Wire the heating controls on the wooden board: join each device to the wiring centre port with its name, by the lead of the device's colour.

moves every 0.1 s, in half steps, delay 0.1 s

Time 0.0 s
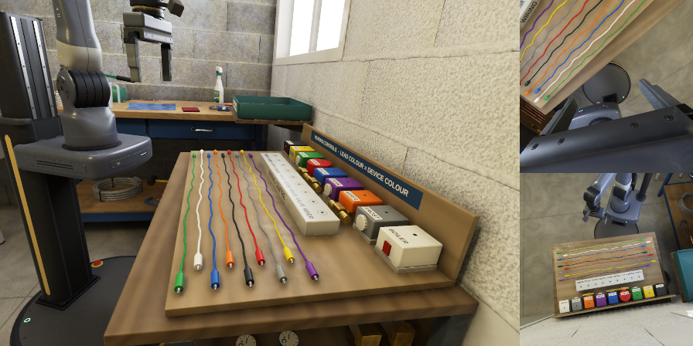C520 R437510418500600500476501403110e370428462

hold
B501496505
B503487516
B507474532
B511463546
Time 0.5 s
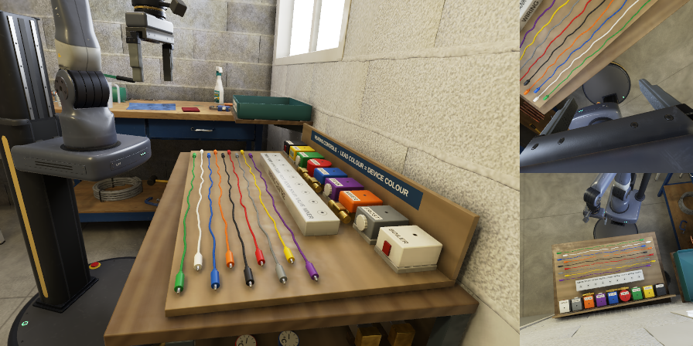C520 R438510417501600500480500402110e370428460

B514454558
B515449565
B516446568
R500500500 B516447567
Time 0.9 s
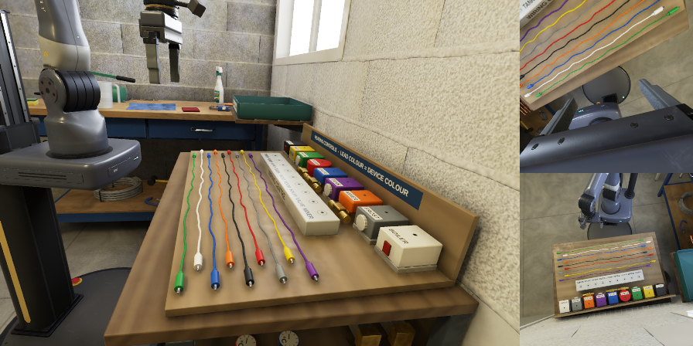C520 R448510411500600501498501400110e372428442

B515451562
B513459553
B510468541
B506479527
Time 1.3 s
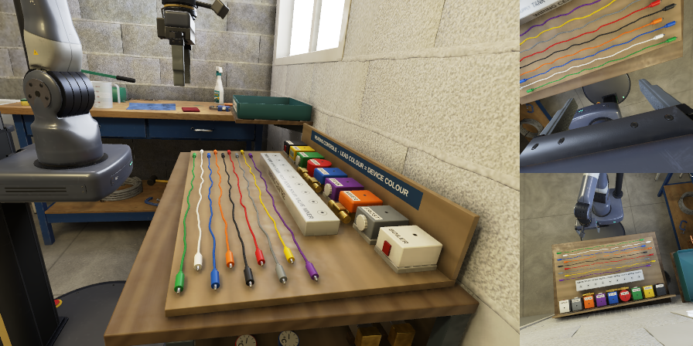C520 R458510407500600501516501401110e378428423

B502491512
hold
hold
hold
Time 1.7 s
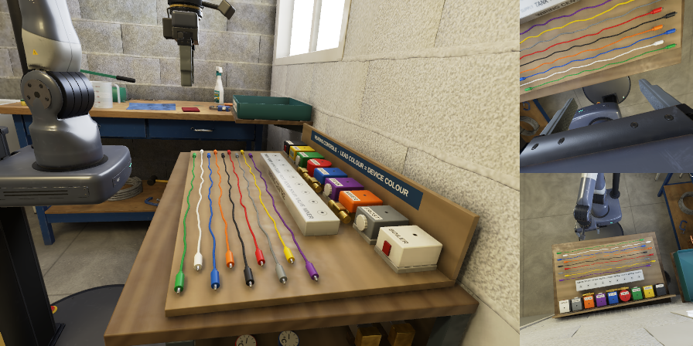C520 R460510407500600501519501402110e380428419

hold
R506508518502506502460
R513516542504512506460
R521526564506520510460
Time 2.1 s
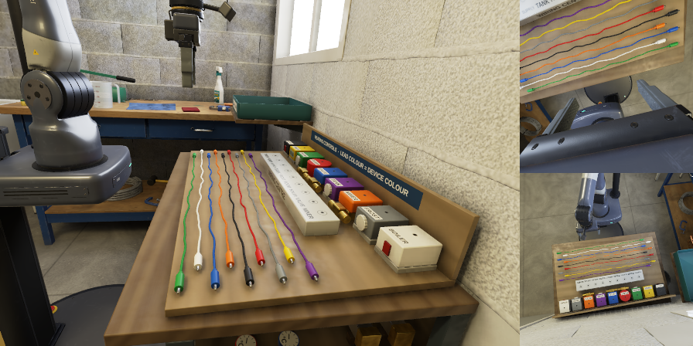C520 R460511410499600502516502401099e381428419

R525532578510528512460
R529536588510532514460
R529536590510532514460
R527536590512532514460
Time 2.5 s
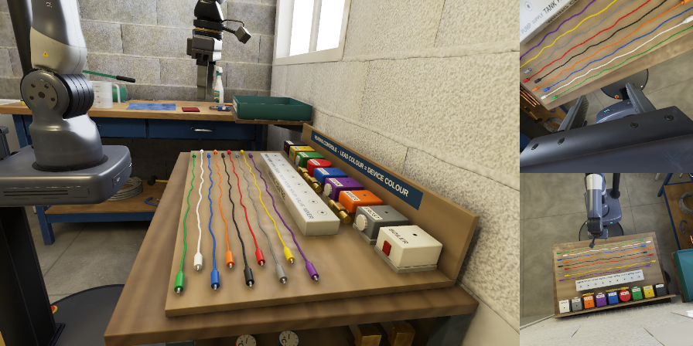C520 R467519430489599509492509401059e396429420

R529536590512532514465
R529536588512532514500
R529536590512532514500
R527534588512532512500
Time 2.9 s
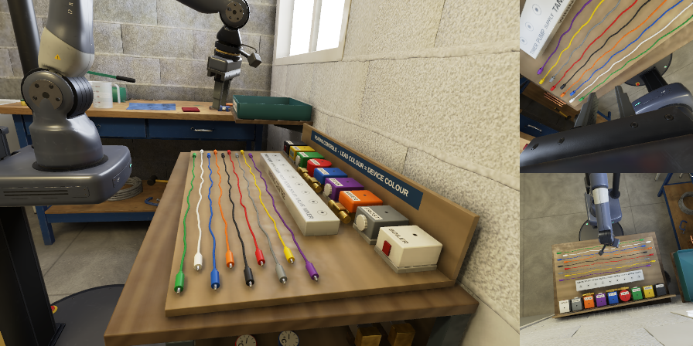C520 R472526447482596519469513406027e407431423

R527536590512532512500
R527534588512532514500
R529534588512532514500
R527534586512530512500
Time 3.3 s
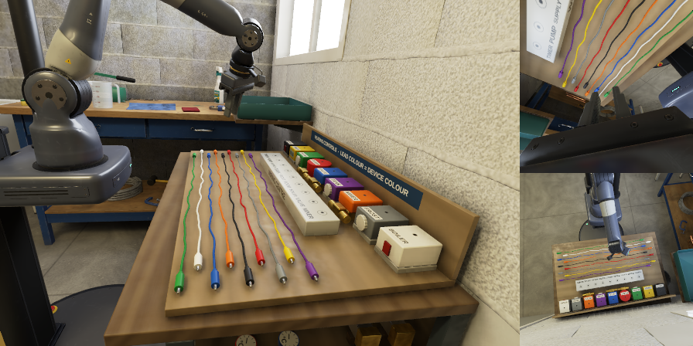C520 R478534467478592532446515417024e419437429

R527536588512532512500
R527536588512532514500
R527536586512532514500
R527540584510532512500
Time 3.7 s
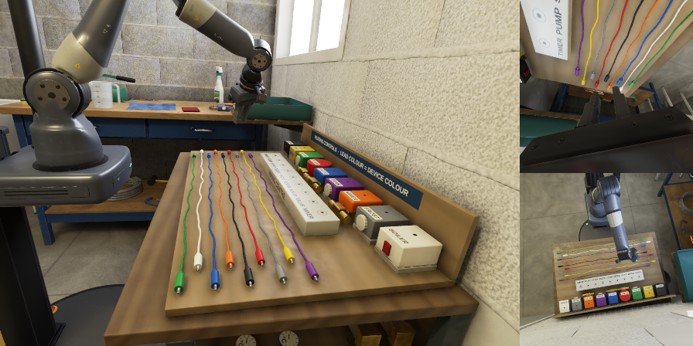C520 R484542486477587544427514434024e430444436

R527546582510532512500
R525554576512532514500
R523562570512532514500
R521570564512532512500
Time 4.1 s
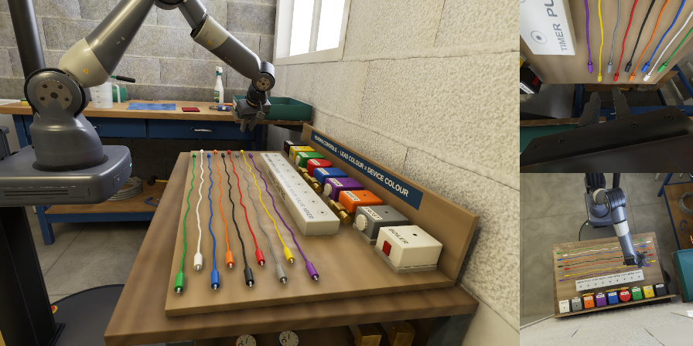C520 R489554504479581555412508454024e439454444

R519574558512532512500
R515574548512530512500
R513570538510526510500
R510552526506518506500
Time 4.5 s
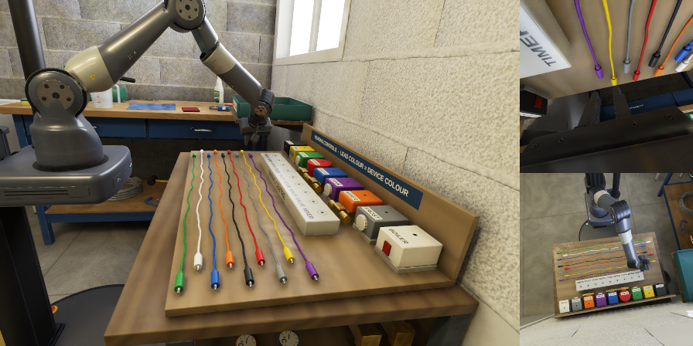C520 R493570517485575565403501476024e447466451

R506532516504508502500
R502516506502504500500
hold
hold
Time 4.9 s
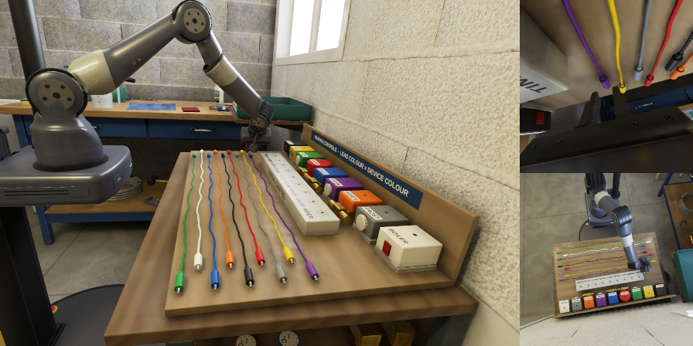C520 R495577520487573567402500482024e451472454

R500498498
R500500498
R496510496
R494518492500502498500
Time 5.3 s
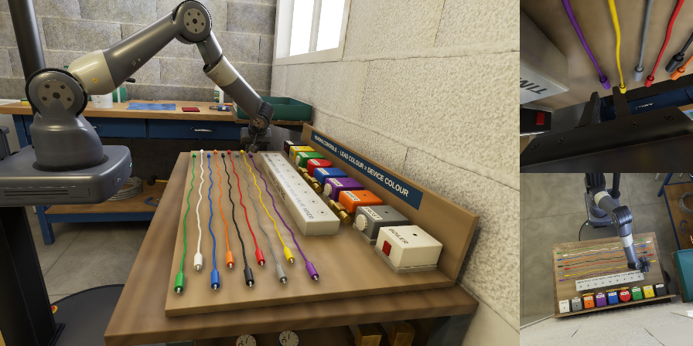C520 R495577520488573567402500482024e451472454

R496518494
R498512496
R498506498
hold
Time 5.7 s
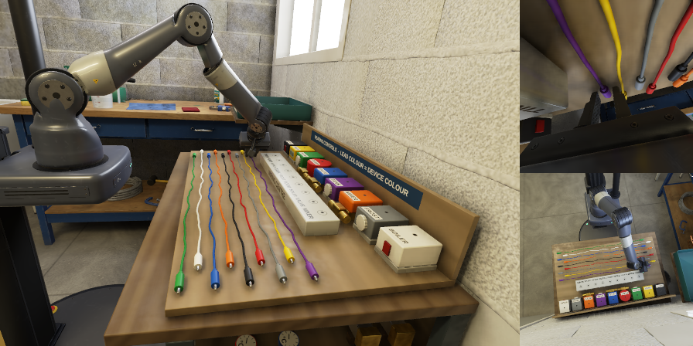C520 R494581519489573567401500483024e452474455

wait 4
R496496498
hold
hold
hold
R500498498500500500476
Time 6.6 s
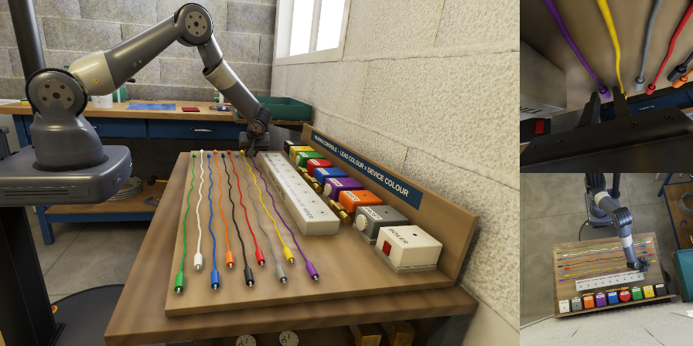C520 R494581519489573567401500483024e452474455

hold
hold
hold
hold
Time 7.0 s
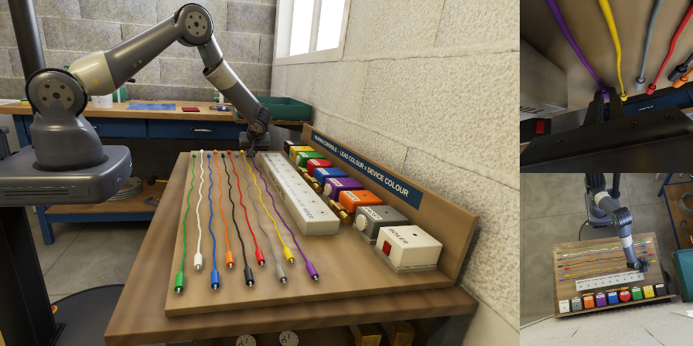C520 R494581519489573567401500483012e452474455

hold
R498486496498498498500
R498468494494498496500
R502452488484496492500
R506446480474492488500
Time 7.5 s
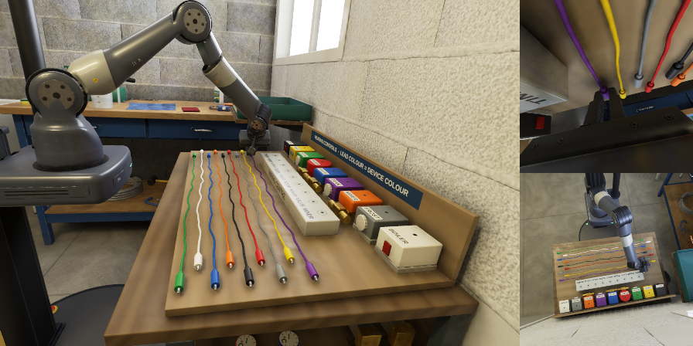C520 R494577518489576564402502482012e449469454

R512446470470490486500
R517452464468490484500
R519456460468490484500
R521458456468490484500
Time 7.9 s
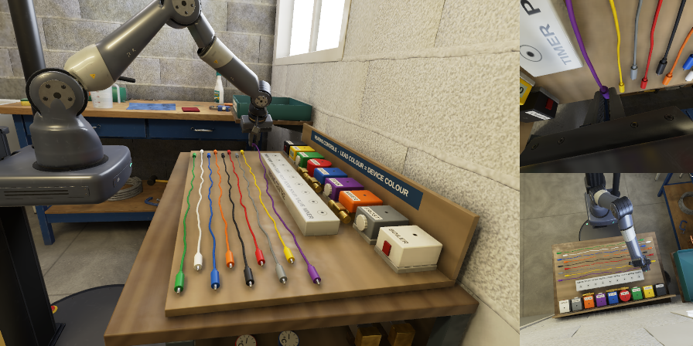C520 R496567513494587548404507474012e443462454

R523462452468490484500
R523466450468490484500
R523470448468488484500
R523474448468488484500
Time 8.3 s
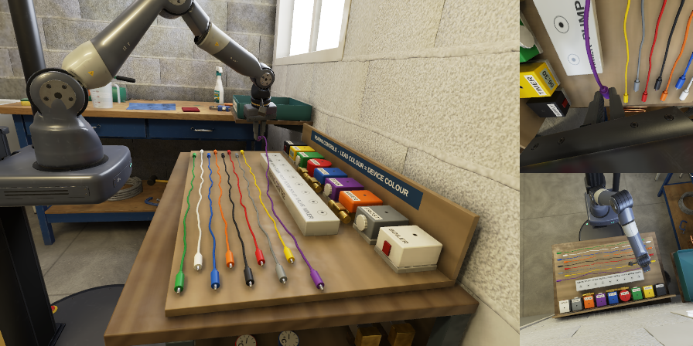C520 R502559504502597526407512464012e439457453

R525476448468490482500
R525480446468490484500
R527484444468490484500
R527488442468490484500
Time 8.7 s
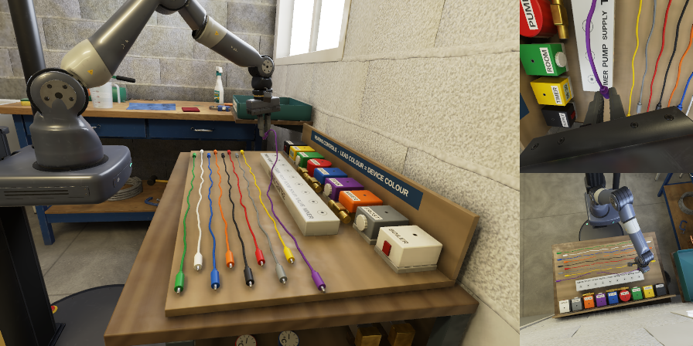C520 R507554493513599504413513453012e437455453

R525490442468490484500
R525492442468490482500
R527494442466490481500
R527496442466490483500
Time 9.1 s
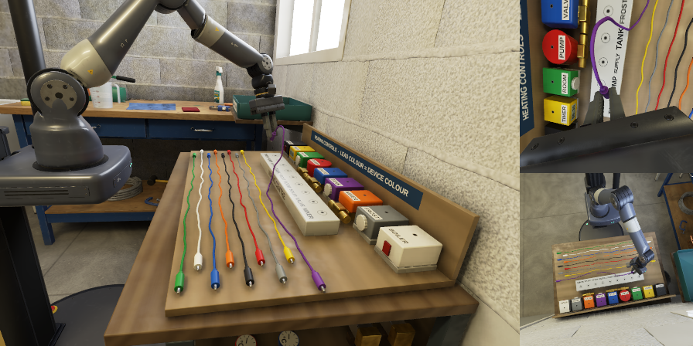C520 R513552481526595482418512444012e436455453

R525498444468490484500
R527498442468490484500
R527502444468488484500
R525510446470490484500
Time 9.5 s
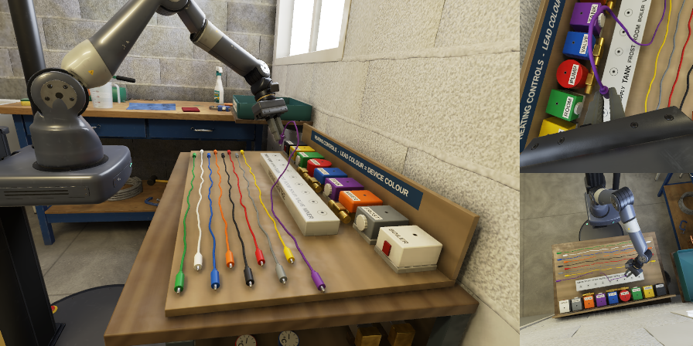C520 R519552468540584462424506435012e437456454

R523526450472490484500
R519548456478492488500
R512554470486496492500
R506542486
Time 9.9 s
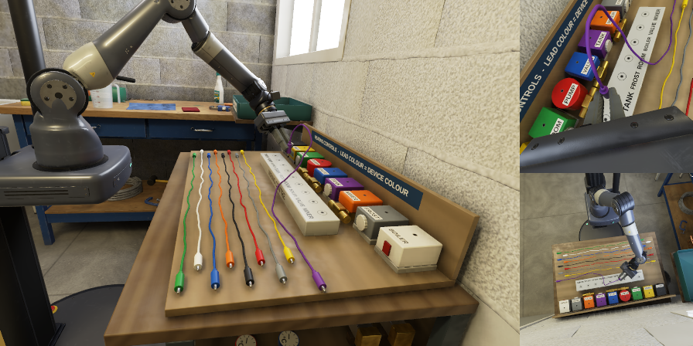C520 R525559458551570450430500429012e441461455

R500528494
hold
hold
hold
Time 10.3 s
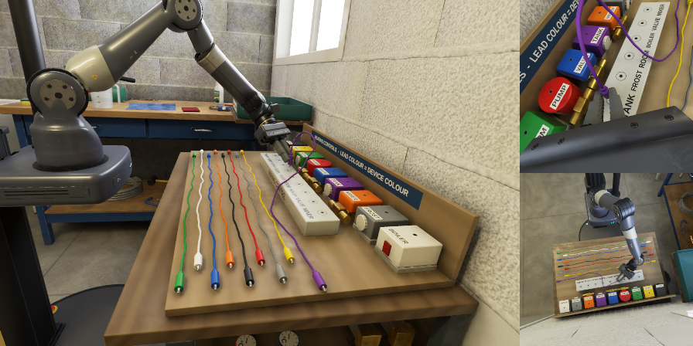C520 R526566456552568449430500428012e444465457

hold
R494504498
R490508500
R492510500
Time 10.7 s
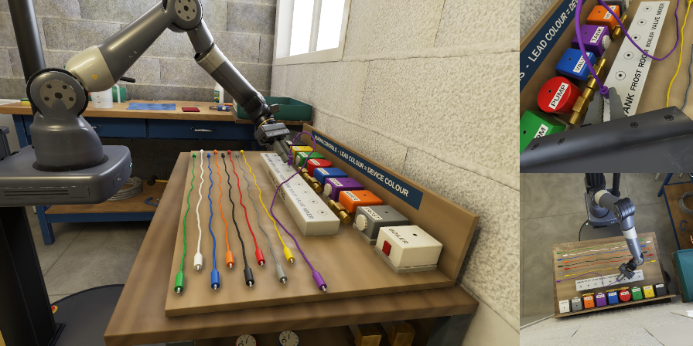C520 R525566456552568449430500428012e444465457

R496510498
R498508498
R498508498
R498512498
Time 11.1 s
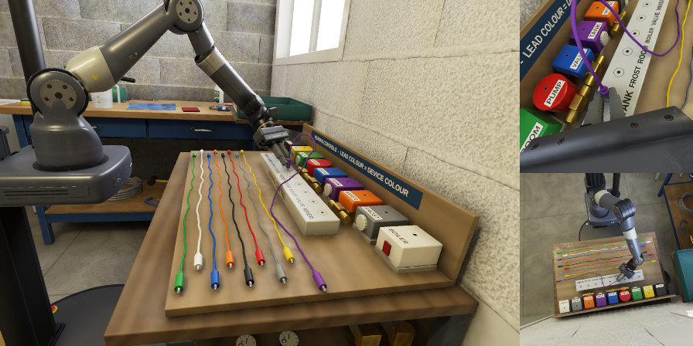C520 R524569456552568449430500428012e445466457

R498516496500500502500
R498520496
R498524494504500504500
R498530494
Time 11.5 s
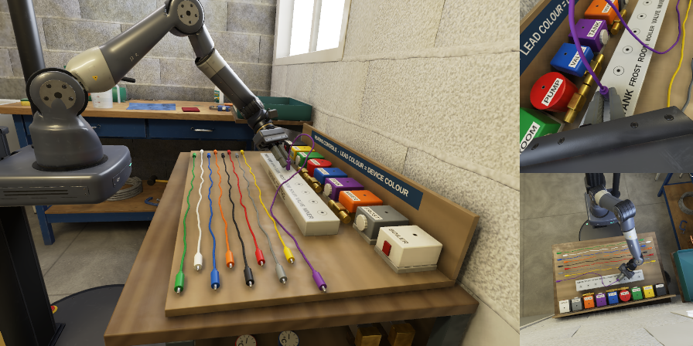C520 R524570456553567448430500428012e446468458

R496534494504500506500
R496528494
R496526494
R496512496502500504500
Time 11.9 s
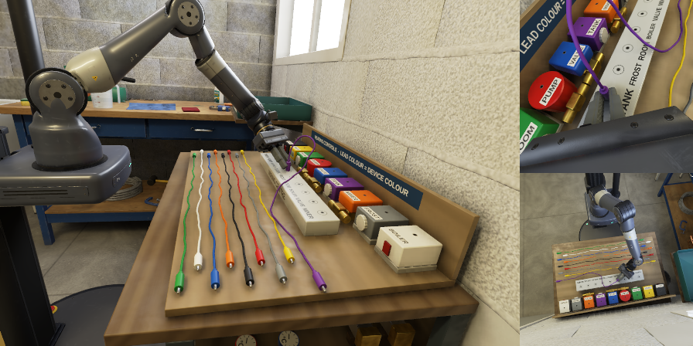C520 R524571456553568449430500428012e446468458

R498498498500500500500
R498494498
hold
hold
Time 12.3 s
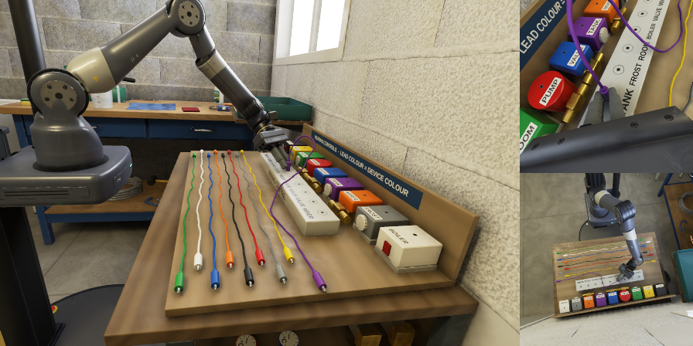C520 R524571456553568449430500428012e446468458

R498498498
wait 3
R498498498500500500512
hold
hold
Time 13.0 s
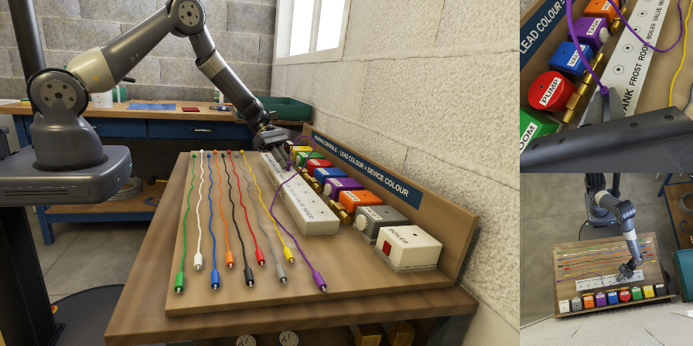C520 R524571456553568449430500428016e446468458

hold
R494494502
R488486510
R478470518500498500500
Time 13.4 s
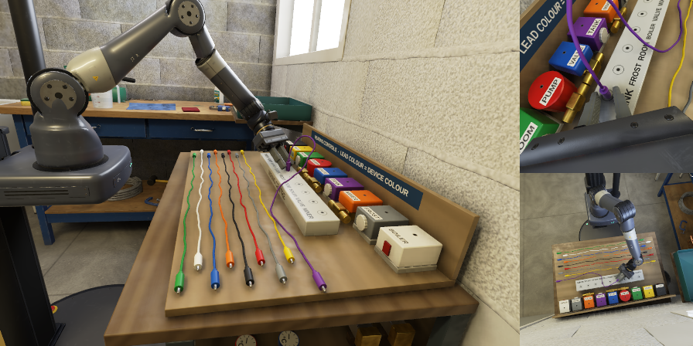C520 R524571456553568449430500428024e445468458

R466450523
R462432521498496506500
R468428503492486516500
R476432484488480522500
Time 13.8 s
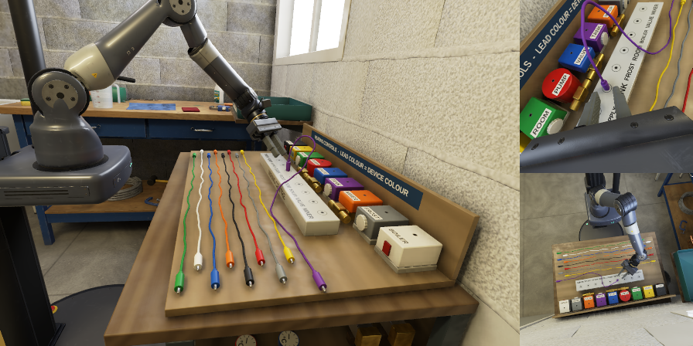C520 R518561461553568449432498427024e439460458

R483444464488478524500
R489458450488476526500
R497474440486476526500
R501486436486476526500
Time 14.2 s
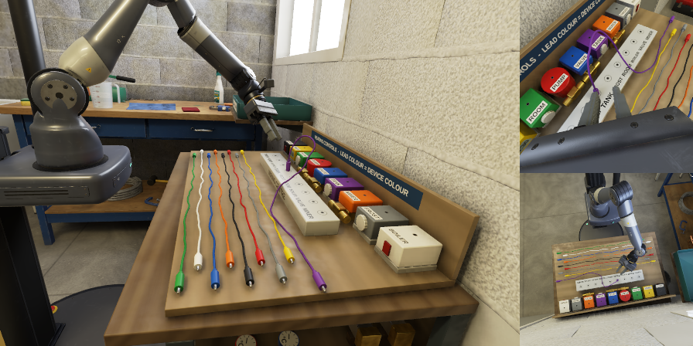C520 R514549455549573452447480417024e432450450

R503496434486476526500
R505502432486476526500
R505504434488476524500
R505504434488476524500
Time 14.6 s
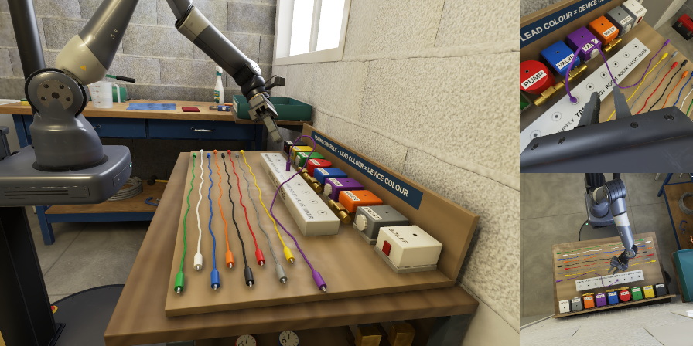C520 R515548441543576452469463412024e432447443

R505504434486476526500
R507504432486474526500
R505504436486476524500
R505504434486476526500
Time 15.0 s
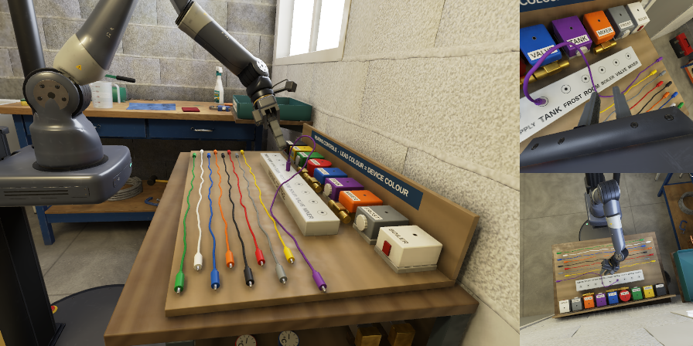C520 R517549427538579452494451413024e434447436

R505504434486476526500
R505504434486476524500
R505504434486476526500
R505502436488476526500
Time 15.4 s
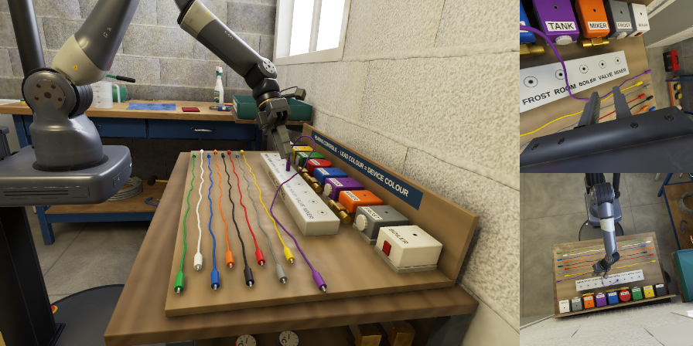C520 R518550413532581450520443420024e437448430

R505502436488476524500
R505504434486476524500
R505504434486474526500
R507504436486474526500
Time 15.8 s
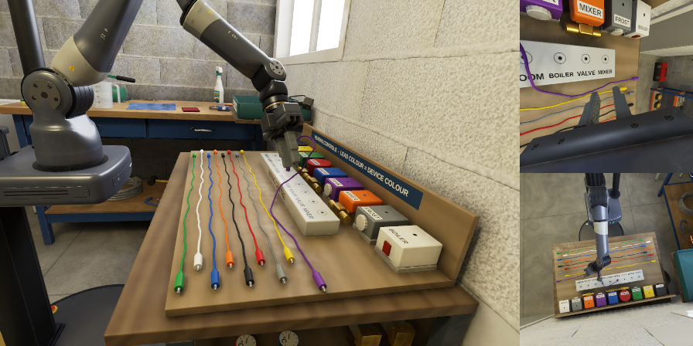C520 R520551398526581448545442432024e440450424

R505504436486476524500
R505504436486476524500
R505502436486476524500
R505504434486476526500
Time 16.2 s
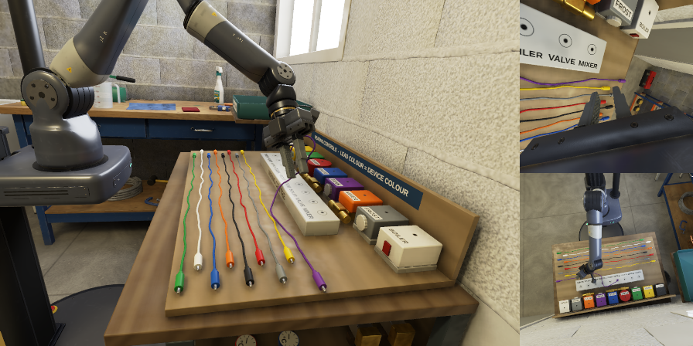C520 R521552385521580444567446449024e443452418

R505506436488476524500
R505510438488476524500
R505512438486476524500
R505516438486476524500
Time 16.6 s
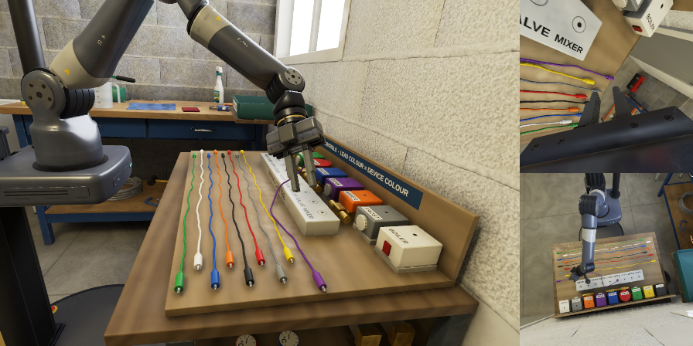C520 R523554370518578440584456468024e447456412

R507518440486476524500
R505524442486476526500
R505530444486476526500
R505532448486476524500
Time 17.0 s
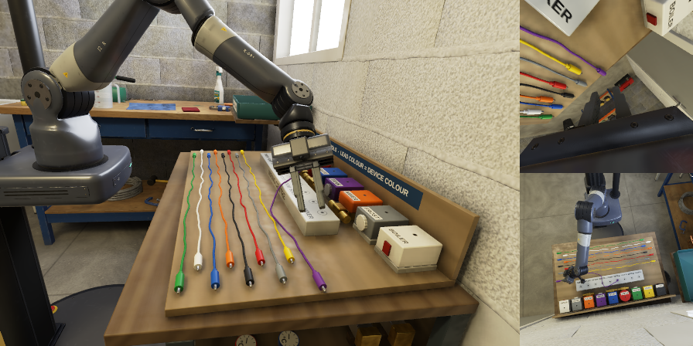C520 R525558357515574434595472489024e451462407

R505536450486476524500
R503540454488476524500
R503542460488478522500
R503540468490482516500
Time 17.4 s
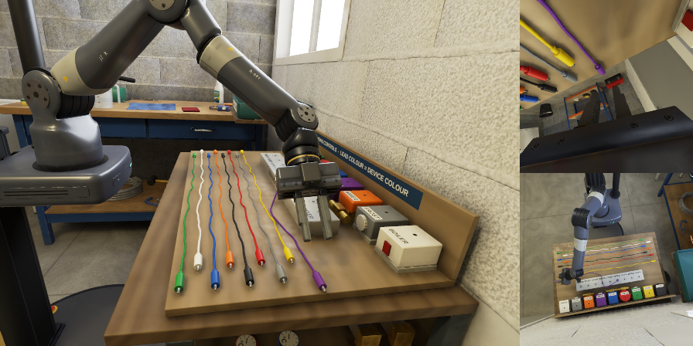C520 R526567346514570430599490510024e456471402

R502532476494488510500
R498524482496494506500
R498510492
hold
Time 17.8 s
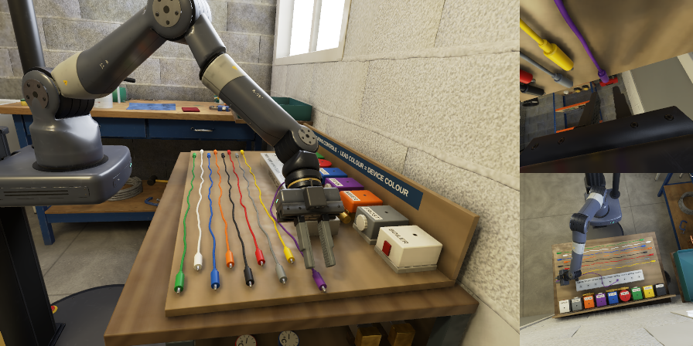C520 R527575340515567427598500520024e459477398

hold
R498498500
hold
R500506502
R502520506
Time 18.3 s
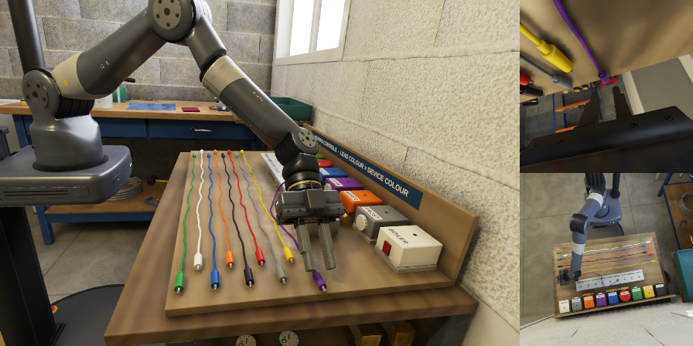C520 R527575340515567427598500520024e460478398

R502530508
R500526504
R498518502
hold
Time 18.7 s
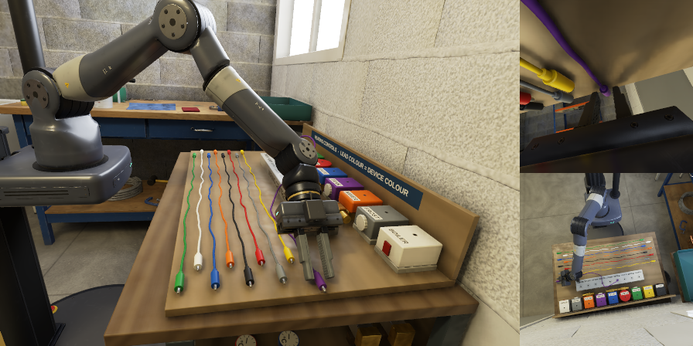C520 R528581341514567427598500520024e462482399

hold
hold
R498498500500500500476
hold
hold
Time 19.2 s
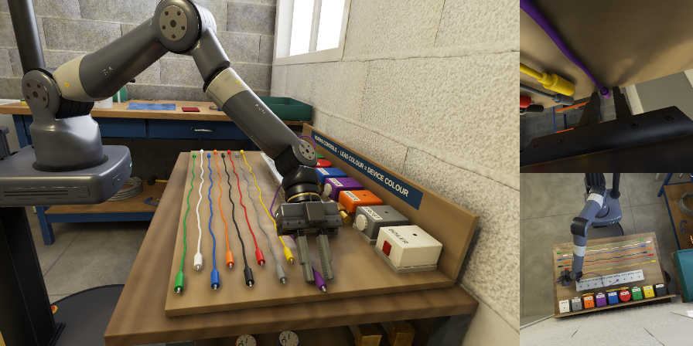C520 R528581341515567427598500520016e462482399

hold
hold
hold
R498492500502500498500
R498472504506502498500
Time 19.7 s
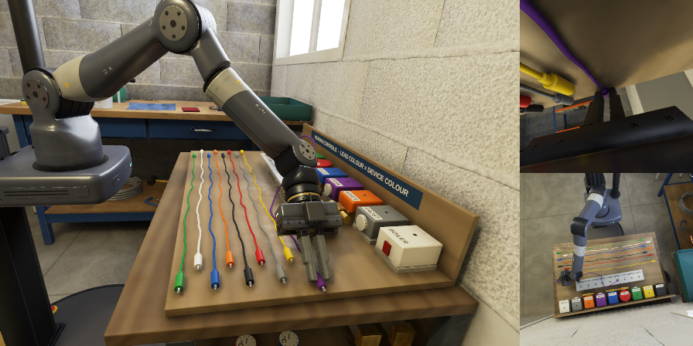C520 R528581341515567427598500520012e462482399

R500452510512506496500
R504440518522512492500
R510434528530516490500
R513434538532516489500
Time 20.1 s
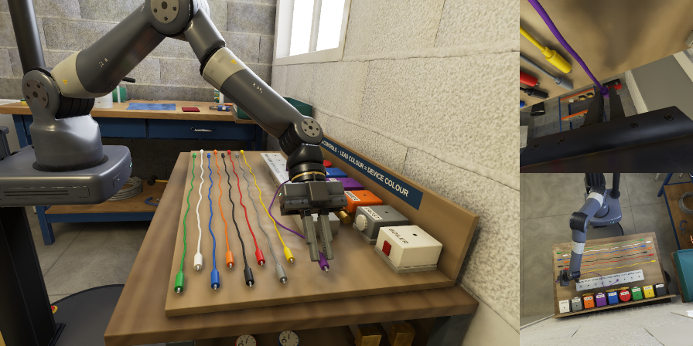C520 R529571344513575435599494513012e458475399

R515442544532516489500
R519446548532516489500
R521450552532516491500
R521456554532516491500
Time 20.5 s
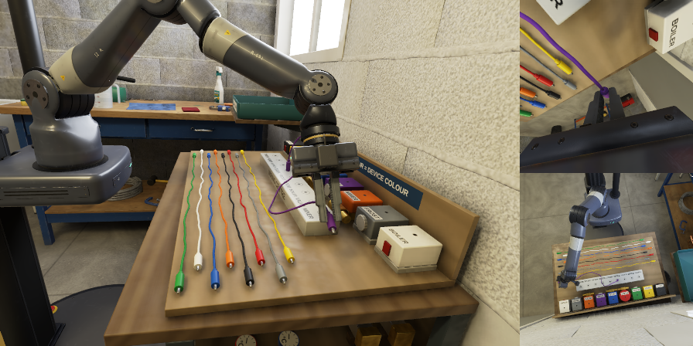C520 R533558354513587453599484498012e454467400

R523462558532518489500
R523468562532518489500
R525474564532516489500
R525478566532516489500
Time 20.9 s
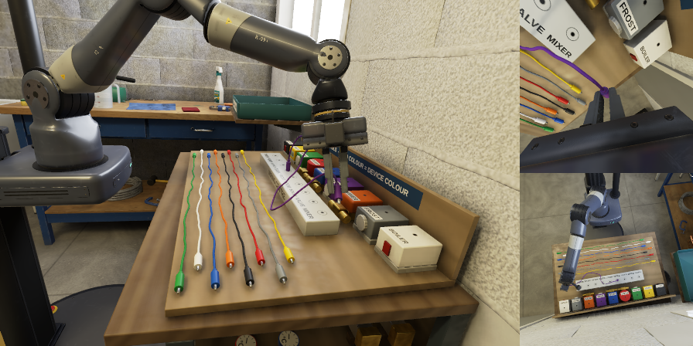C520 R538550367516595473596479480012e453465401

R525484566532516489500
R527490570532516489500
R527496570532516489500
R527496568532516489500
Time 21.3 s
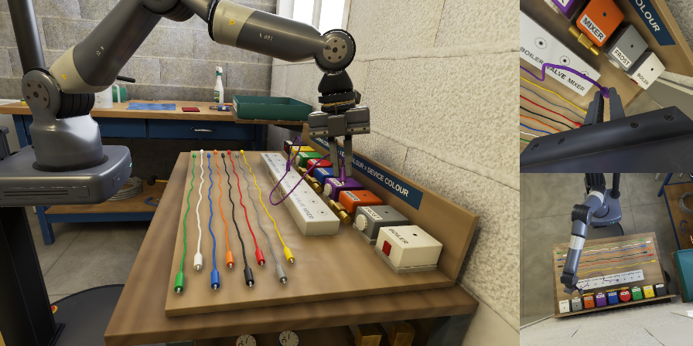C520 R545548382521598494590478463012e453466403

R527496568532516489500
R527496568532516489500
R527496568532516491500
R525498568532516491500
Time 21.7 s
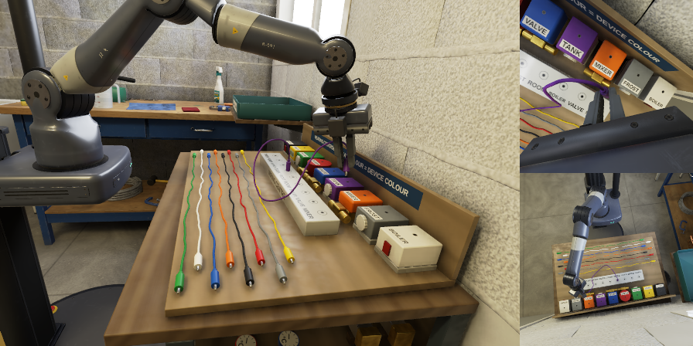C520 R551547397530594514583482447012e454467404

R527498570532518489500
R527496568530516488500
R527500570532516489500
R527508570532516489500
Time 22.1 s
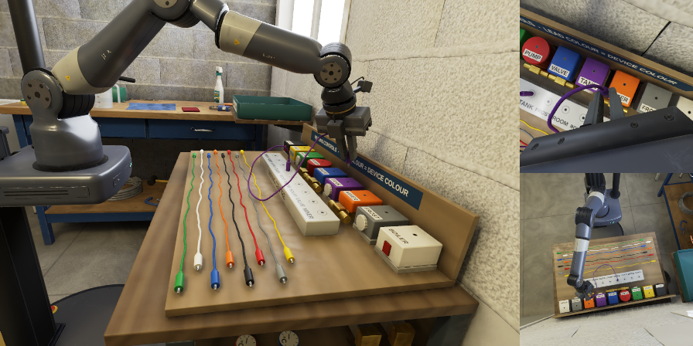C520 R557547413540586531574490433012e455468407

R523522562530514488500
R519544550524512490500
R513556536514508494500
R506546518506504496500
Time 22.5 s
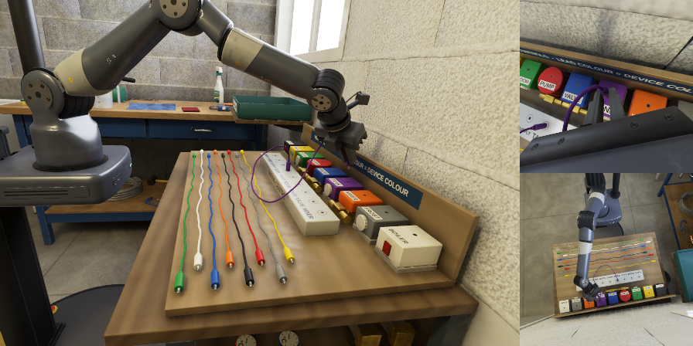C520 R562555425549576543566499425012e458472409

R500530506
R498514500
hold
hold
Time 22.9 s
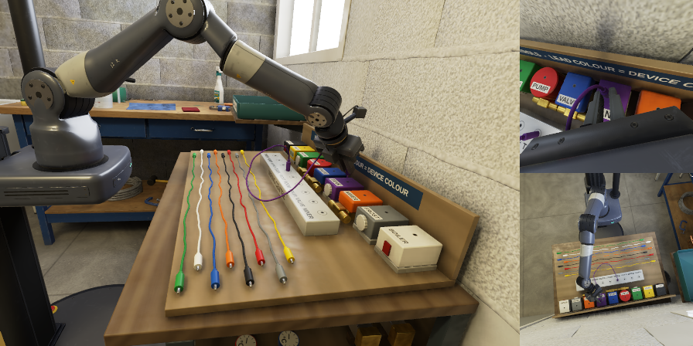C520 R563560427551575543565500424012e460475410

R500504496
R502510494
R502512496
R500512498
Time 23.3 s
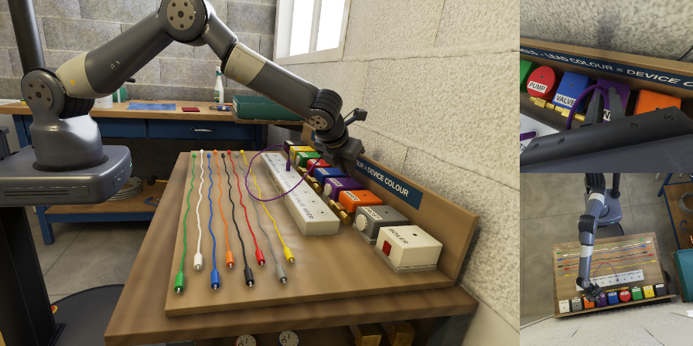C520 R564562426550575543565500424012e461476409

R496516500500500502500
R496518500
R496522502498500504500
R494528502
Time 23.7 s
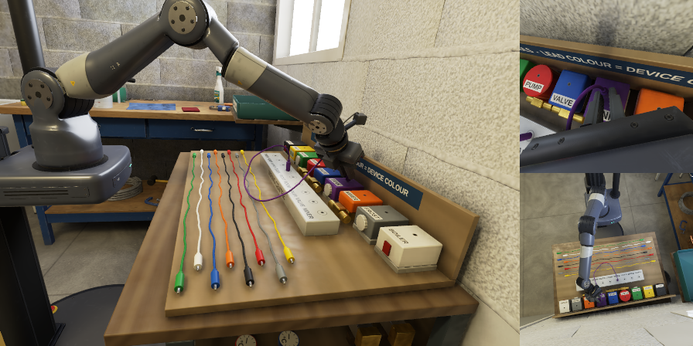C520 R564564426551575543565500424012e462478409

R494534502498498506500
R494538502
R492534504
R494530502
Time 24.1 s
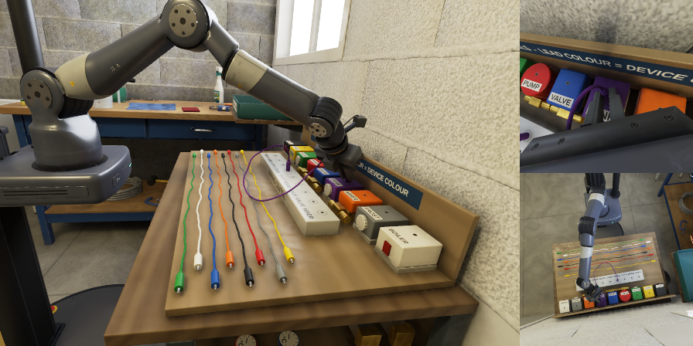C520 R564566426550574544566500425012e463480409

R496514502498500504500
R498498500500500500500
R498494500
R498492500
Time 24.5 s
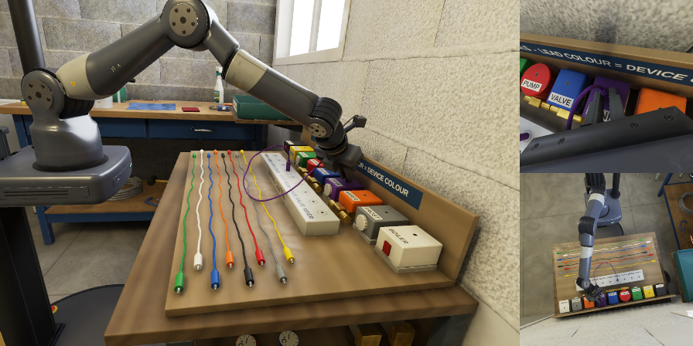C520 R564566426550574544566500424012e462479409

hold
hold
R498498500
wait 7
R498498500500500500512
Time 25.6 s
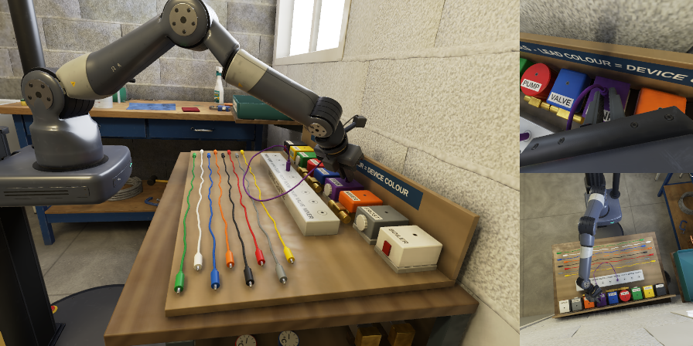C520 R564566426550575544566500424012e462479409

hold
hold
hold
R496496498
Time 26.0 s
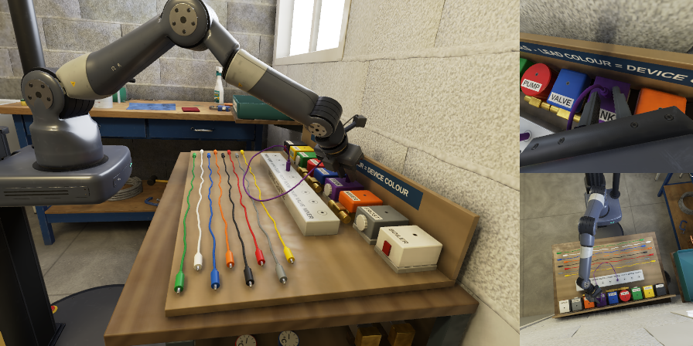C520 R564566426550575544566500425024e462479409

R490486492
R482472484
R468450478500500502500
R460434479502502504500
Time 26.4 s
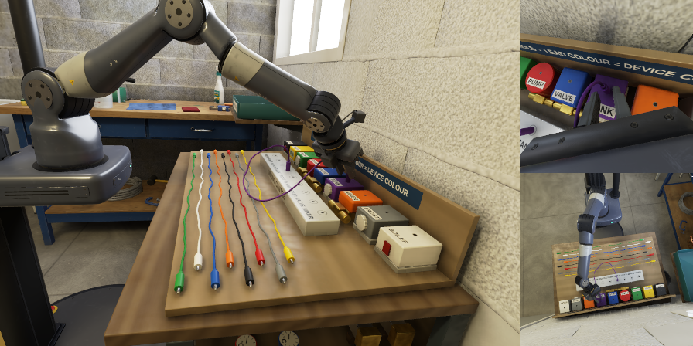C520 R561561423550575544565500424024e461476408

R458422489504510512500
R460420501506520522500
R458426515508524526500
R458438525510524526500
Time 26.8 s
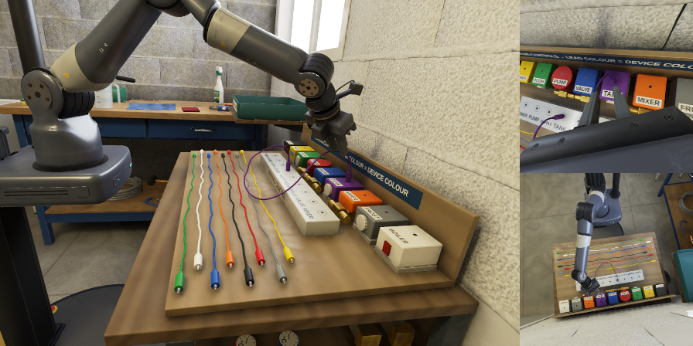C520 R552545422546578542557510418024e452463408

R453450541510524528500
R451470553510524528500
R453486563510524526500
R455498569510524526500
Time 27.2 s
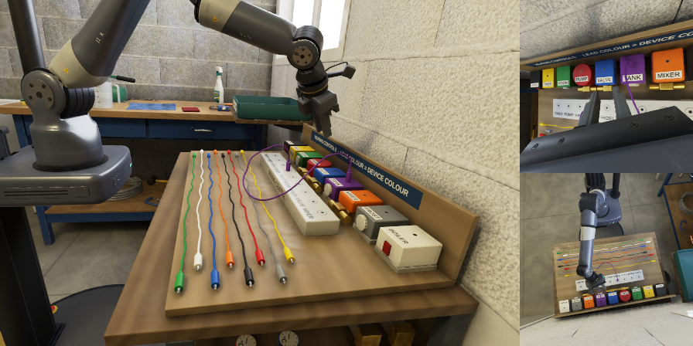C520 R542536432537584540537526411024e445454413

R457504569508524526500
R457506569510524528500
R459508569510524526500
R459508567510524526500
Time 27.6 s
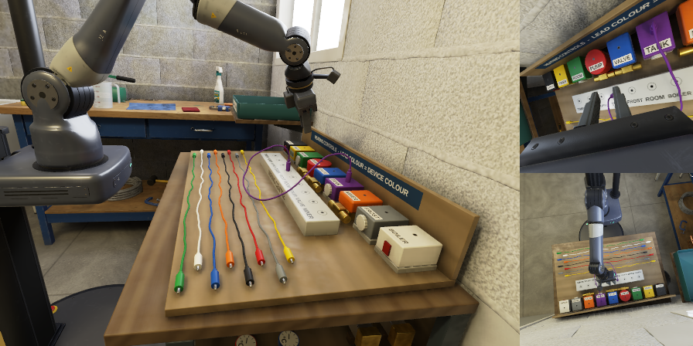C520 R533537447527588540514537408024e441451420

R457508569510526526500
R457508569510526528500
R457506569510524526500
R457506571510524526500
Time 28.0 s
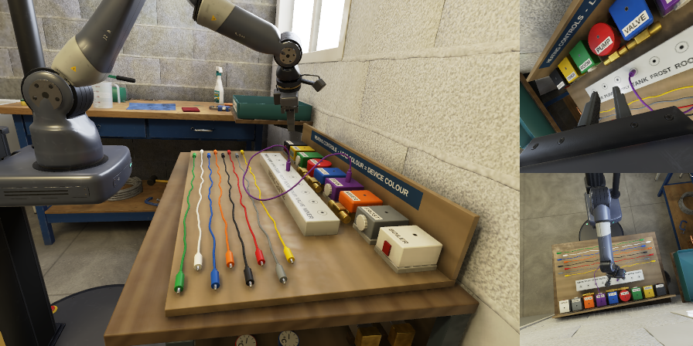C520 R524539463516589542488544411024e440450427

R457506569510524526500
R459508567510524526500
R459508567510524526500
R457508569510524528500
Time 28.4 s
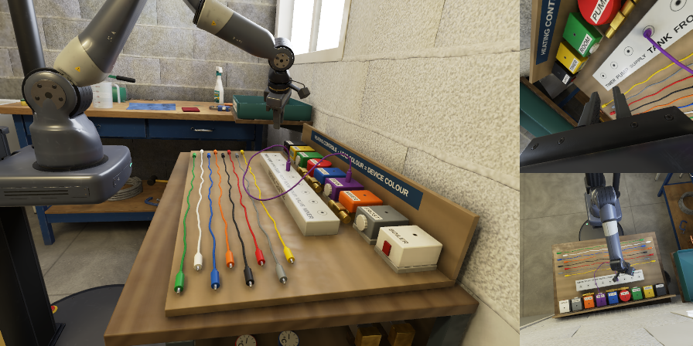C520 R515541478506589546463545419024e439450433

R457506567510524526500
R457506569510524526500
R459508567510524526500
R459510565510524526500
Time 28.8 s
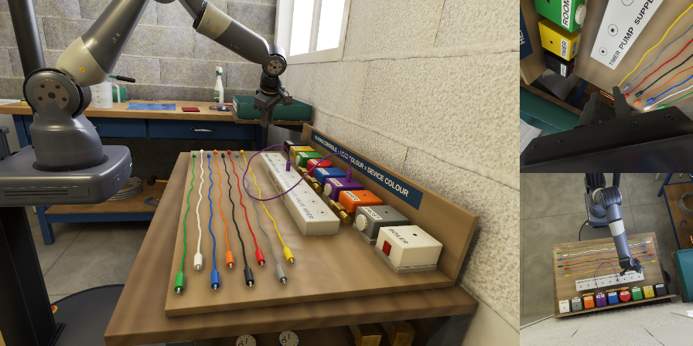C520 R506543494497586551440540431024e439451439

R459516567512524526500
R459522565512524526500
R461528561510524526500
R463534559510524524500
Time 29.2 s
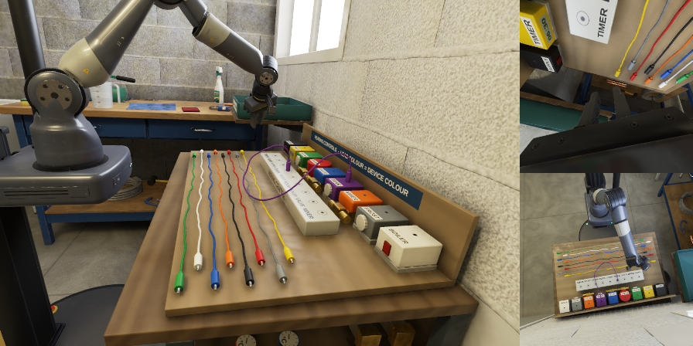C520 R497548509491581559421530446024e439453445

R465544555510524526500
R469548552510524526500
R471554546510524526500
R473560542510524526500
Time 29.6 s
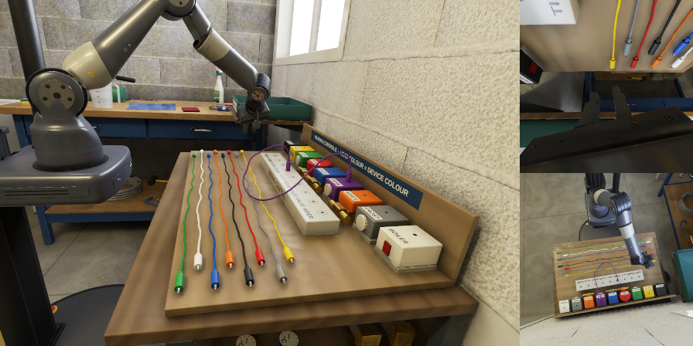C520 R490558521487574566408515464024e441459451

R477560534510522522500
R482558528510518520500
R486544520506512512500
R490530512502506506500
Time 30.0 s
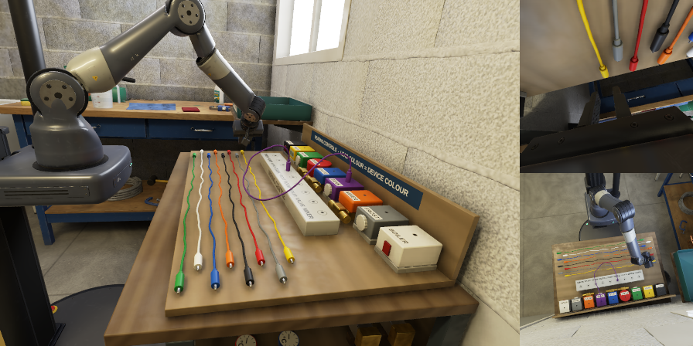C520 R486571528485568572402501479024e446468457

R494514504502502502500
hold
hold
hold
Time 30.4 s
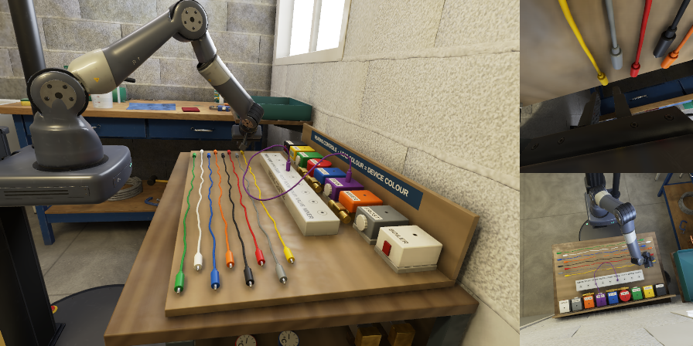C520 R485575529486567573402500481024e447471459

hold
hold
R500496498
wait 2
R498500496
R498516498500502500500
R496530498500504500500
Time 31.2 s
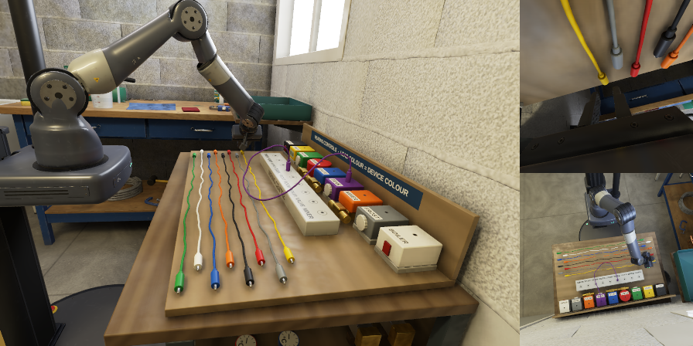C520 R485575529486567573402500481024e447471459

R496530498
R498520498
R498508498
R498502498
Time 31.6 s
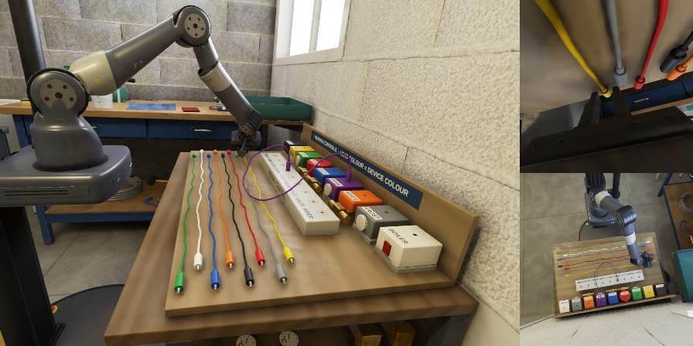C520 R485581529487567573402500483024e449474460

hold
hold
R498498498500500500476
hold
hold
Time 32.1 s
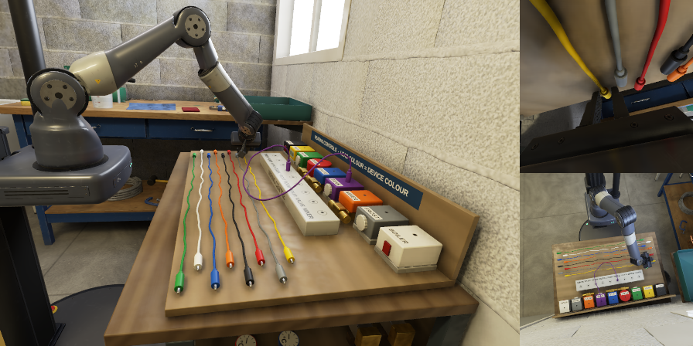C520 R485581529487567573402500483016e449475460

hold
R500494498
R500478496496500496500
R500458492488496494500
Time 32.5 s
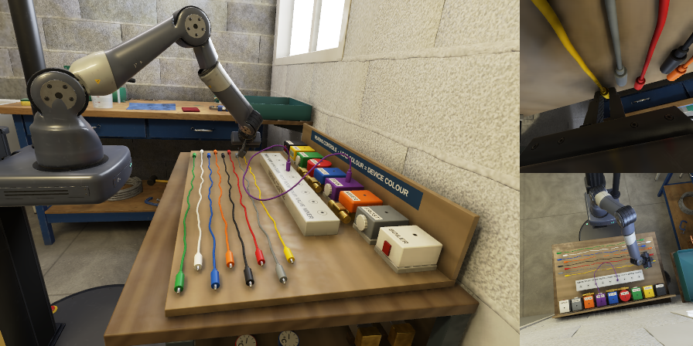C520 R485579529488568572402500483012e448473460

R502446490480494490500
R508442488472492486500
R510440486468490484500
R514440482468488484500
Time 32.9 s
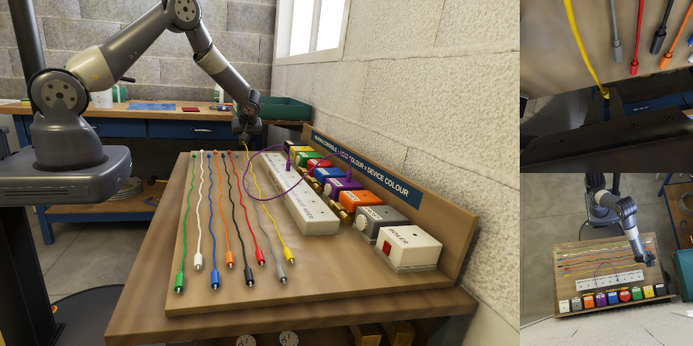C520 R486569527490579560403505477012e443465459

R516442480468488484500
R518444478468490484500
R522444476466490481500
R522450474468490484500
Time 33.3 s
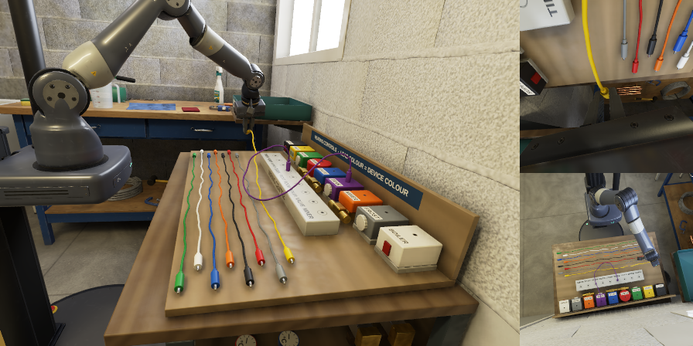C520 R490557524496592539406510467012e436458459

R526450470468490484500
R528454468468490484500
R531458466468490484500
R533462463468490484500
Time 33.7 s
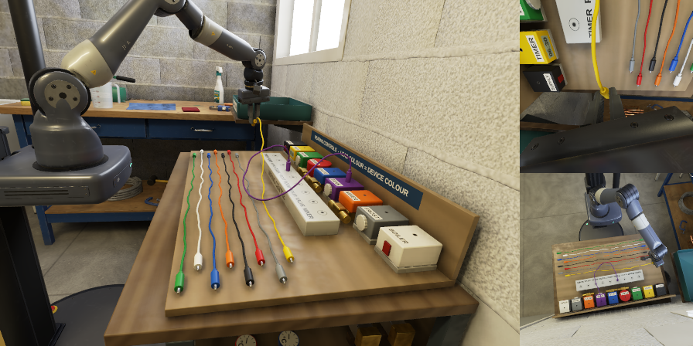C520 R496547518506598516411513457012e432456460

R535470461468490484500
R537474459468488482500
R539482457468488484500
R539488457468490484500
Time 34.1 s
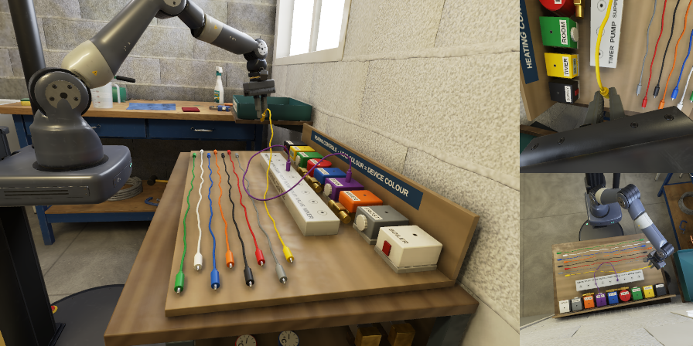C520 R505540509518598494417512446012e432457462

R541498457470490484500
R539508457470490484500
R533524463468490482500
R524540472468490482500
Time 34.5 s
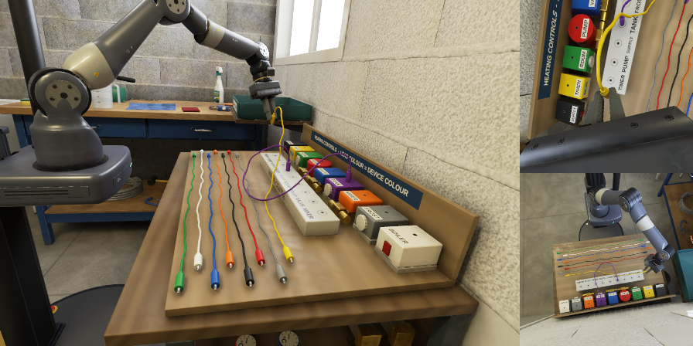C520 R514541500531591474422508437012e434460464

R514554482468488484500
R506560490470490484500
R502564494476492486500
R498568496482494490500
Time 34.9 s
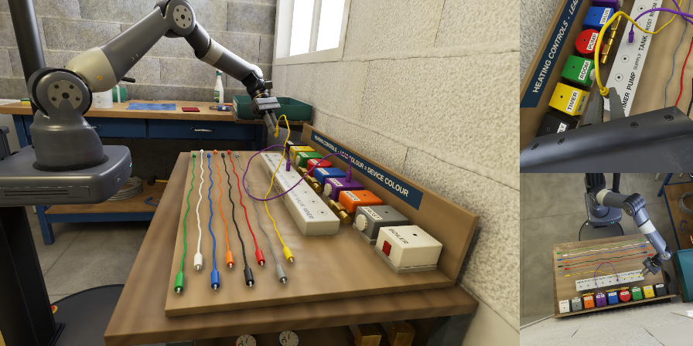C520 R517556497546577456429502430012e436470472

R498558498
R498540500498498498500
R498516498
hold
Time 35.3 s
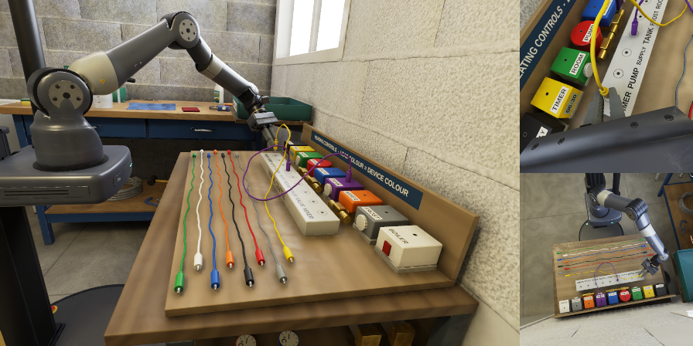C520 R517565497548574453430500428012e438475475

hold
hold
R502504498
R504512498
R502516498
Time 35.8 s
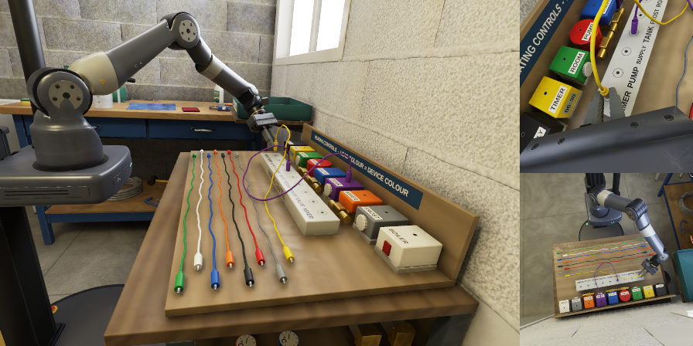C520 R517566497548574453430500428012e438476475

R498514498
R498514498
R498516498500500502500
R498520496
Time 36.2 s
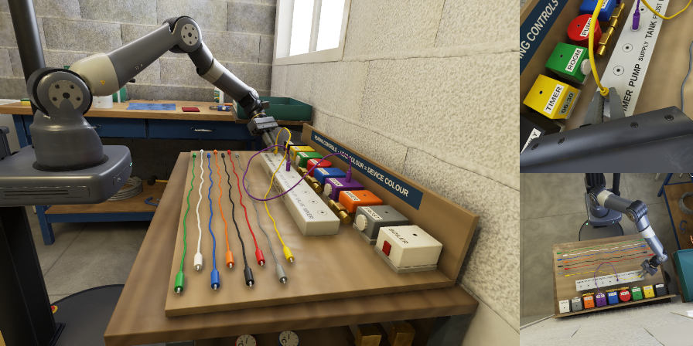C520 R517569497548574453430500428012e439478476

R498524496502500504500
R498530494
R498532494
R496530494
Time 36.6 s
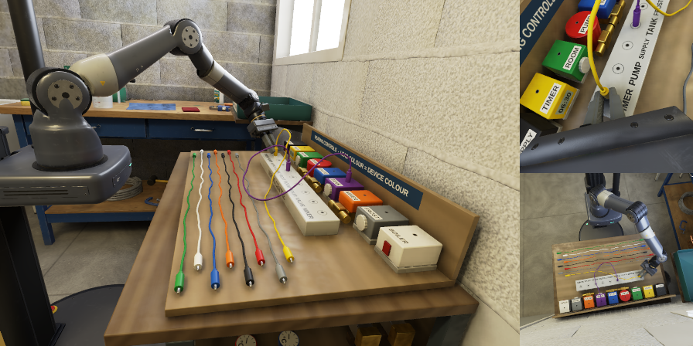C520 R517571497548574453430500428012e440480477

R496526494
R496510496502500504500
R498496498502500502500
R498492500
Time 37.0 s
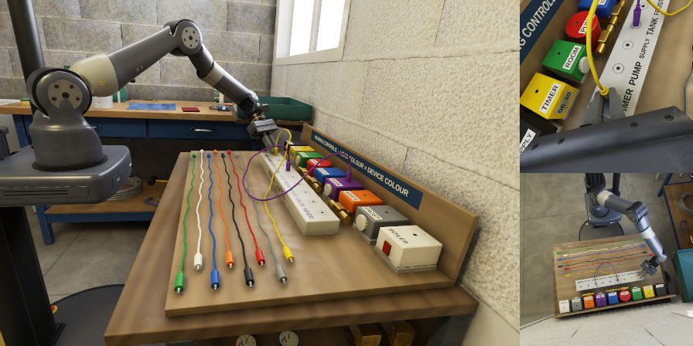C520 R517571497549574453430500428012e440480477

hold
hold
hold
R498498498
hold
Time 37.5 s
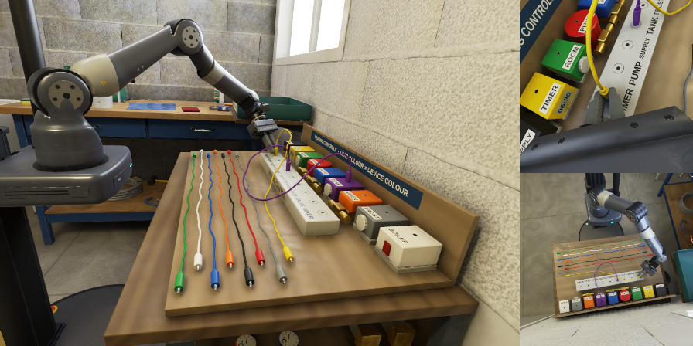C520 R517571497548574453430500428012e440479476

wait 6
R498498498500500500512
hold
hold
hold
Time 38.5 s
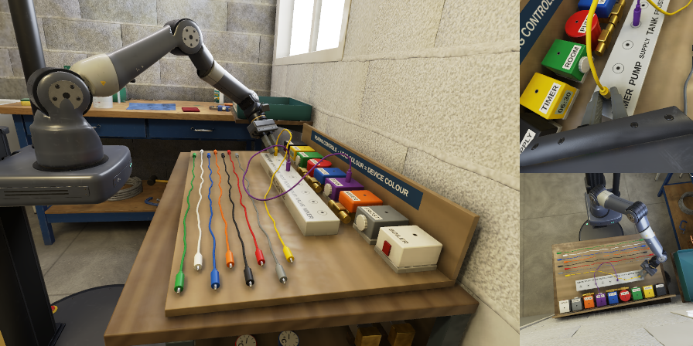C520 R517571497548574453430500428022e440479476

R498496500
R492486506
R482470514
R472448520500500502500
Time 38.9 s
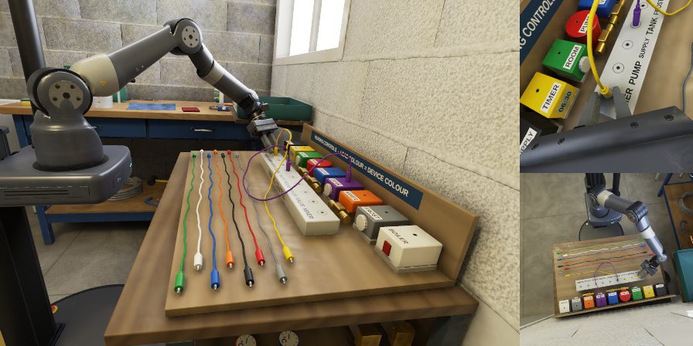C520 R517570498548574453430500428024e439479477

R468430517498498504500
R470418504494488512500
R474418488490480520500
R482422470488476522500
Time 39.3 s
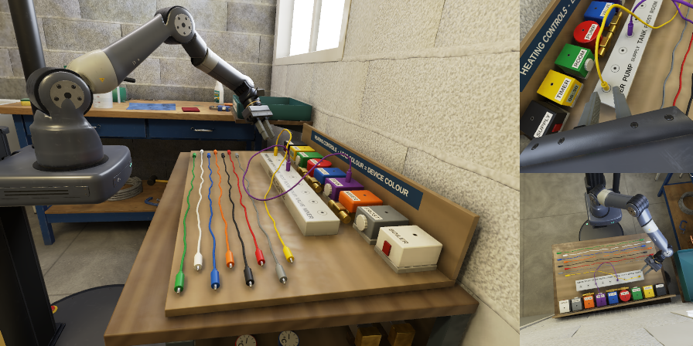C520 R511557502547575454433495426024e433470475

R485434456488476524500
R491452442488476524500
R495468428488474524500
R499486422488474524500
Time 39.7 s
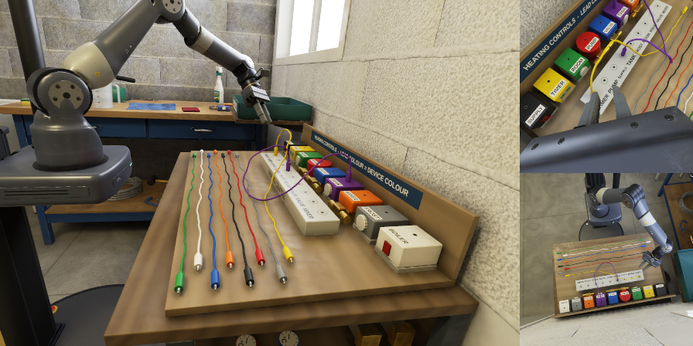C520 R508542493542579455451478416024e429458467

R501496418486474526500
R503502420486476524500
R503502416486476524500
R503502418488474524500
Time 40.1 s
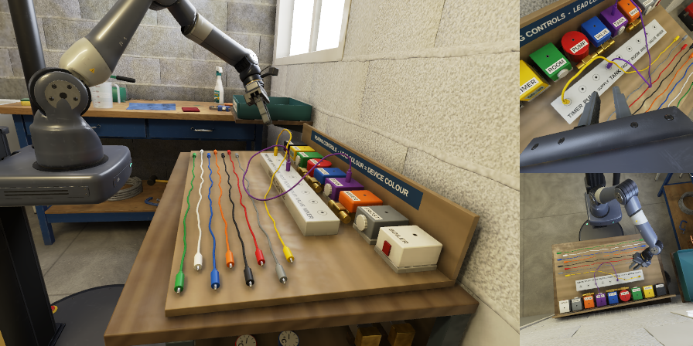C520 R508541476536581455474462411024e429452457

R503502418488474524500
R503504416488474526500
R503502418488476526500
R501502420488476524500
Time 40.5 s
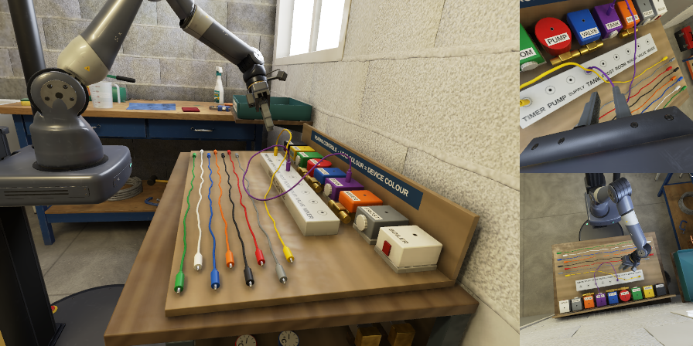C520 R509542458530583454500451413024e430448449

R501502418486474524500
R503502418486474524500
R503502418488474524500
R503504418488474524500
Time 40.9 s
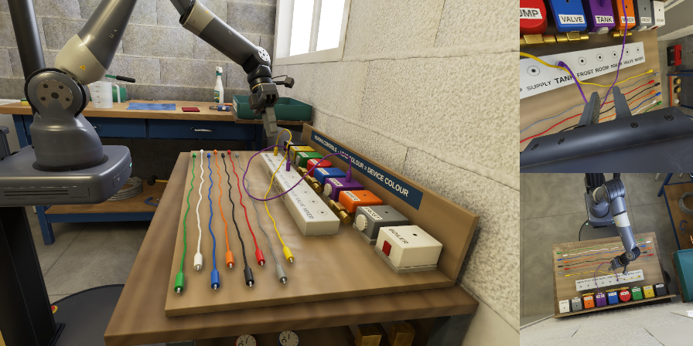C520 R510543440524583450526445420024e432447441

R503504420486474524500
R503504418486474524500
R501502418488476524500
R501502420488476524500
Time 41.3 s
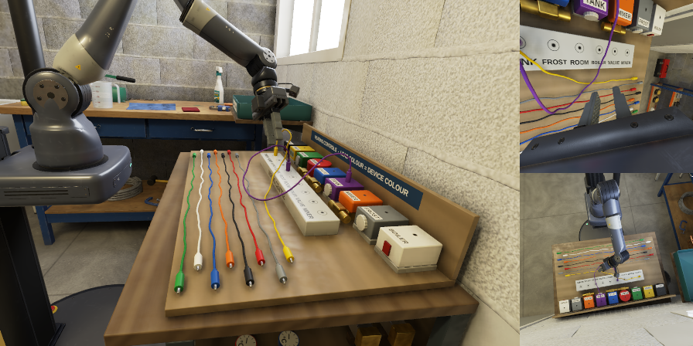C520 R511544423520582447551445434024e434446435

R503502420486474524500
R503504420486474524500
R503504418488474524500
R503504418488474524500
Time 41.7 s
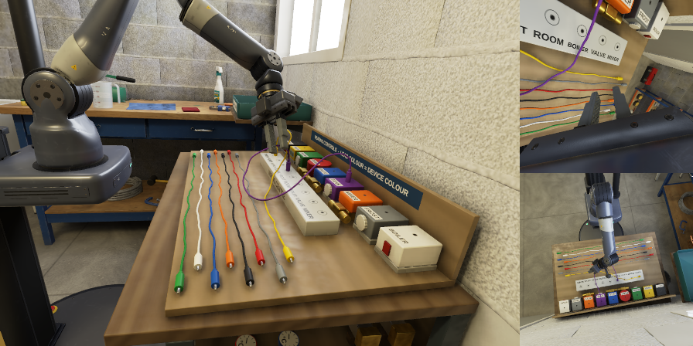C520 R512545405516580442572450451024e437447428

R503506422488476524500
R503514420486474524500
R503520424486474522500
R501528426488474524500
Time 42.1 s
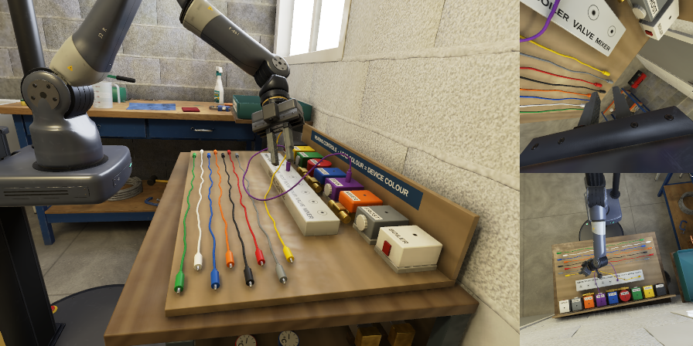C520 R513547388513577438587461471024e440449422

R501536428488474524500
R503542434486476524500
R503548438486476524500
R503554446488474524500
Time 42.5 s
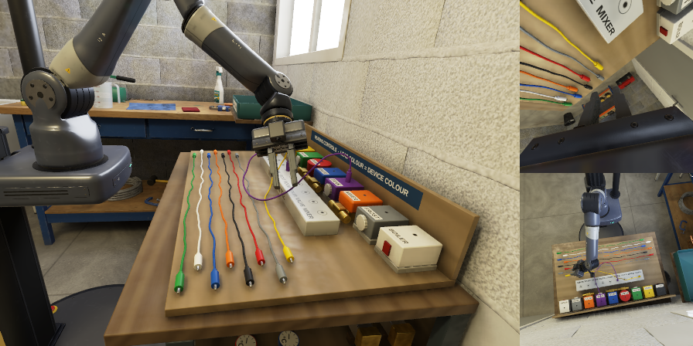C520 R514555372512573433597477492024e446455415

R501558450488474522500
R501558458488476520500
R501556466490480518500
R500546474494488512500
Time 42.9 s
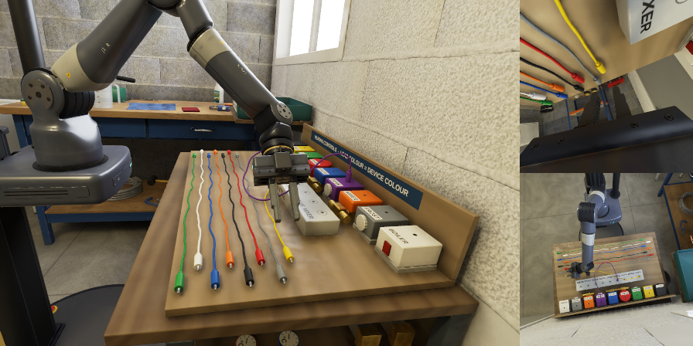C520 R515568362513569429599494512024e453463410

R500532484496494506500
R498514492
hold
hold
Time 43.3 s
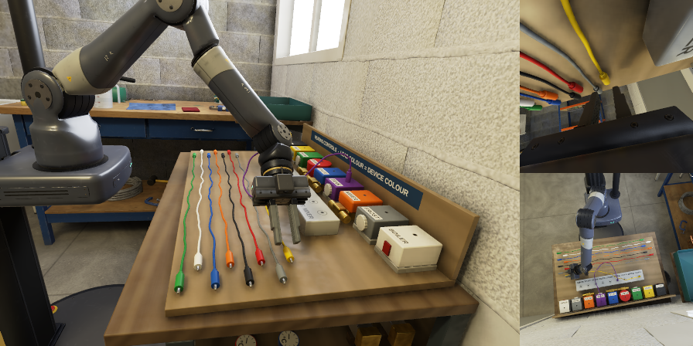C520 R515575358513567427598501519024e457469408

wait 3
R498498502
hold
hold
R498502500
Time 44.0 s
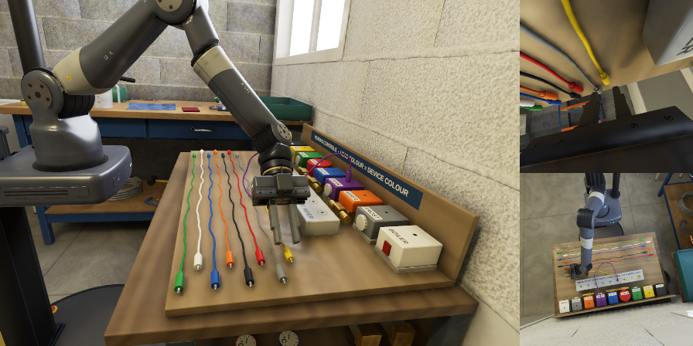C520 R515575358514567427598500519024e456469408

R502516502500498500500
R506530502
R504528502
R502520502
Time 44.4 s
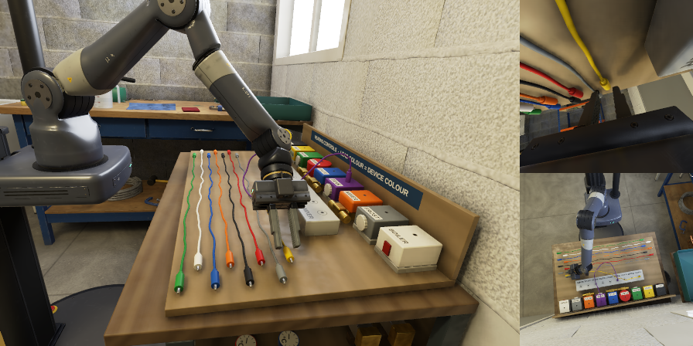C520 R516579358514567427598501519024e458472408

hold
R498502500
hold
hold
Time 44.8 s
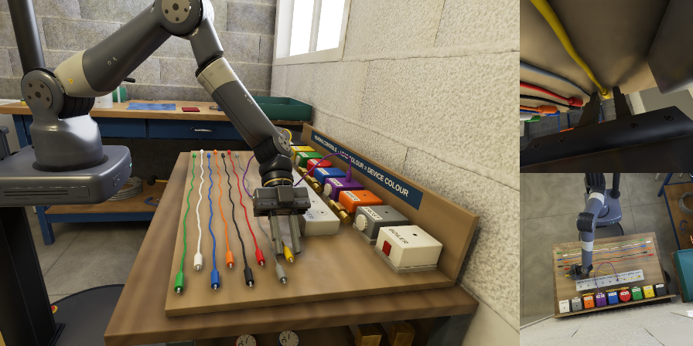C520 R516582358514567427598500519024e459474408

R498498500500498500476
hold
hold
hold
hold
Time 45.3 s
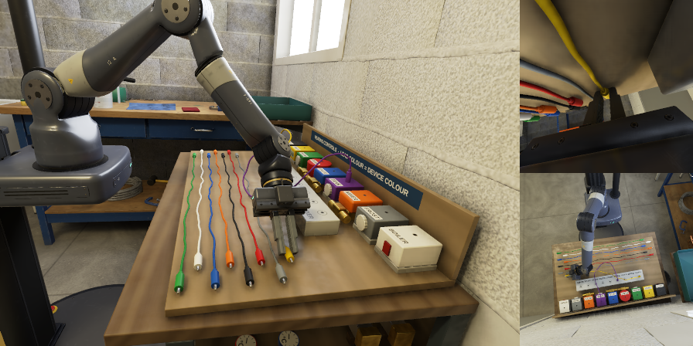C520 R516582358515567427598500520013e459474408

hold
R498494500500502498500
R498476502504504496500
R498452508506506494500
R500426518512512490500
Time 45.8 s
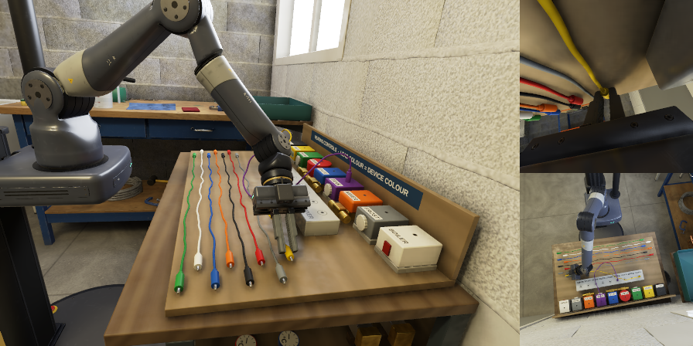C520 R516579359515568428598499519012e458472408

R504408530518518484500
R505398542522522482500
R505404548522524482500
R511404558522524480500
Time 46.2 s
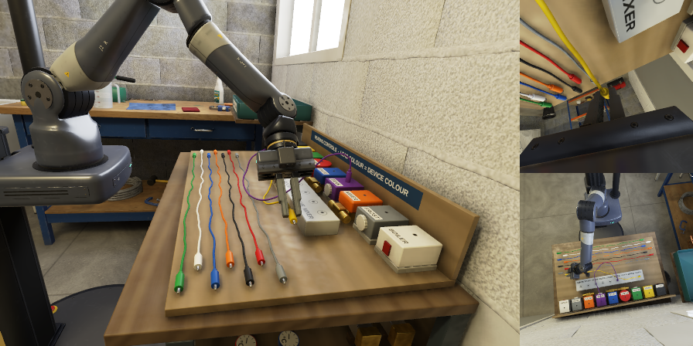C520 R517561365513574434599487506012e449459411

R511414566522524480500
R515426580522524480500
R517440590522522480500
R518456600522522480500
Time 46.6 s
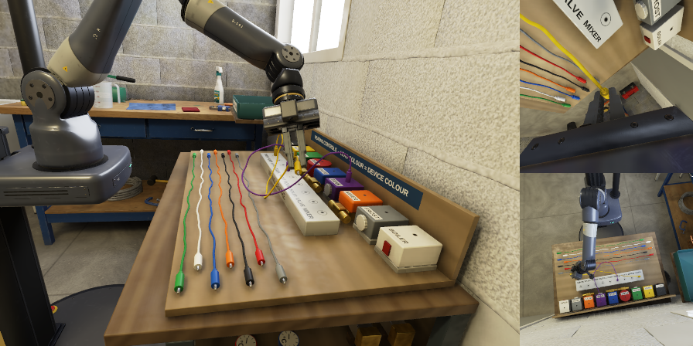C520 R520542379514582445595473484012e440450416

R520468606524524480500
R520484610524524480500
R520494610522524480500
R520498610522524480500
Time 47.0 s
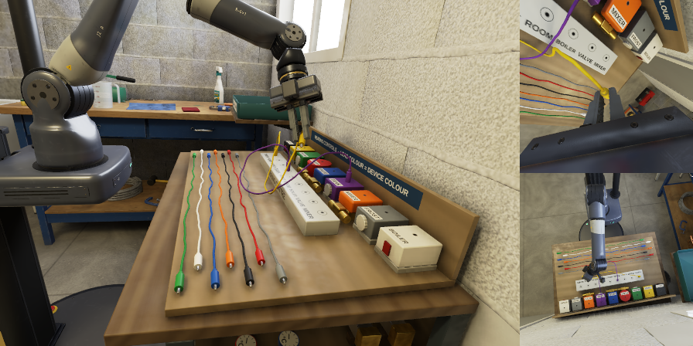C520 R524535403518589457586465463012e438448423

R520498610522522480500
R522498612524522478500
R522498612524524478500
R520496610522524480500
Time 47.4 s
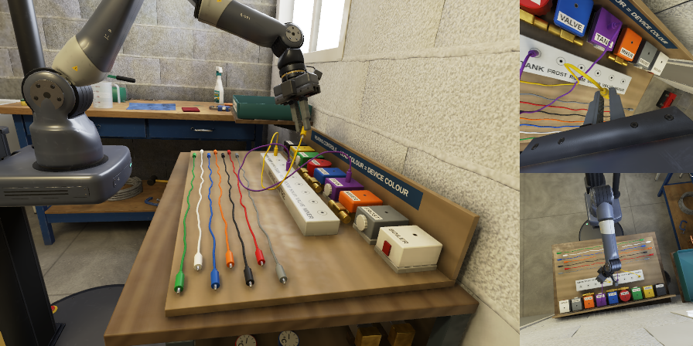C520 R530535430526592470569461439012e439450432

R520496612524524478500
R520498608524522478500
R520496610522522480500
R520496612522524480500
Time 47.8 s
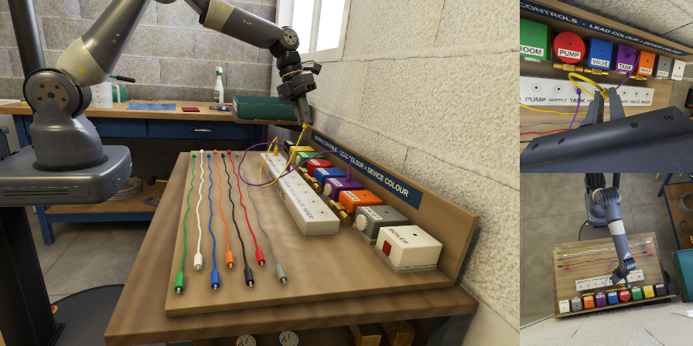C520 R534535452534592479553463424012e439452439

R520498610524524478500
R520496606524522478500
R520496610522522478500
R520498606522524480500
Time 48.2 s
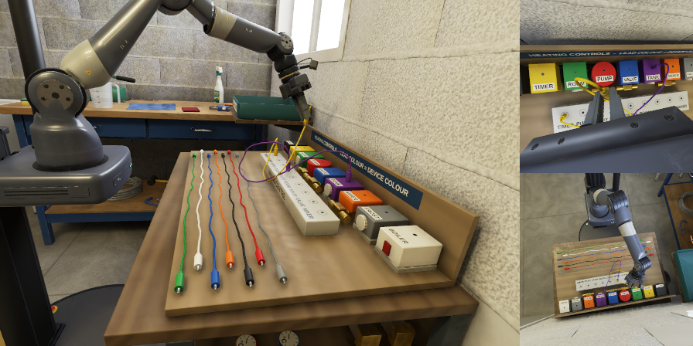C520 R539534477545589488532471410012e441457449

R520498608524524480500
R520504606522522478500
R518516602522522478500
R515548576522522480500
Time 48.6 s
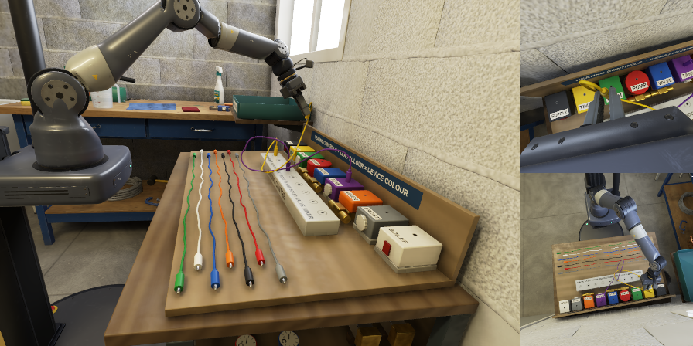C520 R544535501555583493512484402012e443466460

R509576548520522480500
R504588524516516484500
R500584506512510490500
R500562498
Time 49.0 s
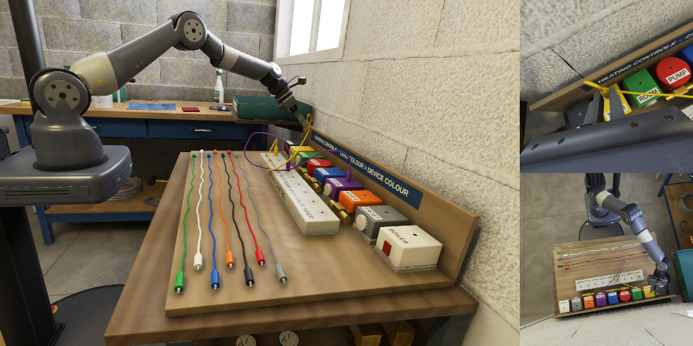C520 R546550514565576495495497400012e445477468

R498542498502502498500
R498520496
hold
hold
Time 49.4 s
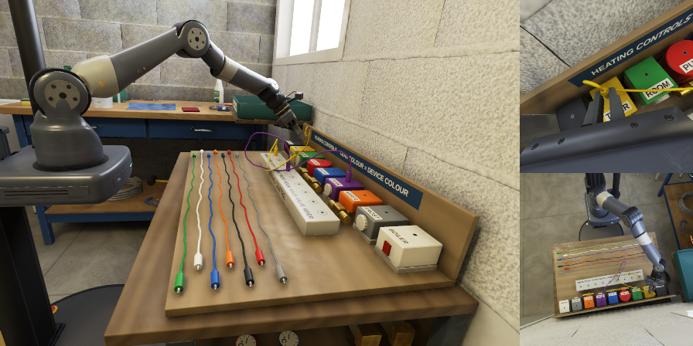C520 R546560514566575495493500400012e447481470

hold
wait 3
R498496496
hold
R500496498
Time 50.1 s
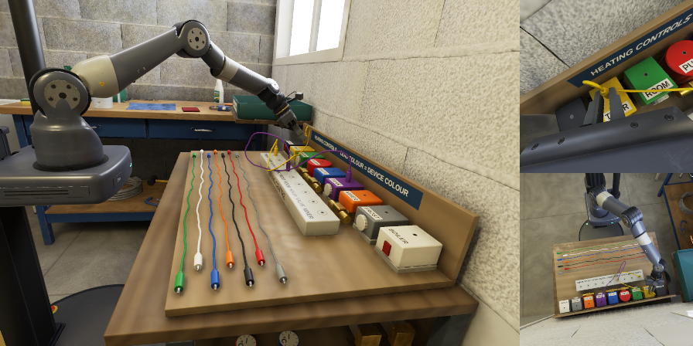C520 R546560513566575495493500400012e447481470

hold
R498498498
hold
R500500500
R504504502
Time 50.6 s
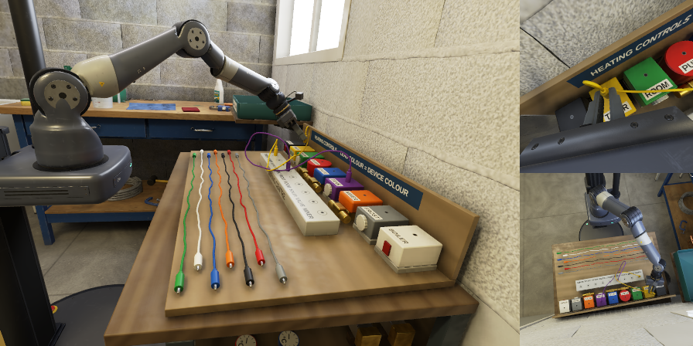C520 R546560513566575495493500400012e447481469

R504510500
R502512498
R500510498
R498508498
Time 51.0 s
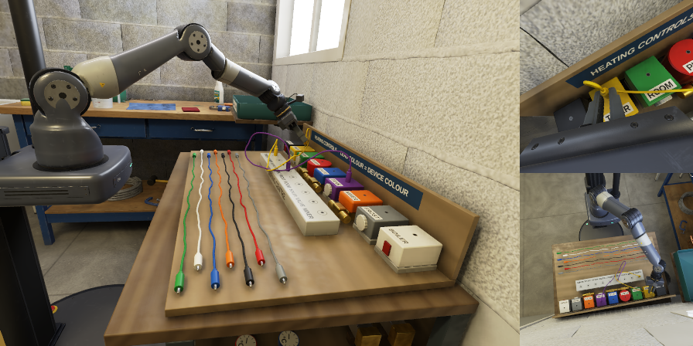C520 R547562514566575495493500400012e447483470

R498510498
R498516498500500502500
R498520496
R498526494500500504500
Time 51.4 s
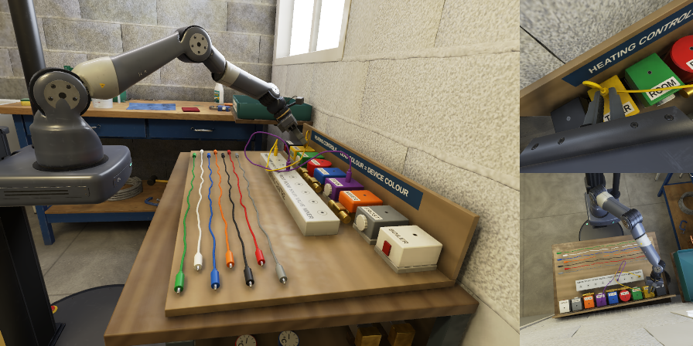C520 R547564514566575495493500400012e448485470

R496532494
R496534494498500506500
R496536494
hold
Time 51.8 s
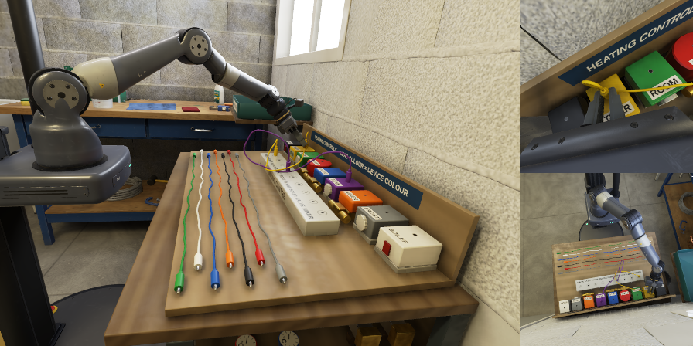C520 R547566514566575496493500400012e448486471

R496524494498500506500
R498504498500500502500
R498494498500500500500
hold
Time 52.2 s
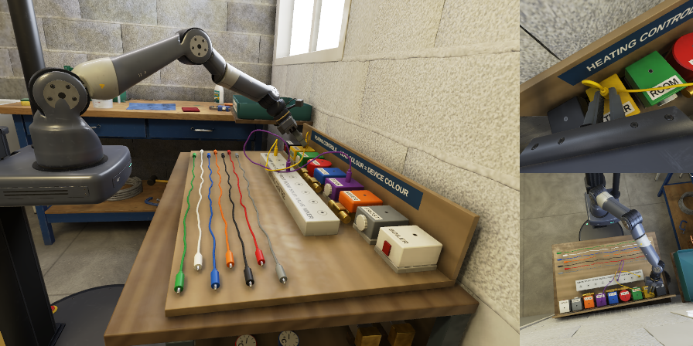C520 R547566514567574495493500400012e448486471

R498492500
hold
hold
R498496498
hold
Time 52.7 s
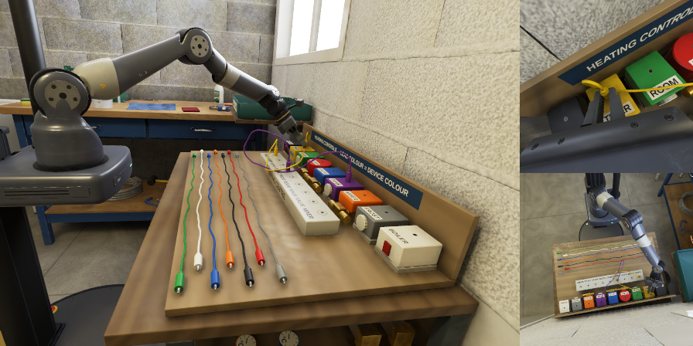C520 R547566514566575495493500400012e448485471

hold
hold
R498496498500500500512
hold
hold
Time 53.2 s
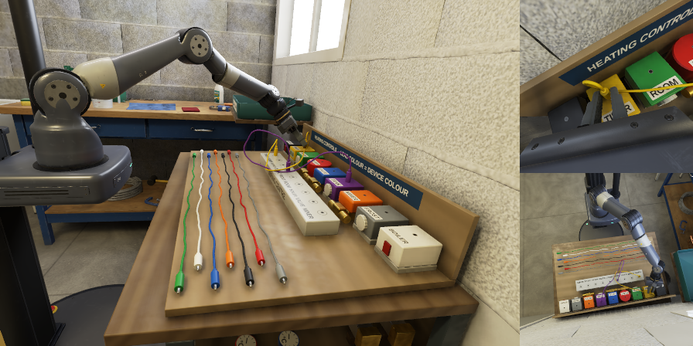C520 R548566514566575495493500400022e448485471

hold
R494496498
R486486498
R474470500
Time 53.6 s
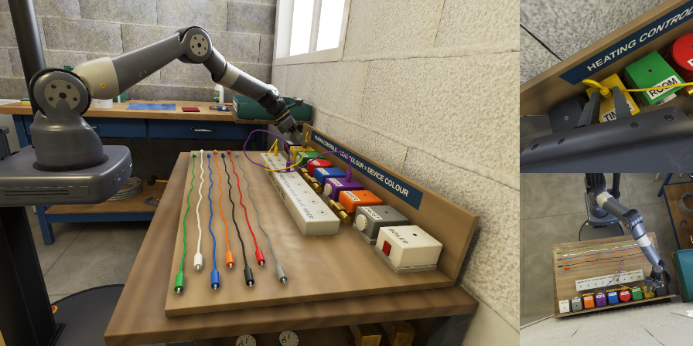C520 R547565514566575495493500400024e448485471

R460450501
R454436501504504504500
R458434499512510514500
R464438499518516520500
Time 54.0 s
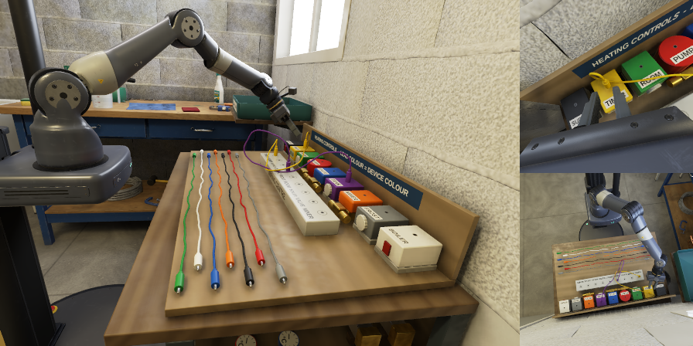C520 R538554515565576496491502400024e442474469

R470446500522520522500
R470454500522520524500
R466458499522518524500
R458464499522518524500
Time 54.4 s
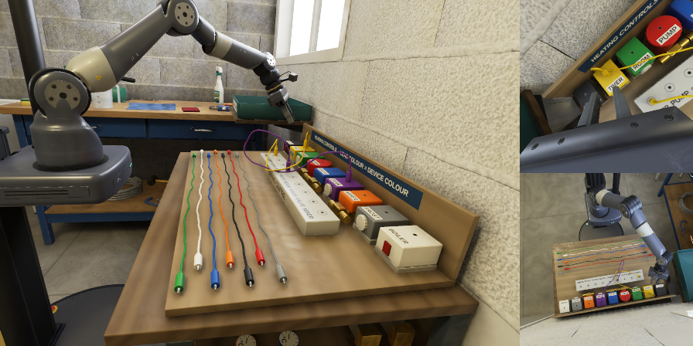C520 R531542515548588501474516405024e439466465

R452470499522518522500
R448482499520520522500
R446490499520520524500
R446498501522518524500
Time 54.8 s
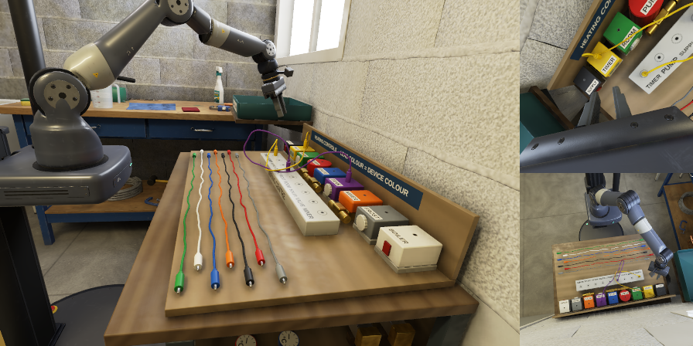C520 R521538515535593508459523412024e437461462

R448508499522518522500
R448512499522520522500
R448514499520518524500
R448514499522518524500
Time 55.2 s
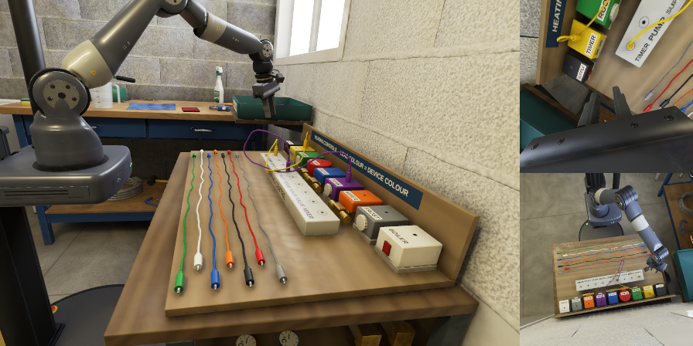C520 R510540516520596519442528423024e434456458

R450518499522518522500
R452522499522518522500
R454526499522518524500
R456528499520518524500
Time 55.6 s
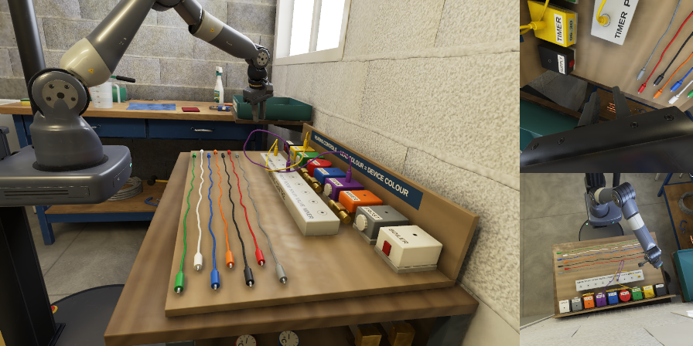C520 R500545516507594533427527437024e433453455

R456530499520518522500
R460534499522518522500
R464536497522518524500
R466540497522518524500
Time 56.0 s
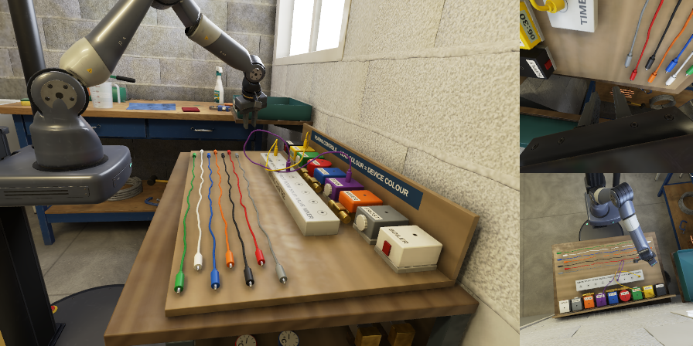C520 R491552516497588547415522453024e434452452

R468542499522518522500
R474544500522518522500
R476546500522518524500
R480546500522518522500
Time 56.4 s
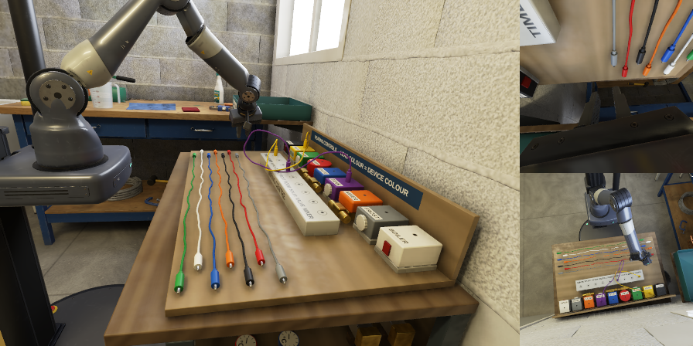C520 R485562516489579561406512468024e438456451

R484546498520518520500
R488540498516514516500
R490538498510510512500
R492526498506504506500
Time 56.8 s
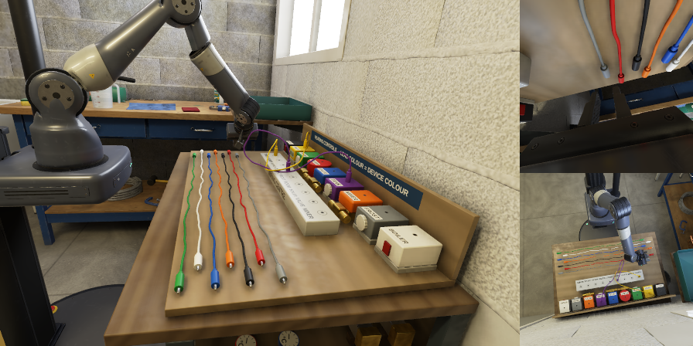C520 R482572516487568572402502481024e445463452

R494512498
hold
hold
R494514500500502500500
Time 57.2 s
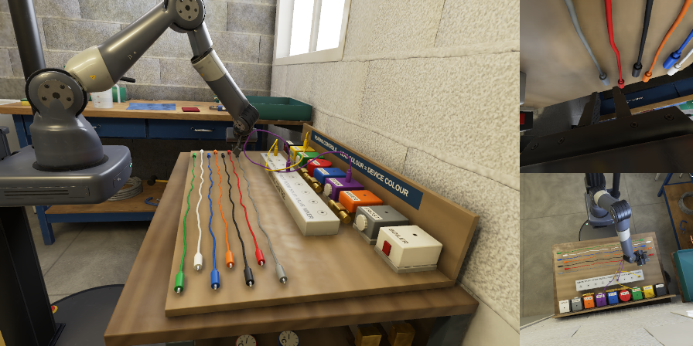C520 R481575516486567573402500482024e447466452

R492530500
R494528500500502500500
R498518498
R498508498
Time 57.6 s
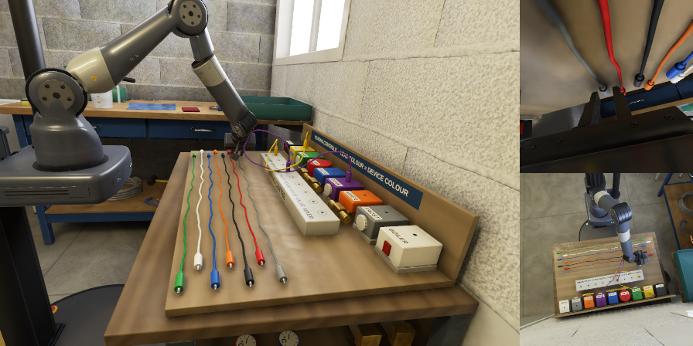C520 R480580516487567573401500483024e449469454

R498502498
hold
hold
R498498498500500500476
hold
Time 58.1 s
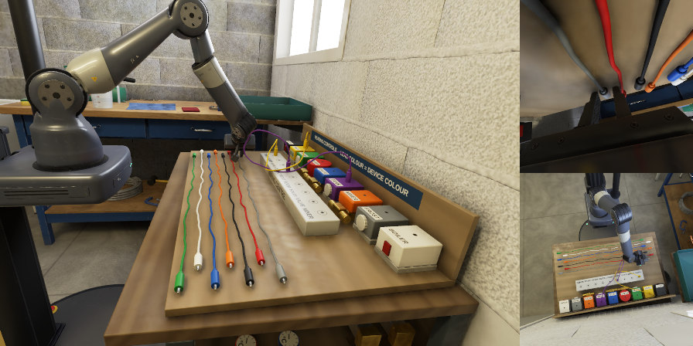C520 R480581516487567573401500483024e449469454

hold
hold
hold
hold
R500486496498500498500
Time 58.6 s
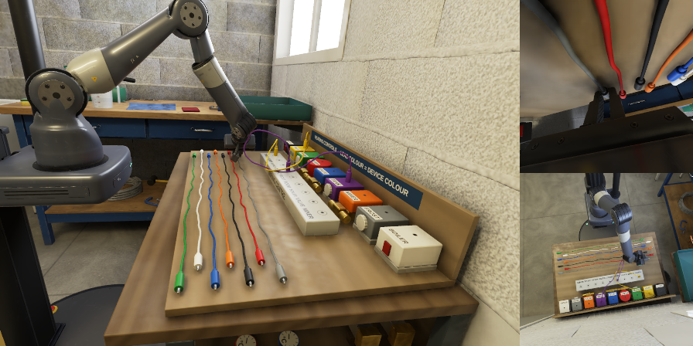C520 R480581516487567573401500483012e449469454

R500466494494498496500
R502446490488496494500
R508434480480492490500
R514428472472490486500
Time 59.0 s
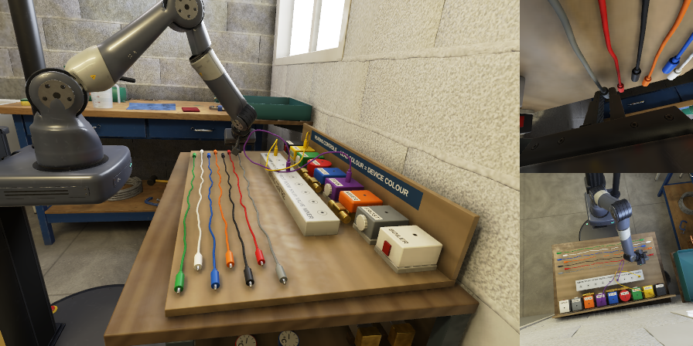C520 R480575515488571570402502482012e445464452

R519422466468490486500
R523424458468490484500
R529426450468490484500
R533432443466490483500
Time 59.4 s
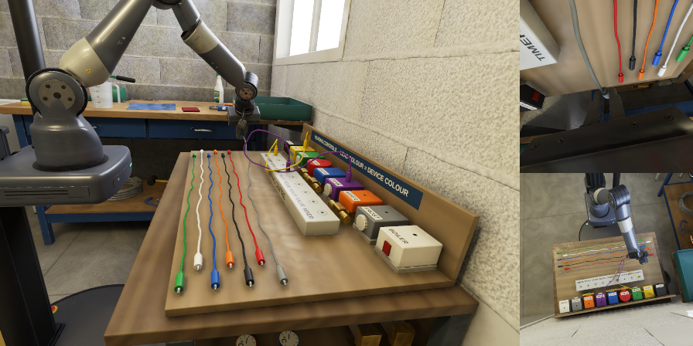C520 R485557507493587550404509472012e433449447

R535438437466488483500
R537450433468488484500
R541460429468490484500
R543470425466490483500
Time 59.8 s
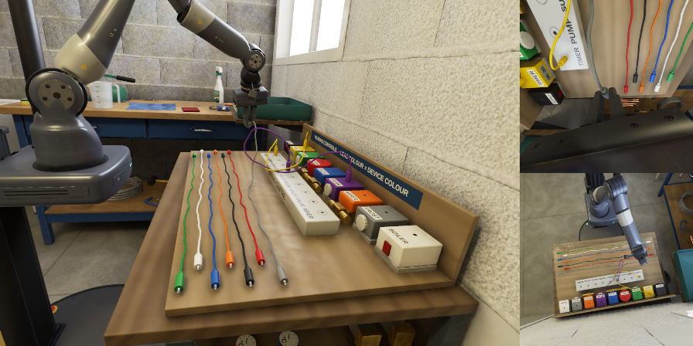C520 R492545496500595530408512462012e429446444

R545478421466488481500
R545488421468490484500
R545494421468490484500
R545498419466488483500
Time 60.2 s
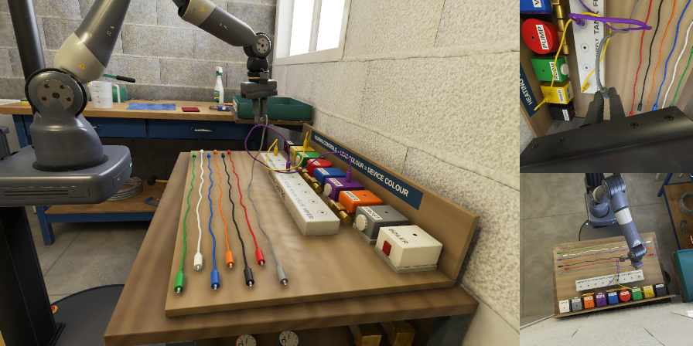C520 R503540479511599506413513452012e428445442

R545498419468488484500
R547496419468490482500
R545496421468490482500
R545502419466488483500
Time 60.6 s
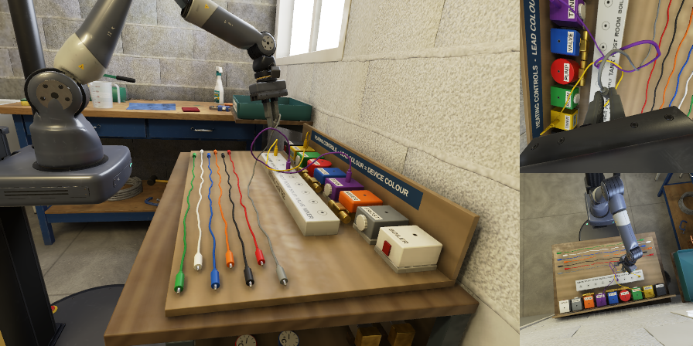C520 R513540462524596484419511442012e430445441

R545514419466488483500
R539534433468490482500
R529560450466490481500
R516576470470490484500
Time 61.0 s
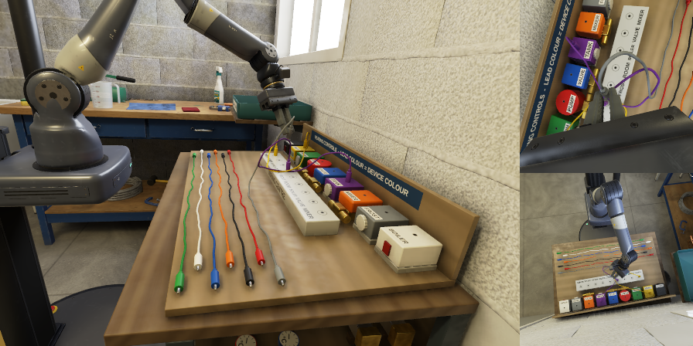C520 R523543445538585465426506433012e434448440

R506584488478492488500
R500578498486494492500
R500560502
R504540502
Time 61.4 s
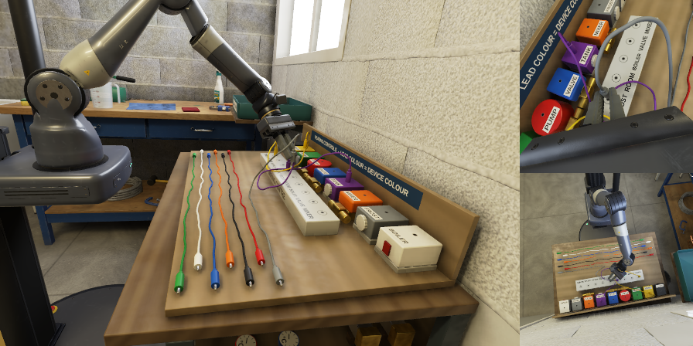C520 R525560442548574453430500429012e443457446

R508518502
R506504502
hold
hold
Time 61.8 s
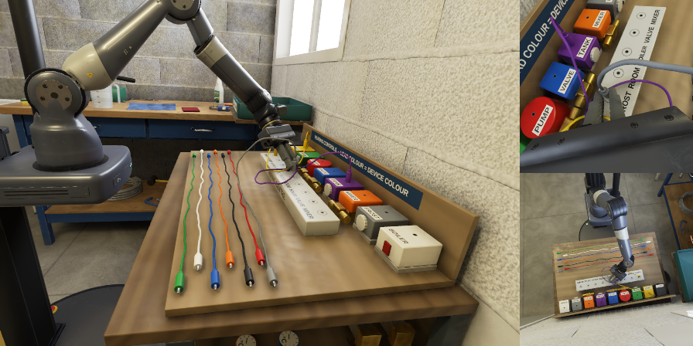C520 R527566442548574453430500428012e446461447

hold
hold
hold
hold
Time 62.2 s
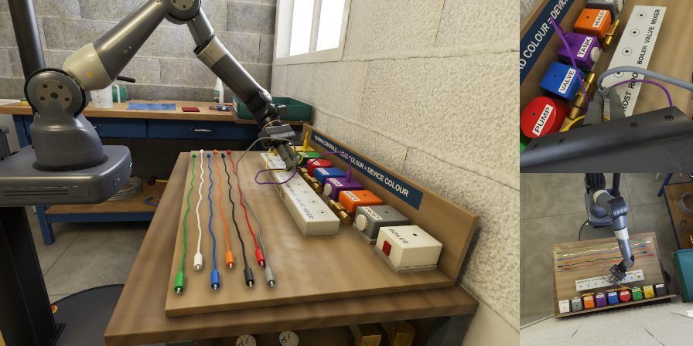C520 R527566443548574453430500428012e446461447

hold
hold
hold
hold
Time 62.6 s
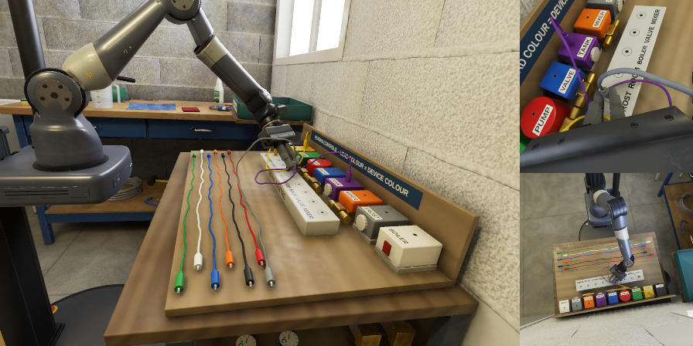C520 R527566443548574453430500428012e446461447

R500504500
R500510500
R500514498
R498514498
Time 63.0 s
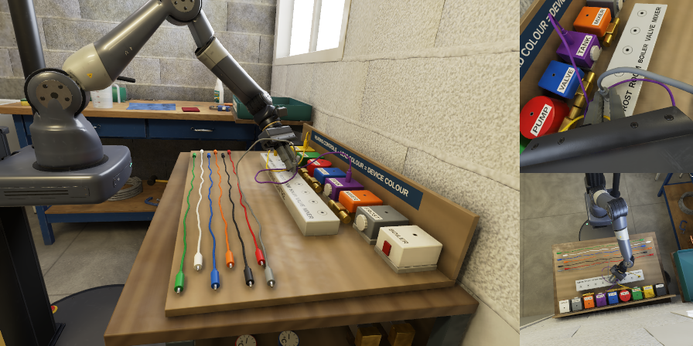C520 R527567443548574453430500428012e446462447

R498516498
R498516498502500502500
R498518498
R498522496
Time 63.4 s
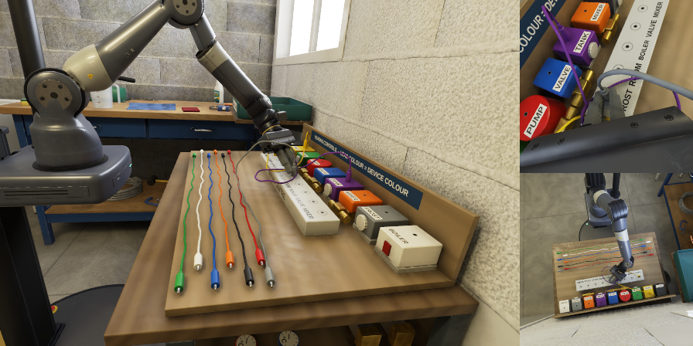C520 R527570443548574453430500428012e448464448

R496526496502500504500
R496528496
R496530496
R496526496
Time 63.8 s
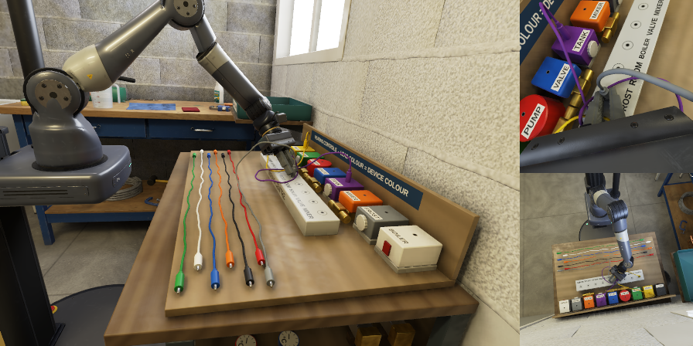C520 R527571443548574453430500428013e448465448

R498512498502500504500
R498498500502500502500
R498494500502500500500
hold
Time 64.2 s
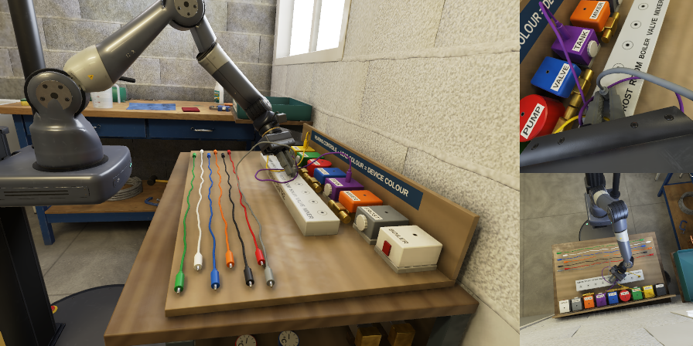C520 R527571443548574453430500428012e448465448

hold
R498498498
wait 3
R498498500500500500512
hold
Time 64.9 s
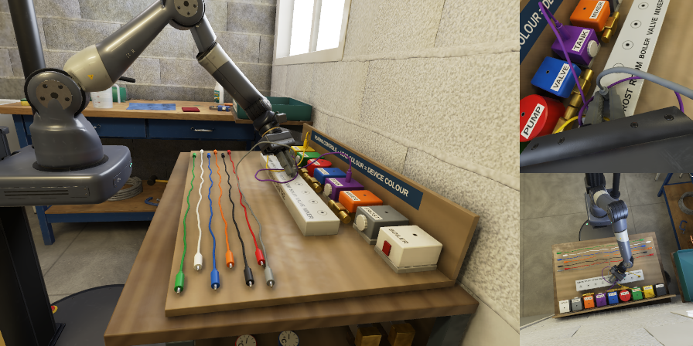C520 R527571442548574453430500428012e448464448

hold
hold
R498498498
R492490504
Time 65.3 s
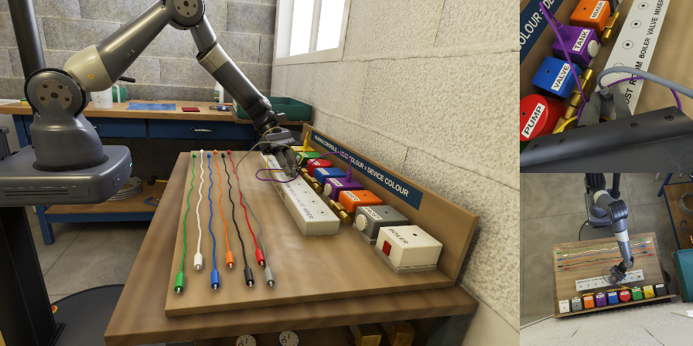C520 R527571443548574453430500428024e448464448

R486478512
R476454520
R466434523500498502500
R464424515496490510500
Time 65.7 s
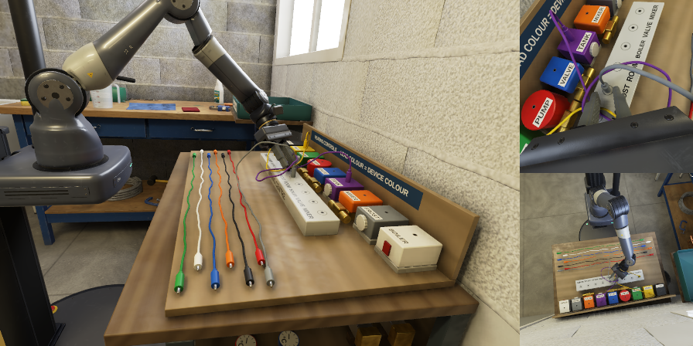C520 R523564446548574453430500428024e444461449

R470426502490480520500
R476430490488476526500
R480440480488474526500
R483448464488474526500
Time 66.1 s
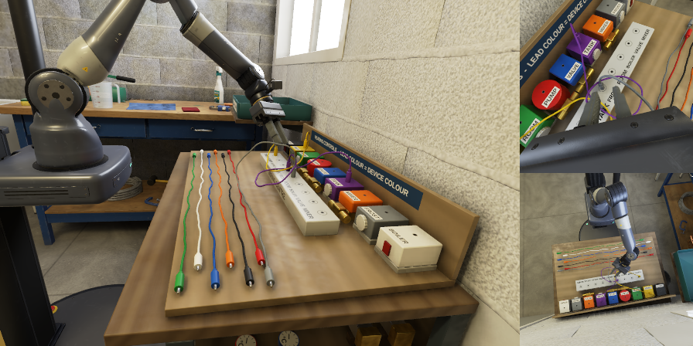C520 R517549446544577455443485419024e434450445

R481458450488474526500
R485474442488474526500
R489488438488474526500
R491496432488474526500
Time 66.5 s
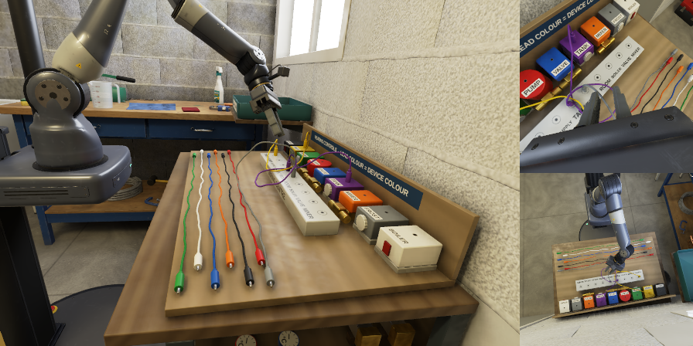C520 R514541436538581456465468412024e429444438

R491502432488474526500
R491504432486474526500
R491504434486474526500
R491504434488474526500
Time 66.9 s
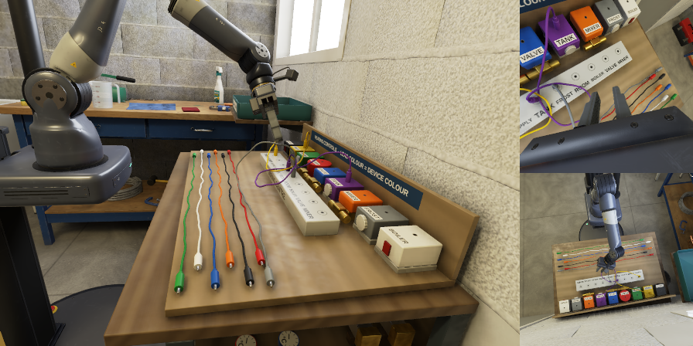C520 R513542421531584455491455411024e429442432

R493502434488474526500
R493502432488474526500
R491504434488474526500
R491504434488474524500
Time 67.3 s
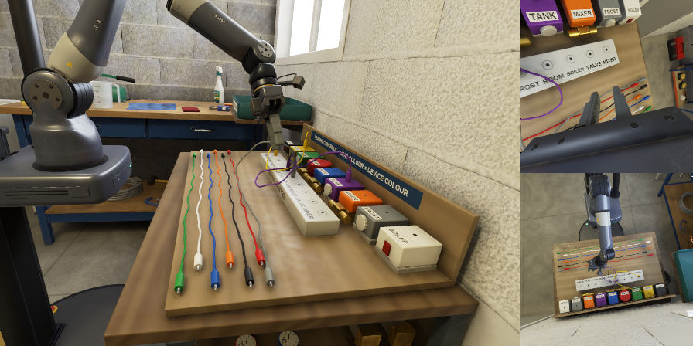C520 R511543407524585453518448416024e430443426

R493504434486474524500
R491504432486474526500
R491504434488474526500
R493504434488474526500
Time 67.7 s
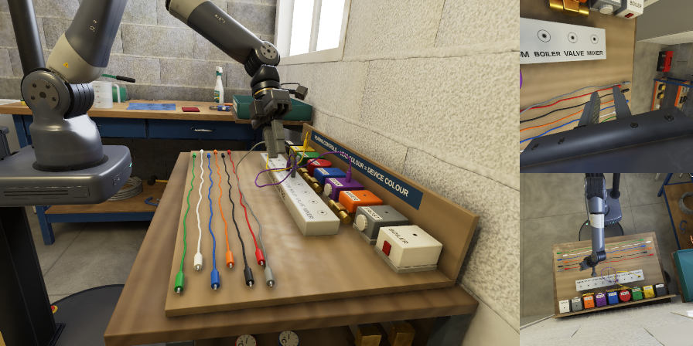C520 R510544392518584449544446428024e432443421

R493504436488474526500
R493504434488474526500
R493506436488476524500
R493508434486474524500
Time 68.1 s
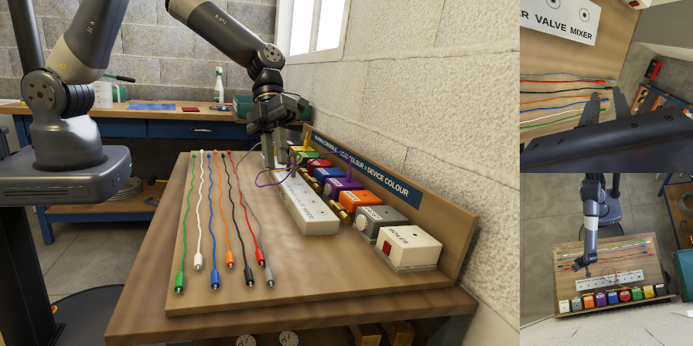C520 R509545378513582444567451444024e435445416

R493512438488474524500
R491518438488474526500
R493524438486474526500
R493530442486474526500
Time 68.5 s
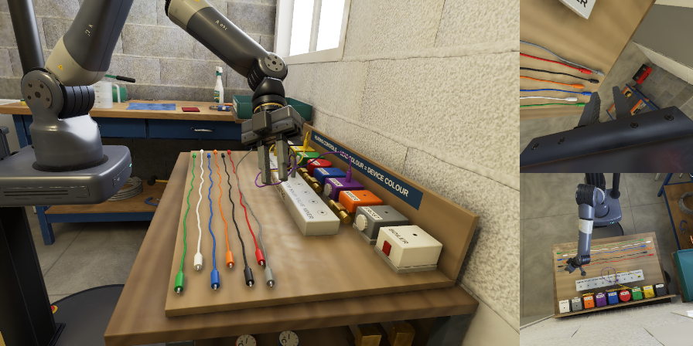C520 R507549364509578439585461463024e438448411

R493534446488474524500
R495540450488474524500
R495544456488474524500
R495548460488474526500
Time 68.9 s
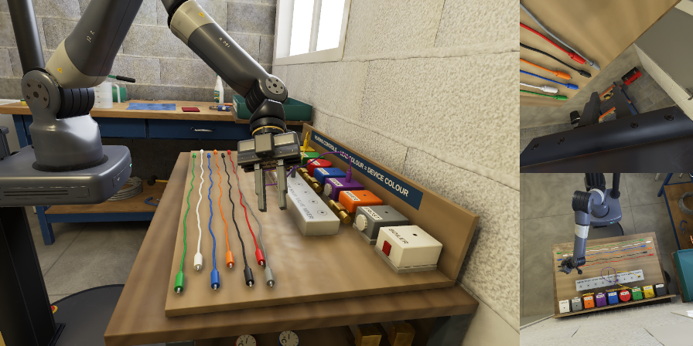C520 R507557353508574433596476485024e443454405

R495552462488474526500
R497552468488476522500
R496548474488478520500
R498542482492484516500
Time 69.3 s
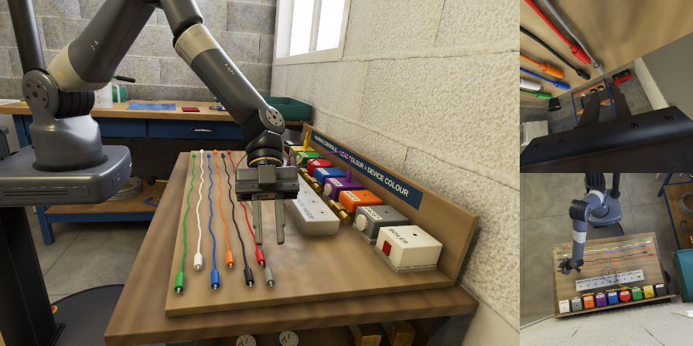C520 R506569345508569428600494505024e450462401

R498536488496490508500
R498522492
hold
hold
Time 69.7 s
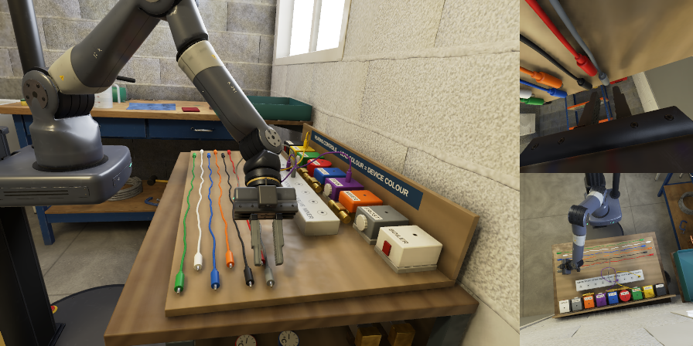C520 R506575342509567426599500512024e453467399

hold
hold
hold
R498500502
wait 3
R500514500500500502500
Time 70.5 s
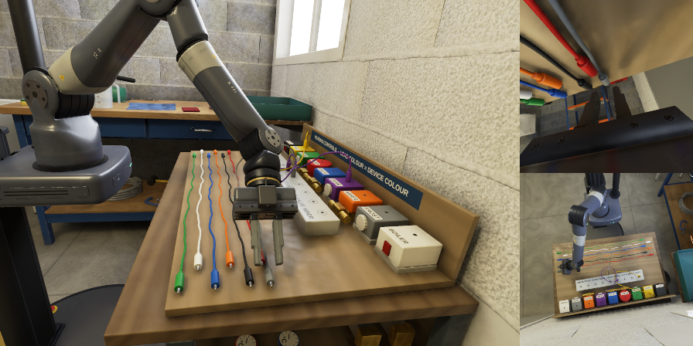C520 R506575342509567426599499512024e453467399

R502530500
R502530502
R500520502498500500500
hold
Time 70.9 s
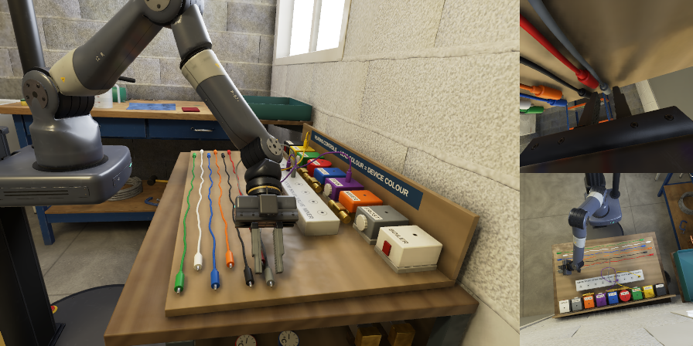C520 R506580343508567426599501512024e456471398

hold
hold
R498500500500500500476
hold
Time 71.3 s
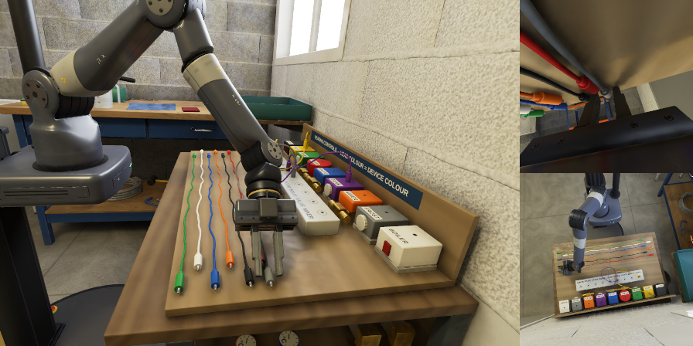C520 R506581343508567426599501512024e457472398

hold
hold
hold
hold
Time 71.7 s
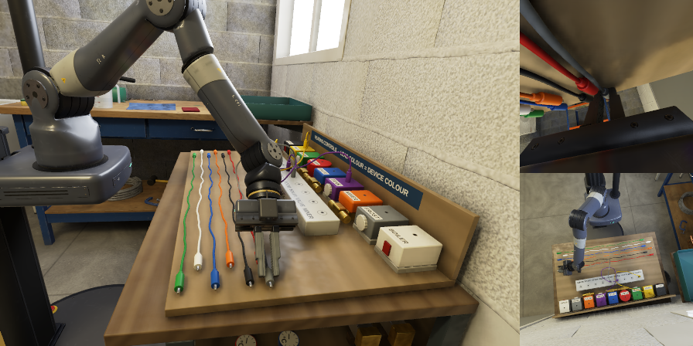C520 R506582343508567426599501512012e457472398

R500486502502502498500
R500466504506504496500
R502448506514508492500
R508436508522514488500
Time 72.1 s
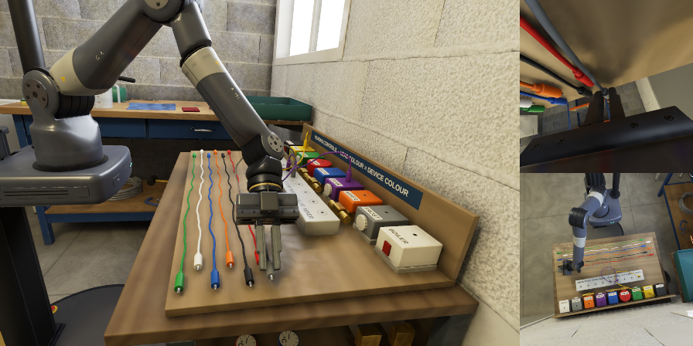C520 R507577343508569428600498510012e455470399

R516430510526518486500
R520430512528518486500
R524432514528518484500
R526434516528518484500
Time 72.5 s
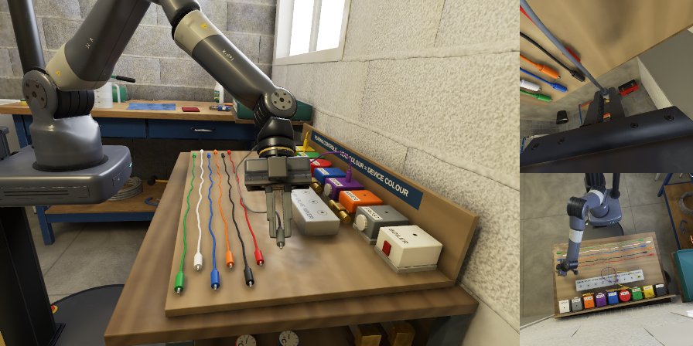C520 R511562346507581442599487495012e447460399

R530434518528518484500
R534438521528518484500
R538444525528518484500
R542448527526518484500
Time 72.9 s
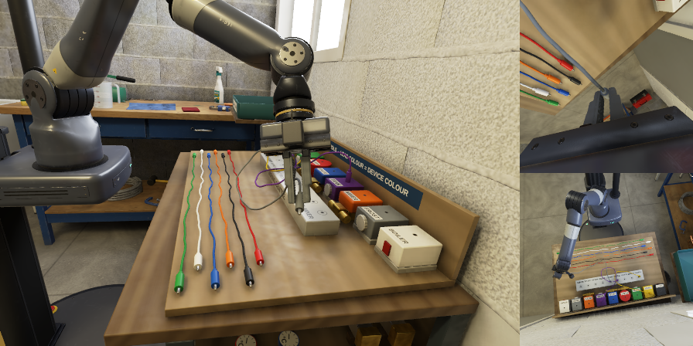C520 R518548350510590458595479478012e442455398

R548452529528518484500
R551460533528518484500
R553468533528518484500
R555474535528518484500
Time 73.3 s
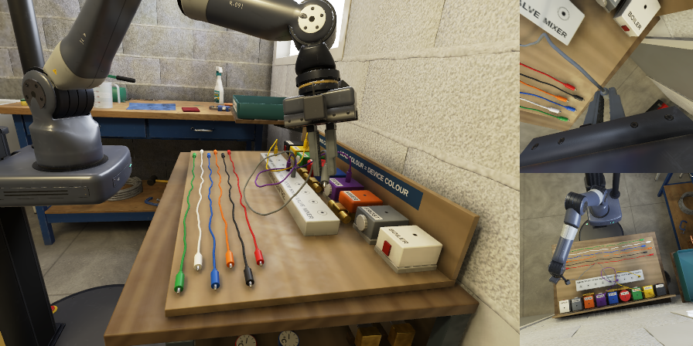C520 R529539356517596476588475460012e443456397

R559480537528518484500
R559486539528518484500
R561492539526518482500
R561494539526518482500
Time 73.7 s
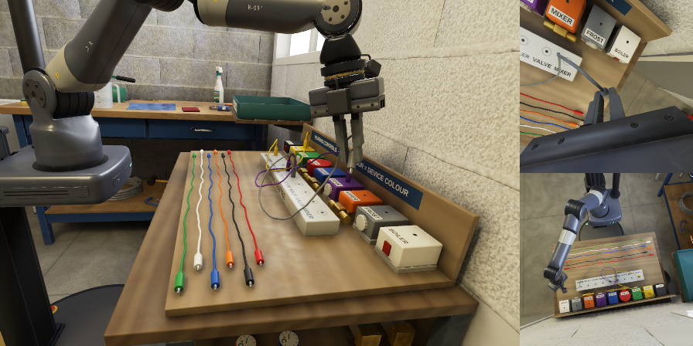C520 R543535365525597494578476443012e449463395

R559496539528518484500
R561496539528518484500
R561498539528518482500
R561500539528518482500
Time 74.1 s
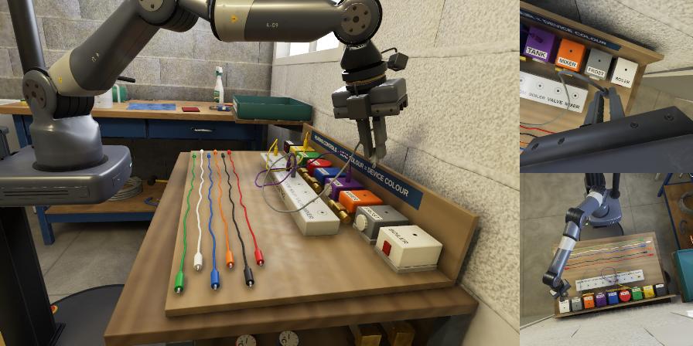C520 R557534373536593509567481428012e455472394

R557510537528518484500
R551528535526518484500
R540546527526518482500
R526560516528518482500
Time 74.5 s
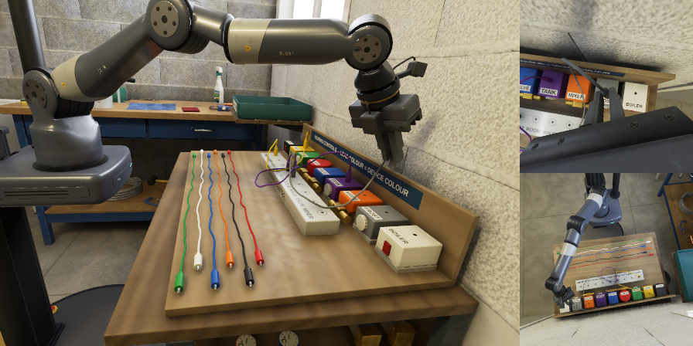C520 R569539381549585522554490416012e460481394

R512570506524516486500
R502576502518512490500
R498566502510508492500
R496550500
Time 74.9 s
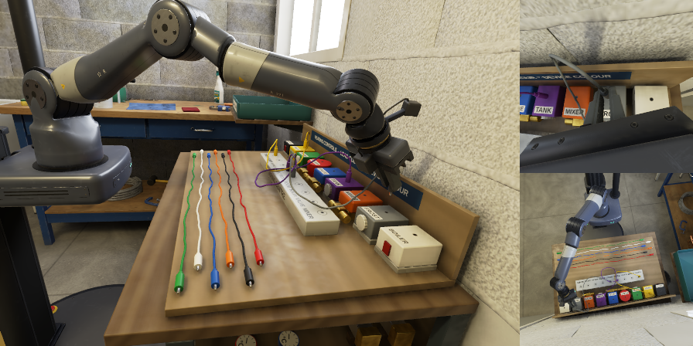C520 R572555382559575529544500410012e461485392

R496528500
R498510500
hold
hold
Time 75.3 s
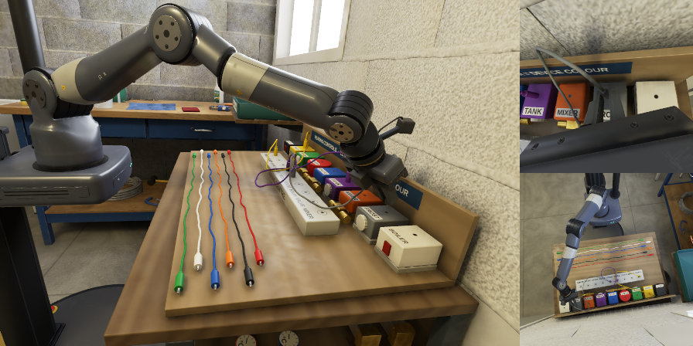C520 R572560382560575528543500410012e462487391

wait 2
R500504502
R500510504
R500514504
R498514502
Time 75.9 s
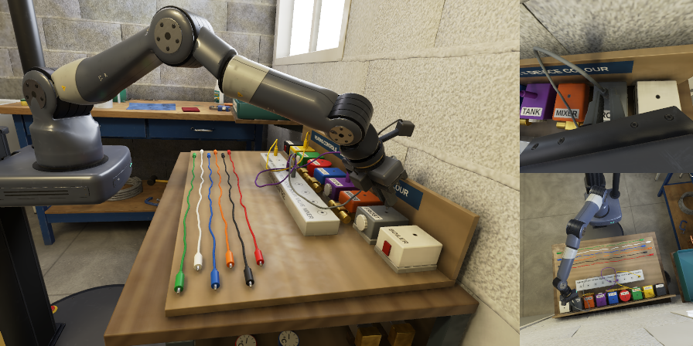C520 R572562383560575528543500410012e462488391

R498516502
R496518504502498502500
R496522504502498504500
R496528504500500506500
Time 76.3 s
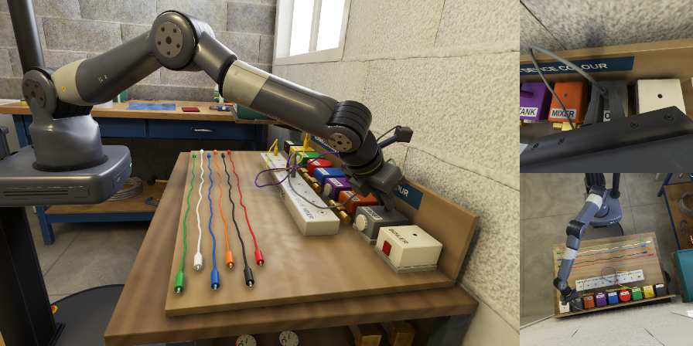C520 R572564383560574529543500410012e463490391

R494536506
R494536506500498506500
R494536506500498508500
R494534506
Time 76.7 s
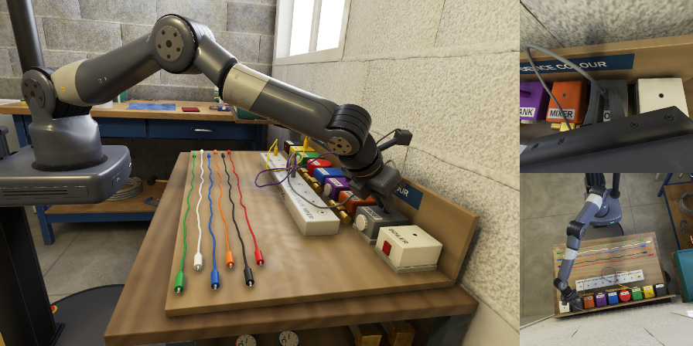C520 R572566383560575529543500410012e463491391

R496516504500500504500
R498498502500500500500
R498494502
hold
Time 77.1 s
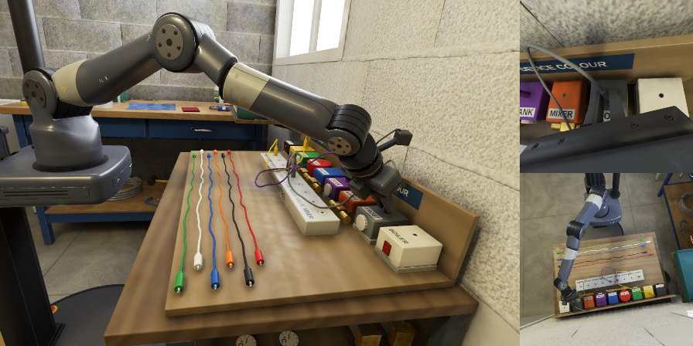C520 R572566383560575529543500410012e463490391

hold
R498494502500500498512
hold
hold
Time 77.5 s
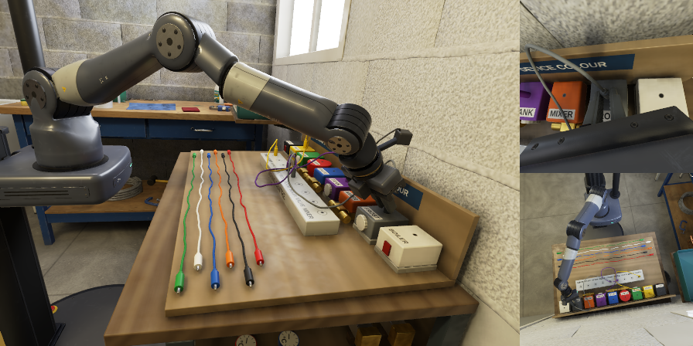C520 R572565383560574528543500410018e463490391

hold
R492494496
R484484494502500502500
R472466490
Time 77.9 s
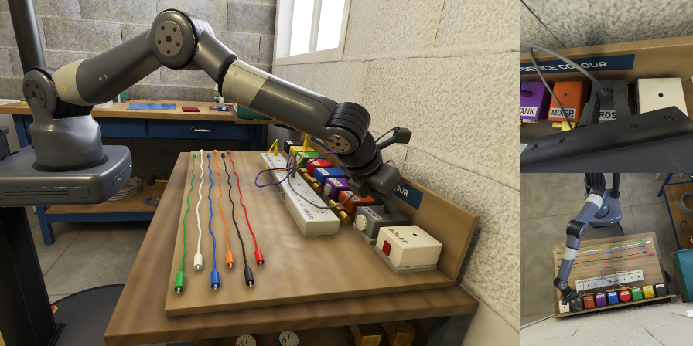C520 R571564382560574529543500410024e462489391

R458446487
R450426495502504506500
R448412509506512514500
R446414527510518522500
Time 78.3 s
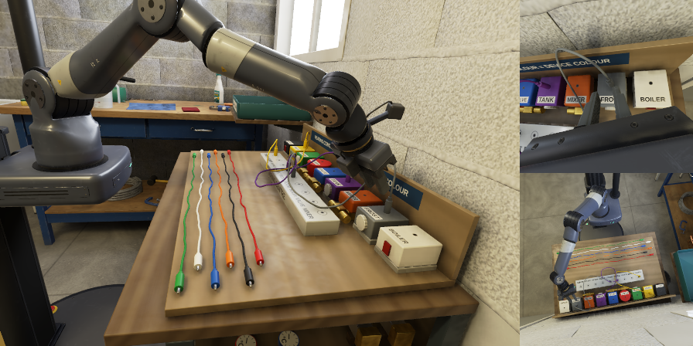C520 R562551381558576528540503409024e456476391

R441422543514522524500
R437438561514524526500
R437462577512522526500
R441486589512522526500
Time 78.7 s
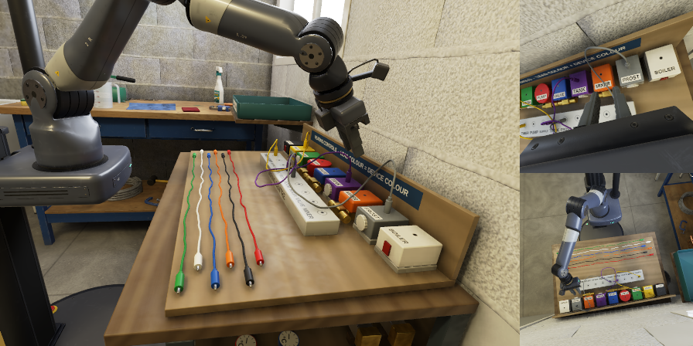C520 R550536392549583527523518404024e447460398

R443500593514522526500
R442506597514522528500
R445508595514522526500
R444508597514524526500
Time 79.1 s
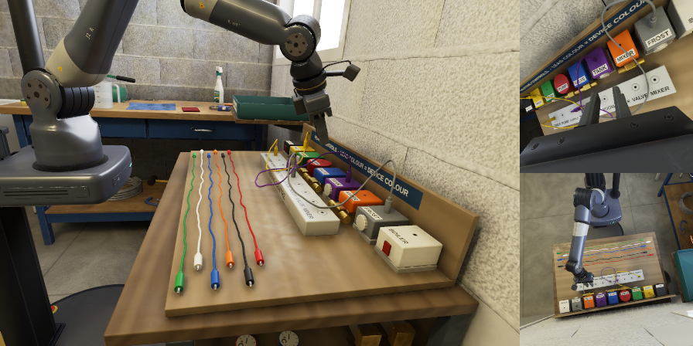C520 R537537412536589528501530405024e441451408

R445506595514524526500
R442506599514524528500
R442508597514522526500
R445508595514522526500
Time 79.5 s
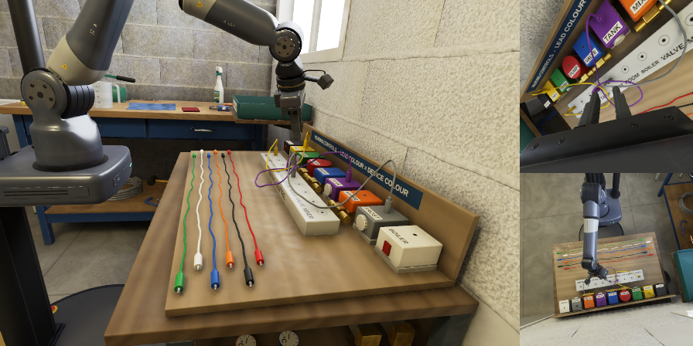C520 R525539434523592532478537410024e437447416

R445508595514522526500
R445506595514522526500
R442506597516524526500
R443508595516524526500
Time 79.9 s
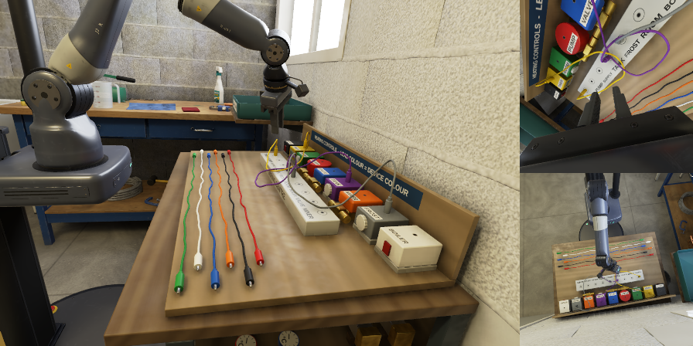C520 R513541455511592538455539419024e434445424

R443508595514522526500
R445506595514522526500
R442508597516524526500
R442508597516524526500
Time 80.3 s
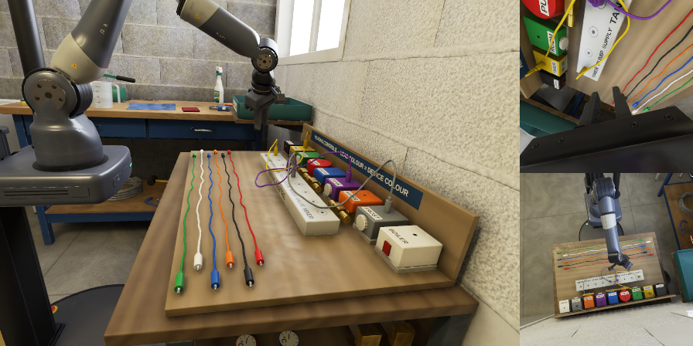C520 R500543476500589547434535433024e432444431

R442508597514522526500
R445514595514522526500
R445524593516522526500
R449534587516522526500
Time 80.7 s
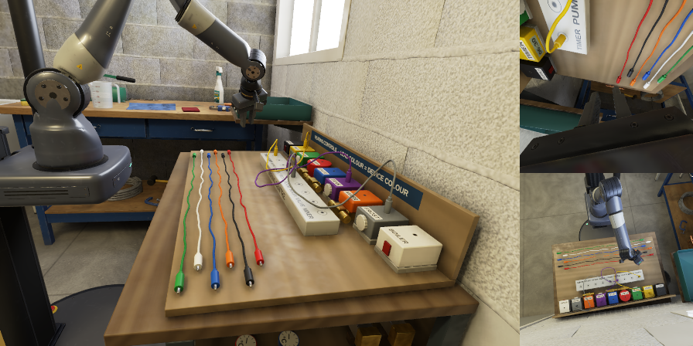C520 R488546498492583556417526450024e431445439

R451546585514524526500
R455556577514522524500
R459566569516522524500
R465572559514520524500
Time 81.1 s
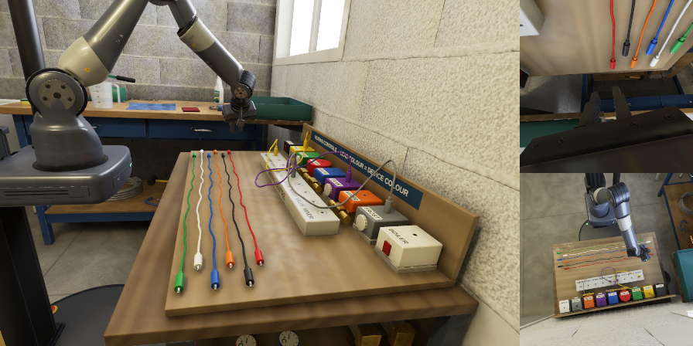C520 R478557516487574566406513467024e434451448

R469574550512518522500
R477560538510514516500
R486544524506510508500
R492524512
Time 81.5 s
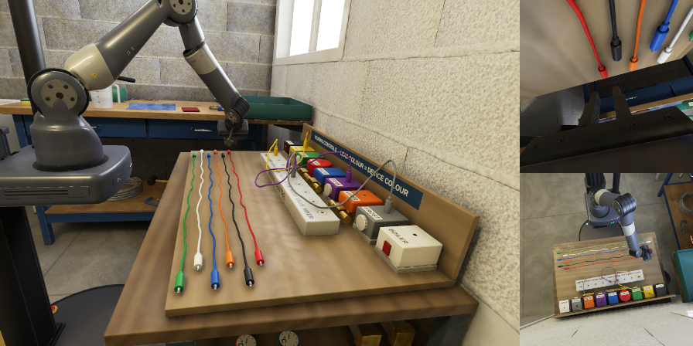C520 R472572526485567573402500480024e441462457

R496508502
hold
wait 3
R500498496
hold
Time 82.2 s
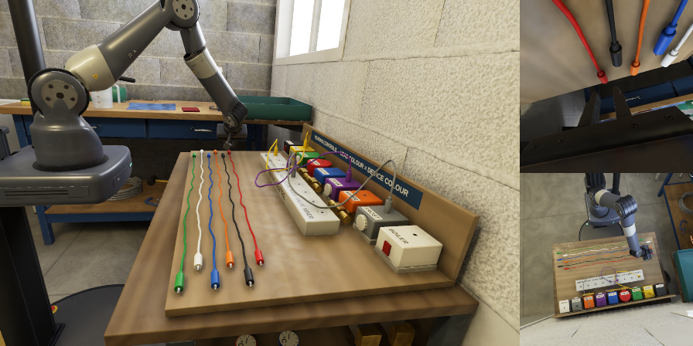C520 R471574527486567573402500481024e442464459

R498498496
hold
hold
R498516498502502500500
R498534496502504500500
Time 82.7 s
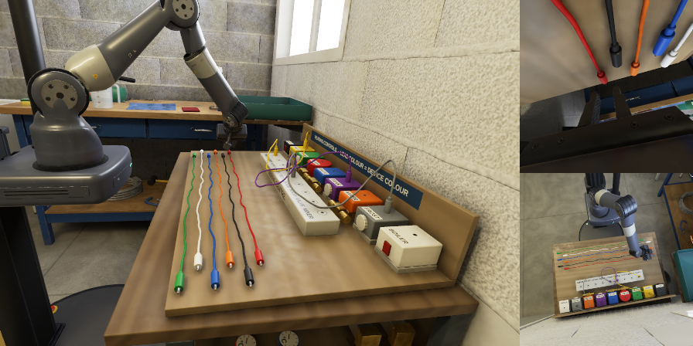C520 R471574527486567573402500481024e442464459

R498534496
R498522498
R498510498
hold
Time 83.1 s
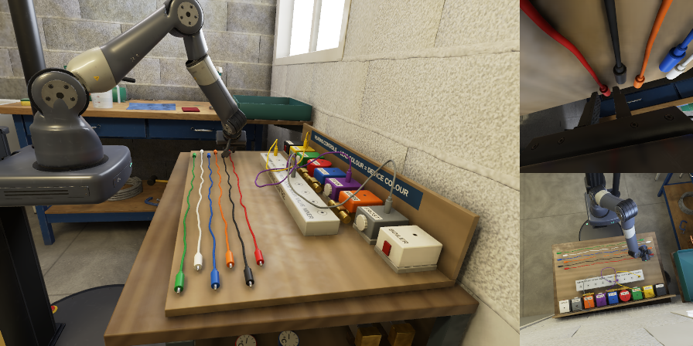C520 R471581526487566574402500483024e444468461

hold
R498498498500500500476
hold
hold
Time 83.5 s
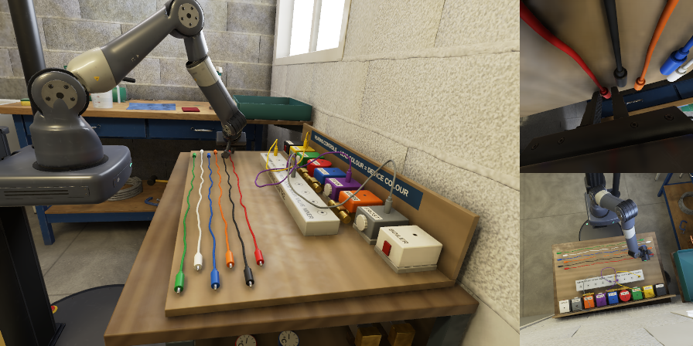C520 R471581526487566574401500483015e444468461

hold
hold
hold
R500486498498500500500
R500466496492498496500
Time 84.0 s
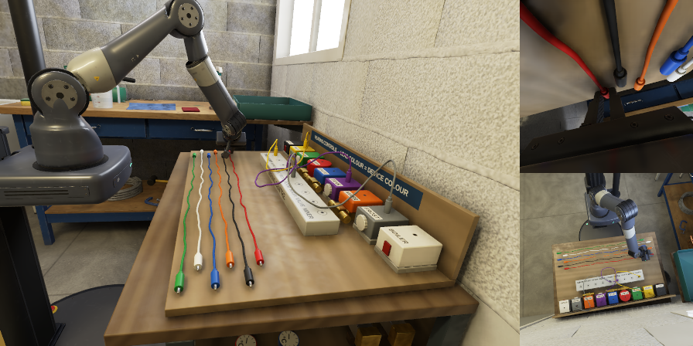C520 R471581526487567573401500483012e444468461

R502450490486494492500
R508442486478492490500
R516438482472490488500
R520440480472490486500
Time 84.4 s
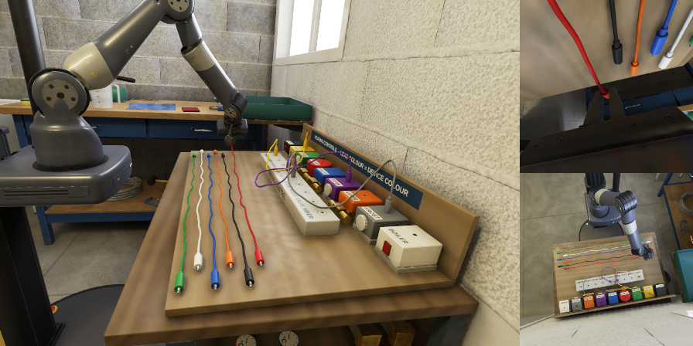C520 R473570525488576564403504478012e438460458

R524440476470490484500
R526440474470490484500
R530440470468490484500
R537442465466490483500
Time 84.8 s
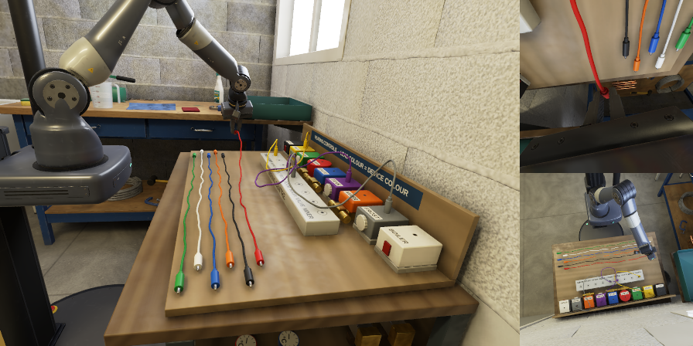C520 R478557520494589545405509469012e430452455

R541448461466490481500
R545452459466490481500
R547458455468490484500
R551464453468490484500
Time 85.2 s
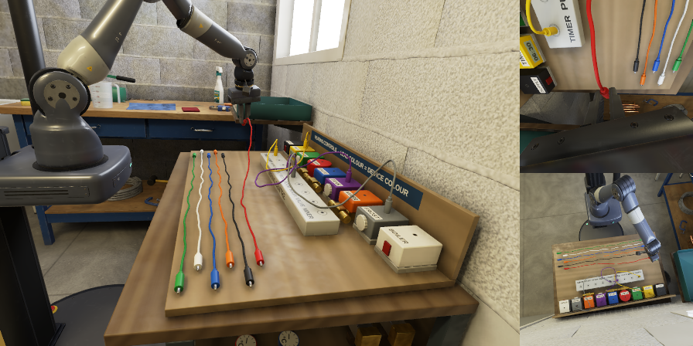C520 R487546512503598522410512459012e427449454

R553472451466488481500
R553478451466488481500
R553484449468490484500
R555490447468490484500
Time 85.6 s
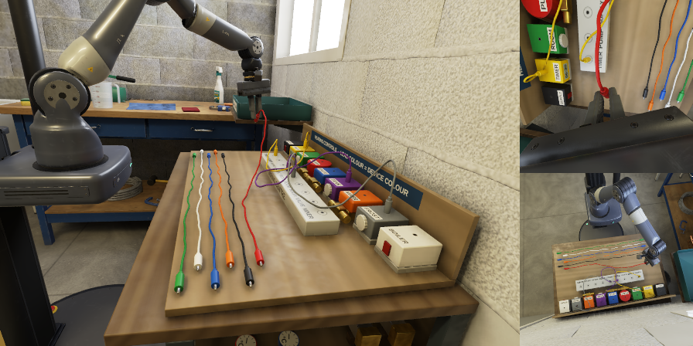C520 R499540502515599499416512448012e428450455

R555496449468488482500
R555498449468488482500
R551510449466490483500
R549526453466490483500
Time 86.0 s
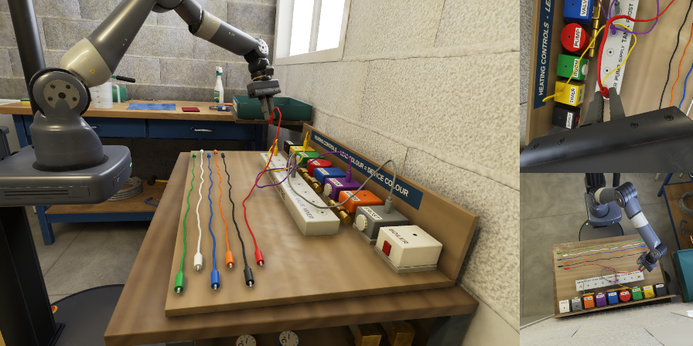C520 R513541490530592474423508437012e433455458

R539546463468488482500
R522560476468488482500
R510572488472490484500
R502580496478492488500
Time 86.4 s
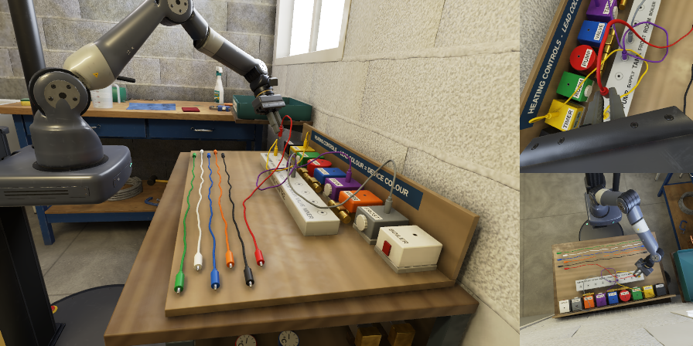C520 R519553484544579457429502430012e437463464

R498572496486496494500
R498550498
R498528498
hold
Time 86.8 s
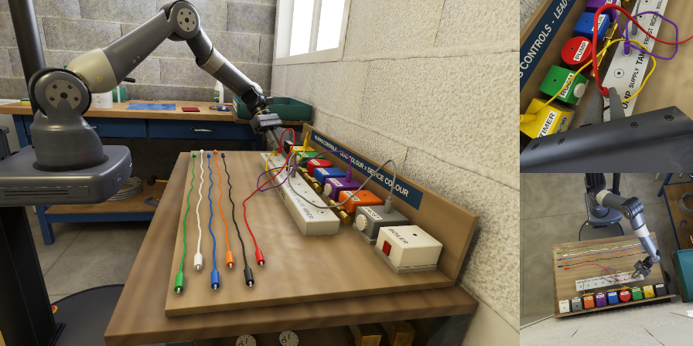C520 R519565484547575453430499429012e440470468

hold
hold
R498506498
R500512498
R500516498
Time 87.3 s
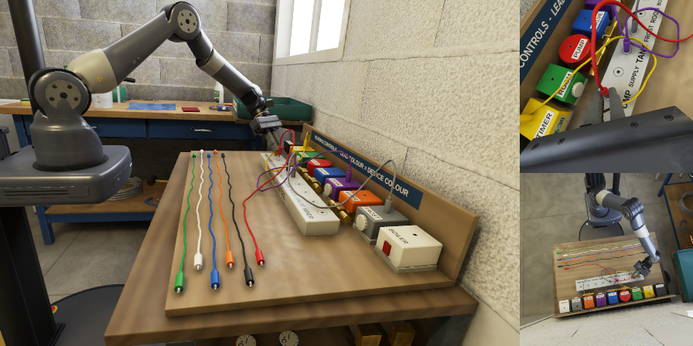C520 R519567484547575453430499429012e441471469

R498514500
R498516498
R498518498
R498524496502498502500
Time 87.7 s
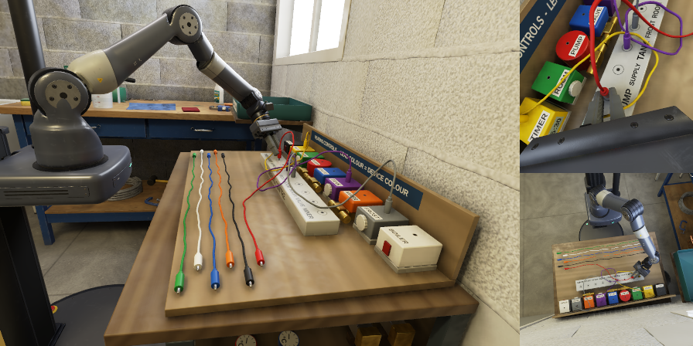C520 R520569484547575453430500429012e441473469

R498528496502498504500
R498534496
R498538494502500506500
R496532496
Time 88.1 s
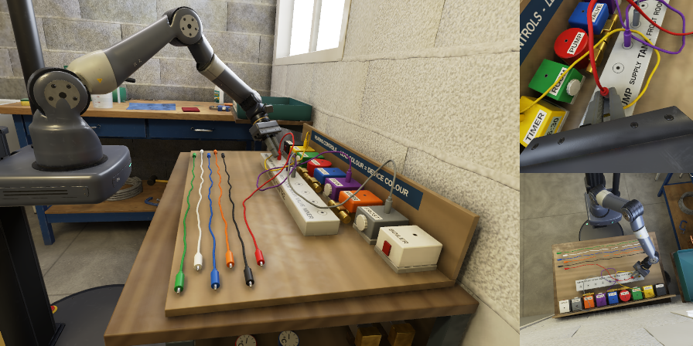C520 R520571484548575454430500428013e442474470

R496526496
R496510498502500504500
R498496500500500502500
R498494500500500500500
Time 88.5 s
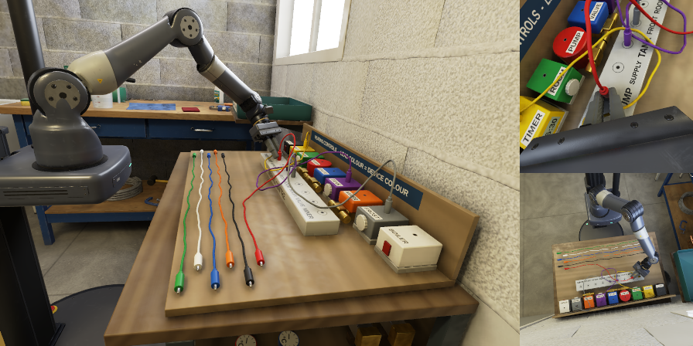C520 R520571484548575454430500428012e442474470

hold
R498492500
hold
R498494500
R496504500502500500500
R496514498502500502500
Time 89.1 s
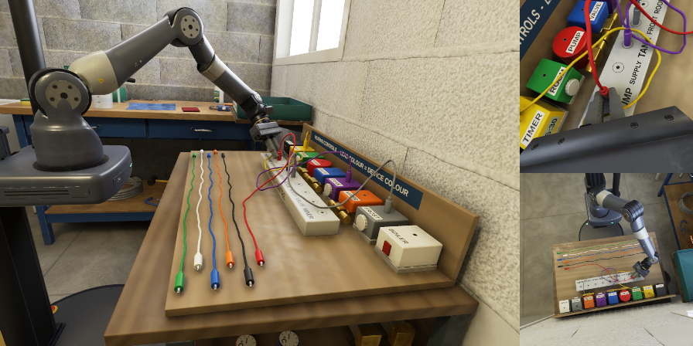C520 R520571484547575454430500428012e442474470

R496520498
R496528498502500504500
R496532496502500506500
R496538496504500508500
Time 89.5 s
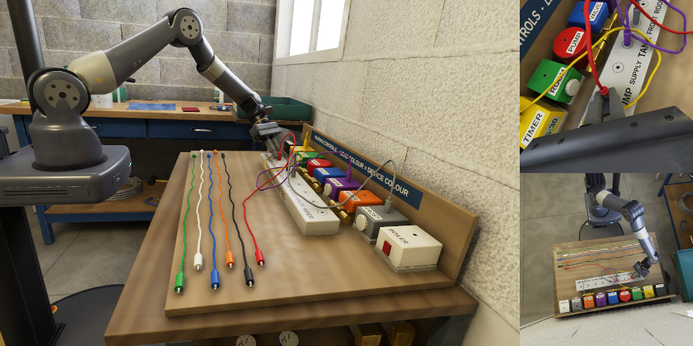C520 R520572484548574453430500428013e442474470

hold
R496530496
R496516498502500502500
R498500500500500500500
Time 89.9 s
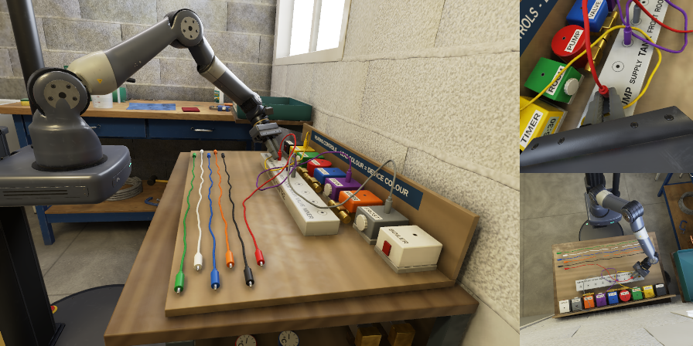C520 R520572484547575454430500428012e442475470

R498498500
hold
hold
R498496500502500500512
hold
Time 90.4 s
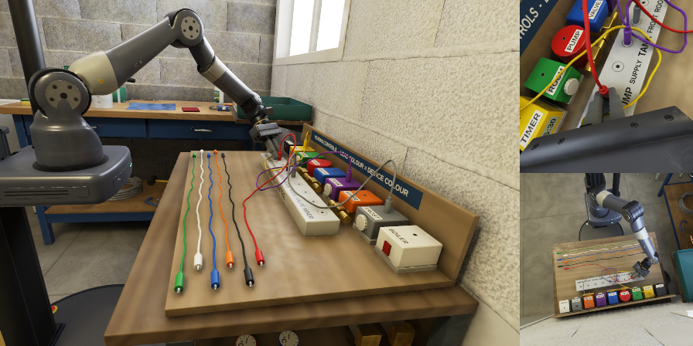C520 R520572484547575453430499428012e442474470

R498498500500500500500
hold
R494494502
R488484508
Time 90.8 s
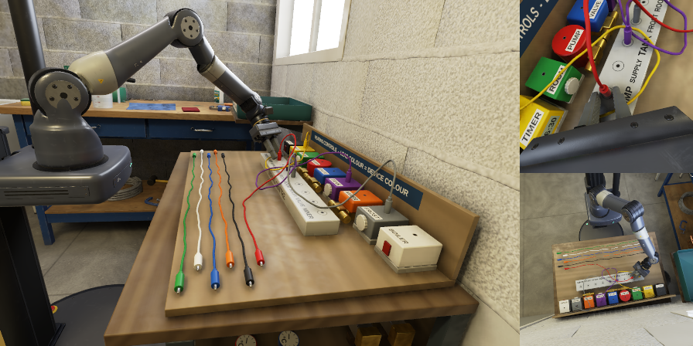C520 R519572484547575454430500428024e442474470

R478464516
R468440521500498500500
R464424515496492506500
R470420500492484514500
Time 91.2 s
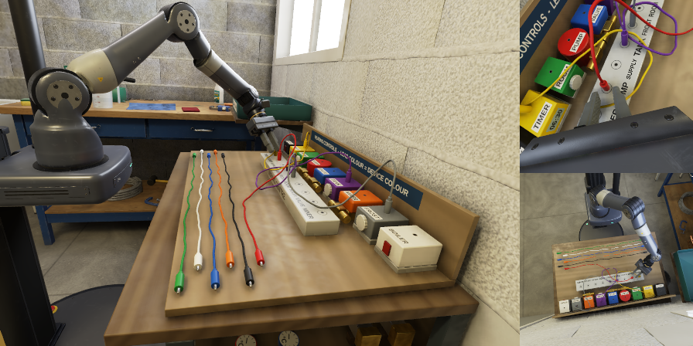C520 R515565488548575454431499428024e438469470

R476424484490478522500
R478428472488476524500
R481444458488476524500
R483454442488474524500
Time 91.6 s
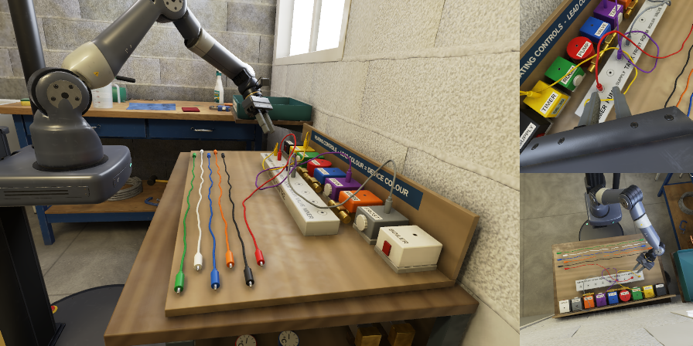C520 R510549485544578455444485419024e431458464

R487472430488474524500
R491486424486476524500
R495498422486476524500
R495502422488474526500
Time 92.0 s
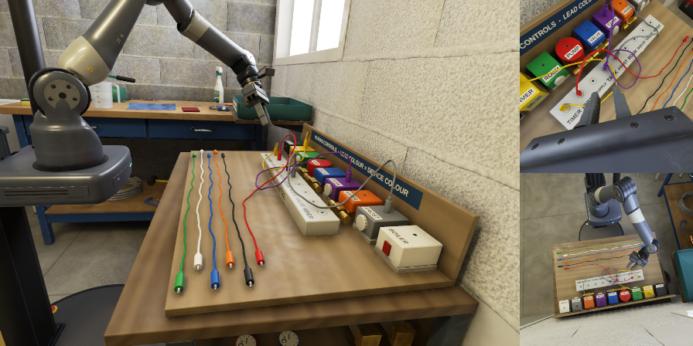C520 R507542472539581456465469412024e428449455

R495502422488474526500
R495502422488474524500
R495502424488476522500
R495502422486476524500
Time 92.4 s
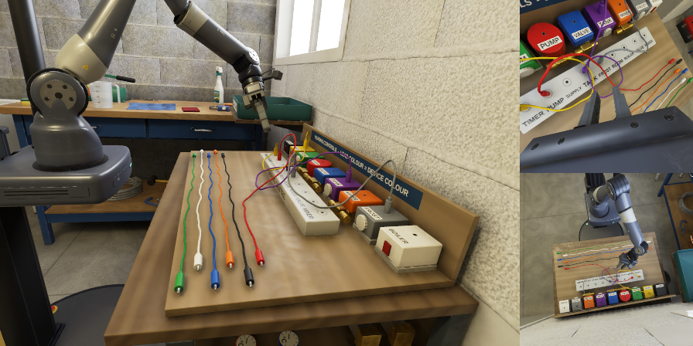C520 R506543455532583455490456411024e428446447

R495502422486474524500
R495504424488474524500
R493502422488474524500
R495502424486476524500
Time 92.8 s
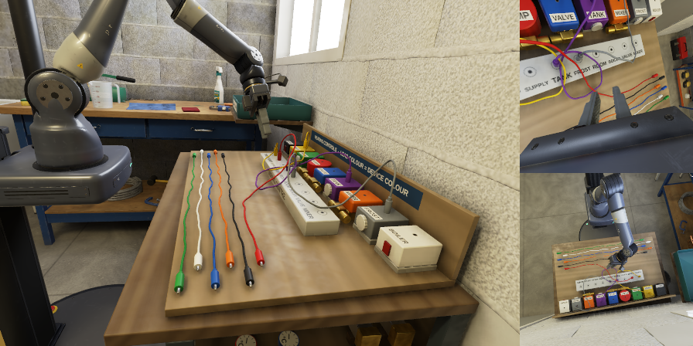C520 R505544438527584453516448416024e428444439

R495502424486476524500
R495504424488476524500
R495502424488474524500
R495502424486474524500
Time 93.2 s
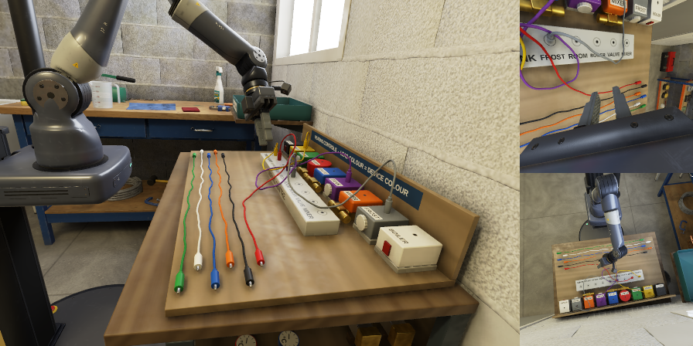C520 R505544422521583449540445427024e429443433

R493502424486474524500
R493502424488476524500
R495502422488476524500
R495504424488476524500
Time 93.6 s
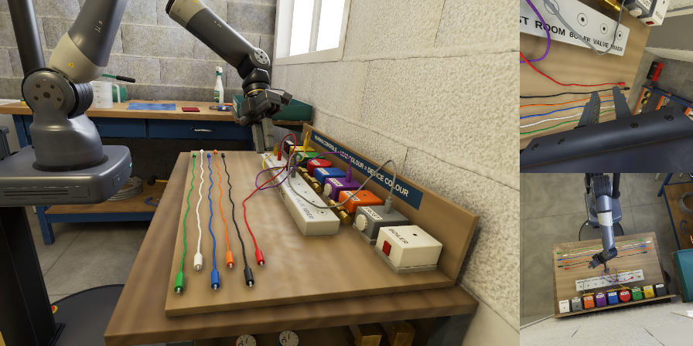C520 R504545405517582445563448443024e431443427

R495506424486474524500
R495506428488474522500
R495510428488474524500
R495518426486474524500
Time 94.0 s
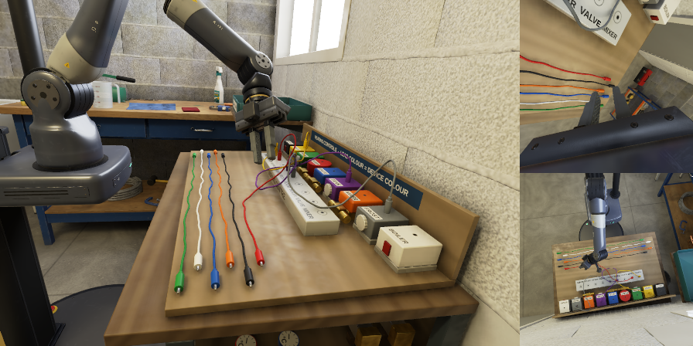C520 R503547389514579440581456461024e433444421

R497526430486476522500
R497532434488476524500
R497536438488474524500
R497544440488474524500
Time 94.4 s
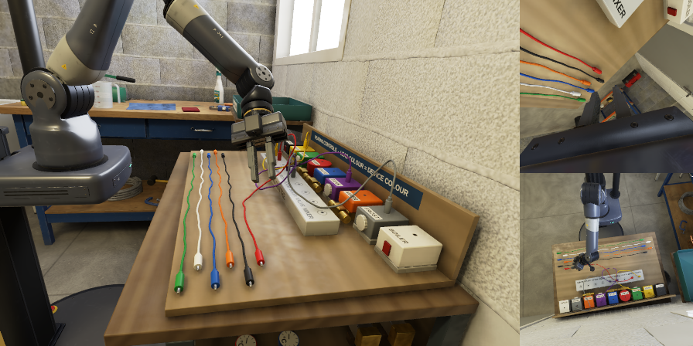C520 R503552374512575435594470482024e438448415

R495550446486474524500
R497556450486474524500
R497556458488476522500
R499556466490478518500
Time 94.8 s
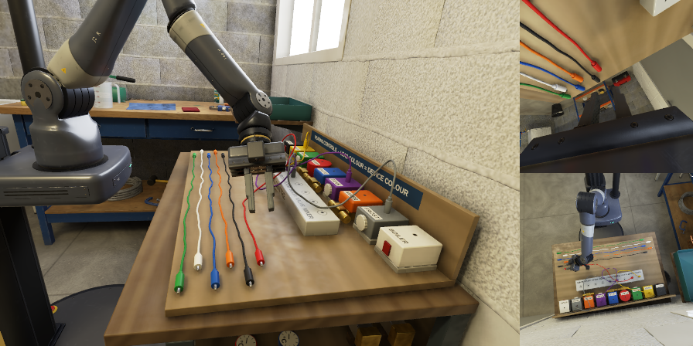C520 R502563361512570430599487504024e445455410

R498552472492484514500
R498540480494490510500
R496524488
R498508496
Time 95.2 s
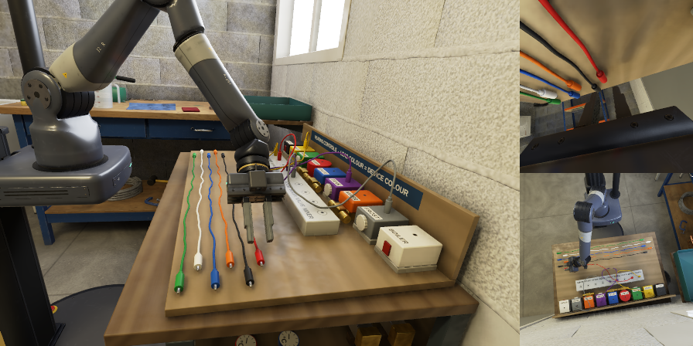C520 R502574355513567427599499517024e452463406

hold
hold
R498498500
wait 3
R498500502
hold
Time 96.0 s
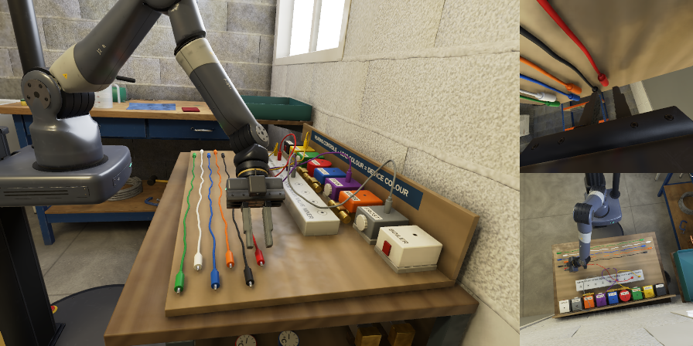C520 R502576355513567427598500517024e452464405

hold
hold
R498514500
R500528500
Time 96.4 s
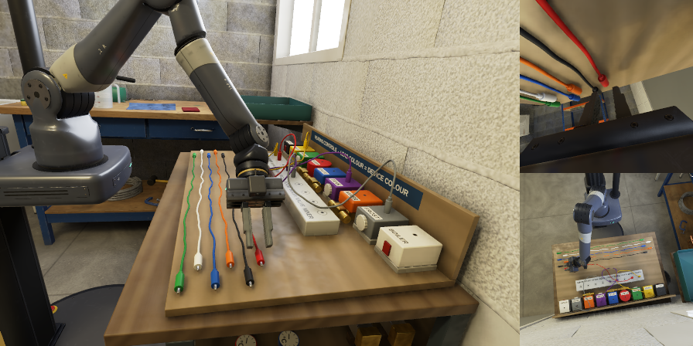C520 R502576355513567427598500517024e452464406

R500526500
R500518500
hold
R498502500
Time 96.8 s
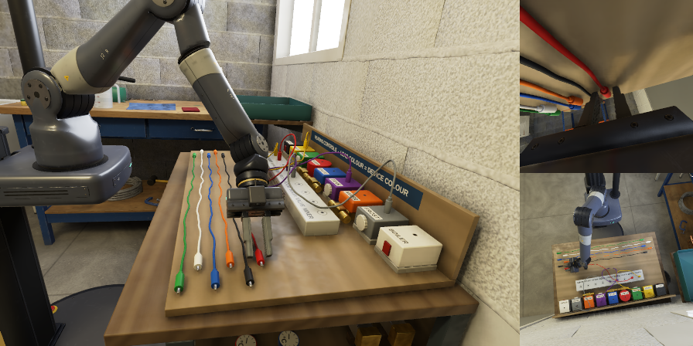C520 R502581355513567427598500517024e455468405

hold
hold
R498498500500498500476
hold
hold
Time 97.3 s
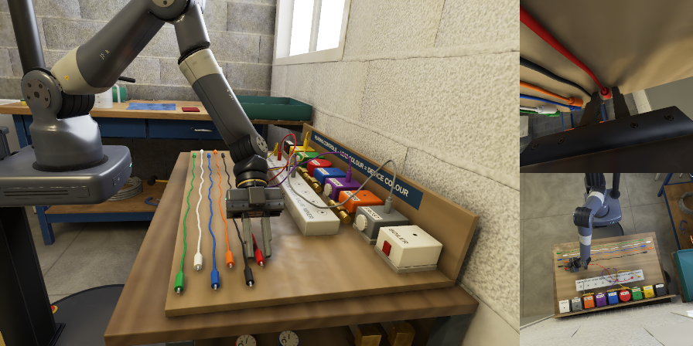C520 R502581355514567427598500518017e455468405

hold
R500496500500502500500
R498478502502502500500
R500454506506504498500
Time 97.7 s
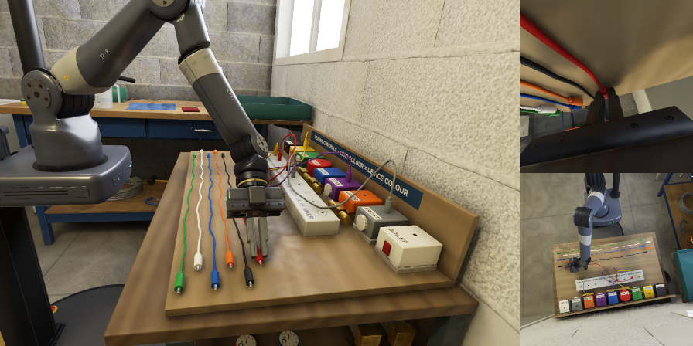C520 R502581355513567427598500517010e455468405

R502432516516508494500
R510412526524512490500
R513404534528514490500
R515406540528516490500
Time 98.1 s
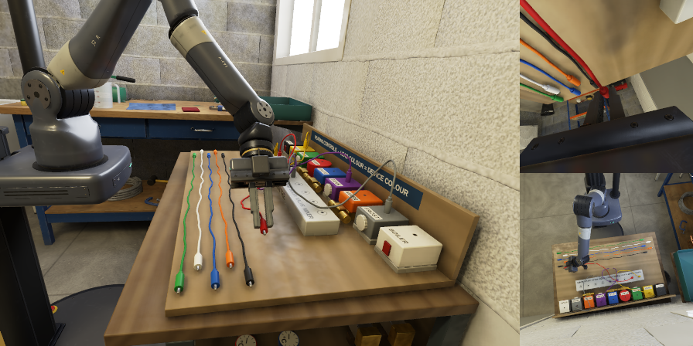C520 R504565359512576436599493510012e446457407

R521412548528516490500
R525416558530514490500
R529428568530514490500
R535438577530516490500
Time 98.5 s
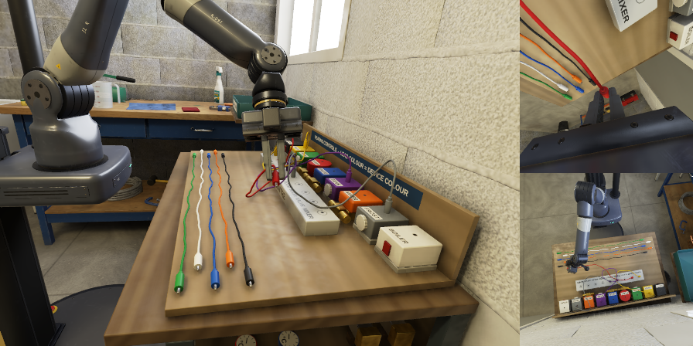C520 R509546371512587452599485497012e436447410

R541450589530516488500
R543464595530516488500
R544480599532516489500
R544492599532516489500
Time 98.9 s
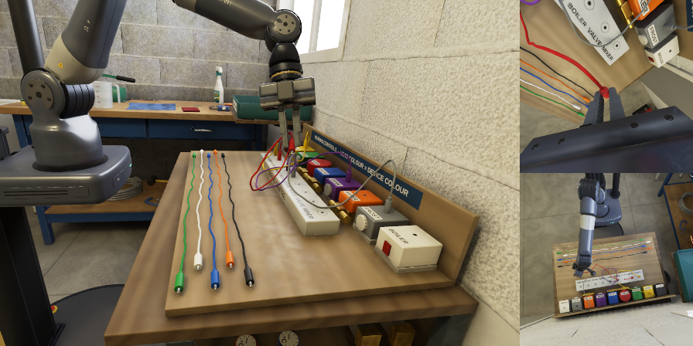C520 R518536390514595471596480481012e434445414

R546498601532516489500
R546498603532516489500
R544500599530514488500
R544498599530514488500
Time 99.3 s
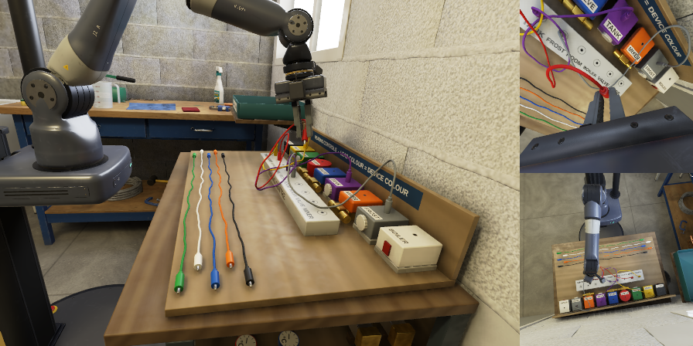C520 R529535412520598492591479464012e438448418

R546500603532516489500
R544498601532516489500
R544498601530516488500
R546498603530516488500
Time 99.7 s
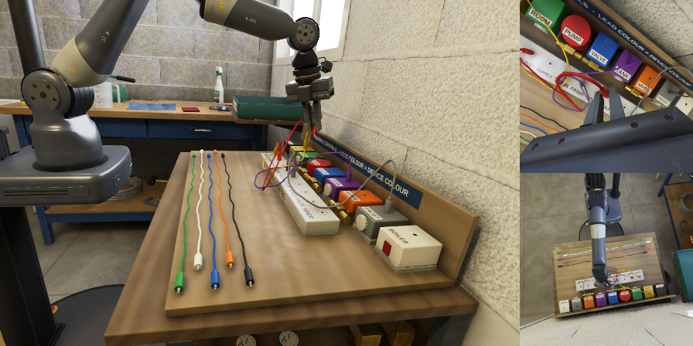C520 R539535435528595511584482449012e442452422

R546500601532516489500
R544500599532516489500
R544508599530516486500
R539524591530516486500
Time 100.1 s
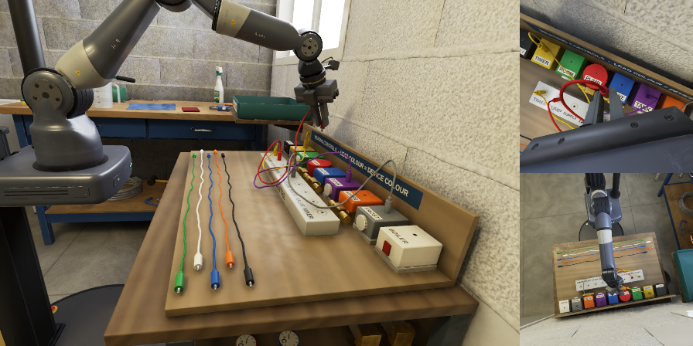C520 R549536457537588529575489435012e447457428

R529554566530514488500
R517580538528512490500
R508588516520510492500
R500582502512508494500
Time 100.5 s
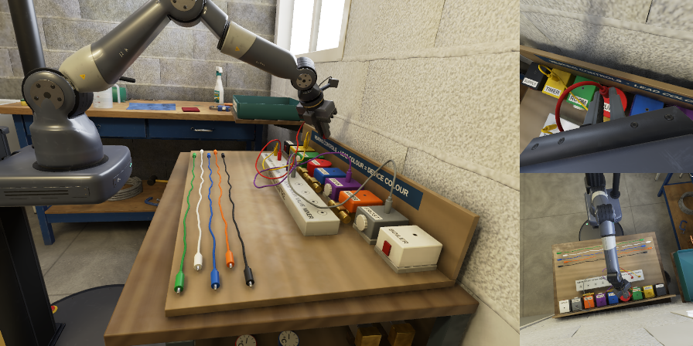C520 R555549470547578542568498426012e453464432

R498562496506504496500
R498542496
R498518498
R496506498
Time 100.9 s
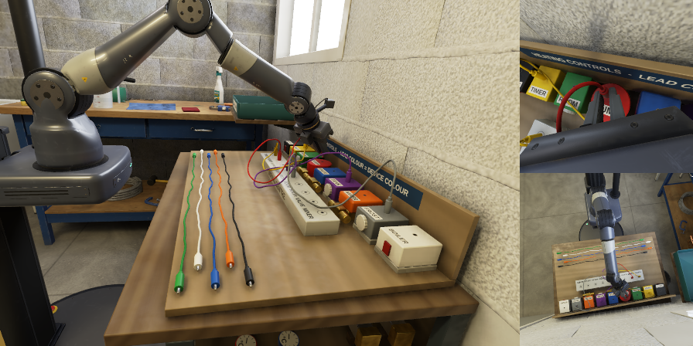C520 R555561470550575543565500424012e457470433

hold
hold
hold
hold
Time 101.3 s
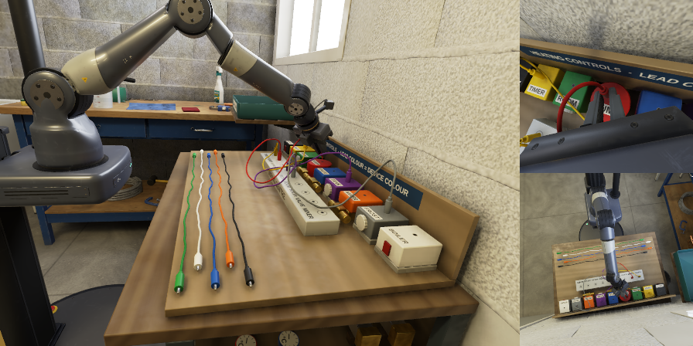C520 R555561470550575543565500424012e457470433

hold
R502502496
R504508494
R502508494
R500504498
R498506498
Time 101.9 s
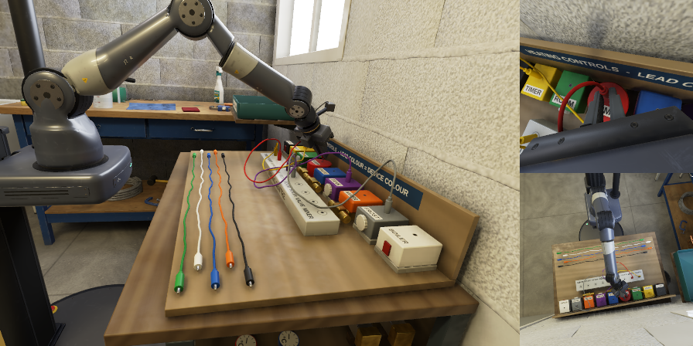C520 R556563470550575543566499424012e458472432

R498510500
R496514500500500502500
R498516500
R496522500
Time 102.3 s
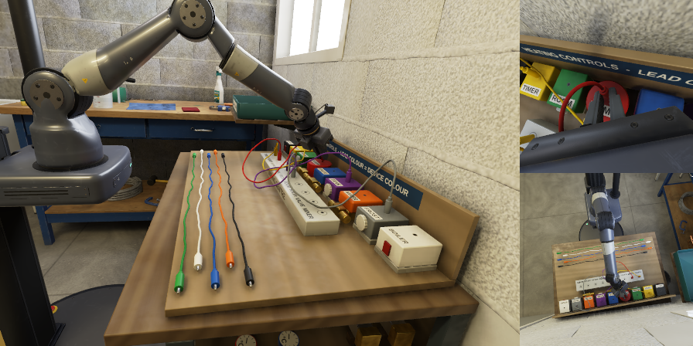C520 R556565469550575543565500424012e458473432

R496528500498498504500
R494534500
R494534500498500506500
R494534500
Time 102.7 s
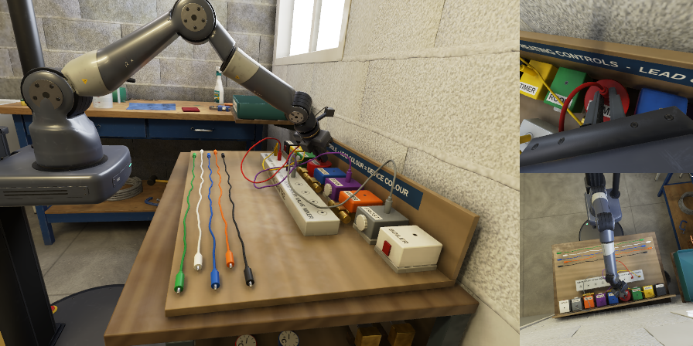C520 R556567469550575543566500425012e459474432

R494532500
R496514500498500504500
R500498500498500500500
R500494498
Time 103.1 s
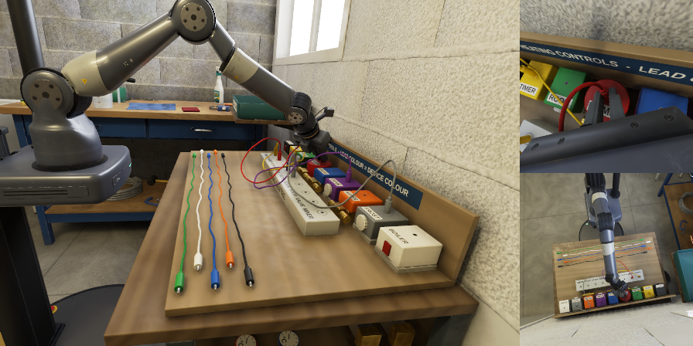C520 R556567469550575544565500424012e459474432

R500494498500500500500
hold
hold
R500494498500500498512
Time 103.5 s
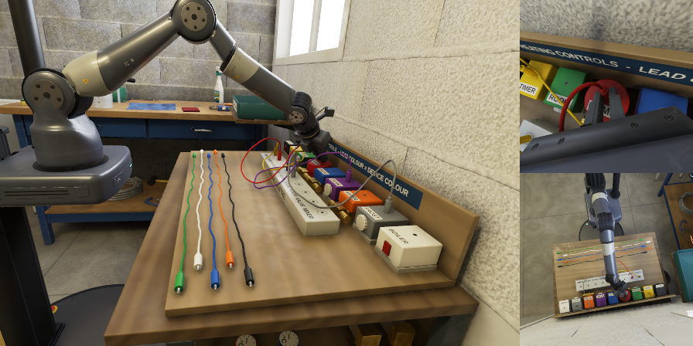C520 R556567469550575543566500425012e459474432

hold
hold
hold
R496496500
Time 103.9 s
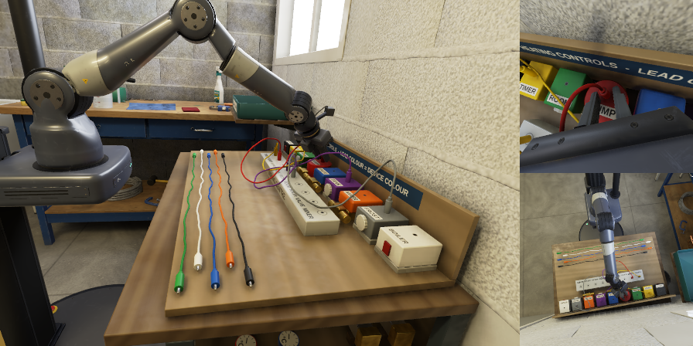C520 R556566469550575543566499425024e459473432

R490488494
R482476486500500502500
R470458474
R463438463498498502500
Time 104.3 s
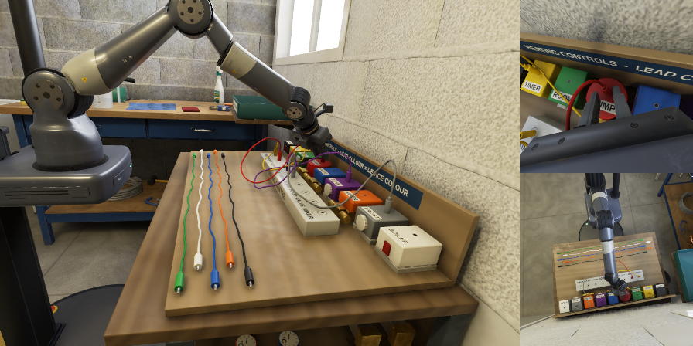C520 R553563467550575543566500425024e457471432

R461420453488492504500
R461414447478488508500
R461418437470486512500
R457428425468484511500
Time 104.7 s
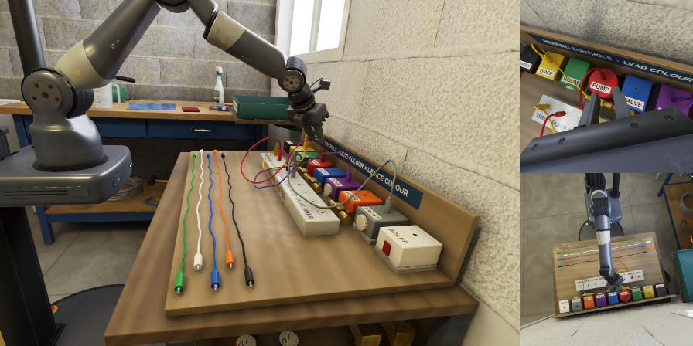C520 R545546457544581538570494429024e448458427

R455452413468484511500
R456476403466484513500
R458494397466482513500
R458506393466482511500
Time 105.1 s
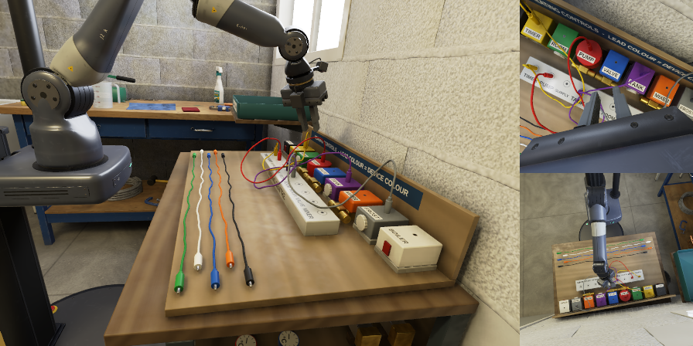C520 R535537436531593519581484443024e439449421

R456510393466484511500
R456512393466484511500
R458512393468482511500
R458512393466482513500
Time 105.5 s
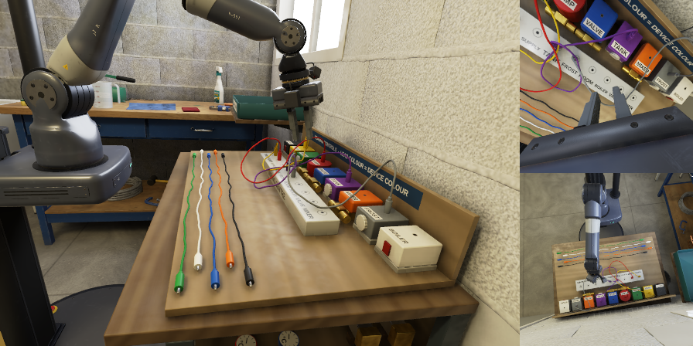C520 R527539416524597502588479457024e437447418

R456512395466484513500
R458510399468484511500
R458512395466482511500
R458512395466482511500
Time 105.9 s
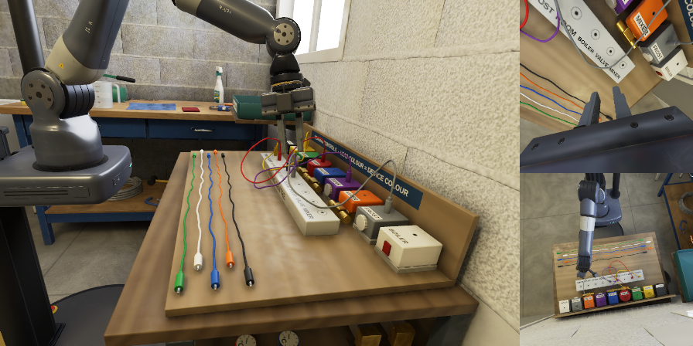C520 R518542393516597481594479474024e435446413

R458512395466484511500
R460514397468484509500
R460524401468484511500
R460534403466484511500
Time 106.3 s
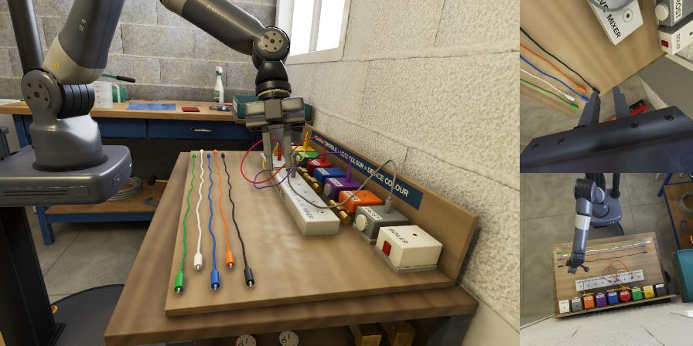C520 R508546368512590457598484494024e434445408

R463548409466482511500
R467560419468484509500
R471570430468484509500
R479572444472484510500
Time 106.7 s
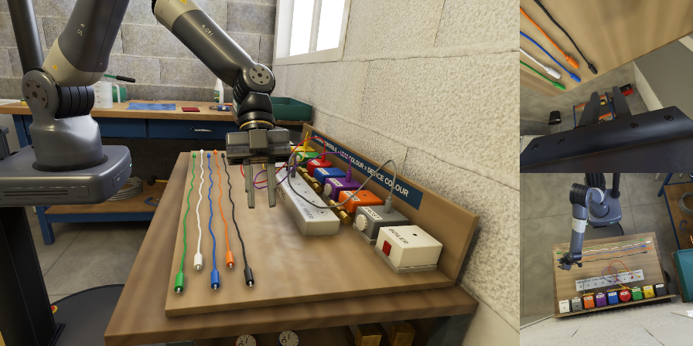C520 R501557352512579440599491507024e437449404

R483572456474486508500
R487566468478490506500
R490552478486494504500
R492538486492496502500
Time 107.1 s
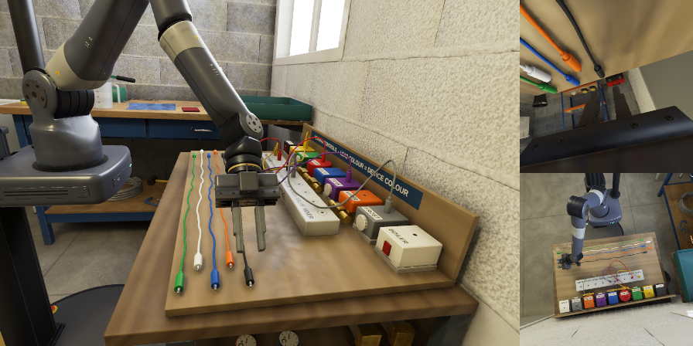C520 R498572343513569428598499518024e447459399

R496518494
hold
R498498500
hold
R498502500
R500516500
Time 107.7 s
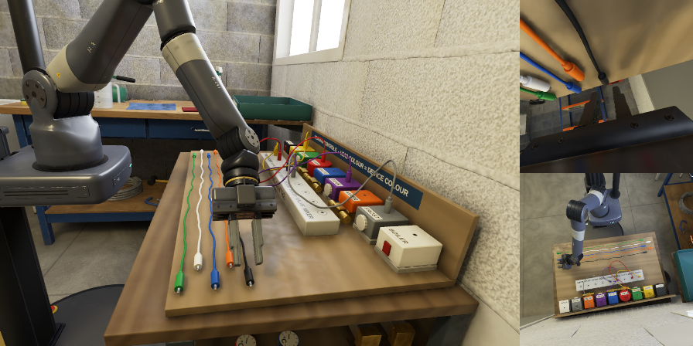C520 R497575342514567427598500519024e450463397

R502528502500502498500
R502526502
R498518502500500500500
R498510502
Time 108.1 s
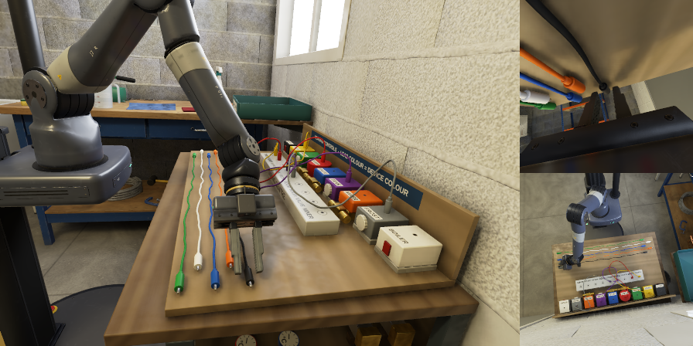C520 R498580342513567427598500518024e452467397

hold
hold
R498498500
R498498500500500500476
hold
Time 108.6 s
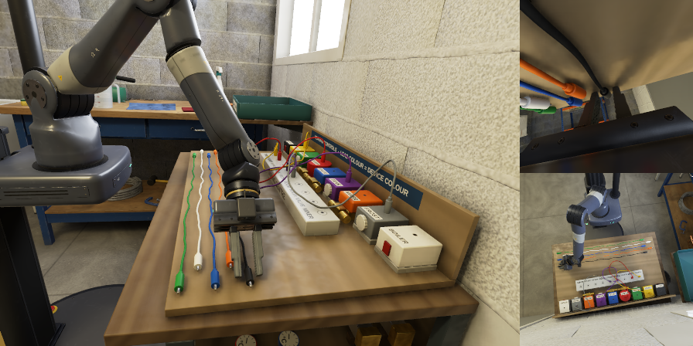C520 R498581342513567427598500518024e453468397

hold
hold
hold
hold
R498494500
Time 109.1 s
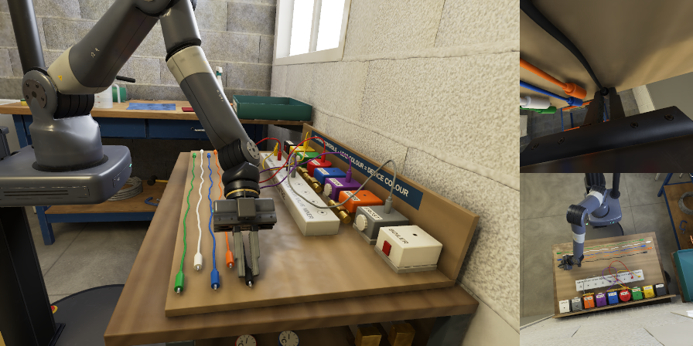C520 R498581342513567427598500518012e453467397

R498476502504502500500
R498456506508502498500
R500436516514504498500
R502422526520506498500
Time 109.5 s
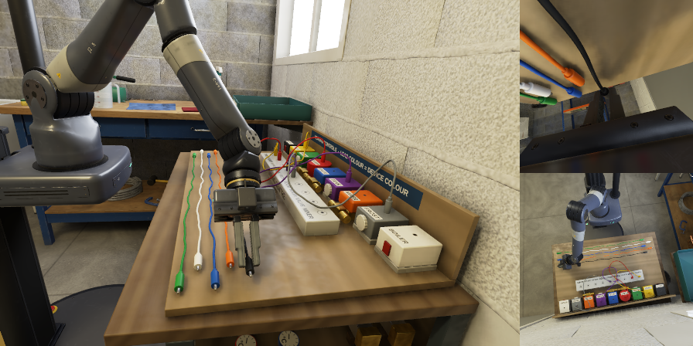C520 R497575343513570430599499517012e450463397

R505420536526508498500
R507422542526508496500
R509422554528508496500
R511424566530508496500
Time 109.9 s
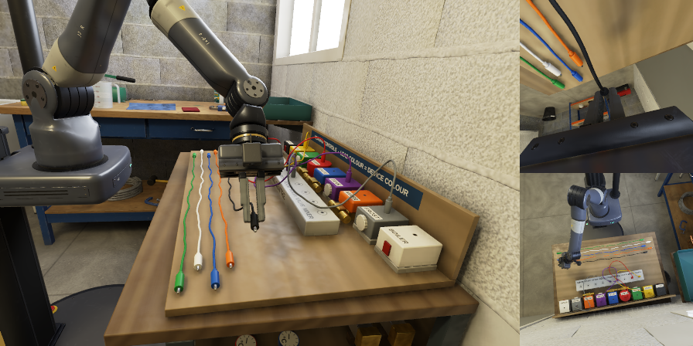C520 R499558351511581443599494511012e439450401

R515430578532510497500
R517442586532510497500
R518454598532510497500
R518468604532510497500
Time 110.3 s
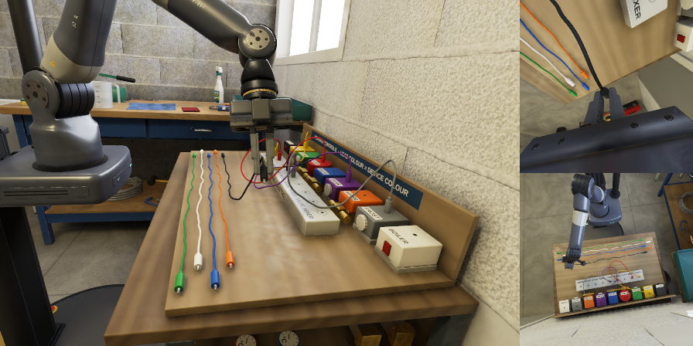C520 R503542372511593465599489500012e429442408

R520482610534510497500
R520494612534508497500
R522498610532510497500
R520500610532510497500
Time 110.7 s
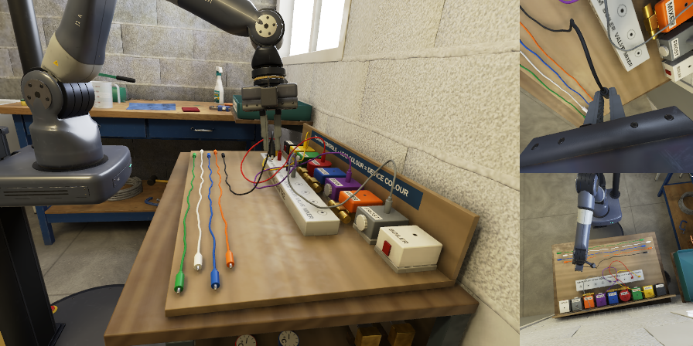C520 R508540393511598485599487492012e428441412

R522500612534510497500
R520500610534510497500
R520502612532510497500
R520500614532510495500
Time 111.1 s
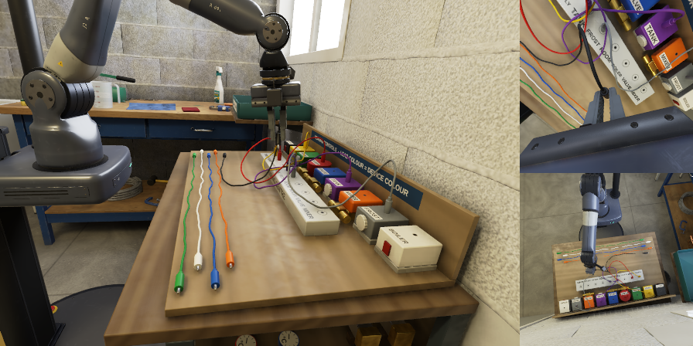C520 R513539418514599508598488481012e430442416

R520500612534510495500
R520500610534510497500
R522500612534510497500
R522502608532510497500
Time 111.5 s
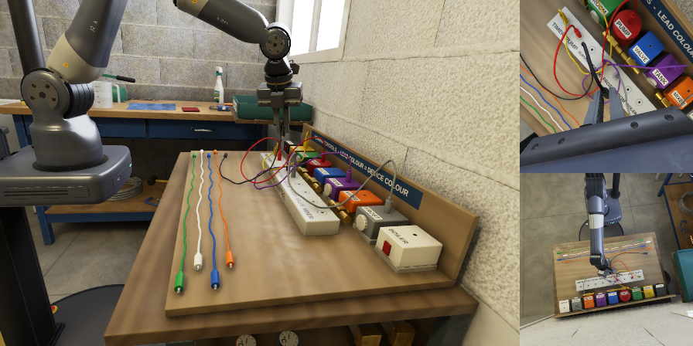C520 R517539443518593531595491472012e433444421

R520510606532508497500
R516526600532508497500
R513556576532510495500
R507582546530510496500
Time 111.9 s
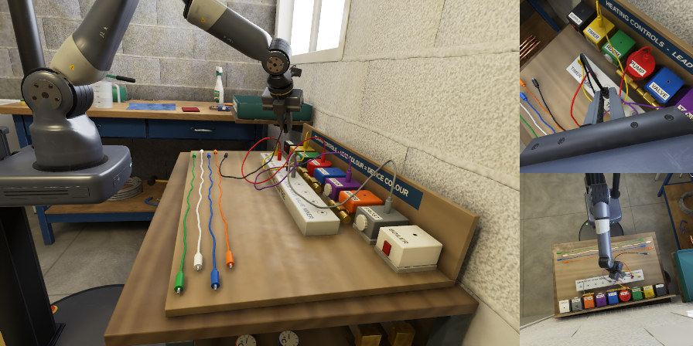C520 R522543465523583550593496464012e437447426

R504590518522506496500
R500586504514504498500
R498564498
R498542498502502500500
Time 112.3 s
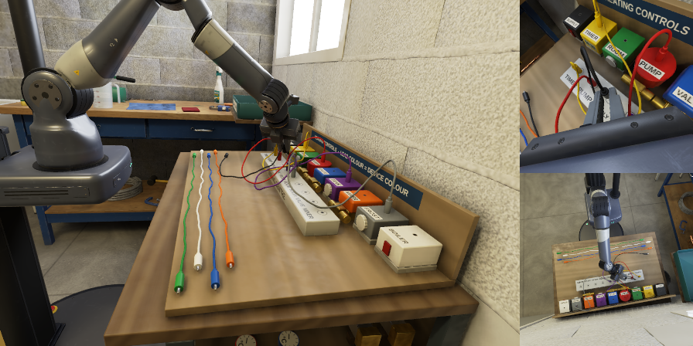C520 R523561469527575560591500459012e447457427

R496520498
hold
hold
hold
R498504500
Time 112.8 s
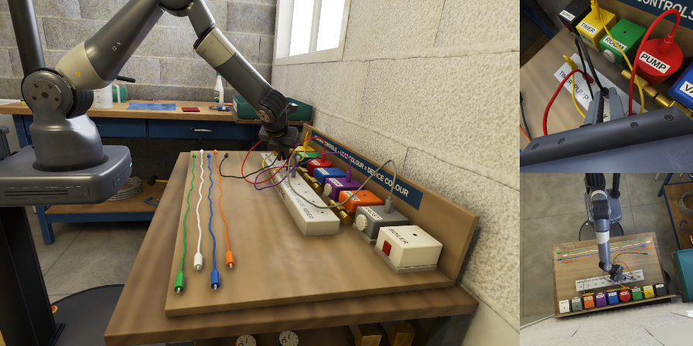C520 R523565469527575560591500459012e450460427

R498510500
R498514500
R498514500
R498516500
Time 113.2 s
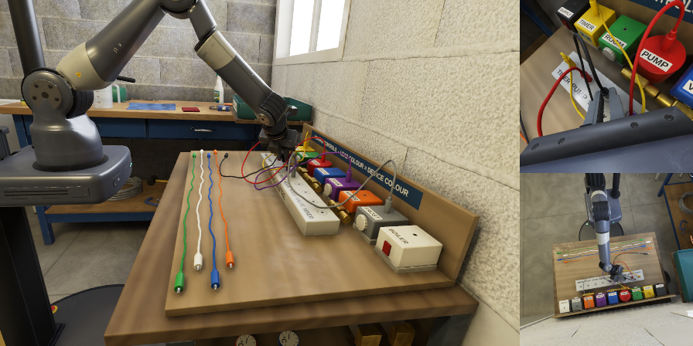C520 R523568469527575560591500459012e451461427

R498516500
R498518500498500502500
R496522500
R496526502
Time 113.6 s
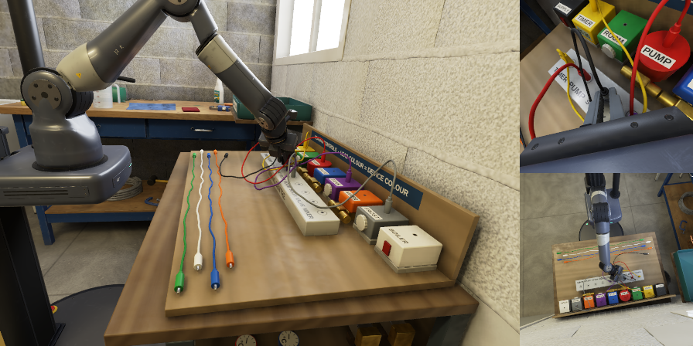C520 R523570469527575560591500459012e452462427

R496528502496500502500
R496530502
R496526500
R498510500498500502500
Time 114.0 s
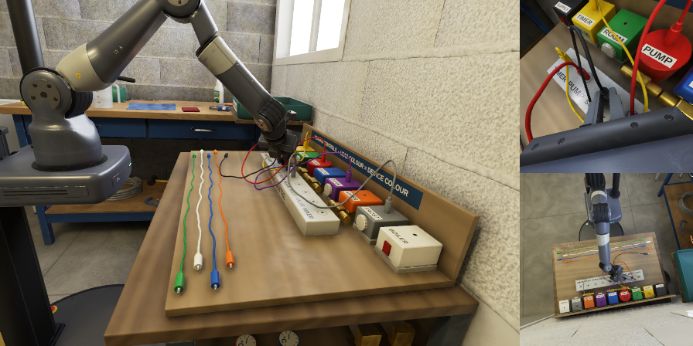C520 R523571469528574561591500459012e453463427

R500496498500500500500
R500492498
hold
hold
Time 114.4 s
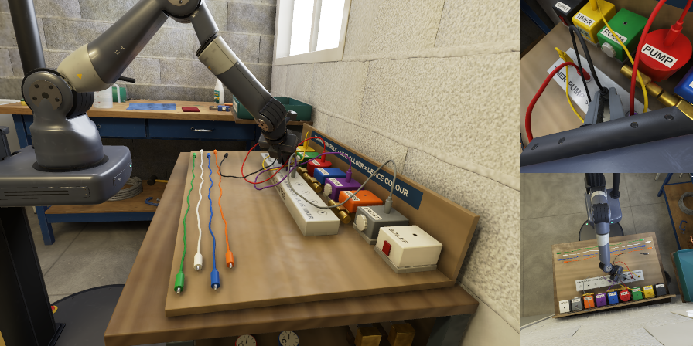C520 R523571469527575560591500459012e452463427

hold
R498498498500500500500
hold
hold
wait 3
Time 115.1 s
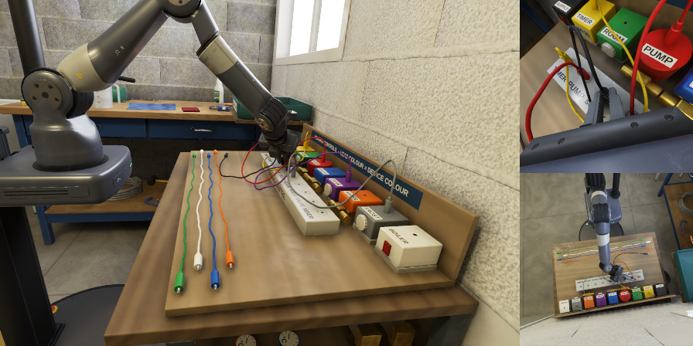C520 R523571469527575560591500459012e452463427

hold
hold
R498498498500500500512
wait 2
R498498500
R498496498
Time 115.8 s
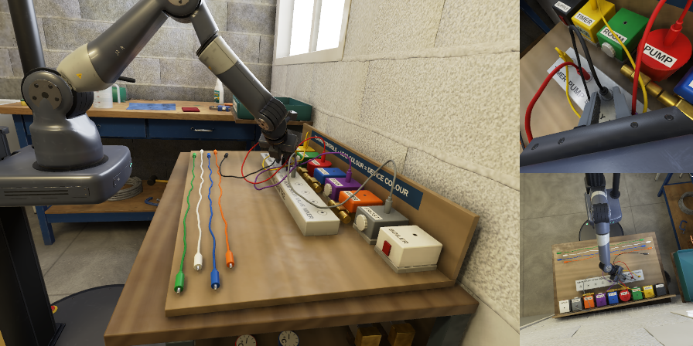C520 R523571469527575560591500459024e452463427

R494486490502500498500
R490472480
R483452468500500500500
R477436462500504504500
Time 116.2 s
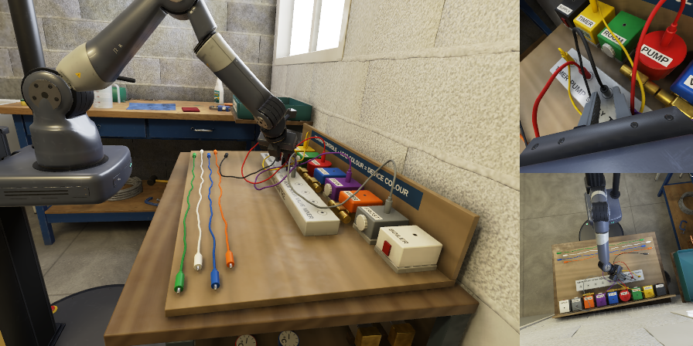C520 R521566466528574561591500459024e449458425

R478434472502512514500
R482440482506522522500
R482450492506526526500
R482456496506524526500
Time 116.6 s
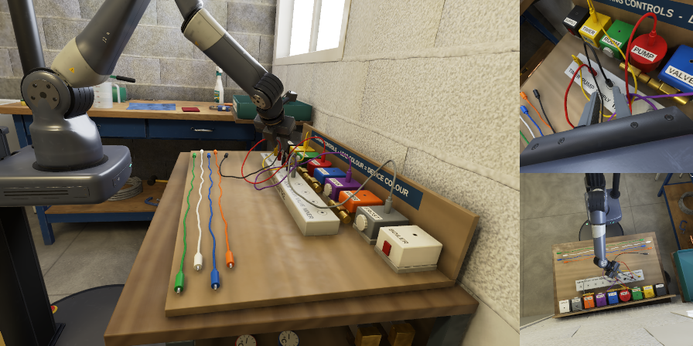C520 R518554461526576560586509450024e442451422

R480458502506524526500
R478462506506526526500
R474466514506526526500
R472472520506526526500
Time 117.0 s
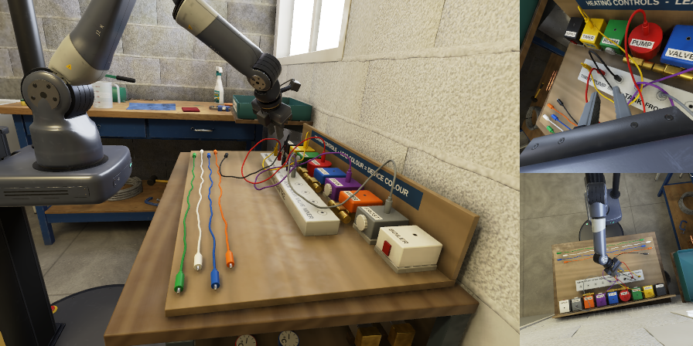C520 R514545461523578559572527436024e436446423

R470480526506526526500
R468488529506526526500
R470496532506526526500
R471500534506526526500
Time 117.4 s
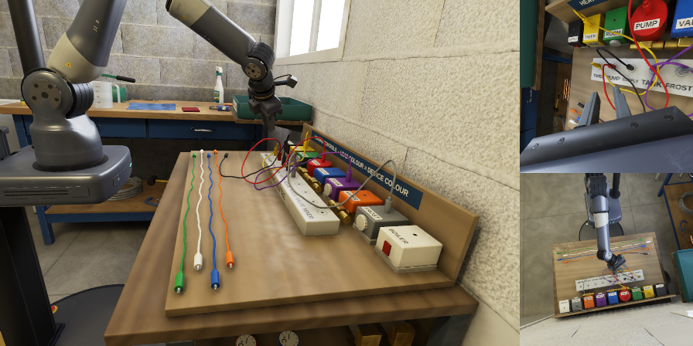C520 R507541467519580558551543425024e431443425

R471502534508526526500
R471502534508526524500
R471504534506524524500
R471504534506524526500
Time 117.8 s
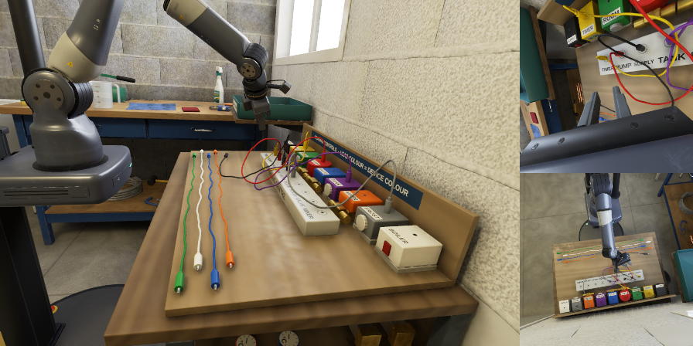C520 R501542474515580558525554420024e429442428

R471504534506526526500
R471504534506526526500
R471504534506526526500
R473504534508526526500
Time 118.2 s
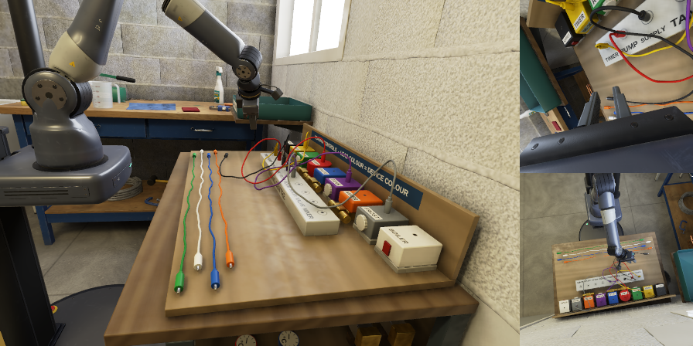C520 R495543482510580559498559420024e427441431

R471504534508526526500
R471504534506526526500
R473504534506524524500
R473508534506524524500
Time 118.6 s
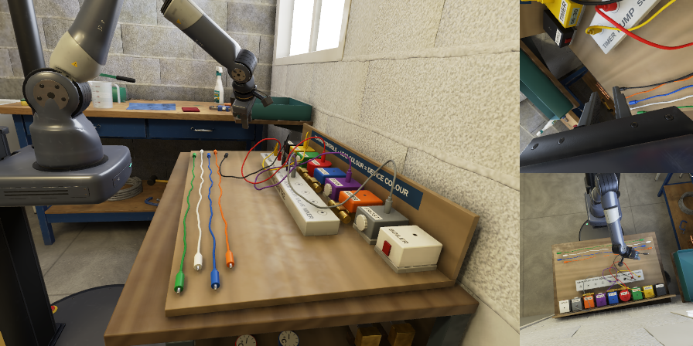C520 R489544490506579561470560426024e426441434

R471512534506526526500
R474512532508526526500
R474514532508526526500
R476518530506526526500
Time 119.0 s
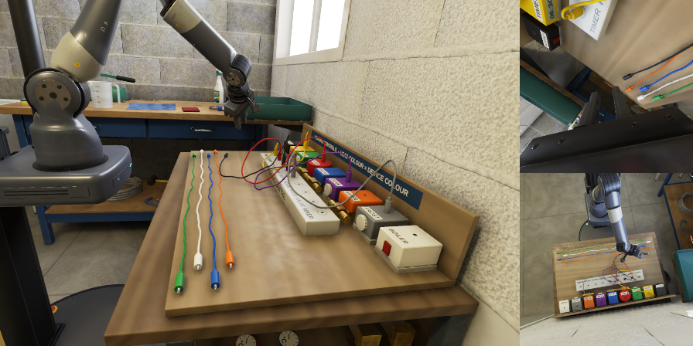C520 R483547498503577564443554438024e427442438

R476520528506524524500
R478522528508524524500
R478526528508526526500
R480528524506526526500
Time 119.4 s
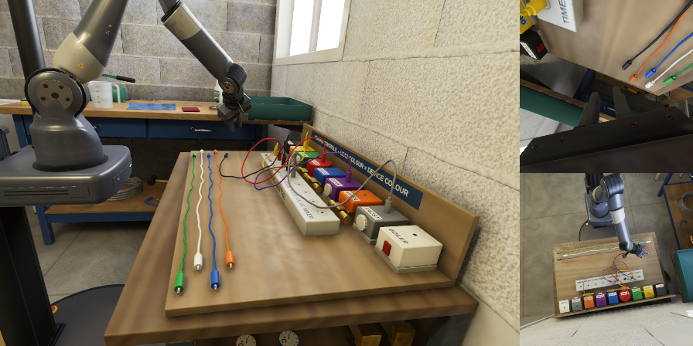C520 R478551504501574567425545452024e428444441

R482530522506526526500
R484530522506524524500
R484534520506526524500
R486534516508526526500
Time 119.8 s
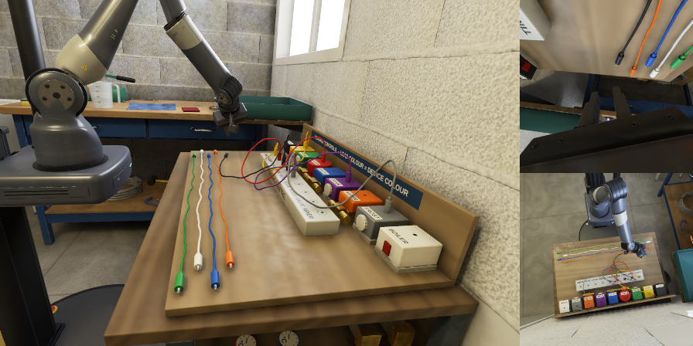C520 R475558509500572569409530470024e431448446

R488536514508524526500
R490538512506524524500
R490538512506524522500
R490536510506522520500
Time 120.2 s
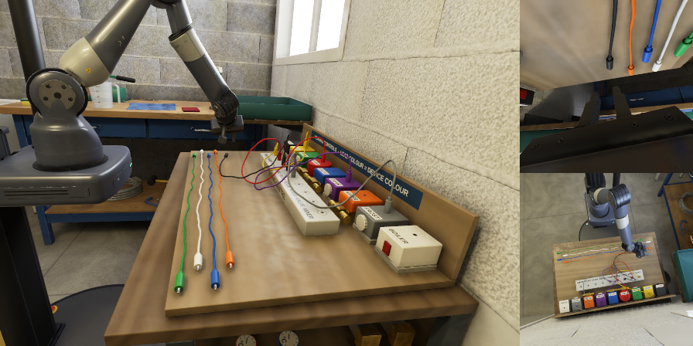C520 R472567513500569573401512489024e436453450

R492532506504514514500
R494528504502508508500
R498514502
hold
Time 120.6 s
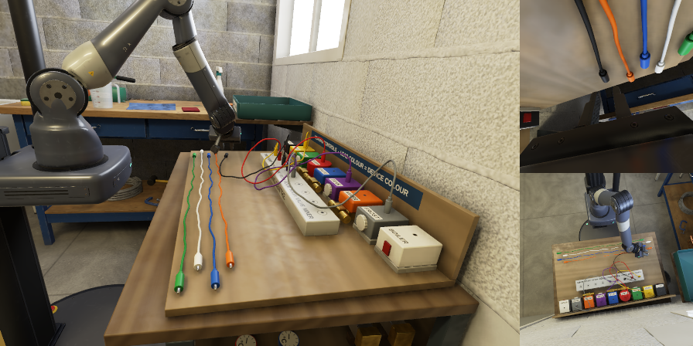C520 R470574515502567574400501501024e440458454

R498498498
hold
R498502498
R496516498500502502500
R494530496502504502500
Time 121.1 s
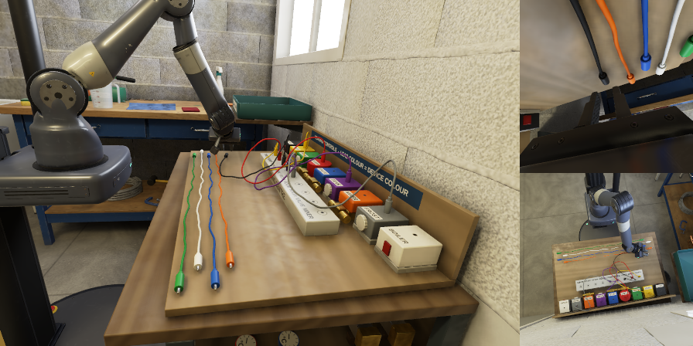C520 R470575515502567574400501502024e440459454

R494528496
R496518496
R498508498
hold
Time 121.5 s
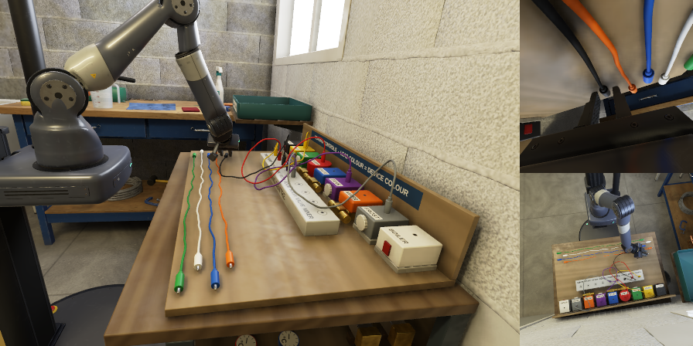C520 R469581514502566575400500503024e443463456

hold
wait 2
R498498498500500500476
hold
hold
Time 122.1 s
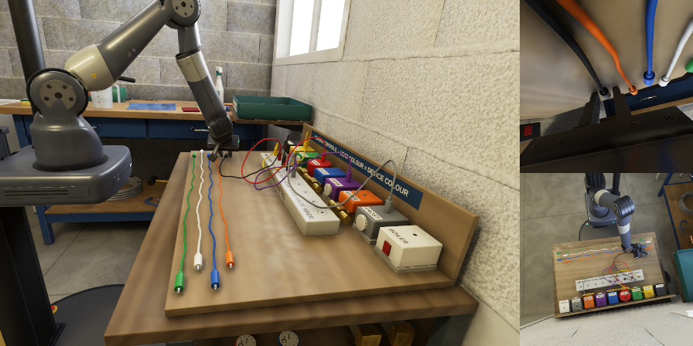C520 R469581514502567575400500503022e443463456

hold
hold
hold
R500494498
R500476496496496496500
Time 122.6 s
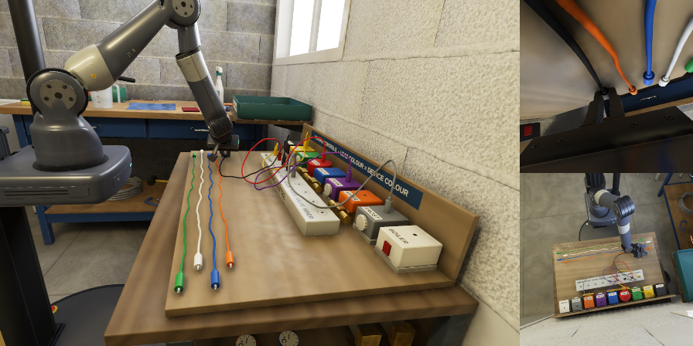C520 R469581514502567575400500503012e443463456

R502456496492492492500
R506444498486486486500
R512440500482480480500
R520438504482478478500
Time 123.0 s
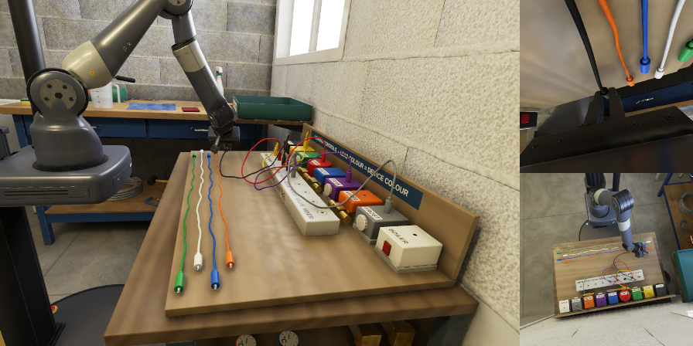C520 R470573514502571571400506497012e437456453

R524440506482478480500
R524442506480478480500
R526442506480478478500
R530444506480478478500
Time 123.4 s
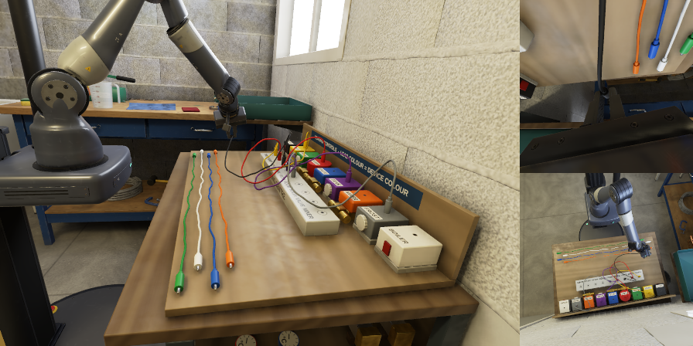C520 R475560516503579561404520479012e429448451

R534446507480476478500
R538448509480476478500
R540452509480478478500
R544456511480478478500
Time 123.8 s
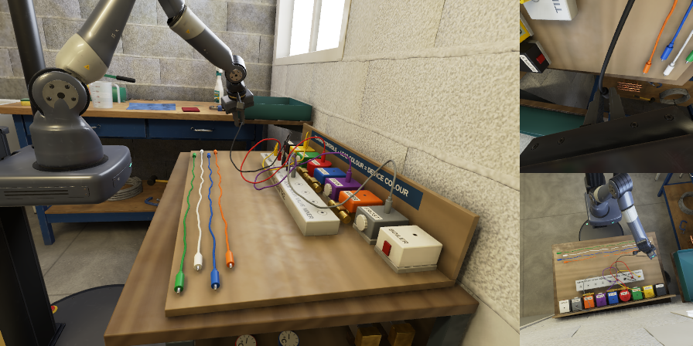C520 R484547519508587548416532456012e425446451

R548460513480478476500
R552466513480478478500
R554472513482478478500
R558476513482476478500
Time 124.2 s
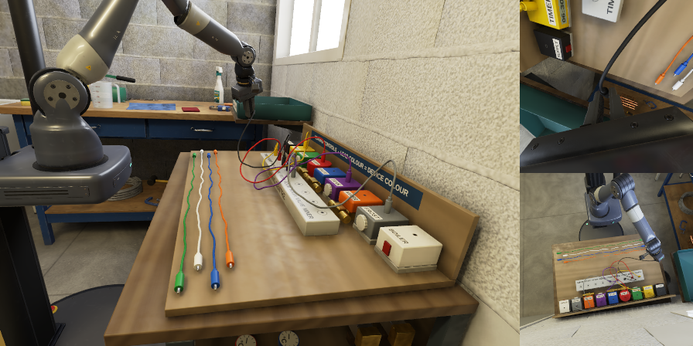C520 R493540522514591538429536440012e426447454

R556482513482478478500
R558486515480478478500
R560488515480478478500
R562492515482478478500
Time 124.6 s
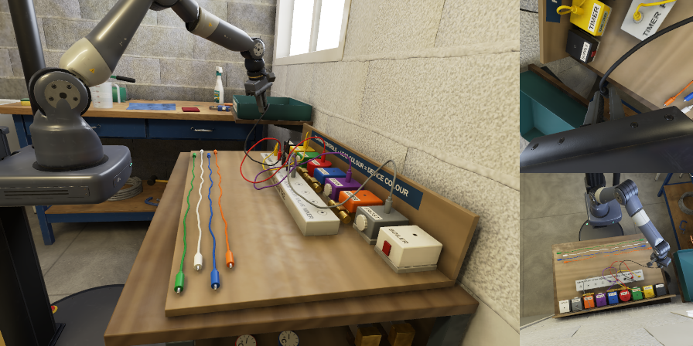C520 R506536525524593528447537424012e430453459

R560496515482478478500
R560496515482478478500
R558496515482478478500
R560496513480478476500
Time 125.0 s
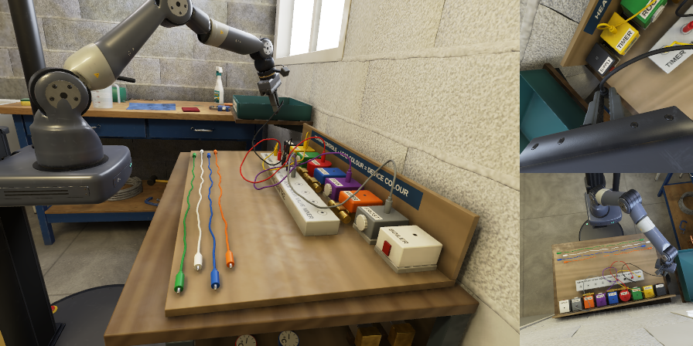C520 R520535529535591520467532411012e436463465

R562496513480478476500
R560502513482476478500
R556510513482476478500
R550524511482478478500
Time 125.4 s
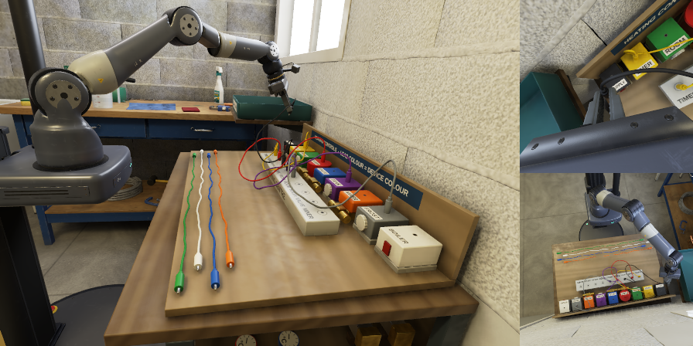C520 R534536533547587515489522403012e442475470

R540540511482478478500
R526552506482478478500
R514558502482478478500
R504566498486482482500
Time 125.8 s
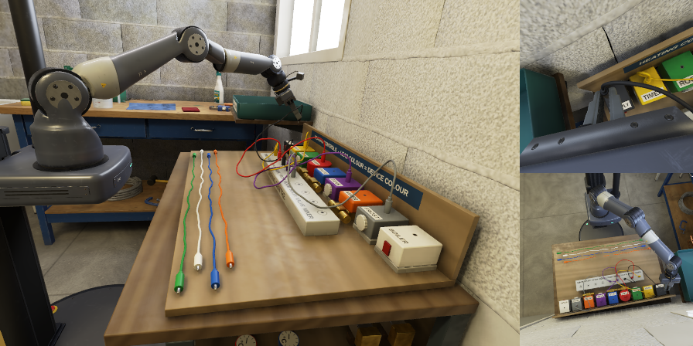C520 R543544536559580512508509401012e445484474

R500572498490488488500
R498554498
R498536498
R498516496500500500500
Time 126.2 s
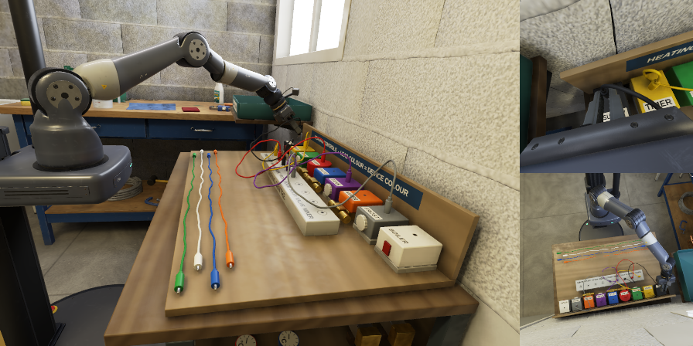C520 R544559536565575512518500402012e445488476

hold
R498496498
hold
hold
R498502498
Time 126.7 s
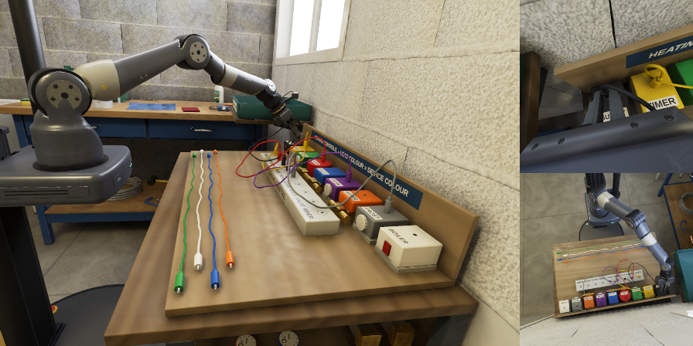C520 R544561536565575512518499402012e445489476

R496506500
R496510500
R498512498
R498516496
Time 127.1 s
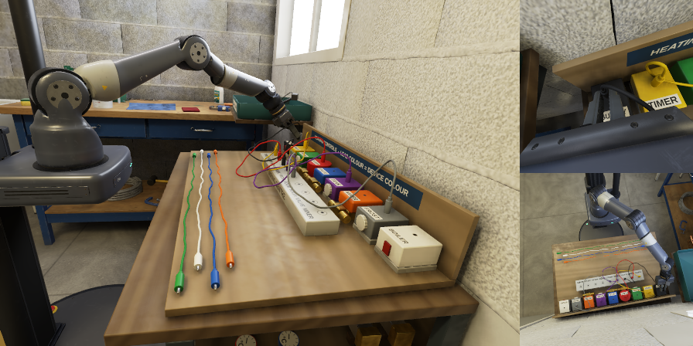C520 R543563536565575512518500402012e445490476

R498518496500500502500
R498524496498500504500
R496530494
R496538494498500506500
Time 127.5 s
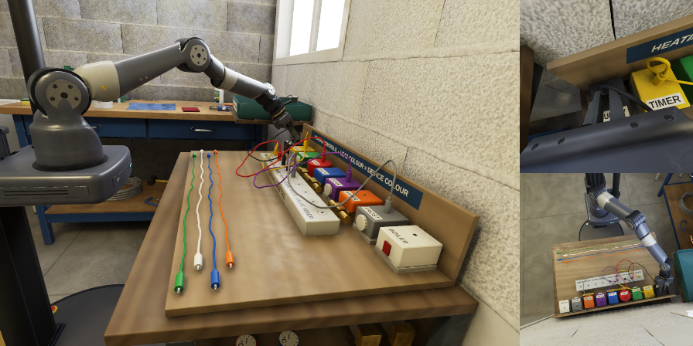C520 R543565536565575512518499402012e446492477

R496544492496500508500
R496540492
R496534492
R496516496498500504500
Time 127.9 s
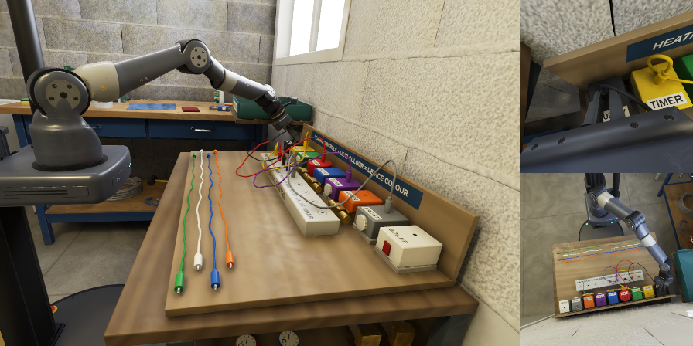C520 R543566536565575512518499402012e446493477

R498496498500500500500
R498492498
hold
hold
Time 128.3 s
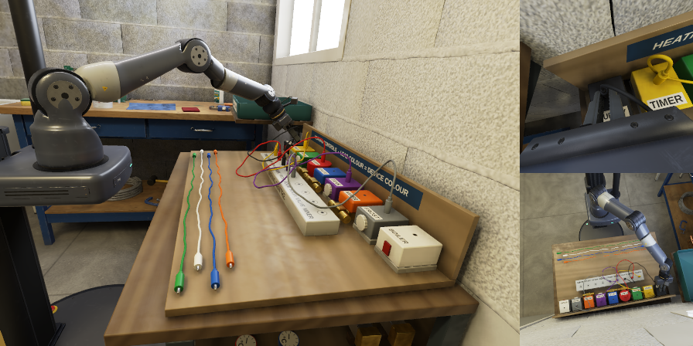C520 R543566536565575512518499402012e446492477

R498492498502500498512
hold
R498496498500500500500
hold
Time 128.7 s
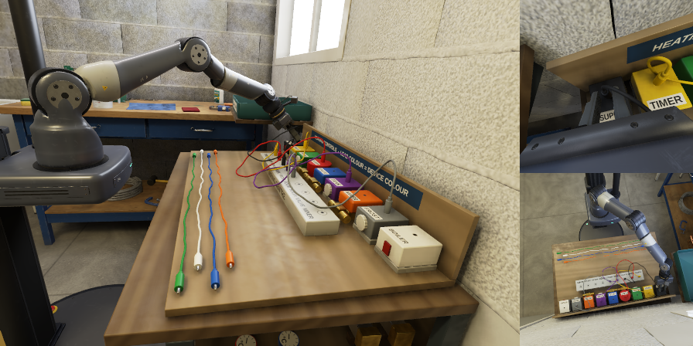C520 R543565536566574512518500402024e446491476

R492496496
R484486496
R470466494
R458446491500502502500
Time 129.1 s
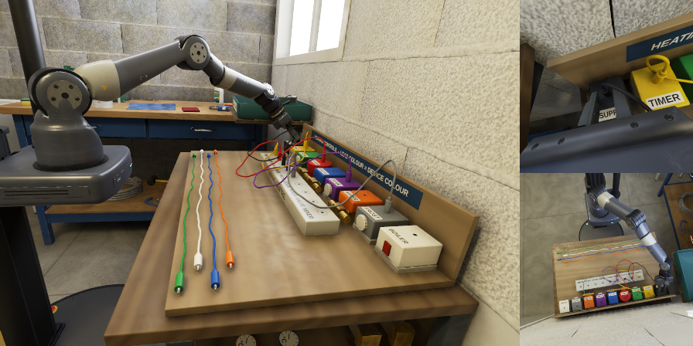C520 R542564536566575512518500402024e445489476

R454434489504506506500
R456432491510512516500
R460434491514518522500
R464444493516520524500
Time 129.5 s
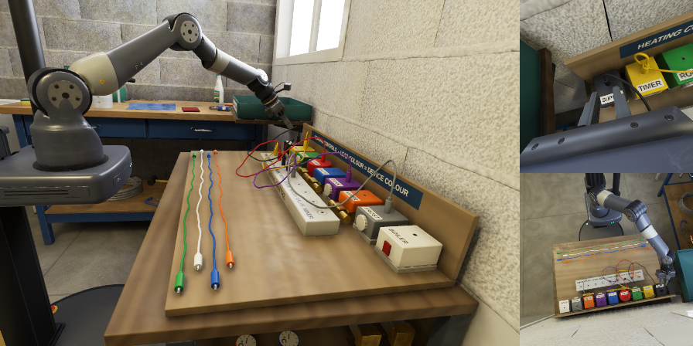C520 R533551534562578512514504401024e439475473

R462452493518522524500
R456456491518522526500
R450464491518520524500
R444474491518520524500
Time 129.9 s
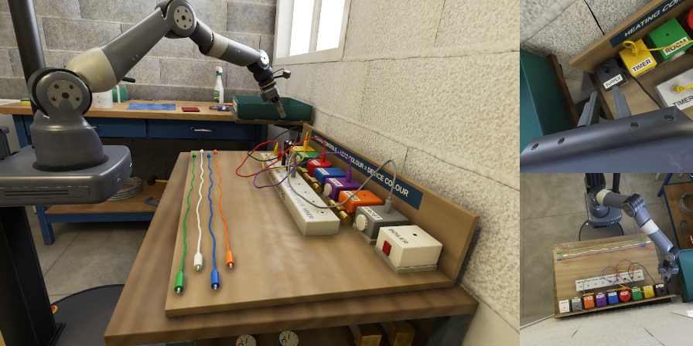C520 R525541533548586513496517402024e436467470

R440486491516520524500
R438496491518522526500
R440504491518522524500
R440508489518520524500
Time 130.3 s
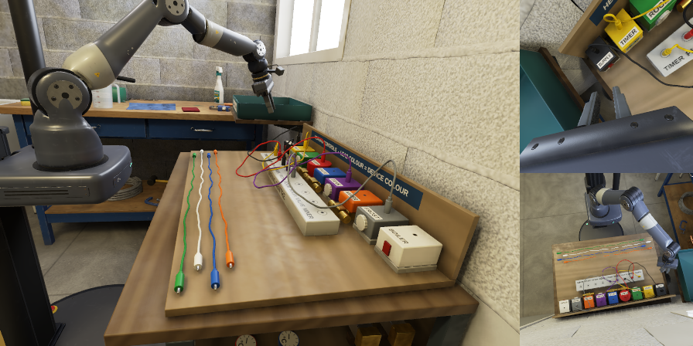C520 R512537531534592518476527407024e432460466

R440508491516520524500
R440510491518520526500
R442512491518520524500
R442510489516520524500
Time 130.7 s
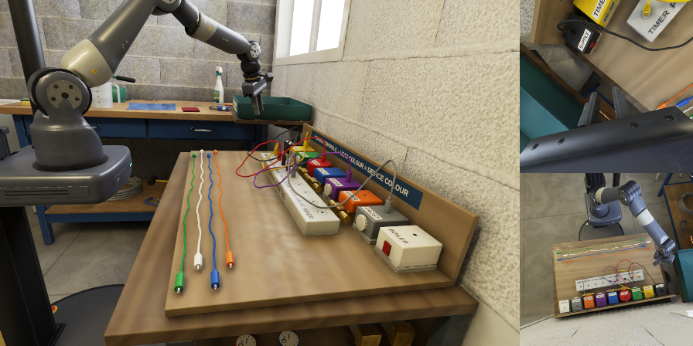C520 R499540530520594526456532416024e429454462

R438510491518520526500
R442512493518520524500
R444516491516520524500
R442520491518520524500
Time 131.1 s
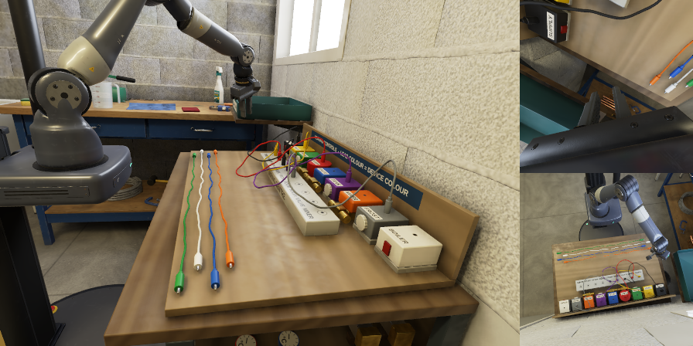C520 R486542528508593536437532429024e425449458

R444524491518520524500
R448528491518520524500
R450534491518520526500
R452538491518520526500
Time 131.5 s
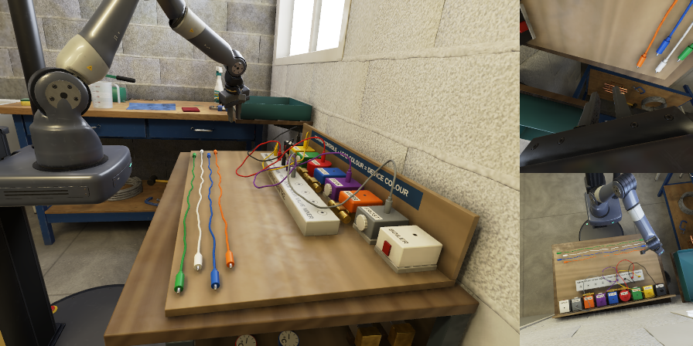C520 R474548526498588547422527444024e424447455

R456542493518522524500
R462544495518522524500
R466546495518520524500
R470550496518520524500
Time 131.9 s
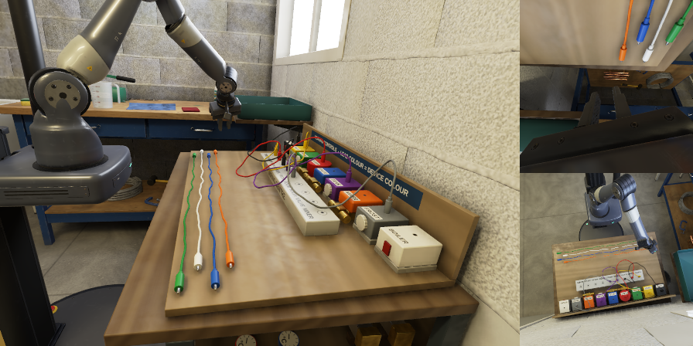C520 R465557525490580559409517462024e426448455

R474552496518520524500
R480548496516518522500
R484544496512514516500
R490536498508508510500
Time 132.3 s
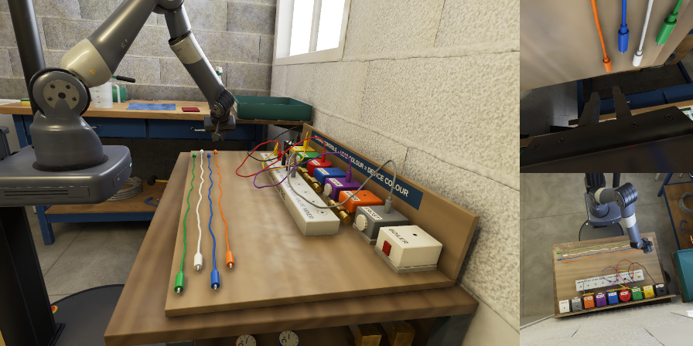C520 R459569524486570570403504477024e433455458

R492526498
hold
hold
R498498498
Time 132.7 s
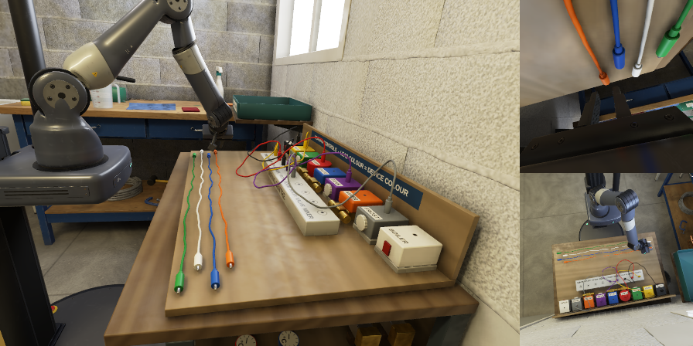C520 R458575524486567573402500481024e437460460

hold
R498508496502502500500
R494522496502504500500
R494530496502504502500
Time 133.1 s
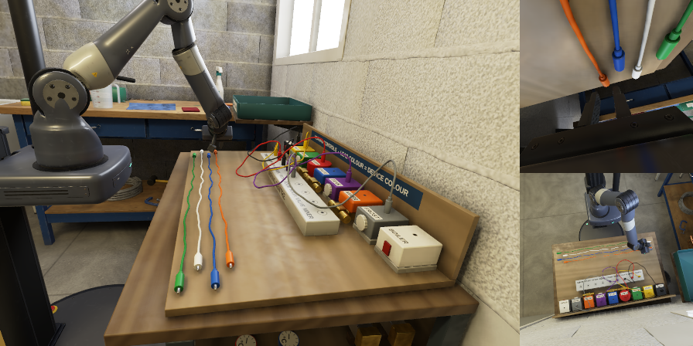C520 R458576524487567573402500482024e437460460

R496524498
R498514498500502500500
R498504498
hold
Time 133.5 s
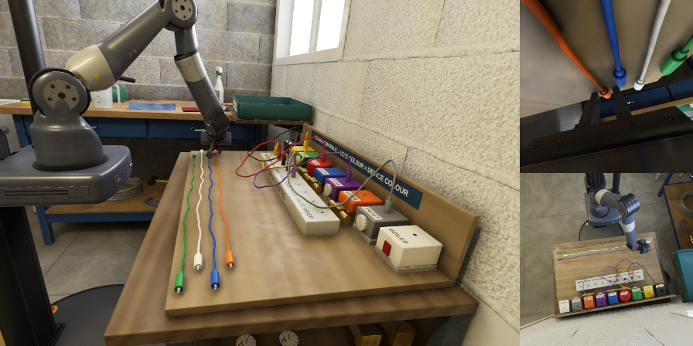C520 R457581524487567574401500484024e439464462

hold
R500498498
hold
R502498498
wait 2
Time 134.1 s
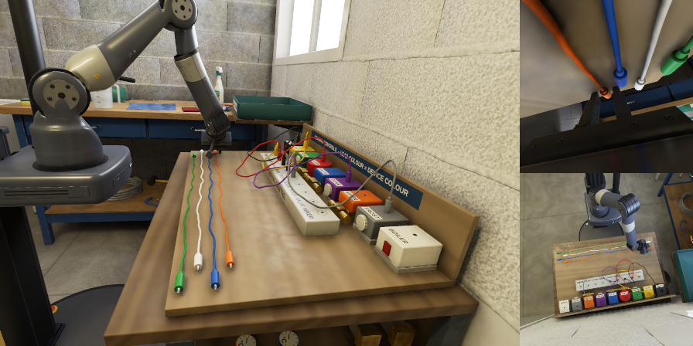C520 R458581524488567574401500484024e440464462

hold
R498498498500500500476
hold
hold
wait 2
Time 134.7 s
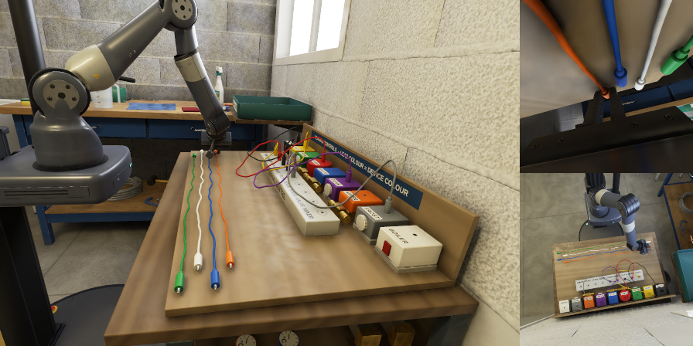C520 R457581524488567573401500484013e440464462

hold
R500486496500498498500
R500466494496498498500
R504442486490498496500
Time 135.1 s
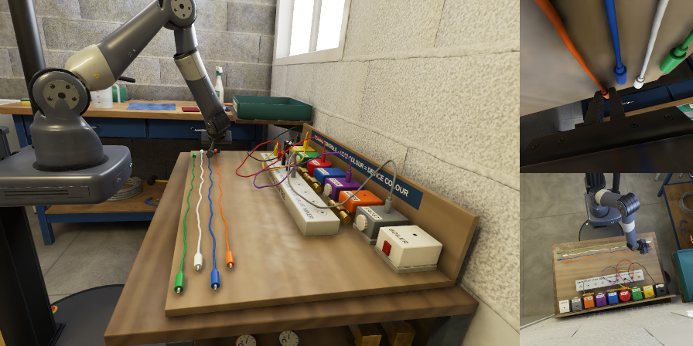C520 R458579523487567573401500483012e439463462

R510424474484494492500
R517416464480492490500
R521414458478494490500
R527418450478494488500
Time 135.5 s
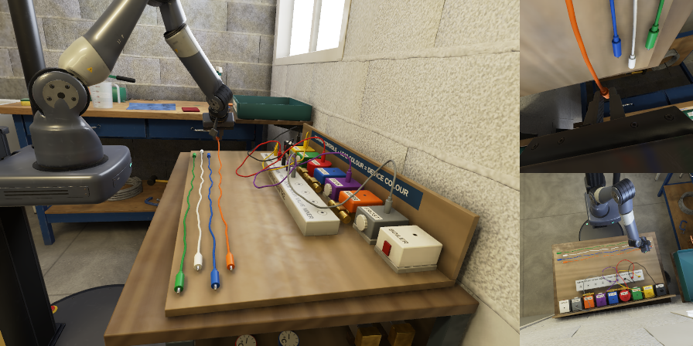C520 R460563518489576564402504479012e430451454

R535420439476492488500
R541430429476492488500
R545440421474492488500
R551452411474492488500
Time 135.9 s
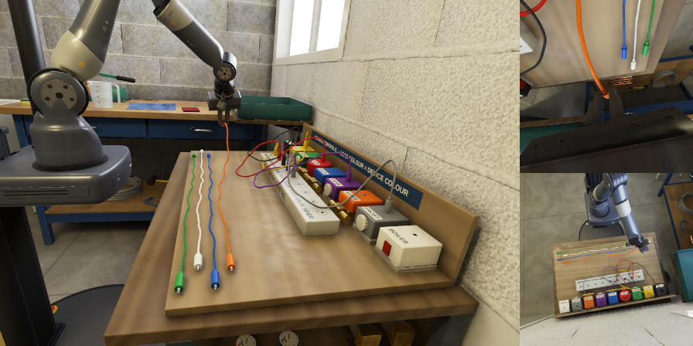C520 R468547505494586550404509472012e420440444

R553468405474492488500
R556482401474490488500
R558490401474490488500
R560496397474492488500
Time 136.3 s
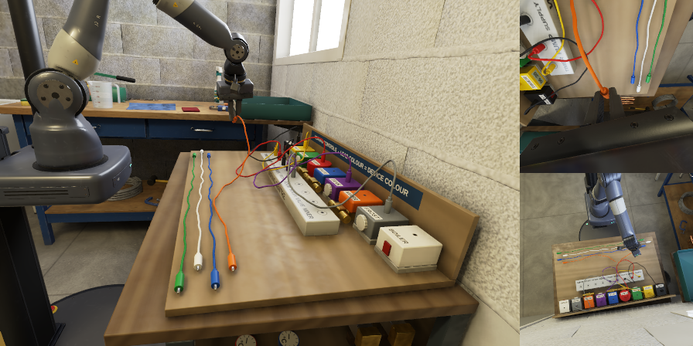C520 R480540485499594533407512464012e418437437

R558500397474492486500
R558500397474490486500
R558500397474490488500
R558500399474490488500
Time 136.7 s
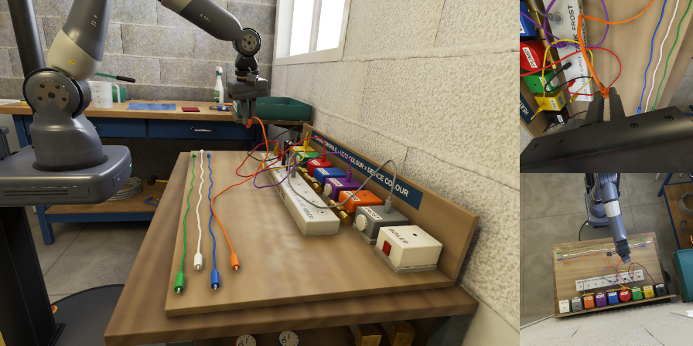C520 R493540463508599515411513456012e420438432

R558500399474490486500
R560500397474490486500
R558502399474492488500
R558502399474492488500
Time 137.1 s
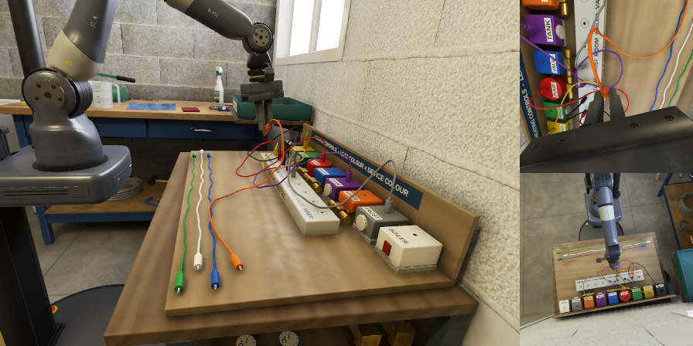C520 R508539438518598495416512446012e426440427

R558500399474490486500
R558500401474490486500
R556500401474492488500
R558500399474490488500
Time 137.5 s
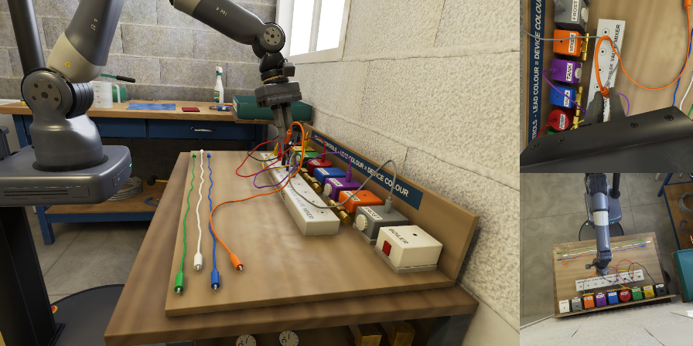C520 R519539419527594480421510440012e430442424

R558500401474490488500
R556508401474490486500
R553522405474492486500
R543544425476492488500
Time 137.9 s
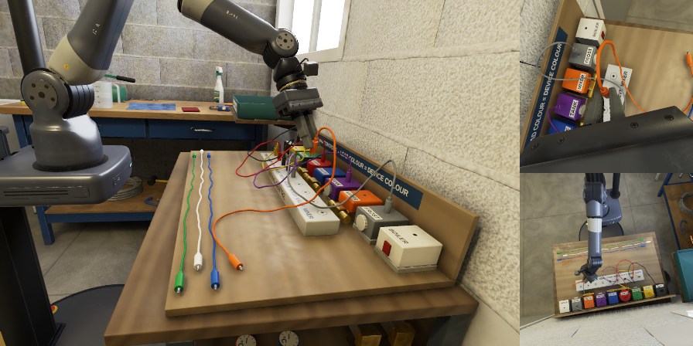C520 R533541395539584463426505433012e438448418

R529570452478492488500
R514586474480492490500
R504588492486494494500
R500576500492496496500
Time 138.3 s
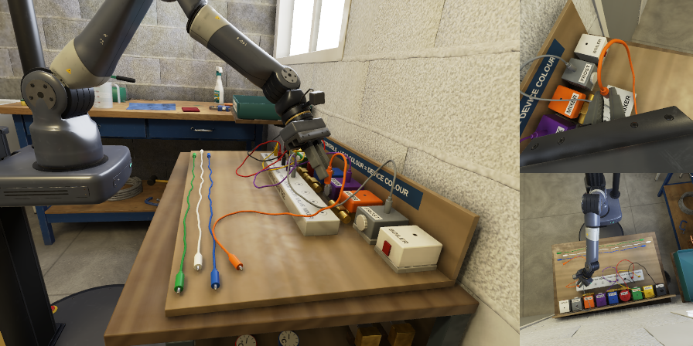C520 R538557388547576454430500429012e448457417

R498554502
R498532502
R498512500
hold
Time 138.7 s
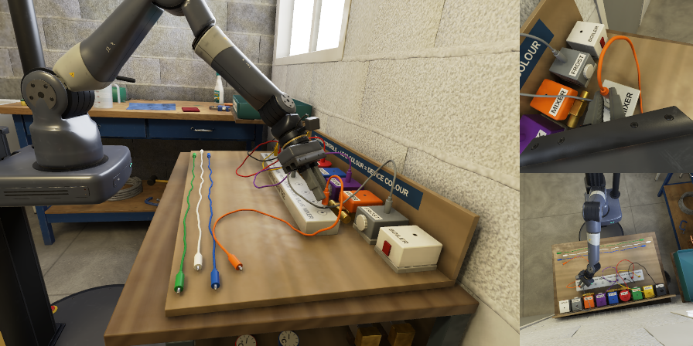C520 R538565388548575454430500428012e451461417

hold
hold
hold
hold
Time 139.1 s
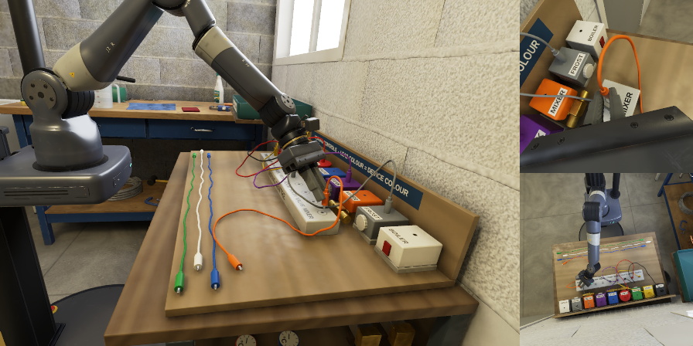C520 R538565388548575454430500428012e451461417

R496498500
hold
hold
hold
R498504500
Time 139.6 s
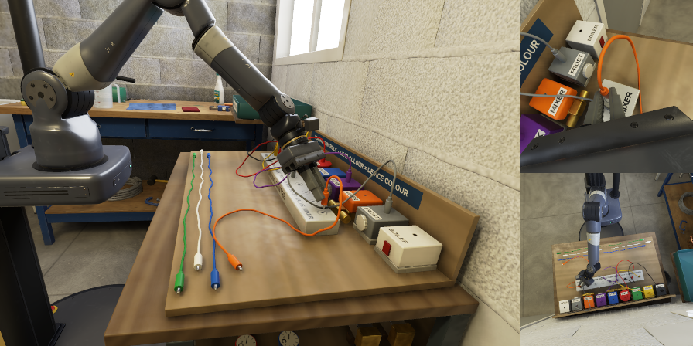C520 R538565388548575454430500428012e451461417

R496512502
R496514502
R496514500
R498516498
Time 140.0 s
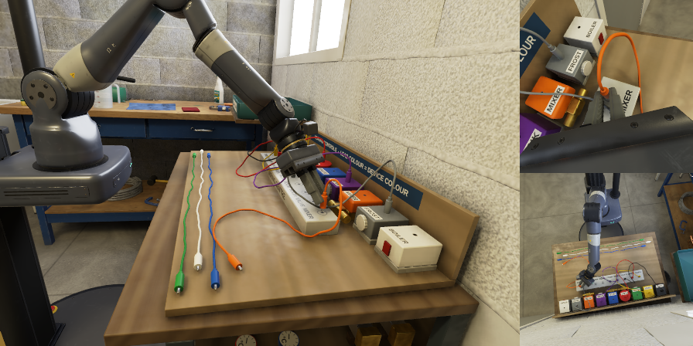C520 R537568388548575454430500428012e452462417

R498516498502500502500
R496518498
R496524498502500502500
R496528498502500504500
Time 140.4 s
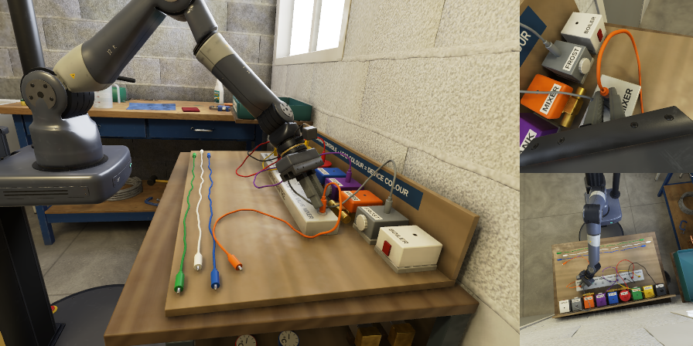C520 R537571388548575454431500428012e453463417

R494530498
R494532498504500506500
R494528498504500506500
R496510500502500502500
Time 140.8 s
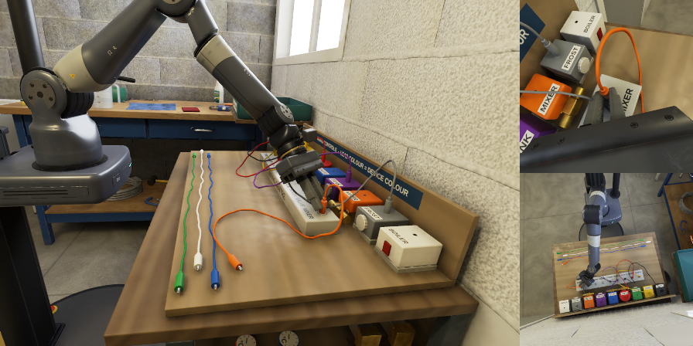C520 R537571388548575454431500428012e454464417

R498494500500500500500
R498492500
hold
hold
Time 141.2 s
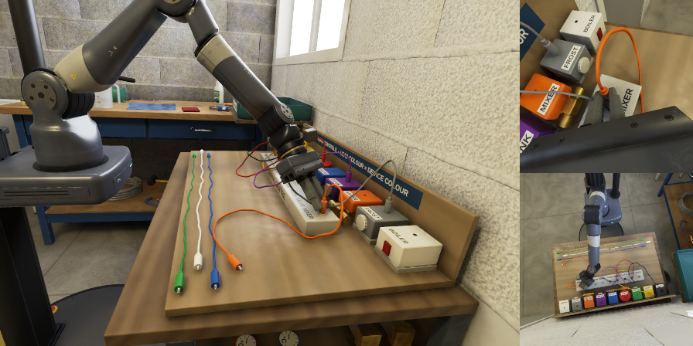C520 R537571388548575454431500428012e454464417

hold
R498498500500500500500
hold
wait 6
R498498500500500500512
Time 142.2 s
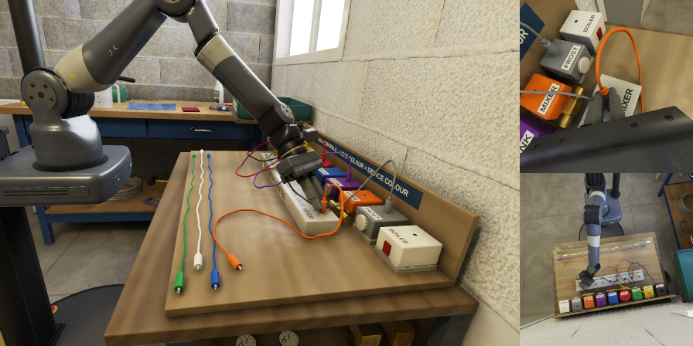C520 R537571388548575454431500428012e454464417

hold
hold
hold
R496496500
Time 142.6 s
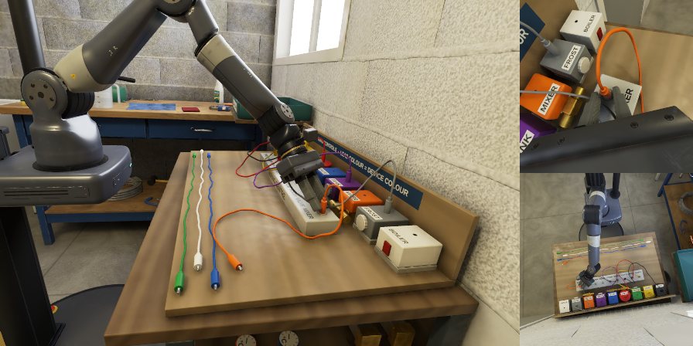C520 R537571388548575454431500428024e454464417

R490486508
R482472516
R472450524500498500500
R466434527496496504500
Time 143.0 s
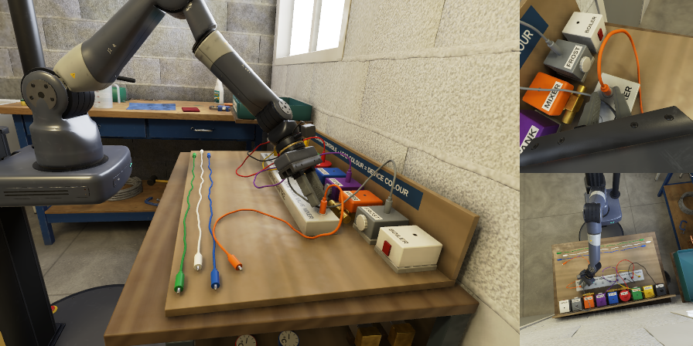C520 R536568390548575454431500428024e452461418

R468436521490486512500
R476448510486476520500
R482458502484474522500
R484462500484474522500
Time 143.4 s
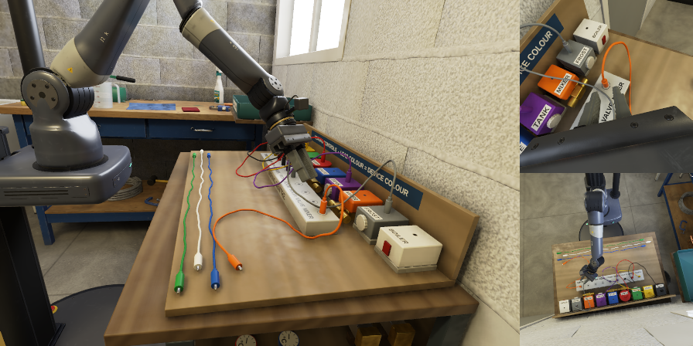C520 R529555394547576454439490421024e442452420

R484464500484474522500
R480464496482472522500
R478468492482472522500
R474472486484474522500
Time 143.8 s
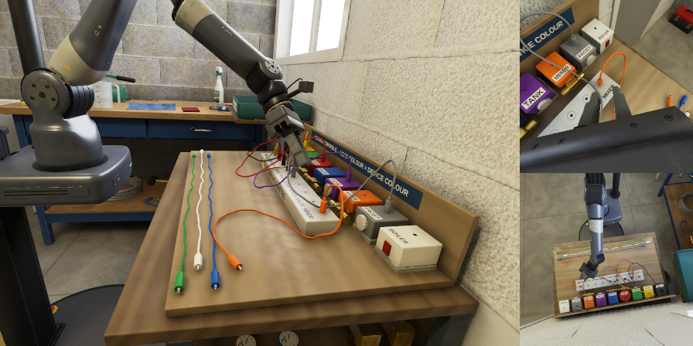C520 R526548394544577454460470413024e437447420

R472478480484474522500
R474482476482474520500
R472488472482474520500
R472494472484474522500
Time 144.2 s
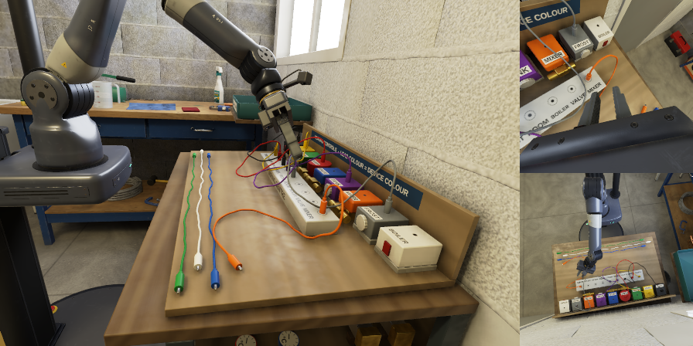C520 R520542390542577452484454413024e432443419

R474498470484474522500
R475500468482472522500
R476502470482472520500
R476504470484474520500
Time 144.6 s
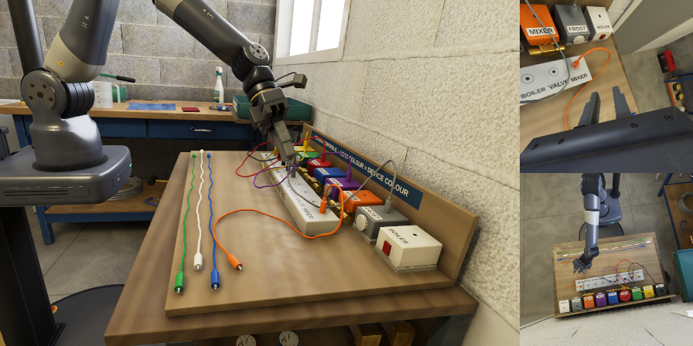C520 R515542384539577450511442419024e429441416

R477504468484474522500
R475504468482474522500
R475504468482474522500
R476506470482474522500
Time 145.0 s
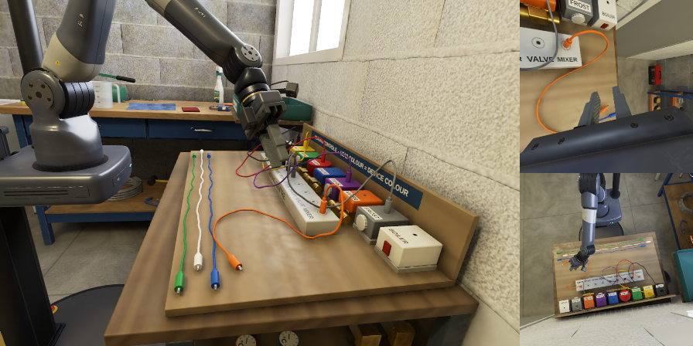C520 R510543377538577448536436432024e427440414

R478508470484474520500
R476508470484474520500
R476510470484474522500
R478512472482474522500
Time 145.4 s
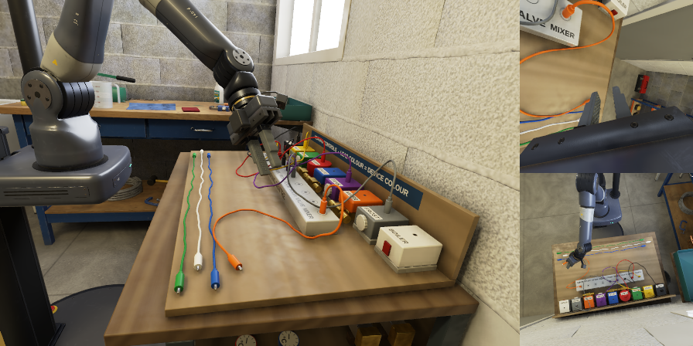C520 R505545370537575446558436450024e426440411

R478514472482472522500
R478516472484472520500
R478518474484474520500
R480520474482474522500
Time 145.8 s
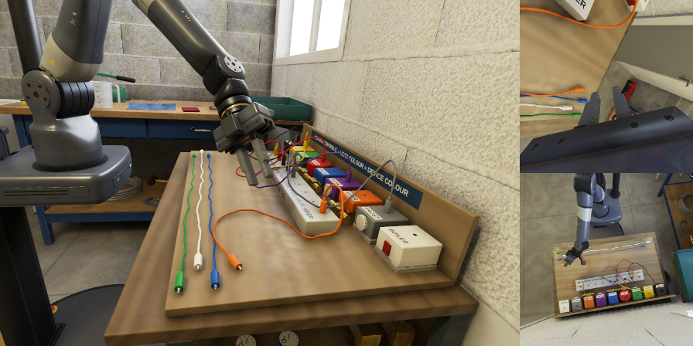C520 R500548364537574444577442473024e426440409

R482522476482474522500
R482524476482474520500
R482526478482472520500
R484528480482472522500
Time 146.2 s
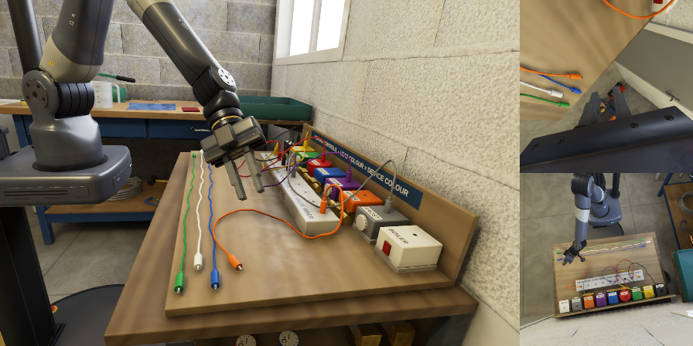C520 R497553358537572441588453497024e428442406

R486530482482474522500
R488532484484474520500
R490530486484474520500
R490532486482474522500
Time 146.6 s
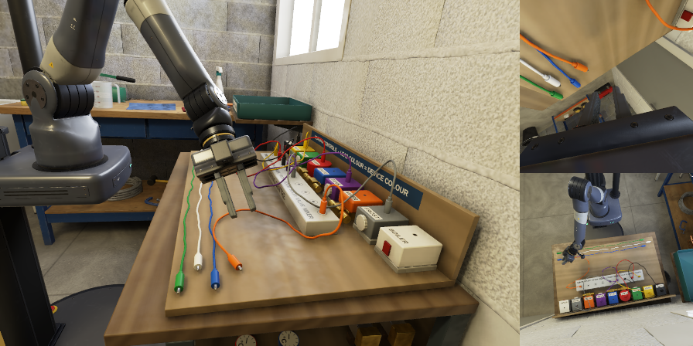C520 R494560355538570440592468522024e432445402

R490534488482474520500
R490536490484472520500
R492534492486474520500
R494534492486478518500
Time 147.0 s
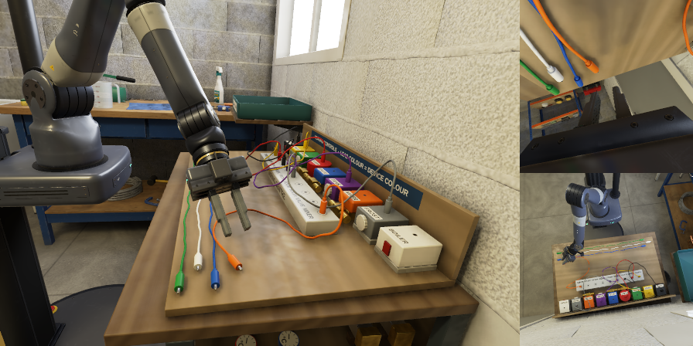C520 R492568352540568439589487544024e437450399

R496532494490486512500
R496526496494492506500
R496514498
R498504500
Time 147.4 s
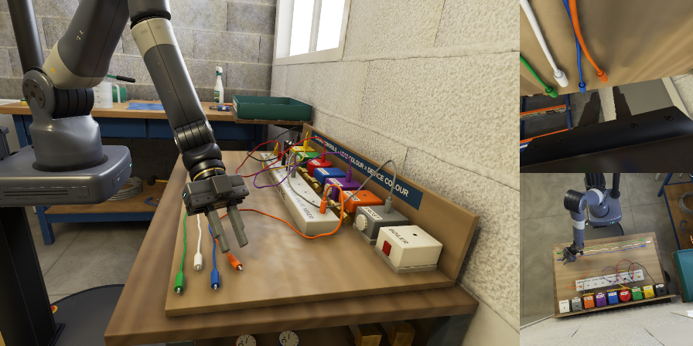C520 R491575350541567438584500555024e442455396

R498500500500500500500
hold
R500502500
R500516504
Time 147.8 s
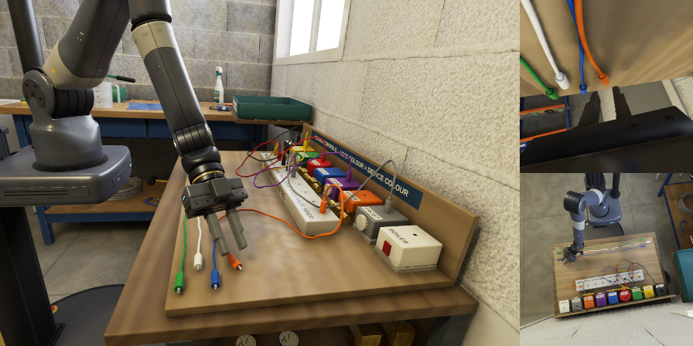C520 R490575350541567438583500555024e443456396

R500530506498500498500
R502528504
R500520502
hold
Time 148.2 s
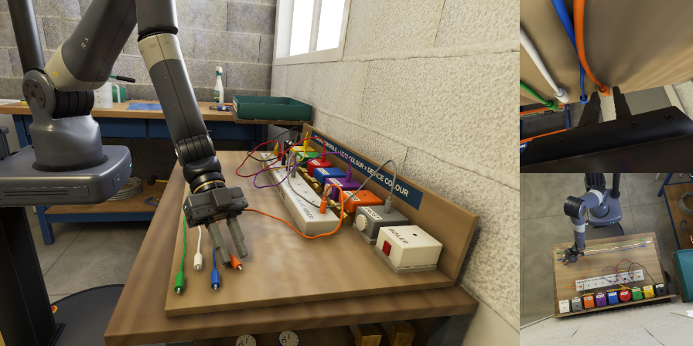C520 R491581351541566438583500555024e446460395

R498502500
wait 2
R498500500500502500476
hold
R500498500500500500500
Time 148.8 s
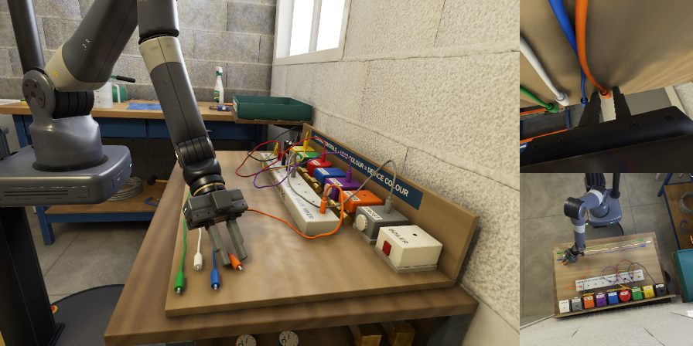C520 R491582351541566437584500555019e447461395

hold
R498494500
R498478502502502500500
R498460504506506500500
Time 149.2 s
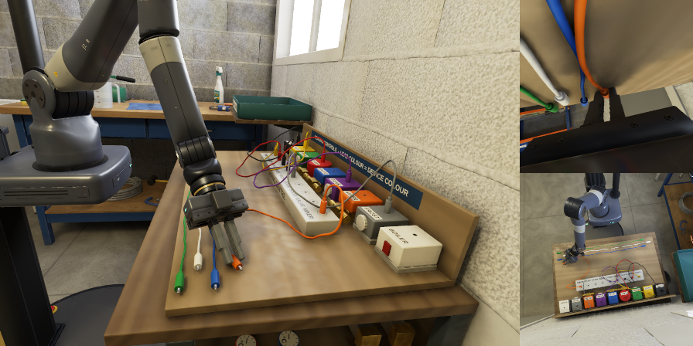C520 R491581351541566437584500555012e447461395

R500454506508512500500
R504456506508514500500
R510456506508514500500
R512456508510514500500
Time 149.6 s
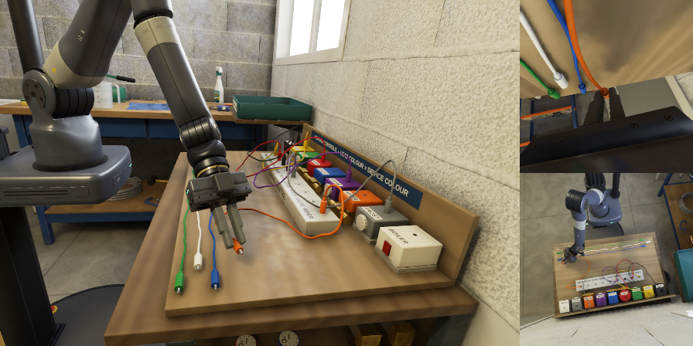C520 R491572352536570438588497548012e441453398

R514456510512514500500
R516456510512516500500
R516454510512516498500
R518450512512518498500
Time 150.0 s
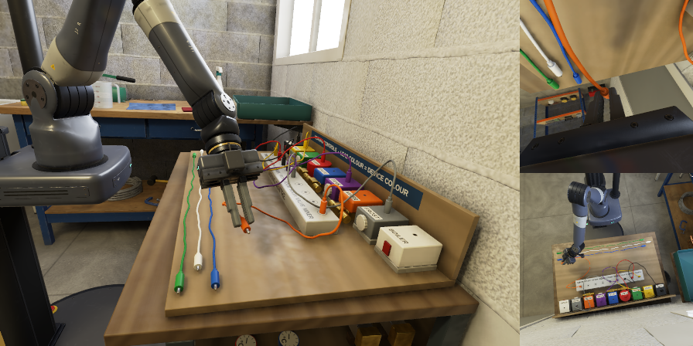C520 R495563354530574440592494538012e435448402

R524446516514520496500
R532442520516522496500
R540440527520524494500
R549440535524526492500
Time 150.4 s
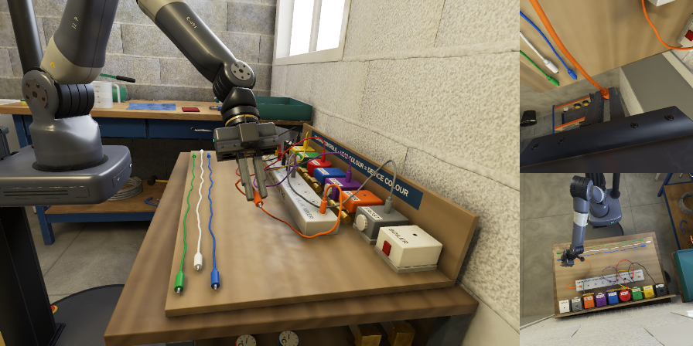C520 R501551357523579444597488523012e431444405

R557448539524526492500
R563456541526526490500
R565466543528524488500
R565476543526522488500
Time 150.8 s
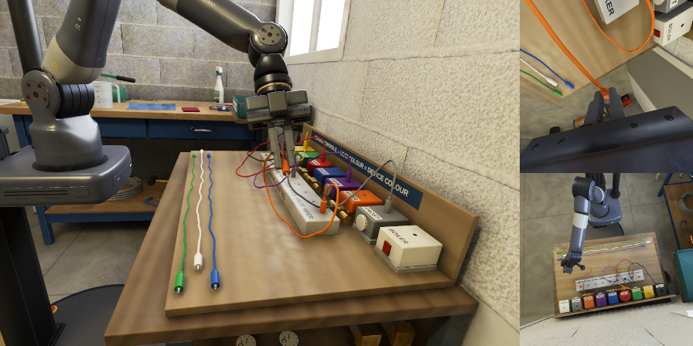C520 R514539366518587455598480501012e433445407

R565484543526522488500
R565490543528520488500
R563494541530520488500
R563498541530520486500
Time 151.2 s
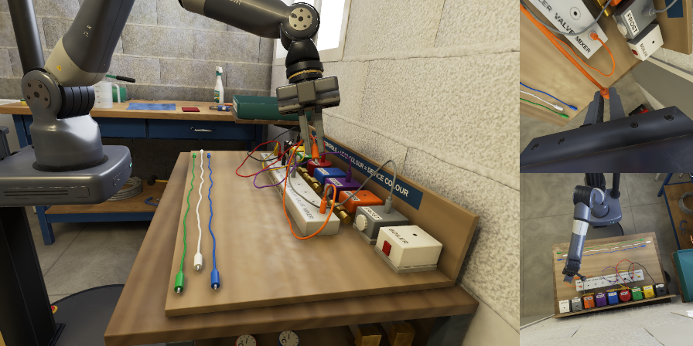C520 R528535375519594471595474480012e440450407

R561498541530518486500
R559498539530516486500
R557498537532516489500
R557498537532516489500
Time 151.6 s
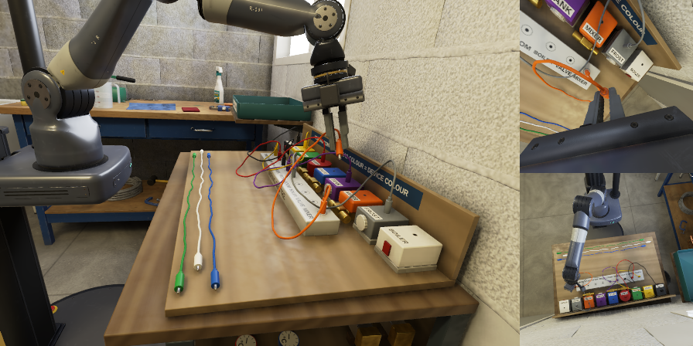C520 R542535384525596489588473461012e448458406

R555496537532516489500
R553498537532516489500
R553502535532514489500
R551508535532514489500
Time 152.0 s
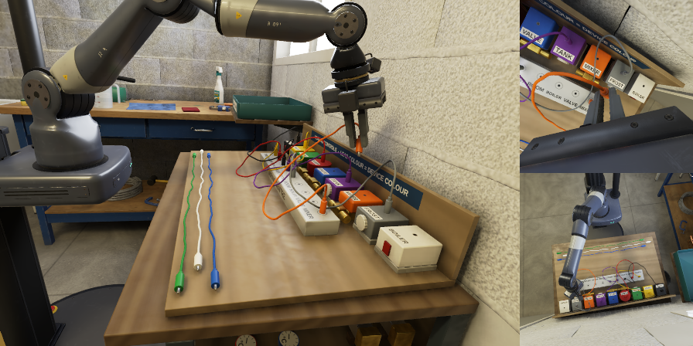C520 R555535392532594509580478444012e455467404

R547520533534514489500
R540532527534514489500
R528546518534514489500
R518558512532512491500
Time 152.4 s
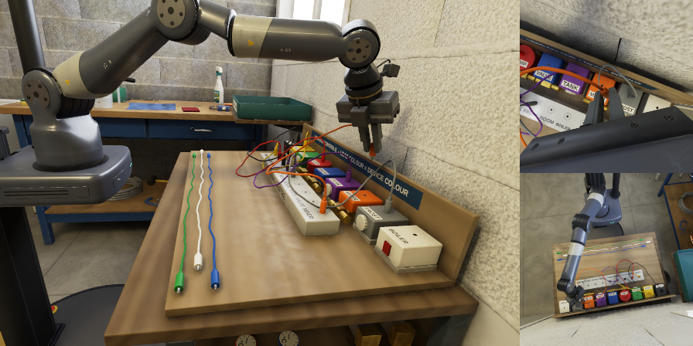C520 R566539399541587528572488431012e460478401

R506568506528510492500
R500572504522508494500
R498564504512504496500
R498548510
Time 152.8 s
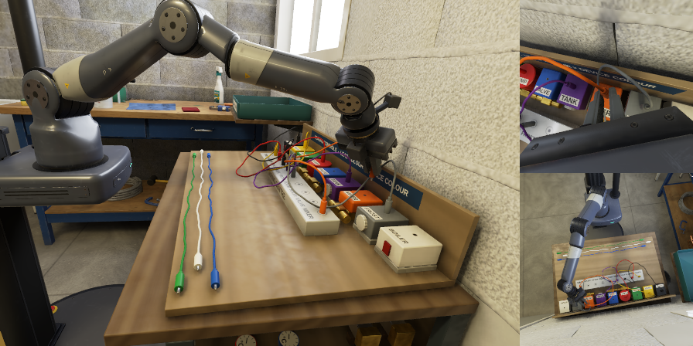C520 R569554401549577542565500424012e462484397

R498526514500500500500
R496506516
R496498510
R498496504
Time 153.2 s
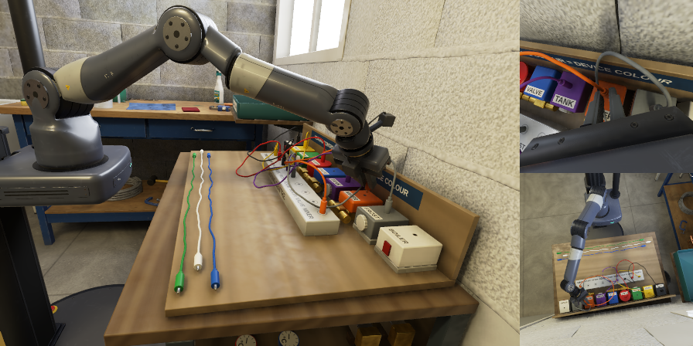C520 R569561403549576543565501424012e463486398

hold
hold
R498502502
R498508504
R498512504
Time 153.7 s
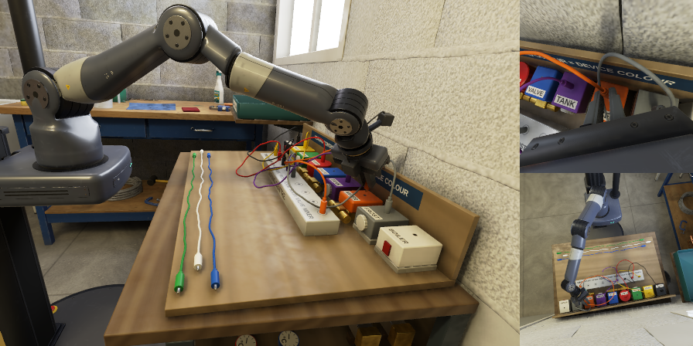C520 R568561404549576542565500424012e463486398

R498512502
R496514500
R496518500500500502500
R494522500
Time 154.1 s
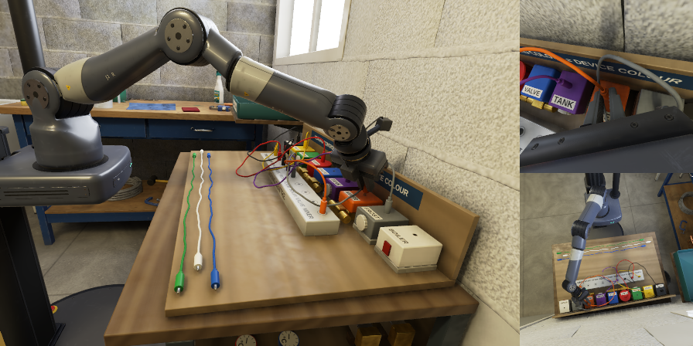C520 R569564405550576542565500424012e464487398

R494526502498500504500
R494534502498500506500
R494536504
R494534504
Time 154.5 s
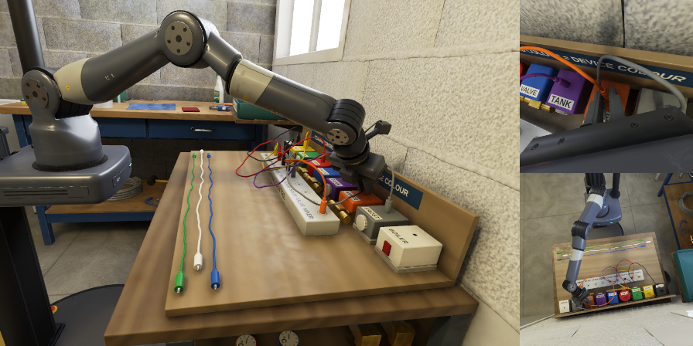C520 R569566405550576542565500424012e464488398

R494530502
R496514500498498504500
R498500500498500502500
R498496498
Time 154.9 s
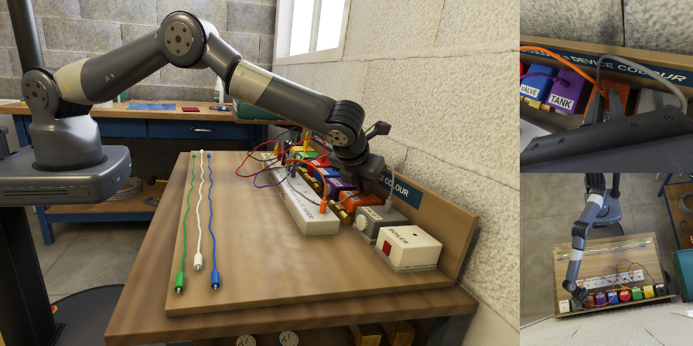C520 R568566405550575543565500424012e464488398

R498496498500500500500
hold
hold
R498496500500500500512
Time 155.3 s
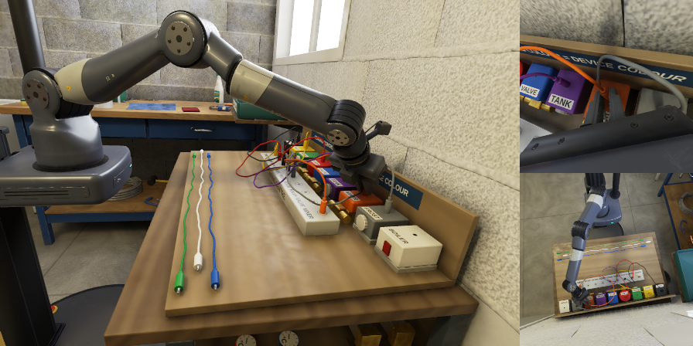C520 R569566405549576543565501424012e464488398

hold
hold
hold
R496498498
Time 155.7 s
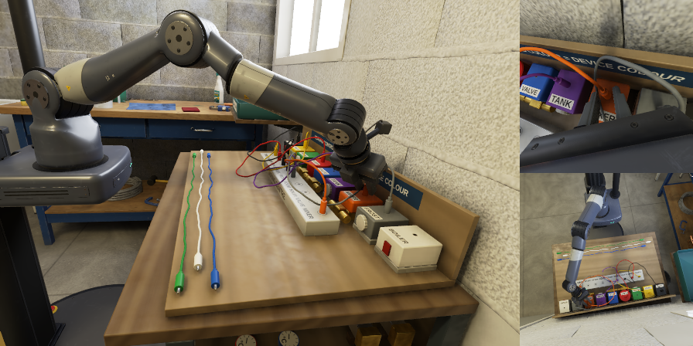C520 R568565404549576543565501424024e464488398

R490488494
R484476488
R472456478
R462438469498498500500
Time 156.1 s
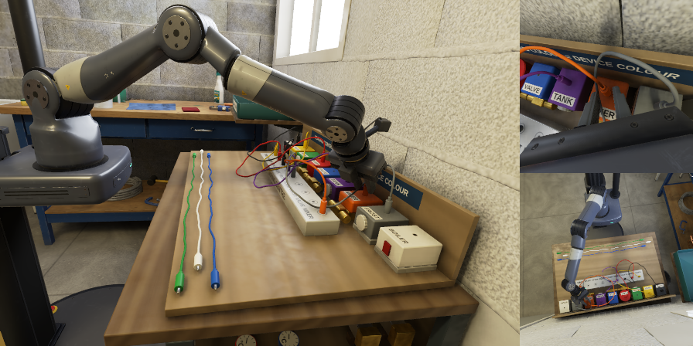C520 R567563403549576543565501424024e463485398

R459426467488494504500
R460424469478488510500
R459426467472484512500
R455436465470484512500
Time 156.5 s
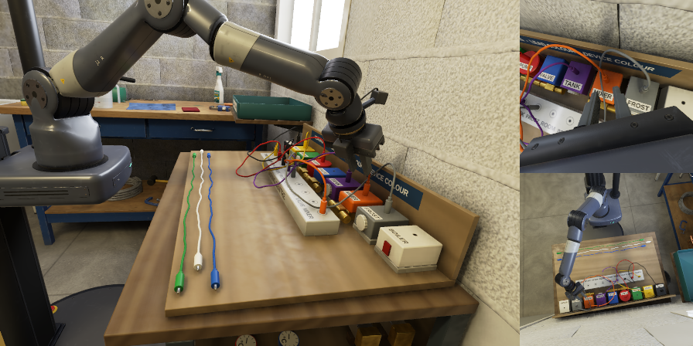C520 R559548396545580538569496427024e456472396

R447448459468484511500
R439464455468484511500
R435484451470484512500
R433498451470482512500
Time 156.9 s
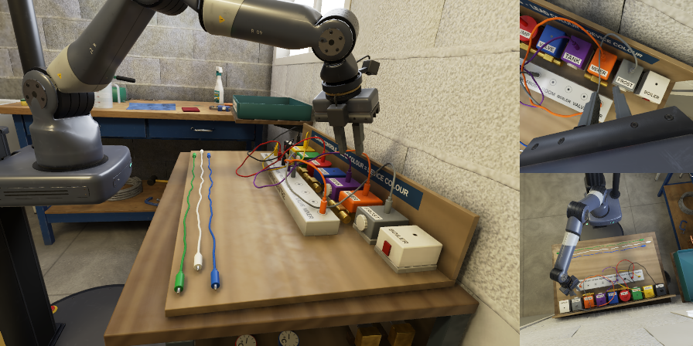C520 R548537388534591523578486438024e450463398

R431506449468482511500
R433508451470484510500
R433510451470484510500
R431512449468484511500
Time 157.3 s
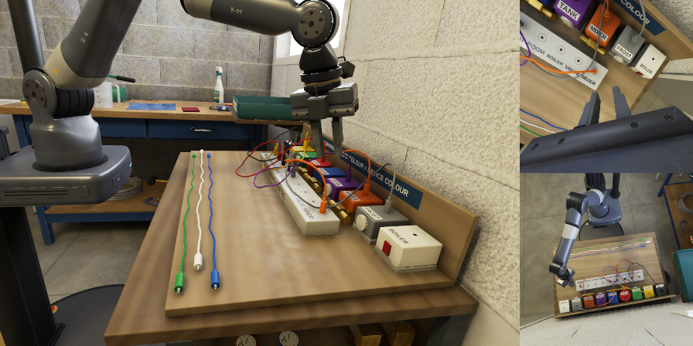C520 R533538377525597506586480453024e443455399

R433512451470484512500
R433512451468484511500
R435512453470484512500
R433512451470484512500
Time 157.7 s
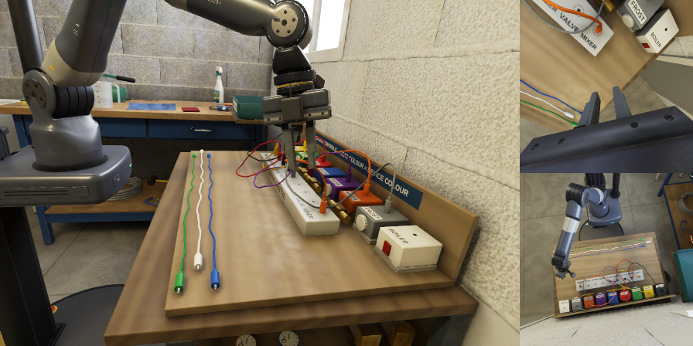C520 R518541366518597485593478470024e436449400

R433516451470484512500
R435520453468484511500
R439528453468484509500
R439536455468484511500
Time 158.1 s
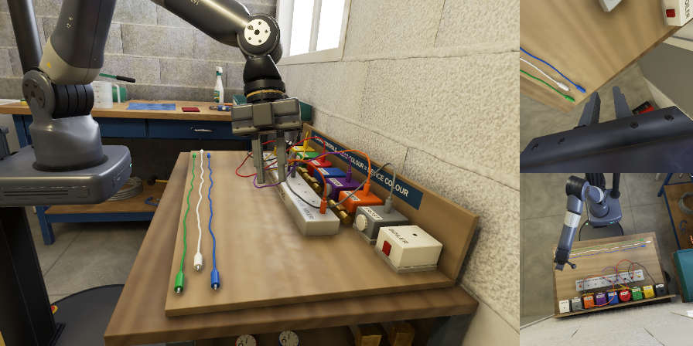C520 R504545355513593465597481487024e431445400

R445542459470486512500
R453546465472486510500
R460550469472486508500
R468548476474488508500
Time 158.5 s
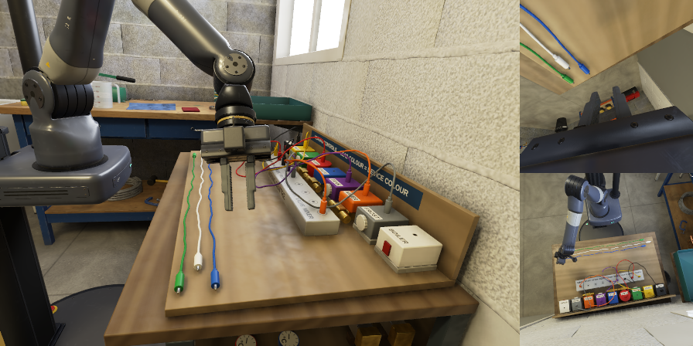C520 R492554346511584446599488502024e431445399

R474548482478488508500
R478548484478488508500
R480550484478488508500
R484548488482490506500
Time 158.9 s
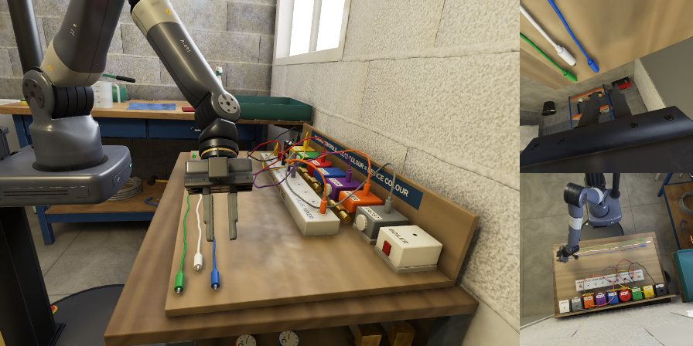C520 R485567341513572432599496514024e440453396

R488540492488494504500
R492532494492496502500
R494516496
hold
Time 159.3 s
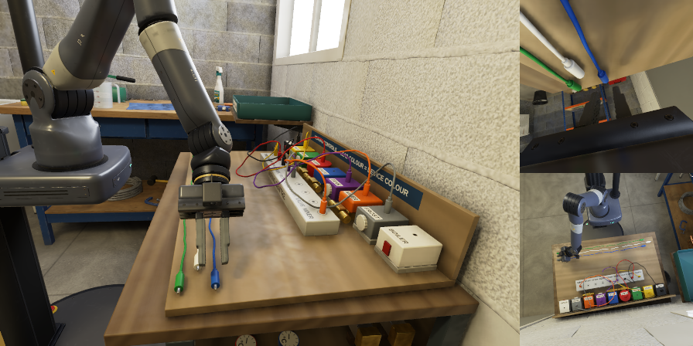C520 R483575340514567427598500518024e444458394

hold
hold
R504516502
R506530504500502500500
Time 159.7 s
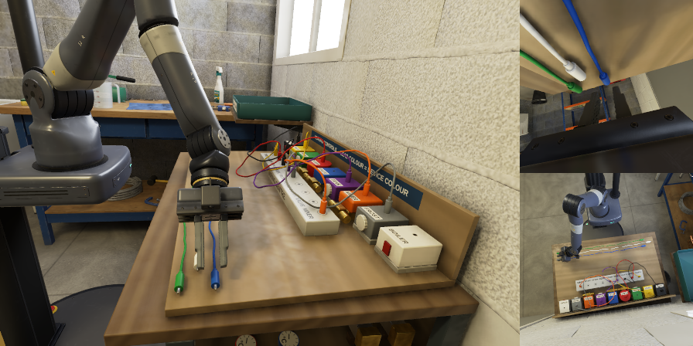C520 R483577339514567427598500518024e445460394

R504530504
R502520502
R500510500
hold
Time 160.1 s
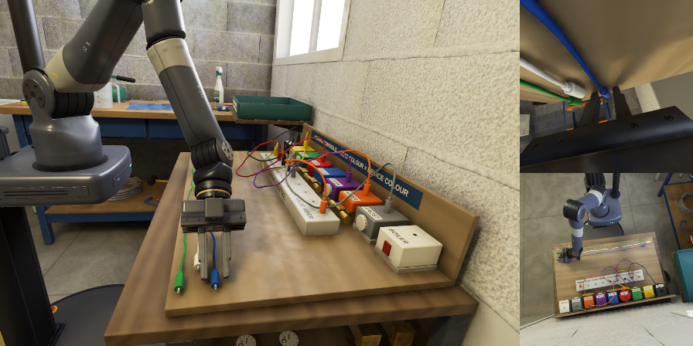C520 R484581340513567427598500518024e448463393

hold
R498500500500500500476
hold
hold
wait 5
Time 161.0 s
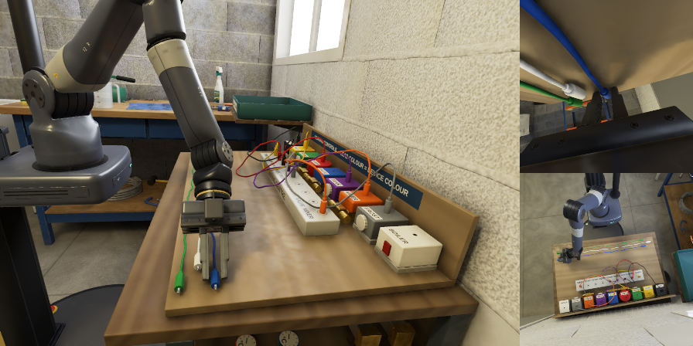C520 R484582340513567427598500518014e449464393

hold
hold
R500488502502500498500
R500468504506502498500
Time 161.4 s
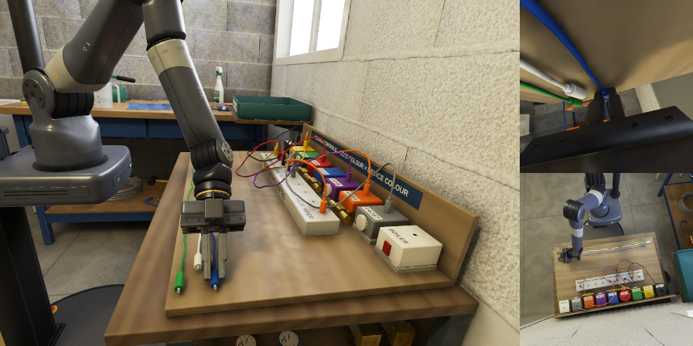C520 R484581340513567427598500518012e449464393

R500450506512506498500
R504442510520508496500
R510442514524508494500
R514446518524508494500
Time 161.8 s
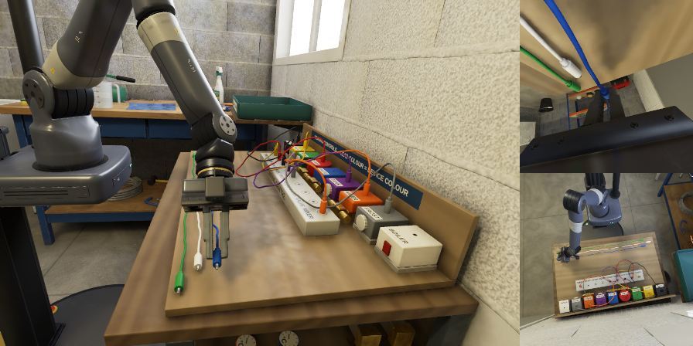C520 R485569342512576436599495512012e439452396

R516448520524510496500
R516448522526510496500
R520448524526510494500
R526444530528512494500
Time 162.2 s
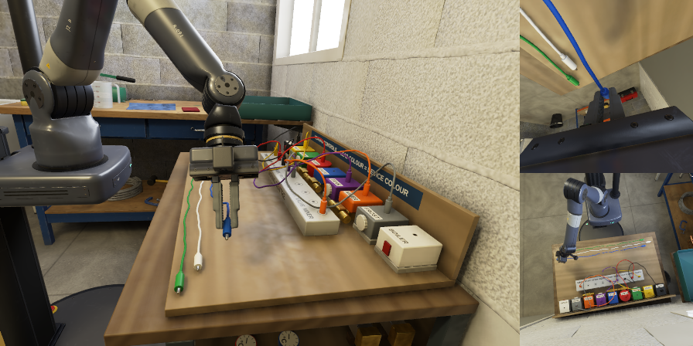C520 R489559346511585448599490505012e433447398

R529446538532512495500
R537446547534512493500
R543448553536514493500
R547458559536512493500
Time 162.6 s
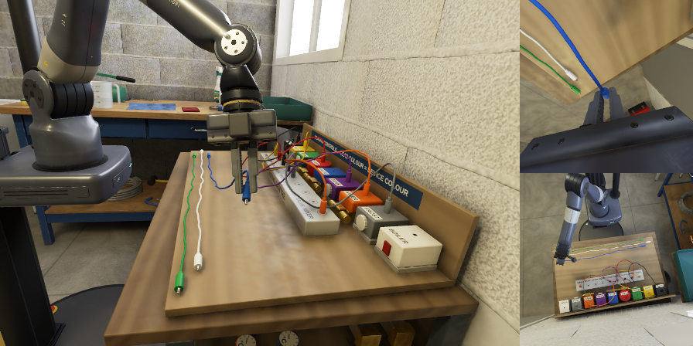C520 R497547355511594468599486492012e427443400

R551466563536512491500
R551476563536514491500
R553484565538514493500
R555492567536514493500
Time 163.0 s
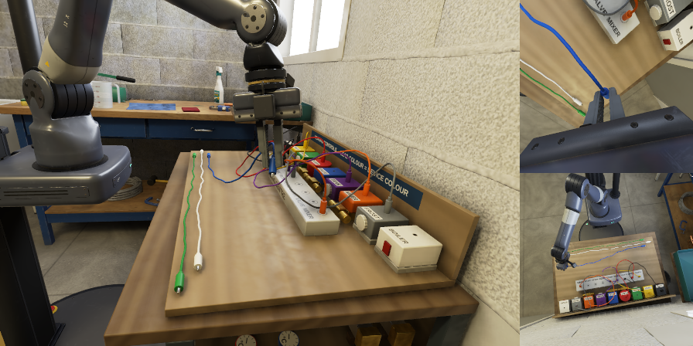C520 R510540370516599497596484476012e430445400

R555496567534514493500
R555498567536514493500
R555498567536512491500
R553498565536512491500
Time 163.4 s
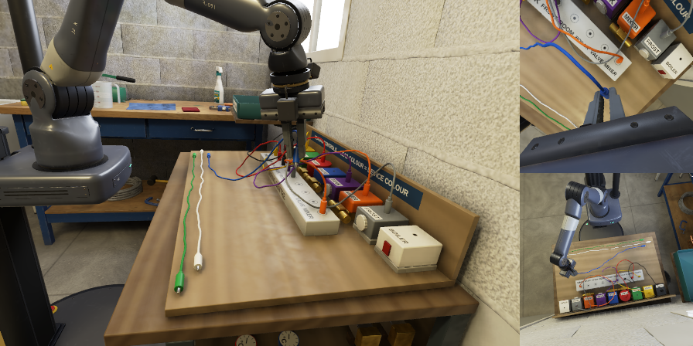C520 R521539383521596518592487464012e435448399

R553506565536514493500
R551520563536514493500
R541542553536514491500
R527564534534514491500
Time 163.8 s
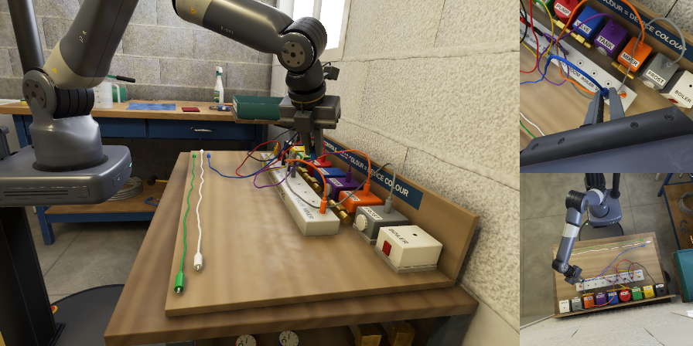C520 R532542397529587540587493452012e442455398

R514578518530512492500
R504586506524508494500
R498572500514506496500
R496554500
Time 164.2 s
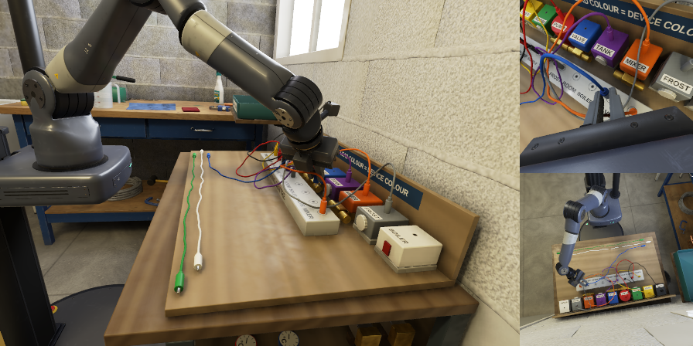C520 R535559401537576554583500444012e449464393

R496530500
hold
hold
hold
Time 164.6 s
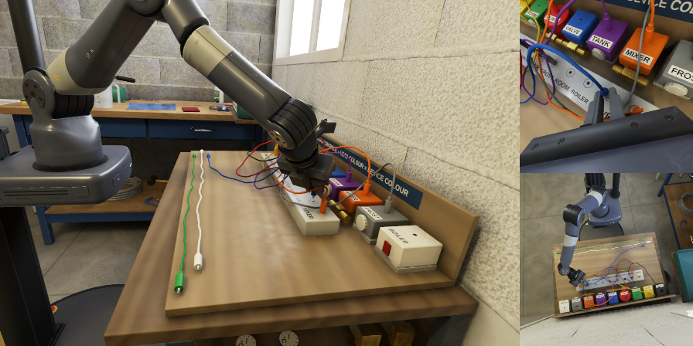C520 R535565401537575554583500443012e452468392

hold
hold
hold
hold
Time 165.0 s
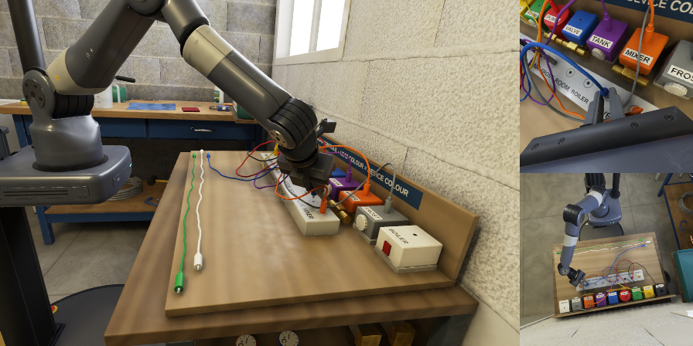C520 R535565401537575554583500444012e452468392

hold
hold
R500504502
R502510502
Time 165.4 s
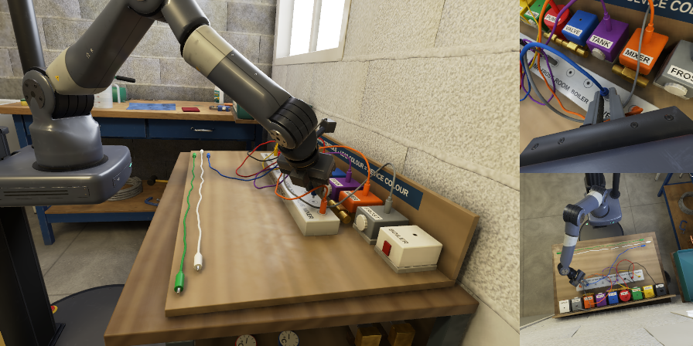C520 R535565401537575554583500444012e452468392

R502514502
R500514502
R498514502
R498516500
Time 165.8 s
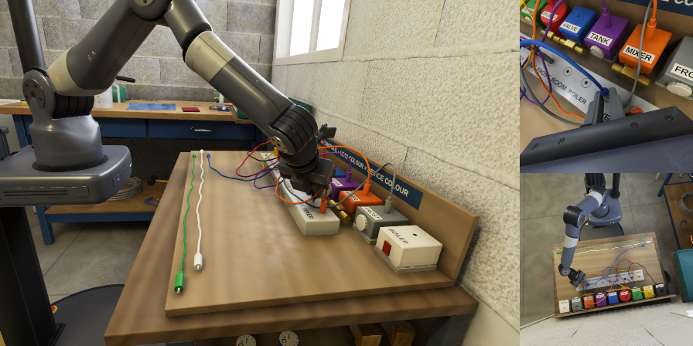C520 R536568401537575554583500444012e453470392

R498520502500500502500
R498522502
R496528502498500504500
R496528504
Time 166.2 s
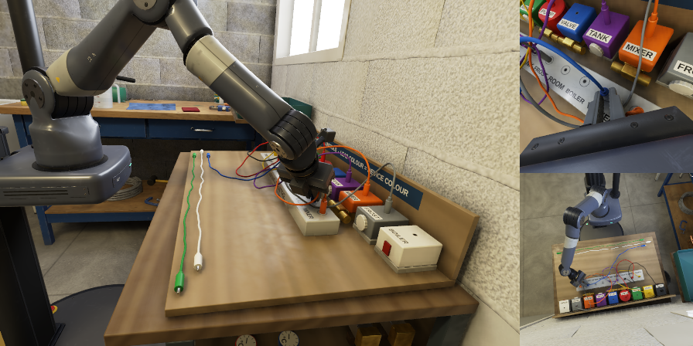C520 R536570401537575555583500444012e454472391

R496528504
R496526504
R498512502498500502500
R498500500500500500500
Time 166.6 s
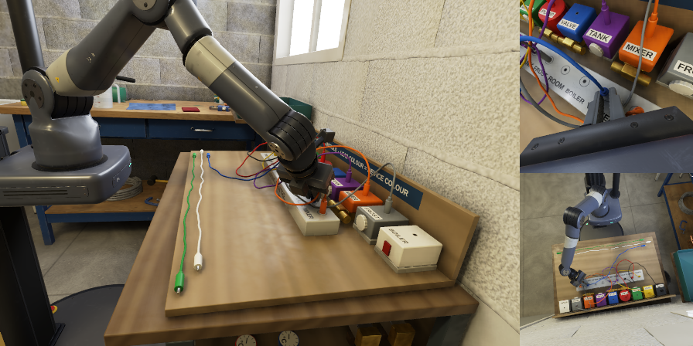C520 R536570401538575555583499444012e454472391

R500496498
hold
hold
R500496500500500500512
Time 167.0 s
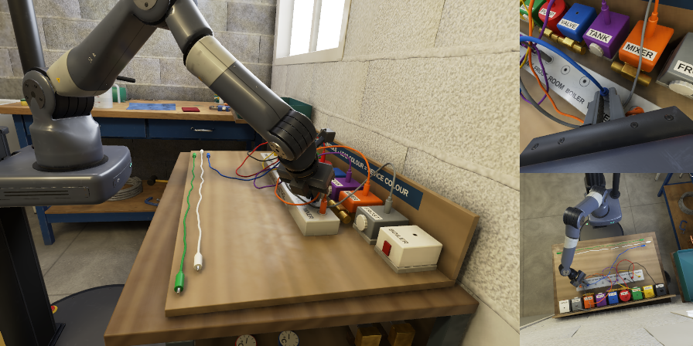C520 R536570401537575555583500444012e454472391

hold
hold
R498498498
R494492494
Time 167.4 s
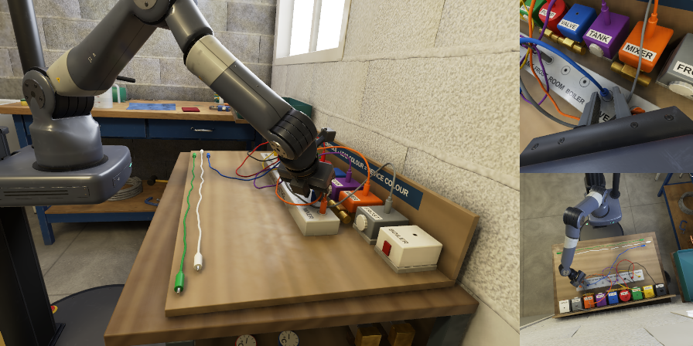C520 R536570401537575555583500444024e454472391

R490482488
R482464478
R472442470502500500500
R464424473502506506500
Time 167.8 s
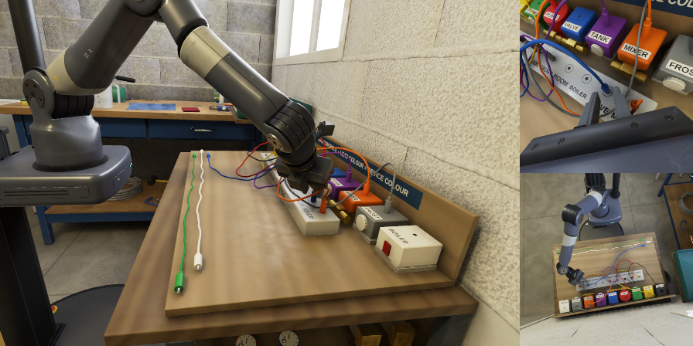C520 R533564397538575555583500444024e452469390

R462420489504516516500
R462422507506522524500
R460430519506524528500
R455442533506524528500
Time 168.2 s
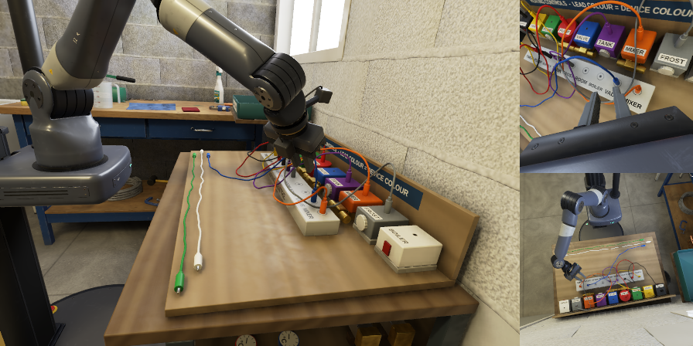C520 R525548396535578553574512434024e442457392

R453456547506526528500
R453474559506526528500
R455492565506524526500
R455500567506524526500
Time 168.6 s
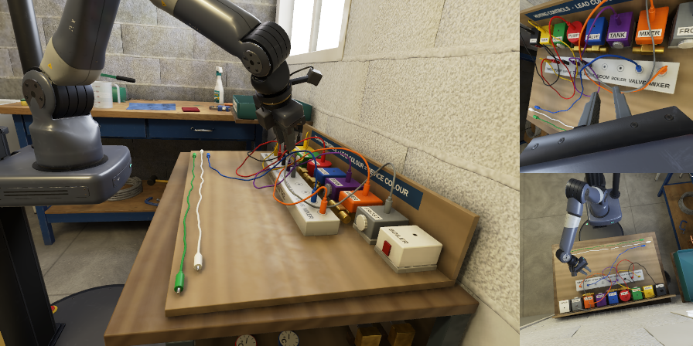C520 R515540407528582550555529422024e433447400

R457502569506526528500
R457504569506526528500
R457504571508526528500
R457504569508526526500
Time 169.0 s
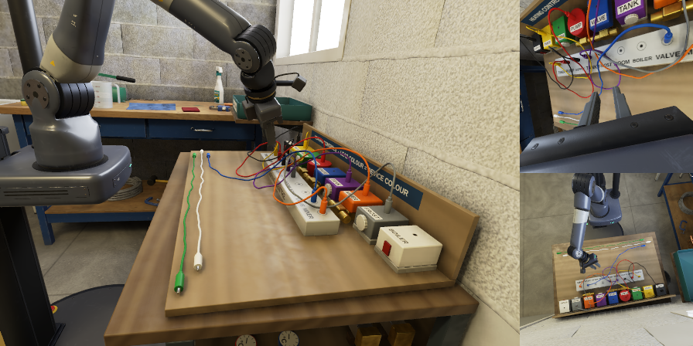C520 R506541422520585549532542415024e428442408

R457504569506526526500
R457504569506524528500
R457504569506524528500
R457504569508526528500
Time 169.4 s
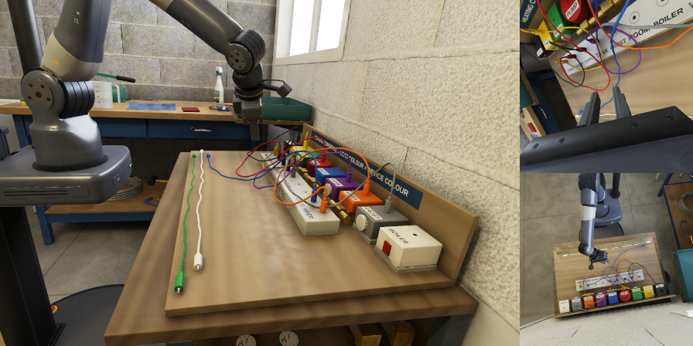C520 R496542438512586550505549413024e425439414

R457504569508526526500
R457504569506526526500
R457502567506524528500
R457502567508524528500
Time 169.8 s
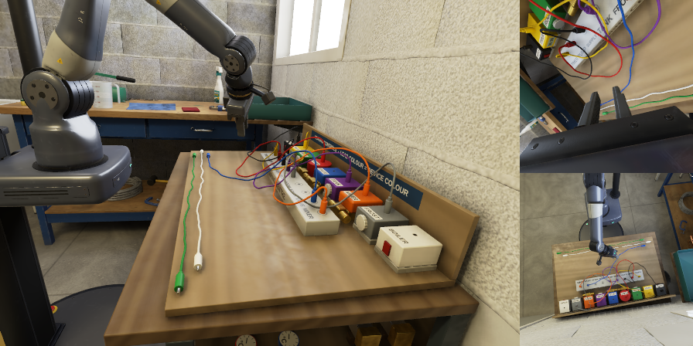C520 R487543453504585552478551417024e422437420

R459504569508526526500
R457504569506526526500
R459504567506524526500
R457504569508526528500
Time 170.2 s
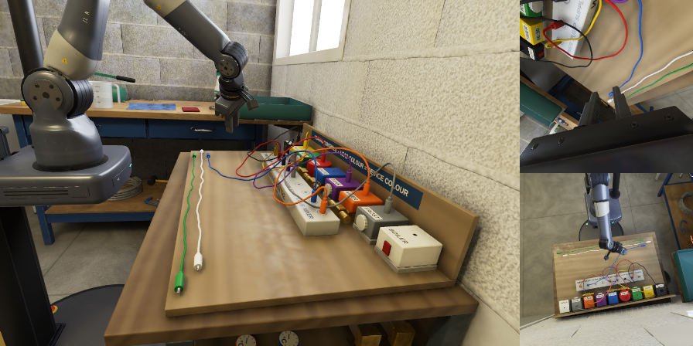C520 R478544468497583555452547426024e420437425

R459506567508526528500
R459510567508524526500
R457516567506524526500
R459522565506526528500
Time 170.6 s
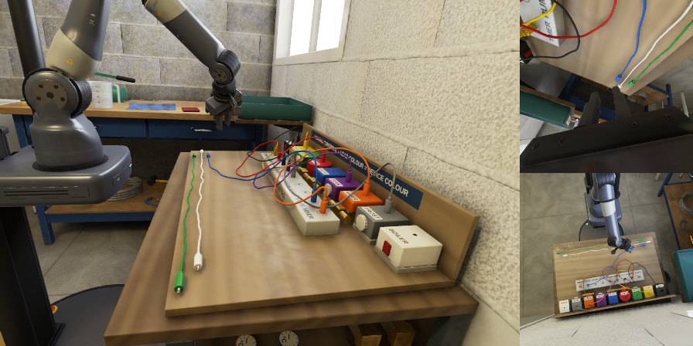C520 R469546484492579560430538440024e420437430

R461528561508526526500
R463536559508526526500
R465544555508524526500
R469552552508524526500
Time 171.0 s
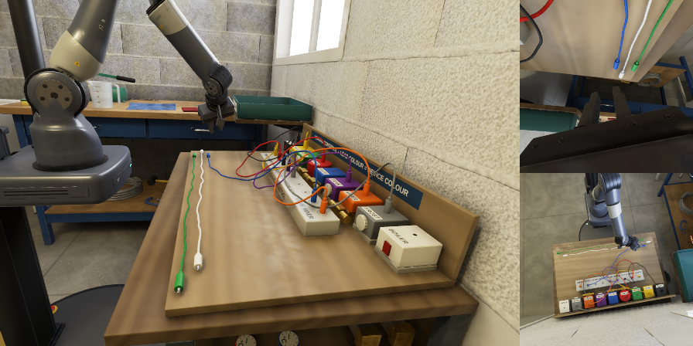C520 R460554497488574566413524457024e423440438

R473556548508526526500
R475558540506524526500
R477562534506522524500
R484554526506518518500
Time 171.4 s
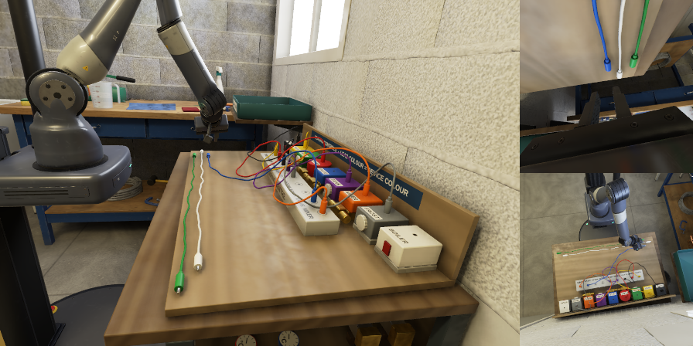C520 R455566507487569571403507475024e431448447

R488542518504510510500
R492524510502504504500
hold
hold
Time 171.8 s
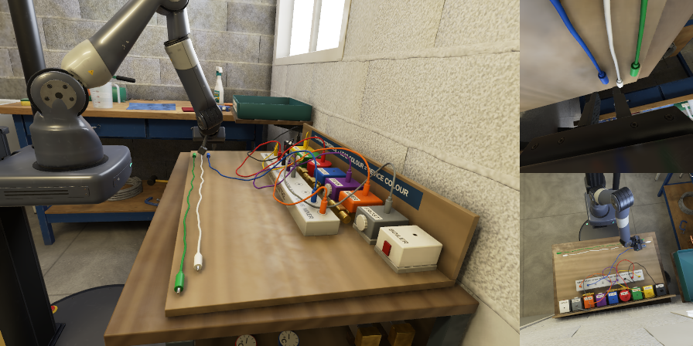C520 R452575511487567573402500482024e437456453

R500498498500500500500
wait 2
R498498498
R498502498
R496516496500502500500
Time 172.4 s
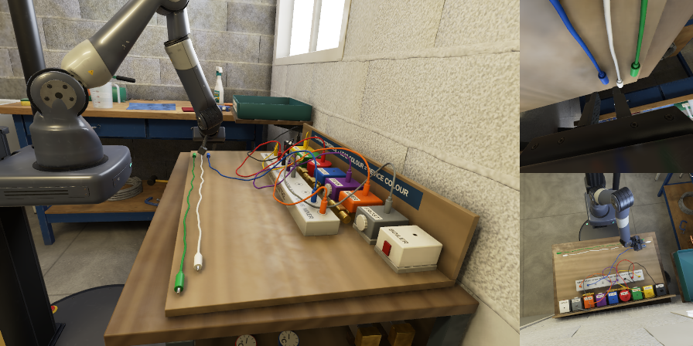C520 R453574511487567573402500482024e437456453

R496530496500504500500
R496530496
R498520498
R498510498
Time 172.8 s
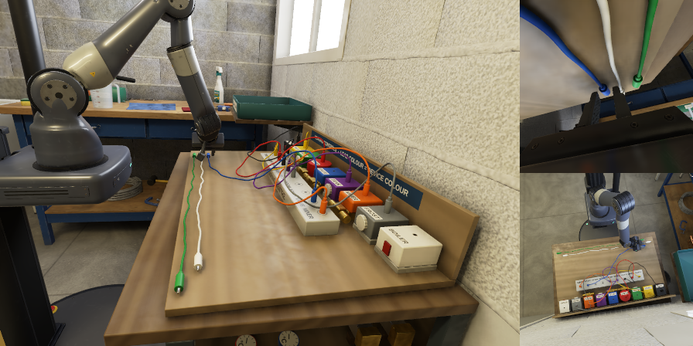C520 R452580510488567573401500484024e440459455

R498502498
hold
hold
R500498498500500500476
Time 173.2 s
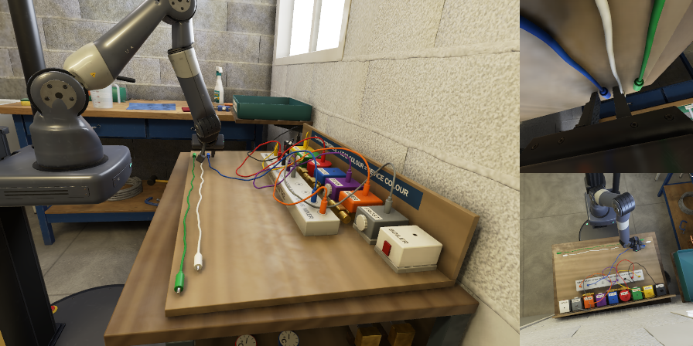C520 R452581510488567573401500484024e440461456

hold
hold
hold
hold
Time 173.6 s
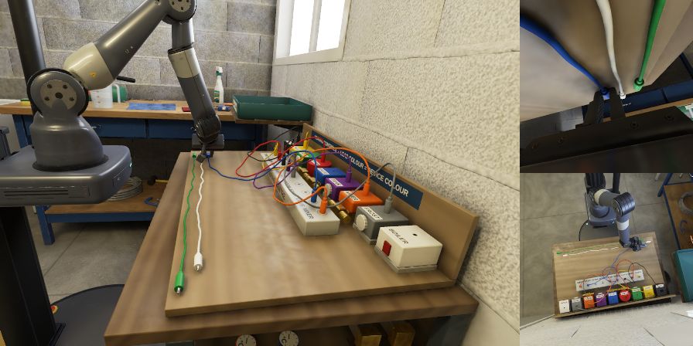C520 R452581510488567573401500484013e440461456

hold
R498488498
R500466494496498498500
R506444490490494492500
R514428486484490488500
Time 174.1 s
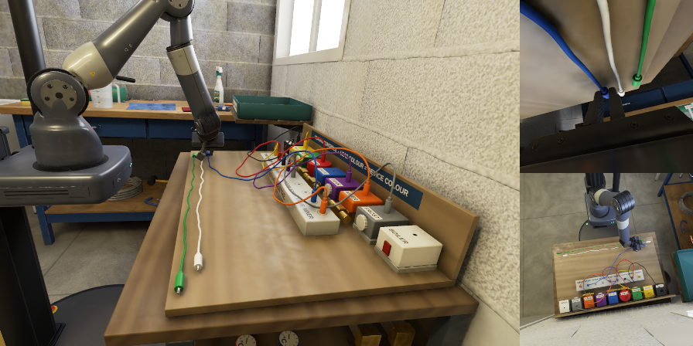C520 R452576510488569572401501483012e436454453

R522420482482488486500
R526422480480486484500
R532424481480486484500
R538424477480488484500
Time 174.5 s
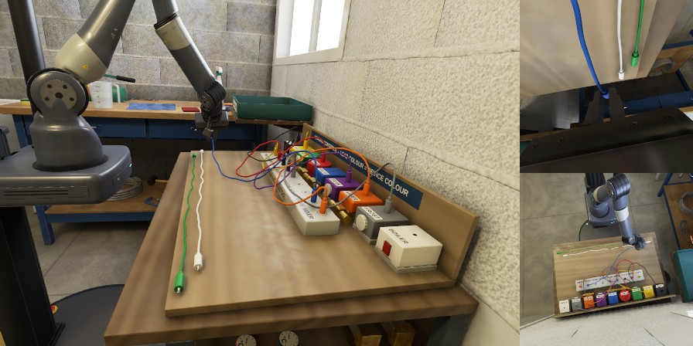C520 R457562507490577562404508474012e426444447

R548426469478486482500
R561426463474484480500
R571434457474484480500
R581446449474484480500
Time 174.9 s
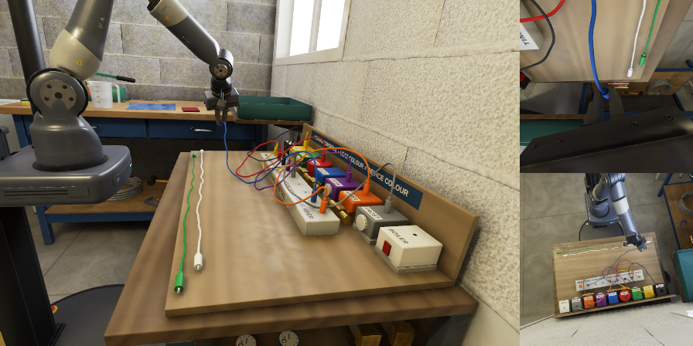C520 R467545501495587548409516462012e417438441

R589462445474484478500
R593478443474484478500
R597488442472484478500
R599494440472484478500
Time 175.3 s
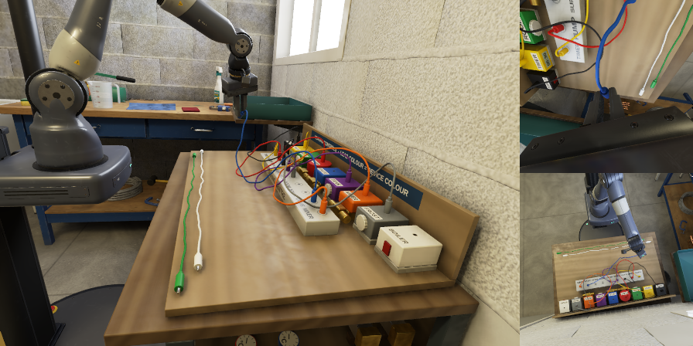C520 R486536490505595531418521447012e419438439

R597496442474482478500
R595498441474482478500
R597498440474482478500
R595498441474484478500
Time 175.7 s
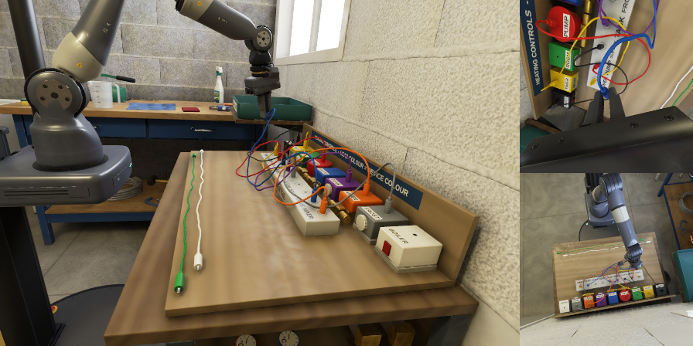C520 R508535478518598513430522433012e428443439

R595498443474484478500
R597500442474482478500
R597500442474482478500
R595498441474484478500
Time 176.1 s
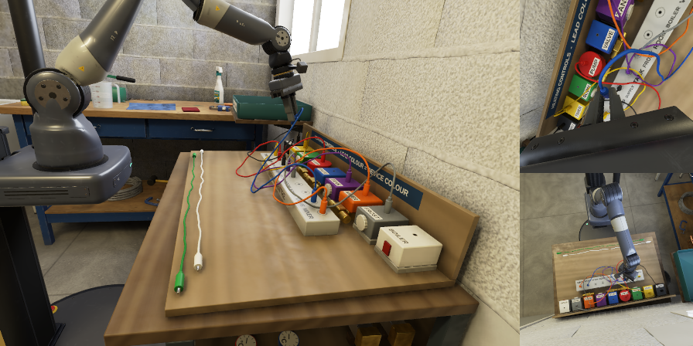C520 R530535465533594498443518420012e437450439

R593502443474484478500
R591512445474482478500
R579536453474482478500
R557568465476482478500
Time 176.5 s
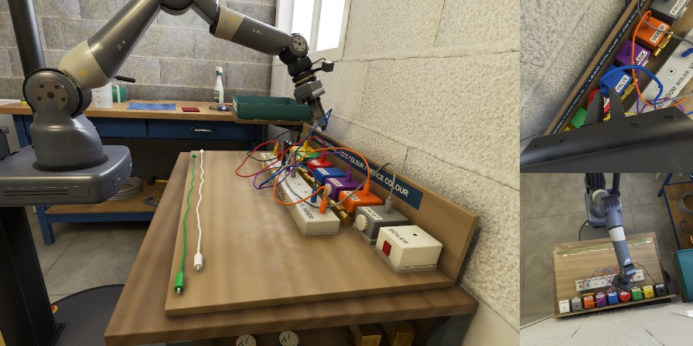C520 R551536453549586485456510411012e446458439

R530588482480486482500
R510592494486490486500
R498578502492494492500
R496554502
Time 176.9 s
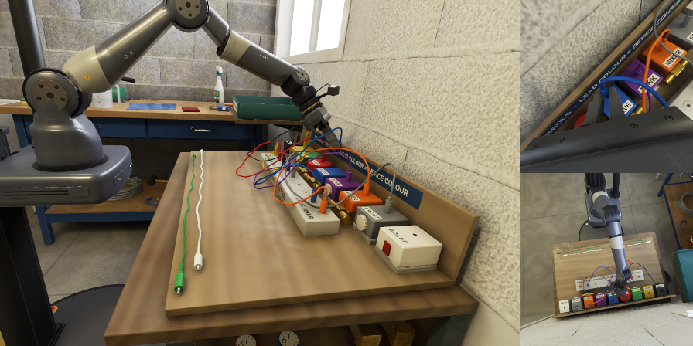C520 R560553448561576478466501406012e453467440

R498530500
R498514498
hold
hold
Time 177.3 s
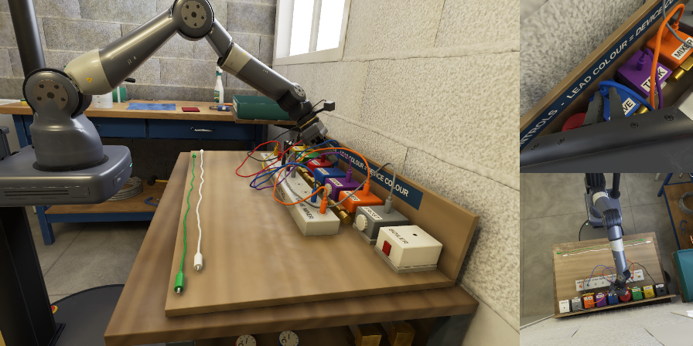C520 R560561448562575478467500406012e455471441

hold
R496502500
R494506502
R496510502
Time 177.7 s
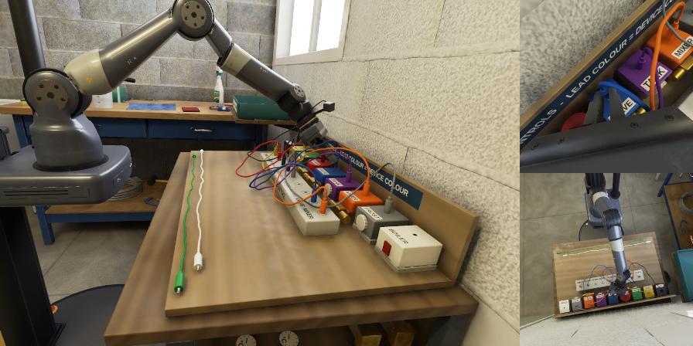C520 R559562448562575478467500406012e455471441

R498512500
R498514498
R496516496500500502500
R496522496500500504500
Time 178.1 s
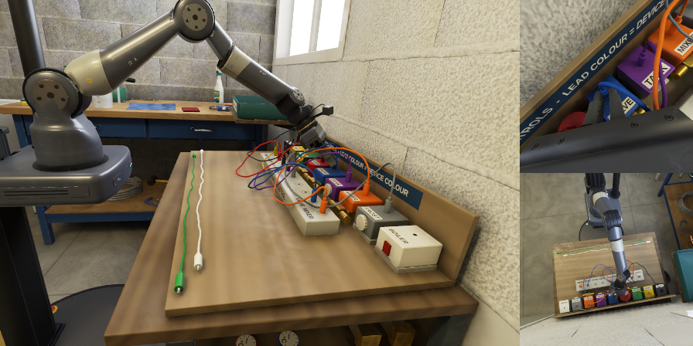C520 R559565449563575478467500406012e456473442

R496526496
R494532494500500506500
R494534494
R494532494
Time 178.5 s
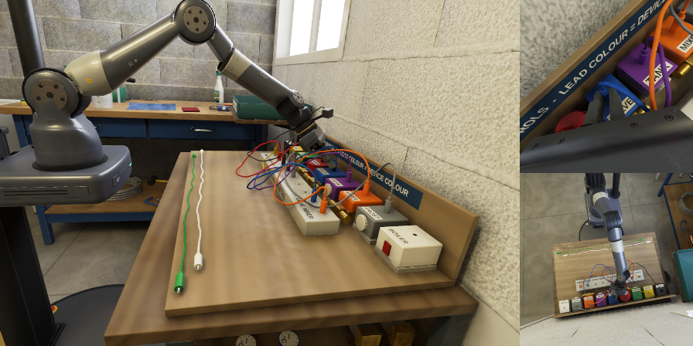C520 R559566449563575478467500406012e457474442

R494528494
R496512496500500504500
R498496498500500502500
R498494498500500500500
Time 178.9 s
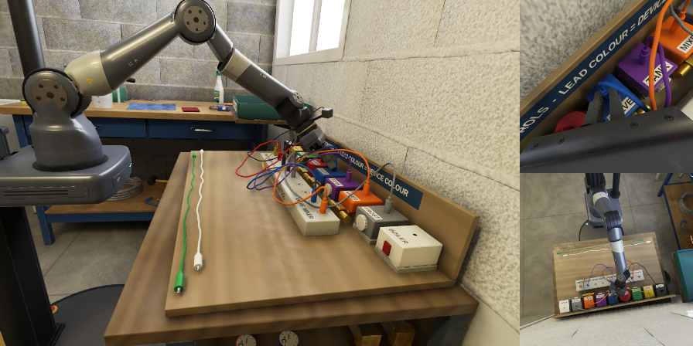C520 R559566449563575478467500406012e457474442

R498492498
hold
hold
R498498498
hold
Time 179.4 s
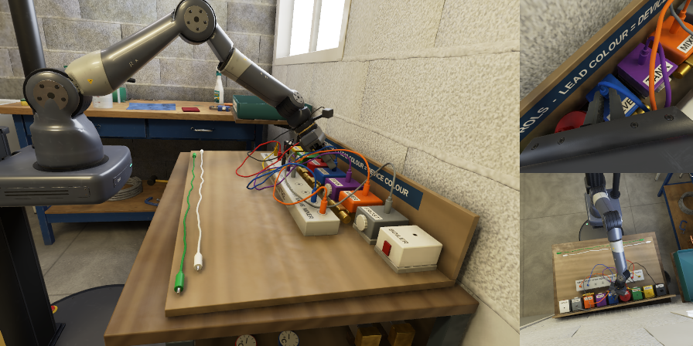C520 R559566449563575478467500406012e456473442

R498498498500500500500
hold
R498498498500500500512
hold
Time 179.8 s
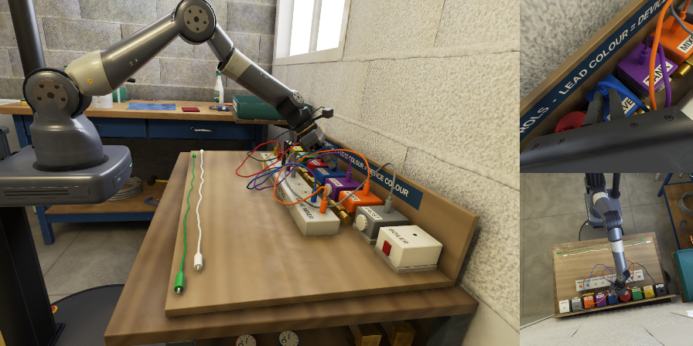C520 R559566449563575479467500405012e457473442

hold
hold
R494494500
R486484504
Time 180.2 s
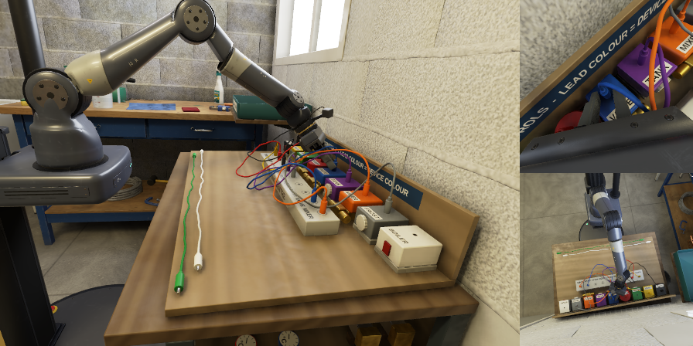C520 R559566448563575478467500406024e457473442

R474468508
R460450513
R450432519504502504500
R446422523512508510500
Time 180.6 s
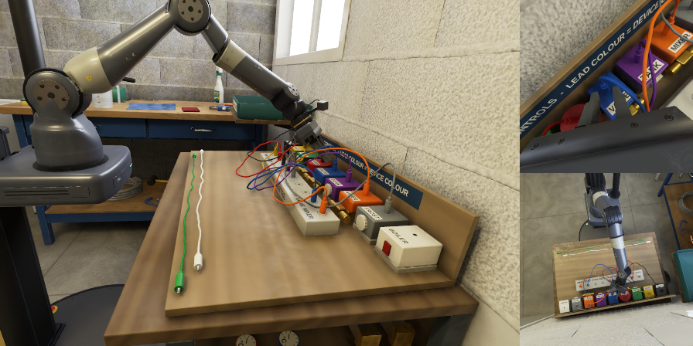C520 R554560450563575479467500405024e452467442

R444420525518512516500
R438422531524514522500
R429434539526516524500
R423458545526516522500
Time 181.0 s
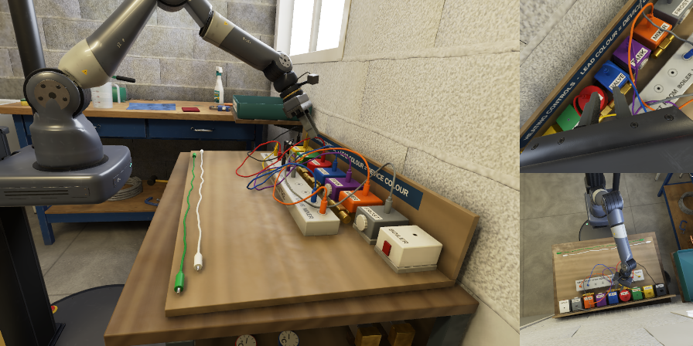C520 R542542456553583484459508409024e441454441

R417478551526518522500
R413494555526518522500
R411506557526516522500
R415512557526516522500
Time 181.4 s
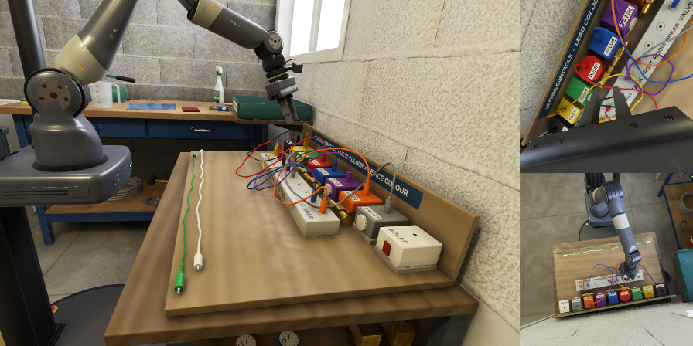C520 R524537467536593495446516418024e432447441

R415512557526516522500
R411512559526516522500
R413510557526516522500
R413512557526516522500
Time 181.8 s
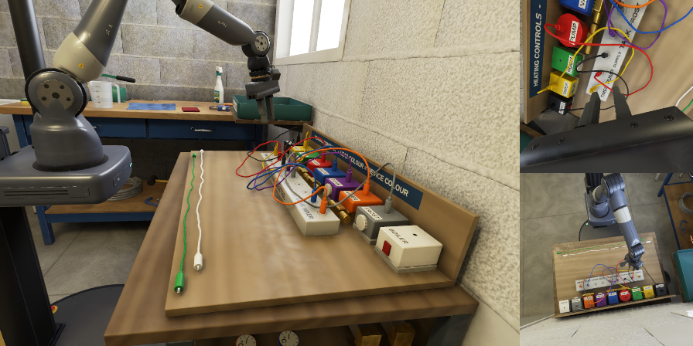C520 R505539480521597509433521428024e426443441

R415512555526516522500
R413512557526516522500
R413510557526516522500
R413512557526516522500
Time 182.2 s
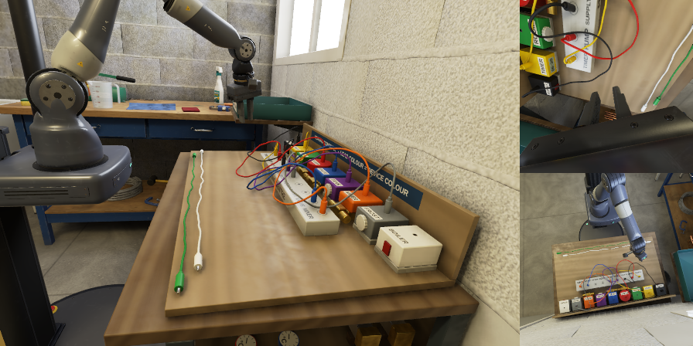C520 R487542492507596525422521442024e421440442

R417514555526516522500
R417522555528516522500
R419530553526516520500
R423540549526516520500
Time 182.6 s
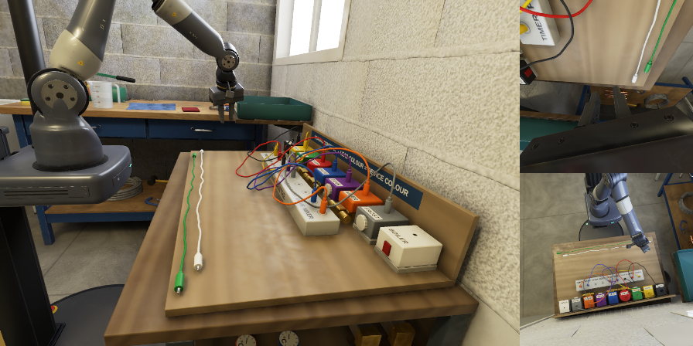C520 R468546505496590543412517456024e417439443

R431548545526514520500
R445550537522512518500
R454554529520512518500
R462554523520512516500
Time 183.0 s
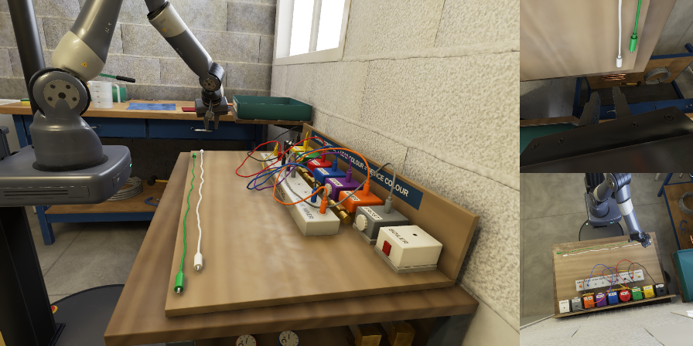C520 R453556514489580559405510469024e419442449

R468556519520512514500
R474554518518510512500
R478550514514508510500
R482542510508506508500
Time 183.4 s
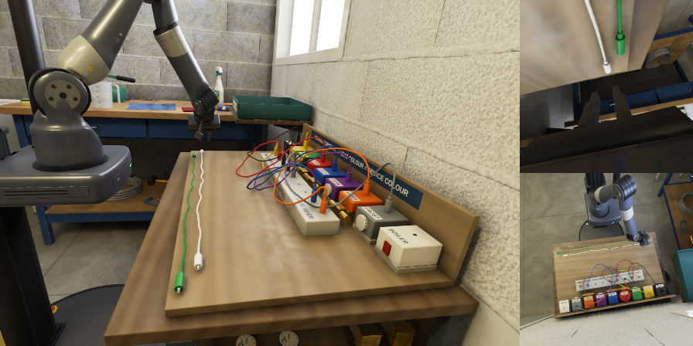C520 R446568519486571570402503478024e427450457

R488528506504504504500
R494512502
hold
hold
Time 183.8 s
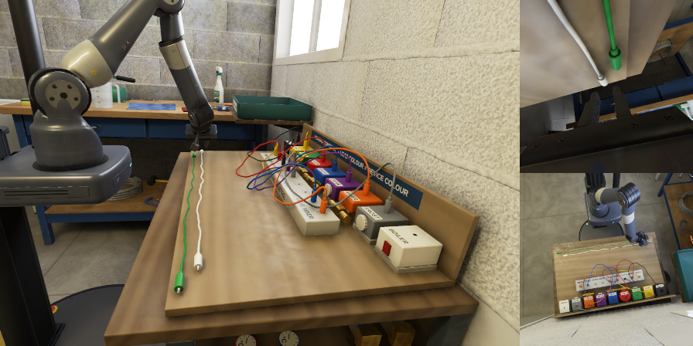C520 R443575521486567573402500481024e431456461

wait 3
R500498496
hold
R500498498
hold
R500500498
R500512500502500500500
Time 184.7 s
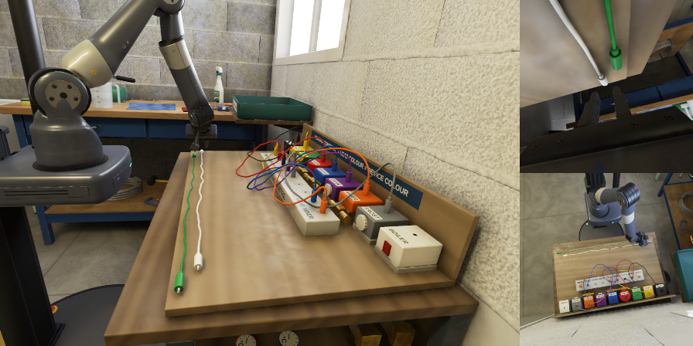C520 R444575521486567573402500481024e431456461

R500528502502502500500
R498530500
R498522500
R500510498
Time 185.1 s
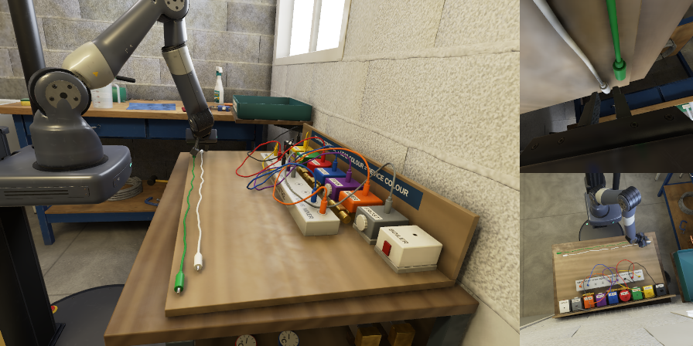C520 R444580521487567573402500482024e434459463

R500502498
hold
hold
R498500498500502500476
hold
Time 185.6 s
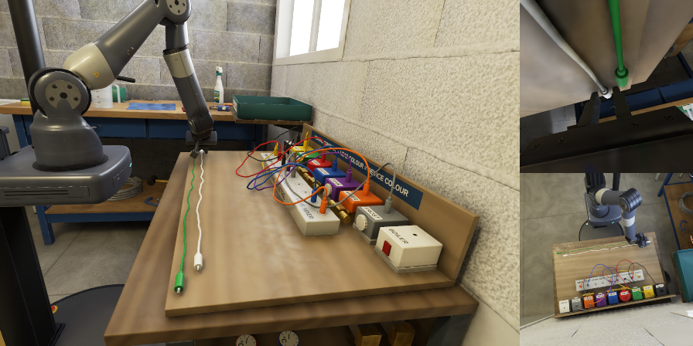C520 R444581521487567573402500482024e435461464

hold
R500498498
hold
hold
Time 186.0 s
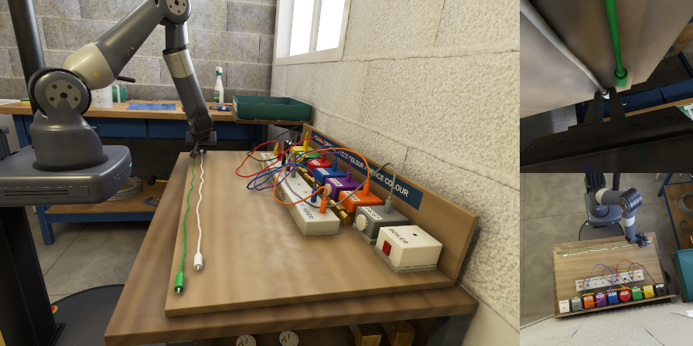C520 R444581521487567573401500483012e435461464

R500490496
R500470494498498498500
R502448490492496494500
R508434482486494492500
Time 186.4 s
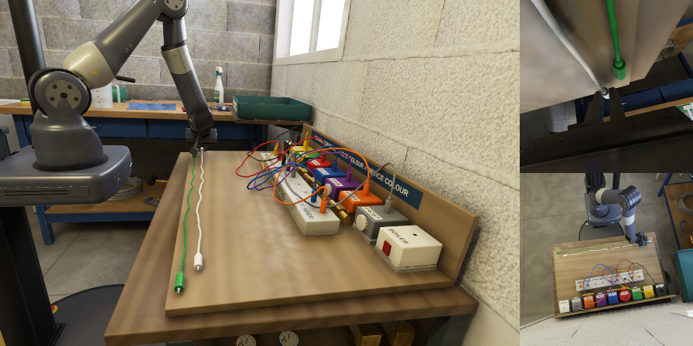C520 R444577521487568572402501482012e433458463

R514428476482494492500
R520432472480494492500
R522436470482494490500
R527438464482494490500
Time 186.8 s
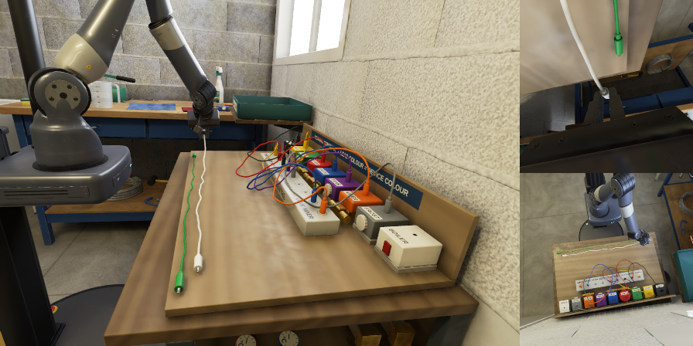C520 R448562516489578562403505477012e422445454

R533440459480494490500
R541438447476494490500
R549440435474492488500
R559446425472492486500
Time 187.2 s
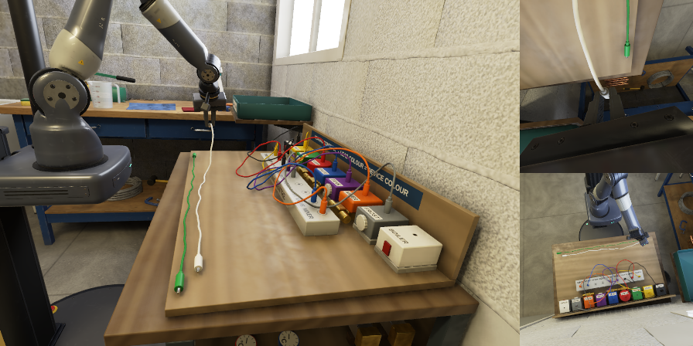C520 R456549506493587549405509471012e414438444

R565460419470492486500
R571474411470490486500
R571488409470490486500
R571496409472490486500
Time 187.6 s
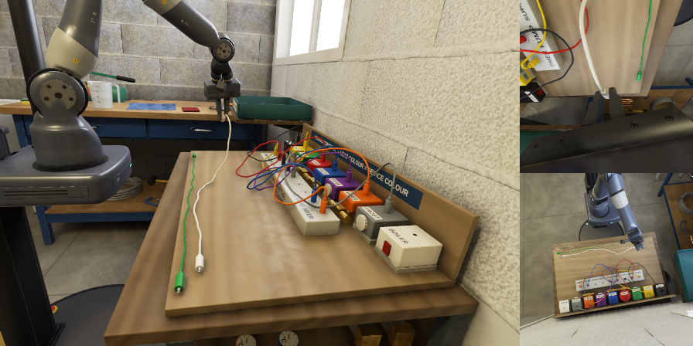C520 R470541489500595530408512463012e411435437

R571498409472490486500
R571500407470490486500
R573500407470490484500
R571502409470490486500
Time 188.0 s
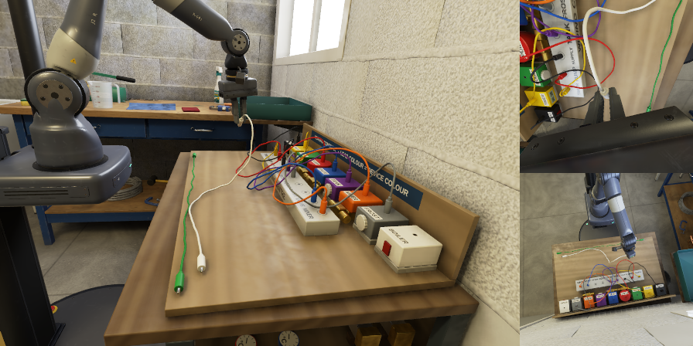C520 R487540469510599510413513453012e416436435

R571502409470490486500
R573500407470490486500
R573500407470490486500
R571502409472490486500
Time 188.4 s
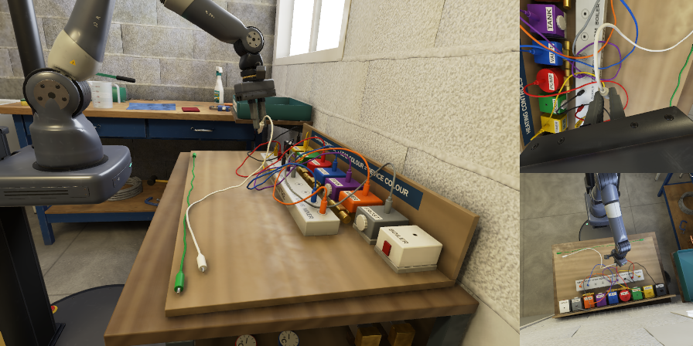C520 R503540449521597489418512445012e422438433

R573502407472490484500
R571500409470490484500
R571504409470490486500
R571516411470490486500
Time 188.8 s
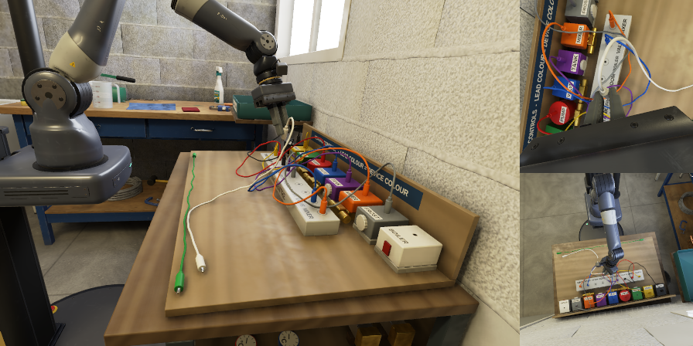C520 R519539430533590471423508437012e429442431

R561536423472490486500
R543566447472490486500
R524588470476490488500
R508592490484492492500
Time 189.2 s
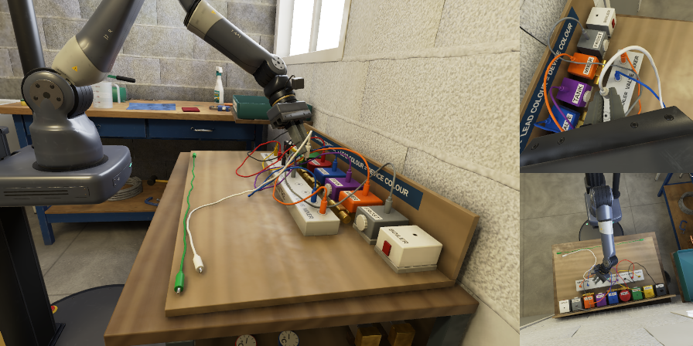C520 R531549415544579457428503431012e439449429

R500584498490496496500
R498562500496498498500
R498536500
R496516500
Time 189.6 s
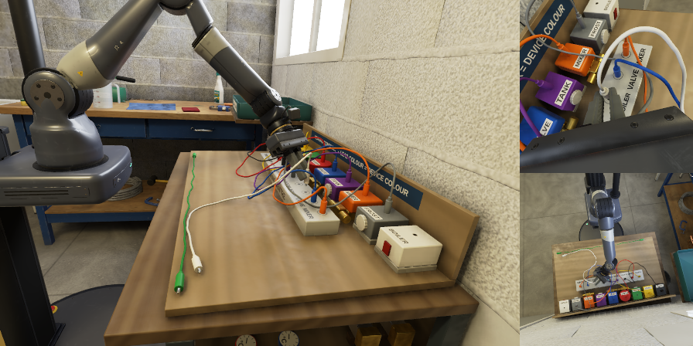C520 R532565415548574453430500429012e448458432

hold
hold
hold
hold
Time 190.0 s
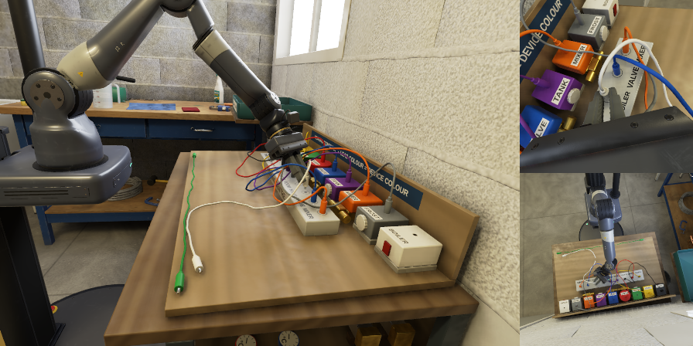C520 R531566415548575454430501429012e449459432

hold
hold
hold
hold
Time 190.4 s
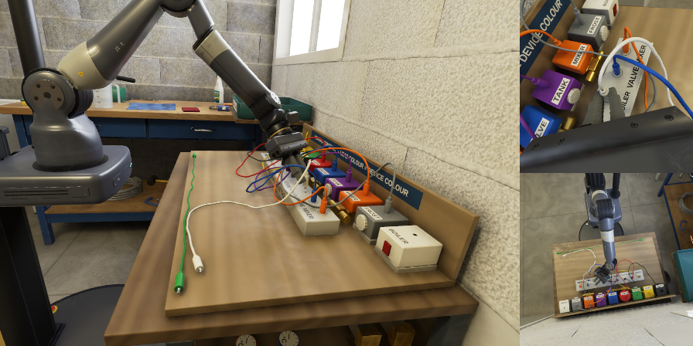C520 R531566415548575454430501429012e449459432

hold
hold
R500504500
R502508502
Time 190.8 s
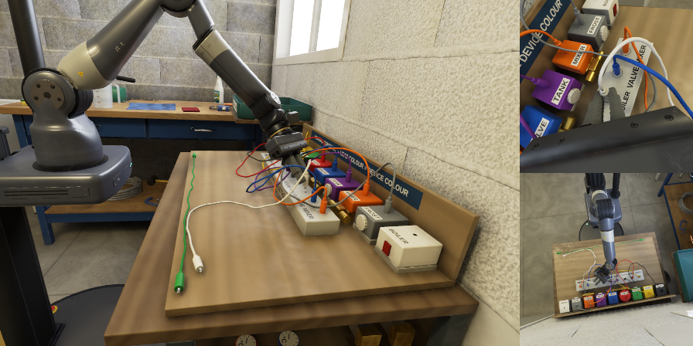C520 R532566415548575454430501429012e449459432

R502512502
R500514500
R498514498
R496516498
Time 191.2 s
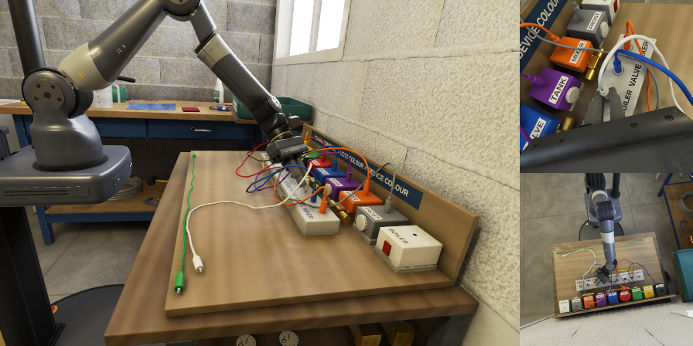C520 R532569415548574454430501429012e450461432

R496518498502500502500
R496524498502500504500
R496528496
R494530496502500506500
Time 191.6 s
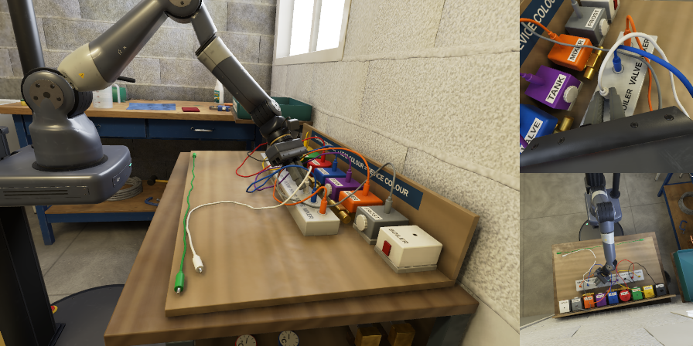C520 R532571415548574453430501429013e451462432

R494528496
R494526496
R496512498502502502500
R496498500500502500500
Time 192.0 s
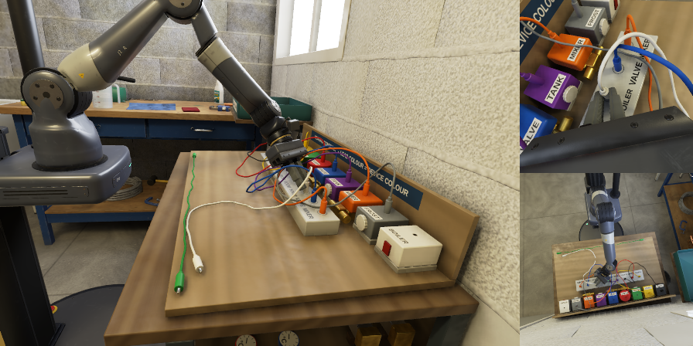C520 R532571415548574453430500428012e452463433

R496496500500500500500
hold
hold
R496494500500500500512
hold
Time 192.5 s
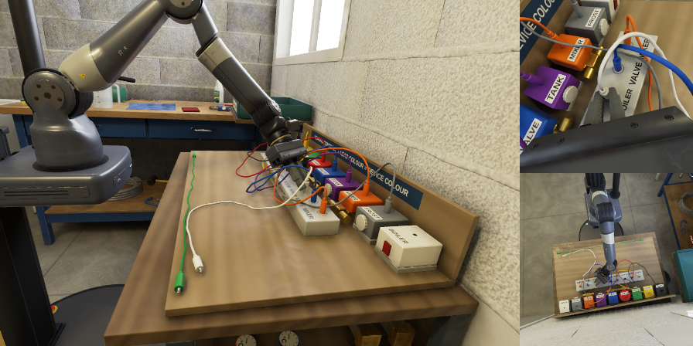C520 R532571415548574453430500429012e451463433

R498496500
hold
R496494502
R488486508
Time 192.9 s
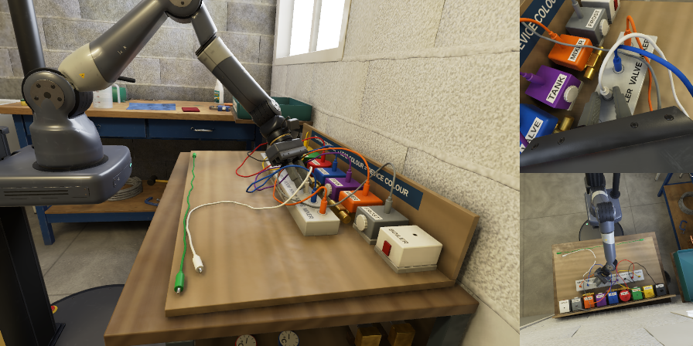C520 R532571415548574453430500429024e451462433

R478466518
R468444525
R464434523496494506500
R468436511490484516500
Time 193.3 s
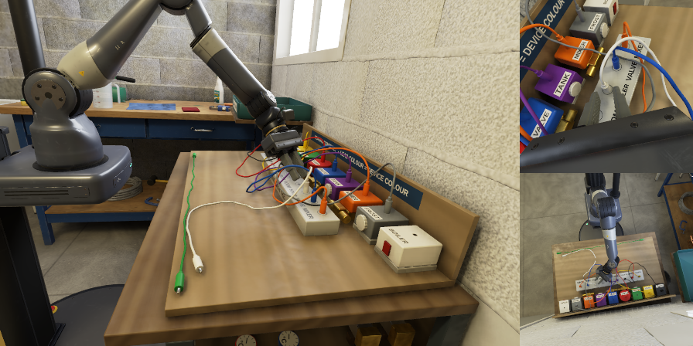C520 R528563419548574453430500428024e446456434

R474440504486476522500
R476448498486474522500
R474454492484474522500
R472458486484476522500
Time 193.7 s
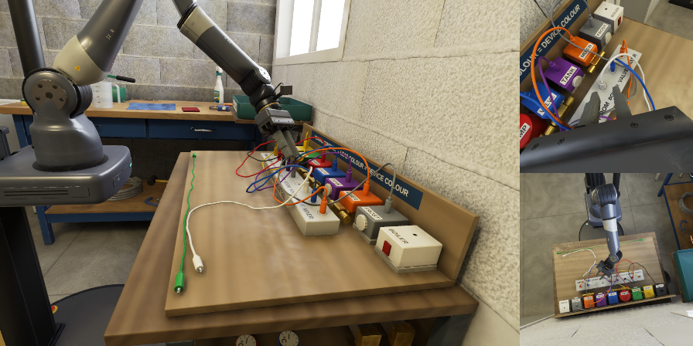C520 R522550421546576454444484419024e436448433

R470462478486476524500
R468470472486474524500
R469480464484474524500
R469488458484474522500
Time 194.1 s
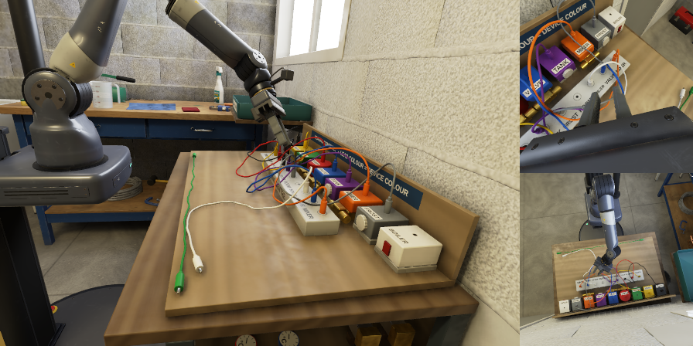C520 R515542416541578453468464412024e428441429

R471496458486474522500
R471498456486476522500
R471502456484476522500
R473504456484474522500
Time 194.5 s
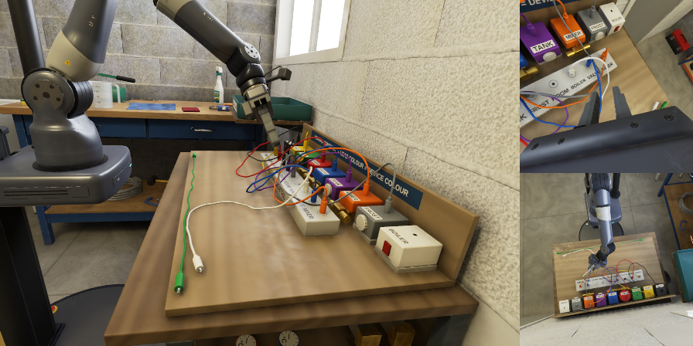C520 R509541407538579452489453413024e425439426

R473504456486474524500
R471504454486476524500
R473504454484476522500
R473504458484474522500
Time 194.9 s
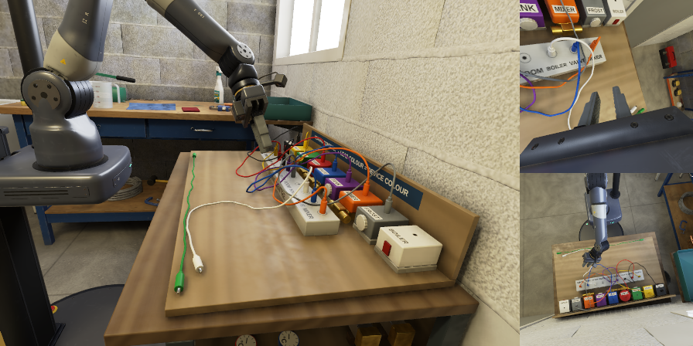C520 R503542398534580450515443419024e422438422

R473502456484474522500
R471502456486474522500
R473504456486474522500
R473504456484476522500
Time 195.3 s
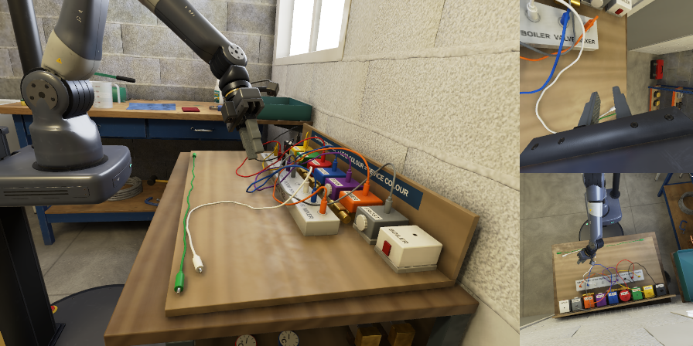C520 R498543388532579448540439432024e420437419

R473504454484476524500
R473504456486476524500
R473506456486474522500
R473508458484474522500
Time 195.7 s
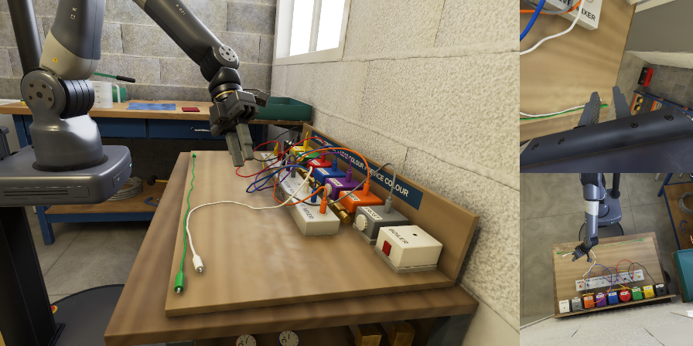C520 R492544378529578444562441449024e419436416

R473510456484474522500
R475512458486476522500
R473516458484474522500
R475520462484474522500
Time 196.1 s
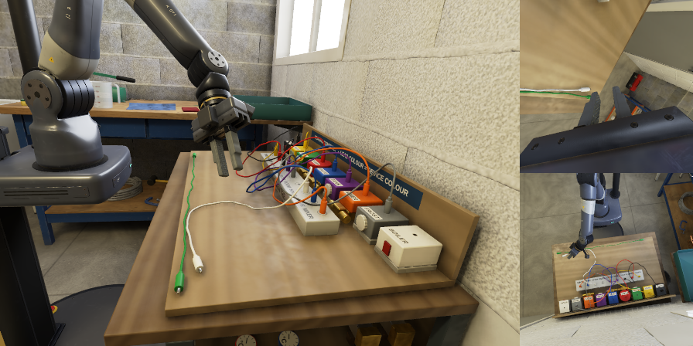C520 R486547369528576441580448470024e419436412

R477524462484476522500
R479526464486476522500
R481530466486474522500
R481532468484474522500
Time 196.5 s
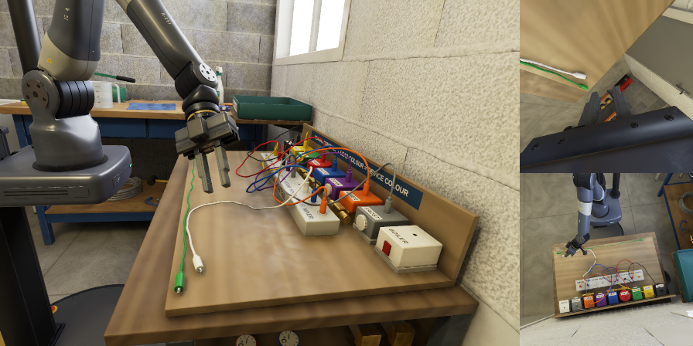C520 R481552361527573438591460492024e422438408

R482536472484476522500
R484538474484476522500
R484542476484474522500
R486542478486474522500
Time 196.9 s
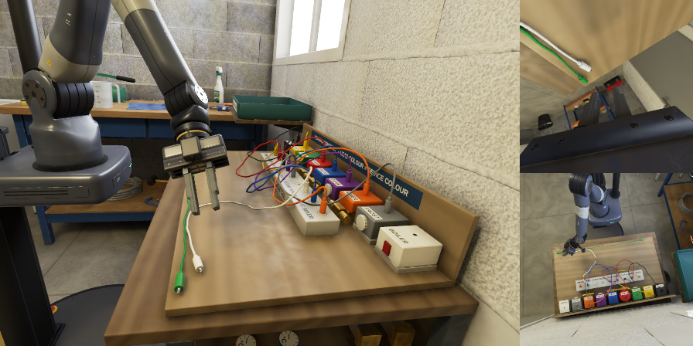C520 R477560354528570434596476515024e428442403

R490544482486476520500
R492544484486478518500
R492540488490482516500
R492536490492488510500
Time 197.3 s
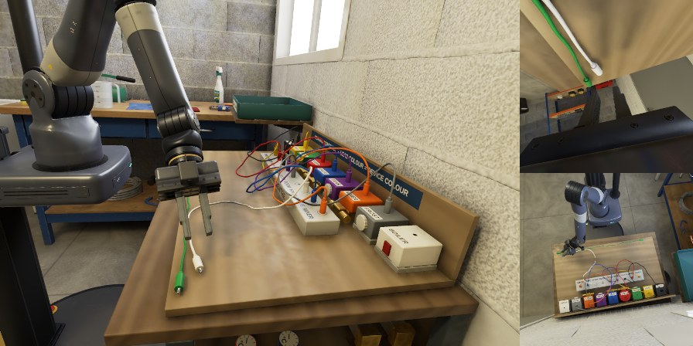C520 R475570350529568432594494534024e436449398

R494526494496494504500
hold
hold
R500498500500500500500
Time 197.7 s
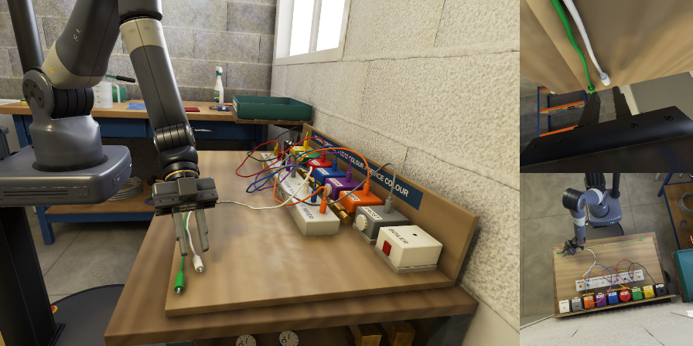C520 R474575348530567432592500540024e440454395

hold
hold
R502516502
R504530504
R504530502
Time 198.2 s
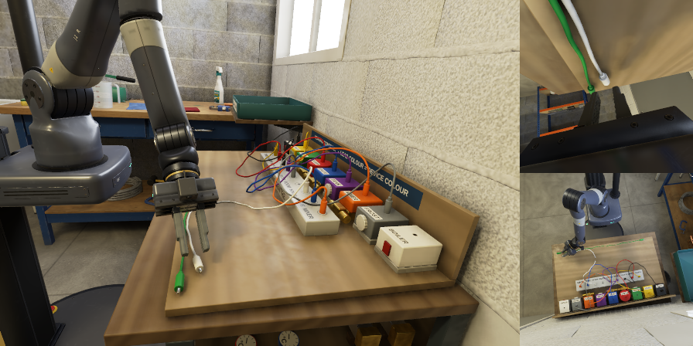C520 R474577348530567432592500540024e441455395

R500520500
R498510500
hold
hold
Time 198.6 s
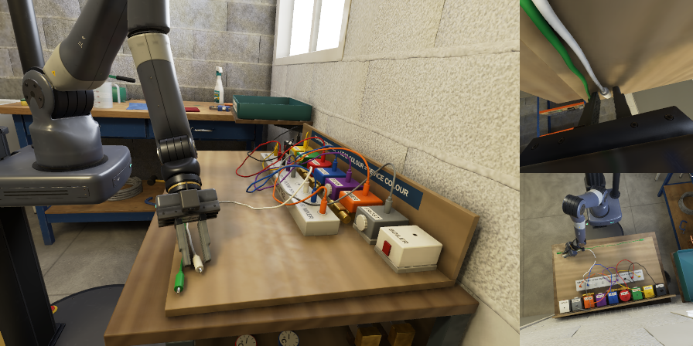C520 R474581349530567432592500540024e445459394

R500498500500500500476
hold
hold
hold
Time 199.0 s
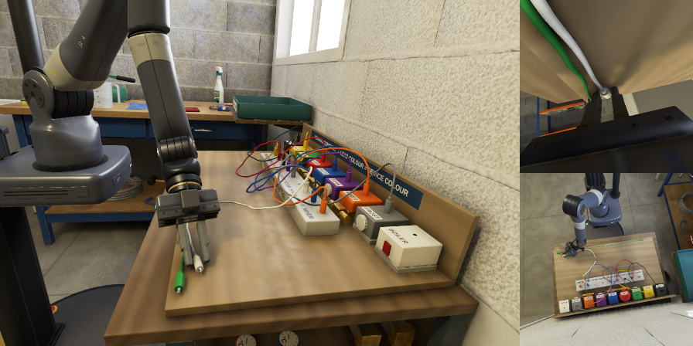C520 R475581349530567432592500540015e445459394

hold
hold
R498496502502502500500
R498478502504504498500
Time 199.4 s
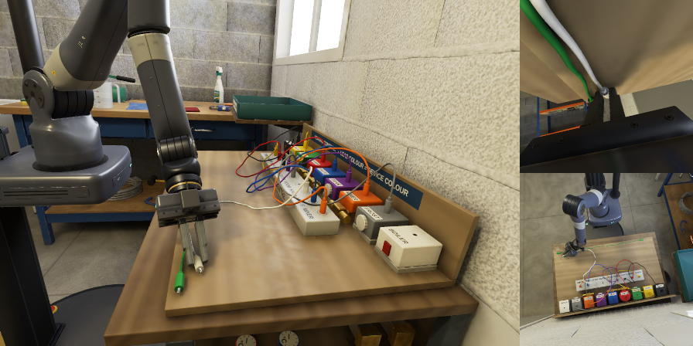C520 R475581349530567432592500540012e445459394

R500456502506508496500
R506444502514514492500
R514436502518520486500
R518438502520522486500
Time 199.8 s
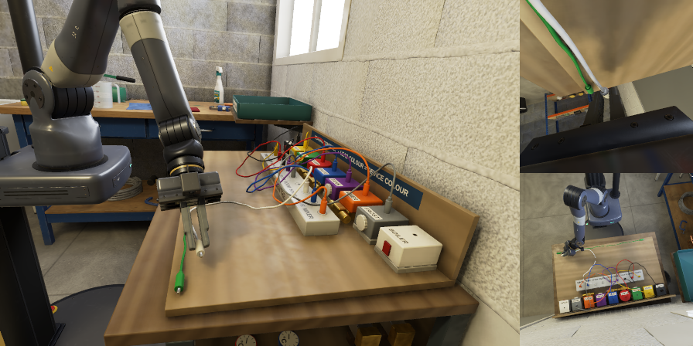C520 R476572349528571435594493532012e438452396

R522442502518520488500
R520450502516518488500
R520452502516518488500
R522454500516518488500
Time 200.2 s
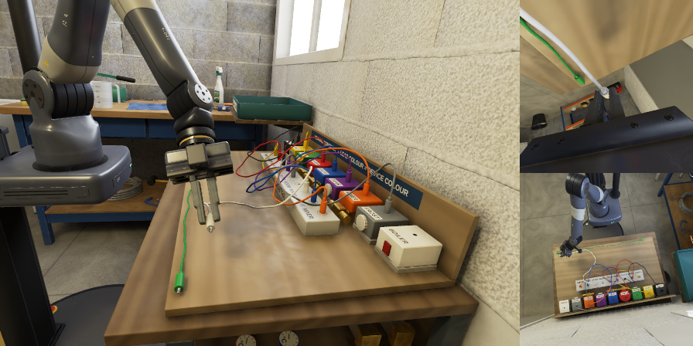C520 R481560350526576441597480516012e428443400

R526456502518518488500
R530454504520518488500
R536454505520520486500
R544452505520522484500
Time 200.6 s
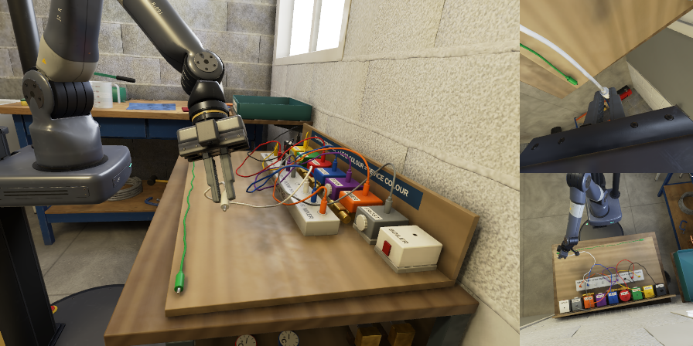C520 R489548350525582449595468496012e421439402

R552454507522524484500
R558460509524524484500
R562466509524524484500
R568472507522524482500
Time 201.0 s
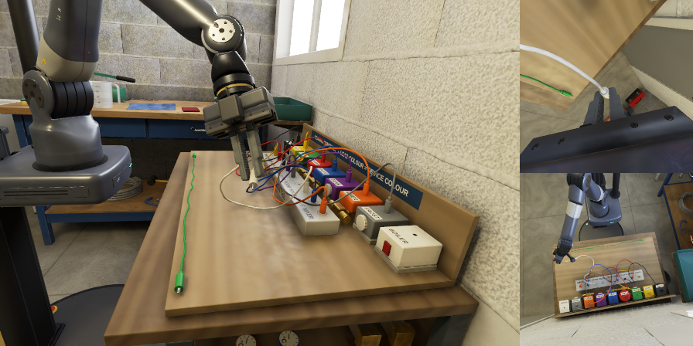C520 R500540352526586457589461476012e421439402

R570478509522524482500
R570486509522524482500
R572490509522524482500
R572494509522524482500
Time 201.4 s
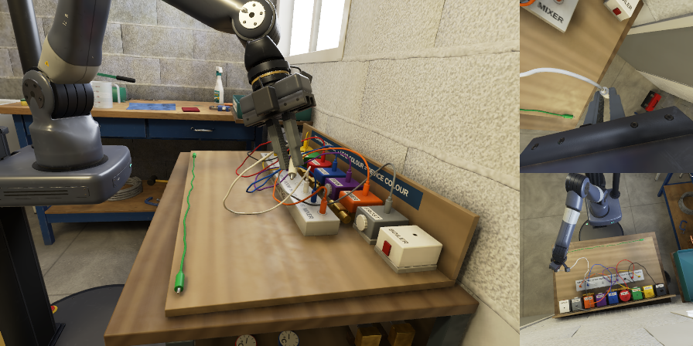C520 R516536353530589467577457453012e428443400

R570498509522524482500
R570498507522524482500
R572498507524524482500
R572498509522524482500
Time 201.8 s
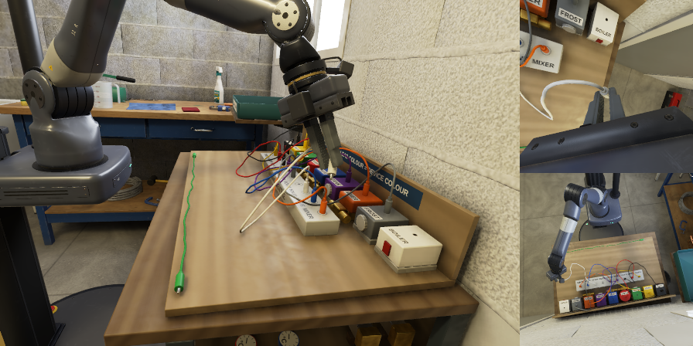C520 R532535355536590476561458432012e437450397

R572498509522524482500
R570498509522524482500
R572496509522524482500
R570496511522522484500
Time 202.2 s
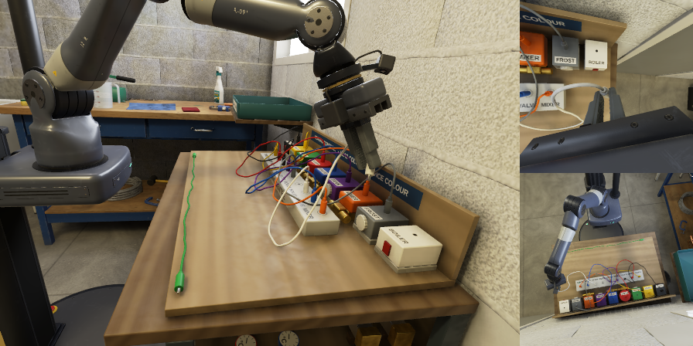C520 R550535357545588486539466414012e448462394

R570498511522524482500
R572500509522524482500
R572504509522524482500
R564518507522524482500
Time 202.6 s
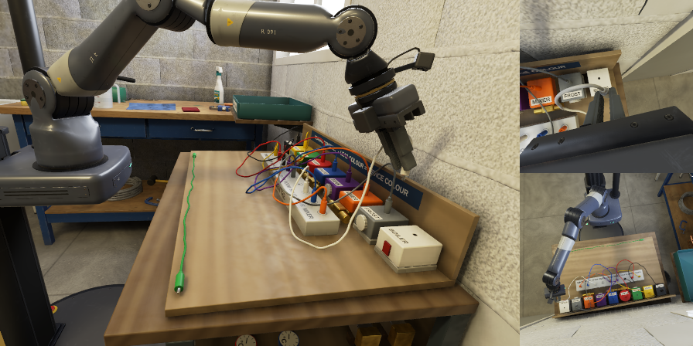C520 R565535359552585491521477405012e454472393

R556534507522524482500
R540552507522524482500
R522564504520524482500
R508572502516518486500
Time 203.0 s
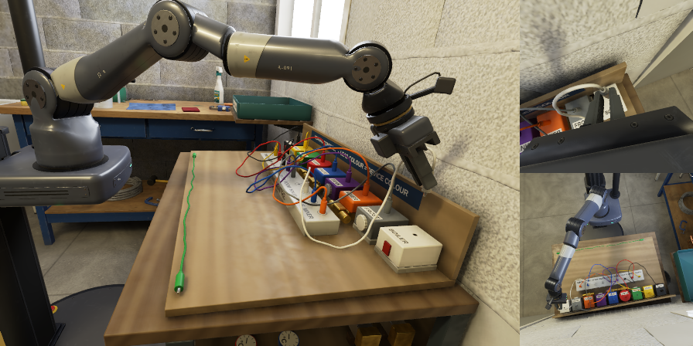C520 R576545361561579494501492400012e461485391

R500576500512512490500
R498560500508506494500
R498538500502502498500
R498518500
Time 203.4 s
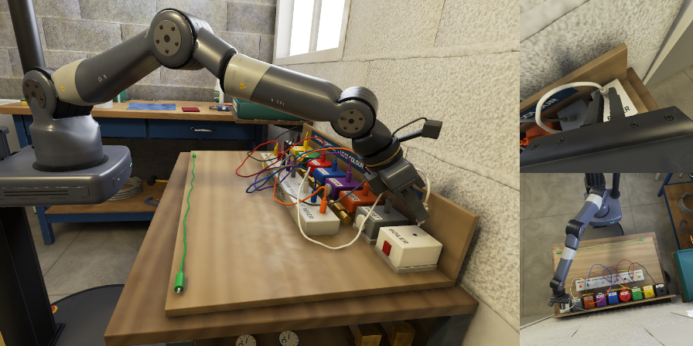C520 R576559361565576496492501400012e462489390

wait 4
R498498502
hold
hold
hold
R496500500
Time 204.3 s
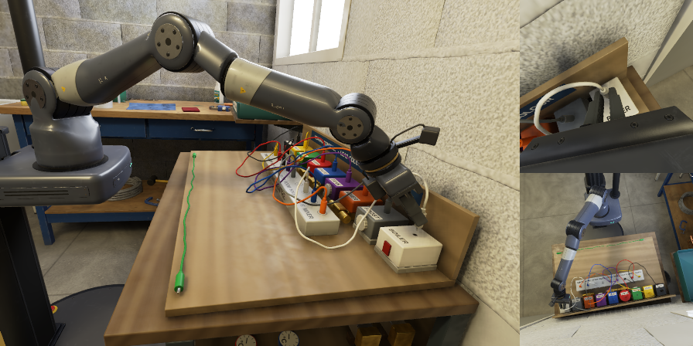C520 R576561361565576495492500400012e463490390

R494506500
R496510500
R496512500
R496516502
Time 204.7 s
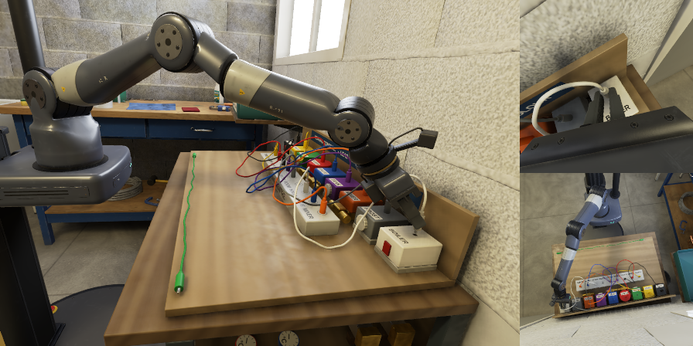C520 R576563361565576495492500400012e463490390

R496518502502500502500
R496524502502500506500
R494532502
R494538504500500506500
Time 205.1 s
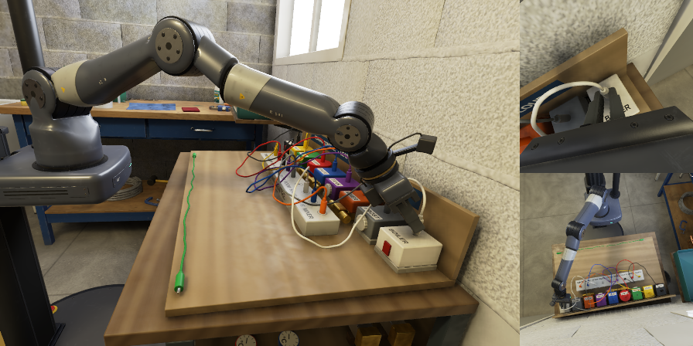C520 R576565361565576495492500400012e463492390

R492544504502500508500
R492536504
R492532504
R496514502500500506500
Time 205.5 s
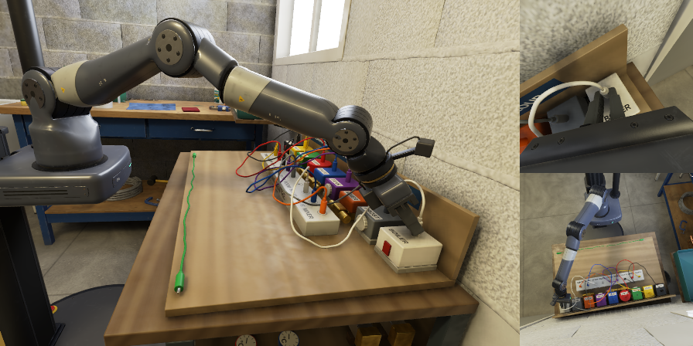C520 R576566361566575495492500400012e463493390

R498496500500500502500
R498490500500500500500
hold
hold
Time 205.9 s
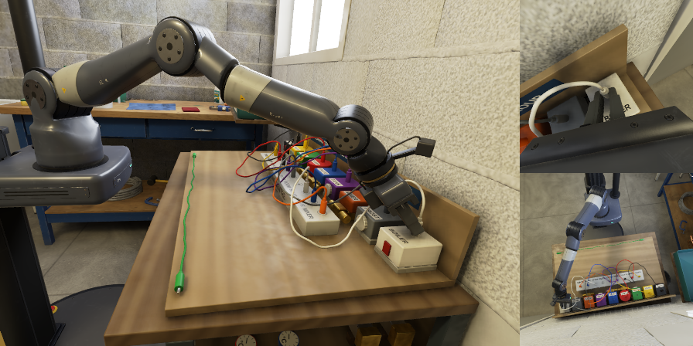C520 R576566361565576495492500400012e463492390

R496496500
hold
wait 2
R498496500500500500512
hold
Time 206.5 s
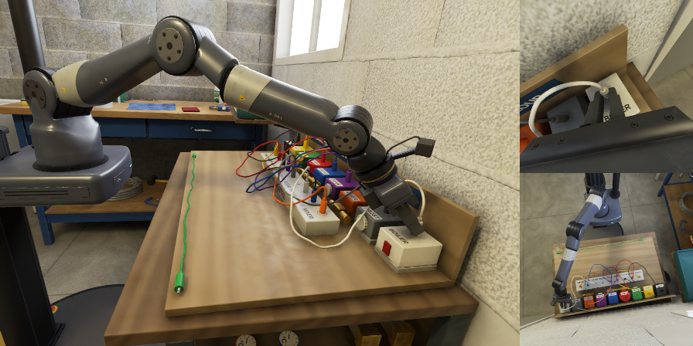C520 R576566361565575495492500400012e463492390

hold
hold
R496500502
R490490502
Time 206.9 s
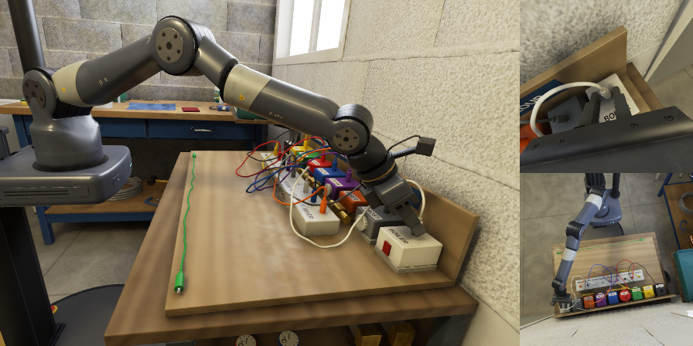C520 R576566361565576495492500400024e463492390

R480478502
R466458501
R454438503500498502500
R448426501492492508500
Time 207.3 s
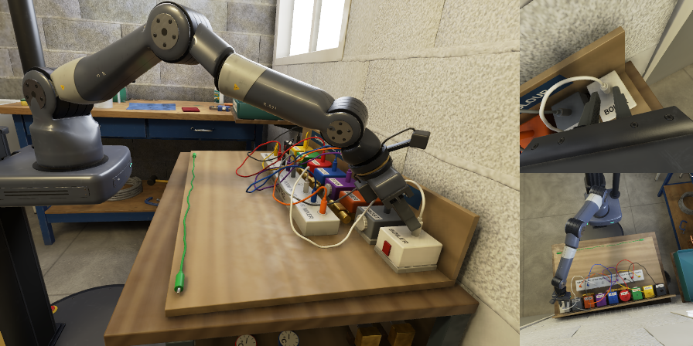C520 R572561361565575495492500400024e460484390

R450428499484484516500
R454432497480478520500
R454442495480476520500
R448448491478476520500
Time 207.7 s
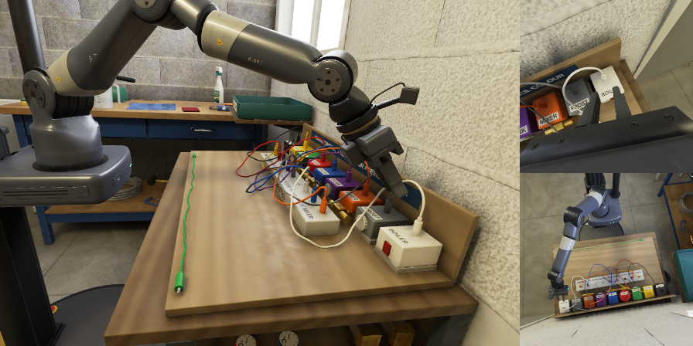C520 R562546361559581494503490401024e453470392

R442456489478476520500
R436470487478478520500
R432484485480478520500
R428496483480476522500
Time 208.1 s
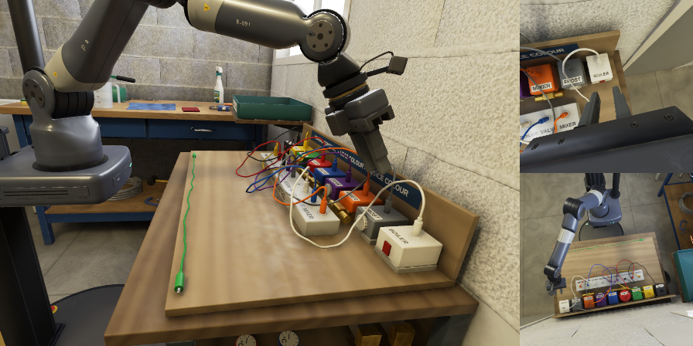C520 R550537359548587489523476406024e446461394

R430504481478478522500
R432508481478478520500
R432508483480476520500
R430508483480476520500
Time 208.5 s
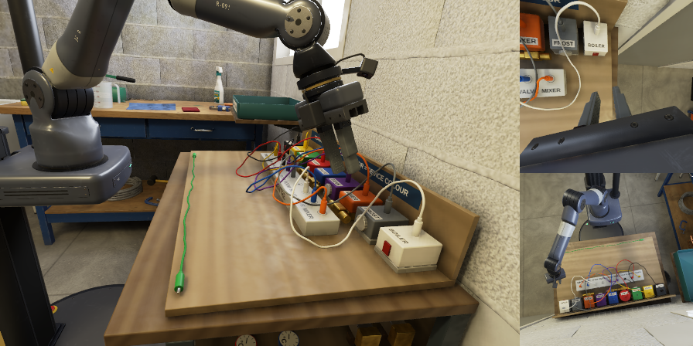C520 R534538355537591482544466417024e440454395

R428508483478476520500
R432510481478478520500
R432510481478478520500
R432508483480478520500
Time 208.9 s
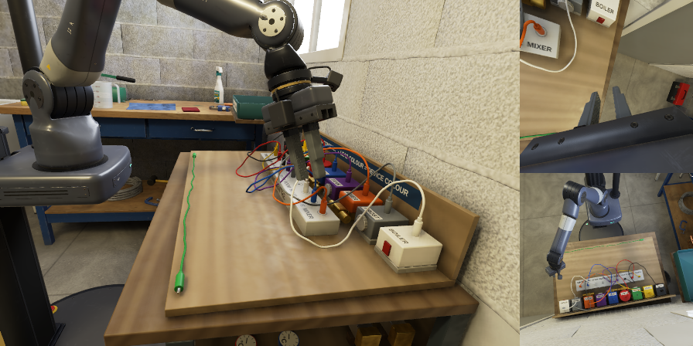C520 R519540351527592473563461433024e434448396

R430508483480478520500
R430510481478478522500
R432510481478476522500
R432514483478476520500
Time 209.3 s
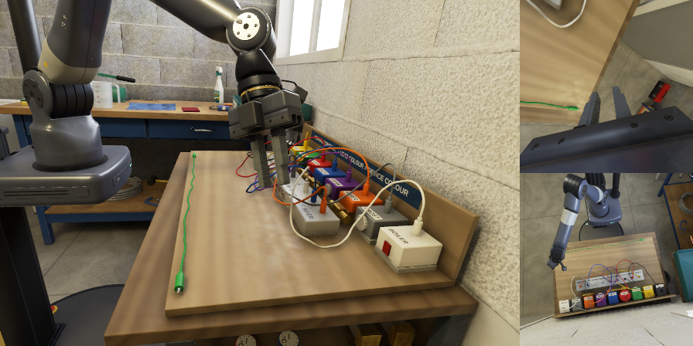C520 R504542347519590462579463452024e428444398

R434518483478478520500
R436524483478478520500
R438530483478478520500
R442536485478476520500
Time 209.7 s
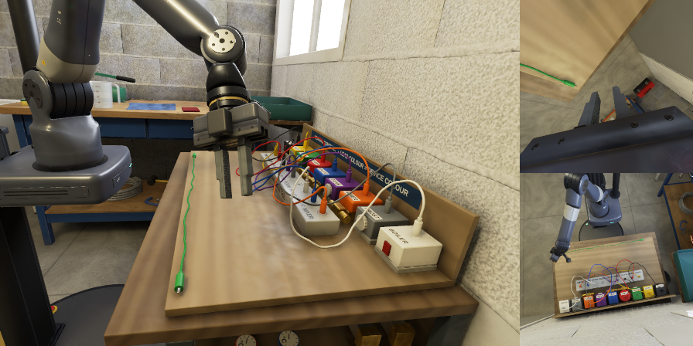C520 R490547343514585450591469473024e424441399

R446540485478478520500
R452546487480478520500
R460548489480478518500
R468548491480480516500
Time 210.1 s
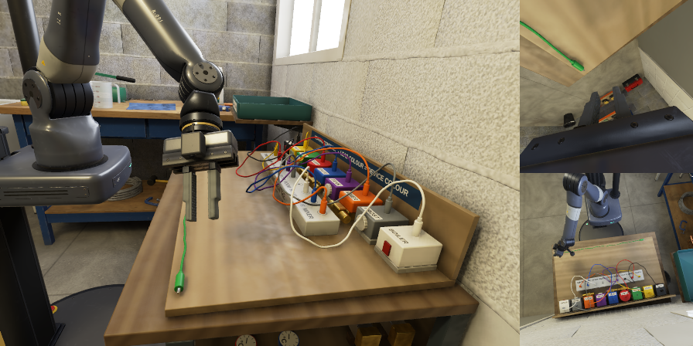C520 R477557340512578438598482497024e427444397

R470550492482480516500
R476550494482480516500
R478552496482482514500
R486544496488488510500
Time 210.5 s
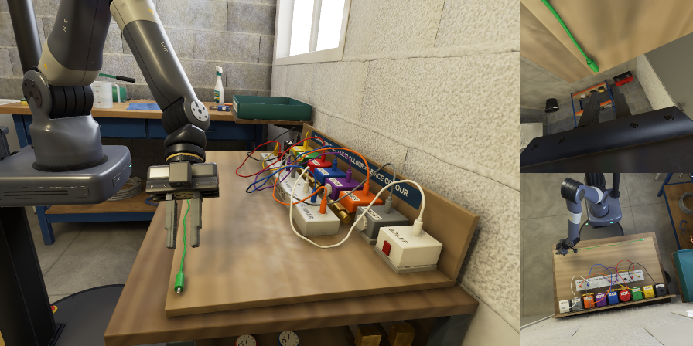C520 R471567338513571431599494511024e433449394

R488536498494492506500
R492520498
hold
hold
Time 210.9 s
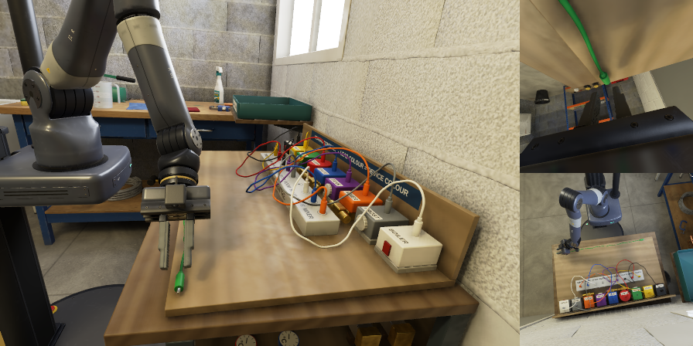C520 R469575338514567427598500518024e439455391

R504516500498500502500
R508532498
R506532498
R502520500
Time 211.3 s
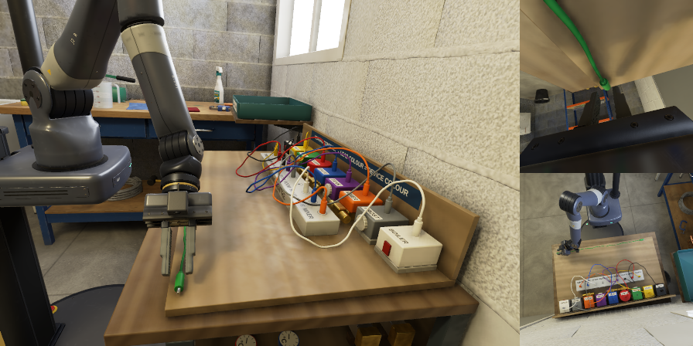C520 R470579337513567427598501518024e442458390

R500510502
hold
hold
hold
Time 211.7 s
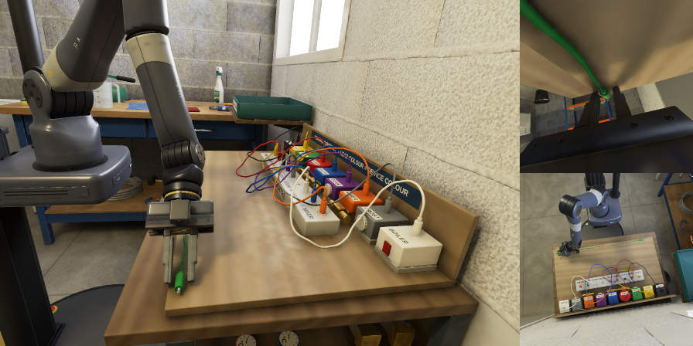C520 R470582337513567427598501518024e444461389

hold
hold
R500500498
R500502498
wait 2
R498502502500500500476
hold
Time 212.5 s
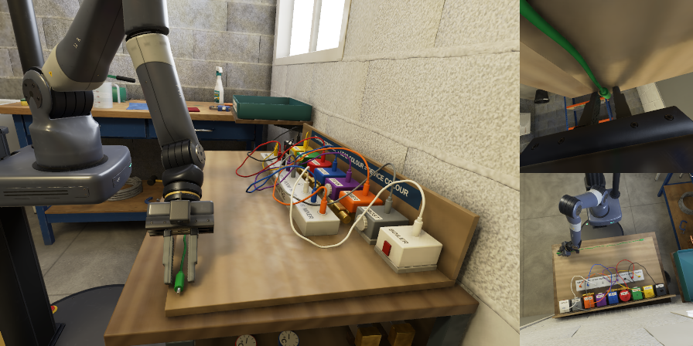C520 R470582337513566426598501518023e445461389

hold
hold
hold
hold
R500490500504502498500
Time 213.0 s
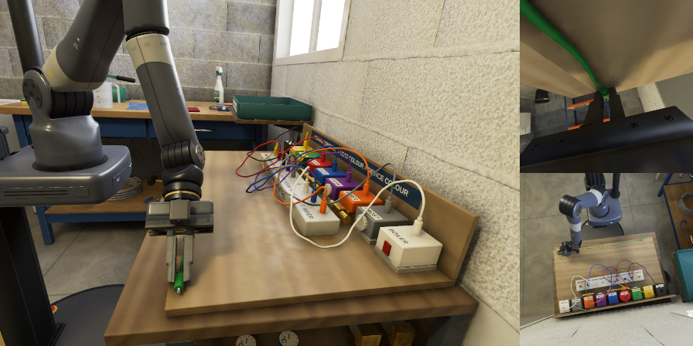C520 R470582337513566426598501518012e445461389

R500470504506502498500
R500448508510504498500
R504440514516508498500
R510438518520508496500
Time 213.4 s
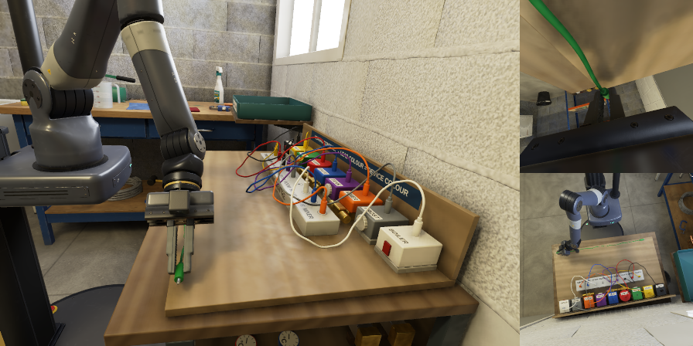C520 R470576338512570429599499516012e440455391

R514442520520508494500
R514448522520508496500
R514452524520506496500
R516452528520506496500
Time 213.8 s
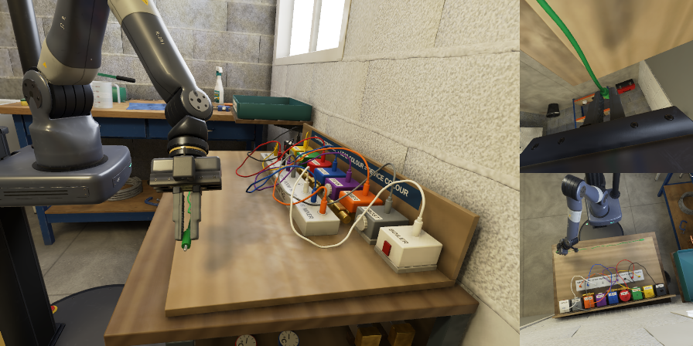C520 R473563342511579439599494510012e428444396

R517452532520508496500
R525448540524510496500
R533446551528510494500
R543448565532512493500
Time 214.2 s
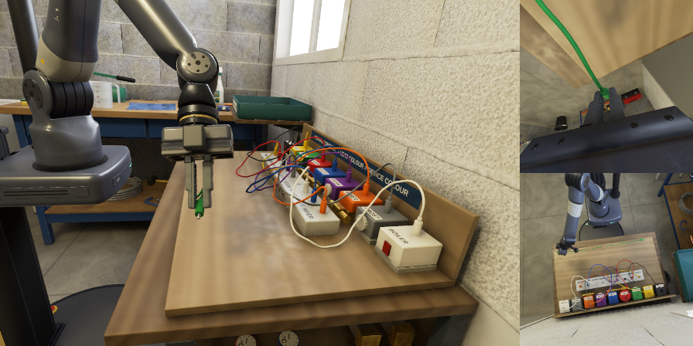C520 R478552349510587451599489502012e421439401

R549454579534514493500
R553466585536514493500
R559476589536512493500
R561488591536514493500
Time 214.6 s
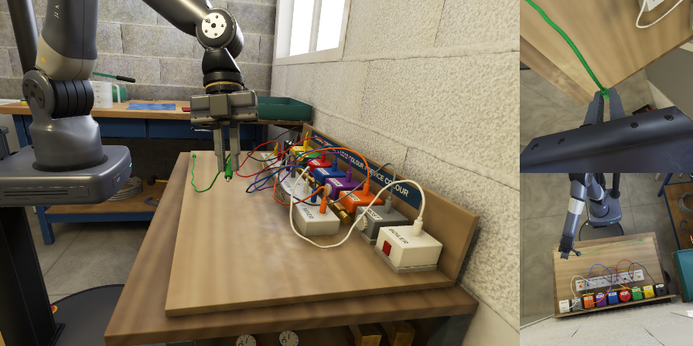C520 R488542365512595473598485490012e418437405

R561496593536514493500
R559500589536514493500
R559500591536514491500
R559500591536514491500
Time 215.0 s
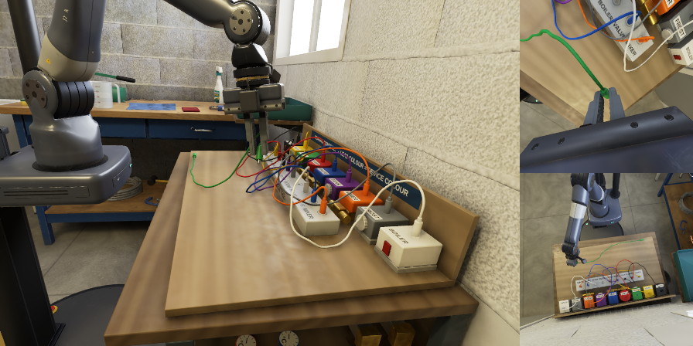C520 R502540385516599497596484475012e423439407

R561500593536514493500
R559502591536514493500
R559502591538514493500
R559504589538514493500
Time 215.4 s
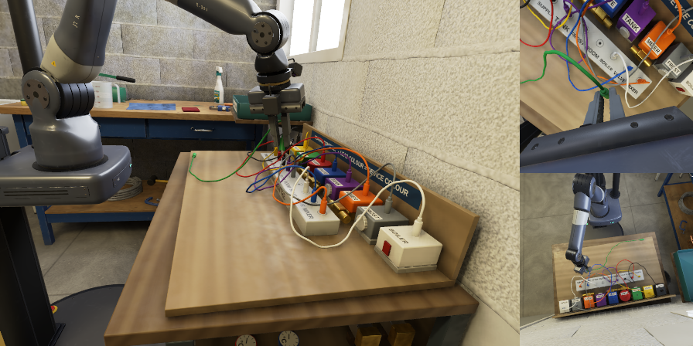C520 R515540405522595521592487462012e430443408

R557514589536514493500
R549538579536516493500
R537570557536516493500
R521590532530512492500
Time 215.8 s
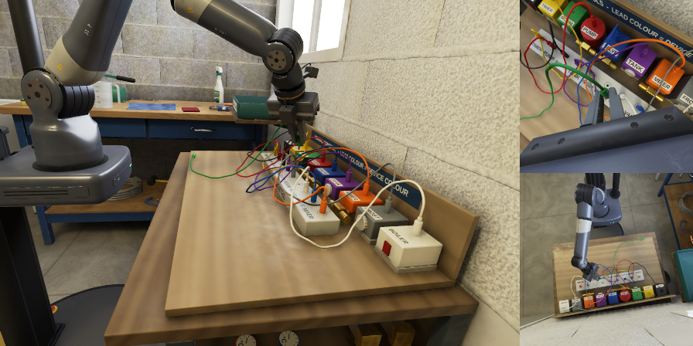C520 R529544426532583545586495449012e442451409

R508596510522510494500
R498580500512506498500
R496558498
R496532500502502500500
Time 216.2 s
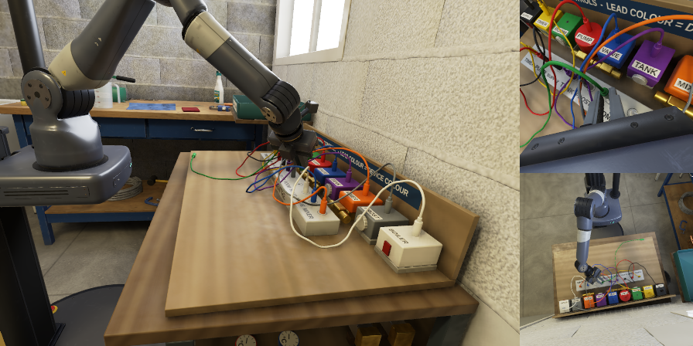C520 R531561428537575554583500444012e449459407

R496514498
R496502498500500500500
hold
hold
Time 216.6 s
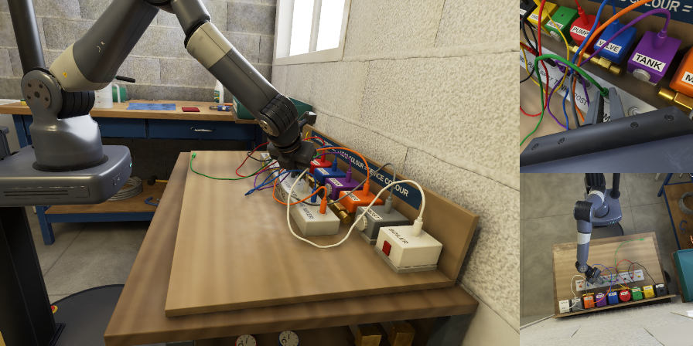C520 R531566428538575555582500443012e451461406

hold
hold
R496504500
R496508500
R496512500
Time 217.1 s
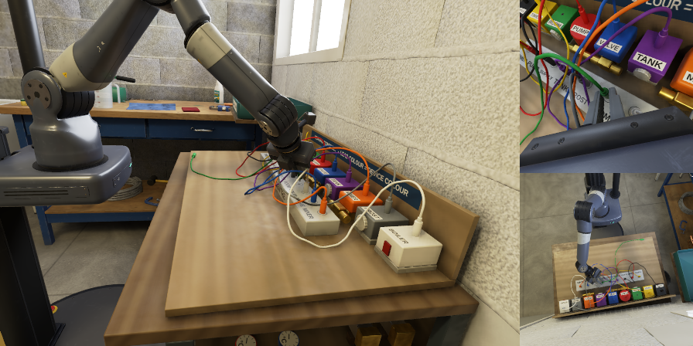C520 R530566428538575554582500443012e451462406

R498514500
R498514502
R498516502
R498518502498500502500
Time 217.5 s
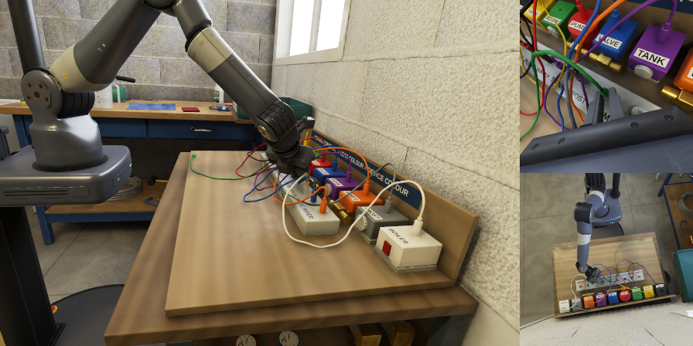C520 R530569428538575554582500443012e452463406

R498522502
R496524504
R496526504498500504500
R496528504
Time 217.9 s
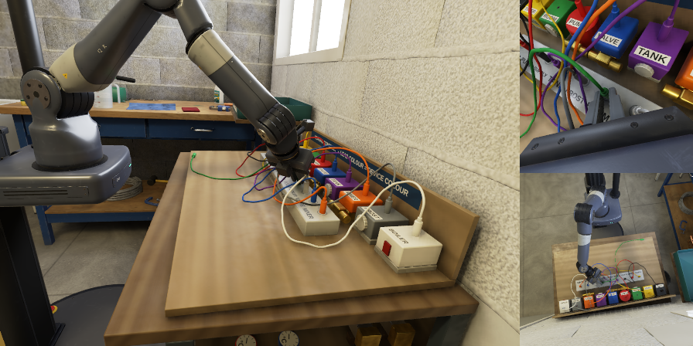C520 R530570428538575554582500443012e453464406

R496526502
R496512502498498502500
R498498500500498500500
R498496500
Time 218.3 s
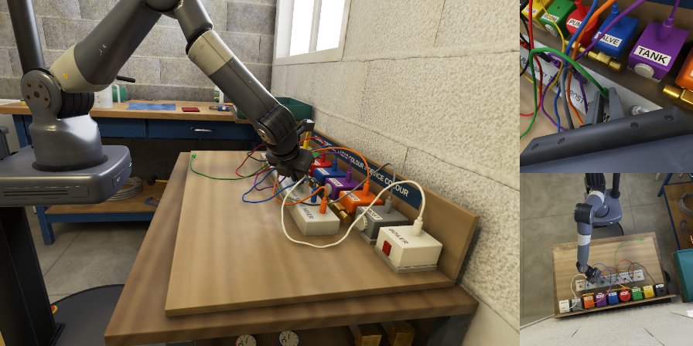C520 R530570428538575555582500443012e453464406

hold
hold
R498496500500500498512
hold
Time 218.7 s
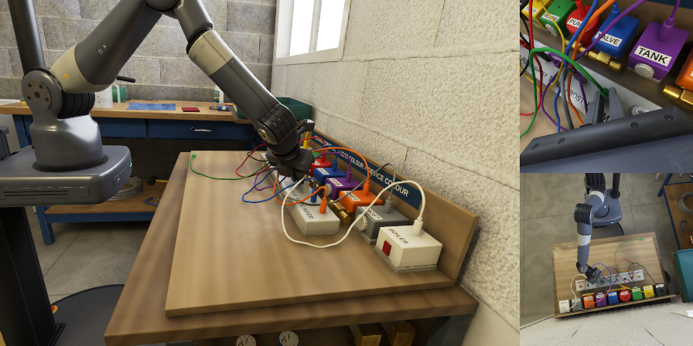C520 R530570428538575554582500443012e453464406

hold
hold
R496494496
R490484488500500502500
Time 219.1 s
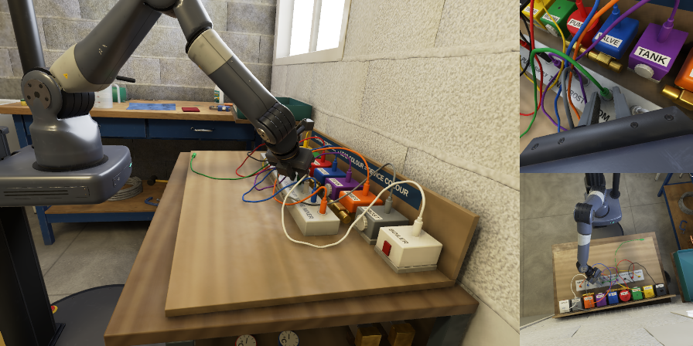C520 R530570428538575554582499443024e452464406

R480466478
R470446470
R466432473502506506500
R466424483504516516500
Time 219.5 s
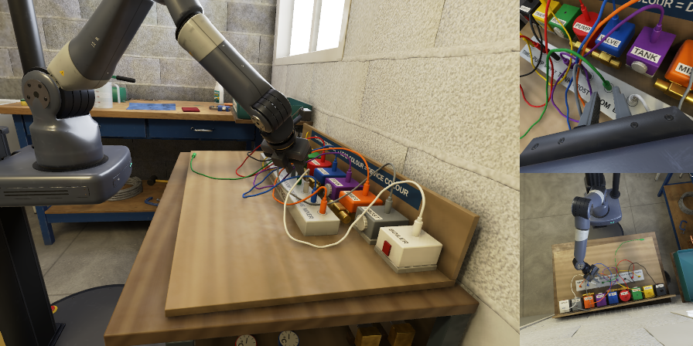C520 R526561423538575554582500443024e448458404

R464426495506522524500
R464436503508524526500
R462446513508526526500
R456456525508526526500
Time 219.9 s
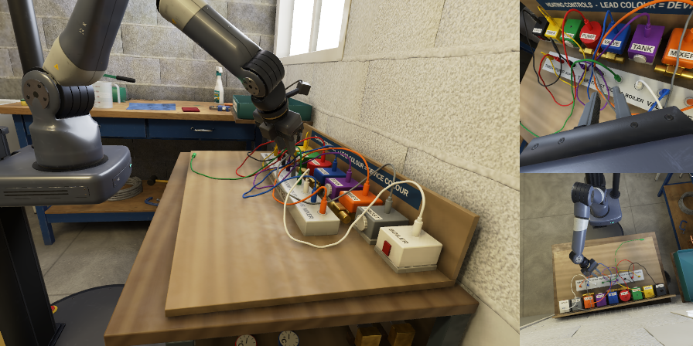C520 R518546423533579552570517430024e436448406

R451468535508524526500
R449480543508524526500
R451492547506524526500
R453498549508526526500
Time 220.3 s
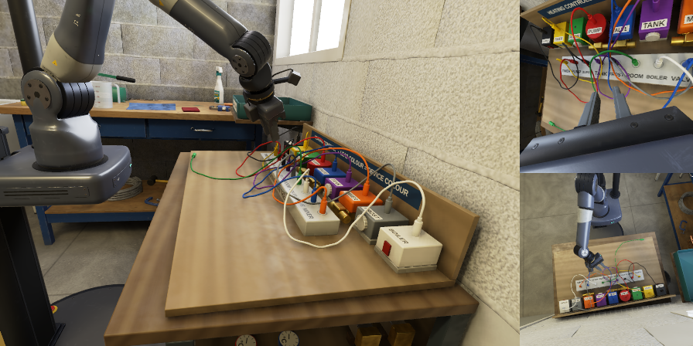C520 R508540431527582550550533420024e427441411

R455504549508526524500
R453504551508524524500
R453504551508524526500
R455504549508524526500
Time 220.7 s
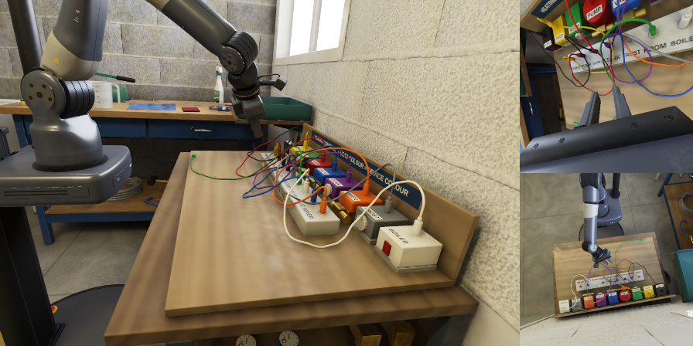C520 R497541442521584550527544414024e422437416

R453504551508526526500
R453504551508526526500
R453504551508524526500
R453504551508524526500
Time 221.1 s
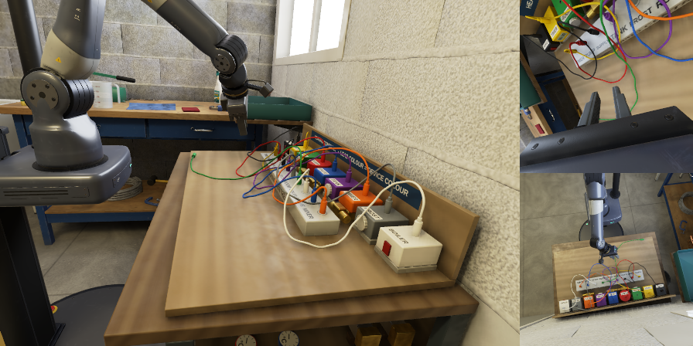C520 R487542453514585551500552414024e418436420

R453504551508526526500
R453504551508526526500
R453504551508524526500
R455504551508524524500
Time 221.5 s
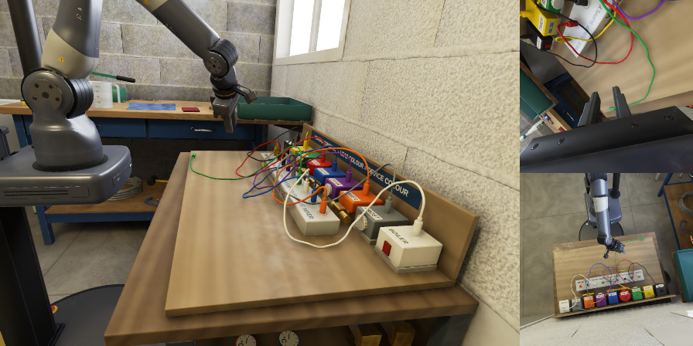C520 R477543465508584554473554420024e415434424

R453504549508526524500
R453502549508526526500
R455504549508524526500
R455506551508524526500
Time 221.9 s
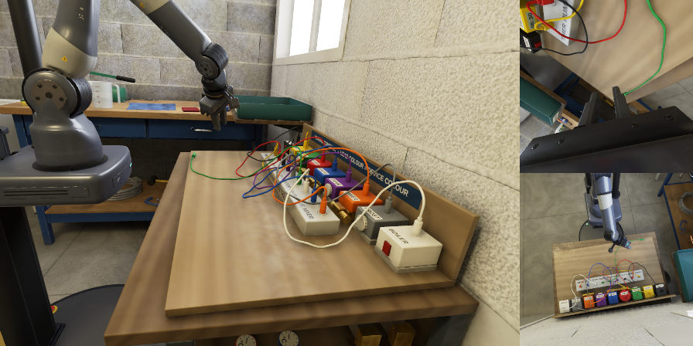C520 R467545476503582557448550431024e412434427

R455506551508524524500
R453510551510526526500
R455516549510526526500
R455522547508524526500
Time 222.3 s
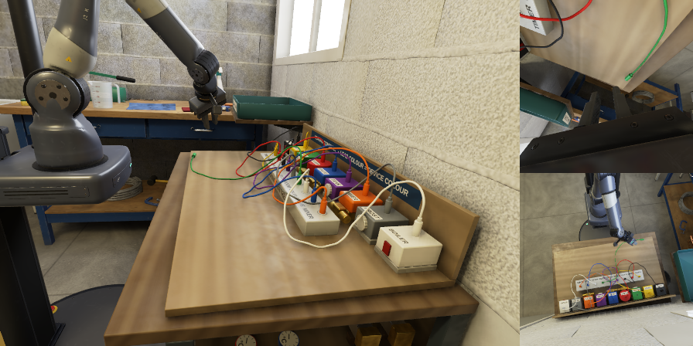C520 R457547487498579562427541446024e411434431

R459526545508524526500
R461532543508524524500
R463538539508524524500
R463544537510526526500
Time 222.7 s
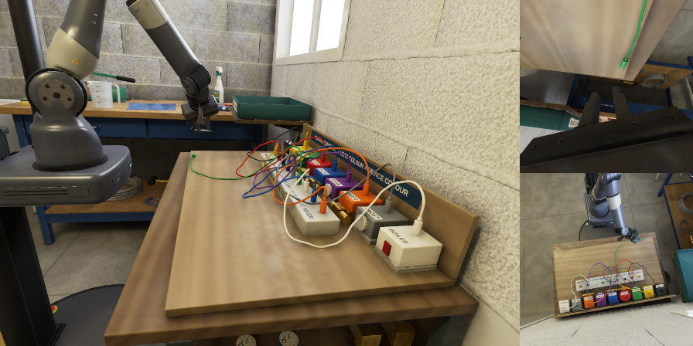C520 R449554497496575566412528462024e414436437

R469548536510526526500
R474552530508524524500
R478552526508524524500
R480552522508522522500
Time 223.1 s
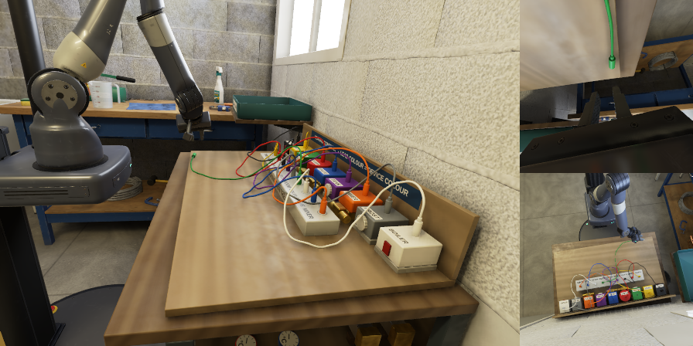C520 R442565504495570571402511482024e422443447

R484548518506518518500
R488538512504510510500
R492526506502506504500
hold
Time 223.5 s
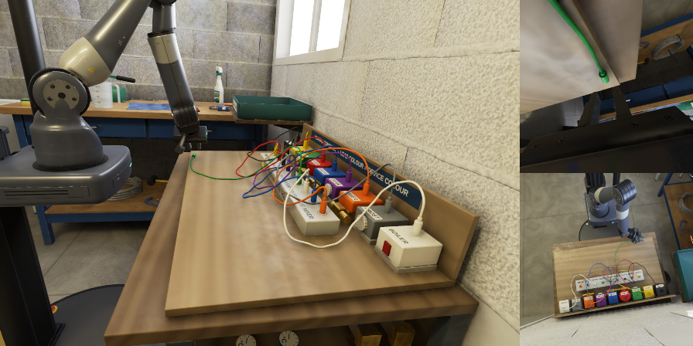C520 R439575508495567574400501493024e430452456

R498500498
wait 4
R500498498
hold
hold
R498514498502500502500
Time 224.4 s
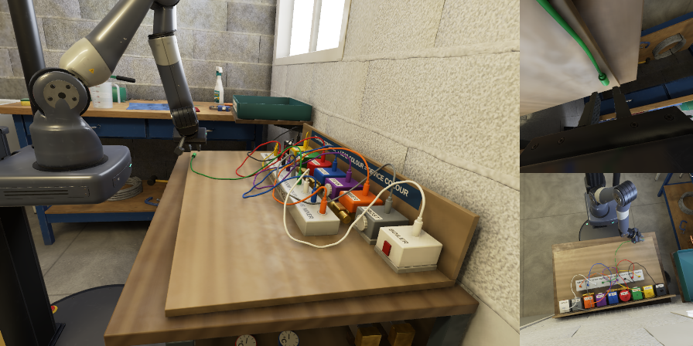C520 R439575508496567574400501494024e431453457

R496530496502502502500
R498530498
R498518498
R498508498
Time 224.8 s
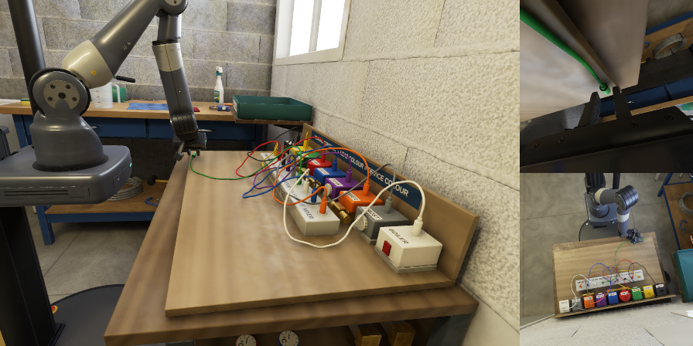C520 R438580508496567574400500495024e434457459

hold
hold
R500500498500500500476
hold
hold
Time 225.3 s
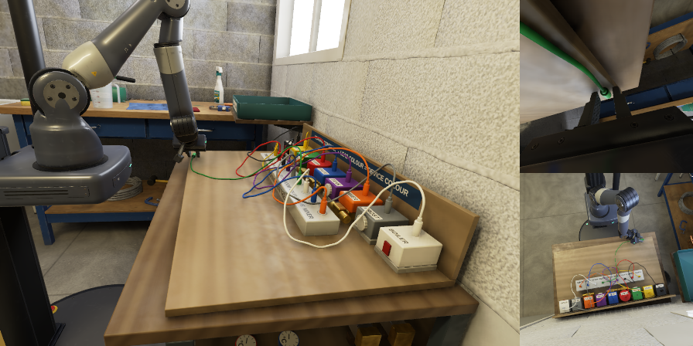C520 R438581508496567574400500495024e435458460

hold
hold
hold
hold
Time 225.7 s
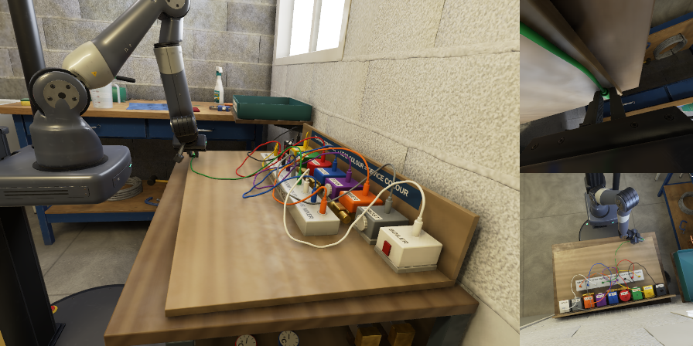C520 R438581508496567574400500495013e435458460

hold
R498486498500500498500
R500466496496498496500
R504448494490494494500
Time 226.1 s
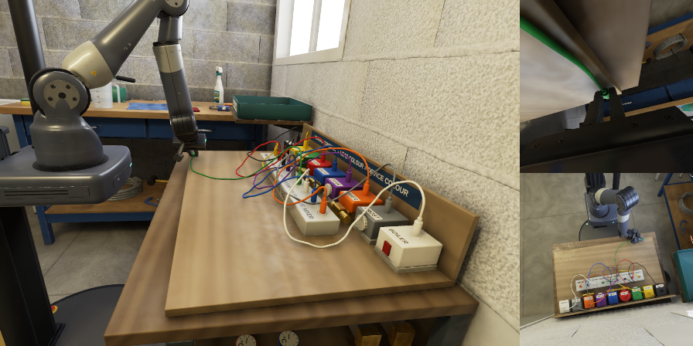C520 R438579508496567574400500495012e435457460

R510436494486490490500
R518436494484488488500
R522440494484488488500
R522448494484490490500
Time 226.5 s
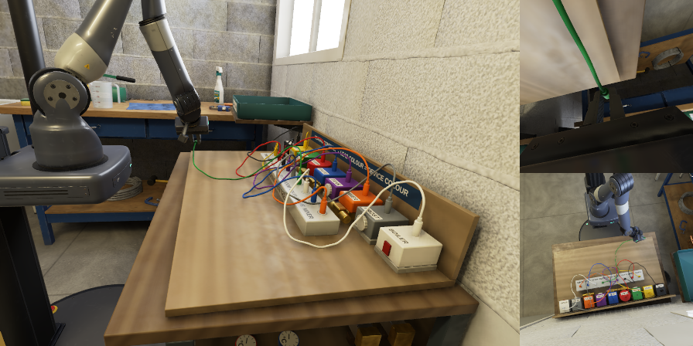C520 R441566507497575566401507487012e423445451

R522452496486490490500
R522454496486490490500
R524452494486492490500
R530452492484490490500
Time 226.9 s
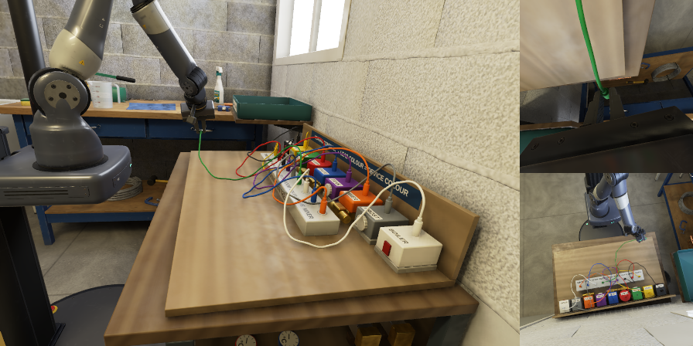C520 R447556507498581558403513478012e413438445

R538452491482488490500
R550448489480488486500
R562446487478486484500
R576448487474484482500
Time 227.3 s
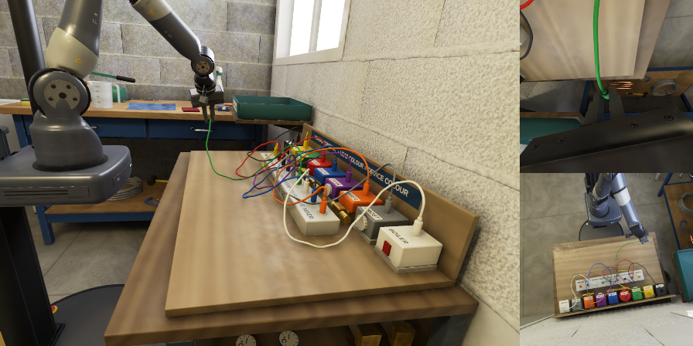C520 R456545505501588547407519468012e408435441

R584458485474484480500
R592468483474484480500
R594480483474484482500
R596490484474482480500
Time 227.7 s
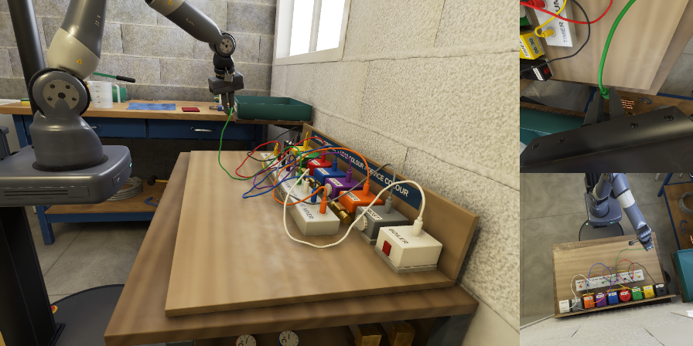C520 R475536503509595530415523452012e411436442

R600494484474482480500
R600496484474482480500
R598498484474482480500
R596498484474484480500
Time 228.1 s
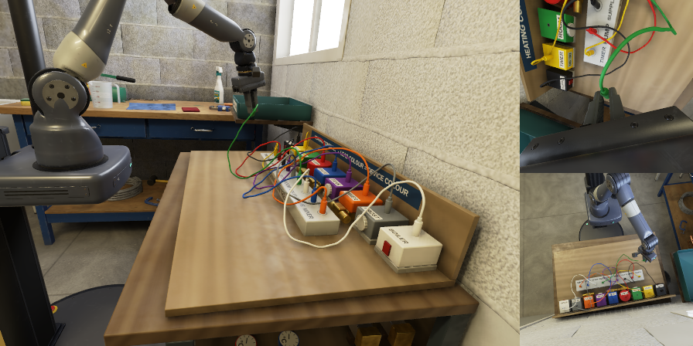C520 R497535500520597513427524436012e421442447

R596496484474484480500
R598496484474482480500
R596498484474482480500
R596498482474482480500
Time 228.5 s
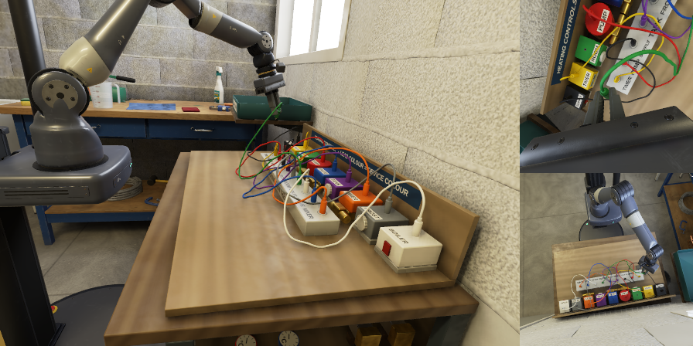C520 R519535497533594498439520423012e432451453

R596496484476482480500
R596502484474482480500
R592514483474482480500
R578538485474482480500
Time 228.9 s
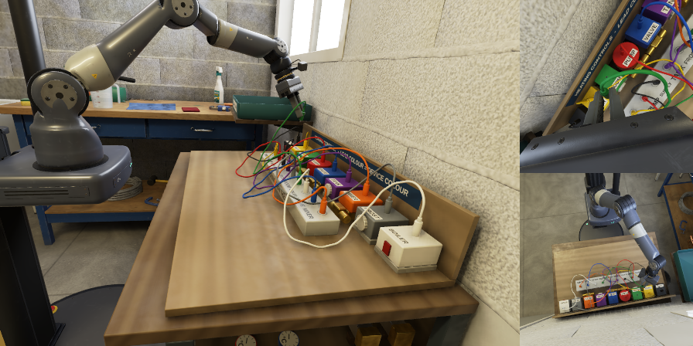C520 R541536494548587486453512412012e442463458

R552566491476482480500
R528584496480484482500
R510586498486488488500
R500572500492494494500
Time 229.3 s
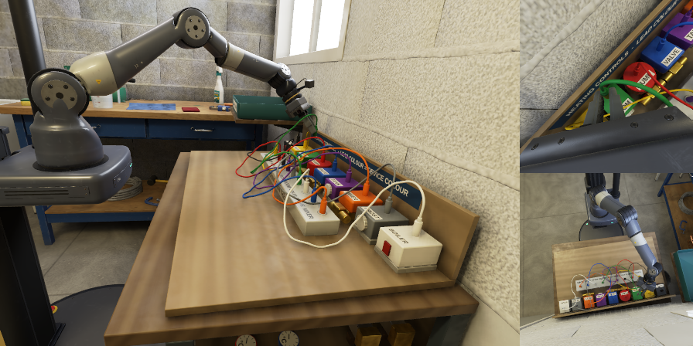C520 R551551492561576479465502406012e448475462

R496552498
R496528498
R498510498500500500500
hold
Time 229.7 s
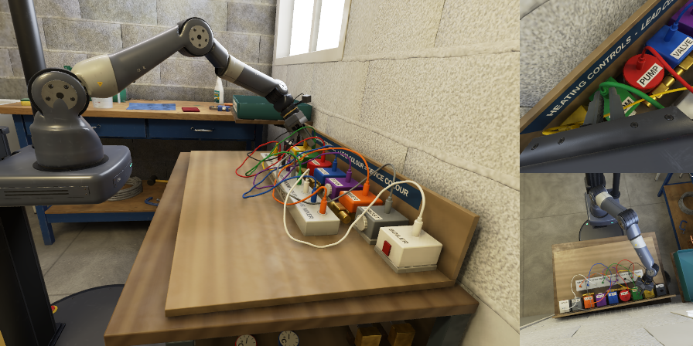C520 R551561492563575478467500406012e450480464

R498498498
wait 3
R496496498
hold
hold
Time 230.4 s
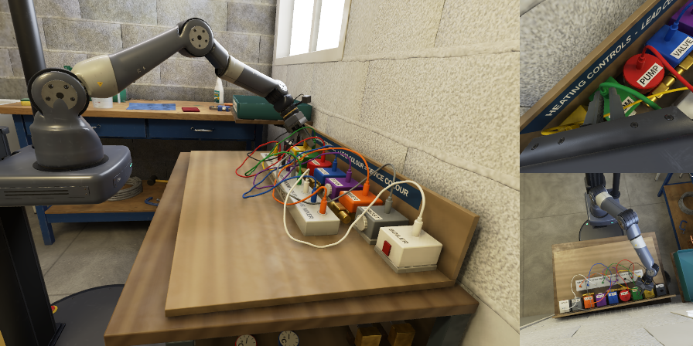C520 R551561492562575478467500406012e450480464

hold
R502504496
R504510496
R502512498
R498512498
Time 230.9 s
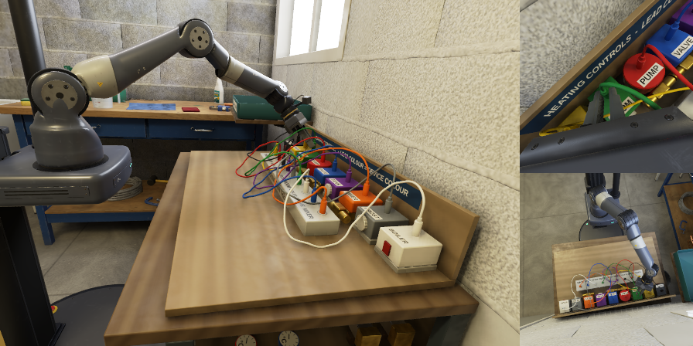C520 R551562492562575478467500406012e451481464

R498516498
R498518496500500502500
R498520494
R498524494500500504500
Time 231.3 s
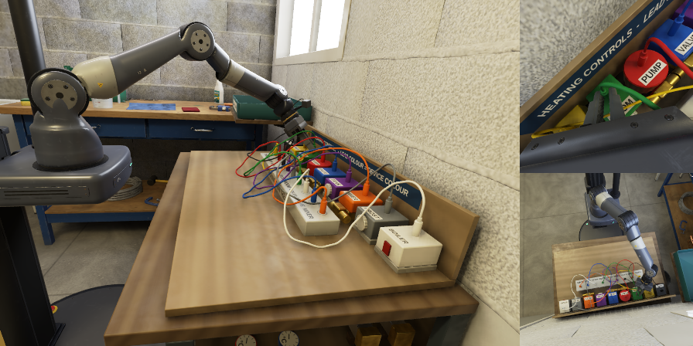C520 R551565492563575478467500406012e451483464

R496530494
R496530492500500506500
R496532492
R496528492500502506500
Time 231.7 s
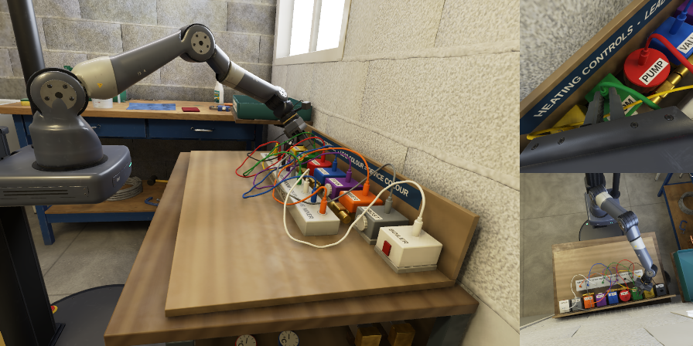C520 R552566492563575478467500405012e452484465

R496512496500502502500
R498496498502502500500
R498492498
R498492498500500500500
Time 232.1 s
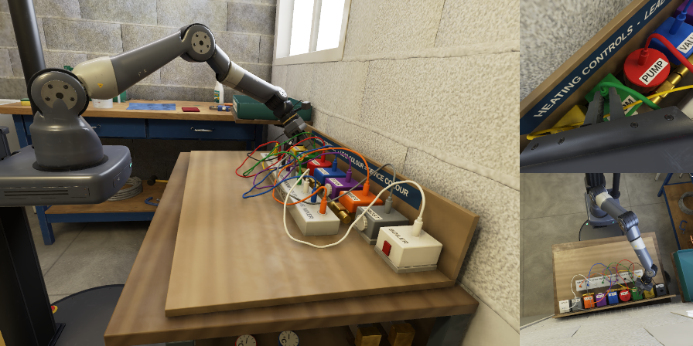C520 R552566492563575478467500406012e451484465

hold
hold
R498496496500500500528
R498498496
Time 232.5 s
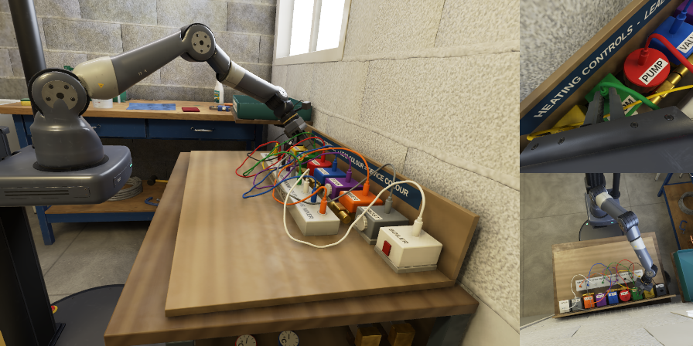C520 R552566492563575478467500406012e451484464

hold
R496498500
R490490502
R480476504502500500500
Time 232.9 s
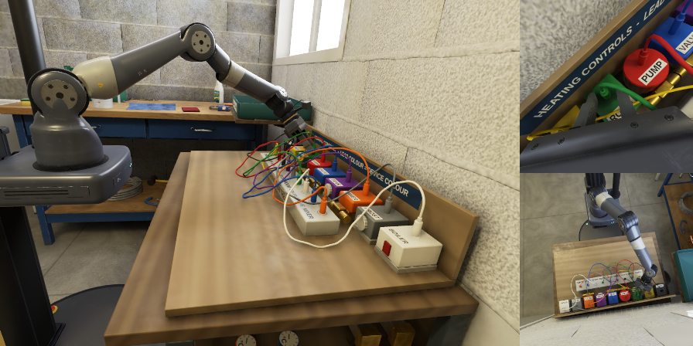C520 R551566492562575478467500406039e451483464

R466456509
R456438513
R452420515
R452410511
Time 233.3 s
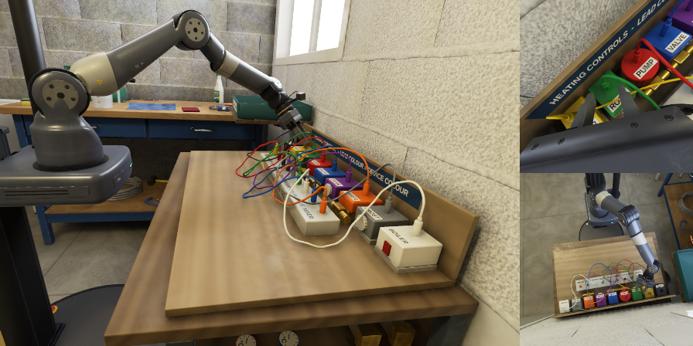C520 R543555495563575479467501406040e444471464

R448408503
R440412497
R434420491
R432428487
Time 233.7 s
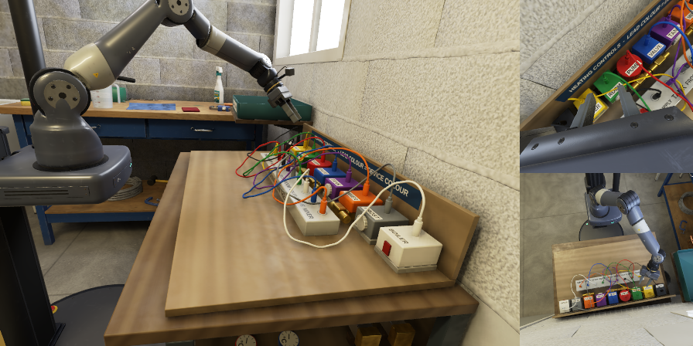C520 R533538496563575479467501406040e435459461

R442440487
R458458489
R478478494
hold
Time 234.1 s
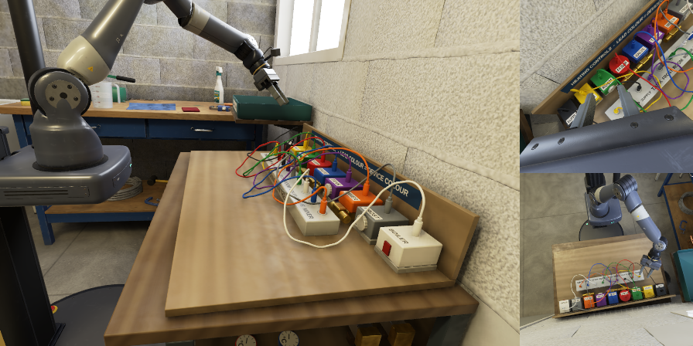C520 R521525494563575479467501406040e425448456

hold
hold
hold
hold
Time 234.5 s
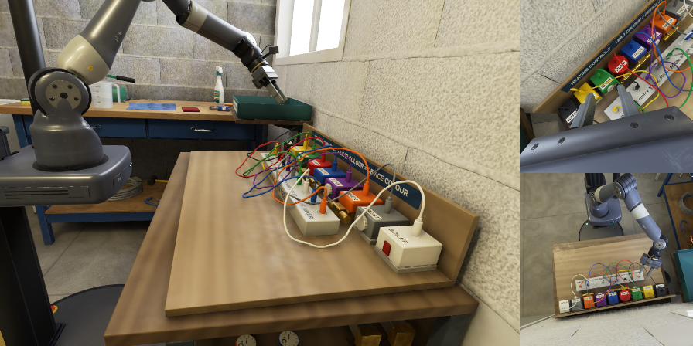C520 R520524494562575478467501406040e424448456

hold
hold
hold
hold
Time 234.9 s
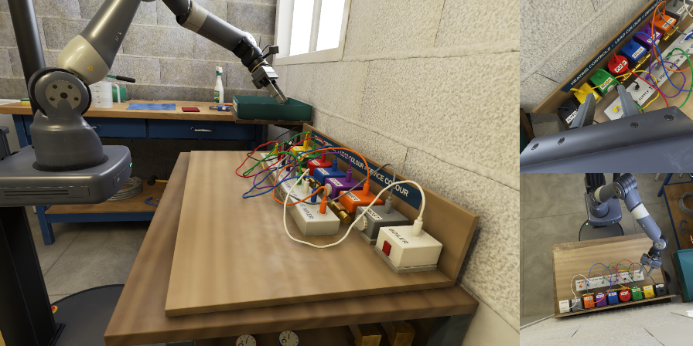C520 R520524493562575478467500406040e424448456

hold
hold
hold
hold
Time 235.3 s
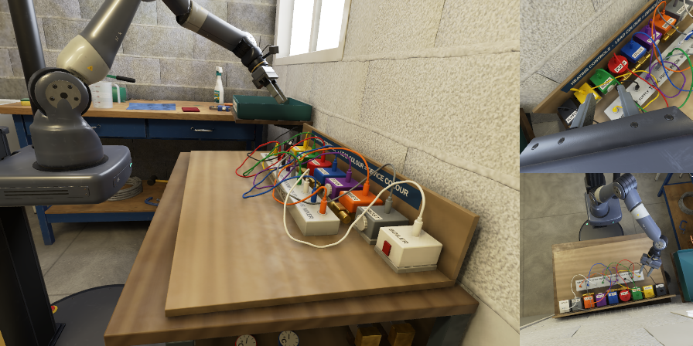C520 R520524493562575478467500406040e424448456

done
